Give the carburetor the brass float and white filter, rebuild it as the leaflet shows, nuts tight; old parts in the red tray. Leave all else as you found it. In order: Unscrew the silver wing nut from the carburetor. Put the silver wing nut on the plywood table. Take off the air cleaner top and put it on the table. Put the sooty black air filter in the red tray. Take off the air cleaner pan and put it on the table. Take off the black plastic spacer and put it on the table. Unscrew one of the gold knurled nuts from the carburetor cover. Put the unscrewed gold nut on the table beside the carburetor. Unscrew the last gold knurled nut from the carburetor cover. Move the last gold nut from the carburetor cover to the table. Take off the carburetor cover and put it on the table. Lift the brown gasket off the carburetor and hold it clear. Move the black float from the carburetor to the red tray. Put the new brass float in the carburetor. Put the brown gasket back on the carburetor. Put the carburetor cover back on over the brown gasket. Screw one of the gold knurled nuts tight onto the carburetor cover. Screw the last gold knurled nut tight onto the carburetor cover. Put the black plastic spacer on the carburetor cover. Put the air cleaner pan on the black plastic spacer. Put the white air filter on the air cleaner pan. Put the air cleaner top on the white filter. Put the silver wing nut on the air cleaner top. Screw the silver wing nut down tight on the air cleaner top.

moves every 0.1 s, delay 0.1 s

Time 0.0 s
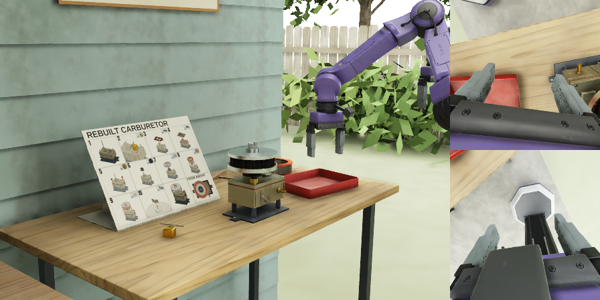C512 R672560710500600500590500543094e752511735 L576592669500600500409500458094e645490662

hold
B500500502
B500500506
B500500513
B500500521
L499500499 B500500528
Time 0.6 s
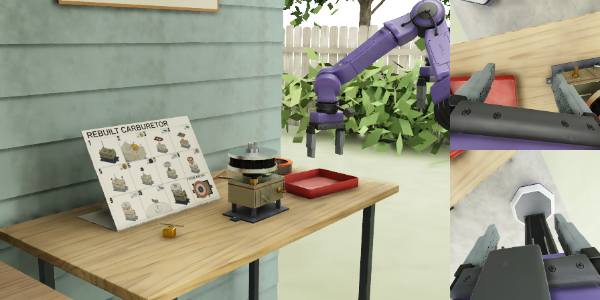C512 R671560709500600500589500545094e751511735 L575592666500600500410500456094e645490661

R499500499 B500500535
L500500499 B500500541
L500500499 B500500547
B500500552
L500500499 B500500558
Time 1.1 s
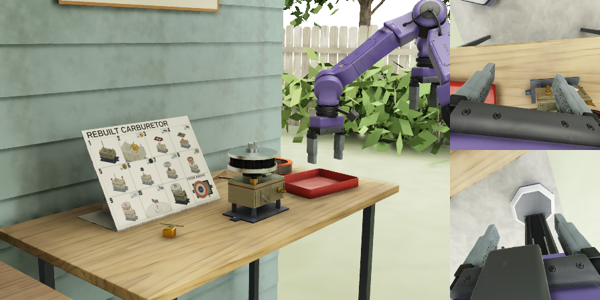C512 R660560701500600500582500557094e737511738 L572592646500600500417500444094e642490651

B500500563
B500500568
L500500499 B500500572
R500500499 B500500576
B500500580
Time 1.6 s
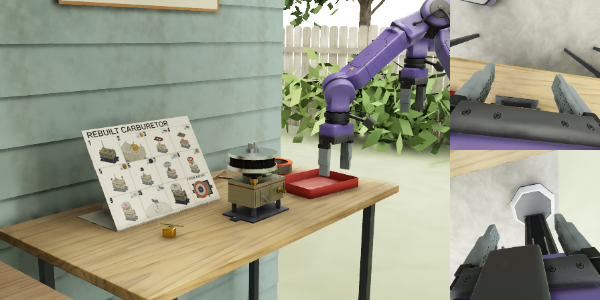C512 R646560686500600500566500575094e713511740 L573592610500600500433500426094e640490633

B500500583
B500500586
B500500587
L501499499 B500500589
B500500590
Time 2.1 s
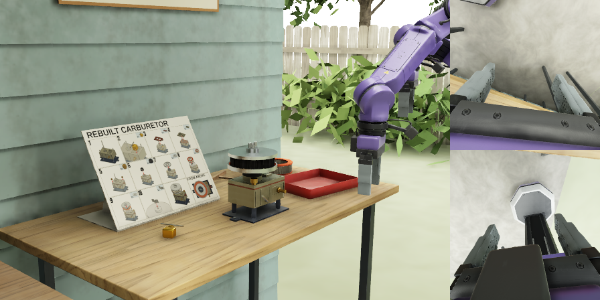C512 R633560662500600500541500591094e681511734 L586592568500600500458500409094e643490610

B500500590
B500500590
B500500589
R500499500 B500500588
B500500586
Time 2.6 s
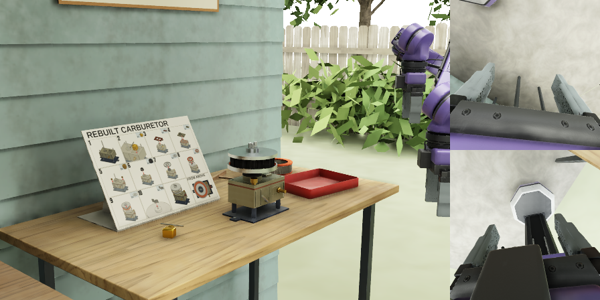C512 R629560630500600500507500600094e646511712 L617592526500600500492500400094e657490583

L500500501 B500500584
B500500581
B500500577
B500500573
B500500569
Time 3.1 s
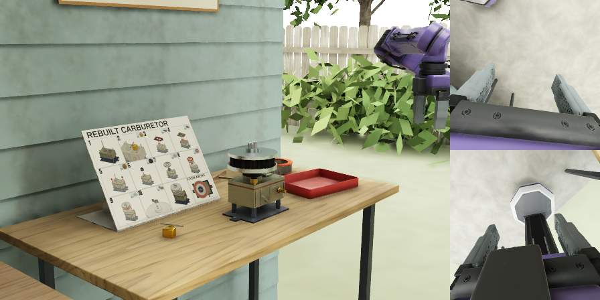C512 R632560607500600500481500598094e630511694 L648592504500600500518500402094e671490571

R500500501 B500500565
B500500560
B500500554
R500500501 B500500547
L499500501 B500500541
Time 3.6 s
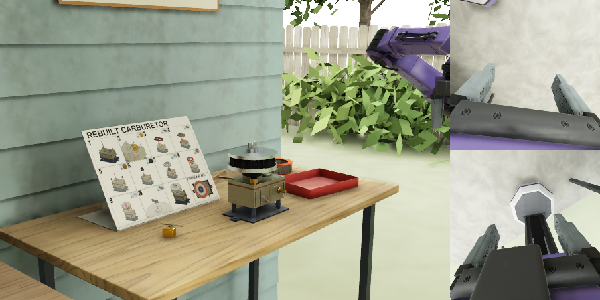C512 R641560588500600500459500591094e617511669 L680592491500600500540500409094e688490560

B500500535
B500500529
B500500522
L499499500 B500500516
R499500501 B500500509
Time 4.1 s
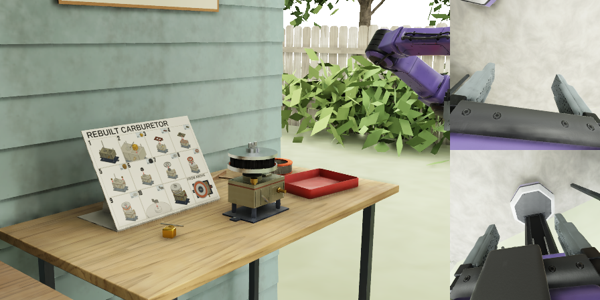C512 R645560581500600500451500587094e615511660 L693592489500600500549500413094e695490558

B501500501
L499500501 B505500491
B511500481
B517500471
R497501500 B522499462
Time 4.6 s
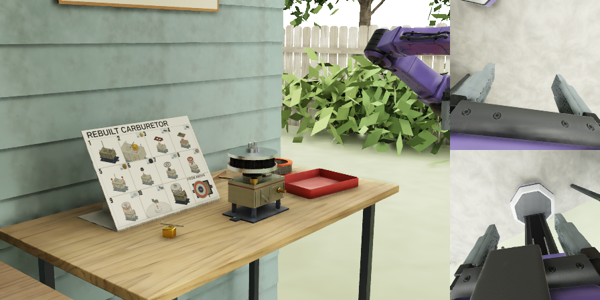C512 R642560582500600500453500588094e613511660 L687592488500600500547500412094e692490557

L497500500 B528499453
B533498445
R499500501 B537498439
L498500500 B541497432
L498500501 B545497427
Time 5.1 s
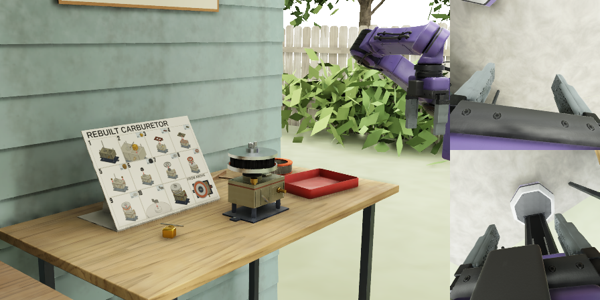C512 R616560592500600500472500596094e604511675 L640592490500600500527500404094e659490557

R499500501 L498500501 B547497422
B549496419
B551496415
B552496414
B552496415
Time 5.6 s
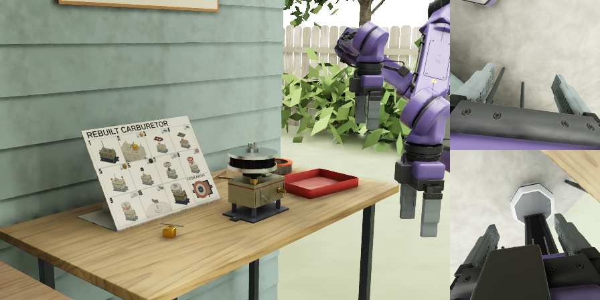C512 R587560611500600500499500600094e599511693 L584592507500600500501500400094e624490565

R500500501 B551496415
B550496418
B548496422
B545496426
B542497432
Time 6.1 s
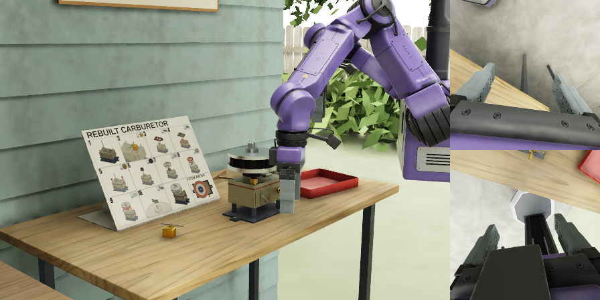C512 R561560645500600500531500595094e598511720 L524592547501600500469500405094e578490592

B538497439
B534498446
B529498452
L502499499 B524498462
B518499470
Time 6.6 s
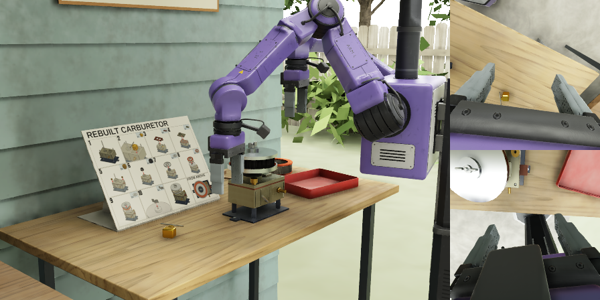C512 R551560668500600500548500588094e602511735 L496592579501600500451500413094e557490613

L502499498 B512499481
R501499497 B506499489
L501500497
L501500498
hold
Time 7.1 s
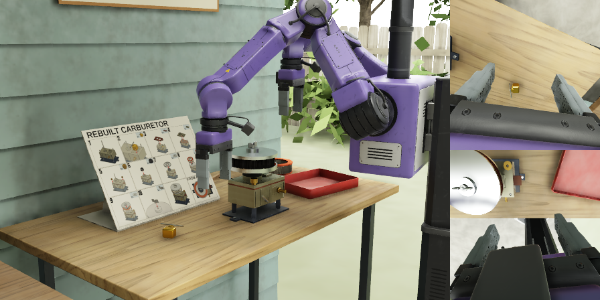C512 R549560672500600500551500586094e602511737 L492592584500600500448500414094e554490617

hold
R499500502500500500460 B500500500
R499501507500501500460
R498502515500503500460
R495504530500507500482
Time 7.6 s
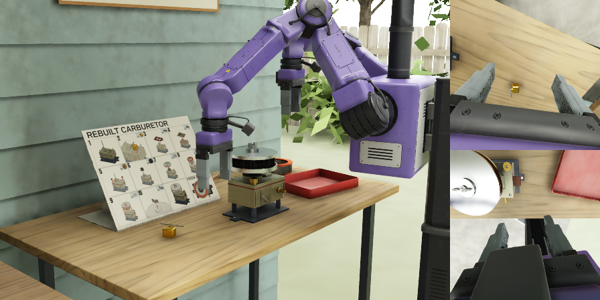C512 R549560673500600500552500586053e602511737 L492592584500600500448500414094e554490617

R492506544500510500500
R490508556500512500500
R489509561500513500500
R489509562500513500500
R489509562500514500500
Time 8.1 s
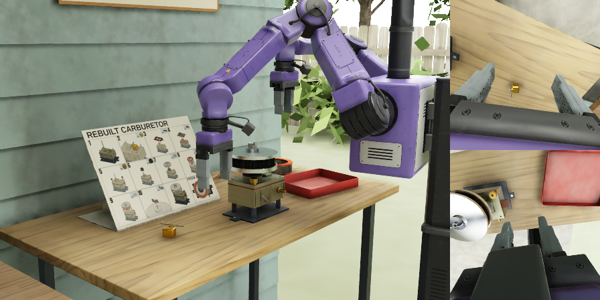C512 R545563694500600499565501576044e610514746 L492592584500600500448500414094e554490617

R489509562501514500500
R488509563501514500500
R488509563501513500500
R488509562500513500500
R489509560500513500500
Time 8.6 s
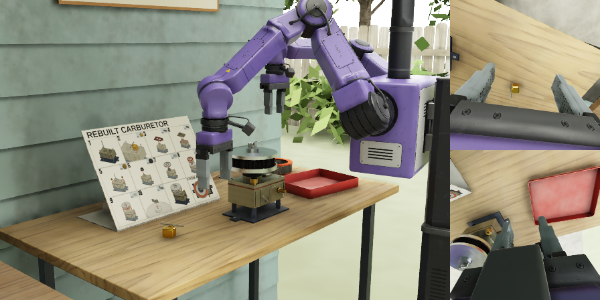C512 R541567722500600499579500561044e618518754 L492592584500600500448500414094e554490617

R490509555501512500500
R493511539501509500500
R496513522
R498510508
hold
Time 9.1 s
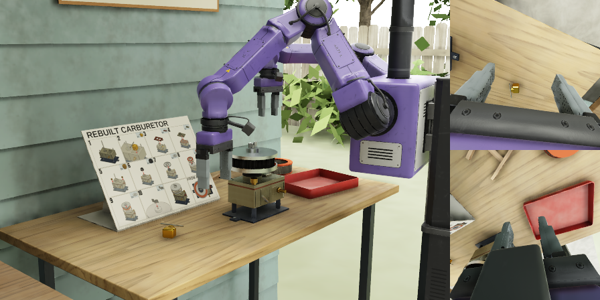C512 R537573741500600499587500549044e620521757 L492592584500600500448500414094e554490617

hold
hold
hold
L499501501500499501500
L496503505501498502500
L492506511503496504500
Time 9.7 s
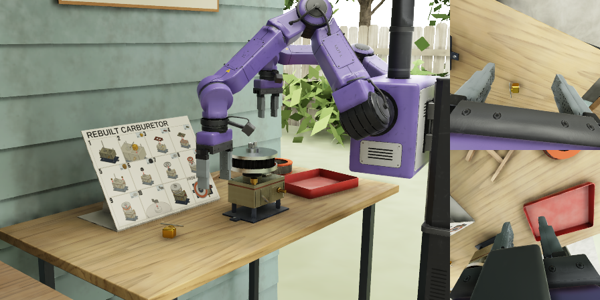C512 R537573741500600500587500549044e620521757 L492592585500600500449500414094e554490617

L487508518505493507500e499498493
L482510525506490510500e500496491
L478511532508486512500e500495489
L476511538510483513500e499496488
L474510544512480514500e499495485
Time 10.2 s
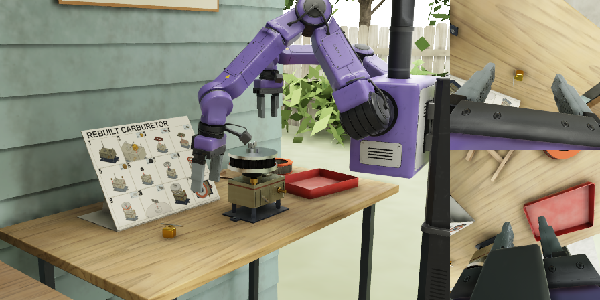C512 R537573741500600500587500549044e620521757 L484597597484598509464503407094e553489613

L474506549514476515500e500495483
L475502552516473516500e500494481
L477497553518469515500e501494479
L481492553520467514500e500494477
L486486551521464513500e500494475
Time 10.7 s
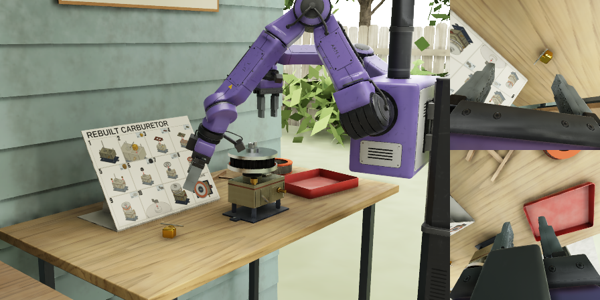C512 R537573741500600500587500549044e620521757 L474598617460590518498519402094e553487608

L491480547521462511500e501494473
L496475541522460509500e500495471
L498469534522458507500e498497470
L498464527523456506500e496498470
L498461517522455504500e494501470
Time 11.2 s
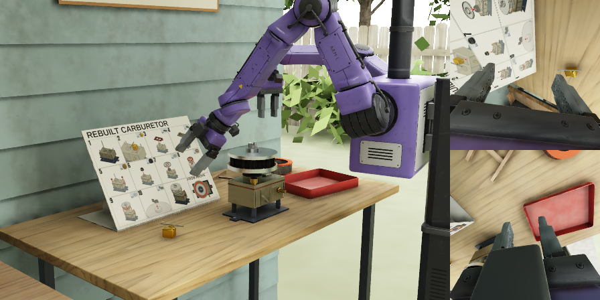C512 R537573741500600500587500549044e620521757 L471586637435575512552555434094e553485595

L499460508522454501500e492503471
L501461500522453498500e490506472
L505463494521452493500e489508473
L509466491520453489500e488510474
L515469490520456485500e487511475
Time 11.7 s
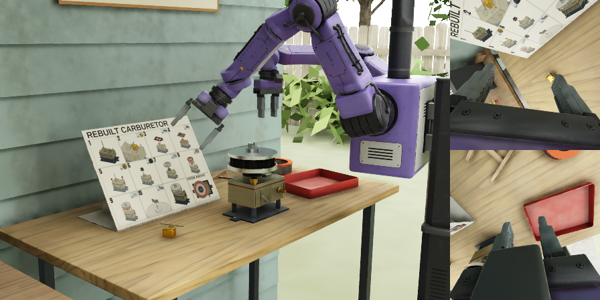C512 R537573741500600500587500549044e620522757 L472569638439579490579562505094e548487582

L520472491519459482500e487511476
L524474492517463480500e488511478
L526475495516468478500e490512481
L527476497514473478500e491511483
L526477499513477479500e492511485
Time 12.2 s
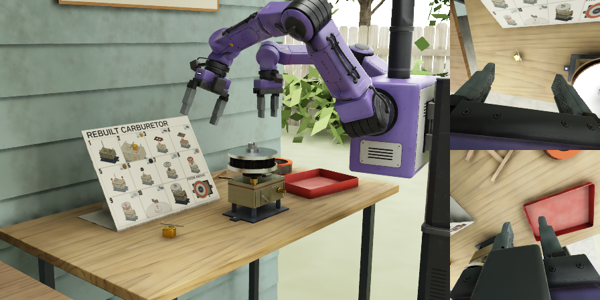C512 R537573741500600500587500549044e620522757 L482557635473596489574528562094e543492572

L524479500511481481500e493509488
L520481501509486484500e495508490
L516485501507490487500
L511489501505494491500
L506494500502496495500
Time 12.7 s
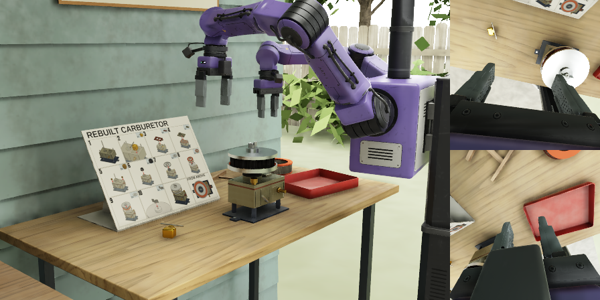C512 R537573741500600500587500549044e620522757 L490549635497600499562503578094e541495568

hold
hold
hold
L504503503500500500460
L510507507500500499460
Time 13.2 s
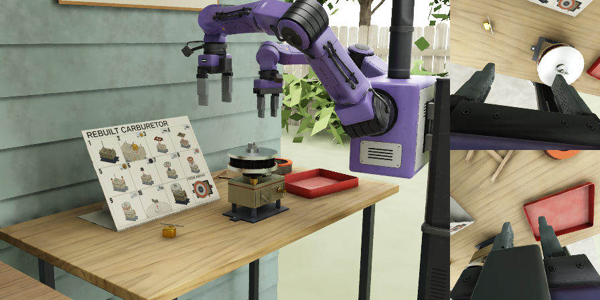C512 R537573741500600500587500549044e620521757 L491548635500600500560500580094e541495567

L521513514500500499460e493507496
L530519521500500500488e490509497
L537524527
L541526530
L543527531
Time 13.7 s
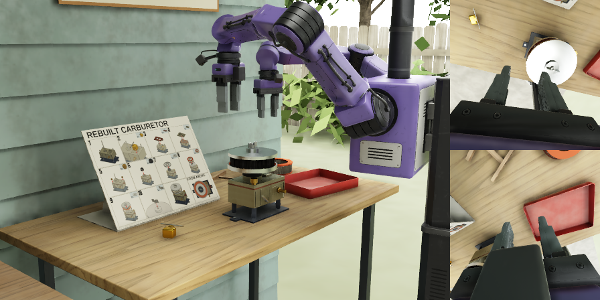C512 R537573741500600500587500549044e620521757 L505557644500600500560501580046e538498568

L543527530
L535527524
L526527517
L514524509
L506520504
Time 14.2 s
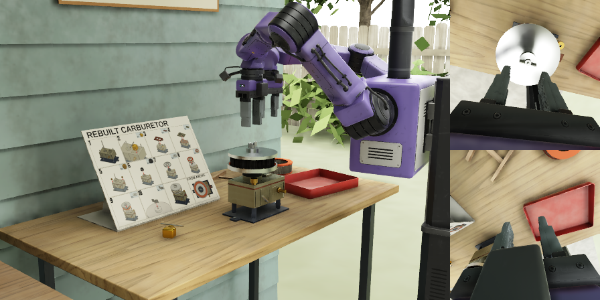C512 R537573741500600500587500549044e620521757 L519569654500600500560500580046e536498573

L501512501
hold
hold
hold
L499501500500502500500
L499504501500504500500
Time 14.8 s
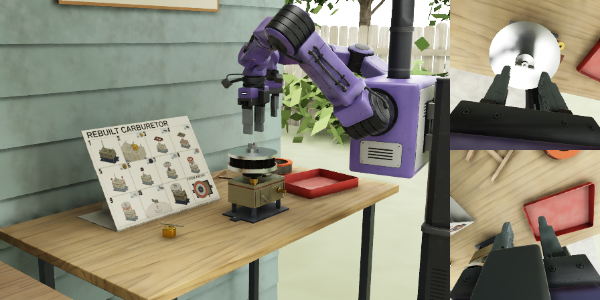C512 R537573741500600500587500549044e620521757 L519572654500600500561500579046e535499574

L498508501500506500500
L498512501500506500500
L499517501500504500500
L500520500500502500500
L500520500
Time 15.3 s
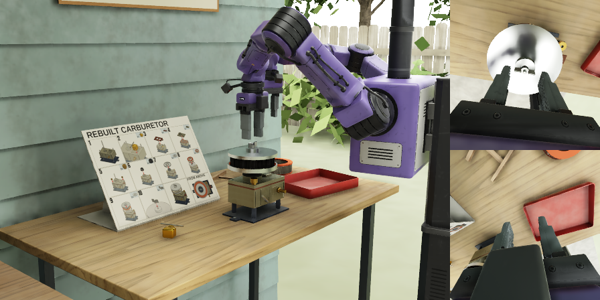C512 R537573741500600500587500549044e620521757 L519578655500600500566500575046e533501575

L500517500
L500511500
hold
hold
hold
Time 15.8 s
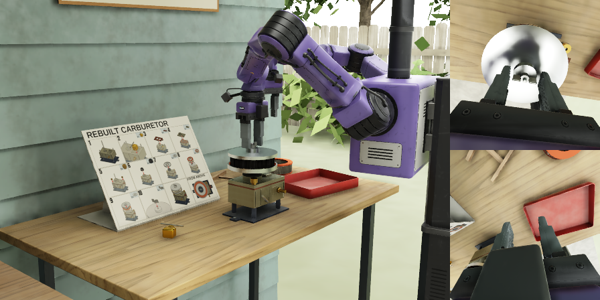C512 R537573741500600500587500549044e620521757 L518582655500600500567500575046e531502576

L501499499500500500460
L501500499500500500460
L501500499500500500463
L501500499500497500500
L501500499500483500500
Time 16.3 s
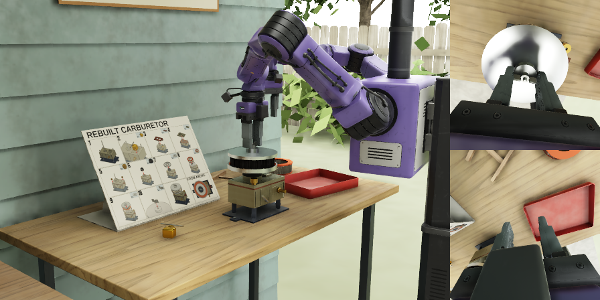C512 R537573741500600500587500549044e620521757 L518582655500600500566500575037e531502575

L501500499500466500500
L501500500499453500500e506493504
L501500500499449500500
L501500500499449500500
L501500500499449500500
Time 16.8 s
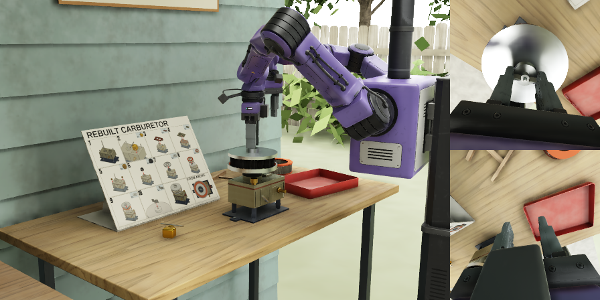C512 R537573741500600500587500549044e620522757 L519582655500600500516500599037e533500576

L501500500499449500500
L501500500499452500500
L501500500499467500500
L501500500499483500500
hold
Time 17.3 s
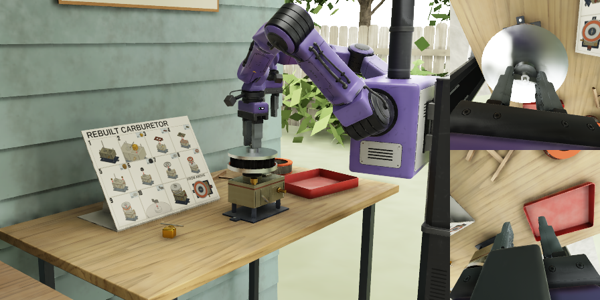C512 R537573741500600500587500549044e620522756 L519582654499600501451499587037e535498577

hold
hold
L506498504499501499510e502496506
L511496507
L515495507
L514495503500500500500
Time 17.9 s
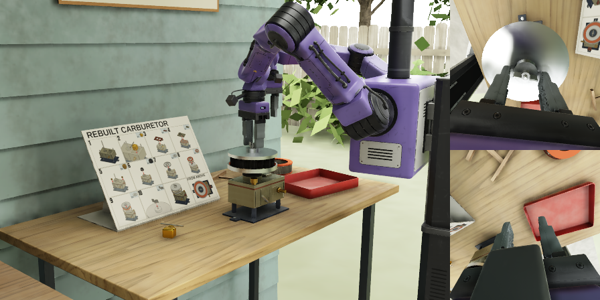C512 R537573741500600500587500549044e620521756 L520582655500600500450500586047e536497579

L511497496
L507498491
L498499489
L489500489
L480500488
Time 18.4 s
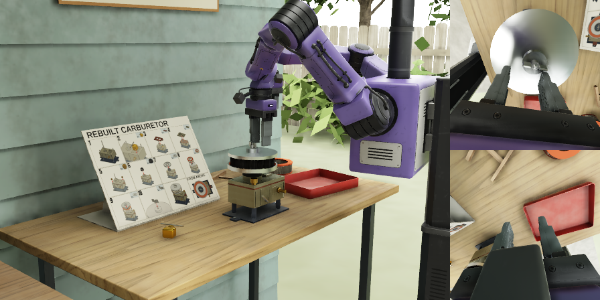C512 R537573741500600500587500549044e620521757 L524580654500600500450500586047e537496576

L476500484
L482500480
L493500478
L507500481
L516500486e504504483
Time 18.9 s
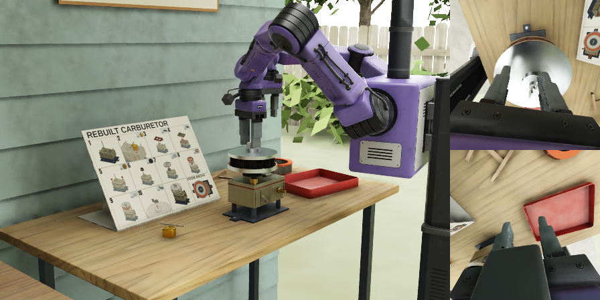C512 R537573741500600500587500549044e620521757 L517580646500600501450500586047e538498568

L524500496e500505491
L527500506e497502501
L524500515
L519499520
L507499523
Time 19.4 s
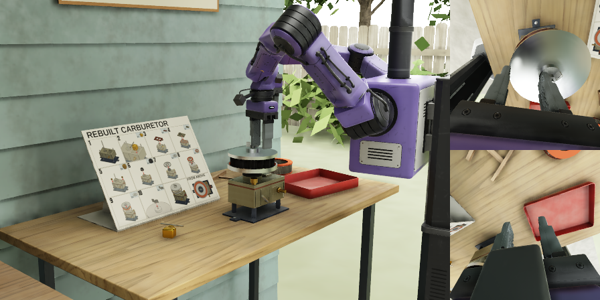C512 R537573741500600500587500549044e620521757 L525580646500600500449500586047e537499567

L495499522
L483500513
L476500502
L473500492
L474500485
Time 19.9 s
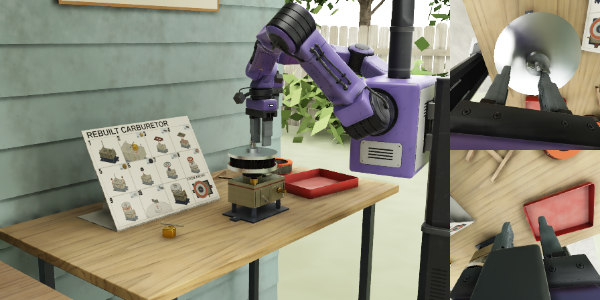C512 R537573741500600500587500549044e620521757 L522580653500600500450500586047e535499574

L483500480
L495500478
L508500481
L517500486
L524500496
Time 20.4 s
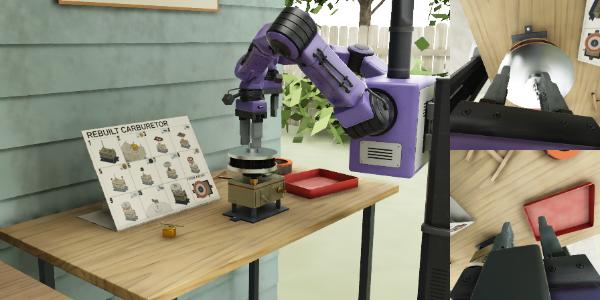C512 R537573741500600500587500549044e620521757 L517580645500600501450499586047e536501567

L527500507
L524500516
L518499521
L506499522
L493500521
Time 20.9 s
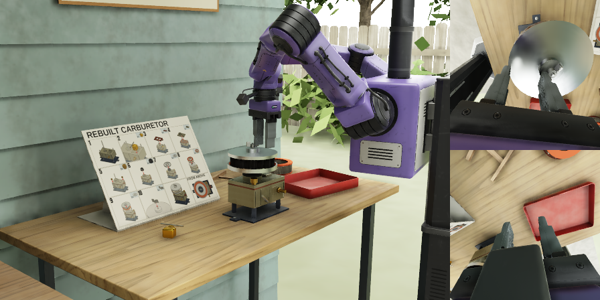C512 R537573741500600500587500549044e620521757 L528580649500600500450500586047e537498571

L483500512
L476500502
L473500491
L474500484
L484500479
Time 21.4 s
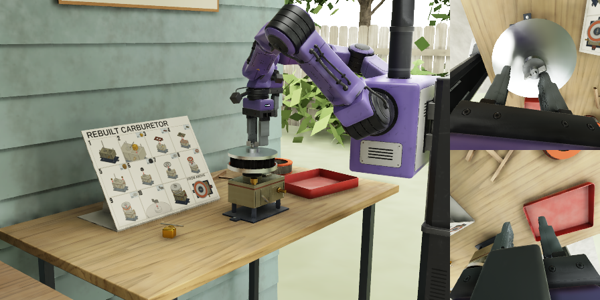C512 R538573741500600500587500549044e620521757 L521580652500600500450500586047e535499573

L496500478
L509499481
L517499487
L524499498e507495498
L527500508
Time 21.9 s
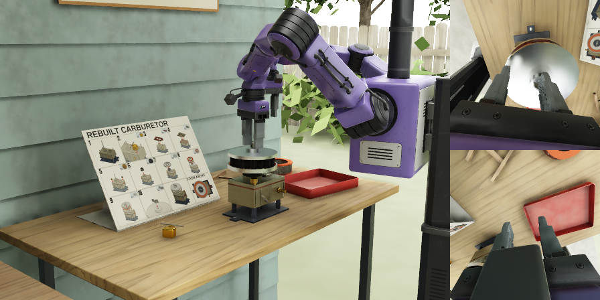C512 R537573741500600500587500549044e620521757 L519580644500600501449499586047e536501565

L524500516
L518500521
L505500522
L492500521
L482500511
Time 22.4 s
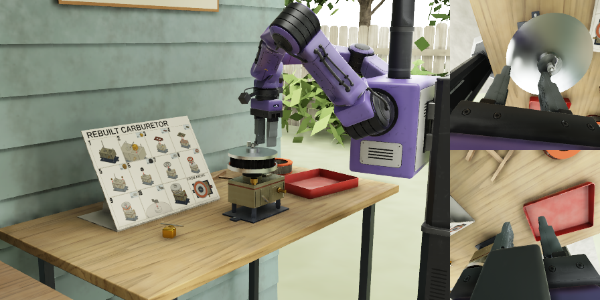C512 R537573741500600500587500549044e620521757 L528580651500600500449500586046e536498573

L476500501
L473500491
L474500484
L484500479
L496500477
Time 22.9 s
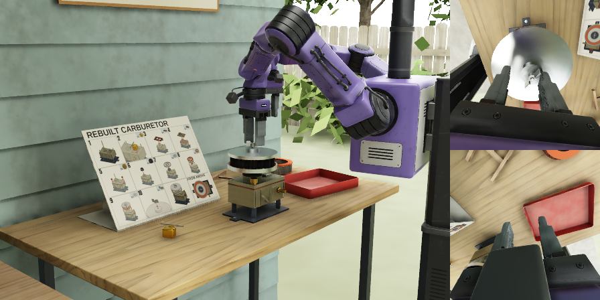C512 R537573741500600500587500549044e620521757 L519580651500600500450500586047e535500572

L510499481
L518499488
L525500499
L527500509
L524500517
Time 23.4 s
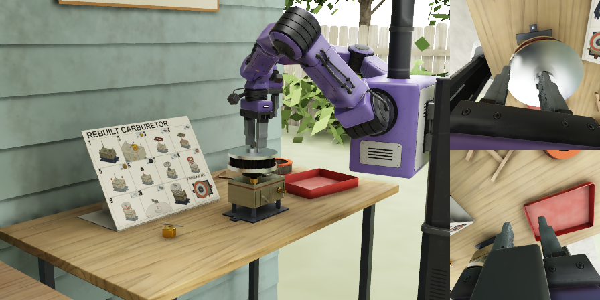C512 R537573741500600500587500549044e620521757 L522580644500600501449499586047e537500566

L517499521
L503499522
L492500520
L487500514
L488500507
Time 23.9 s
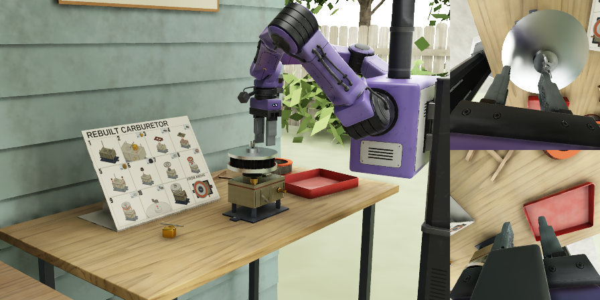C512 R537573741500600500587500549044e620521757 L526580653500600500449500586047e535498574

L492500506
L495500508
L494501509
L492503505
L488505498
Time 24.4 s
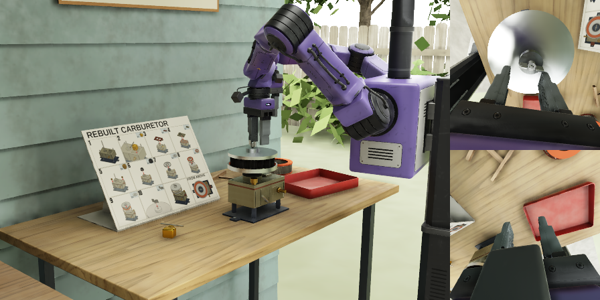C512 R537573741500600500587500549044e620521757 L523580656500600500450500586047e534499578

L488505493
L491503493
hold
L499500499
hold
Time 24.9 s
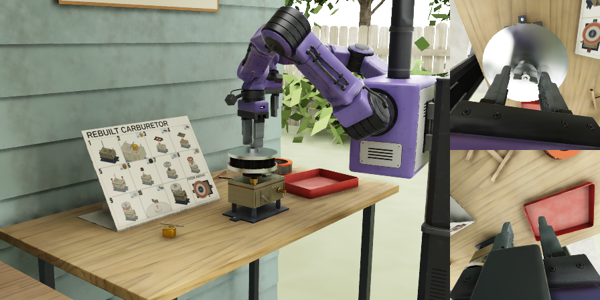C512 R537573741500600500587500549044e620521757 L519581654500600500450500586047e533500576

hold
L500500500500500500494
hold
L500500500
L500500500500500500494
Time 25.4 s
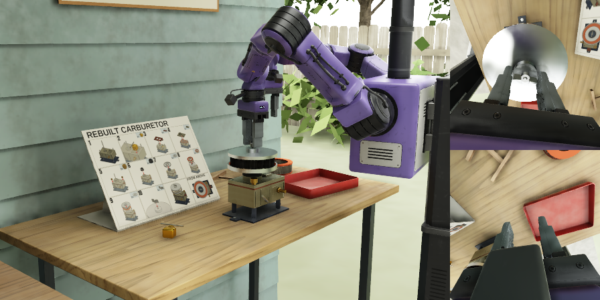C512 R537573741500600500587500549044e620521757 L519581654500600500450500586041e533500576

hold
L500500500500500500494
hold
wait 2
L500499500
L500498500
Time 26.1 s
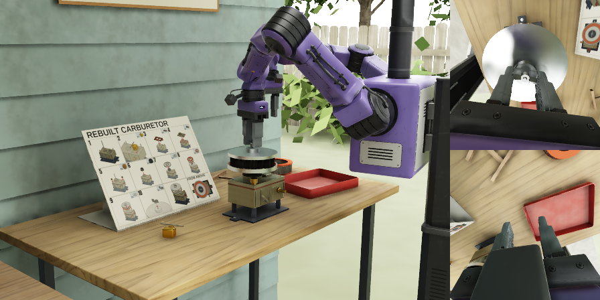C512 R537573741500600500587500549044e620521757 L519581655500600500450500586037e533500576

hold
L500498500
hold
hold
hold
L500493500
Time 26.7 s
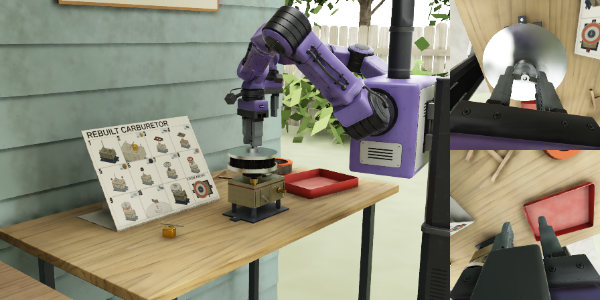C512 R537573741500600500587500549044e620521757 L519581655500600500450500586037e533500576

L501484500
L503467501500502500500e513489497
L508457504500506500500
L521465510500521500500
L535485517500538500500
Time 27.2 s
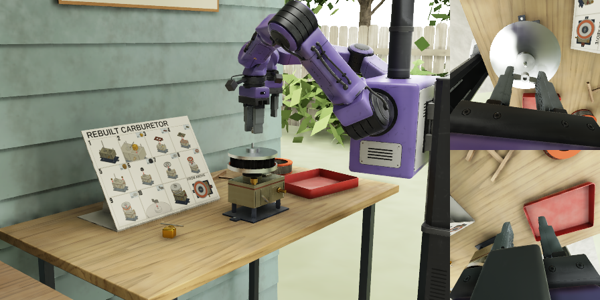C512 R537573741500600500587500549044e620521757 L520569655500600500453500589037e537497575

L542509520500552500500
L543523521500558499500
L543533521500559499500
L544538522501558499500
L546541522501557499500
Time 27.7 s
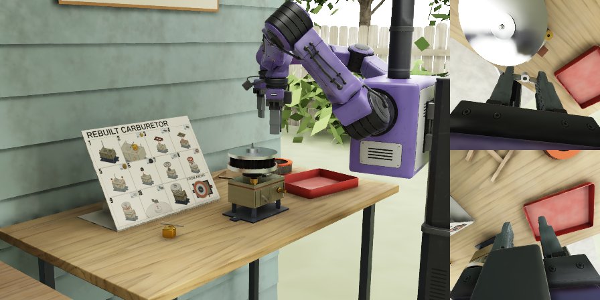C512 R537573741500600500587500549044e620521756 L538575664500600499531501595037e535496582

L546543522501557499500e490510542
L544545521501558499500
L540548519501556499500
L530554515501540499500
L520560509501521499500
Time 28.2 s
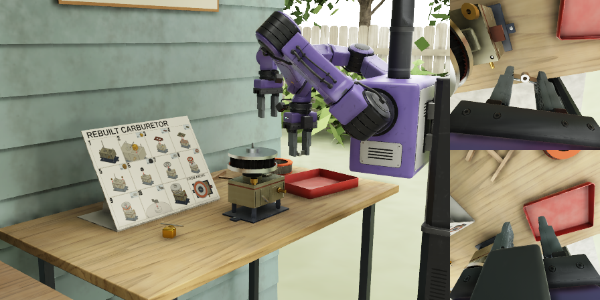C512 R537573741500600500587500549044e620521757 L558595673499600499593501537037e531501601

L510564504501507499500
L504565501e495526534
L501559500501500500500
L500551500
L500540500
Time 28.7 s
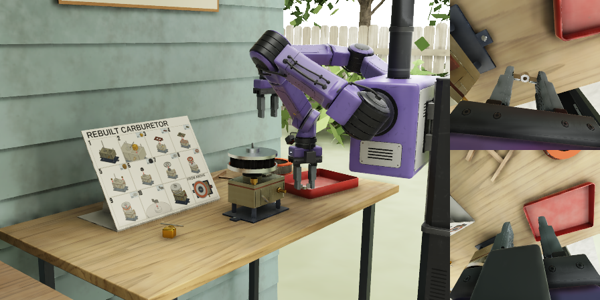C512 R537573741500600500587500549044e620521756 L561624675500600499597500526037e529514621

L500531499
L499522499
L499514499
L500508500
hold
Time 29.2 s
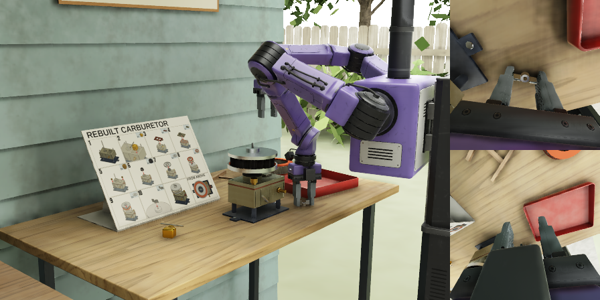C512 R537573741500600500587500549044e620521757 L561634675500600500596500526037e528520625

hold
L500500500500500500517
hold
hold
L500500500
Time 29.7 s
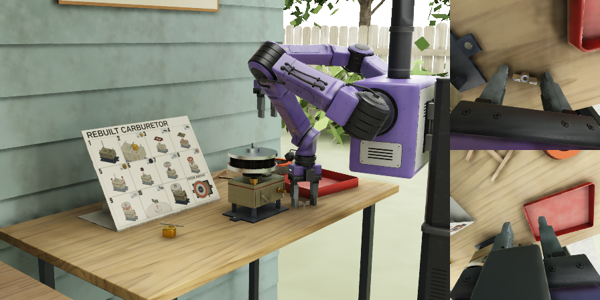C512 R537573741500600500587500549044e620521757 L561634675500600500596500526054e528520625

L500499500
L500493500
L500484500
L500469500
L500455500
L499444499
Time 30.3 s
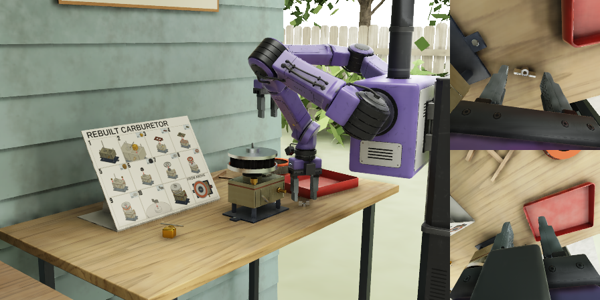C512 R537573741500600500587500549044e620521757 L561627675500600500596500526054e528517623

L498439498e506470467
L493437496e506472464
L488438494500499500500e506475461
L482440491499497499500e504480458
L476442488499497499500e505483457
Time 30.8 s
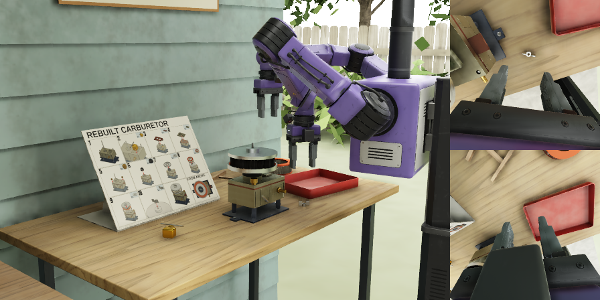C512 R537573741500600500587500549044e620521757 L557597673500600501596500528054e530503604

L470446485499496499500
L464452482500496500500
L456463478499495500500
L449474475499494500500
L444485473499493500500
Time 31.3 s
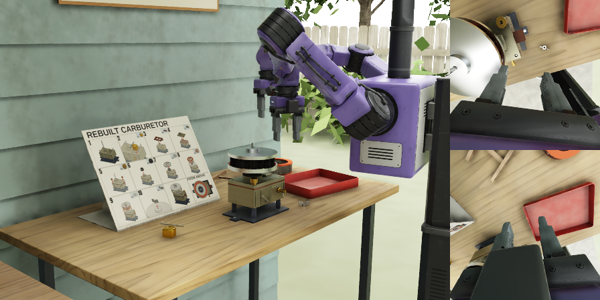C512 R537573741500600500587500549044e620521757 L543578666500600501594500533054e531500588

L444493472499493500500
L449500475499494501500
L459507480499495501500
L473516487
L485523493500498500500
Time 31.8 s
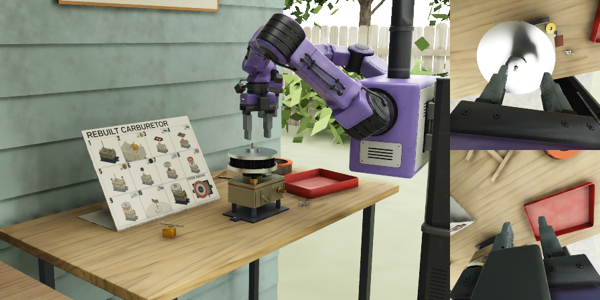C512 R537573741500600500587500549044e620521757 L521577656500600500591500542054e530504574

L494524497500499500500
L498521499
L500513500
L501506500
hold
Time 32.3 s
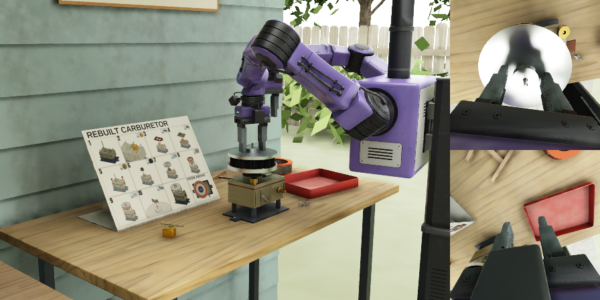C512 R537573741500600500587500549044e620521757 L519586655500600500590500543054e527507574

hold
hold
L500500500500500500460
L500500500500500500460
L500500500500500500460
L500500500500500500490
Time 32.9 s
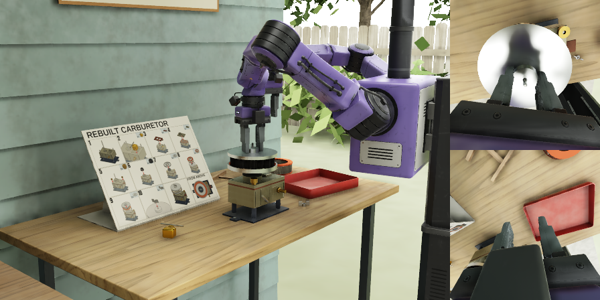C512 R537573741500600500587500549044e620521757 L519586654500600500590500543036e527507574

R500500499500501500500 L500498500500500500490
R498500494500504500500 L500492500500500500490
R495500485500509500500 L500483500
R490500470500518500500 L499471499
R486501456500526500500 L496464495
R482501445500533500500 L485470482
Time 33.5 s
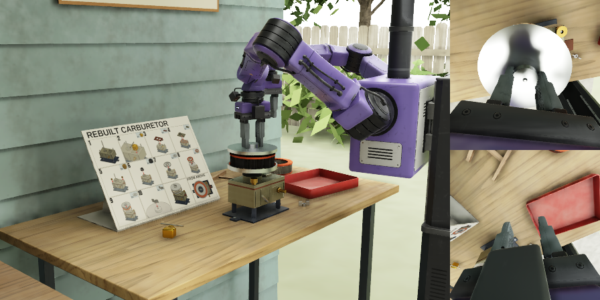C512 R536573737500600500592500540044e617521755 L519581654500600500590500543036e529506573

R481502441500536500500 L472483467
R479502439500537500500e466505477 L462497455e508510465
R479502438500537500500 L458505450e507514465
R479503438500538500500 L458513449e506517467
R480502438500538501500 L459519450
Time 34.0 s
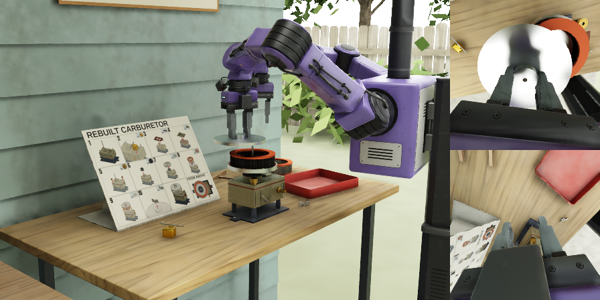C512 R527574711501600500599499487044e603522746 L507574641500600501590499543036e532508561

R480502439500538501500 L461526452
R480502439500537501500 L461531453
R480503439500537501500 L462535455
R480503441500536501500 L463537456
R483508450500532501500 L464538456
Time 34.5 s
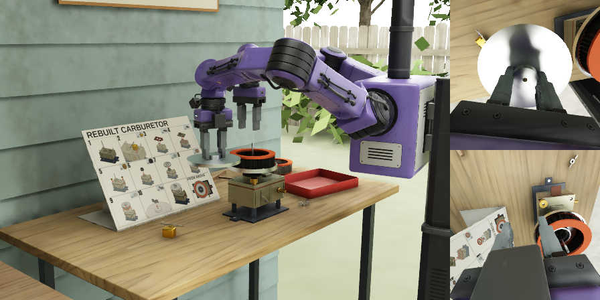C512 R517575684501600500576500435044e588524729 L489585620501600500590499543036e533518549

R487515463499525501500 L464539456500500501500
R492521477499515501500 L464539457
R496525488499507501500 L463539457
R498527496 L464539458
R500528499 L464539457
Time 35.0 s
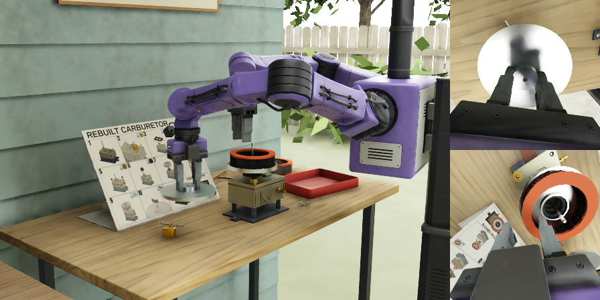C512 R512582668500600500549500413044e580529716 L472602600501600500590499543036e532527545

R500525500 L464538456
R501521500 L464538456
R500513501 L466537460
L470535465
L480531477
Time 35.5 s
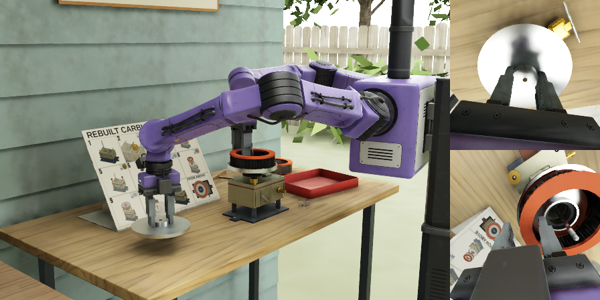C512 R511592667500600500549500413044e579535717 L455621580501600500590499543036e525535549

L489528487
L497521496
L499514499
L500507501
hold
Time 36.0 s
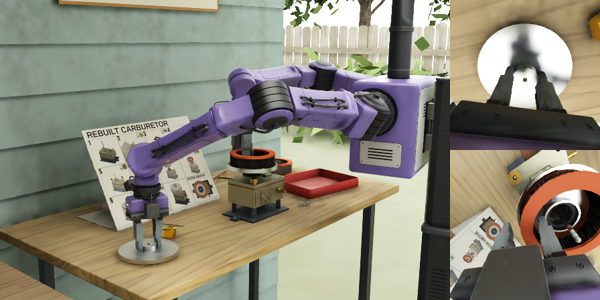C512 R511592668500600500549500413044e579535717 L451631575500600500590500543036e522539552

hold
hold
L500499500
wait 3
R501499500500500500460 L500500500500500500533
R501499500500500500460
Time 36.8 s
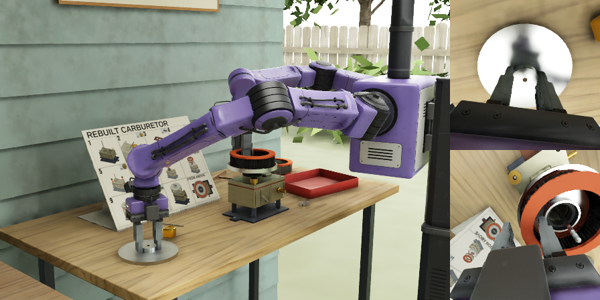C512 R511592668500600500549500413042e579535717 L451632575500600500590500543036e522539552

R500500500500500500473
hold
R500499500
R500494500 L501494500
R500486500 L501487501
R501471501 L507477507
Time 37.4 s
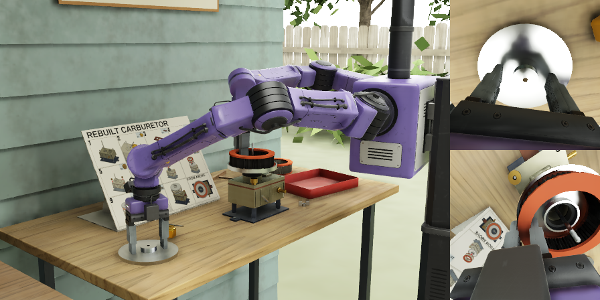C512 R511591667500600500549500413019e579534717 L451631575500600500590500543069e523539552

R502456501 L514470516
R509448508500494500500 L524466528
R518449516500487500500 L532465537
R530467529500478500500 L537466543
R539488538500471499500 L539466545
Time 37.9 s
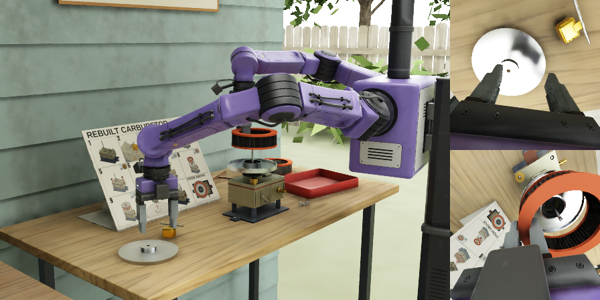C512 R515572671499600500557501418019e585523722 L459618585500600500590500543069e528533546

R543509543500467499500 L539467545
R543522543500465499500 L539467545
R542530541500465499500 L538467545
R542534539500466499500 L538467545
R541535539500467499500 L538467545
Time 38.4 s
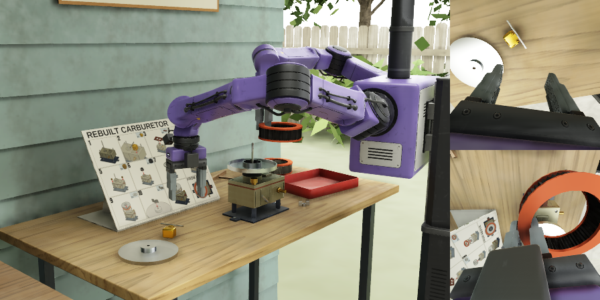C512 R533578689499600500590501456019e600525745 L476603605499600500590501543069e531526545

R541536539500468499500 L539467545
R541537539500468499500 L539468545
R541536538500468499500 L539468545
R540535538500468499500 L538468545
R540535538501468499500 L538468545
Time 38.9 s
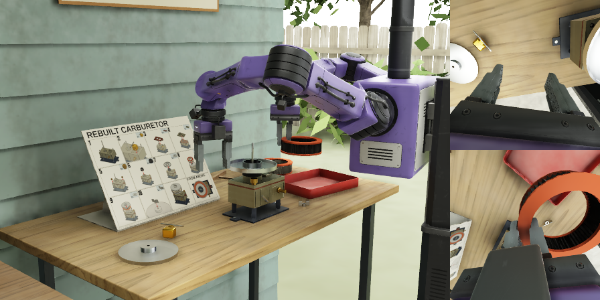C512 R551594706499600499600501505019e619531760 L493588625499600500590501543069e531517552

R540535538501468499500 L539470546
R540535538501469499500 L539473547
R537534536500470499500 L541481548
R534533532500472499500 L541492548
R524528523500480499500e530516506 L533515539500500499500
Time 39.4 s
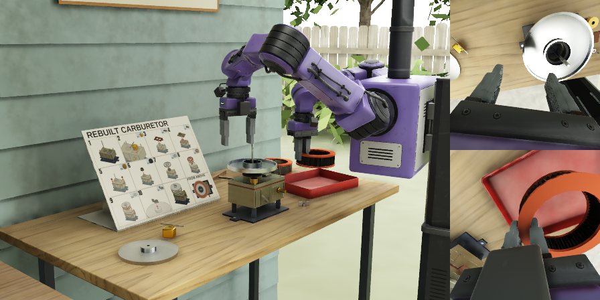C512 R567608721499600500588501547019e636536766 L509577643499600500590501543069e530509563

R514523513 L522537527
R505515505 L511547513
L503544505
L501534500
L501525500
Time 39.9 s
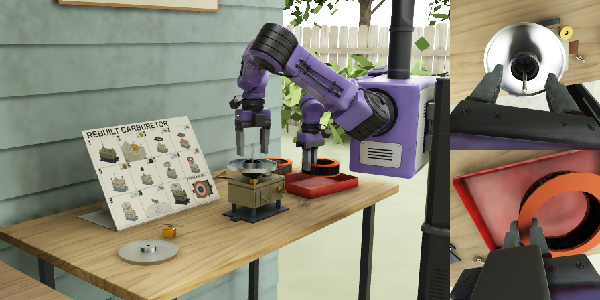C512 R574618727500600500578500562019e644541767 L519590655500600499590500543069e526509575

L501515500
hold
hold
hold
hold
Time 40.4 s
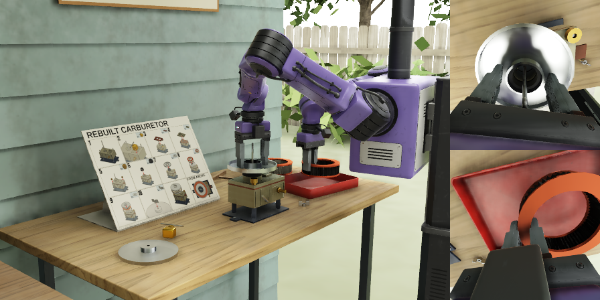C512 R574618727500600500579500562019e644541767 L519597655500600500590500543069e524512576

R504502498
R507506496
R506513496
R503519498
R501521500
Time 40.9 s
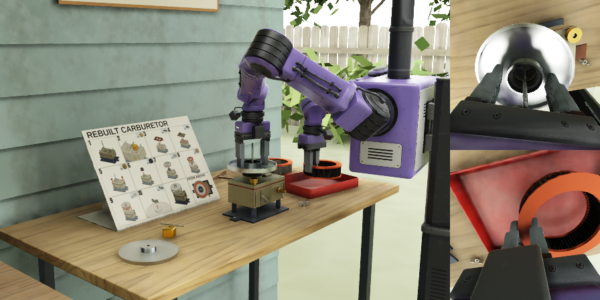C512 R575619726500600500579500562019e645542768 L519597654500600500590500543069e524512576

R500519501
R500515500
R500511500
hold
hold
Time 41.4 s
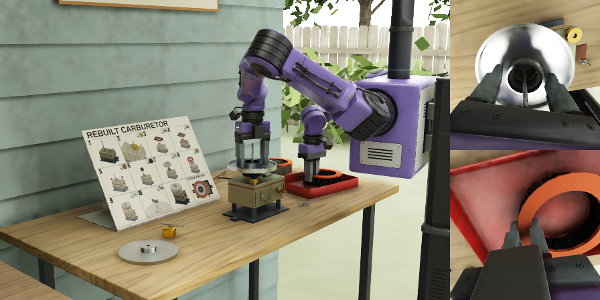C512 R576628726500600500579500562019e643545768 L519597654500600500590500543069e524512576

hold
R500500500500499500525 L500500500500500500460
L500500500500500500460
L500500500500500500460
L500500500500500500490
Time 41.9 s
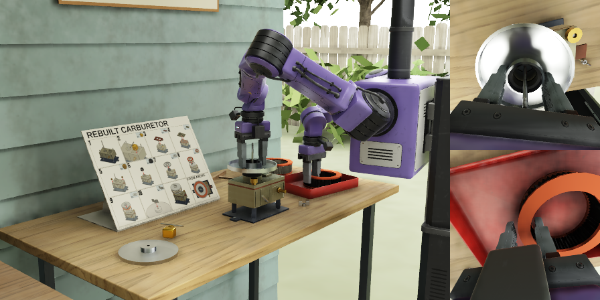C512 R576628726500600500578500562044e643544768 L519597654500600500590500543057e524512576

R500498500 L500499500500500500490
R500492500 L500493500500500500490
R500484500 L500483500
R501473501 L500465501e511485495
R502463502 L501449503
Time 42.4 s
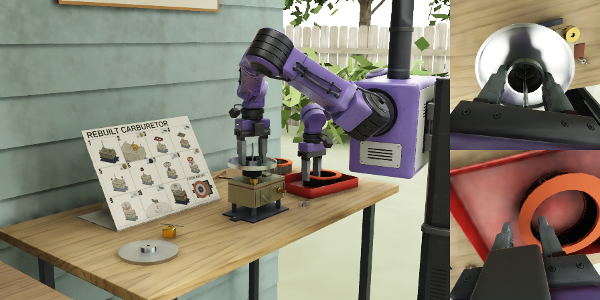C512 R575625726500600500578500562044e643544768 L519593654500600500590500543057e524511576

R502452508 L501444515
R502445513 L501449530
R502440518 L500469548
R502439520 L499490560
R502438520e516487496 L499512564
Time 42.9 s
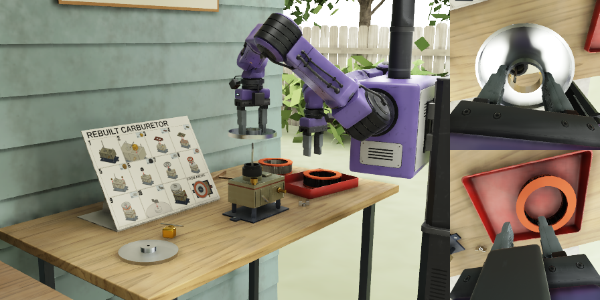C512 R576602731500600500578500562044e651537767 L519573666500600499590500543057e529503582

R502438519e512488496 L500526562
R502439518 L500536557
R502444516 L500543553
R502462513 L499548550
R501481509 L499551546
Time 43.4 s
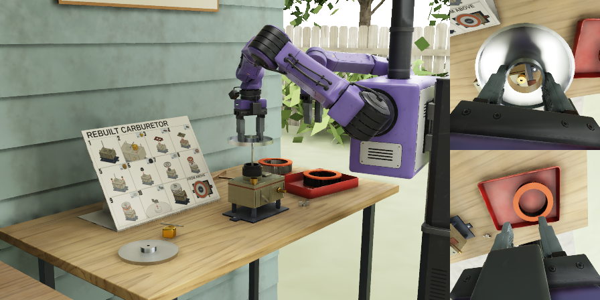C512 R577576739500600500578501562044e657531765 L519586692501600499590500543057e527509609

L499554543
R500499502 L499557539
L500559536
L500559533
L500555528
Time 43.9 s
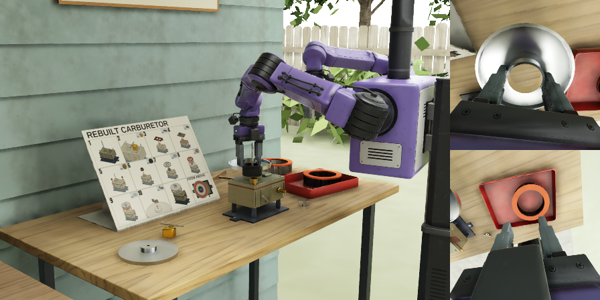C512 R578573741500600500578500562044e657530764 L519611710501600499590499543057e528527630

L499549522
L499540514
L499532506
L499523501
L499515499
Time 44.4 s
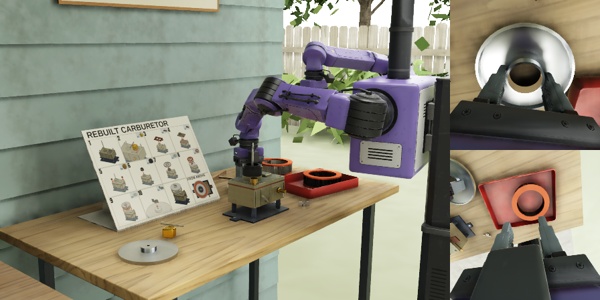C512 R578573741500600500578500562044e657530764 L519631718501600500590500543057e533545641

L499508500
hold
hold
L500501499500500500513
R500500500
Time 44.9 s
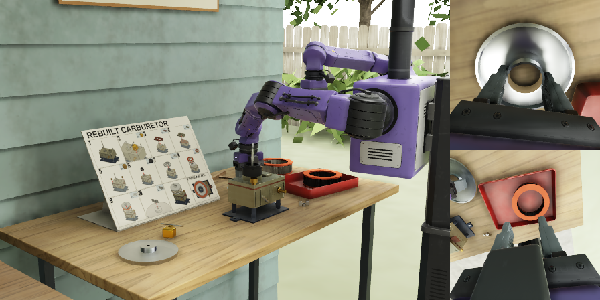C512 R578573741500600500578500562044e657530764 L519633718500600500590500543058e533547642

hold
hold
L500498500
L500492500
L500484499e500485497
L500473491
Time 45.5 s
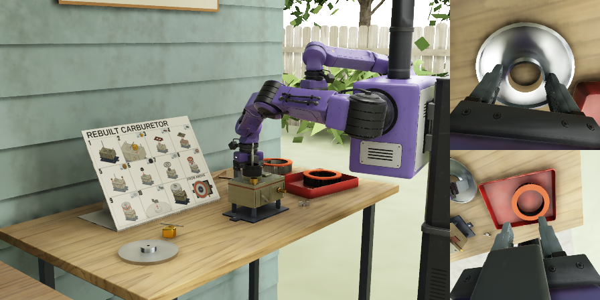C512 R578573741500600500578500562044e657530764 L519632718500600500590500543070e533546641

L500465481
L500460467
L500458456
L500457450
L500457448
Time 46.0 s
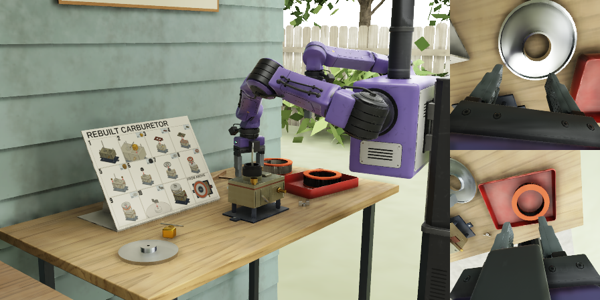C512 R578573741500600500578500562044e657530764 L519614704500600501590500543070e526527626

L501457447
L501458446
L501462444
L501466442
L501474439e505478440
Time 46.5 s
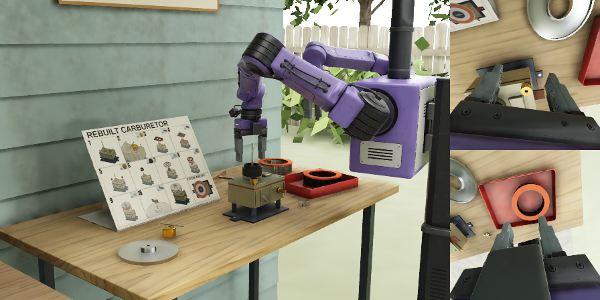C512 R578573741500600500578500562044e657530764 L519598683500600501590500543070e523514606

L501481438
L501489440
L501497448
L500509465
L500519482
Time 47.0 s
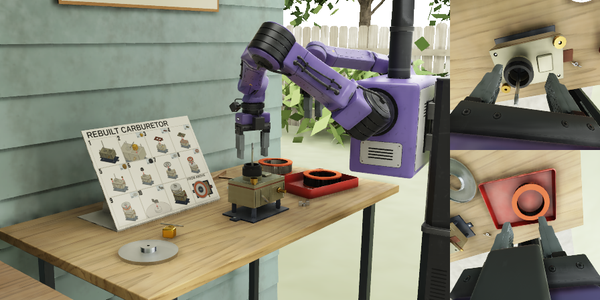C512 R578573741500600500578500562044e657530764 L519591657500600501590500543070e525508580

L500524494
L500521499
L500514499
L500506499
hold
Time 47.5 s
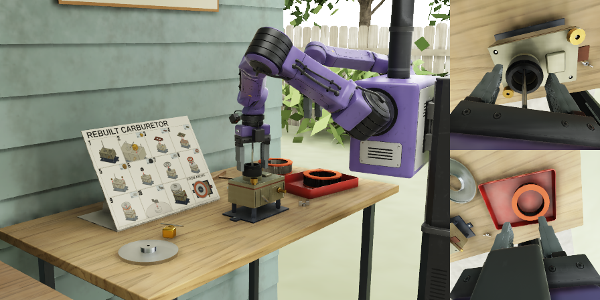C512 R578573741500600500578500562044e657530764 L519600655500600500590500543070e524511578

hold
hold
L500500500500500500493
hold
hold
L500500500500500500493
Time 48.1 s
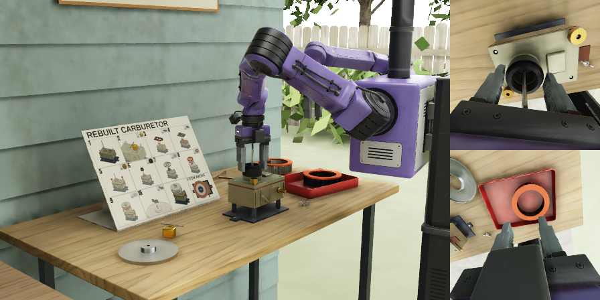C512 R578573741500600500578500562044e657530764 L519600654500600500590500543063e524511578

hold
L500500500500500500493
hold
hold
L500498500
L500492500
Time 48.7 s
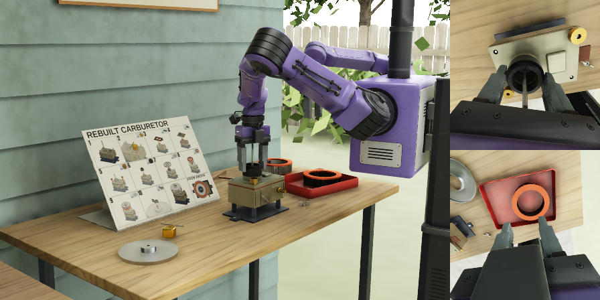C512 R578573741500600500578500562044e657530764 L519600654500600500590500543058e524511578

L500482500
L500465501
L500450500
L496439498
L489440494
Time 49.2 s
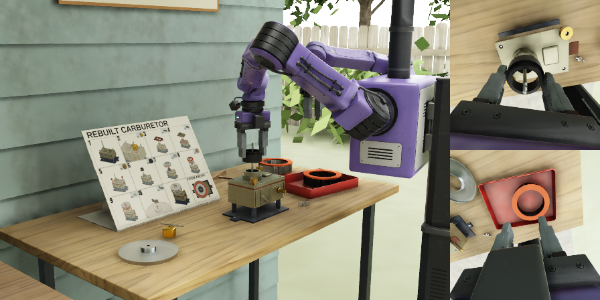C512 R578573741500600500578500562044e657530764 L518584654500600500590500543058e528506574

L473458485
L459483476
L453514473
L456537474
L461551478
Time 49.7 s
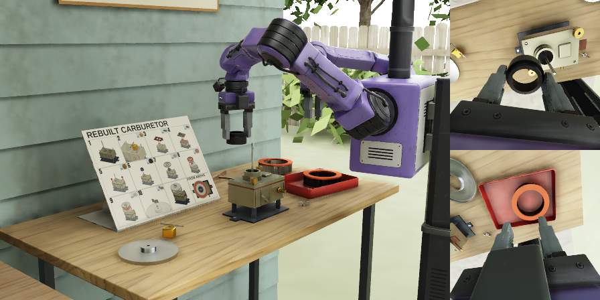C512 R578573741500600500578500562044e657530764 L505576647501600500590499543058e530506568

L465556480
L467558481
L469560481
L475562485
L482564489
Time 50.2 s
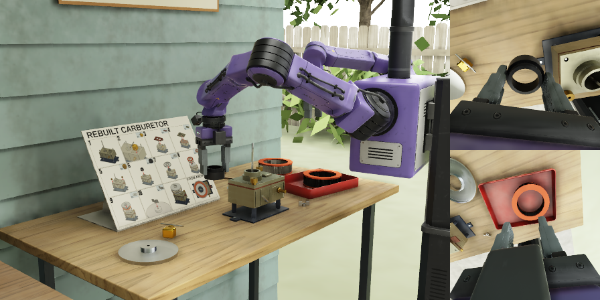C512 R578573741500600500578500562044e657530764 L489601638501600499590499543058e523517567

L491561494
L496555498
L500545499e491516511
L500535500
L501524500
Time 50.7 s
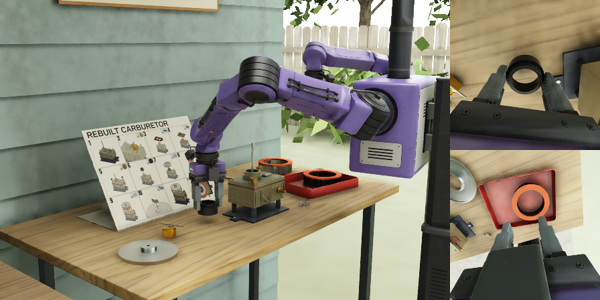C512 R578573741500600500578500562044e657530764 L486625636501600499590500543058e517527571

L501515500
L501508500
hold
hold
hold
L500500500500500500510
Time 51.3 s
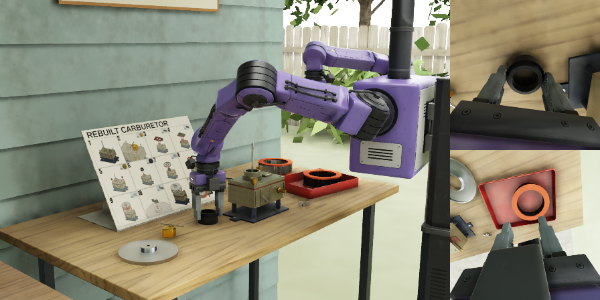C512 R578573741500600500578500562044e657530764 L486631636500600500590500543058e516530573

L500500500500500500507
hold
hold
L500496500
L500490500
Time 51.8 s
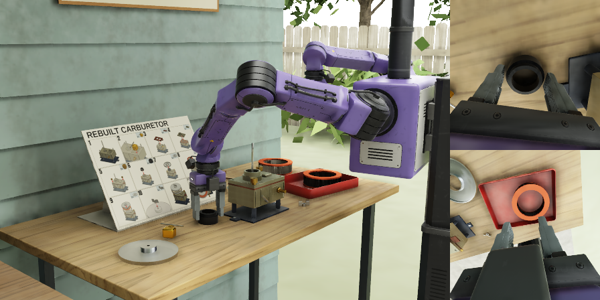C512 R578573741500600500578500562044e657530764 L486630636500600500590500543065e516530573

L500477500
L500462500
L500449500
L500441500
L504439503
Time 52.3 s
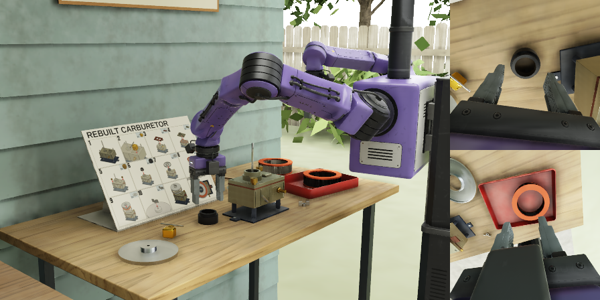C512 R578573741500600500578500562044e657530764 L486616636500600500590500543065e519525569

L508439508
L516444517
L524450526
L531457533
L535462537500499500500
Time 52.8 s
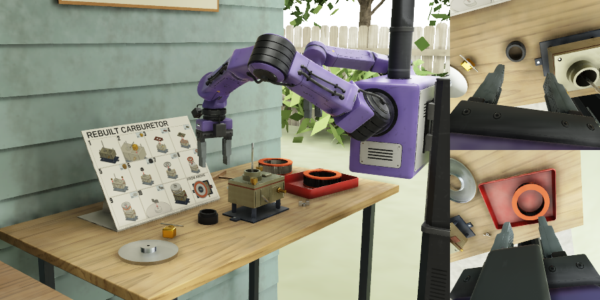C512 R578573741500600500578500562044e657530764 L494589644500600500590500543065e525513569

L537469539
L539478541500499500500
L541493542
L540509542500499499500
L538524541e496499540
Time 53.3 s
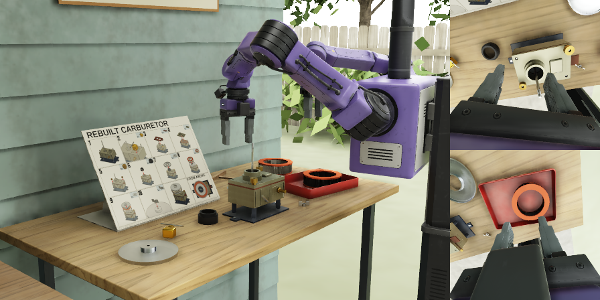C512 R578573741500600500578500562044e657530764 L511582662499600500590501544065e526507582

L535534538e494504541
L531537533500499500500e494508539
L526535527e494511532
L518530518
L510527510
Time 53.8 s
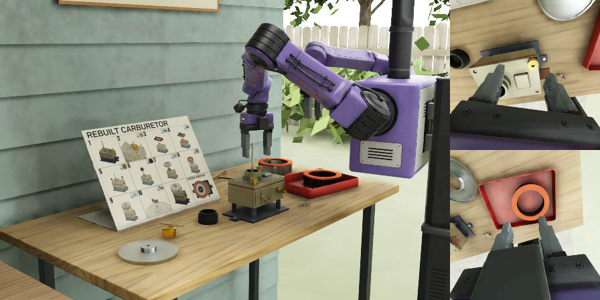C512 R578573741500600500578500562044e657530764 L525596676500600499589501545065e524509599

L504523504
L501520501
L500515500
hold
hold
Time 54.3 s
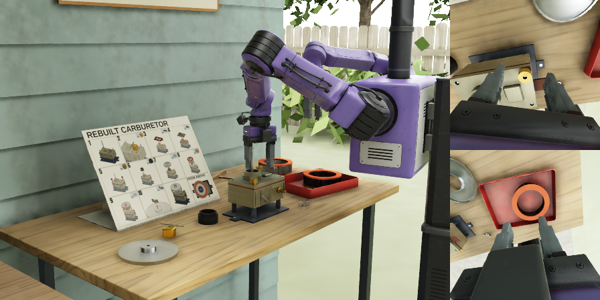C512 R578573741500600500578500562044e657530764 L526604677500600500589500545065e523513602

hold
hold
L500500500500500500460
L500500500500500500460
L500500500500500500460
L500500500500500500475
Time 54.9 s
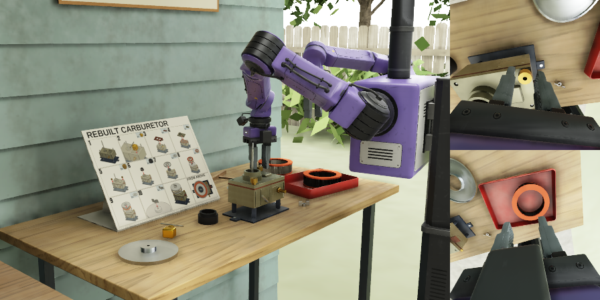C512 R578573741500600500578500562044e657530764 L526604677500600500589500545025e523513602

hold
hold
L500500500500492500500
L500500500500477500500
L500500500500463500500
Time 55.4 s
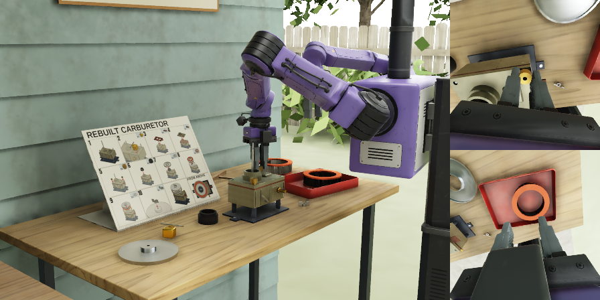C512 R578573741500600500578500562044e657530764 L526604677500600500584500554019e523513602

L500500500500456500500
L500500500500455500500
L500500500500455500500e504494502
L500500500500463500500
L500500500500478500500
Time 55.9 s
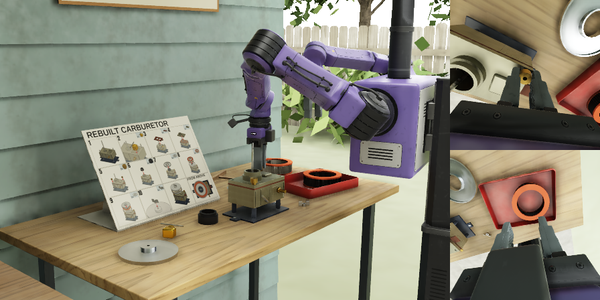C512 R578573741500600500578500562044e657530764 L526604677500600500538500593019e523512602

hold
hold
hold
L501500503500500500510
L503500506
L510500504
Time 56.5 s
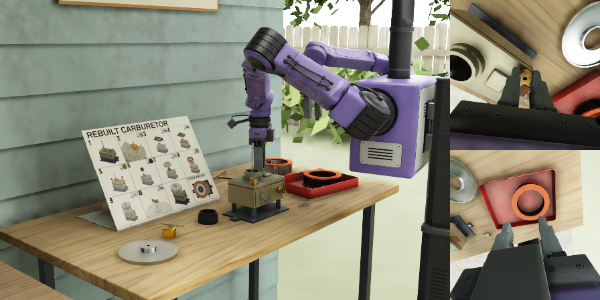C512 R578573741500600500578500562044e657530764 L526604678500600500526500597030e524511603

L515500500
L517499500
L514499504
L511499512
L507499518
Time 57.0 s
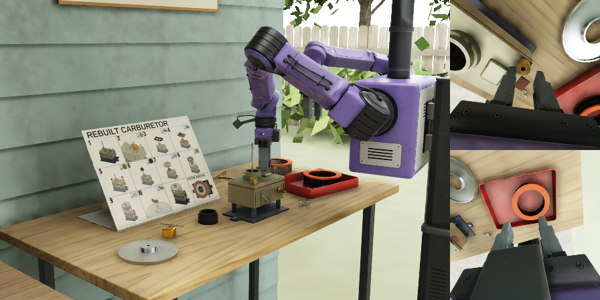C512 R577573740500600500578500563044e657530764 L530604678500600500525500597031e525510604

L502499519
L494499515
L480499512501501501500
L467499511
L466499505
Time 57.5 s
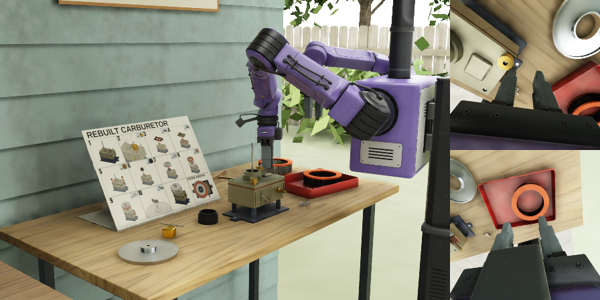C512 R578573741500600500578500562044e657530764 L530604685501600500526500597028e525513610

L476500498
L487500488
L493500482
L498500481
L506500484
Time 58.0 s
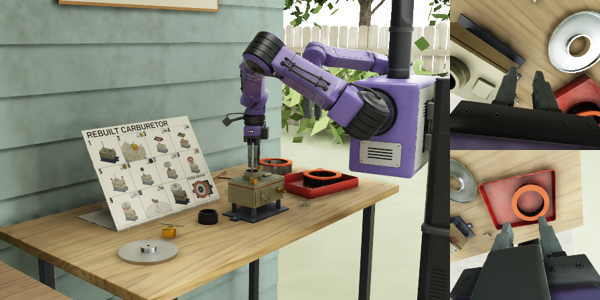C512 R577573741500600499578500562044e657530764 L521604683500600501526499597028e524513606

L521500486
L535500488
L535500494
L523499502
L512499512
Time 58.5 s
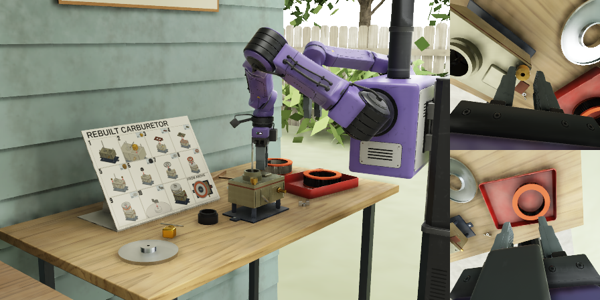C512 R578573740500600500578500563044e657530764 L529604678499600500526500597031e525511603

L506499518
L501499518
L494499515
L480499512
L467499511
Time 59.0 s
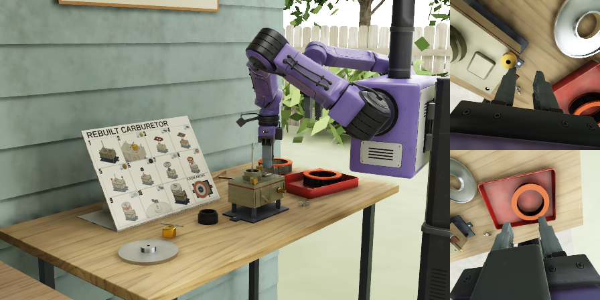C512 R578573741500600500578500562044e657530764 L532604684500600500526500597029e525512609

L467500505
L477500498
L488500488
L492500481
L498500480
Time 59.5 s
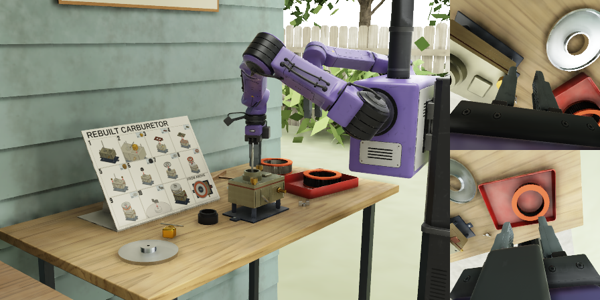C512 R578573741500600500578500562044e657530764 L522603686500600501526499597028e524514609

L505500483e502494491
L521500487
L534500489
L534499495
L522499502
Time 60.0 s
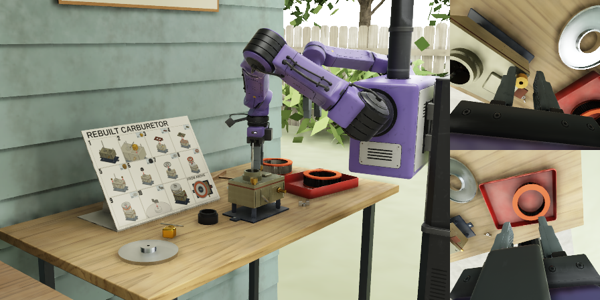C512 R577573740500600500578500563044e657530764 L528604678499600500526500597031e525510603

L512499511
L507500518
L502500519
L495500516
L481500511
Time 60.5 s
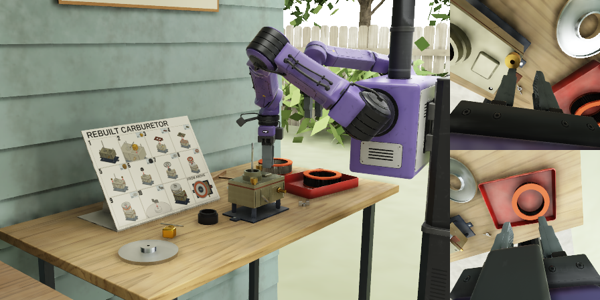C512 R578573740500600500578500562044e657530764 L533603682500600500526500597029e526511608

L468500509
L469500504
L479501498
L489501489
L494501482
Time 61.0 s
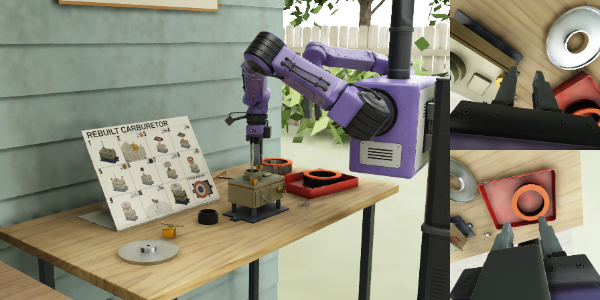C512 R578573741500600500578500562044e657530764 L523603686500600500526499597029e524513609

L498501481
L504500485
L513500489
L519500492
L515500494
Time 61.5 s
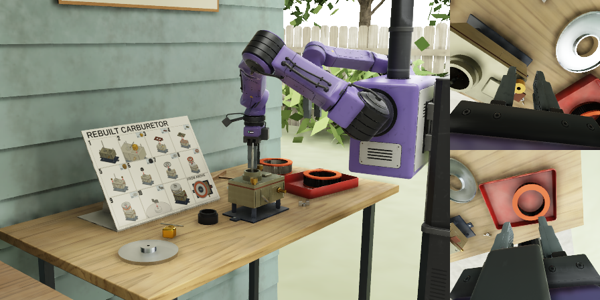C512 R577573740500600500578500563044e657530764 L523603679500600500526500597030e524512604

L507500493
L500500495
hold
hold
hold
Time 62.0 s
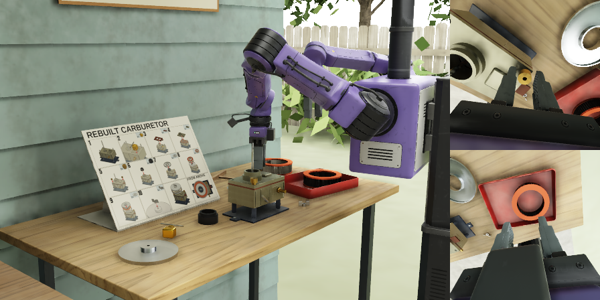C512 R578573741500600500578500562044e657530764 L526603677500600500526500597029e524511602

hold
L500500500500500500492
hold
L500500499500500500492
hold
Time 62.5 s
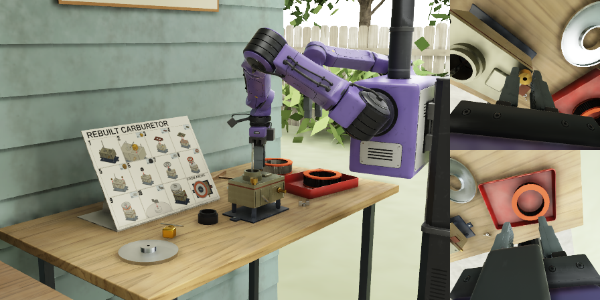C512 R578573741500600500578500562044e657530764 L526603677500600500526500597021e524511602

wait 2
L500499500500500500492
L500498500
hold
L500498500
hold
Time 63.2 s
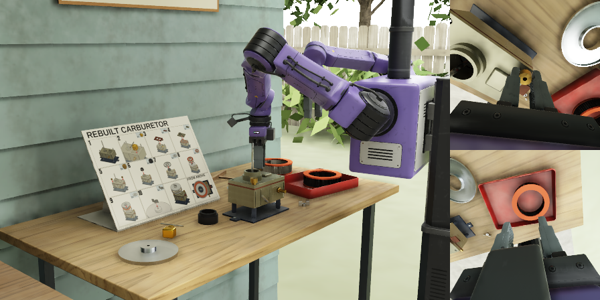C512 R578573741500600500578500562044e657530764 L526603677500600500526500597020e524511602

hold
hold
L500493500
L502486501
L508477505500503500500
L517476510500506500500
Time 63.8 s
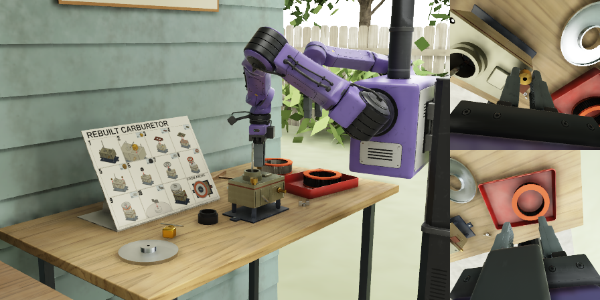C512 R578573741500600500578500562044e657530764 L526601677500600500526500597020e524510601

L530490518499511500500e509492519
L540509525499515500500e508500532
L543529527500517500500e505510540
L538541525501515499500e502518539
L526552517501510499500
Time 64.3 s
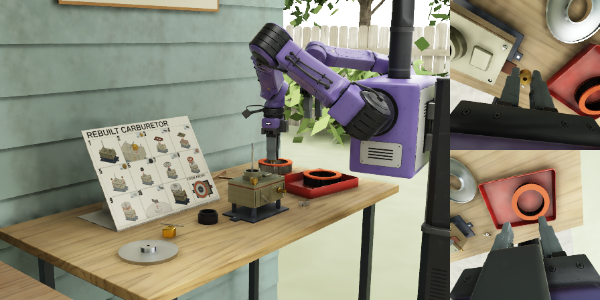C512 R578573741500600500578500562044e657530764 L539599685499600499542501591020e528509611

L515557509
L507555503
L502548501
L500538500
L500529499
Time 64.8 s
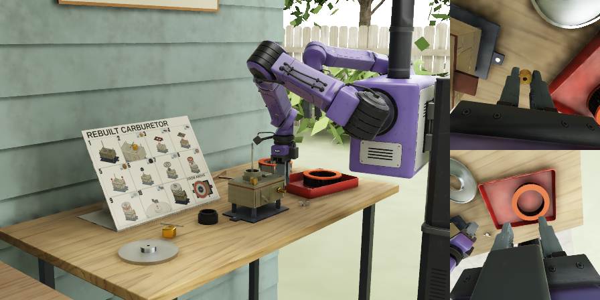C512 R578573741500600500578500562044e657530764 L546624690501600500550500587020e527522625

L500520499
L500513500
L500507500
hold
hold
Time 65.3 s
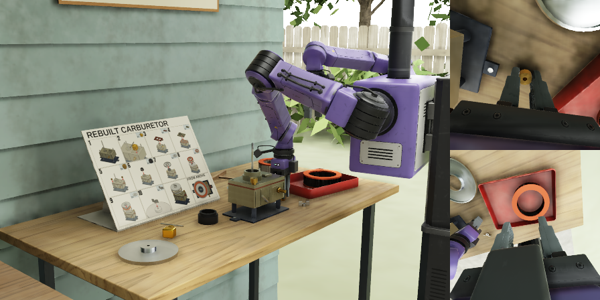C512 R578573741500600500578500562044e657530764 L546632690500600500550500587020e526525626

L500500500500500500510
L500500500500500500507
L500499500
L500493500
L500484500
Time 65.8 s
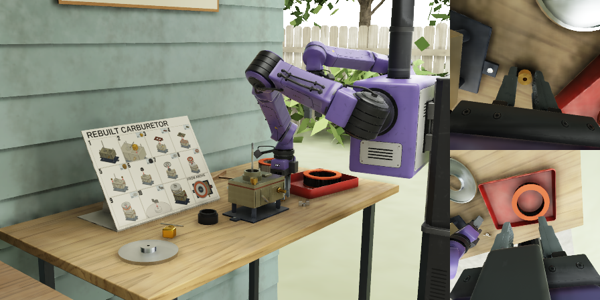C512 R578573741500600500578500562044e657530764 L546632690500600500550500587027e526525626

L500467500
L500453500
L500441499e507468480
L499437497e509467478
L495437490499502500500
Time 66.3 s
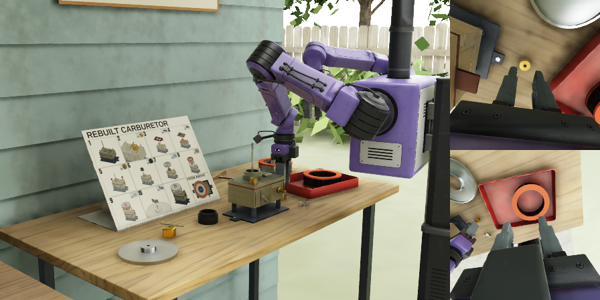C512 R578573741500600500578500562044e657530764 L546617690500600501550499587027e527517621

L490441481499503500500
L483450468500505500500
L478458457500507500500
L475465450499508499500
L473468448499509499500
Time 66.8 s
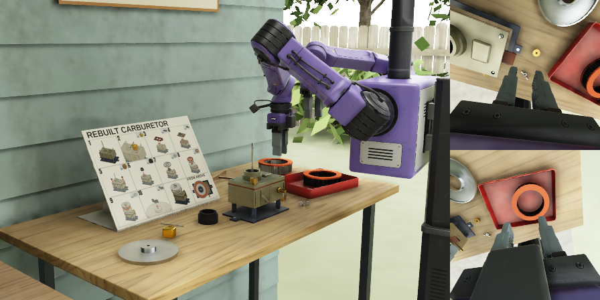C512 R578573741500600500578500562044e657530764 L540590678499600501556499583027e528504597

L473469447499509499500
L473469448499509500500
L473469448499508500500
L473472448499508500500
L474484449499508500500e513508450
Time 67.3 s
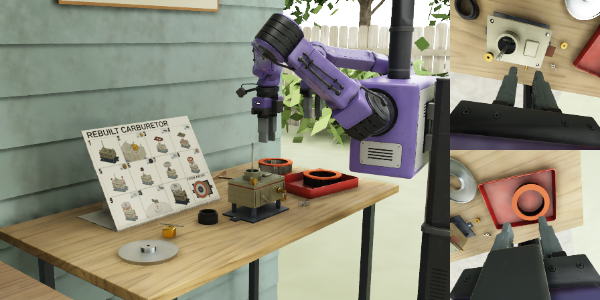C512 R578573741500600500578500562044e657530764 L529578657500600501565499576027e530504575

L476502453499508500500
L483528468
L491549483
L497559495
L500557499
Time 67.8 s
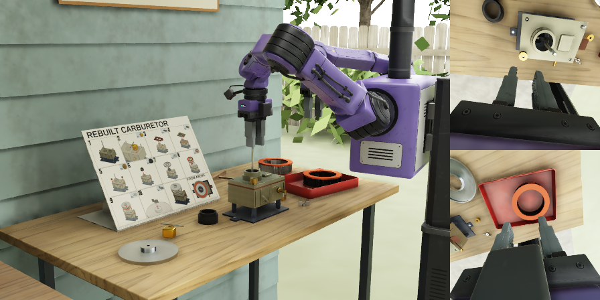C512 R578573740500600500578500562044e657530764 L519584640500600501572499570027e530511559

L501546500
L501535499
L500525499
L500519500
L500511500
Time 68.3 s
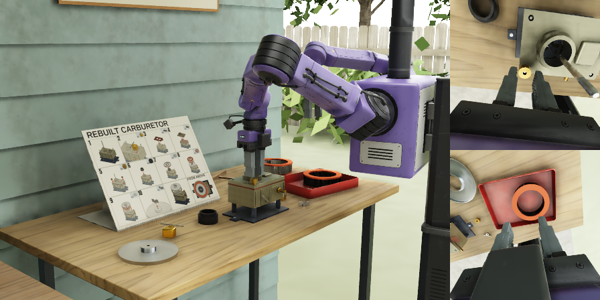C512 R578573741500600500578500562044e657530764 L519601640500600500572500570027e526515562

hold
L500501500
hold
hold
L499499501500500500473
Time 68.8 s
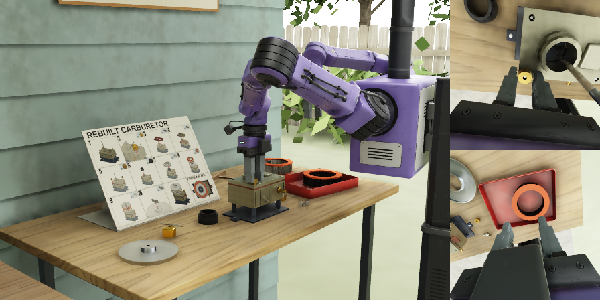C512 R578573741500600500578500562044e657530764 L519604640500600500572500570027e525516563

hold
hold
L499499501500498500500
L499499501500485500500
L499499501500470500500
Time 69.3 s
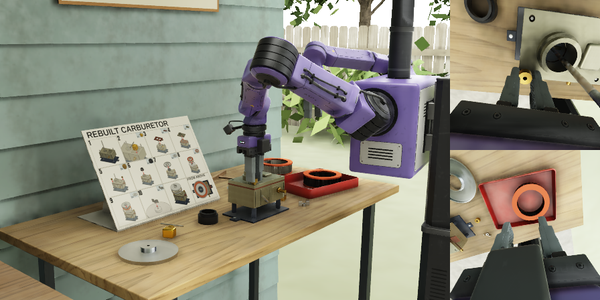C512 R578573741500600500578500562044e657530764 L519604640500600500571500571021e525516563

L499499501500459501500
L499499501499455501500
L499499500499454501500
L499499500499457500500
L499499500500470500500
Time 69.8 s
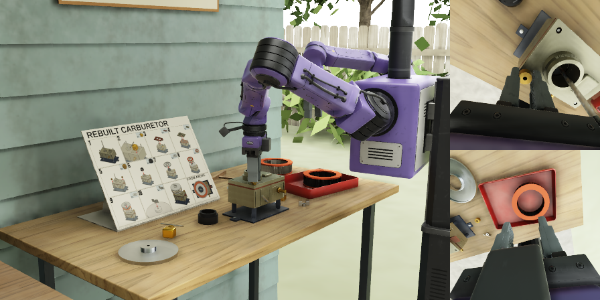C512 R578573741500600500578500562044e657530764 L519604640500600500523500597021e525516563

hold
hold
hold
L500499497500499501510
L499499494500499501509
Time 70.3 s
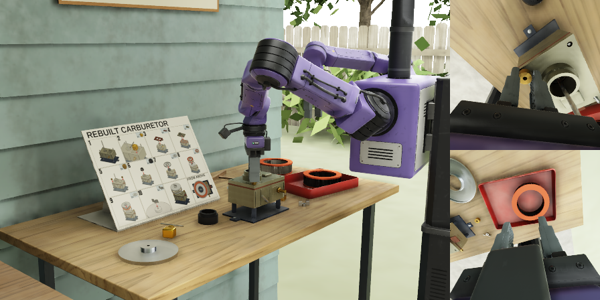C512 R578573741500600500578500562044e657530764 L519604640501600500497500600021e525517563

L492499493
L485500495
L484500495
L488500492
L494500486
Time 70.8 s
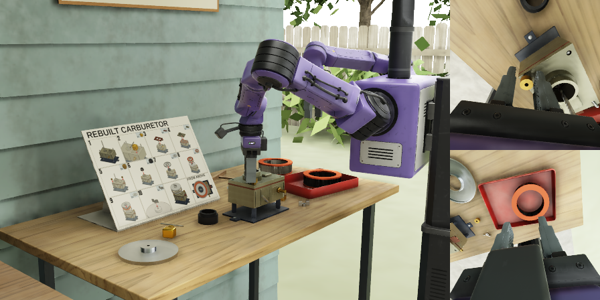C512 R578573741500600500578500562044e657530764 L516604639500600500497500600030e525518561

L499500481
L505500481
L511500486
L523500494
L535500500499501499500
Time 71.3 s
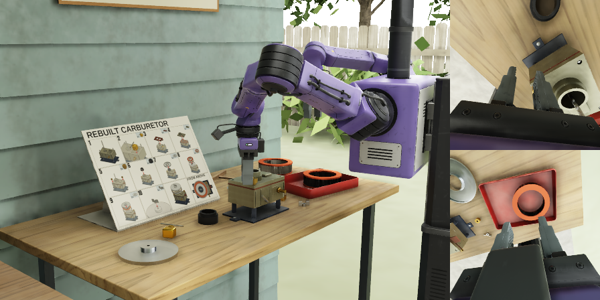C512 R577573740500600500578500562044e657530764 L514604632499600501496499600029e528519554

L534500504
L521500508
L508500514
L501500519
L496500518
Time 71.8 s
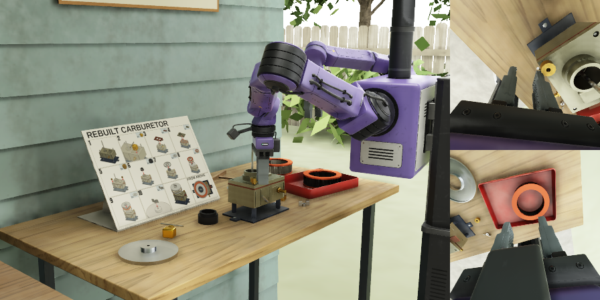C512 R578573740500600500578500562044e657530764 L525604634500600500497500600029e527518557

L490500514
L476500507
L464500502
L467500495
L480500492
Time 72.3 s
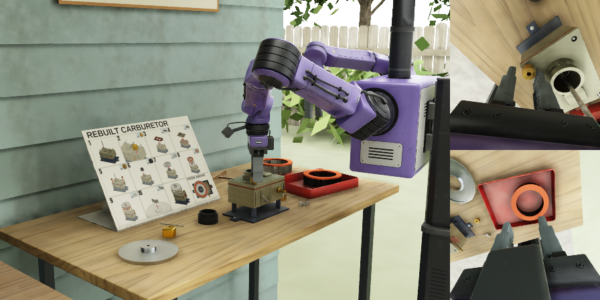C512 R578573741500600500578500562044e657530764 L517604639500600500497500600030e525518561

L493500485
L500500481
L505500481
L510500487
L523500494
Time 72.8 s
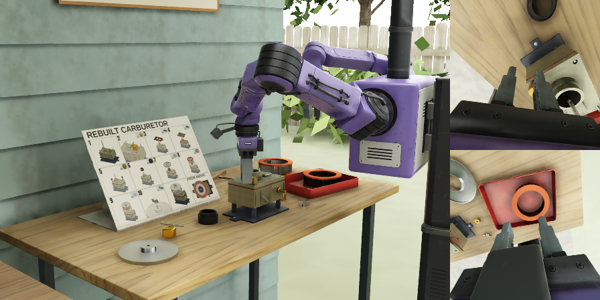C512 R577573741500600500578500562044e657530764 L514603633499600501496499600030e528520554

L535500500
L535500504
L522500508
L509500515
L501500520
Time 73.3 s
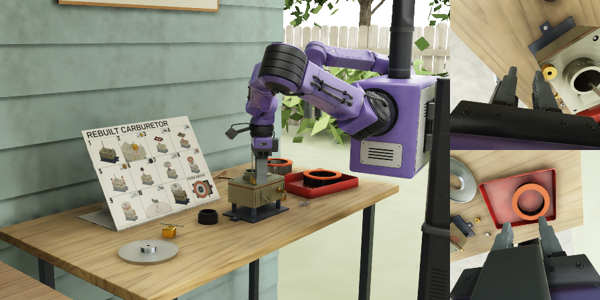C512 R578573740500600500578500563044e657530764 L524603632499600500496500600028e529519554

L496500519
L490500513
L476500506
L464500501
L468501495
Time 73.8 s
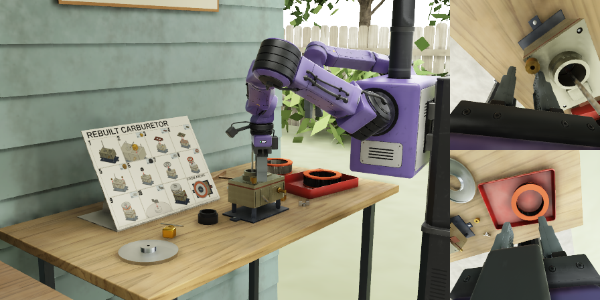C512 R578573741500600500578500562044e657530764 L521603639500600500497500600031e526517561

L480501492
L493500485e506501489
L500500481e508503484
L505500482e508502484
L510500487
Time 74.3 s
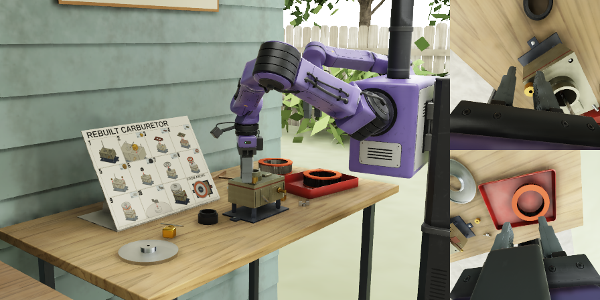C512 R577573741500600500578500562044e657530764 L513603634500600500497500600030e528519555

L522500495
L533501500
L532501505
L520500508
L508500514
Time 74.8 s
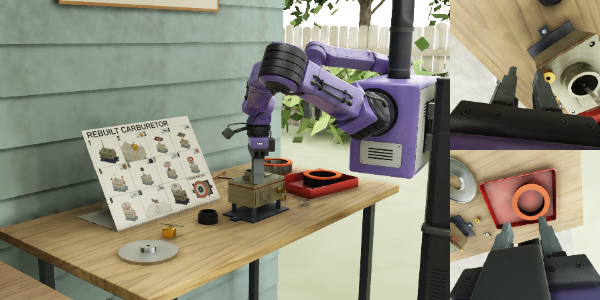C512 R578573740500600500578500563044e657530764 L523603632500600500496500600029e529519554

L501501519
L496501517
L492501512
L485500506
L481501502
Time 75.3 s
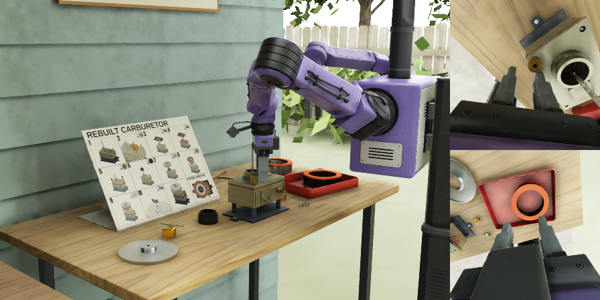C512 R578573741500600500578500562044e657530764 L524603638500600500497500600030e526516561

L485501502
L492500505
L499500505
hold
hold
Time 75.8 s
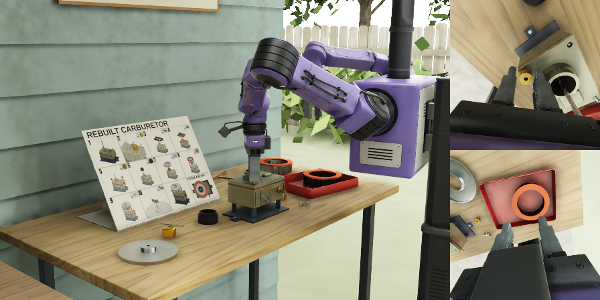C512 R578573741500600500578500562044e657530764 L519603640500600500497500600030e525516563

hold
hold
L500500500500500500492
hold
L500500500500500500492
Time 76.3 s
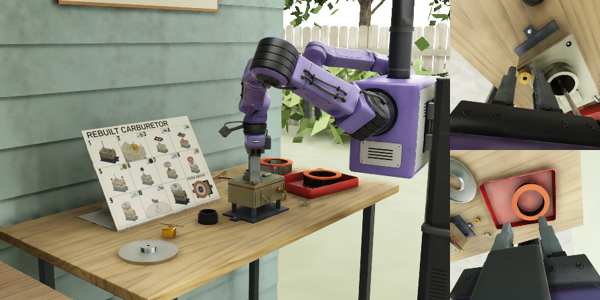C512 R578573741500600500578500562044e657530764 L519603640500600500497500600022e525516563

hold
L500500500500500500492
hold
L500499500
L500498500
hold
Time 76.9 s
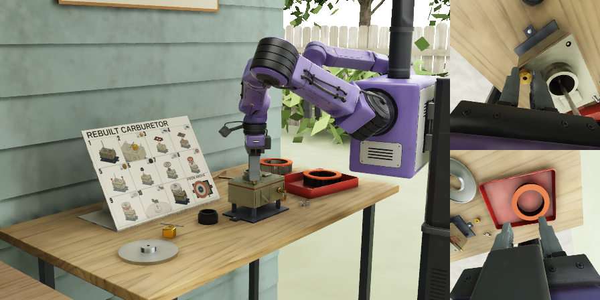C512 R578573741500600500578500562044e657530764 L519603640500600500497500600021e525516563

L500498500
hold
hold
hold
L500493500
L500486498
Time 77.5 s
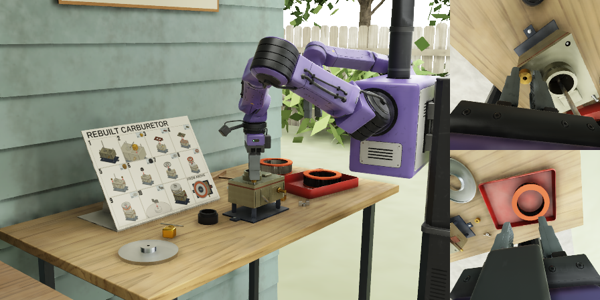C512 R578573741500600500578500562044e657530764 L519603640500600500497500600021e526516563

L498479492500498500500
L497479483500495500500
L494492468500490500500
L492510455500485500500
L491528450499483500500
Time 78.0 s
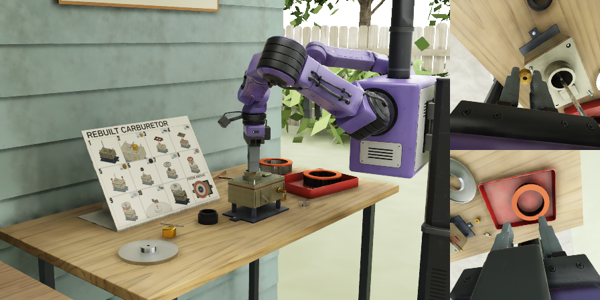C512 R578573741500600500578500562044e657530764 L518596635500600501491499600021e530516555

L492539453499483500500e514544459
L495550467499489500500e506542474
L497556481499494500500e498530489
L499555492e490515505
L500548497
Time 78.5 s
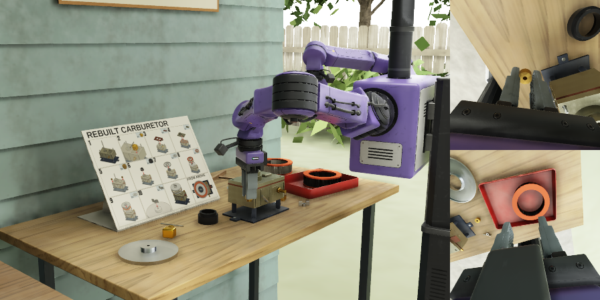C512 R578573740500600500578500562044e657530764 L515613618500600501471499596021e534533540

L500538499
L500530499
L500521499
L501514500
hold
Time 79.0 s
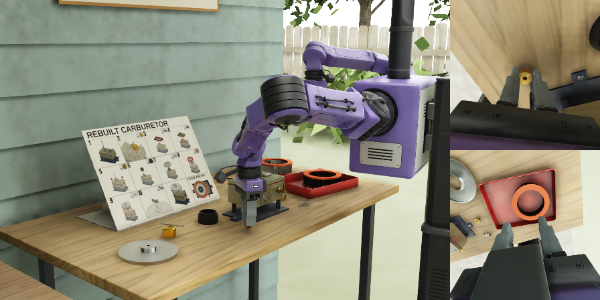C512 R578573741500600500578500562044e657530764 L514630617500600500471500596021e529535544

hold
hold
L500500500500500500531
hold
hold
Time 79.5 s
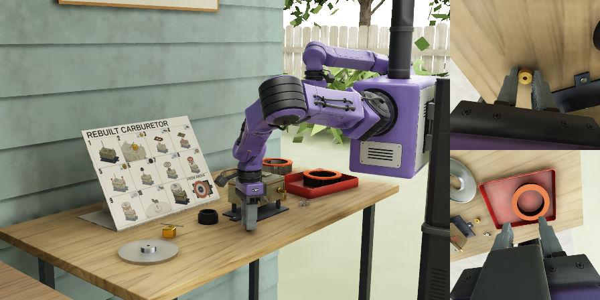C512 R578573741500600500578500562044e657530764 L515632617500600500471500596052e528536545

hold
L500499499
L500493499
L500484500
L500467500
L500452500
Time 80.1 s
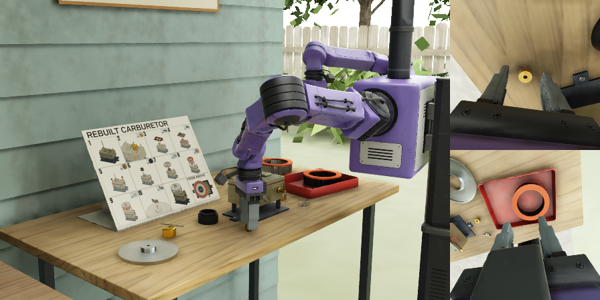C512 R578573741500600500578500562044e657530764 L514628617500600500471500596052e530535543

L500441500
L501437501e514503485
L501435502e509506490
L502435505e503501497
L504440516499495499500e495480511
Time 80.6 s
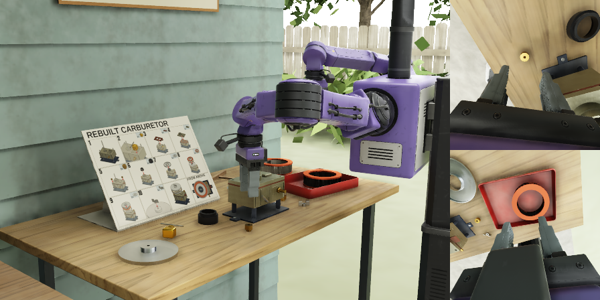C512 R578573741500600500578500562044e657530764 L515605617499600501471499596052e536536537

L508447529499490499500
L512458544499485500500
L514466554500482500500
L516472559500481500500
L516474560500481499500
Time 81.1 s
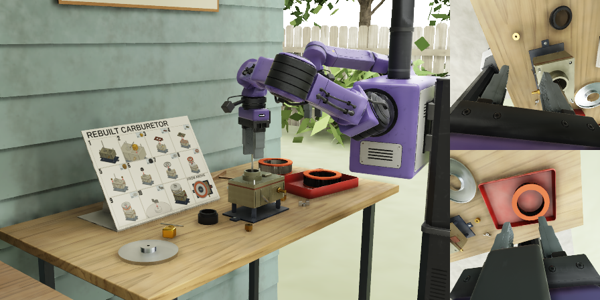C512 R578573741500600500578500562044e657530764 L519581633499600499454500589052e530518553

L517475561501481499500
L517478560501481499500
L516490556501482500500
L514507549501484500500
L509531533501489500500
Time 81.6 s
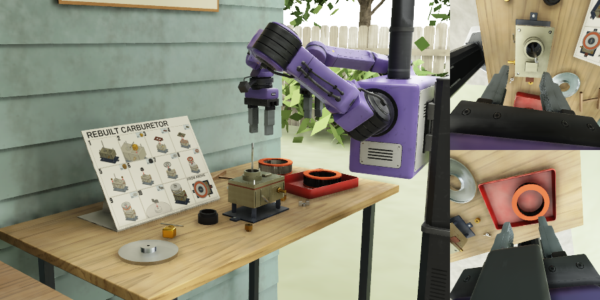C512 R578573741500600500578500562044e657530764 L526572658500600499431501572052e527507578

L505550517
L501562505
L501563501
L501555500
L501544501
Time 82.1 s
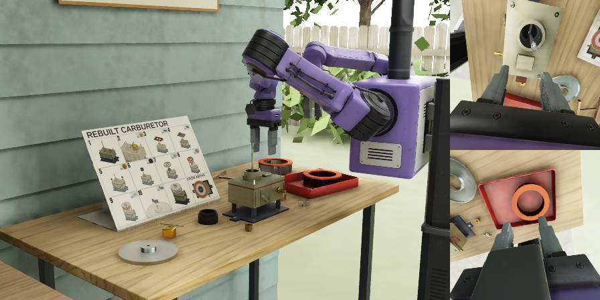C512 R578573741500600500578500562044e657530764 L528592665500600499426501567052e522513585

L501532500
L501524500
L500514499
hold
hold
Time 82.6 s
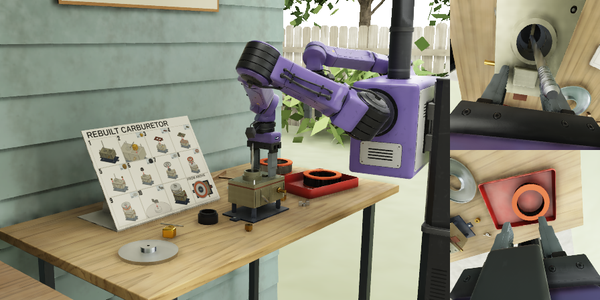C512 R578573741500600500578500562044e657530764 L528607665500600500426500567052e518519588

hold
R500500500500500500496 L500500500500500500460
L500500500500500500460
L500500500500500500461
hold
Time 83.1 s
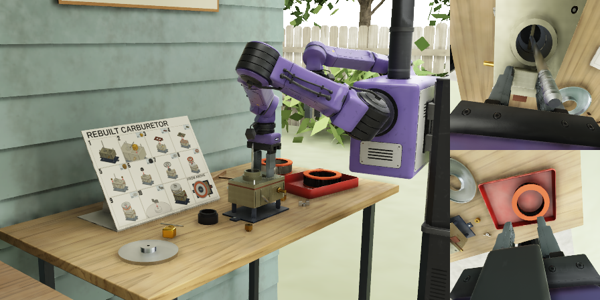C512 R578573741500600500578500562040e657530764 L528607665500600500426500567039e518519588

R498501497500502500500 L500496500
R495503491500506500500 L500488500
R488506480500512500500 L500473500
R481510466500520500500 L500456500
R474515455500527500500 L500442500
R470517448500531501500 L500434500
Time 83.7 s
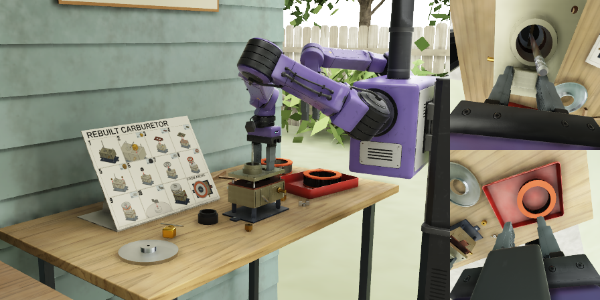C512 R574575735501600500586500552040e652528764 L528599665500600500426500567040e520516586

R468518446500533501500e445496493 L497435492
R468518445500533501500e442500490 L491441480
R468519445499534501500 L485456464
R467519444499534501500 L479475450
R467519444500534501500 L475493441
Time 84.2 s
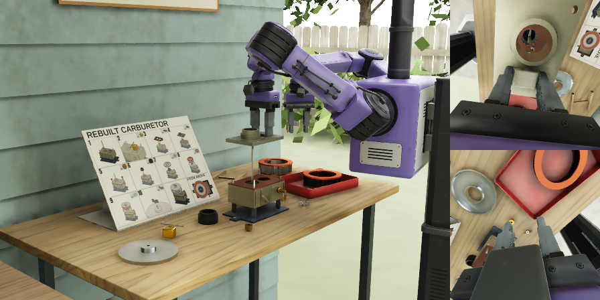C512 R558584710501600500600499499040e622526759 L524572657500600501426500567040e528508571

R467518444500533501500 L473506438
R467518444500533501500 L474518441
R467518445499534501500 L477529445499500500500
R470520450499531501500 L480539451
R475521458499526501500 L482546456
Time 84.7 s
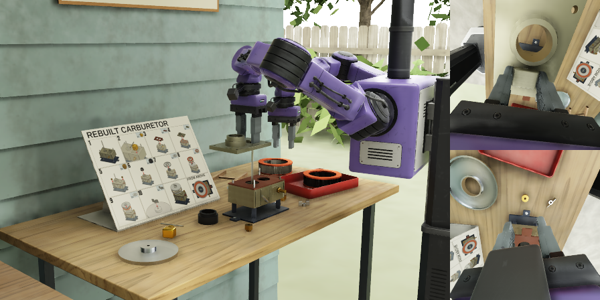C512 R545591687501600501589499455040e602529748 L513576634500600501426499567040e531518551

R483522471500518501500 L483550459
R491521485 L484552461
R497517496 L484552461
L484552461
R501503501 L484552462
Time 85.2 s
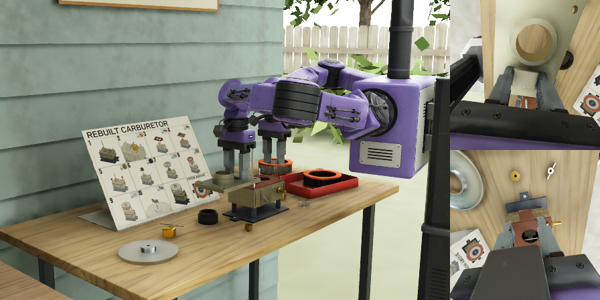C512 R537600675501600500575500433040e591534739 L505599615500600501426500567040e536538537

L485552463
L488548469
L492543478
L495535488
L498528494
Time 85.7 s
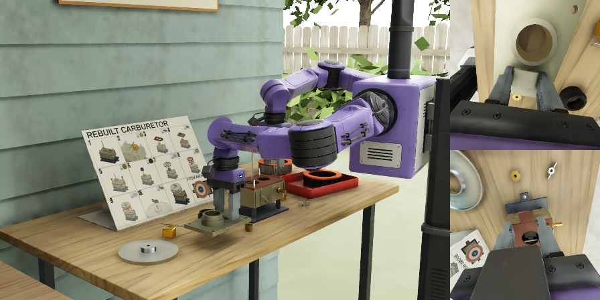C512 R537601675500600500575500434040e591535739 L499623600501600500426500567040e543557530

L499518498
L500509499
hold
L501499500
hold
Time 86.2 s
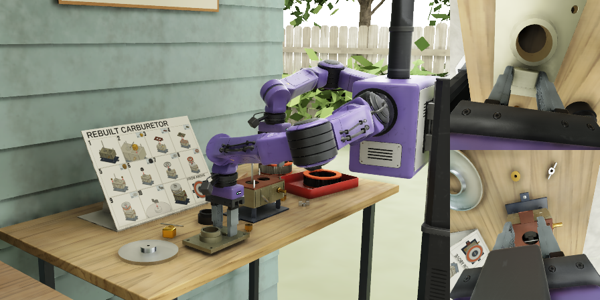C512 R537601676500600500575500434040e591535739 L498629599500600500426500567040e542556530

hold
hold
R502506499 L500501500
R503512499 L500503500
R503519499 L500505500
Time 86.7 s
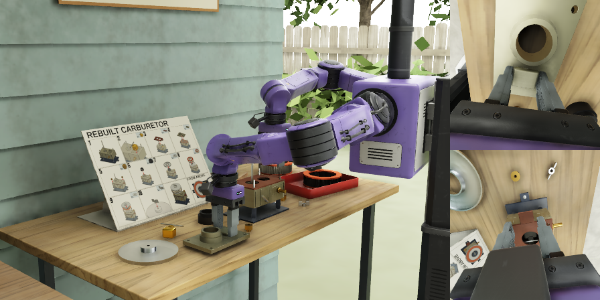C512 R538602675500600500575500434040e591535739 L498630599500600500426500567040e542556530

R502522500 L500504501
R501522500
R501519500 L500500500
R500511500
R500505500 L501499500
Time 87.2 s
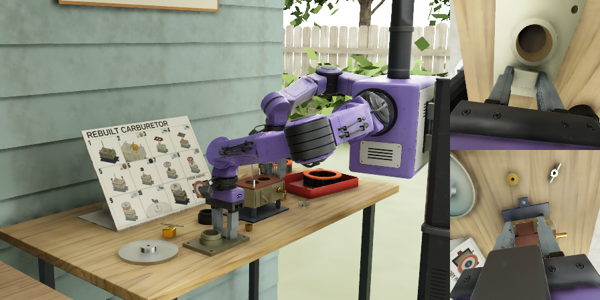C512 R538612675500600500575500434040e590540739 L498632599500600500426500567040e541554531

hold
hold
hold
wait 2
R500499500500500500460 L500500500500501500510
L500500500500501500507
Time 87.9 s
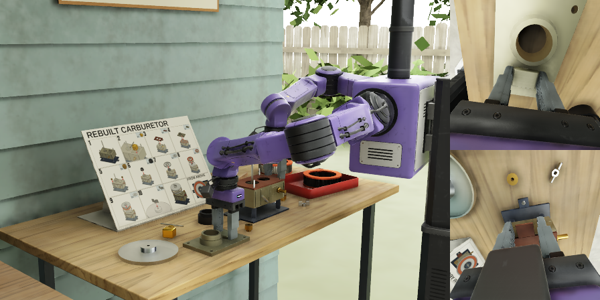C512 R538612675500600500575500434040e590540739 L498632599500600500426500567040e541554531

hold
hold
R500496500
R500490500
R500477500 L500496500
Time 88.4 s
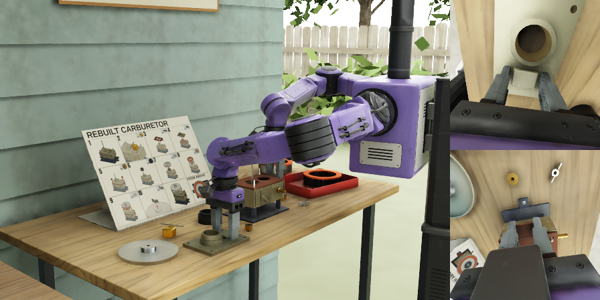C512 R538611675500600500575500434027e590540739 L498632599500600500426500567047e541554531

R500461500 L500490501
R501447500 L501480502
R501440500 L503470505500502500500
R502438505500501500500 L506463512500513500500
R503440513 L510460522500531500500
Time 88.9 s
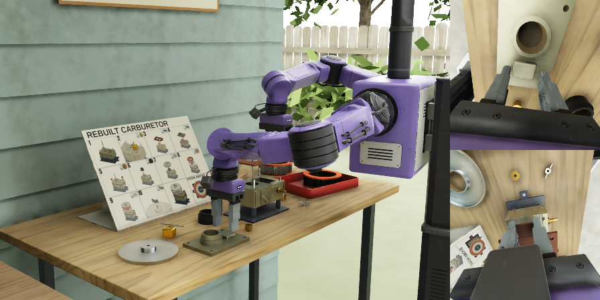C512 R538589675500600500575500434027e593528739 L499622600500600500429500570047e543556530

R505451529500504500500e522480514 L514459532500547500500
R508467545500506500500 L518459540500555500500
R511483557500509500500 L519459543500558499500
R513491562500509500500 L520459545501559499500
R513495563500509499500 L520459544501559499500
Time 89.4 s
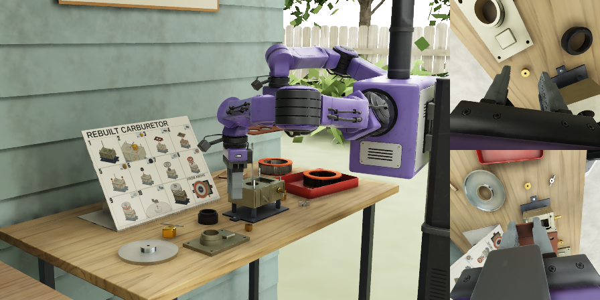C512 R542574694499600500568500427027e606523749 L506604617500600499502501600047e534534539

R513496563500509499500 L520459544501559499500
R513497563501509499500 L520459544501559499500
R513497564501509500500 L520459544501559499500
R513497564501509500500 L520460545501559499500
R513497564500510500500 L519463544501559499500
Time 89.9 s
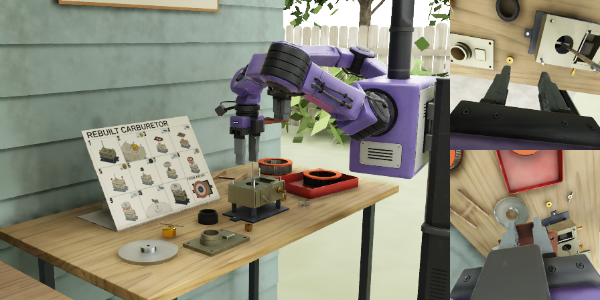C512 R548572719500600500559500419027e620523757 L514587634500600499574501567047e530519552

R513497564500510500500 L519469544501559499500
R512496564501509500500 L519476544501559499500
R512496564501509500500 L519485544501559499500
R512496564501509499500 L518493543501559499500
R512497564501509499500 L517505540502554499500
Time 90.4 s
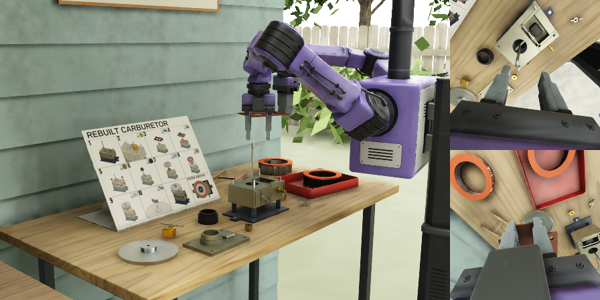C512 R554571748499600499546500411027e635525763 L523576654499600499598500482047e529508570

R512497564501509500500 L514519534502546499500
R512498561501509500500 L510535525501532499500
R511499557501509500500 L506549514501517499500
R509504546501507500500 L502554506501506500500
R505510529 L500551502
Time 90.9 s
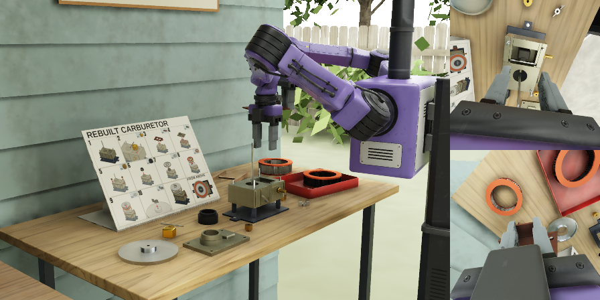C512 R559570775500600500533500406027e642526764 L529588666500600499574499433047e524509585

R502511513 L499541500
R501508504 L500530500
R501503501500500500500 L500519499
hold
hold
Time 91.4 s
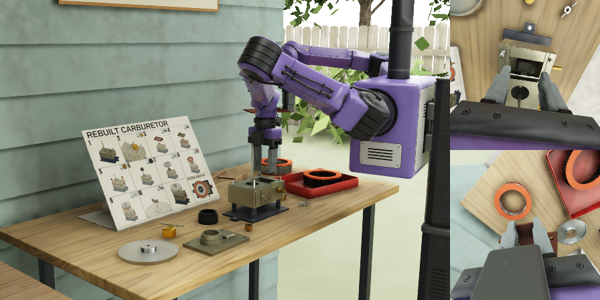C512 R560573780500600500532500405027e642528764 L529604666500600500574500433047e520516589

L500500500
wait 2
L500505500500500500489
L500511500
L500516500
L500518500
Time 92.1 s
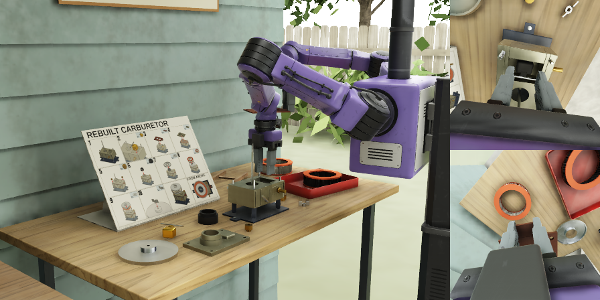C512 R560573780500600500532500405027e642528764 L529606666500600500574500433036e519517590

L500519500
L500519500500499500500
L500518500
L500516500
L500510500
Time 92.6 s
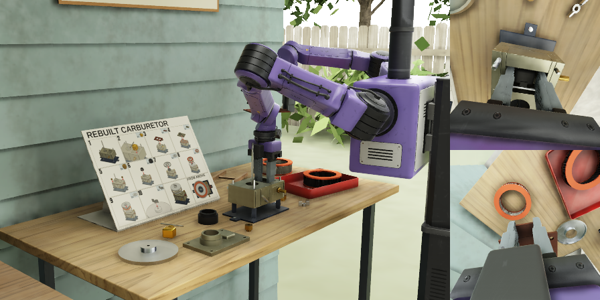C512 R560573780500600500532500405027e642528764 L529615666500600500575500434036e517521593

hold
hold
L500500500
hold
L500500500500500500494
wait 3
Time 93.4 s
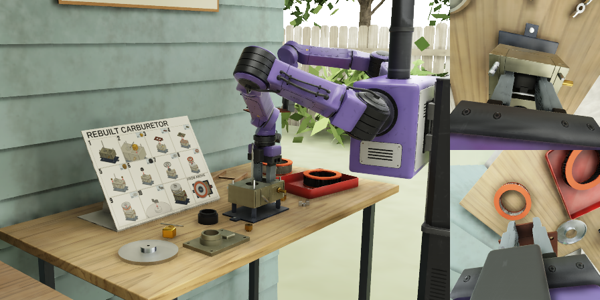C512 R560573780500600500532500405027e642528764 L529617666500600500575500434035e517522593

L500500500500500500494
hold
L500499500
L500493500
L500484500
L500468501
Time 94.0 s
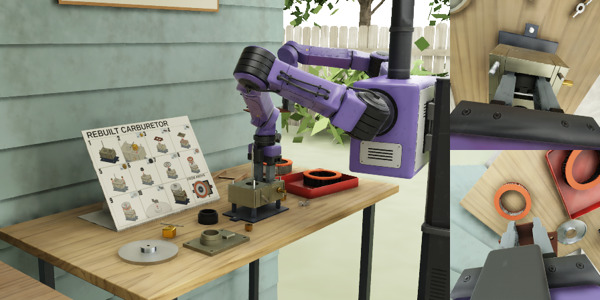C512 R560573780500600500532500405027e642528764 L529616666500600500575500434031e517521593

L503456504
L511454516500502500500
L521463529500503500500
L529480542499504500500e510489542
L533496550500505500500e510497553
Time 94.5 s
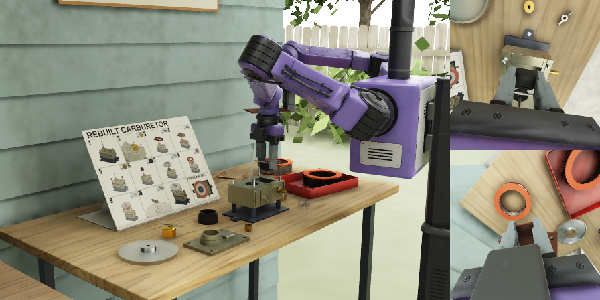C512 R560573780500600500532500405027e642528764 L532600671500600500574500433031e521515593

L535509552500505500500e510505558
Re499504501 L535516552501505500500e511512557
L535520550501505499500e514516556
L535524549501505499500
L534525550501505500500
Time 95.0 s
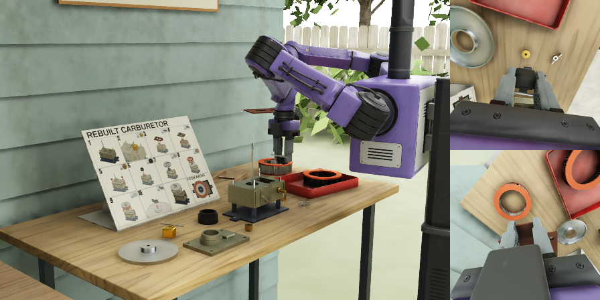C512 R560573780500600500531500405027e642529765 L549603695500600499568499427031e528518623

L534526549501505500500
L532525547502505500500
L529525542502505500500
L520523531
L511520518
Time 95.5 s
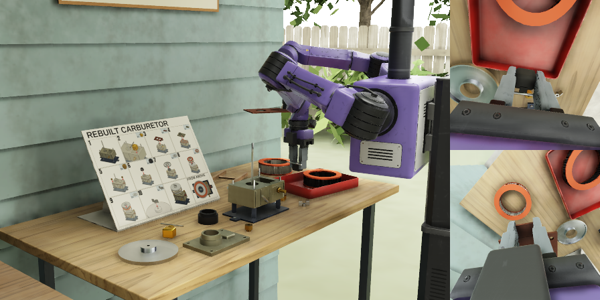C512 R560573780500600500532500405027e642529765 L562613714500600499563499422031e537527640

L504512507
L500506501
hold
hold
hold
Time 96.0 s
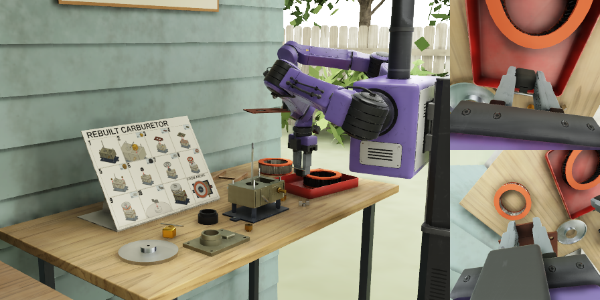C512 R560573780500600500532500405027e642529765 L565618718500600500562500422031e540532645

L500505500
L500511500
L500519500
L500523500
L500523500
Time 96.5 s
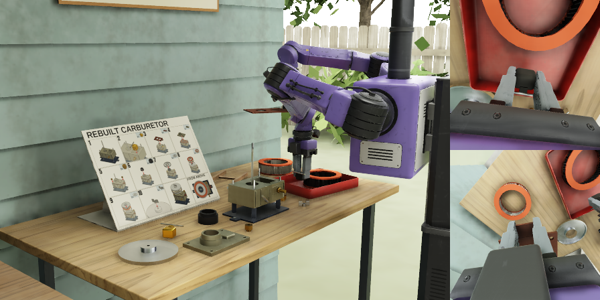C512 R560573780500600500532500405027e642529765 L565624718500600500562500421031e540535646

L500520500
L500515500
L500511499
L500506499
hold
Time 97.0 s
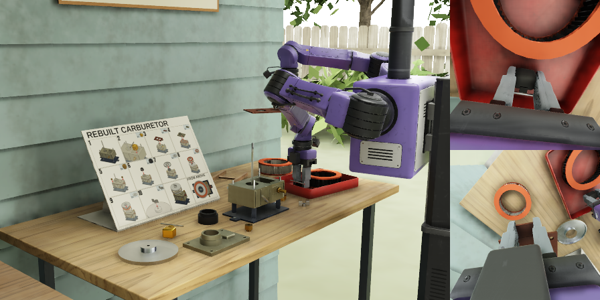C512 R560573780500600500532500405027e642529765 L565631718500600500562500422031e540539647

hold
hold
L500500500500500500513
hold
hold
hold
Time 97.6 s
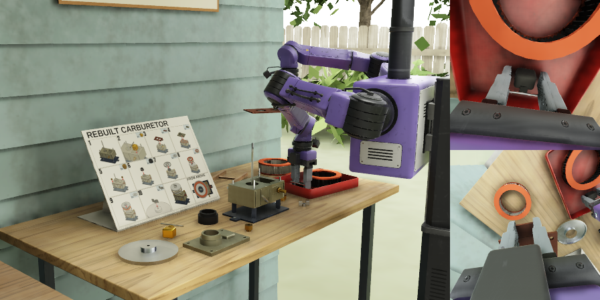C512 R560573780500600500532500405027e642529765 L565631718500600500562500422044e540539647

L500495500
L500488500
L498478497500498500500
L494469492500495500500e495476490
L486462484500486500500
L476461473500475500500
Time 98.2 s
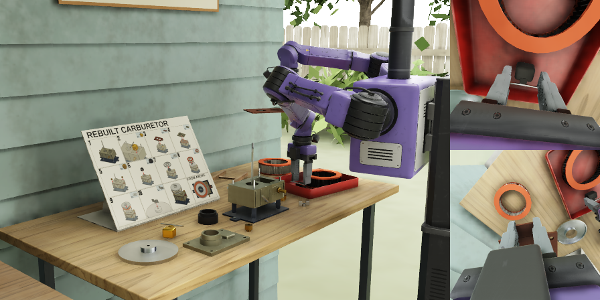C512 R560573780500600500532500405027e642529765 L564623717500600500565500424044e538532643

L468462463499466500500
L463463458499462500500
L462462457499461500500
L463462457499461500500
L463462457499461500500
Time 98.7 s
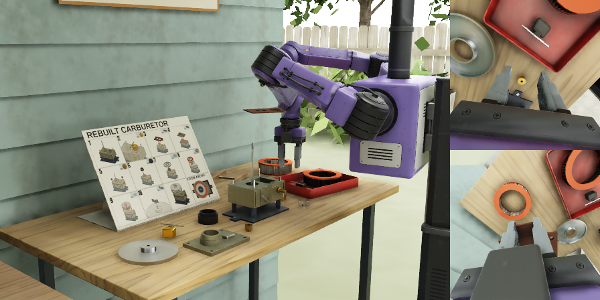C512 R560573780500600500532500405027e642529765 L551607703500600501592500461044e529521628

L463463457499460500500
L462463457499460500500
L462463457499460500500
L462463457499460500500
L463463457499460500500e506483452
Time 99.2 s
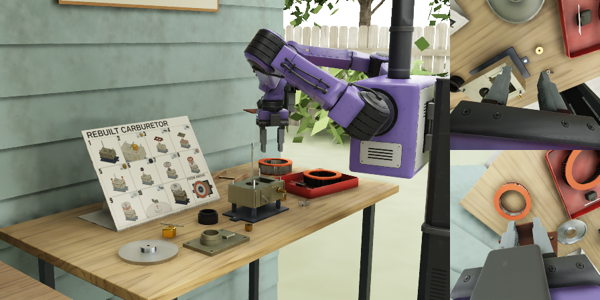C512 R560573780500600500532500405027e642529765 L532589682500600501597500526044e524509599

L461466456499459500500
L460471455499458500500
L458481453499458500500
L457494451498458500500
L456508451498457500500
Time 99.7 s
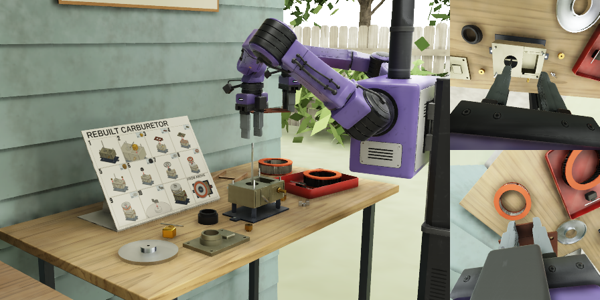C512 R560573780500600500532500405027e642529765 L517576665500600501567499574044e527506582

L457521452499456500500
L459529454499455500500
L460534455499457500500
L461535456499458500500
L461536456499460500500
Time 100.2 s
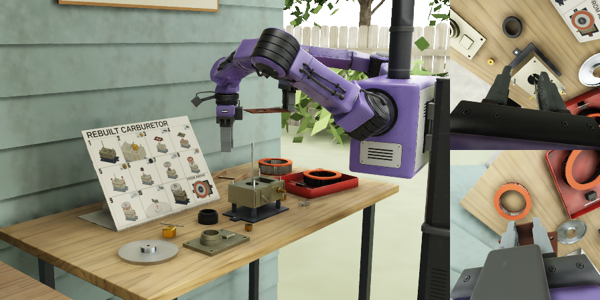C512 R560573780500600500532500405027e642529765 L498585644500600501507499600044e526512567

L461536456499460500500
L461536456499460500500
L461536456499460501500
L461536456499460501500
L461536456499460501500
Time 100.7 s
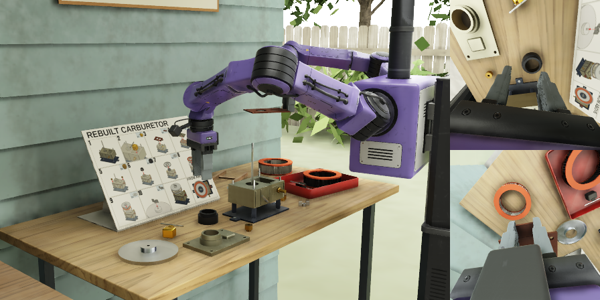C512 R560573780500600500532500405027e642529765 L481600625501600501448500585044e525522558

L462536456499460500500
L465535460499463500500
L471534466499469501500
L480531477499479501500
L489526488500489501500
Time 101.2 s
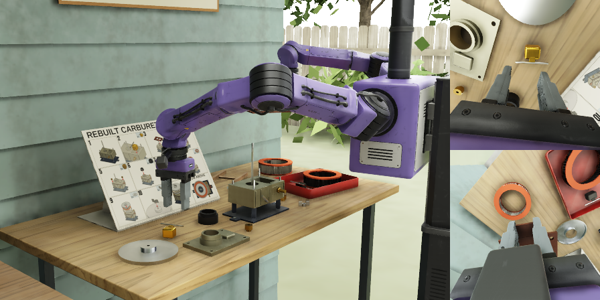C512 R560573780500600500532500405027e642529765 L464616607501600500409501542044e523530556

L496518496
hold
L500503500
hold
hold
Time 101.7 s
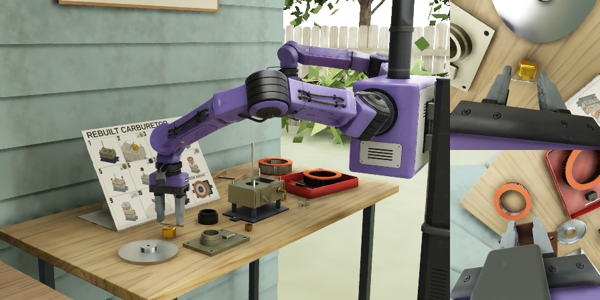C512 R560573780500600500532500405027e642529765 L462624604500600500406500533044e521534556

hold
L498504500
L496508501
L496514500
L498517500
L500517499
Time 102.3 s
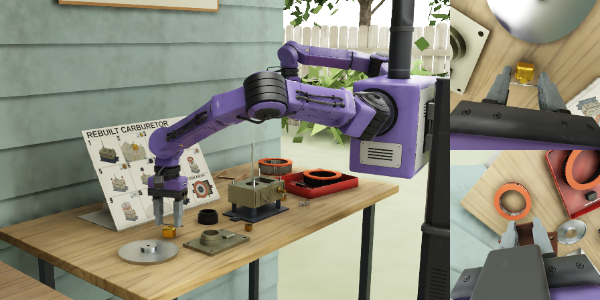C512 R560573780500600500532500405027e642529765 L460627604500600500406500533044e520535558

L500514500
L501509500
hold
hold
hold
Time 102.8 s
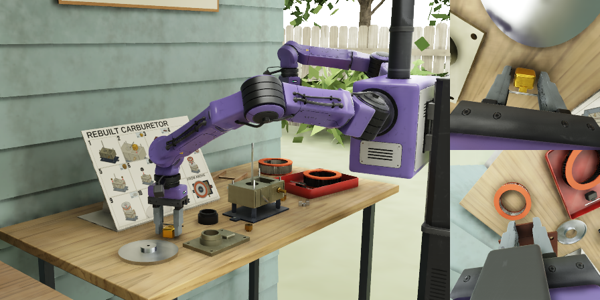C512 R560573780500600500532500405027e642529765 L460632604500600500406500533044e519537559

L500499500500500500494
hold
L500500500500500500494
L500500500
L500500500500500500494
hold
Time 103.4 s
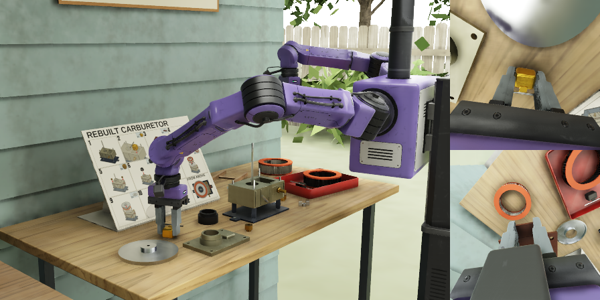C512 R560573780500600500532500405027e642529765 L460632604500600500406500533031e519537559

L500499500
L500493500
L501484501500502500494
L508473507500512500500
L516465514500524500500
L526461524500538500500
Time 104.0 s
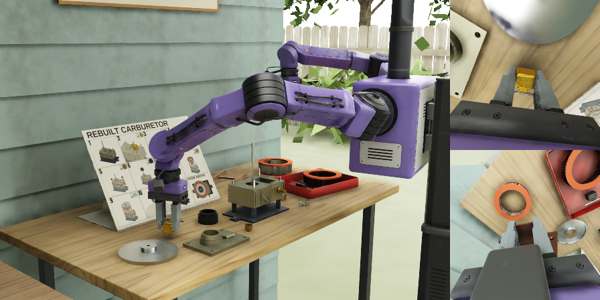C512 R560573780500600500532500405027e642529765 L461627605500600500407500537031e520535558

L533459530500548500500
L537458534500555500500e509476499
L538458535500557499500
L539458535500557499500
L539458535500557499500
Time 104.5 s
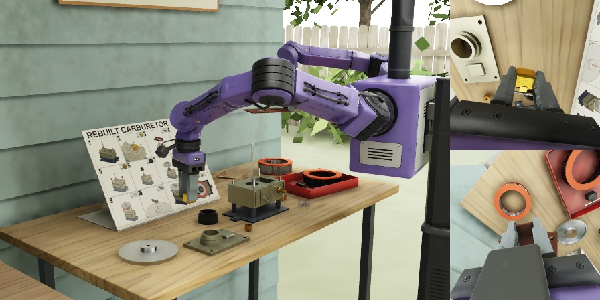C512 R560573780500600500532500405027e642529765 L477607619499600500462500593031e525524556

L538458535500557500500
L538458535500557499500
L538458535500557499500
L539458535500557499500
L539459536501557499500
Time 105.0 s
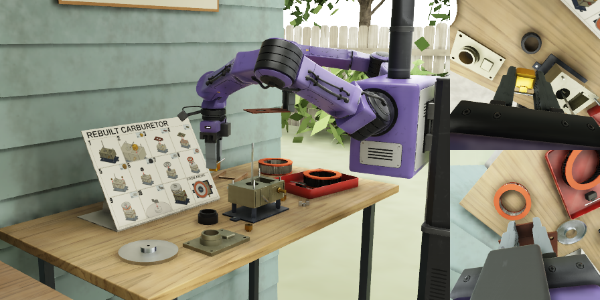C512 R560573780500600500532500405027e642529765 L492590633500600500539500592031e527516559

L540462536501558499500
L540468537501560499500
L541476537500561499500
L541485538500561499500
L540493538501561499500
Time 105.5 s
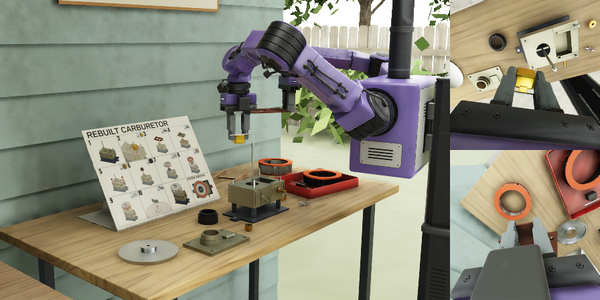C512 R560573780500600500532500405027e642529765 L510575649500600500597500526031e529507568

L537501535501561499500
L534510531501558499500
L527526525501543499500
L520542519501526499500
L511556511501511499500
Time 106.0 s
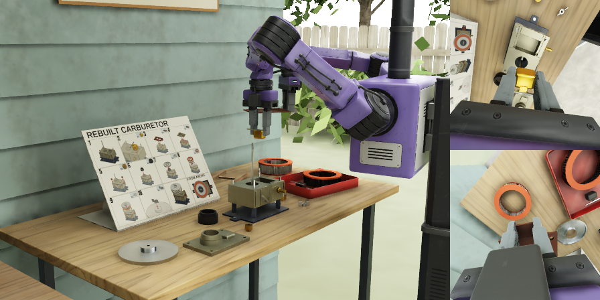C512 R560573780500600500532500405027e642529765 L526576663499600499581500442031e527505581

L505562505e486518517
L501558501
L501549499
L501537500
L501527500
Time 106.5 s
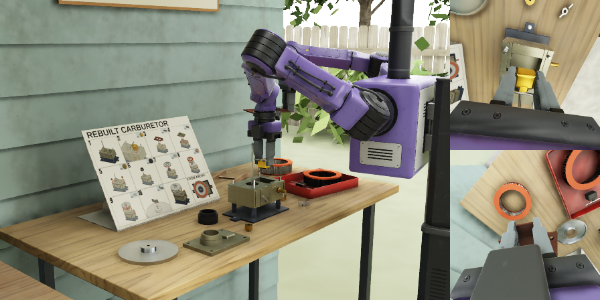C512 R560573780500600500532500405027e642529765 L528600666500600500575500434031e522513589

L500515500
hold
hold
hold
hold
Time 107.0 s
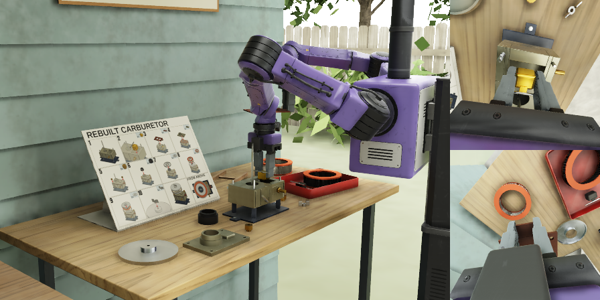C512 R560573780500600500532500405027e642529765 L529607666500600500575500434031e520515591

L500502500
L501504500
L501506499
L501506499
L500506499
L500506500
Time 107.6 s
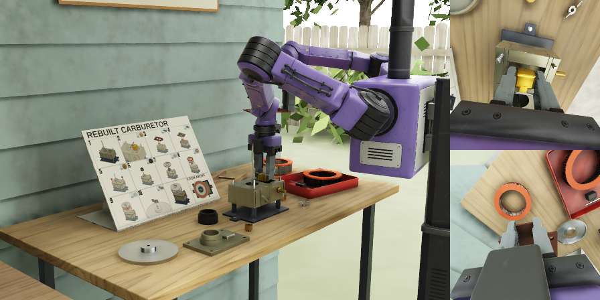C512 R560573780500600500532500405027e642529765 L529609666500600500575500434031e520516591

L500507500
L500507500
L500507500
L500507500
L500507500
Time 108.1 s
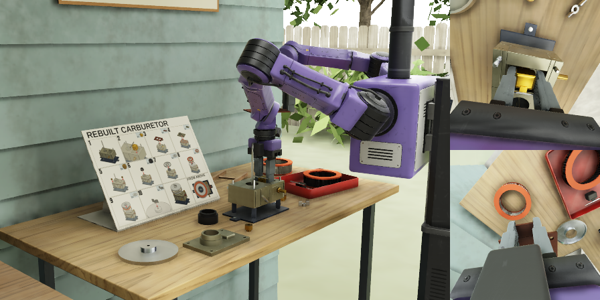C512 R560573780500600500532500405027e642529765 L529612666500600500575500434031e519518592

L500507500
L500506500
L500506500
L500506499
L500506499
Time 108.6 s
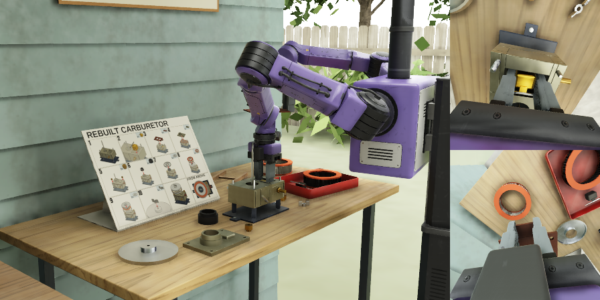C512 R560573780500600500532500405027e642529765 L529615666500600500575500434031e518519594

L500504500
L500503500
hold
hold
L499500500500500500500
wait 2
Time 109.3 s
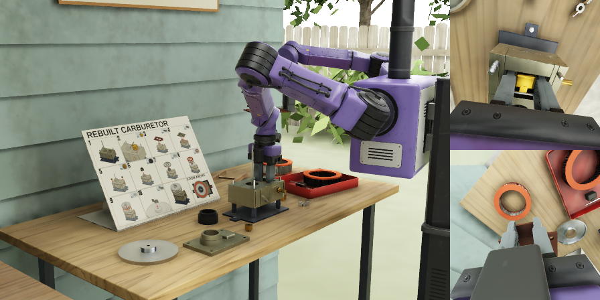C512 R560573780500600500532500405027e642529765 L529616666500600500575500434031e518519594

hold
L500500500500500500510
L500500500500500500505
hold
L500496500
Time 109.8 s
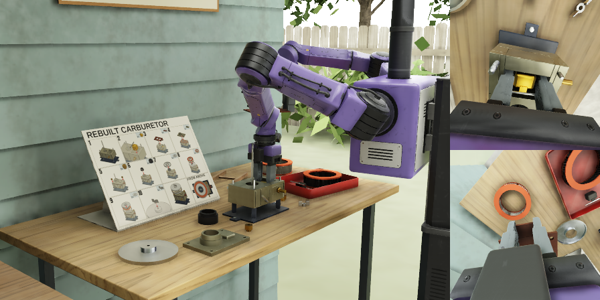C512 R560573780500600500532500405027e642529765 L529616666500600500575500434036e518519594

L501490500
L501475500
L501459500
R500495498 L500445499
R499488495 L500438499
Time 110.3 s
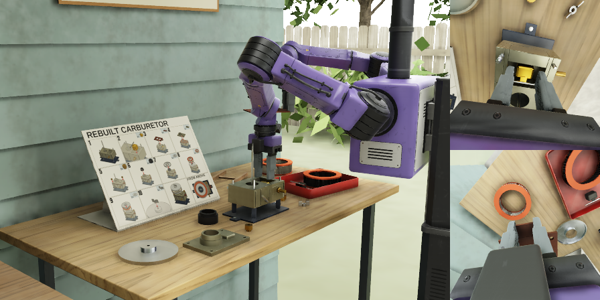C512 R560573780500600500532500405027e642529765 L529603666499600500575501434036e521514590

R496487480500498500500 L499435498
R492491462500494500500 L498435495
R489498445500491500500 L495446487499488499500
R488501437500490500500 L490461478499470499500
R487503434500490500500 L485478468499453499500
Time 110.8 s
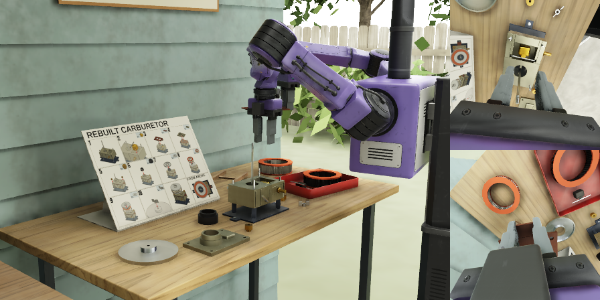C512 R557569766500600501538501408027e641526764 L528579663500600500580500440036e526507582

R487504434499491500500 L482491461500444500500
R486504433499491500500 L481503456499441500500
R487504433499490500500 L481512454499439500500e509510460
R487504433499490500500 L480520454499439500500
R487504434499490500500 L480526455499439501500
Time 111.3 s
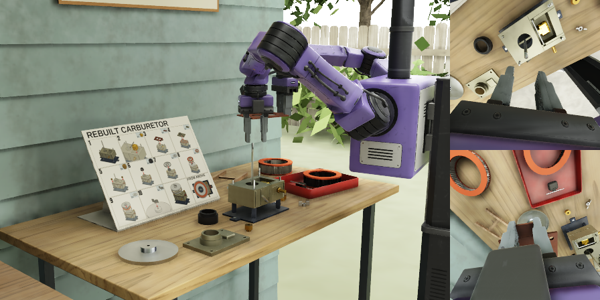C512 R551571734500600501553500415027e629524761 L519579644500600501595499531036e531509561

R487504433499490501500e464499487 L480533455499439500500
R486505433499490501500e462500484 L480537455498439500500
R486505433499490501500e460500480 L480540454499439500500
R486505434499490500500e459499476 L480540454498439500500
R487504434499490500500 L480540454499439500500e509555463
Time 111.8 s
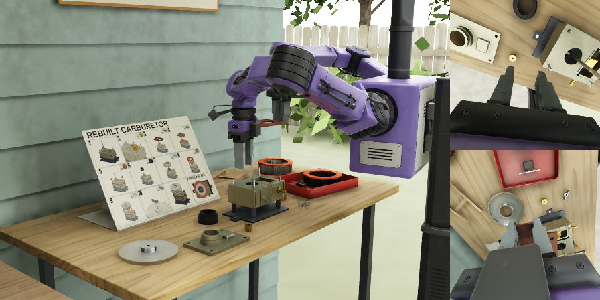C512 R545573707500600500564500423027e616523755 L510593626500600501540499592036e533519548

R487504433500491500500 L480540455498439500500e511566464
R487511436499491501500 L480541455499439501500e517575466
R488522441499491501500 L480541454498439501500e523569473
R491538457499493501500 L483539460498446501500e523555480
R495552475 L487536469498457500500e518539489
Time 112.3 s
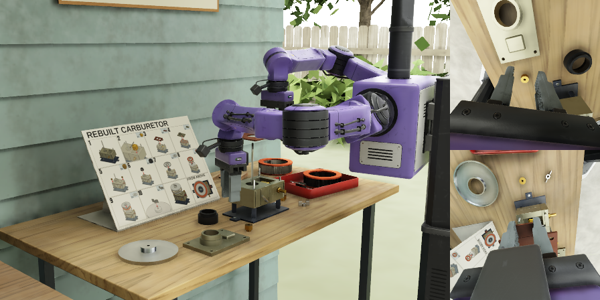C512 R539579679500600500575500433027e598523742 L501610606500600501450499587036e539548532

R498557491 L492531480499473500500e511521495
R499553498 L496526490499487500500
R500542501 L499518497
R500531500 L500509499
R500519500500500500500
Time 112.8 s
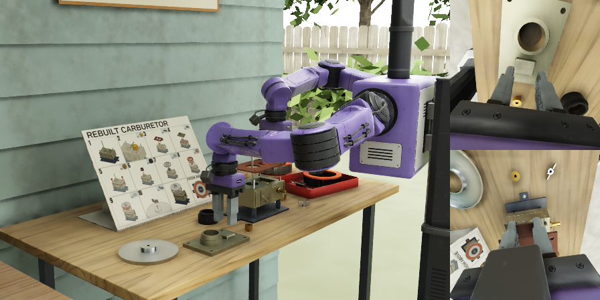C512 R538602675500600500576500435027e591536740 L498622599500600500425500567036e544557529

hold
hold
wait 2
R501501500
R501502500
R501504500500501500500
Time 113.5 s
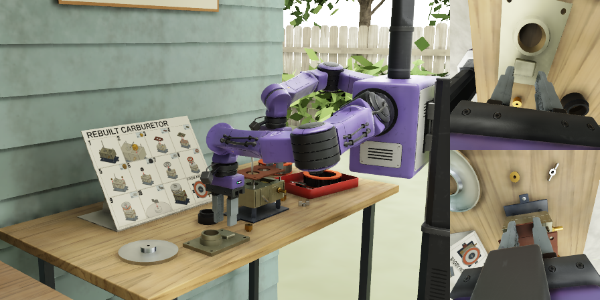C512 R538604675500600500576500435027e591537739 L498623599500600500426500567036e544558529

R500505500
R500507500
R500508501
R500508501
R500508501
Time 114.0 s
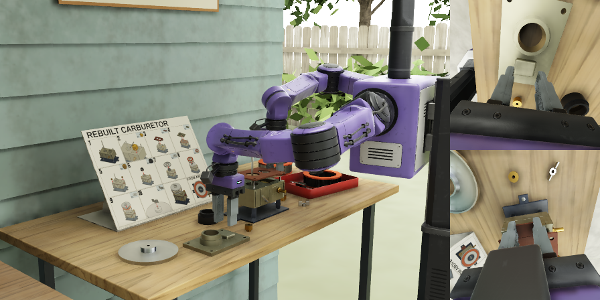C512 R538607675499600499575500434027e591539740 L498622599500600500426500567036e544558529

R500507501
R500507501
R500507501
R500507500
R501507500
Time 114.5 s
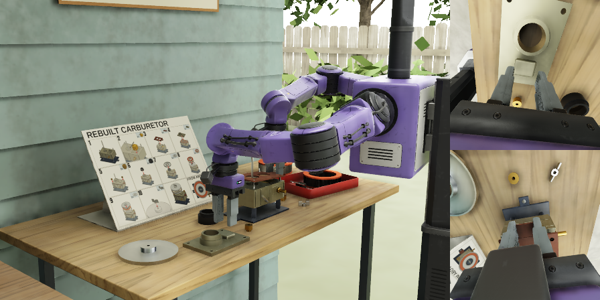C512 R538610675500600500575500434027e590540739 L498623599500600500426500567036e544558529

R501506500
R501504500
R500502500
hold
hold
hold
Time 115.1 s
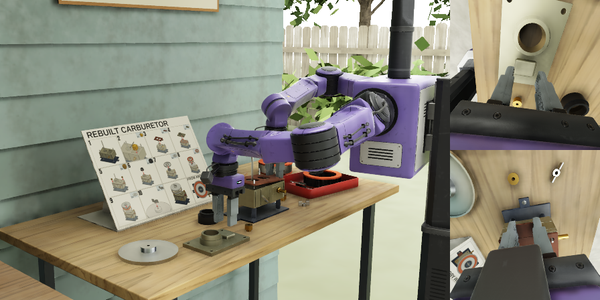C512 R538612675499600500575501434027e590541739 L498622599500600500426500567036e544558529

R500500500501500499500
R501500500502500499500
R501500500503500498500
R500499500503500499500
R500499500503500499500
R500500500503500499500
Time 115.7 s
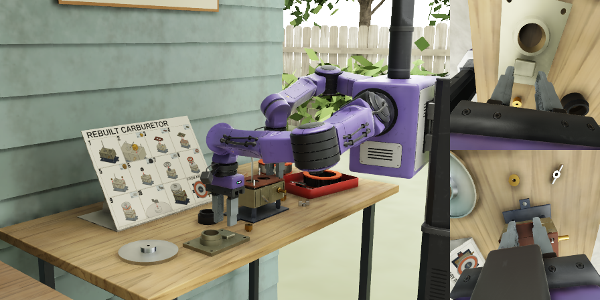C512 R538612675501600505575502434027e588539737 L498623599500600500426500567036e544558529

R500500500503500499500
R500500500503500499500
R500500500
hold
hold
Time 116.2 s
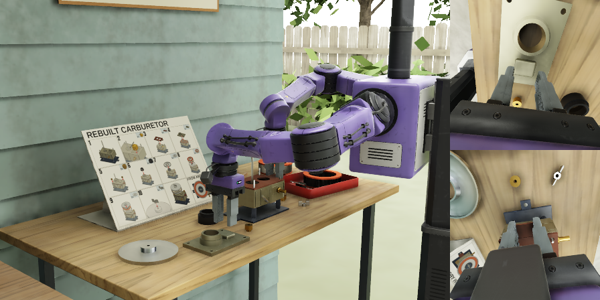C512 R538612675502600508575504434027e587538736 L498623599500600500426500567036e544558529

L500500500500500500516
hold
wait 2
L500501500
L500505500
L500511500500499500500
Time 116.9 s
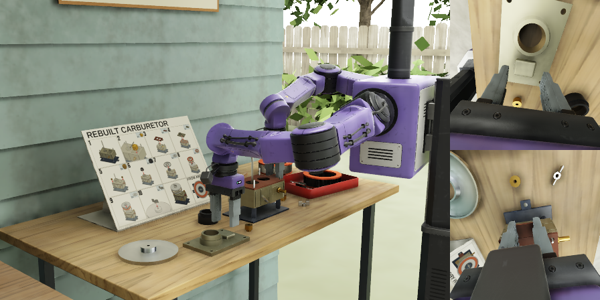C512 R538612675502600508575503434027e587538736 L498623599500600500426500567052e544557529

L500516500
L500519501
L500518500
L500514500
L500508500
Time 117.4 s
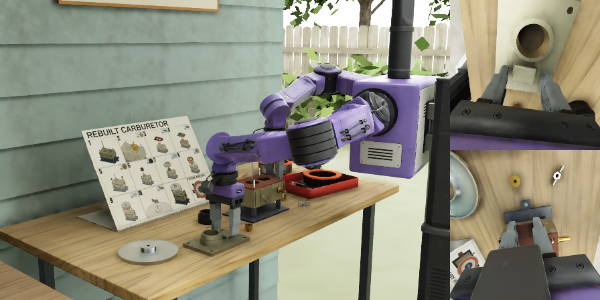C512 R538612675502600508575503434027e587538736 L498629599500600500425500566052e542555530

hold
hold
hold
R500501501501500500517 L500499500500499500460
L500499500500499500460
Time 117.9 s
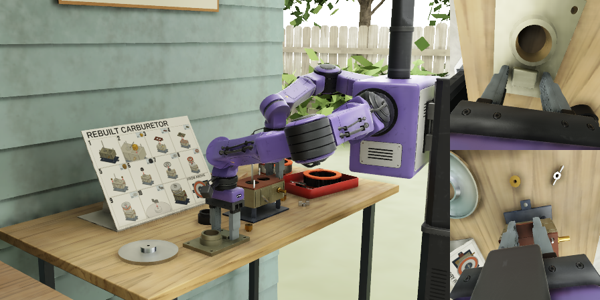C512 R538612675502600508575503434027e587538736 L498631599500600500425500566052e541554531

R500500500 L500500500500500500460
L500500500500500500490
R501497500 L501498500500500500490
R500492500 L500491501500500500490
R501483501 L501482502
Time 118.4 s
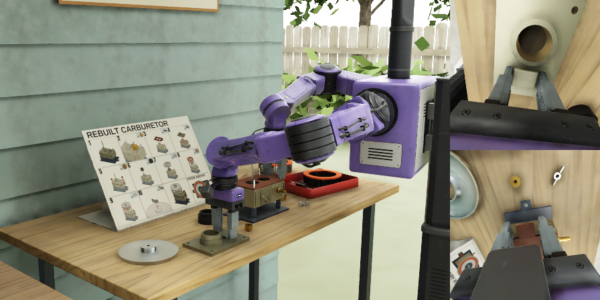C512 R538612675502600508575504434044e587538735 L498631599500600500425500566040e542554530

R502473503 L501469504
R506466509 L505459509
R513466521499500500500 L508451518
R520469534 L512448527
R527474545498500500500 L515447534
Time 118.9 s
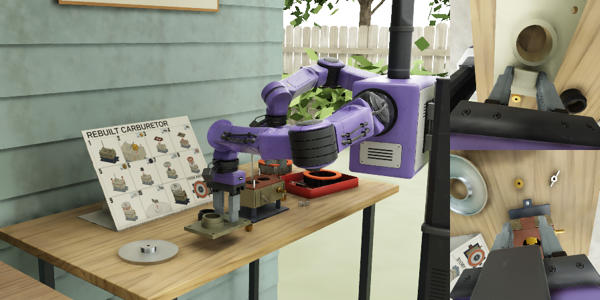C512 R540601678502600508575504434044e591532738 L499618601501600501425500566040e542555530

R530477551 L516446538499501501500
R532479553498500500500 L517446539
R532479553 L517447539
R532480553499500500500 L518447538
R531480552499500500500 L518448539
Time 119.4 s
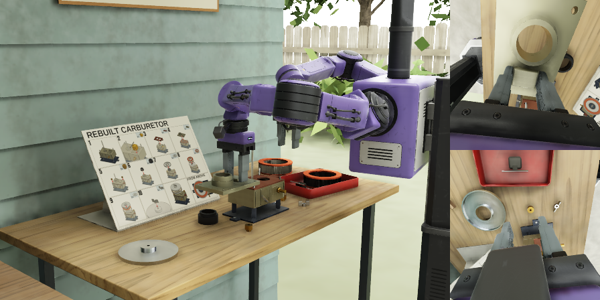C512 R552590699501600505575503434044e612527755 L506595617500600500425500566040e535534539

R531480552 L518450541
R532479553498501499500e558504517 L520455546
R532479553e558508514 L522464551
R532480553498500500500 L524474556
R531480553 L526484559
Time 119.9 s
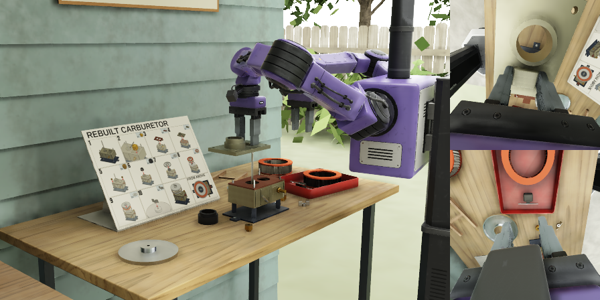C512 R566580722500600503575502433044e638527764 L515575636500600500425500566040e531515554

R531480552499500500500 L526495560
R529480550 L525511556
R526485544499500499500 L520527547
R518495532 L513544531
R511504518 L506554515500500500500
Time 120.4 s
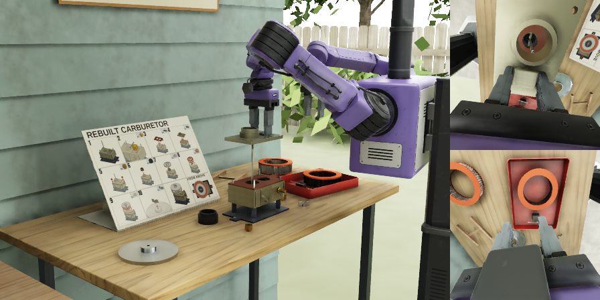C512 R581572746499600500575500434044e662534764 L527577663500600500425500567040e525509581

L502554504
L500546500
R501500500 L500534499
R501500501 L501523500
L501512500
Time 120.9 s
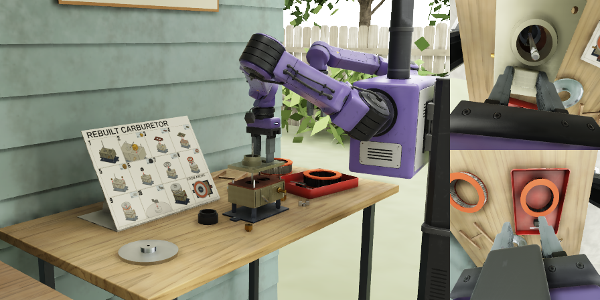C512 R583573749500600500575500434044e663535764 L528598665500600500425500567040e520515586

hold
hold
hold
hold
L501500499500501501500
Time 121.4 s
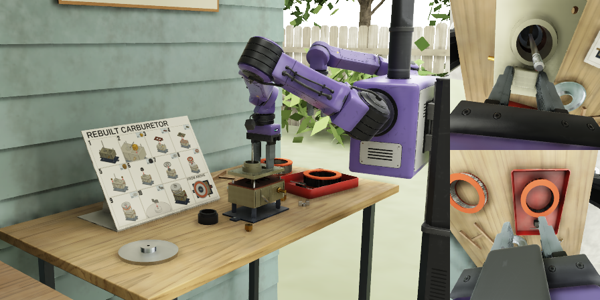C512 R583573749500600500575500434044e663535764 L528600665500600500425500567040e520516587

L501501499
L501503499
L501504500
L501505500499500500500
L500505500
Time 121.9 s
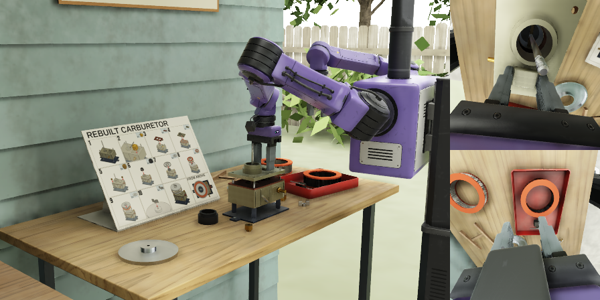C512 R583573749500600500575500434044e663535764 L528602665500600500426500567040e519517587

L500505500
L500505499
L500505499
L500505500
L500504500
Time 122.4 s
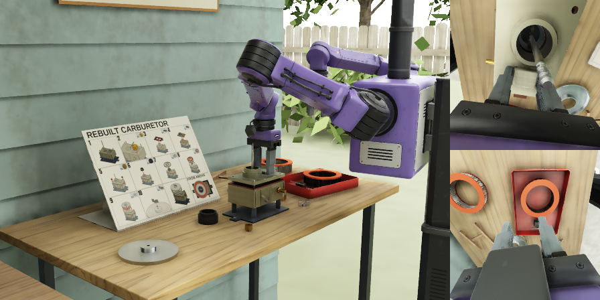C512 R583573749500600500575500434044e663535764 L528605665500600500426500567040e519518588

L500504500
L501504500
L501504500
hold
hold
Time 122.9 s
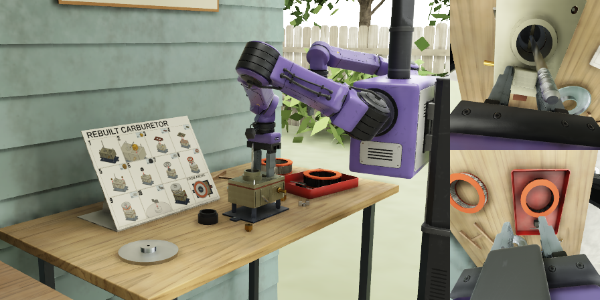C512 R583573749500600500575500434044e663535764 L528606665500600500426500567040e518518588

L500499500
hold
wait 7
L500500500500500500510
L500500500500500500507
hold
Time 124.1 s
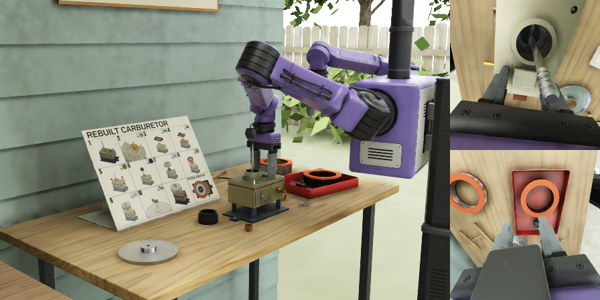C512 R583573749500600500575500434044e663535764 L528606665500600500426500567050e518518588

hold
L500498499
L500493499
L502485501500502500500
L504476505500505500500
L508474511500514500500
L514479520500531500500
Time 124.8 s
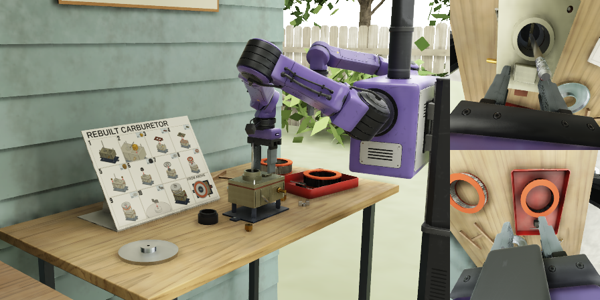C512 R583573749500600500575500434044e663535764 L529601666500600500429500570047e520516588

L521489529500547500500
L525496535500556500500
L526500537500559499500
L525502537500560499500
L524509534501556499500
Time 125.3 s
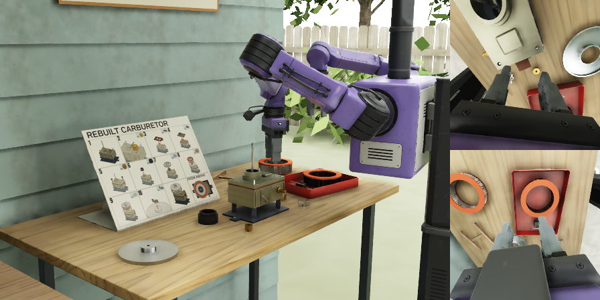C512 R583573749500600500575500434044e663535764 L538597679500600499495501600047e522515604

L521520529501547500500
L516535522501533500500
L509549514501518500500
L504556506
L501554501
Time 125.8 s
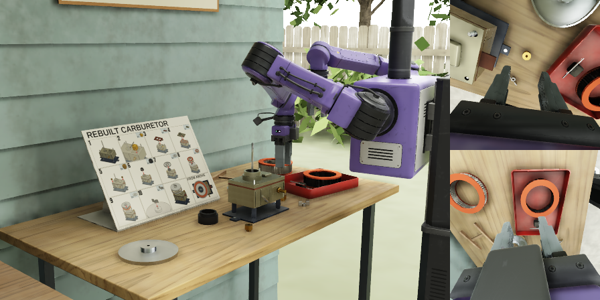C512 R583573749500600500575500434044e663535764 L546607690500600499549501587047e523521616

L500545499501500500500
L499533499
L499522499
L500512499
hold
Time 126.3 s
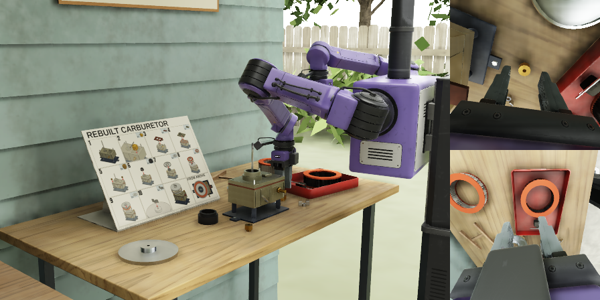C512 R583573749500600500575500434044e663535764 L546626690500600500550500586047e521531621

hold
hold
hold
L500500500500500500480
hold
hold
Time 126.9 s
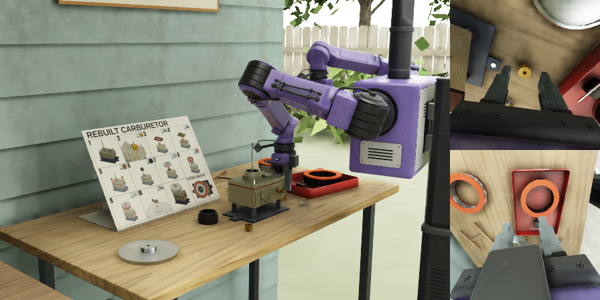C512 R583573749500600500575500434044e663535764 L546627690500600500550500586039e521531621

hold
L500501500
L500505500
L499509500
L499512499
L499510500
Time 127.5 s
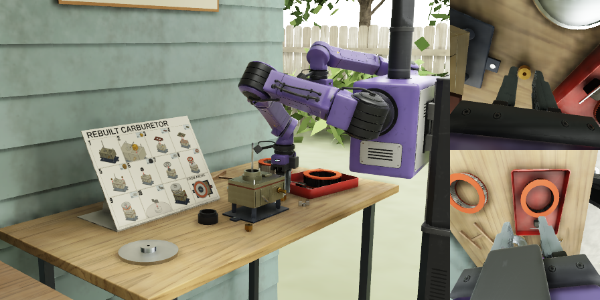C512 R583573749500600500575500434044e663535764 L546629690500600500550500586027e521533622

L500506500
hold
hold
L500500499500500500492
hold
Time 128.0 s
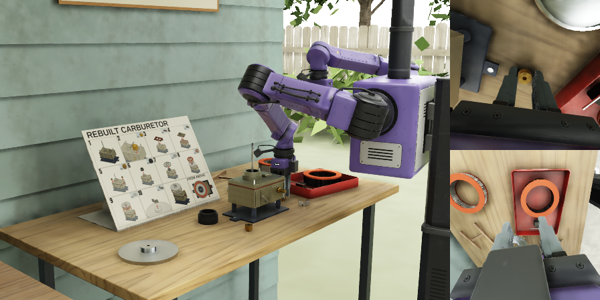C512 R583573749500600500575500434044e663535764 L546631690500600500550500586027e521534622

L500500500500500500492
L500500500e502497502
hold
L500495500500500500492
L500487500
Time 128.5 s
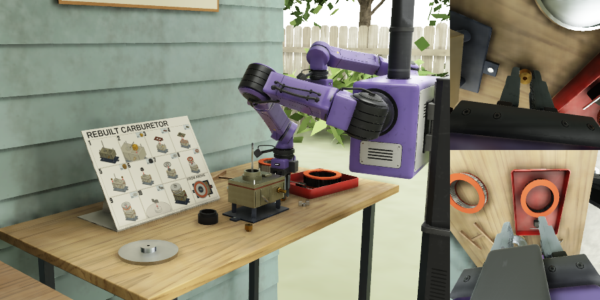C512 R583573749500600500575500434044e663535764 L546631690500600500550500586020e521533622

L500471500
L499457500
L498446498
L495441496499498500500
L491447494499483500500
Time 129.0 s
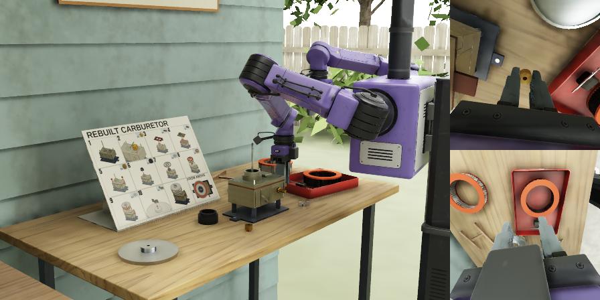C512 R583573749500600500575500434044e663535764 L546618690500600500550500586020e522526618

L486458492499463500500
L482469489499448500500
L479474487500442500500
L478478485500441500500
L477480485500441500500e501488479
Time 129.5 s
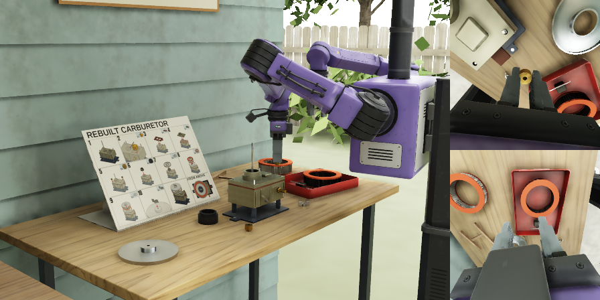C512 R583573749500600500575500434044e663535764 L540599686500600500498500600020e522517609

L477482485499441500500
L476483485499442500500
L477489485499446500500
L480495487499453500500
L487504491499468500500
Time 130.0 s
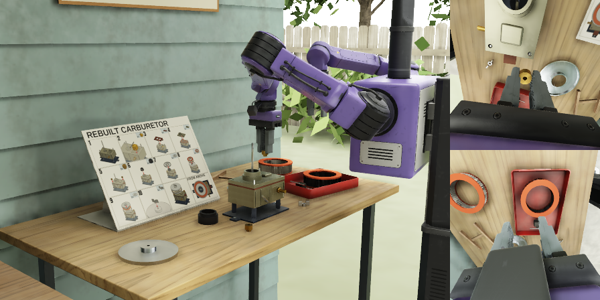C512 R583573749500600500575500434044e663535764 L528591679500600500416500555020e522513598

L493511496
L498512499
hold
L500502500500500501500
hold
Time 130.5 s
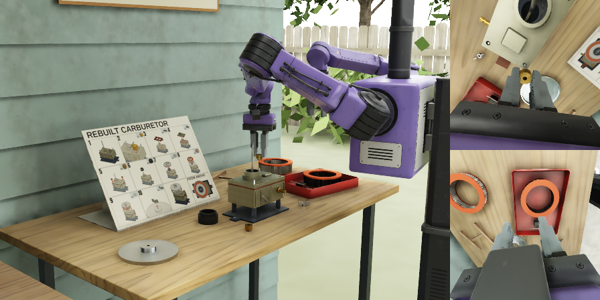C512 R583573749500600500575500434044e663535764 L525595677500600500407500536020e521514597

hold
hold
L500501500
L500503500
L500505500
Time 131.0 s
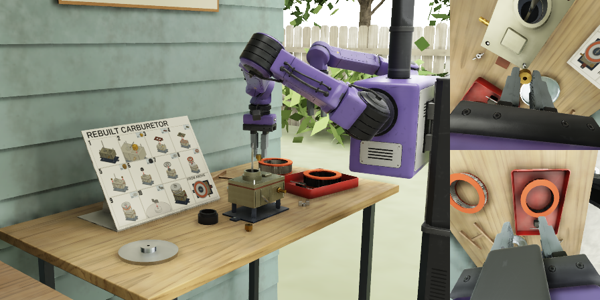C512 R583573749500600500575500434044e663535764 L525595677500600500407500536020e521514598

L500506500
L500506500
L501506500
L501506500
L500506500
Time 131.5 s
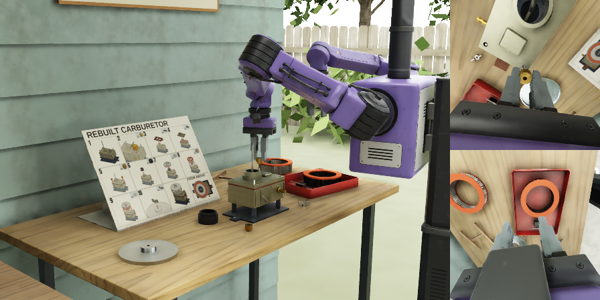C512 R583573749500600500575500434044e663535764 L526598677500600500407500536020e521515598

L500506500
L500506500
L500506500
L500507500
L500507500
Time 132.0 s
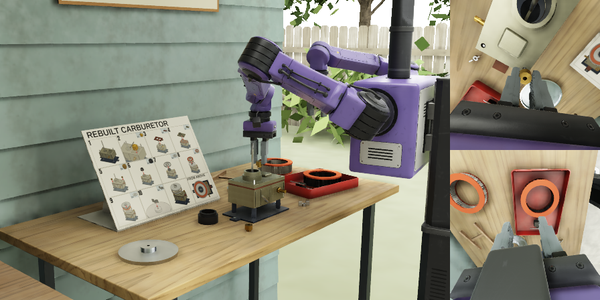C512 R583573749500600500575500434044e663535764 L525600677500600500407500536020e520516599

L500507500
L500506500
L500505499
L500504499
hold
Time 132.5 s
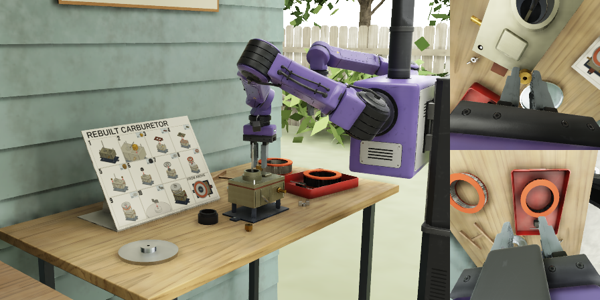C512 R583573749500600500575500434044e663535764 L526603677500600500407500536020e520518599

hold
L500502500500519499500
L500502500500538499500
L500502500500553499500
L500502500501556500500
L500502500501557500500
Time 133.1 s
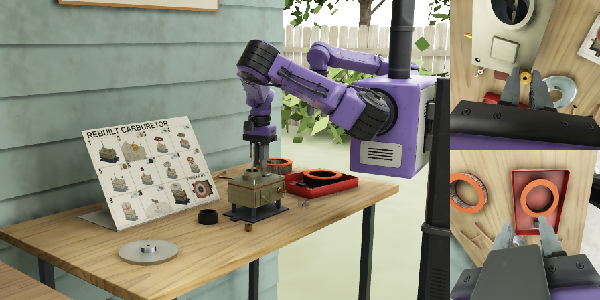C512 R583573749500600500575500434044e663535764 L526603677500600500425500567020e519518599

L500502500501557499500
L500502500500557499500
L500502500500557499500
L500501500500557500500
L500501500501557500500
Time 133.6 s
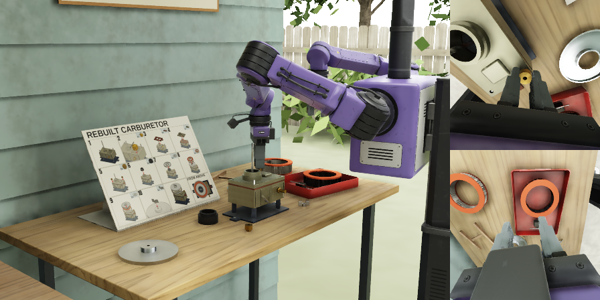C512 R583573749500600500575500434044e663535764 L526603677500600500512500599020e519519599

L500501500501557500500
L500501500501554499500
L500501500500538499500
hold
L500501500500506500500
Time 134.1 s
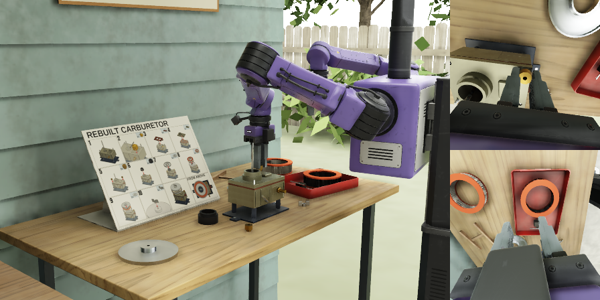C512 R583573749500600500575500434044e663535764 L526603677500600500576500565020e519519599

hold
hold
L503501502500500500510
L504501505
L500501511
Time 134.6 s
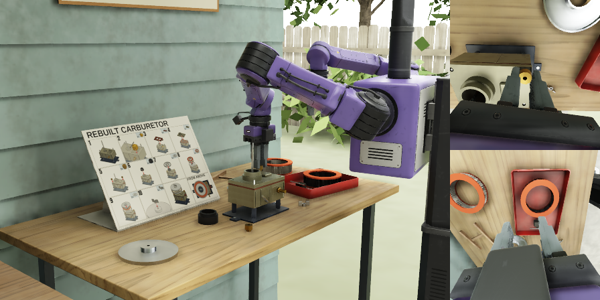C512 R583573749500600500575500434044e663535764 L526603677500600500578500563021e519519599

L493500515
L493500515
L498500514
L507500514
L514500514
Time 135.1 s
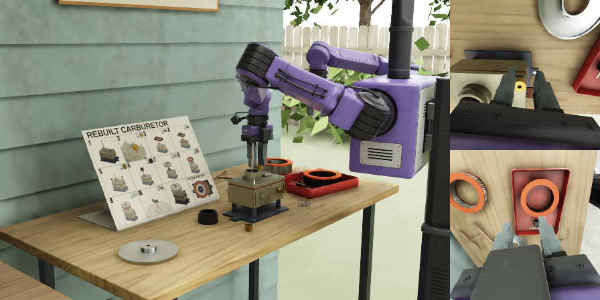C512 R582573749500600500575500434044e663535764 L524604682500600499578501563031e519520605

L517500510
L517500502
L520500487e501494492
L523500474e501491482
L518500472
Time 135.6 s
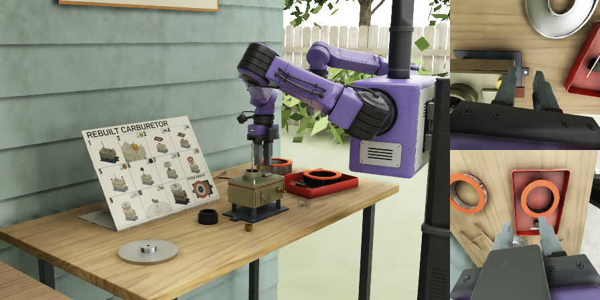C512 R583573750500600500575500434044e664535764 L530604686499600500578500562028e520520607

L508500478
L495500484
L486500485
L484500491
L484500498
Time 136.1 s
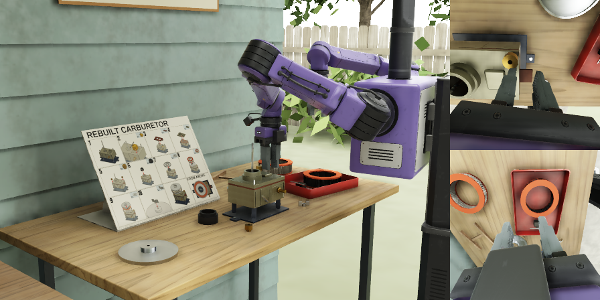C512 R583573749500600500575500434044e663535764 L533604675501600500578500563029e520518598

L480500514
L475500526
L481500528
L492500521
L505499516
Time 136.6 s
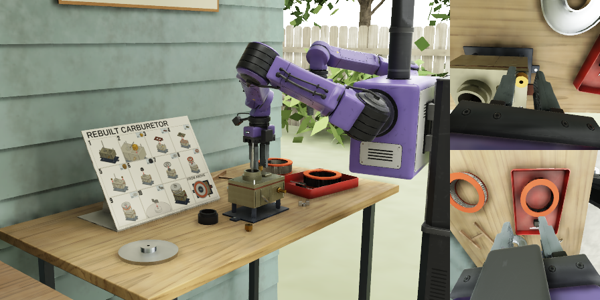C512 R582573749500600500575500434044e663535764 L524604681500600499577501563031e520520604

L514499514
L517499509
L517500501
L520500487
L524500475
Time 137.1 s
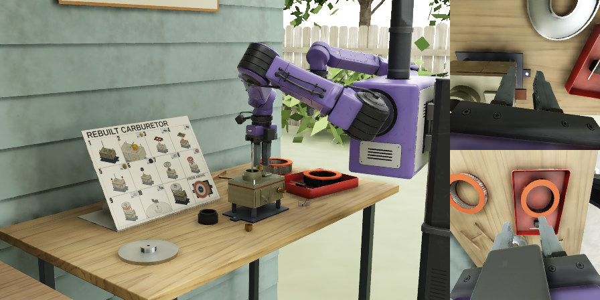C512 R583573750500600500575500434044e663535764 L529604686499600500578500563029e520519607

L519500472
L508500478
L495500483
L486500486
L484500491
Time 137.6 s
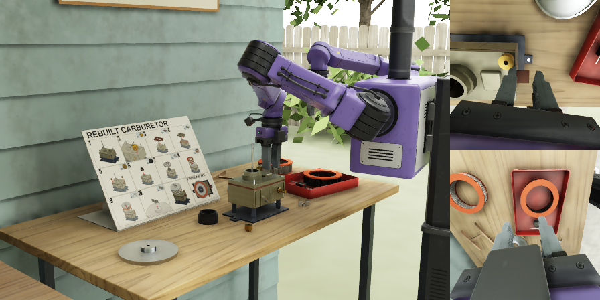C512 R583573749500600500575500434044e663535764 L535604677500600500578500563029e520518601

L485500497
L484500507
L483500513
L486500512
L491500505
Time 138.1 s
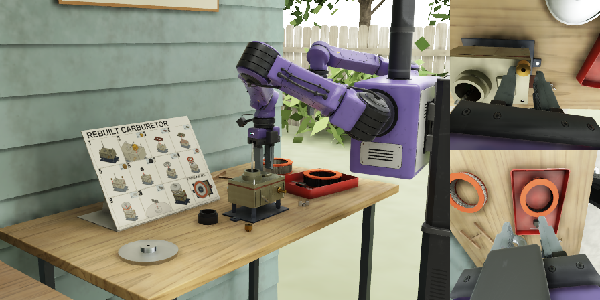C512 R583573749500600500575500434044e663535764 L528604676500600500577500563030e519519599

L495499499
hold
hold
hold
hold
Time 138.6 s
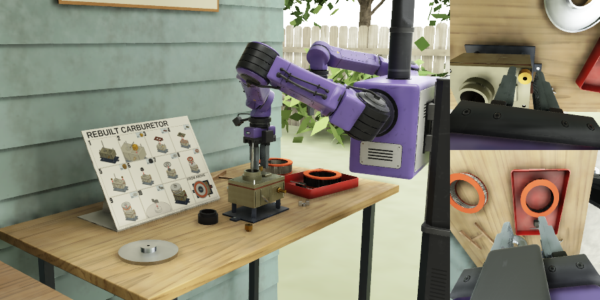C512 R583573749500600500575500434044e663535764 L526604677500600500578500563030e519519599

L500500500500500500470
hold
hold
hold
L500500500500502500500
L500500500500511500500
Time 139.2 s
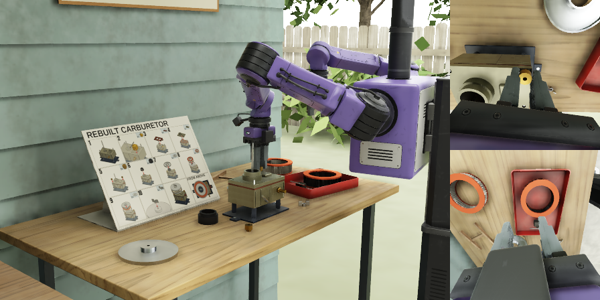C512 R583573749500600500575500434044e663535764 L525604677500600500578500563020e519519599

L500500500500521500500
L500500500500528500500
L500500500500530500500
L500500500500530500500
L500500500500530500500
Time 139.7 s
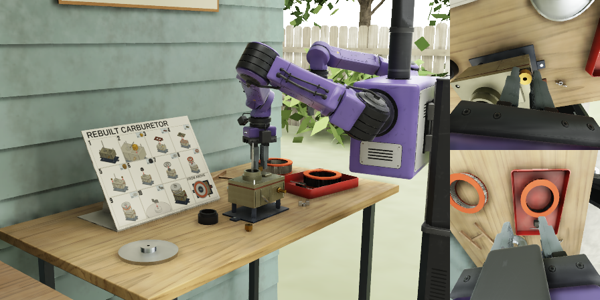C512 R583573749500600500575500434044e663535764 L526604677500600500593500537020e519519599

L500500500500530499500
L500500500500530499500
L500500500501530499500
L500500500501530500500
L500500500501530500500
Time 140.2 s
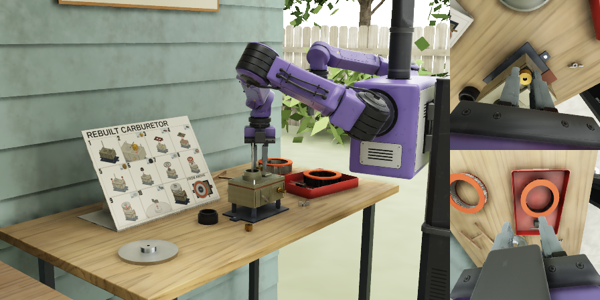C512 R583573749500600500575500434044e663535764 L526604677500600500600500491020e519520599

L500500500500530500500
L500500500500530500500
L500500500500530500500
L500500500500530500500
L500500500500529500500
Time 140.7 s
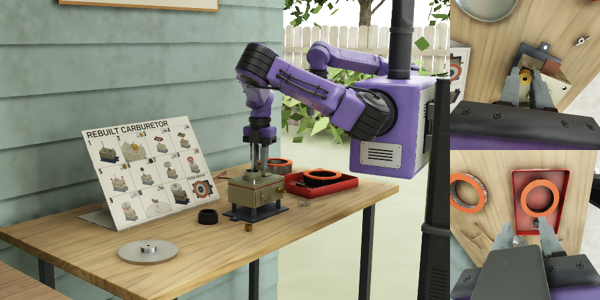C512 R583573749500600500575500434044e663535764 L526604677500600500585500448020e519520599

L500500500500524500500
L500500500500517500500
L500500500500496500500
hold
hold
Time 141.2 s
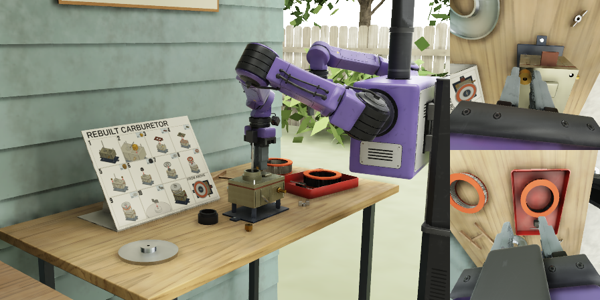C512 R583573749500600500575500434044e663535764 L526604677500600500569500427020e519520599

hold
hold
L500500500500511500500
L500500500500522500500
L500500500500531500500
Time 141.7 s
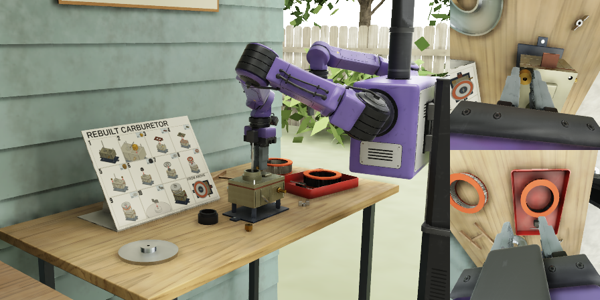C512 R583573749500600500575500434044e663535764 L526604677500600500564500423020e519520599

L500500500500533500500
L500500500500533500500
L500500500500533500500
L500500500500533499500
L500500500500531499500
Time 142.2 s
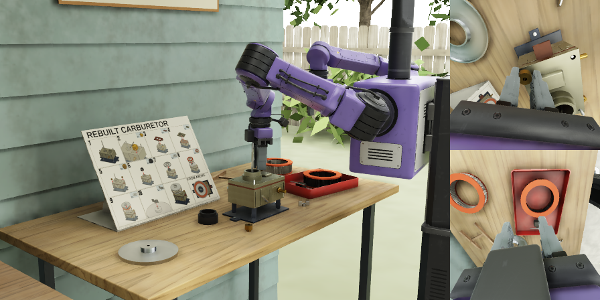C512 R583573749500600500575500434044e663535764 L526604677499600500518500402021e519520599

L500500500500521500500
hold
hold
hold
L500500500500511499500
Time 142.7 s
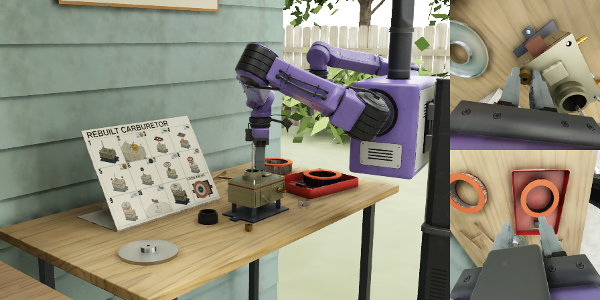C512 R583573749500600500575500434044e663535764 L526604677499600500500500400019e519520599

L500500500500521499500
L500500500501529500500
L500500500500493500500
hold
hold
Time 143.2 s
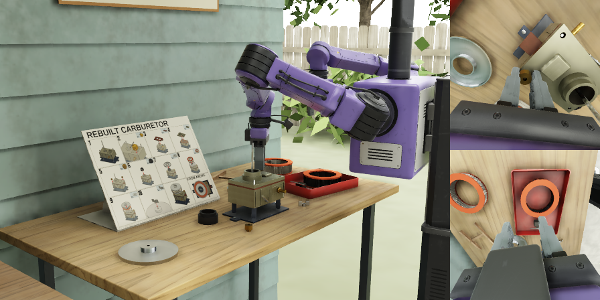C512 R583573749500600500575500434044e663535764 L526604677500600500493500400020e518520599

L500500500500497500500
hold
L500500500500504500500
L500500500500514500500
L500500500500520500500
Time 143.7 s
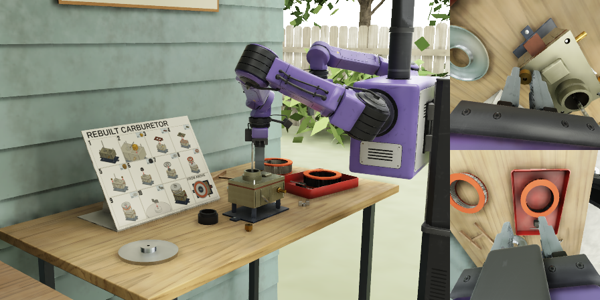C512 R583573749500600500575500434044e663535764 L526604677500600500493500400020e518520599

L500500500500517500500
hold
hold
hold
L501500500500501500510
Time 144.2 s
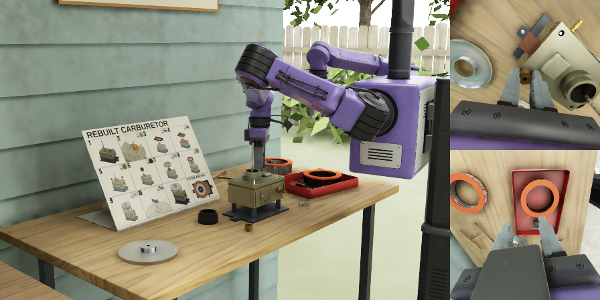C512 R583573749500600500575500434044e663535764 L526604677500600500476500403020e518520599

L501500500500501500507
hold
hold
L500497500
L499490500
L499479499
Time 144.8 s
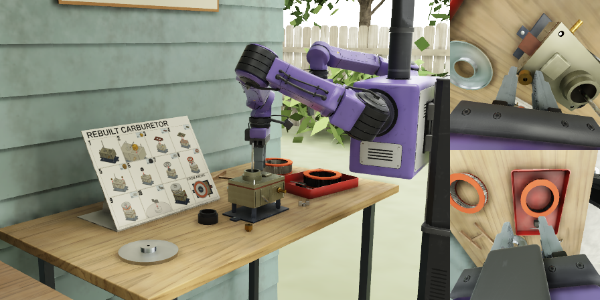C512 R583573749500600500575500434044e663535764 L526604677500600500476500403027e518520599

L499463497
L500449494500496500500
L499440488500486500500
L497441479500475500500
L495447468500465500500
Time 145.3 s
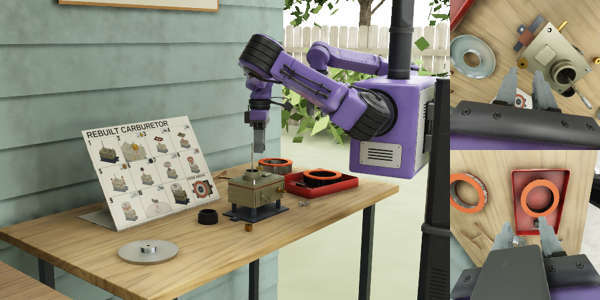C512 R583573749500600500575500434044e663535764 L525588675500600500481500402027e521513594

L493460460499458500500
L492479457499449500500
L492497456499443500500
L492512454499439500500
L491521451499438500500
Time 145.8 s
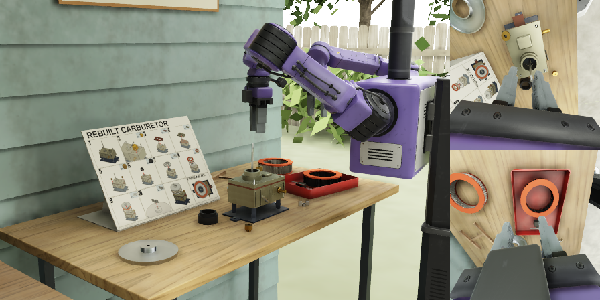C512 R583573749500600500575500434044e663535764 L522572659499600501546501411027e526509575

L491526448499438499500
L492527448499438500500
L492528450499438500500
L493529454499440500500
L493533456499446500500
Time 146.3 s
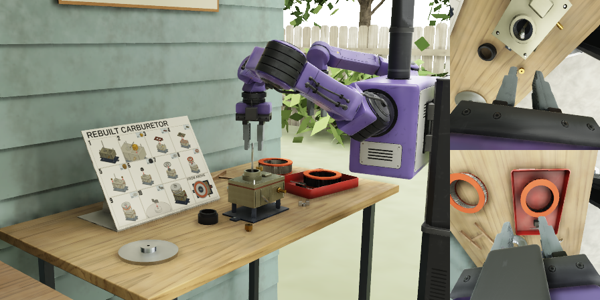C512 R583573749500600500575500434044e663535764 L518582637500600501599500485027e529519554

L494540459499451500500
L494549463499456500500
L495556470499463500500
L497562479499477500500
L499562488499489500500
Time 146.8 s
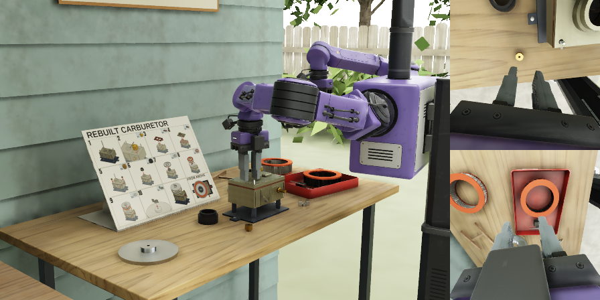C512 R583573749500600500575500434044e663535764 L515604619500600501580499560027e535540537

L500556495
L500546498
L500534500
L501523499
L500512500
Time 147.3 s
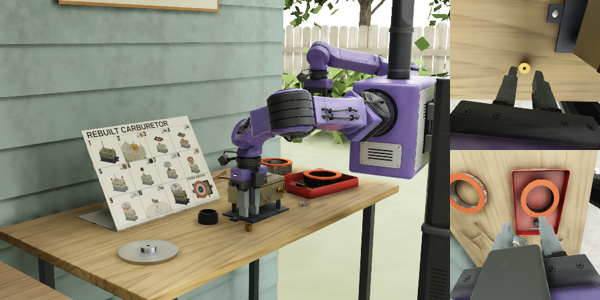C512 R583573749500600500575500434044e663535764 L515624617501600500577500564027e532541539

hold
L500501500
hold
hold
L500504500
L500509500
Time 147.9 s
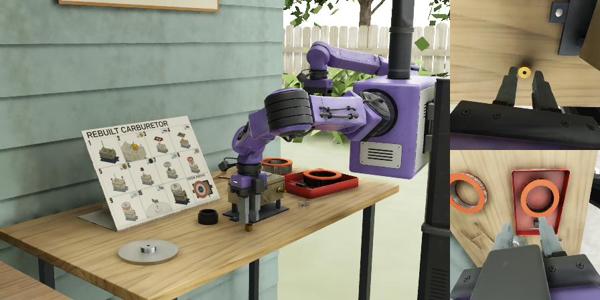C512 R583573749500600500575500434044e663535764 L515627617500600500577500564027e531542540

L500512500
L500512500
L500508500
hold
hold
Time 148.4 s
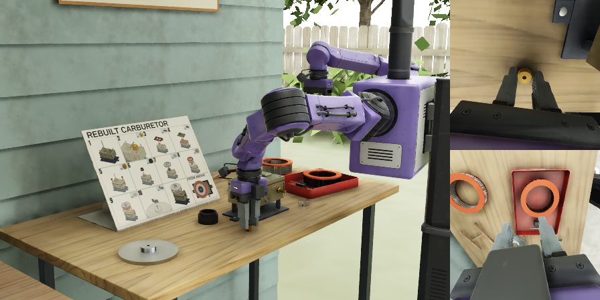C512 R583573749500600500575500434044e663535764 L515631617500600500577500564027e530541542

hold
L500500500500500500492
hold
L500500500500500500492
hold
L500496500
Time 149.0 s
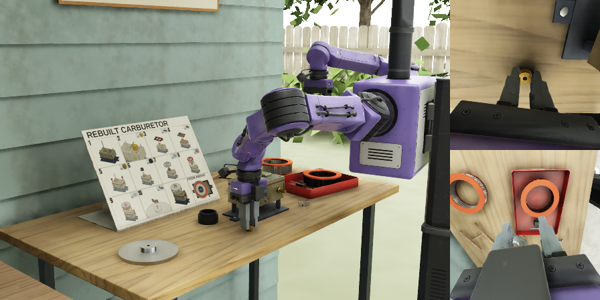C512 R583573749500600500575500434044e663535764 L515632617500600500577500564020e530541542

L500489500
L500476500
L500461500
L500449502
L501442505
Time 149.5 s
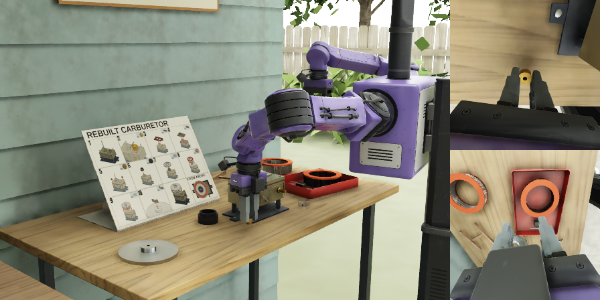C512 R583573749500600500575500434044e663535764 L514624617500600501577500564020e532542539

L502446508499488500500
L503458510499469500500
L503471513499451499500
L503479515499443499500
L503482517499441499500
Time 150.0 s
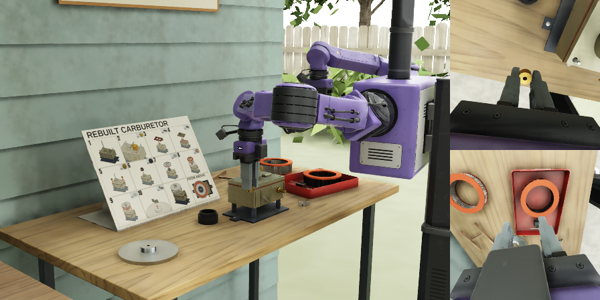C512 R583573749500600500575500434044e663535764 L515603620500600500554500584020e533537539

L503484518499441500500
L504485518500440500500
L504486518500440501500
L504487519500441500500
L504488520500441500500
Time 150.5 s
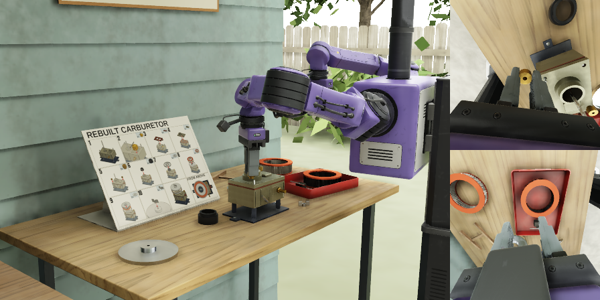C512 R583573749500600500575500434044e663535764 L517595629500600500457500590020e529529547

L504489521500441500500
L503490520500440500500
L504493518500443500500
L503497515500449500500
L503504511500463500500
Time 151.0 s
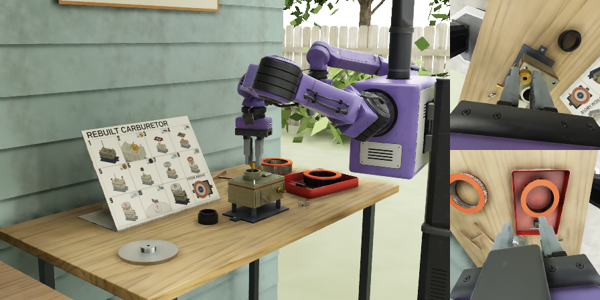C512 R583573749500600500575500434044e663535764 L518591637500600500405500531020e526525554

L501511507500479500500
L500513503
L500509501
hold
hold
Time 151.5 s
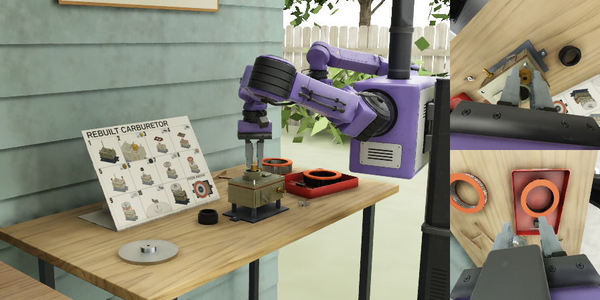C512 R583573749500600500575500434044e663535764 L519595640500600500400500497020e524525558

hold
hold
L499501499
L499503499
L499505499
L500506500
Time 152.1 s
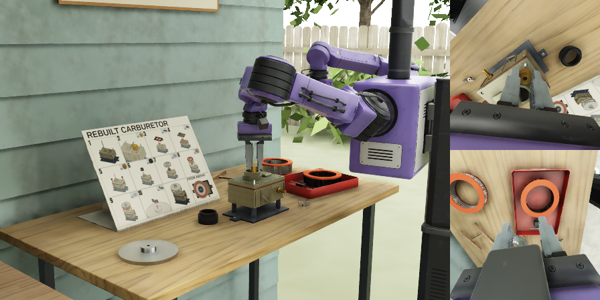C512 R583573749500600500575500434044e663535764 L519595640500600500400500497020e524526557

L500506500
L500506500
L500506500
L500506500
L500507500
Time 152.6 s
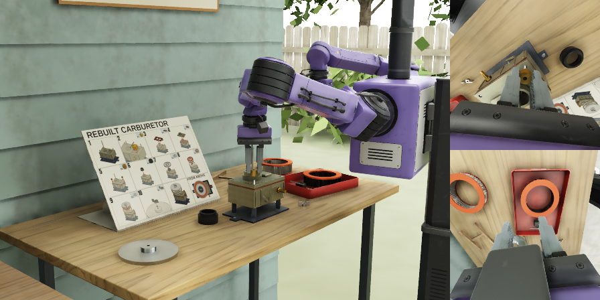C512 R583573749500600500575500434044e663535764 L519598640500600500400500497020e523526558

L500507500
L501506500
L501506500
L500506500
L500506500
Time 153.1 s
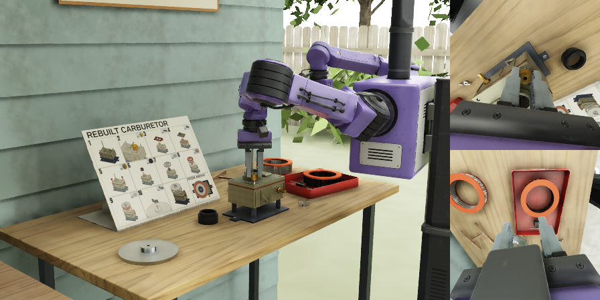C512 R583573749500600500575500434044e663535764 L519601640500600500400500497020e522527558

L500506500
L500506500
hold
hold
hold
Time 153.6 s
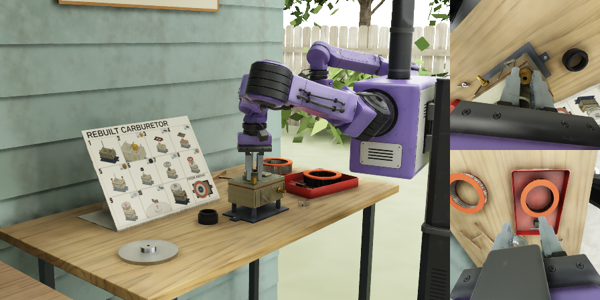C512 R583573749500600500575500434044e663535764 L519603640500600500400500497020e522528559

L500501500500522500500
L500501500500544500500
L500501500500560500500
L500501500501563499500
L500501500501563499500
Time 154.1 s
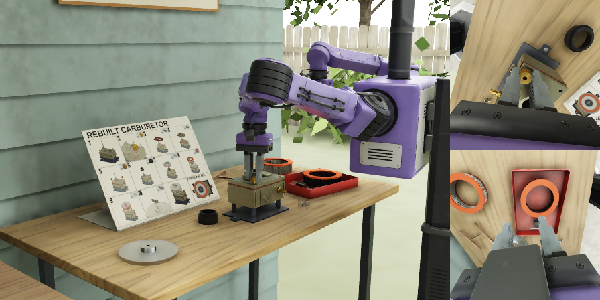C512 R583573749500600500575500434044e663535764 L519603640500600500411500546020e522527559

L500501500501563499500
L499501500500563500500
L499501500501560500500
L499501500501542500500
hold
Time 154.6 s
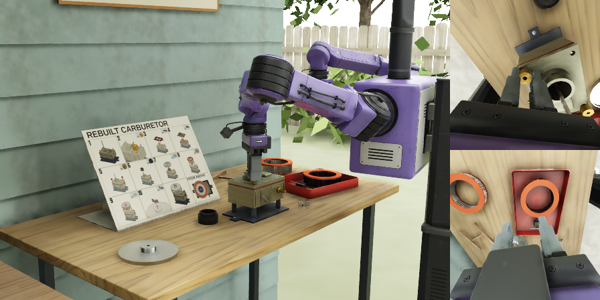C512 R583573749500600500575500434044e663535764 L519603640500600500485500599020e523525560

L499501500500506500500
hold
hold
L500501497500500500510
L502501494
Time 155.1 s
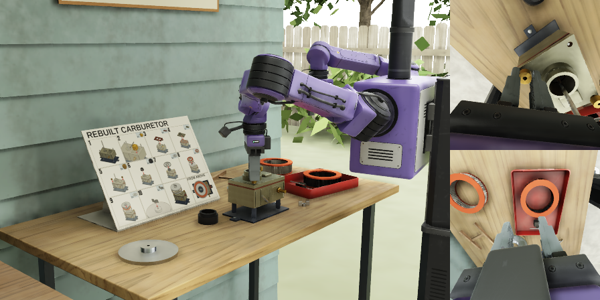C512 R583573749500600500575500434044e663535764 L519603640500600500496500600022e523525560

L509501494
L515500496
L516500496
L514500493
L509500486
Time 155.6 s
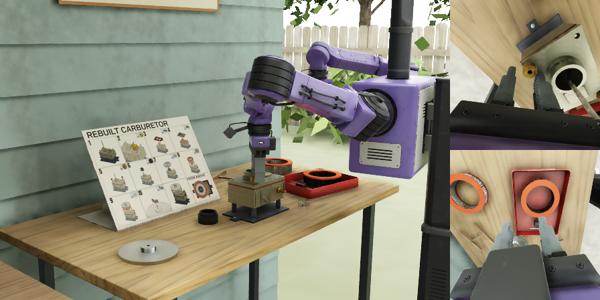C512 R583573750500600500575500434044e663535764 L524604639500600501496499600031e524526557

L504500480
L498500481
L492500486
L478500493
L466500497
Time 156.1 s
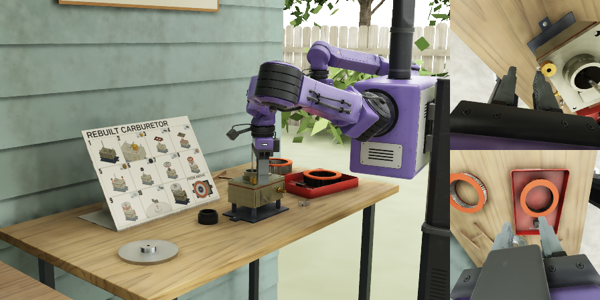C512 R583573749500600500575500434044e663535764 L524604632501600500496500600029e526528551

L467500502500499501500
L478500506
L489500514
L495500520
L502500521
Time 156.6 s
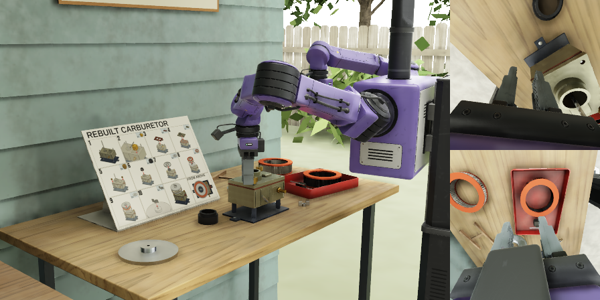C512 R582573748500600500575500434044e663535764 L514604633500600500495500600028e526528553

L509500514
L523500508
L534500502
L533500498
L522500493
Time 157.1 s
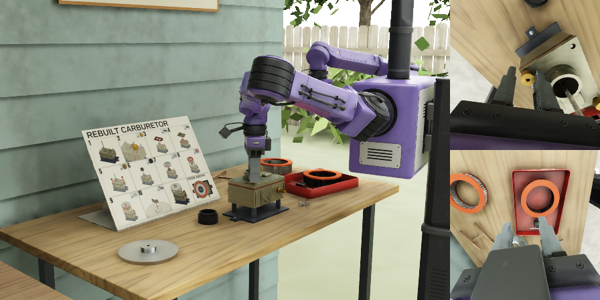C512 R583573749500600500575500434044e663535764 L521604639499600500495500600031e523525558

L511500486
L504500480
L499500480
L491500485
L478500493
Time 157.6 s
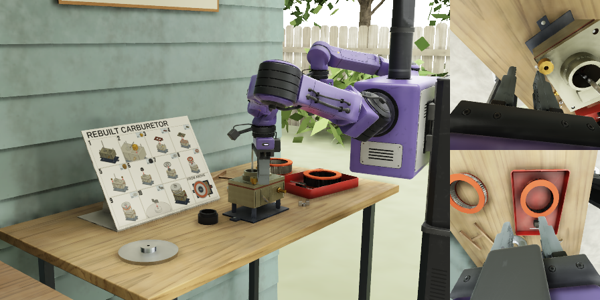C512 R583573749500600500575500434044e663535764 L525604632500600501496499600030e526528551

L467500498
L468500502
L478500506
L489500514
L495500520
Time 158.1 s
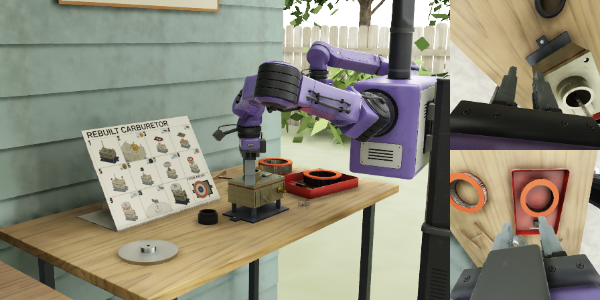C512 R583573749500600500575500434044e663535764 L515604632501600500496501600028e526528551

R501501502 L501500520
L507500514
L515499507
R501499499 L520499503
L517500503
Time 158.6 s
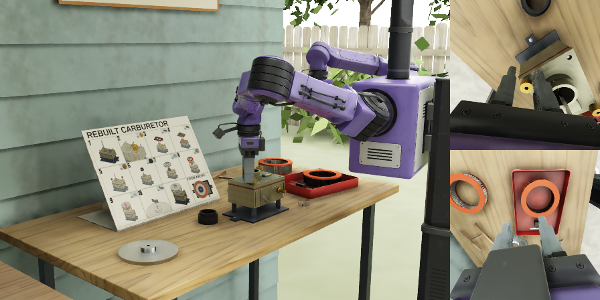C512 R583573749500600500575500434044e664535764 L516604638500600500495500600031e523526558

L510500505
L503500505
hold
hold
hold
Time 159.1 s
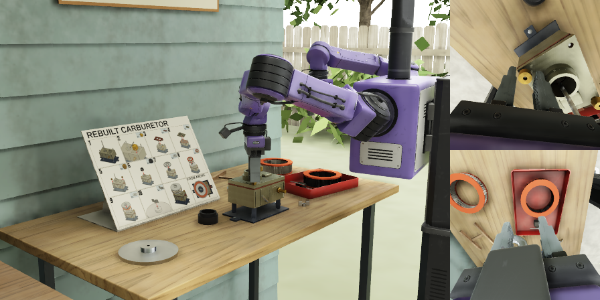C512 R583573749500600500575500434044e663535764 L519604640500600500495500600030e523525560

hold
L500500500500500500470
L500500500
hold
hold
L500500500500503500500
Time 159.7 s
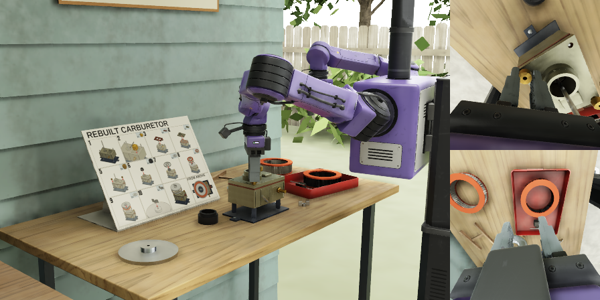C512 R583573749500600500575500434044e663535764 L519604640500600500495500600021e523525560

L500500500500520500500
L500500500500538500500
L500500500500544500500
L500500500501538500500
L500500500501526500500
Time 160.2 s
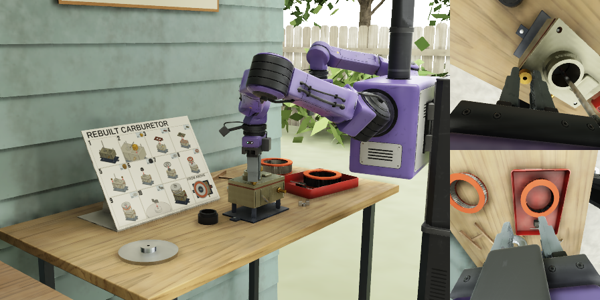C512 R583573749500600500575500434044e663535764 L519604640500600500536500593021e523524560

L500500500500517500500
L500500500500512499500
L500500500500510499500
L500500500500510500500
L500500500500511500500
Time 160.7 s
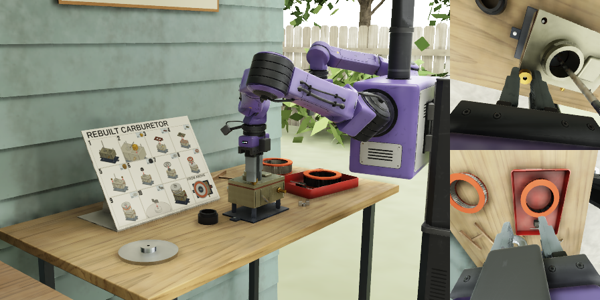C512 R583573749500600500575500434044e663535764 L519604640500600500558500581021e523524560

L500500500501517500500
L500500500501524500500
L500500500501529500500
L500500500500530500500
L500500500500530500500
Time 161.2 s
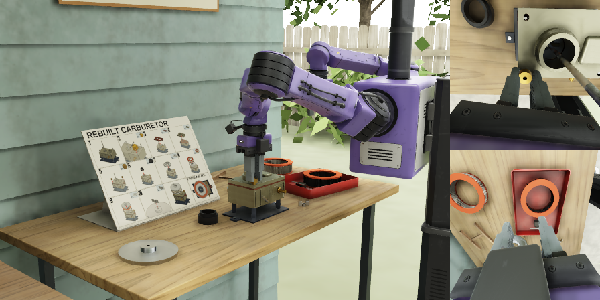C512 R583573749500600500575500434044e663535764 L519604640500600500584500554021e523523560

L500500500500530500500
L500500500500530499500
L500500500500530499500
L500500500500530499500
L500500500501529500500
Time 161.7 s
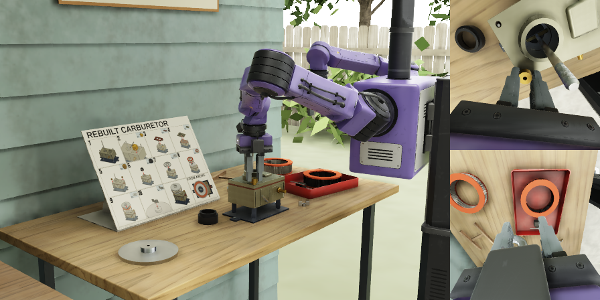C512 R583573749500600500575500434044e663535764 L519604640500600499599500515021e523522561

L500500500501524500500
L500500500501517500500
L500500500500512500500
L500500500500510500500
L500500500500510500500
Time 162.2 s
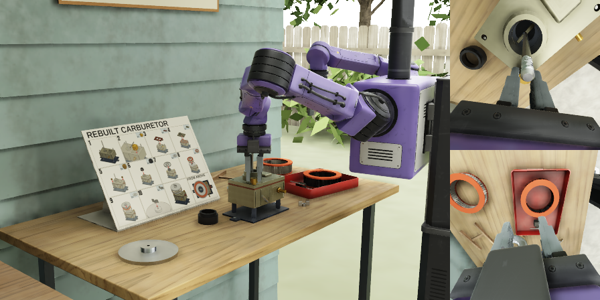C512 R583573749500600500575500434044e663535764 L519604640500600500599500483021e524522561

L500500500500510500500
L500500500500510500500
L500500500500510500500
L500500500500510500500
L500500500500510500500
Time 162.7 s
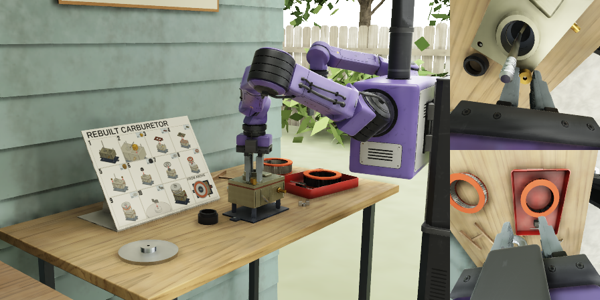C512 R583573749500600500575500434044e663535764 L519604640500600500595500468021e524521561

L500500500500510500500
L500500500500510500500
L500500500500510500500
L500500500500511500500
L500500500500499500500
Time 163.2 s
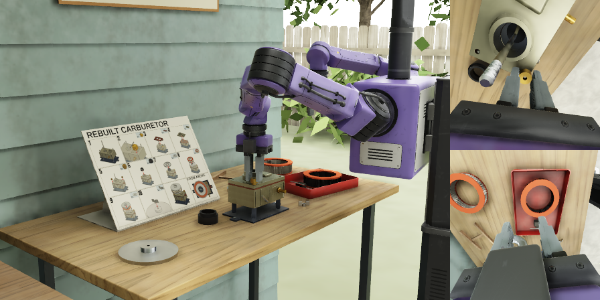C512 R583573749500600500575500434044e663535764 L519604640500600500589500455021e524521561

L500500500500495500500
hold
hold
hold
L500500500500512500500
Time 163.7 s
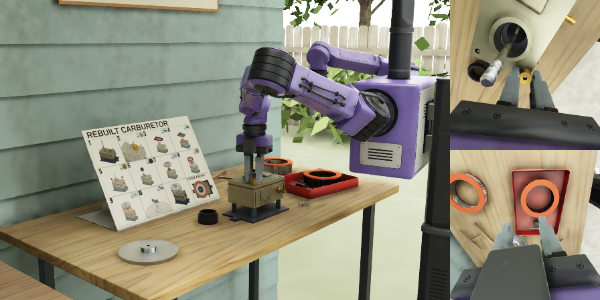C512 R583573749500600500575500434044e663535764 L519604640500600500590500457021e524521561

L500500500500525500500
L500500500500535500500
L500500500500537500500
L500500500500537500500
L500500500500535499500
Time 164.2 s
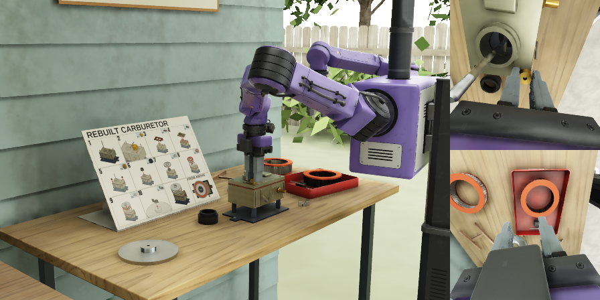C512 R583573749500600500575500434044e663535764 L519604640499600500562500421020e524520561

L500500500500525499500
hold
hold
hold
L500500500500501500540
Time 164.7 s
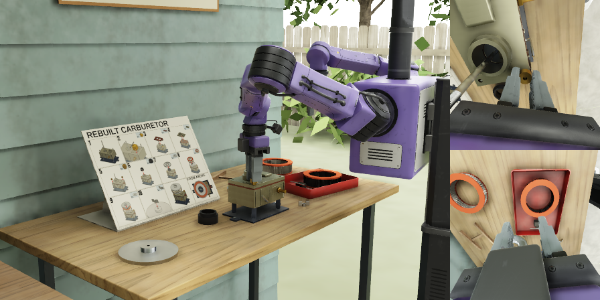C512 R583573749500600500575500434044e663535764 L519604640500600500544500410019e524520561

L500500500500501500540
L500500500500501500540
L498500504501501501521
hold
hold
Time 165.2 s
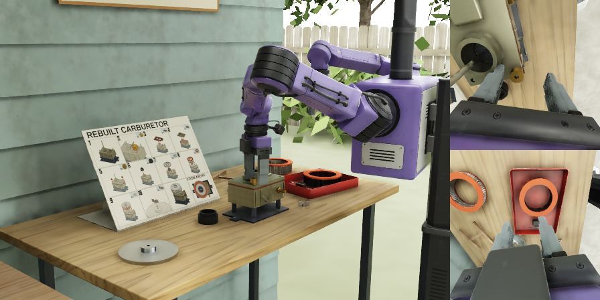C512 R583572748500600501575500434044e663535764 L520604637501600498543498410064e524520561

R499502505
L495501510
hold
hold
hold
R498503504 L495501510
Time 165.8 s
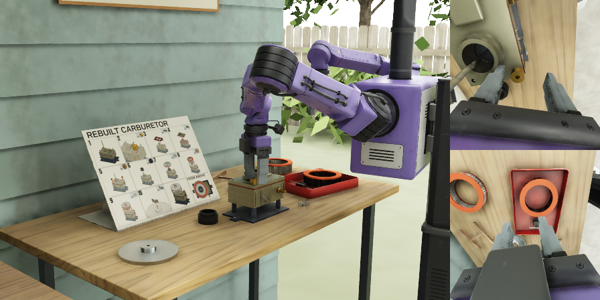C512 R583572748500600501575500434044e663535764 L520604637501600498543498410064e524520561

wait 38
L495500510
L495494510
L495485510
L495468511
L494449512
L494436510
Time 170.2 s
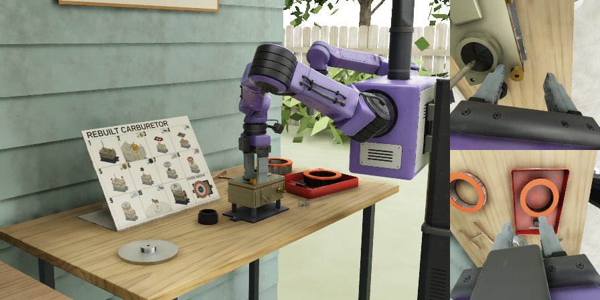C512 R582573748500600500575500434044e663535764 L519600637501600496543495410067e526517561

L492441504
L476471497
R498499498 L460503493
L451530493501499499500
L451540494
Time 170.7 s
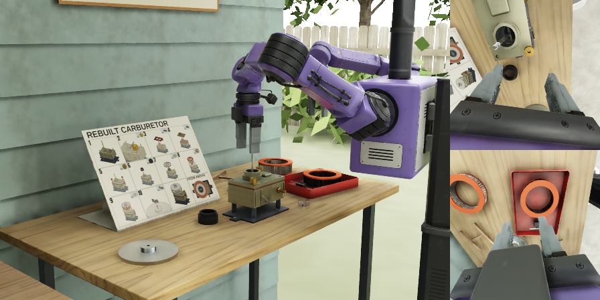C512 R583573749500600500575500434044e664535764 L512583639500600500542500409070e529515558

R500501501 L453543495
L456543495
L462543496
L470542497
R500500500 L480538498
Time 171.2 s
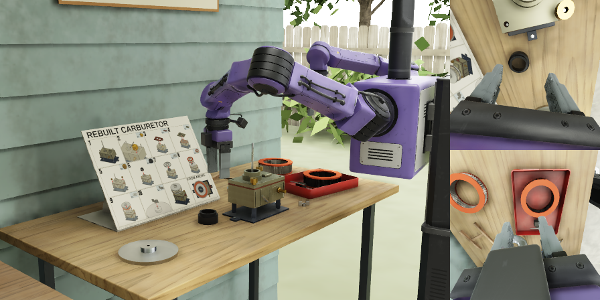C512 R583573749500600500575500434044e663535764 L492601637501600500543499410070e523522563

L488535499
L494533499
L497532500
L499528500
L500522500
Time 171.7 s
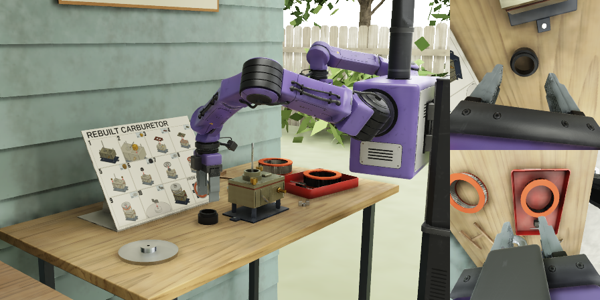C512 R583573749500600500575500434044e663535764 L486618636500600500543499410070e518528567

L500513500
hold
L500501500
hold
hold
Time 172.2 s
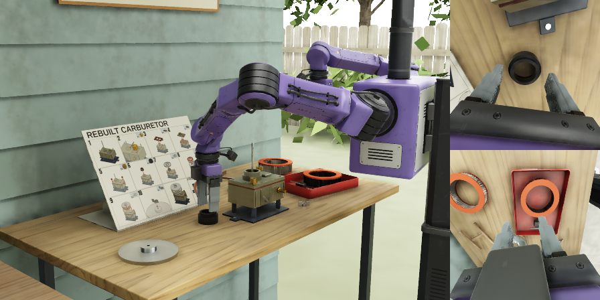C512 R583573749500600500575500434044e663535764 L486624636500600500543500410070e517530569

L500506500
L500513500
L500518500
L500518500
L500512500
hold
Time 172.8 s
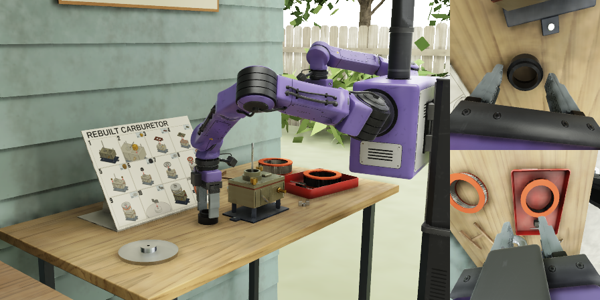C512 R583573749500600500575500434044e663535764 L486630636500600500543500410070e516533570

hold
hold
L500500500500500500493
hold
hold
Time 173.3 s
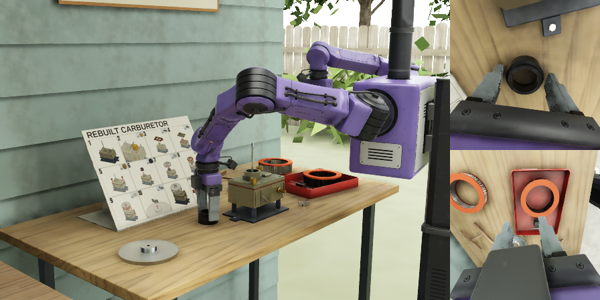C512 R583573749500600500575500434044e663535764 L486630636500600500543500410062e516533570

L500500500500500500493
hold
L500500500500500500493
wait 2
L500496500
L500488500
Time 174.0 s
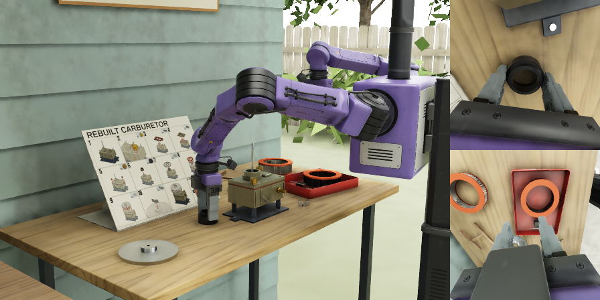C512 R583573749500600500575500434044e663535764 L486630636500600500543500410058e516533570

L500474500
L501458500
L504446502
L509438505
L516437509
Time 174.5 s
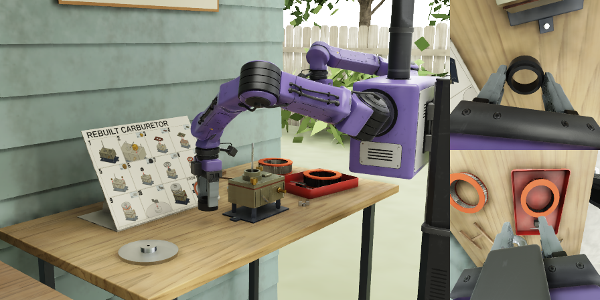C512 R583573749500600500575500434044e663535764 L486615637500600500543500410058e520526566

L524439513
L530442517
L532444518
L534444519
L536446520
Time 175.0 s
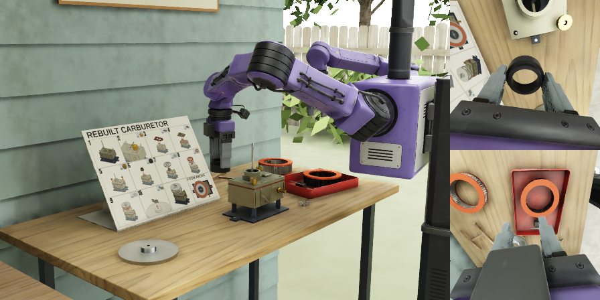C512 R583573749500600500575500434044e663535764 L498588643500600500543500410058e525515565

L540455523
L546469526
L542495524
L531526517
L517547509
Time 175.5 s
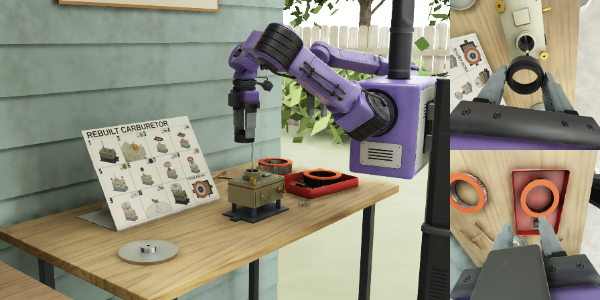C512 R583573749500600500575500434044e663535764 L514574652499600500543500410058e528508570

L507552503
L501544501
L500533500
L500521500
L501510500
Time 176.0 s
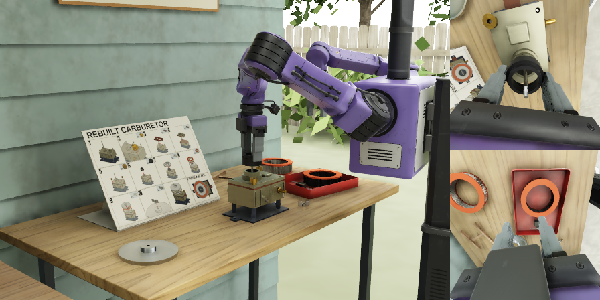C512 R582573749500600500575500434044e663535764 L518593655500600500543500410058e523514574

hold
hold
hold
L500501500500501500500
L500503500
L500505500
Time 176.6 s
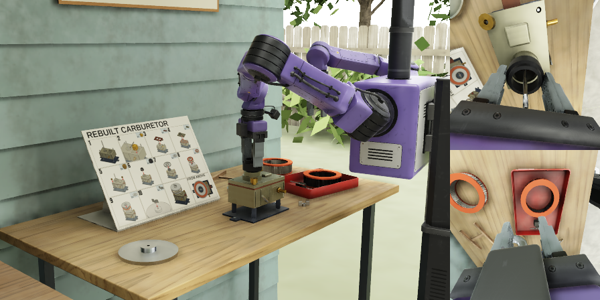C512 R583573749500600500575500434044e663535764 L519596655500600500543500410058e522515575

L500506500
L500506500
L500506500
L500506499
L500506499
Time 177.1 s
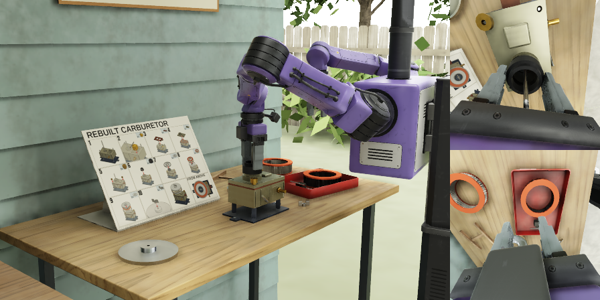C512 R583573749500600500575500434044e663535764 L519598655500600500542500409058e522516575

L500505500
L500503500
hold
hold
L500500500
hold
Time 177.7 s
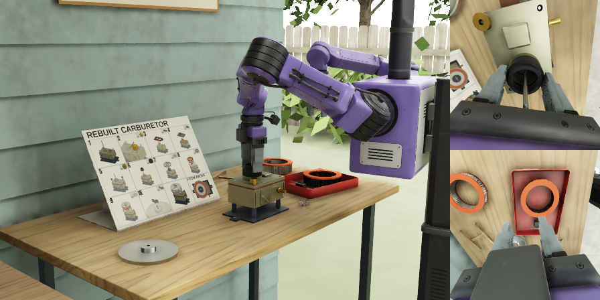C512 R583573749500600500575500434044e663535764 L518600654500600500542500409058e521516575

hold
hold
L500500500500500500512
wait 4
R498504503 L500495500
R495510507 L500488500
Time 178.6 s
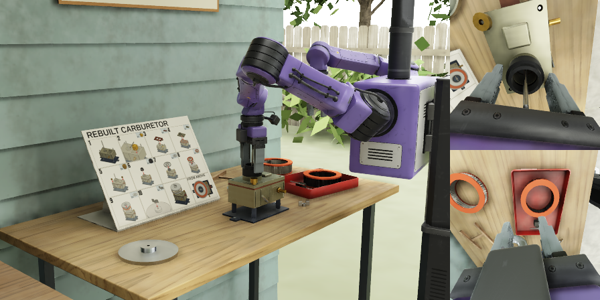C512 R583573749500600500575500434044e663535764 L518600655500600500542500409070e521516575

R488522516 L500472500
R482533524 L500458501
R477543531 L500445503
R475548534 L500442508
R474550536 L500458523
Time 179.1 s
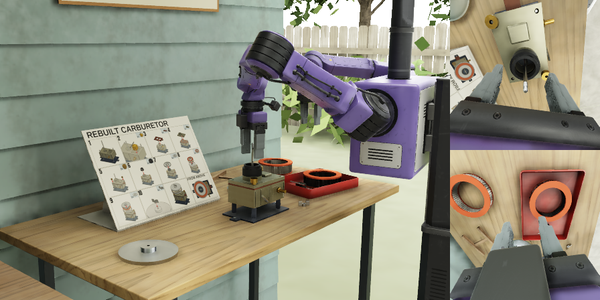C512 R576586758501600500575499434044e658536766 L518584655500600500543500409070e526510573

R473550536 L500481541
R473550536 L500506554
R473550536 L499521559
R477547531 L499528559
R482542524 L500530558
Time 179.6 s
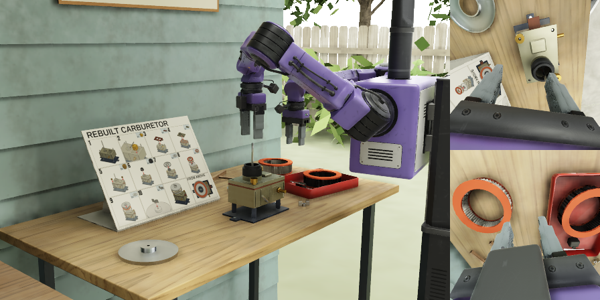C512 R564608774501600499575499434044e645540767 L519580674500600499542499409070e524509595

R489533514 L500532557
R495526507 L500535556
R498516502 L500539553
L500542550
L500546547
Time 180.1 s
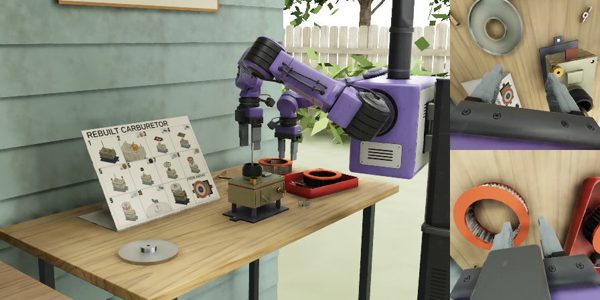C512 R561620779501600500575499434044e640543767 L519593697501600499542499409070e525518616

L500548544
L500548538
L500546531
L499542521
L499538513501501501500
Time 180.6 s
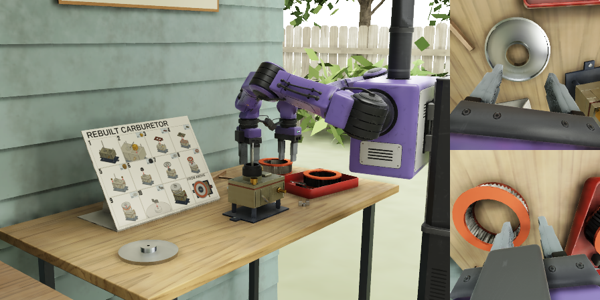C512 R560621779500600500575500434044e640543767 L519613715501600499543499410070e530535636

L499532506
L500526502
L499517500
hold
hold
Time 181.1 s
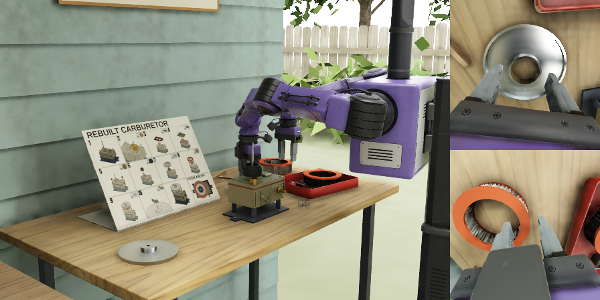C512 R560621779500600500575500434044e640543767 L519627719500600500542499409070e532545640

hold
L501505500
L501511499
L501516499
L500516499
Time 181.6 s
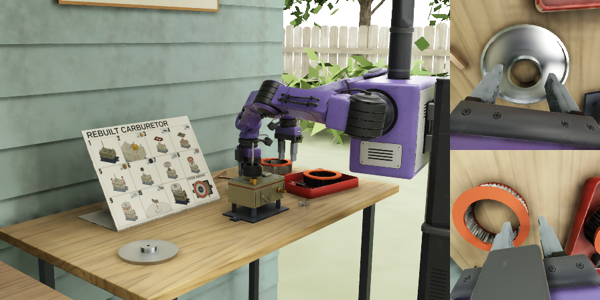C512 R560621779500600500575500434044e640543767 L519630718500600500542500409070e532547641

R500500500 L500511500
hold
hold
hold
L500499499500500500460
L500499500500500500460
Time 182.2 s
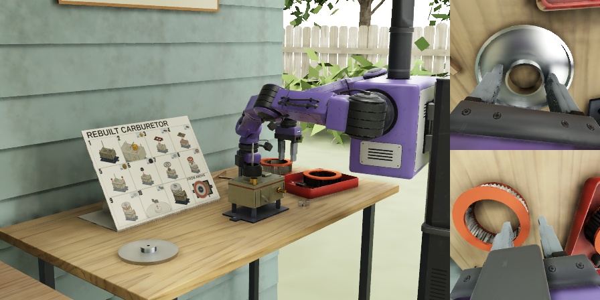C512 R560621779500600500575500434044e640543767 L519633718500600500542500409070e532548641

L500500500500500500460
L500500500500500500490
L500498500500500500490
L500492500500500500490
L500482498e498485497
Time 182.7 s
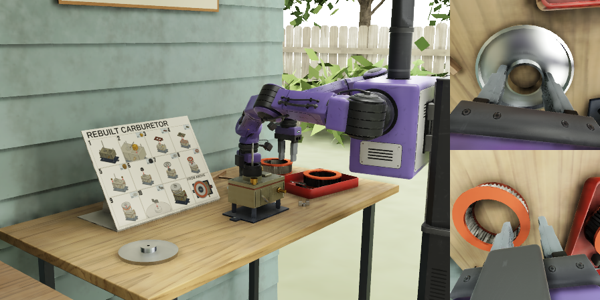C512 R560621779500600500575500434044e640543767 L519633718500600500542500409057e532548641

L500468492e493473489
L500456485e490462481
L500446477
L500441472
L501439467
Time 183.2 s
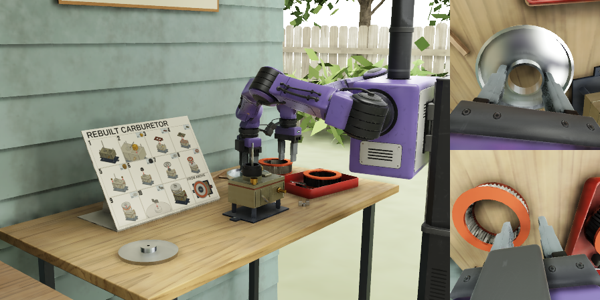C512 R560621779500600500575500434044e640543767 L519613712500600501542501409057e528532632

L501440464
L501443460
L501446457
L500450452
L501453448
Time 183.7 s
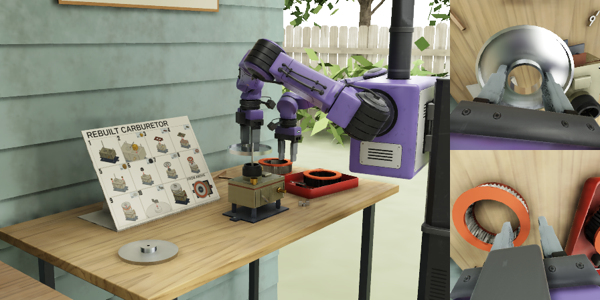C512 R560621779500600500575500434044e640543767 L519591696500600501542501409057e525518617

L501459444
L501465441
L501475437
L500487435e507493437
L500507440
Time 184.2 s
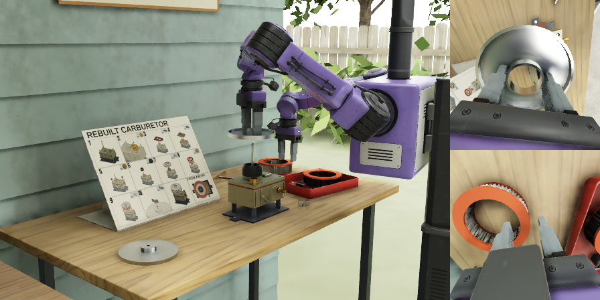C512 R560621779500600500575500434044e640543767 L519575668500600501542501409057e526507585

L501525450
L501539468
L500542485
L500537497
L500527500
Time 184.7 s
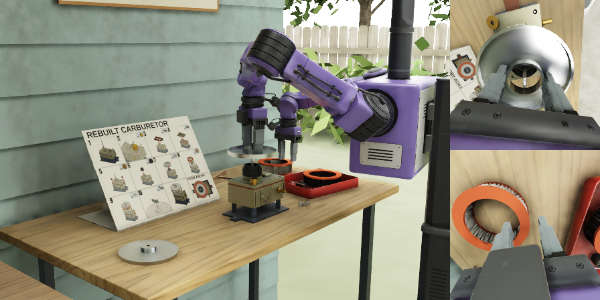C512 R560621779500600500575500434044e640543767 L519588654500600500542500409057e525512573

L500515500
hold
hold
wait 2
L501500500
L500502500
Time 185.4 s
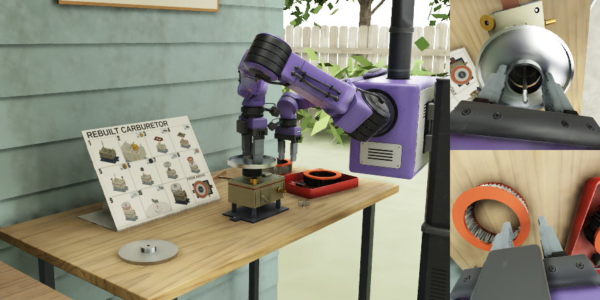C512 R560621779500600500575500434044e640543767 L519593655500600500542500409057e523514574

L500503500
L500504500
L500505500
L500505500
L500505500
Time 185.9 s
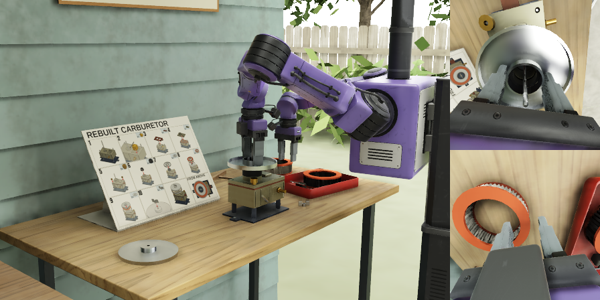C512 R560621779500600500575500434044e640543767 L519595655500600500542500409057e522515575

L500505500
hold
L501502499
hold
hold
hold
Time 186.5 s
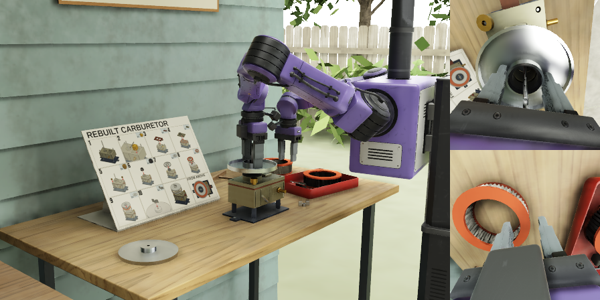C512 R560621779500600500575500434044e640543767 L519597655500600500542500409057e522515575

R501504501
R502509502
R502515502 L500501500
R501518501
R500517500
R500514500
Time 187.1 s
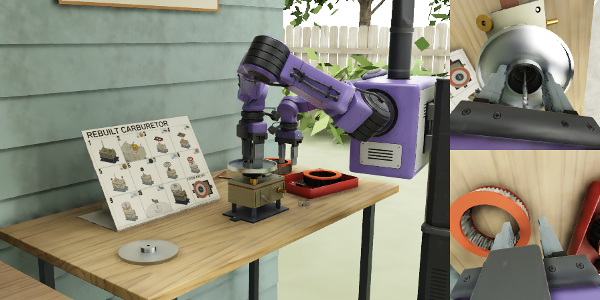C512 R561625780500600500575500434044e640545768 L519597655500600500542500409057e522515575

R500508500
hold
R500501500
hold
hold
L500500500
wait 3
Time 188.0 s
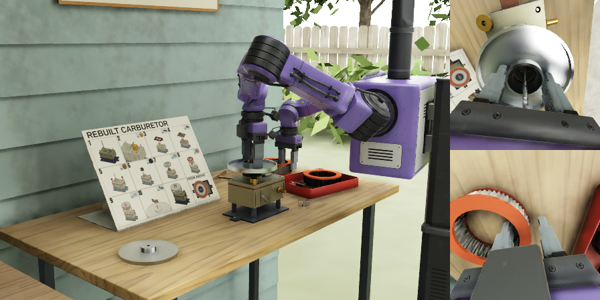C512 R561629780500600500575500434044e639546768 L519597655500600500542500409057e522515575

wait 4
R500500500500500500460 L500500500500500500510
R500500500500500500460 L500500500500500500507
R500500500500500500470
hold
R500498500 L500498500
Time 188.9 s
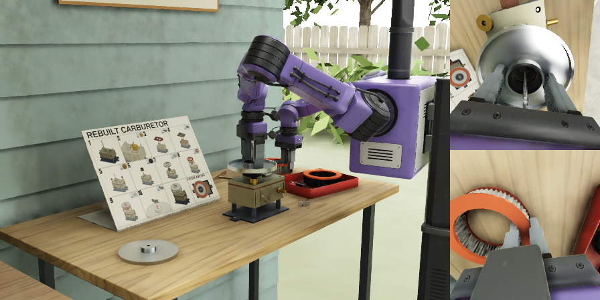C512 R561629780500600500575500434018e639546768 L519597655500600500542500409064e522515575

R500492500 L500493500
R499484496 L500483500
R496475484 L500466499
R493470468 L497454495500499500500
R490469453 L487458483500495500500
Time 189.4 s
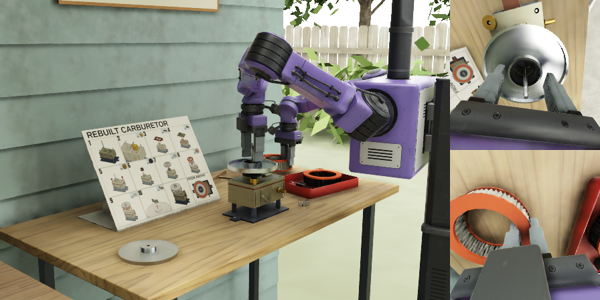C512 R560623777500600500575500434018e640544768 L519589655500600500542500409064e523514574

R488471444 L475474470500491500500
R487472440 L465497459500488500500
R486472439 L461514454500487500500
R486472439 L460525452500486500500
R487472440 L460528452499486500500
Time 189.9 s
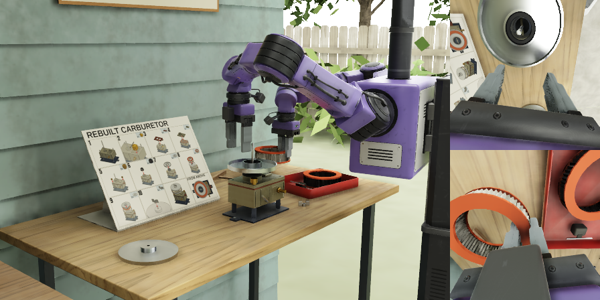C512 R554609749500600501575500434018e634537766 L504584638500600501557501418064e528517558

R487473440 L460528453499486500500
R487473440 L460527453499487500500
R487473439e469489487 L460528452499487500500
R487472439 L460528452499486501500
R487472439 L460528452499486501500
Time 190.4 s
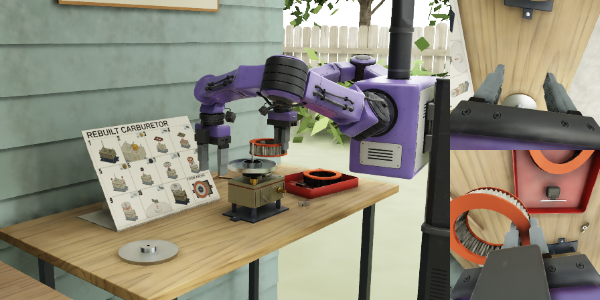C512 R548598725500600501575500434018e624531762 L488595619501600500571500430064e530525549

R487472440 L460528452499486501500
R487472440 L460528452500486501500
R487473440 L460528452500486501500
R487473440 L460528451499486501500
R487473440 L460527451499487500500
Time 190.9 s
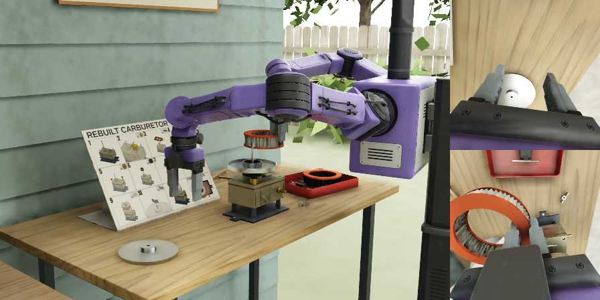C512 R542586698501600500575500434018e609525752 L470607598500600501584500446064e531533543

R487472440 L460527452499487500500
R487473440 L460527454499487501500
R487475439 L466528460499488501500
R486478438 L474528469500491501500
R486484437 L485526481500495501500
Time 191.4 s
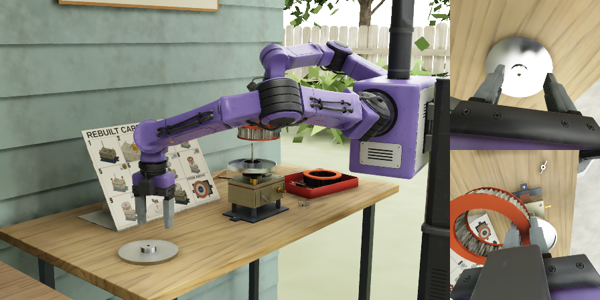C512 R535573668501600500575500434018e592518730 L453620578501600500594499465064e526538548

R487494437 L493522491
R488510443 L498514497
R490526454 L500506500
R493538473
R497541489
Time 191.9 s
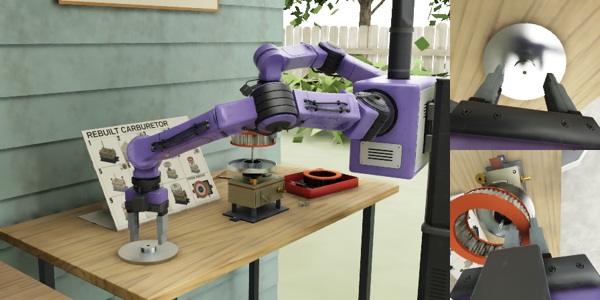C512 R530578645501600501575500434018e582521710 L451626575500600500594500466064e524540549

R499535499
R500526502
R500514501
R501506500
hold
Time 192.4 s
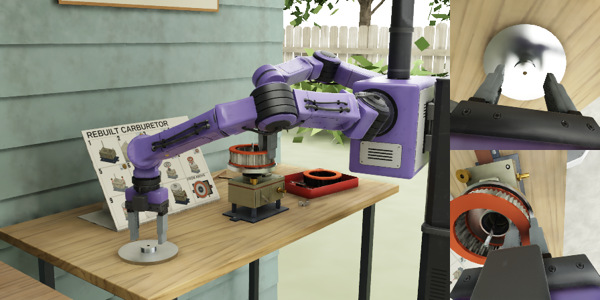C512 R529589645500600500575500434018e580527711 L451626576500600500594500466064e524540549

hold
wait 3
R500500501
R500501502
R500503502500501500500
R501504501
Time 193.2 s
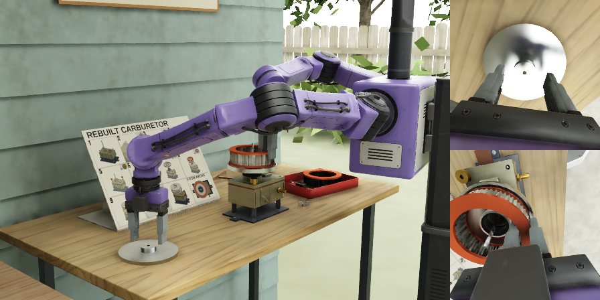C512 R530589645500600500575500434018e580527712 L451626575500600500594500466064e524540549

R501505500
R500506500
R500506500
R500506500
hold
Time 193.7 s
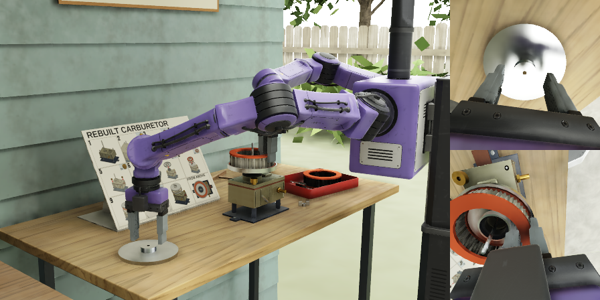C512 R530592645500600500574500433018e580528712 L451626575500600500594500466064e524540549

hold
hold
L500505500500500500489
L500511500
L499515500
L499514500
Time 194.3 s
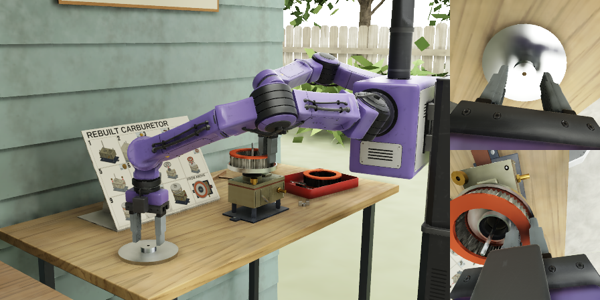C512 R530592645500600500574500433018e580528712 L451628575500600500594500466053e524540550

L499509501
hold
L500501500
hold
hold
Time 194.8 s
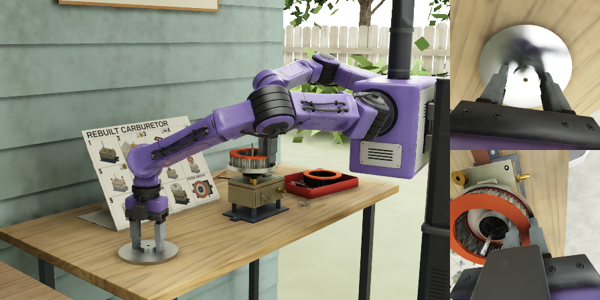C512 R530592645500600500574500433018e580528712 L451631576500600500594500466053e523542551

R500500500
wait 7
R500500500500500500526 L500500500500500500460
L500500500500500500460
L500500500500500500460
L500499500500500500490
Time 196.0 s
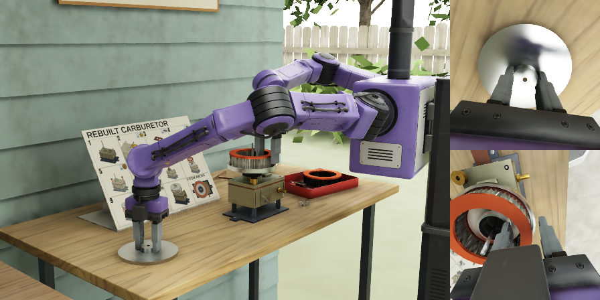C512 R530592645500600500574500433044e579528712 L451632575500600500594500466036e523542551

R501498500 L500498500500500500490
R501493501 L500492500500500500490
R501483502 L502484503
R502467507 L509473510
R503456515 L518466520
R506458532 L526462530
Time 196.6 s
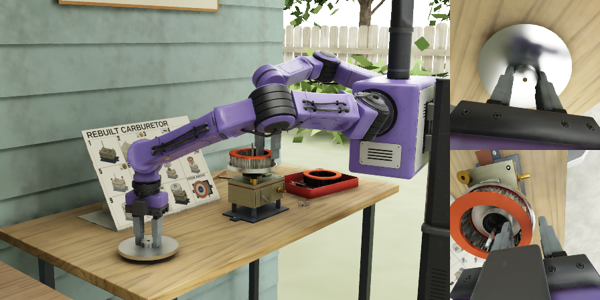C512 R530585646500600500574500433044e582523713 L452626577500600500594500466036e526539548

R508470549 L532461537
R510483562 L534461541
R510491567 L535462542
R510495568 L535462542
R510496568 L536463541
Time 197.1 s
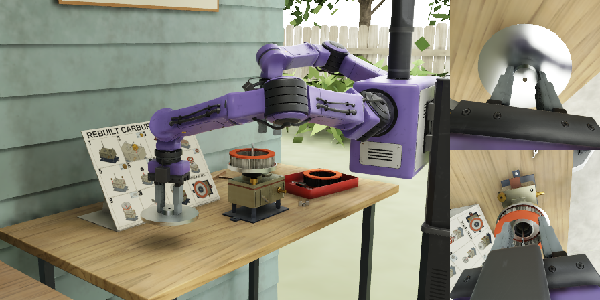C512 R533574666500600500574500433044e590519728 L464610592499600500594501466036e530535543

R510497568 L536462540
R511497568 L536462540499500499500
R511497569 L535462541
R510496569 L535462542
R510496569 L535463542
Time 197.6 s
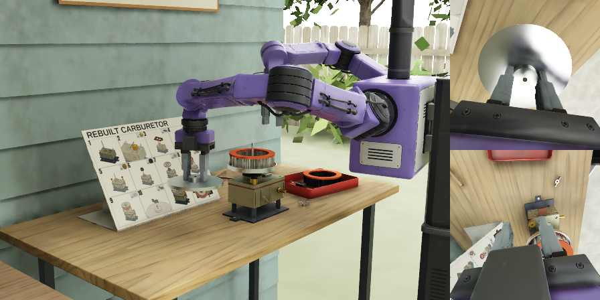C512 R538572696500600499574500433044e606518746 L480594609500600500594500467036e532528544

R510497567 L536464542
R510497565 L537466542
R509499560 L538469544
R506504544 L539473546
R503509526 L540478547
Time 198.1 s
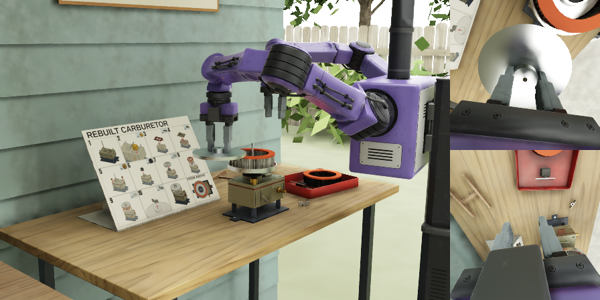C512 R543570727500600499574500433044e622520757 L497577630500600499594500467036e530516554

R501509511 L541485548
L541491547
L538498544
L532503537
L521510524
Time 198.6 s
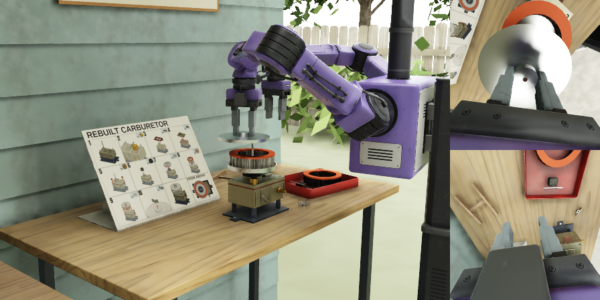C512 R543573732500600500574500433044e623521757 L515572650500600499594500467036e528508569

L510514512
L503512503
hold
hold
R501500500
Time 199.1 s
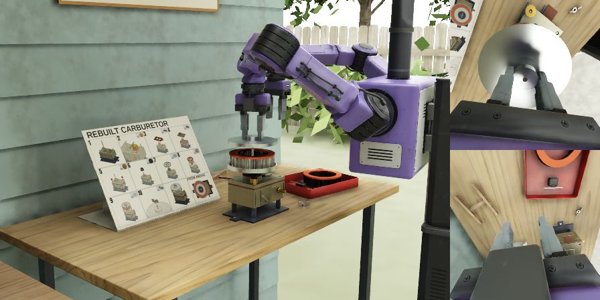C512 R543573732500600500574500433044e623521757 L519577654500600500594500467036e527509572

hold
hold
L500501499
L500502499
L500504500
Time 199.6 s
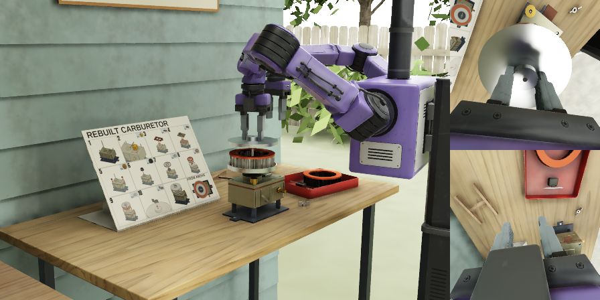C512 R543573732500600500574500433044e623521757 L519577654500600500594500466036e527509572

L500505500
L500505500
L500505500
L500505500
L500506500
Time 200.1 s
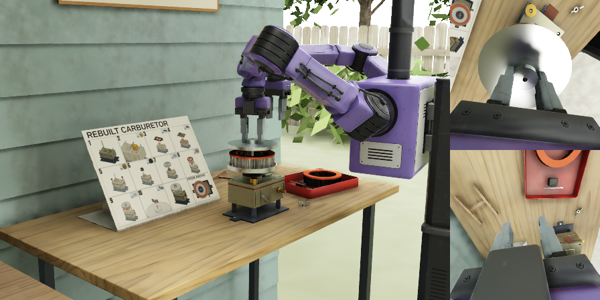C512 R543573732500600500574500433044e623521757 L519579654500600500594500467036e526510572

L500505500
L500505500
hold
hold
hold
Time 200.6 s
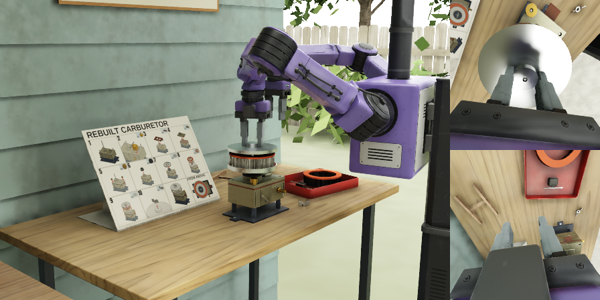C512 R543573732500600500574500433044e623521757 L519582654500600500594500467036e525511572

L501499500
L501500500
L501502500
L501504500
L500505500
L500505500
L500507500
L500509500
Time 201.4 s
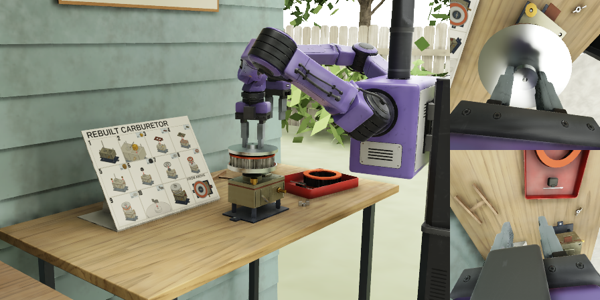C512 R544573732500600500574500433044e623521757 L519583654500600500594500467036e525511572

L499500500
L500500500
hold
hold
hold
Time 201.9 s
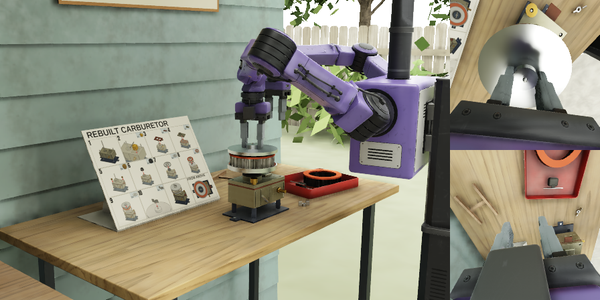C512 R543573732500600500574500433044e623521757 L519583655500600500594500467036e525511572

hold
L500498500
L500497500
L500496500
L501496500
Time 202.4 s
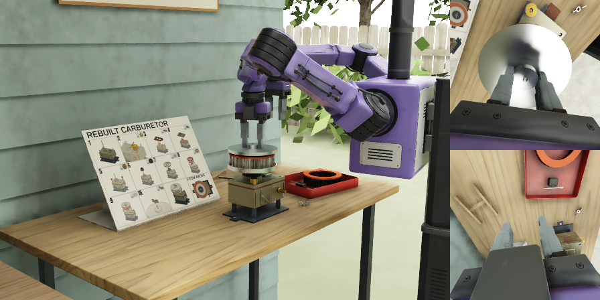C512 R543573732500600500574500433044e623521757 L519582654500600500594500466036e525511572

L501497500
L500498500
hold
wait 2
L500501500
L500503500
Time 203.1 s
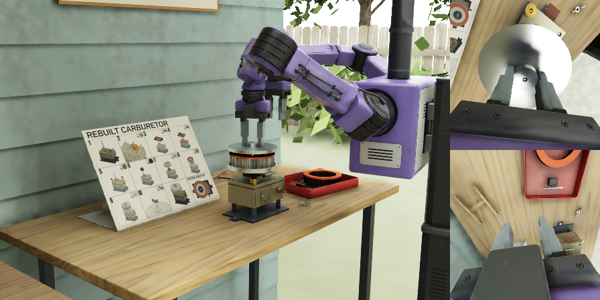C512 R543573732500600500574500433044e623521757 L519582654500600500594500466036e525511572

L500505500
L500506500
L500506500
L500506499
L500506499
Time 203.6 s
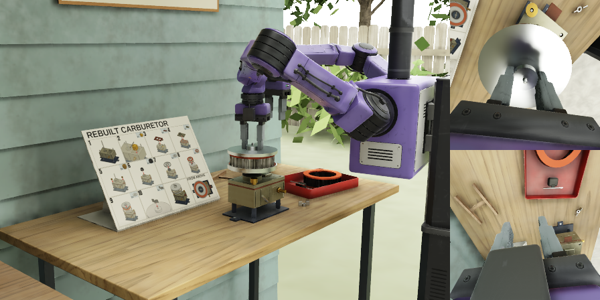C512 R543573732500600500574500433044e623521757 L519584654500600500594500466036e525512573

hold
L500502500
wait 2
L500501500
L500502500
hold
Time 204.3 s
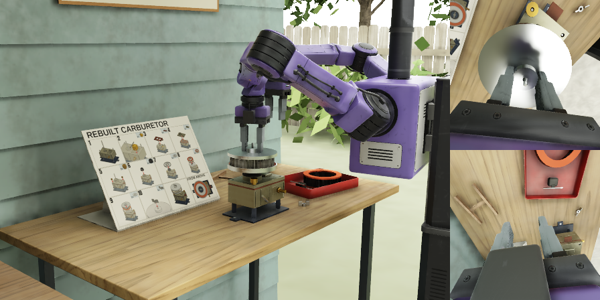C512 R543573732500600500574500433044e623521757 L519586654500600501594500467036e524512572

hold
hold
L500500500500500500500
hold
hold
hold
L500499500
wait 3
L500500500500500500510
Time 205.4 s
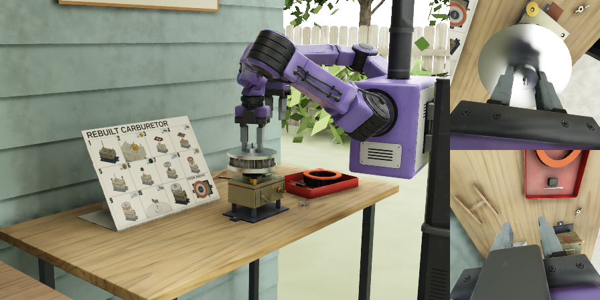C512 R543573732500600500574500433044e623521757 L518585654500600501594500466036e524512572

hold
hold
L501496500
L501490500499500500500
L504481502
L508473504499498500500
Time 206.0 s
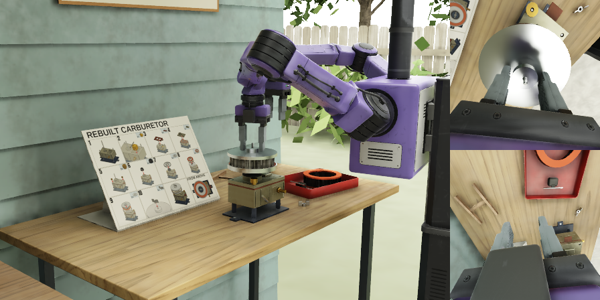C512 R543573732500600500574500433044e623521757 L519584654500600501594500467046e525512572

L520474510500493500500
L534482517500486500500
L547494522500481500500
L552502525500478500500
L554512525500478500500
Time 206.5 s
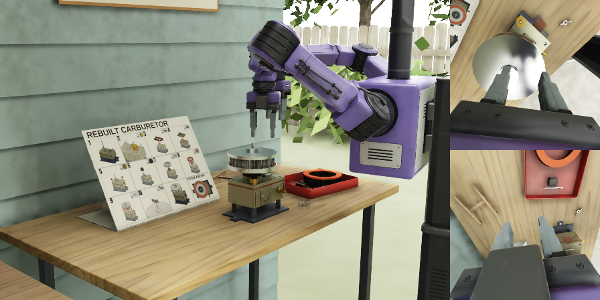C512 R543573732500600500574500433044e623521757 L529575659500600500598500480046e527507577

L552522525500478500500
L548535523500480500500
L542546520500483499500
L536554517500486499500
L530559514501487499500
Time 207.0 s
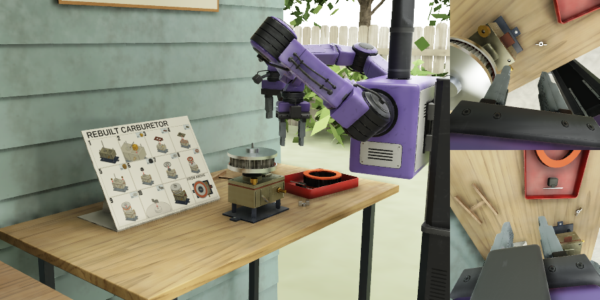C512 R543573732500600500574500433044e623521757 L553589671499600499599501514046e527506599

L523562511501490500500
L516565507501494500500e496523539
L509561504e497523534
L504554501
L501542500
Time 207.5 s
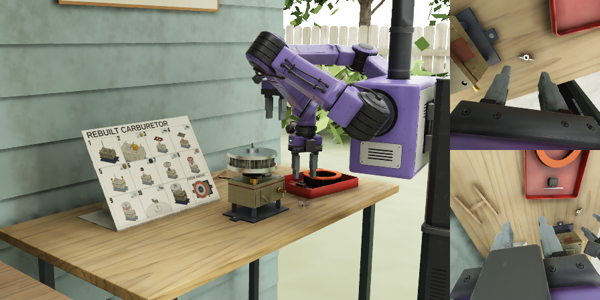C512 R543573732500600500574500433044e623521757 L561616675500600499597500525046e525516616

L500532499
L500520500
hold
L500503500
hold
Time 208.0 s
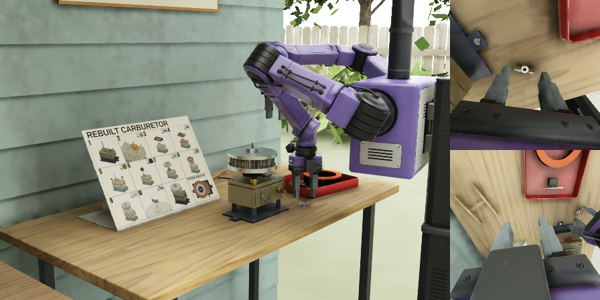C512 R543573732500600500574500433044e623521757 L562627675500600500597500525046e525521620

hold
L500501500
L499506501
L499512501
L499516501
L499517500
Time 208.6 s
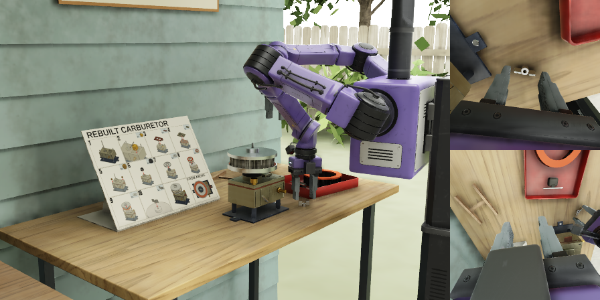C512 R543573732500600500574500433044e623521757 L561629675500600500597500525046e524522620

L500512500
hold
hold
hold
L500500499500500500494
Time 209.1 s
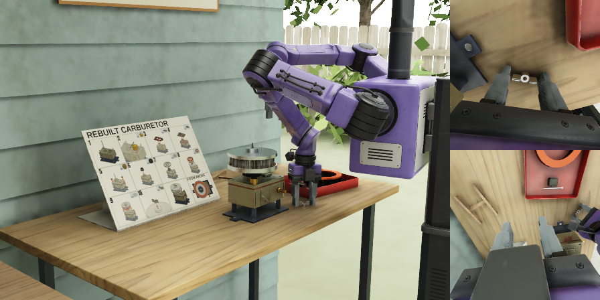C512 R543573732500600500574500433044e623521757 L561633675500600500597500525046e524525622

hold
hold
L500499500500500500494
hold
L500500500500500500494
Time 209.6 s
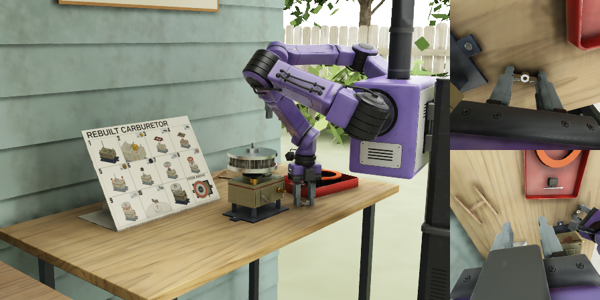C512 R543573732500600500574500433044e623521757 L561633675500600500597500525037e524525622

L500500500
hold
L500499500
L500493500
L500485500
L500469500
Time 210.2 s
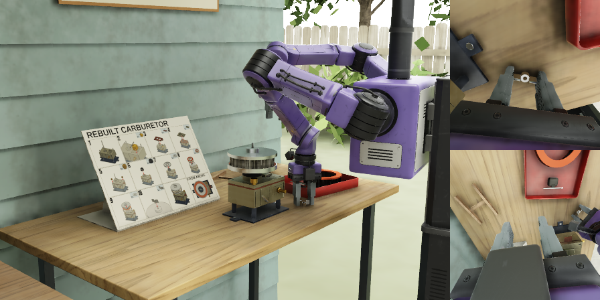C512 R543573732500600500574500433044e623521757 L561632675500600500597500525037e524524622

L500456500
L499444499
L498440498
L492439496
L486440493e506474463
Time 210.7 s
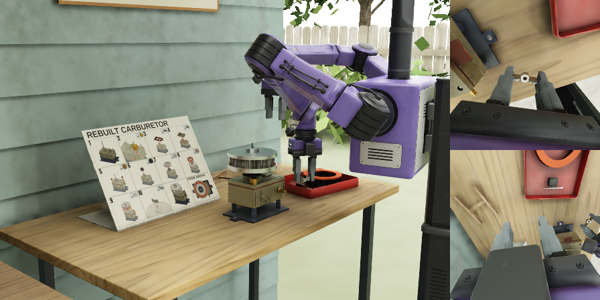C512 R543573732500600500574500433044e623521757 L560608674500600500597500525037e525512610

L479442490e507477460
L474444487
L469448484
L464452482
L457459479
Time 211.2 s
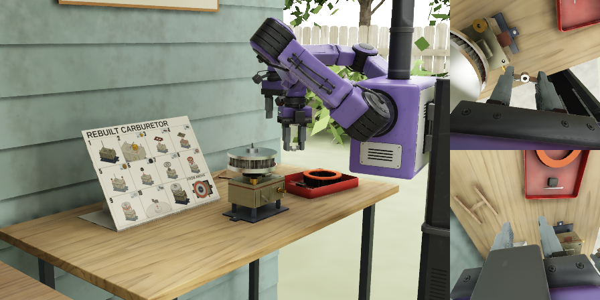C512 R543573732500600500574500433044e623521757 L550586669500600501597500525037e527505595

L452466477
L448473475
L447479474
L450485475500500500500
L457492479
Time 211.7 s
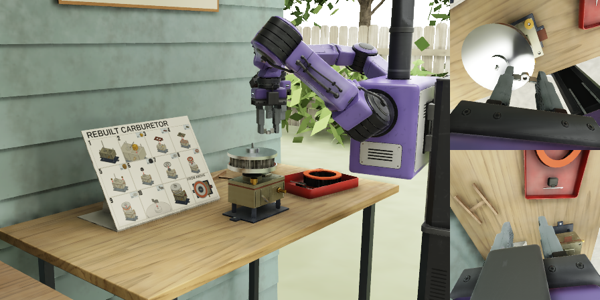C512 R543573732500600500574500433044e623521757 L528572659500600500597500525037e529505577

L472502486
L485511493
L496511498
hold
L500501500
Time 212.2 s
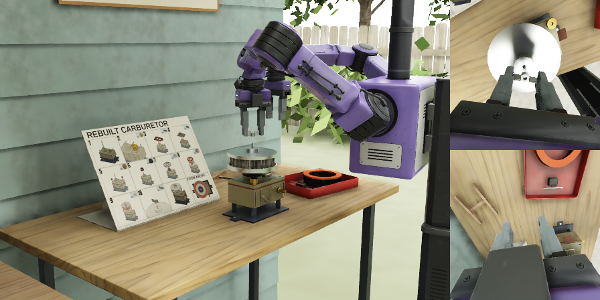C512 R543573732500600500574500433044e623521757 L519574655500600500597500525037e528508572

hold
hold
L500501500
L500502500
L500504500
L500505499
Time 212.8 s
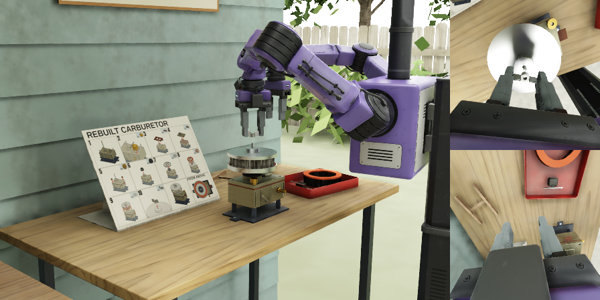C512 R543573732500600500574500433044e623521757 L519574655500600500597500525037e528508572

L500506499
L500507500
L500507500
L500507500
L500506500
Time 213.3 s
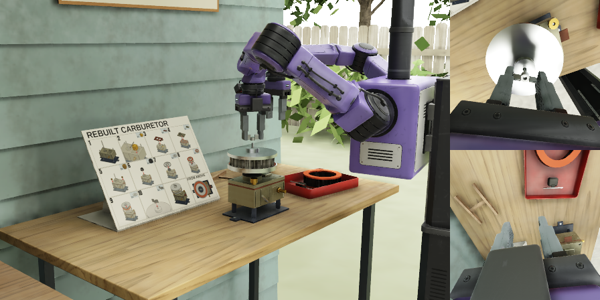C512 R543573732500600500574500433044e623521757 L519577654500600500597500525037e527509572

L500506500
L500506500
L500506500
L500506500
L500506500
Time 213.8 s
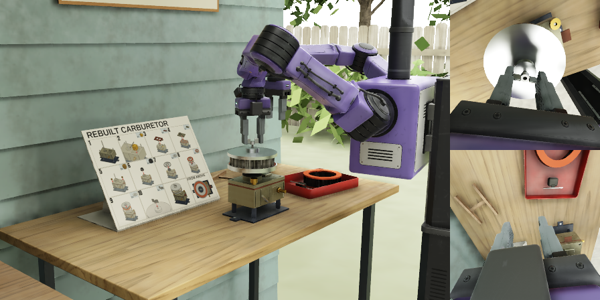C512 R543573732500600500574500433044e623521757 L519580654500600500597500525037e526510572

L500505500
hold
hold
hold
L500502500500522500500
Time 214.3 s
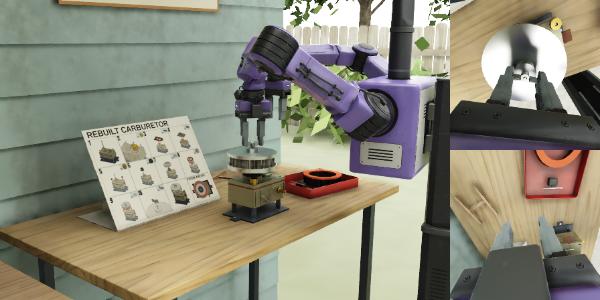C512 R543573732500600500574500433044e623521757 L519581654500600500597500525037e526510572

L500502500500545500500
L500502500500562500500
L500502500501565500500
L500501500501565499500
L500501500501565499500
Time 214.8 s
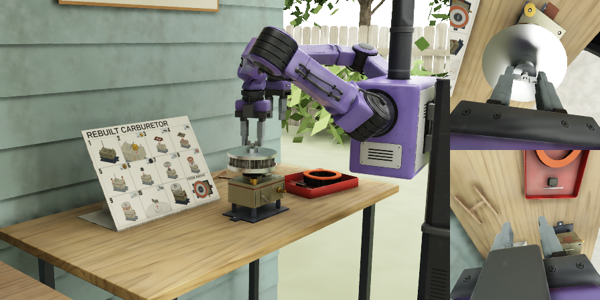C512 R543573732500600500574500433044e623521757 L519581654500600500584500446037e525511572

L500501500500565500500
L500501500500566500500
L500501500500566500500
L500501500500562499500e500499500
L500501500500543499500
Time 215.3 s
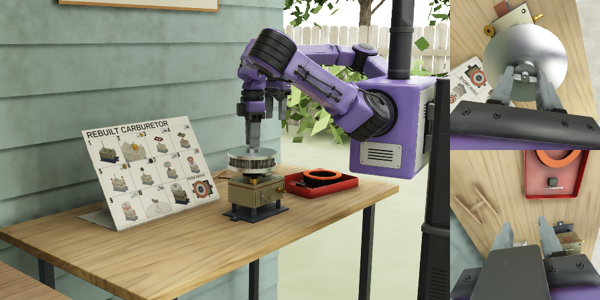C512 R543573732500600500574500433044e623521757 L519581654500600500500500400037e525512572

L500501500500522499500
hold
hold
hold
L506500498500500500510
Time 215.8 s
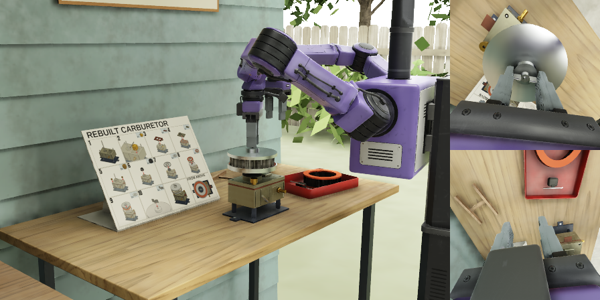C512 R543573732500600500574500433044e623521757 L519581654500600500481500402037e525511572

L512498497
L516496499
L515495502
L510496507
L504498511500499500500
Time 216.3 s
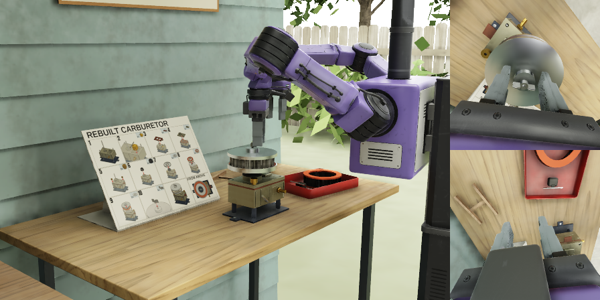C512 R543573732500600500574500433044e623521757 L524580654500600500481500402047e526510572

L493500510500495500500
L484500506500489500500
L474500502500484500500
L469500502501480500500
L471500507500479500500
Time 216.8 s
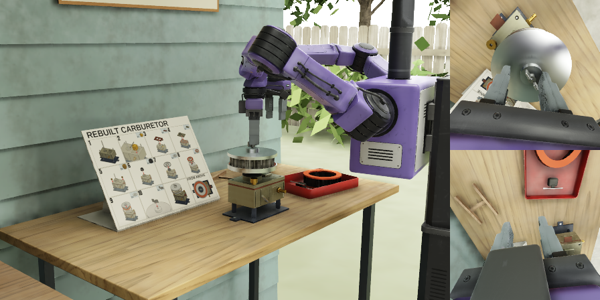C512 R544573732500600500574500433044e623521757 L519580657500600500495500400047e525510575

L478500513500479500500
L490500517500479501500
L499500517500478501500
L510500515500478501500
L518500512500478500500
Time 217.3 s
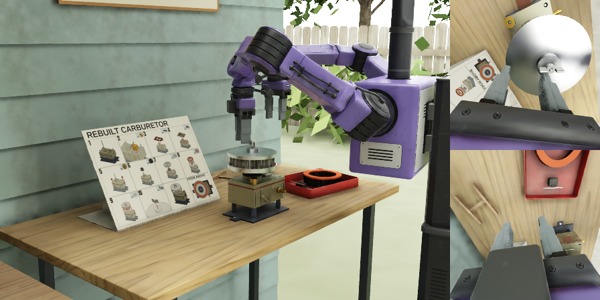C512 R543573732500600500574500433044e623521757 L512580663500600500529500404047e524510581

L522500507500479500500
L520499500500479500500
L514499490500478500500
L507500481500478500500
L497500476500478500500
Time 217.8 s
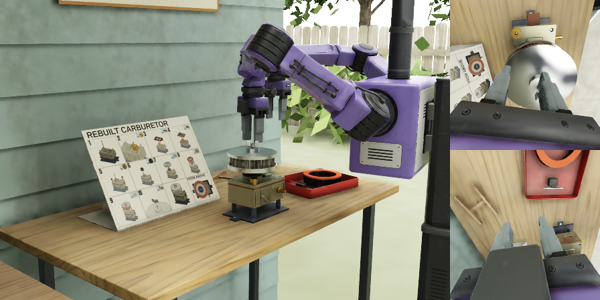C512 R543573732500600500574500433044e623521757 L519580664500600500559500419046e525509582

L487500474500479500500
L480499475500478500500
L478500476499478500500
L476500486499478500500
L477500497500479500500
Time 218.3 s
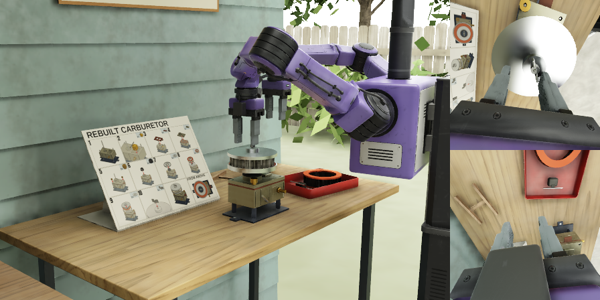C512 R543573732500600500574500433044e623521757 L512580652500600500584500446047e526511571

L484500508500479500500
L492500515500479501500
L499500520499479501500
L504500523500479501500
L510500518500478500500
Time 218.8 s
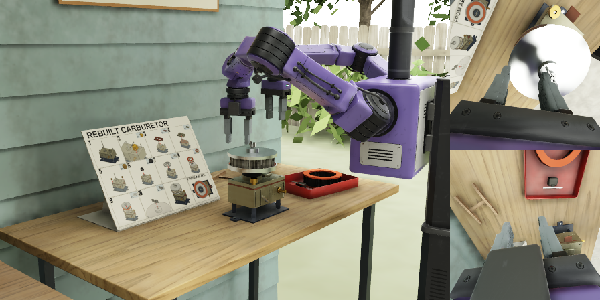C512 R543573731500600500574500433044e623521757 L508580657500600500596500473047e525511575

L515500509500478500500
L518500497500478500500e505494496
L518500487500479500500e506495487
L515499477500479500500
L511499470500479500500
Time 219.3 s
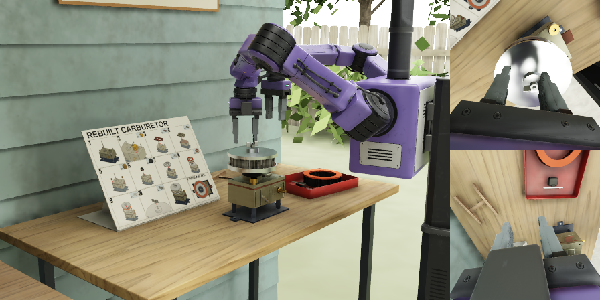C512 R543573732500600500574500433044e623521757 L515580657500600500600500510046e526509576

L505500468500478500500
L500500470500478500500
L492500477499478500500
L486500485499479499500
L483500498499479499500
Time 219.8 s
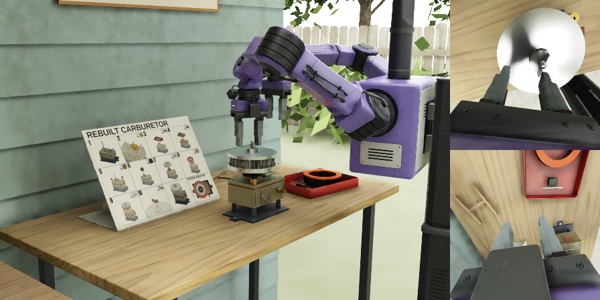C512 R543573732500600500574500433044e623521757 L514580646500600500590500543048e528511564

L483500509500479500500
L485500516499478500500
L487500519500478501500
L497500519500478500500
L508500516500479501500
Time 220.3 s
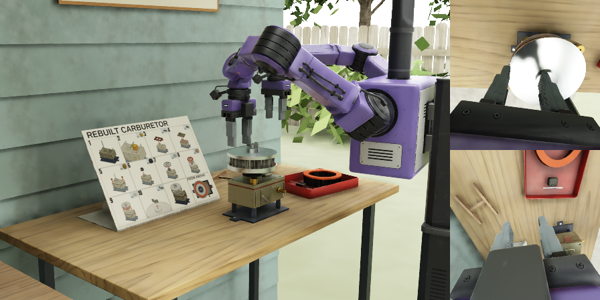C512 R543573732500600500574500433044e623521757 L508580651500600500574500568047e527510569

L519500508500479500500
L524499500500479500500
L529499492500478500500
L531499487500478500500
L527500482500478500500
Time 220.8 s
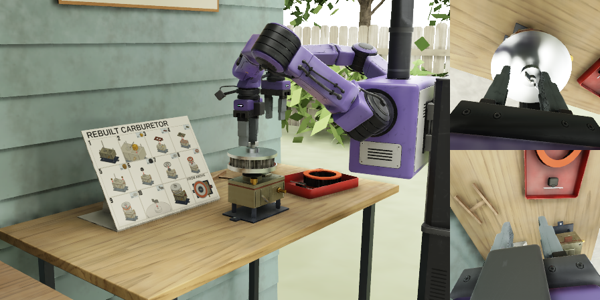C512 R543573732500600500574500433044e623521757 L517580652500600500547500588047e527509571

L518500480500479500500
L506500480500479500500
L497500482499479499500
L487500488499478499500
L480500495499478500500
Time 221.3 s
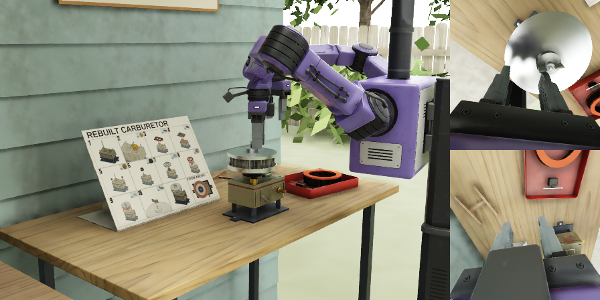C512 R543573732500600500574500433044e623521757 L522580644500600500516500599047e530510562

L478500501500478500500
L480500506500479500500
L488500513500479500500
L497500519499479501500
L510500520499478501500
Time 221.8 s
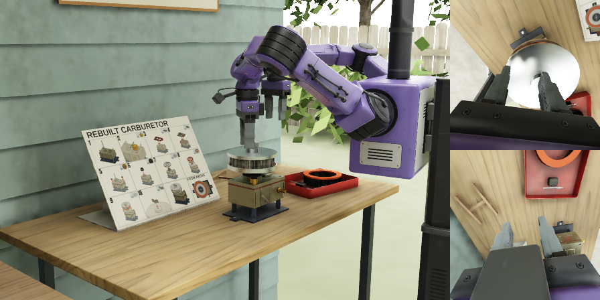C512 R543573732500600500574500433044e623521757 L514580646501600500482500598046e529510564

L520500519500478501500
L528500516500478500500
L530500514500479500500
L525499508500483500500
L515500504500488500500
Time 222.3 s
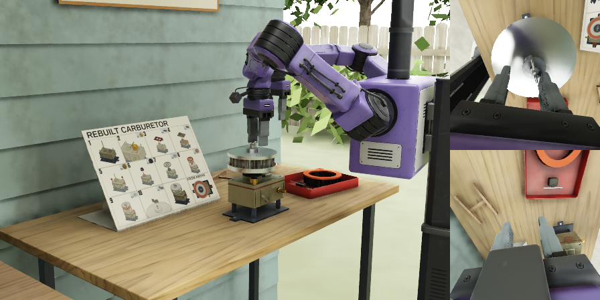C512 R543573732500600500574500433044e623521757 L524580653500600499450500587047e529507571

L500501505501494500500
L488502507
L480504504
L479505499
L485505496
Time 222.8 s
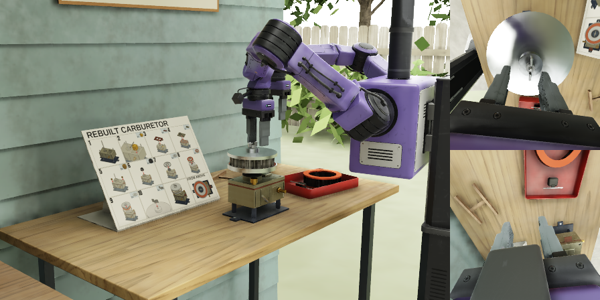C512 R543573732500600500574500433044e623521757 L522581655500600500444500583047e528507574

L492502497500500500500
L498500498
hold
hold
L500500500500500500460
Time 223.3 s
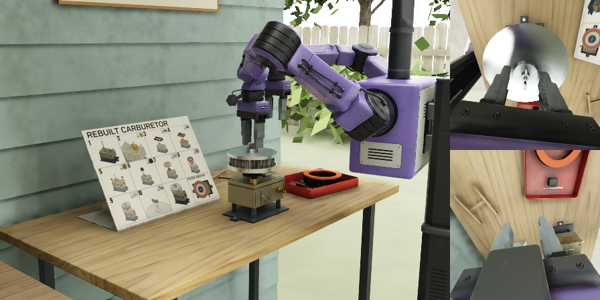C512 R543573732500600500574500433044e623521757 L519582654500600500444500583047e527508573

L500500500500500500460
L500500500500500500467
hold
L501500500500502500500
L501500500500510500500
L501500500500520500500
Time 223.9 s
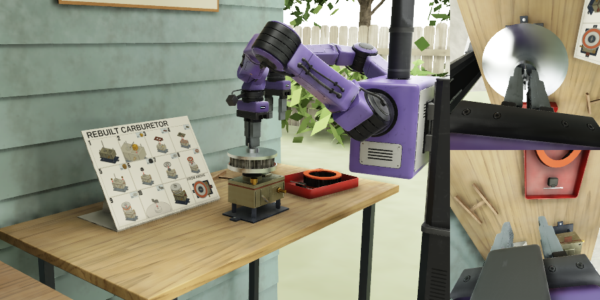C512 R543573732500600500574500433044e623521757 L519582654500600500444500583013e527508573

L501500500500527500500
L501500500500529500500
L501500500500529500500
L501500500501528499500
L500500500501523499500
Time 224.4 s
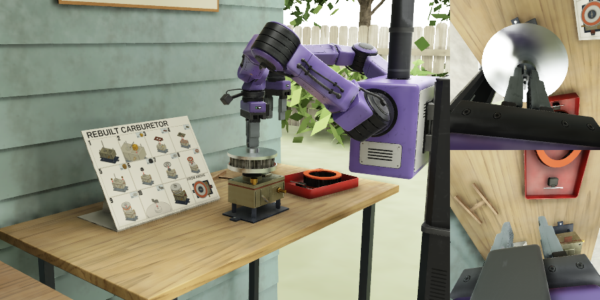C512 R543573732500600500574500433044e623521757 L519582655500600500478500598013e527508573

L500500499500516500500
L500500500500512500500
L500500500500510500500
L500500500500510500500
L500500500500510500500
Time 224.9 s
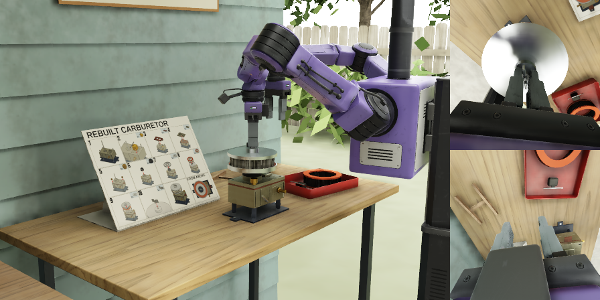C512 R543573732500600500574500433044e623521757 L519582654500600500505500600012e527509573

L500500500500510500500
L500500500500510500500
L500500500500510500500
L500500500500510500500
L500500500500510500500
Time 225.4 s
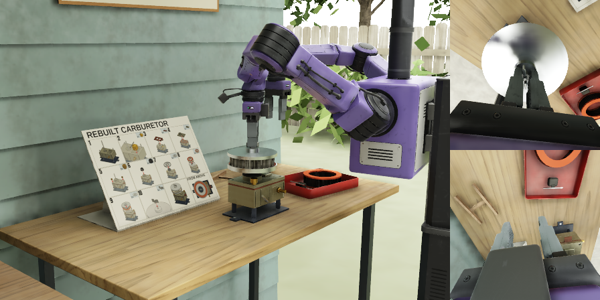C512 R543573732500600500574500433044e623521757 L519582654500600500520500598012e527509573

L500500500500510500500
L500500500500510500500
L500500500500510500500
L500500500500498500500
hold
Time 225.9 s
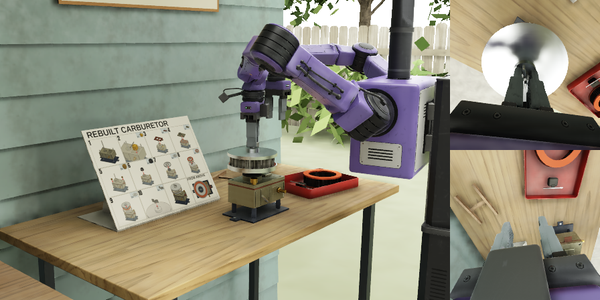C512 R543573732500600500574500433044e623521757 L519582654500600500535500594012e526509573

hold
hold
hold
L500500500500512500500
L500500500500524500500
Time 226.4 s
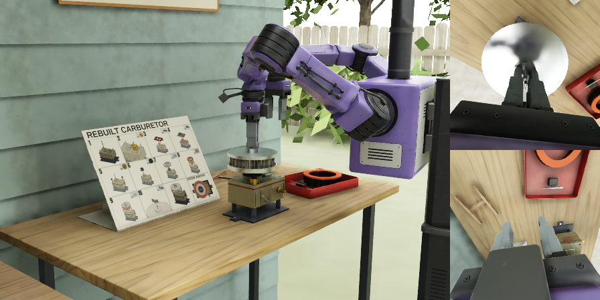C512 R543573732500600500574500433044e623521757 L519582654500600500531500595012e526509573

L500500500500534500500
L500500500500536500500
L500500500500536500500
L500500500501536500500
L500500500501536500500
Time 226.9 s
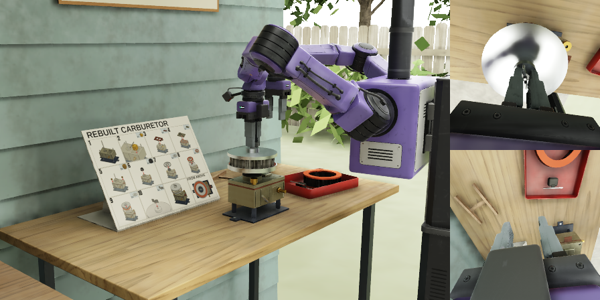C512 R543573732500600500574500433044e623521757 L519582654500600500576501565012e526510573

L500500500501536499500
L500500500500536500500
L500500500500537500500
L500500500500537500500
L500500500500535499500
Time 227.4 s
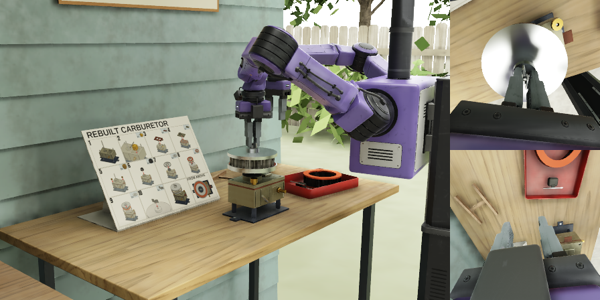C512 R543573732500600500574500433044e623521757 L519582654499600500598501521012e526510573

L500500500500525499500
hold
L500500500500505500500
hold
hold
L500500500500502500540
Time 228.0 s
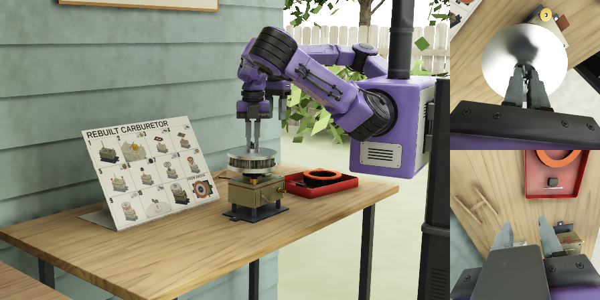C512 R543573732500600500574500433044e623521757 L519582654500600500600500496013e526511572

L500500500500502500540
L501500500500502500540
L501500500500501500540
L501500500500500500527
hold
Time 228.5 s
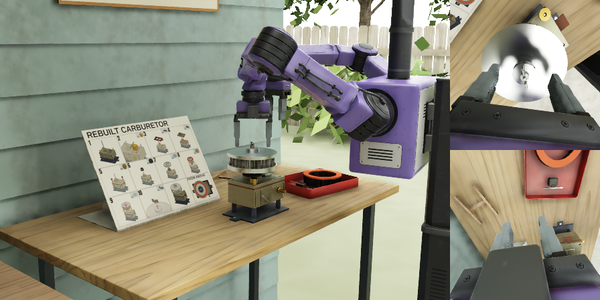C512 R543573732500600500574500433044e623521757 L519582654500600500600500494093e526511572

L500499500
L500494500
L499486500
L498473498
L495463494
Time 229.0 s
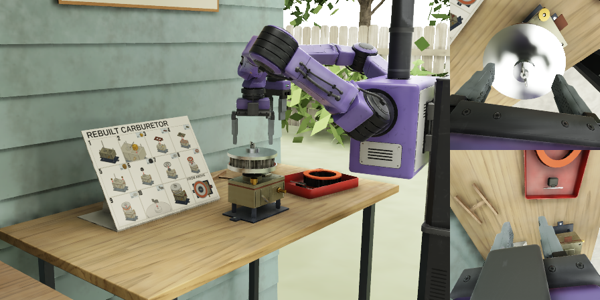C512 R543573732500600500574500433044e623521757 L519579654500600500600500494093e526510572

L485462483
L474469472
L464479463
L460485459
L459488457
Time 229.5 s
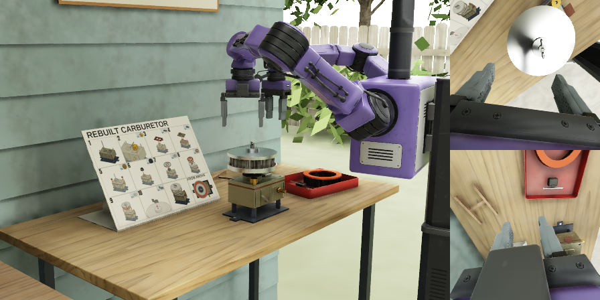C512 R543573732500600500574500433044e623521757 L507564643500600500600500494093e531509562

L460489457
L462489459
L466490463500500500500
L473493472
L481496481
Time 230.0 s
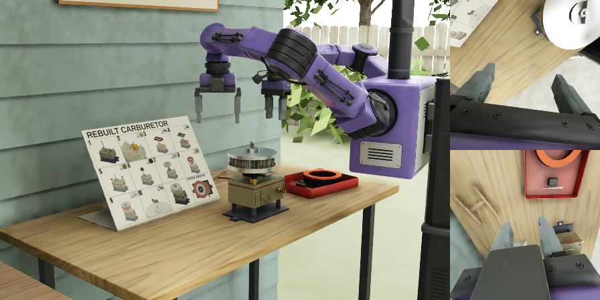C512 R543573732500600500574500433044e623521757 L492560627500600501600500494093e533512554

L490498490
hold
hold
hold
hold
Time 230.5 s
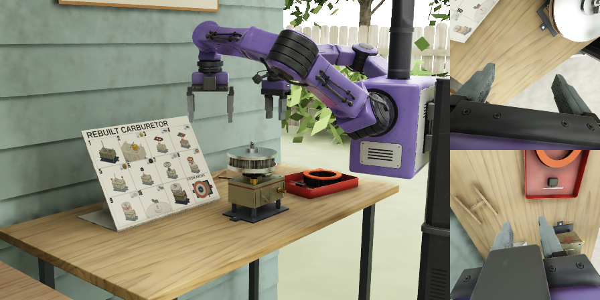C512 R543573732500600500574500433044e623521757 L489559623500600500600500494093e534512553

hold
hold
hold
hold
hold
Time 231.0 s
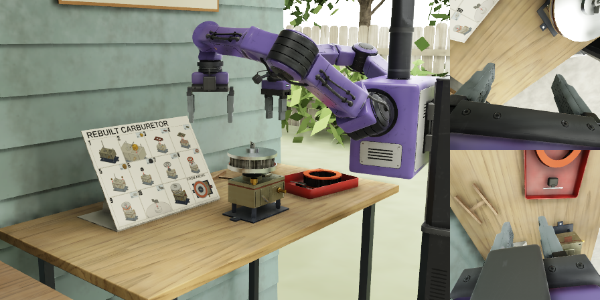C512 R543573732500600500574500433044e623521757 L488559623500600500600500494093e534512553

hold
hold
hold
hold
hold
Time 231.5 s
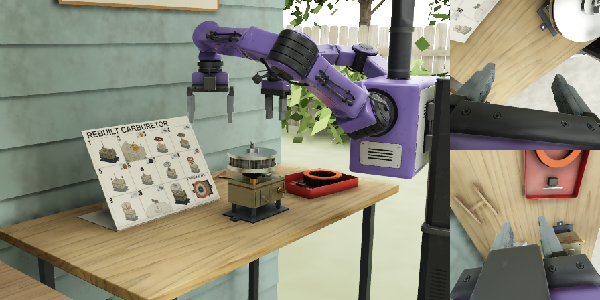C512 R543573732500600500574500433044e623521757 L488559623500600500600500494093e534512553

done
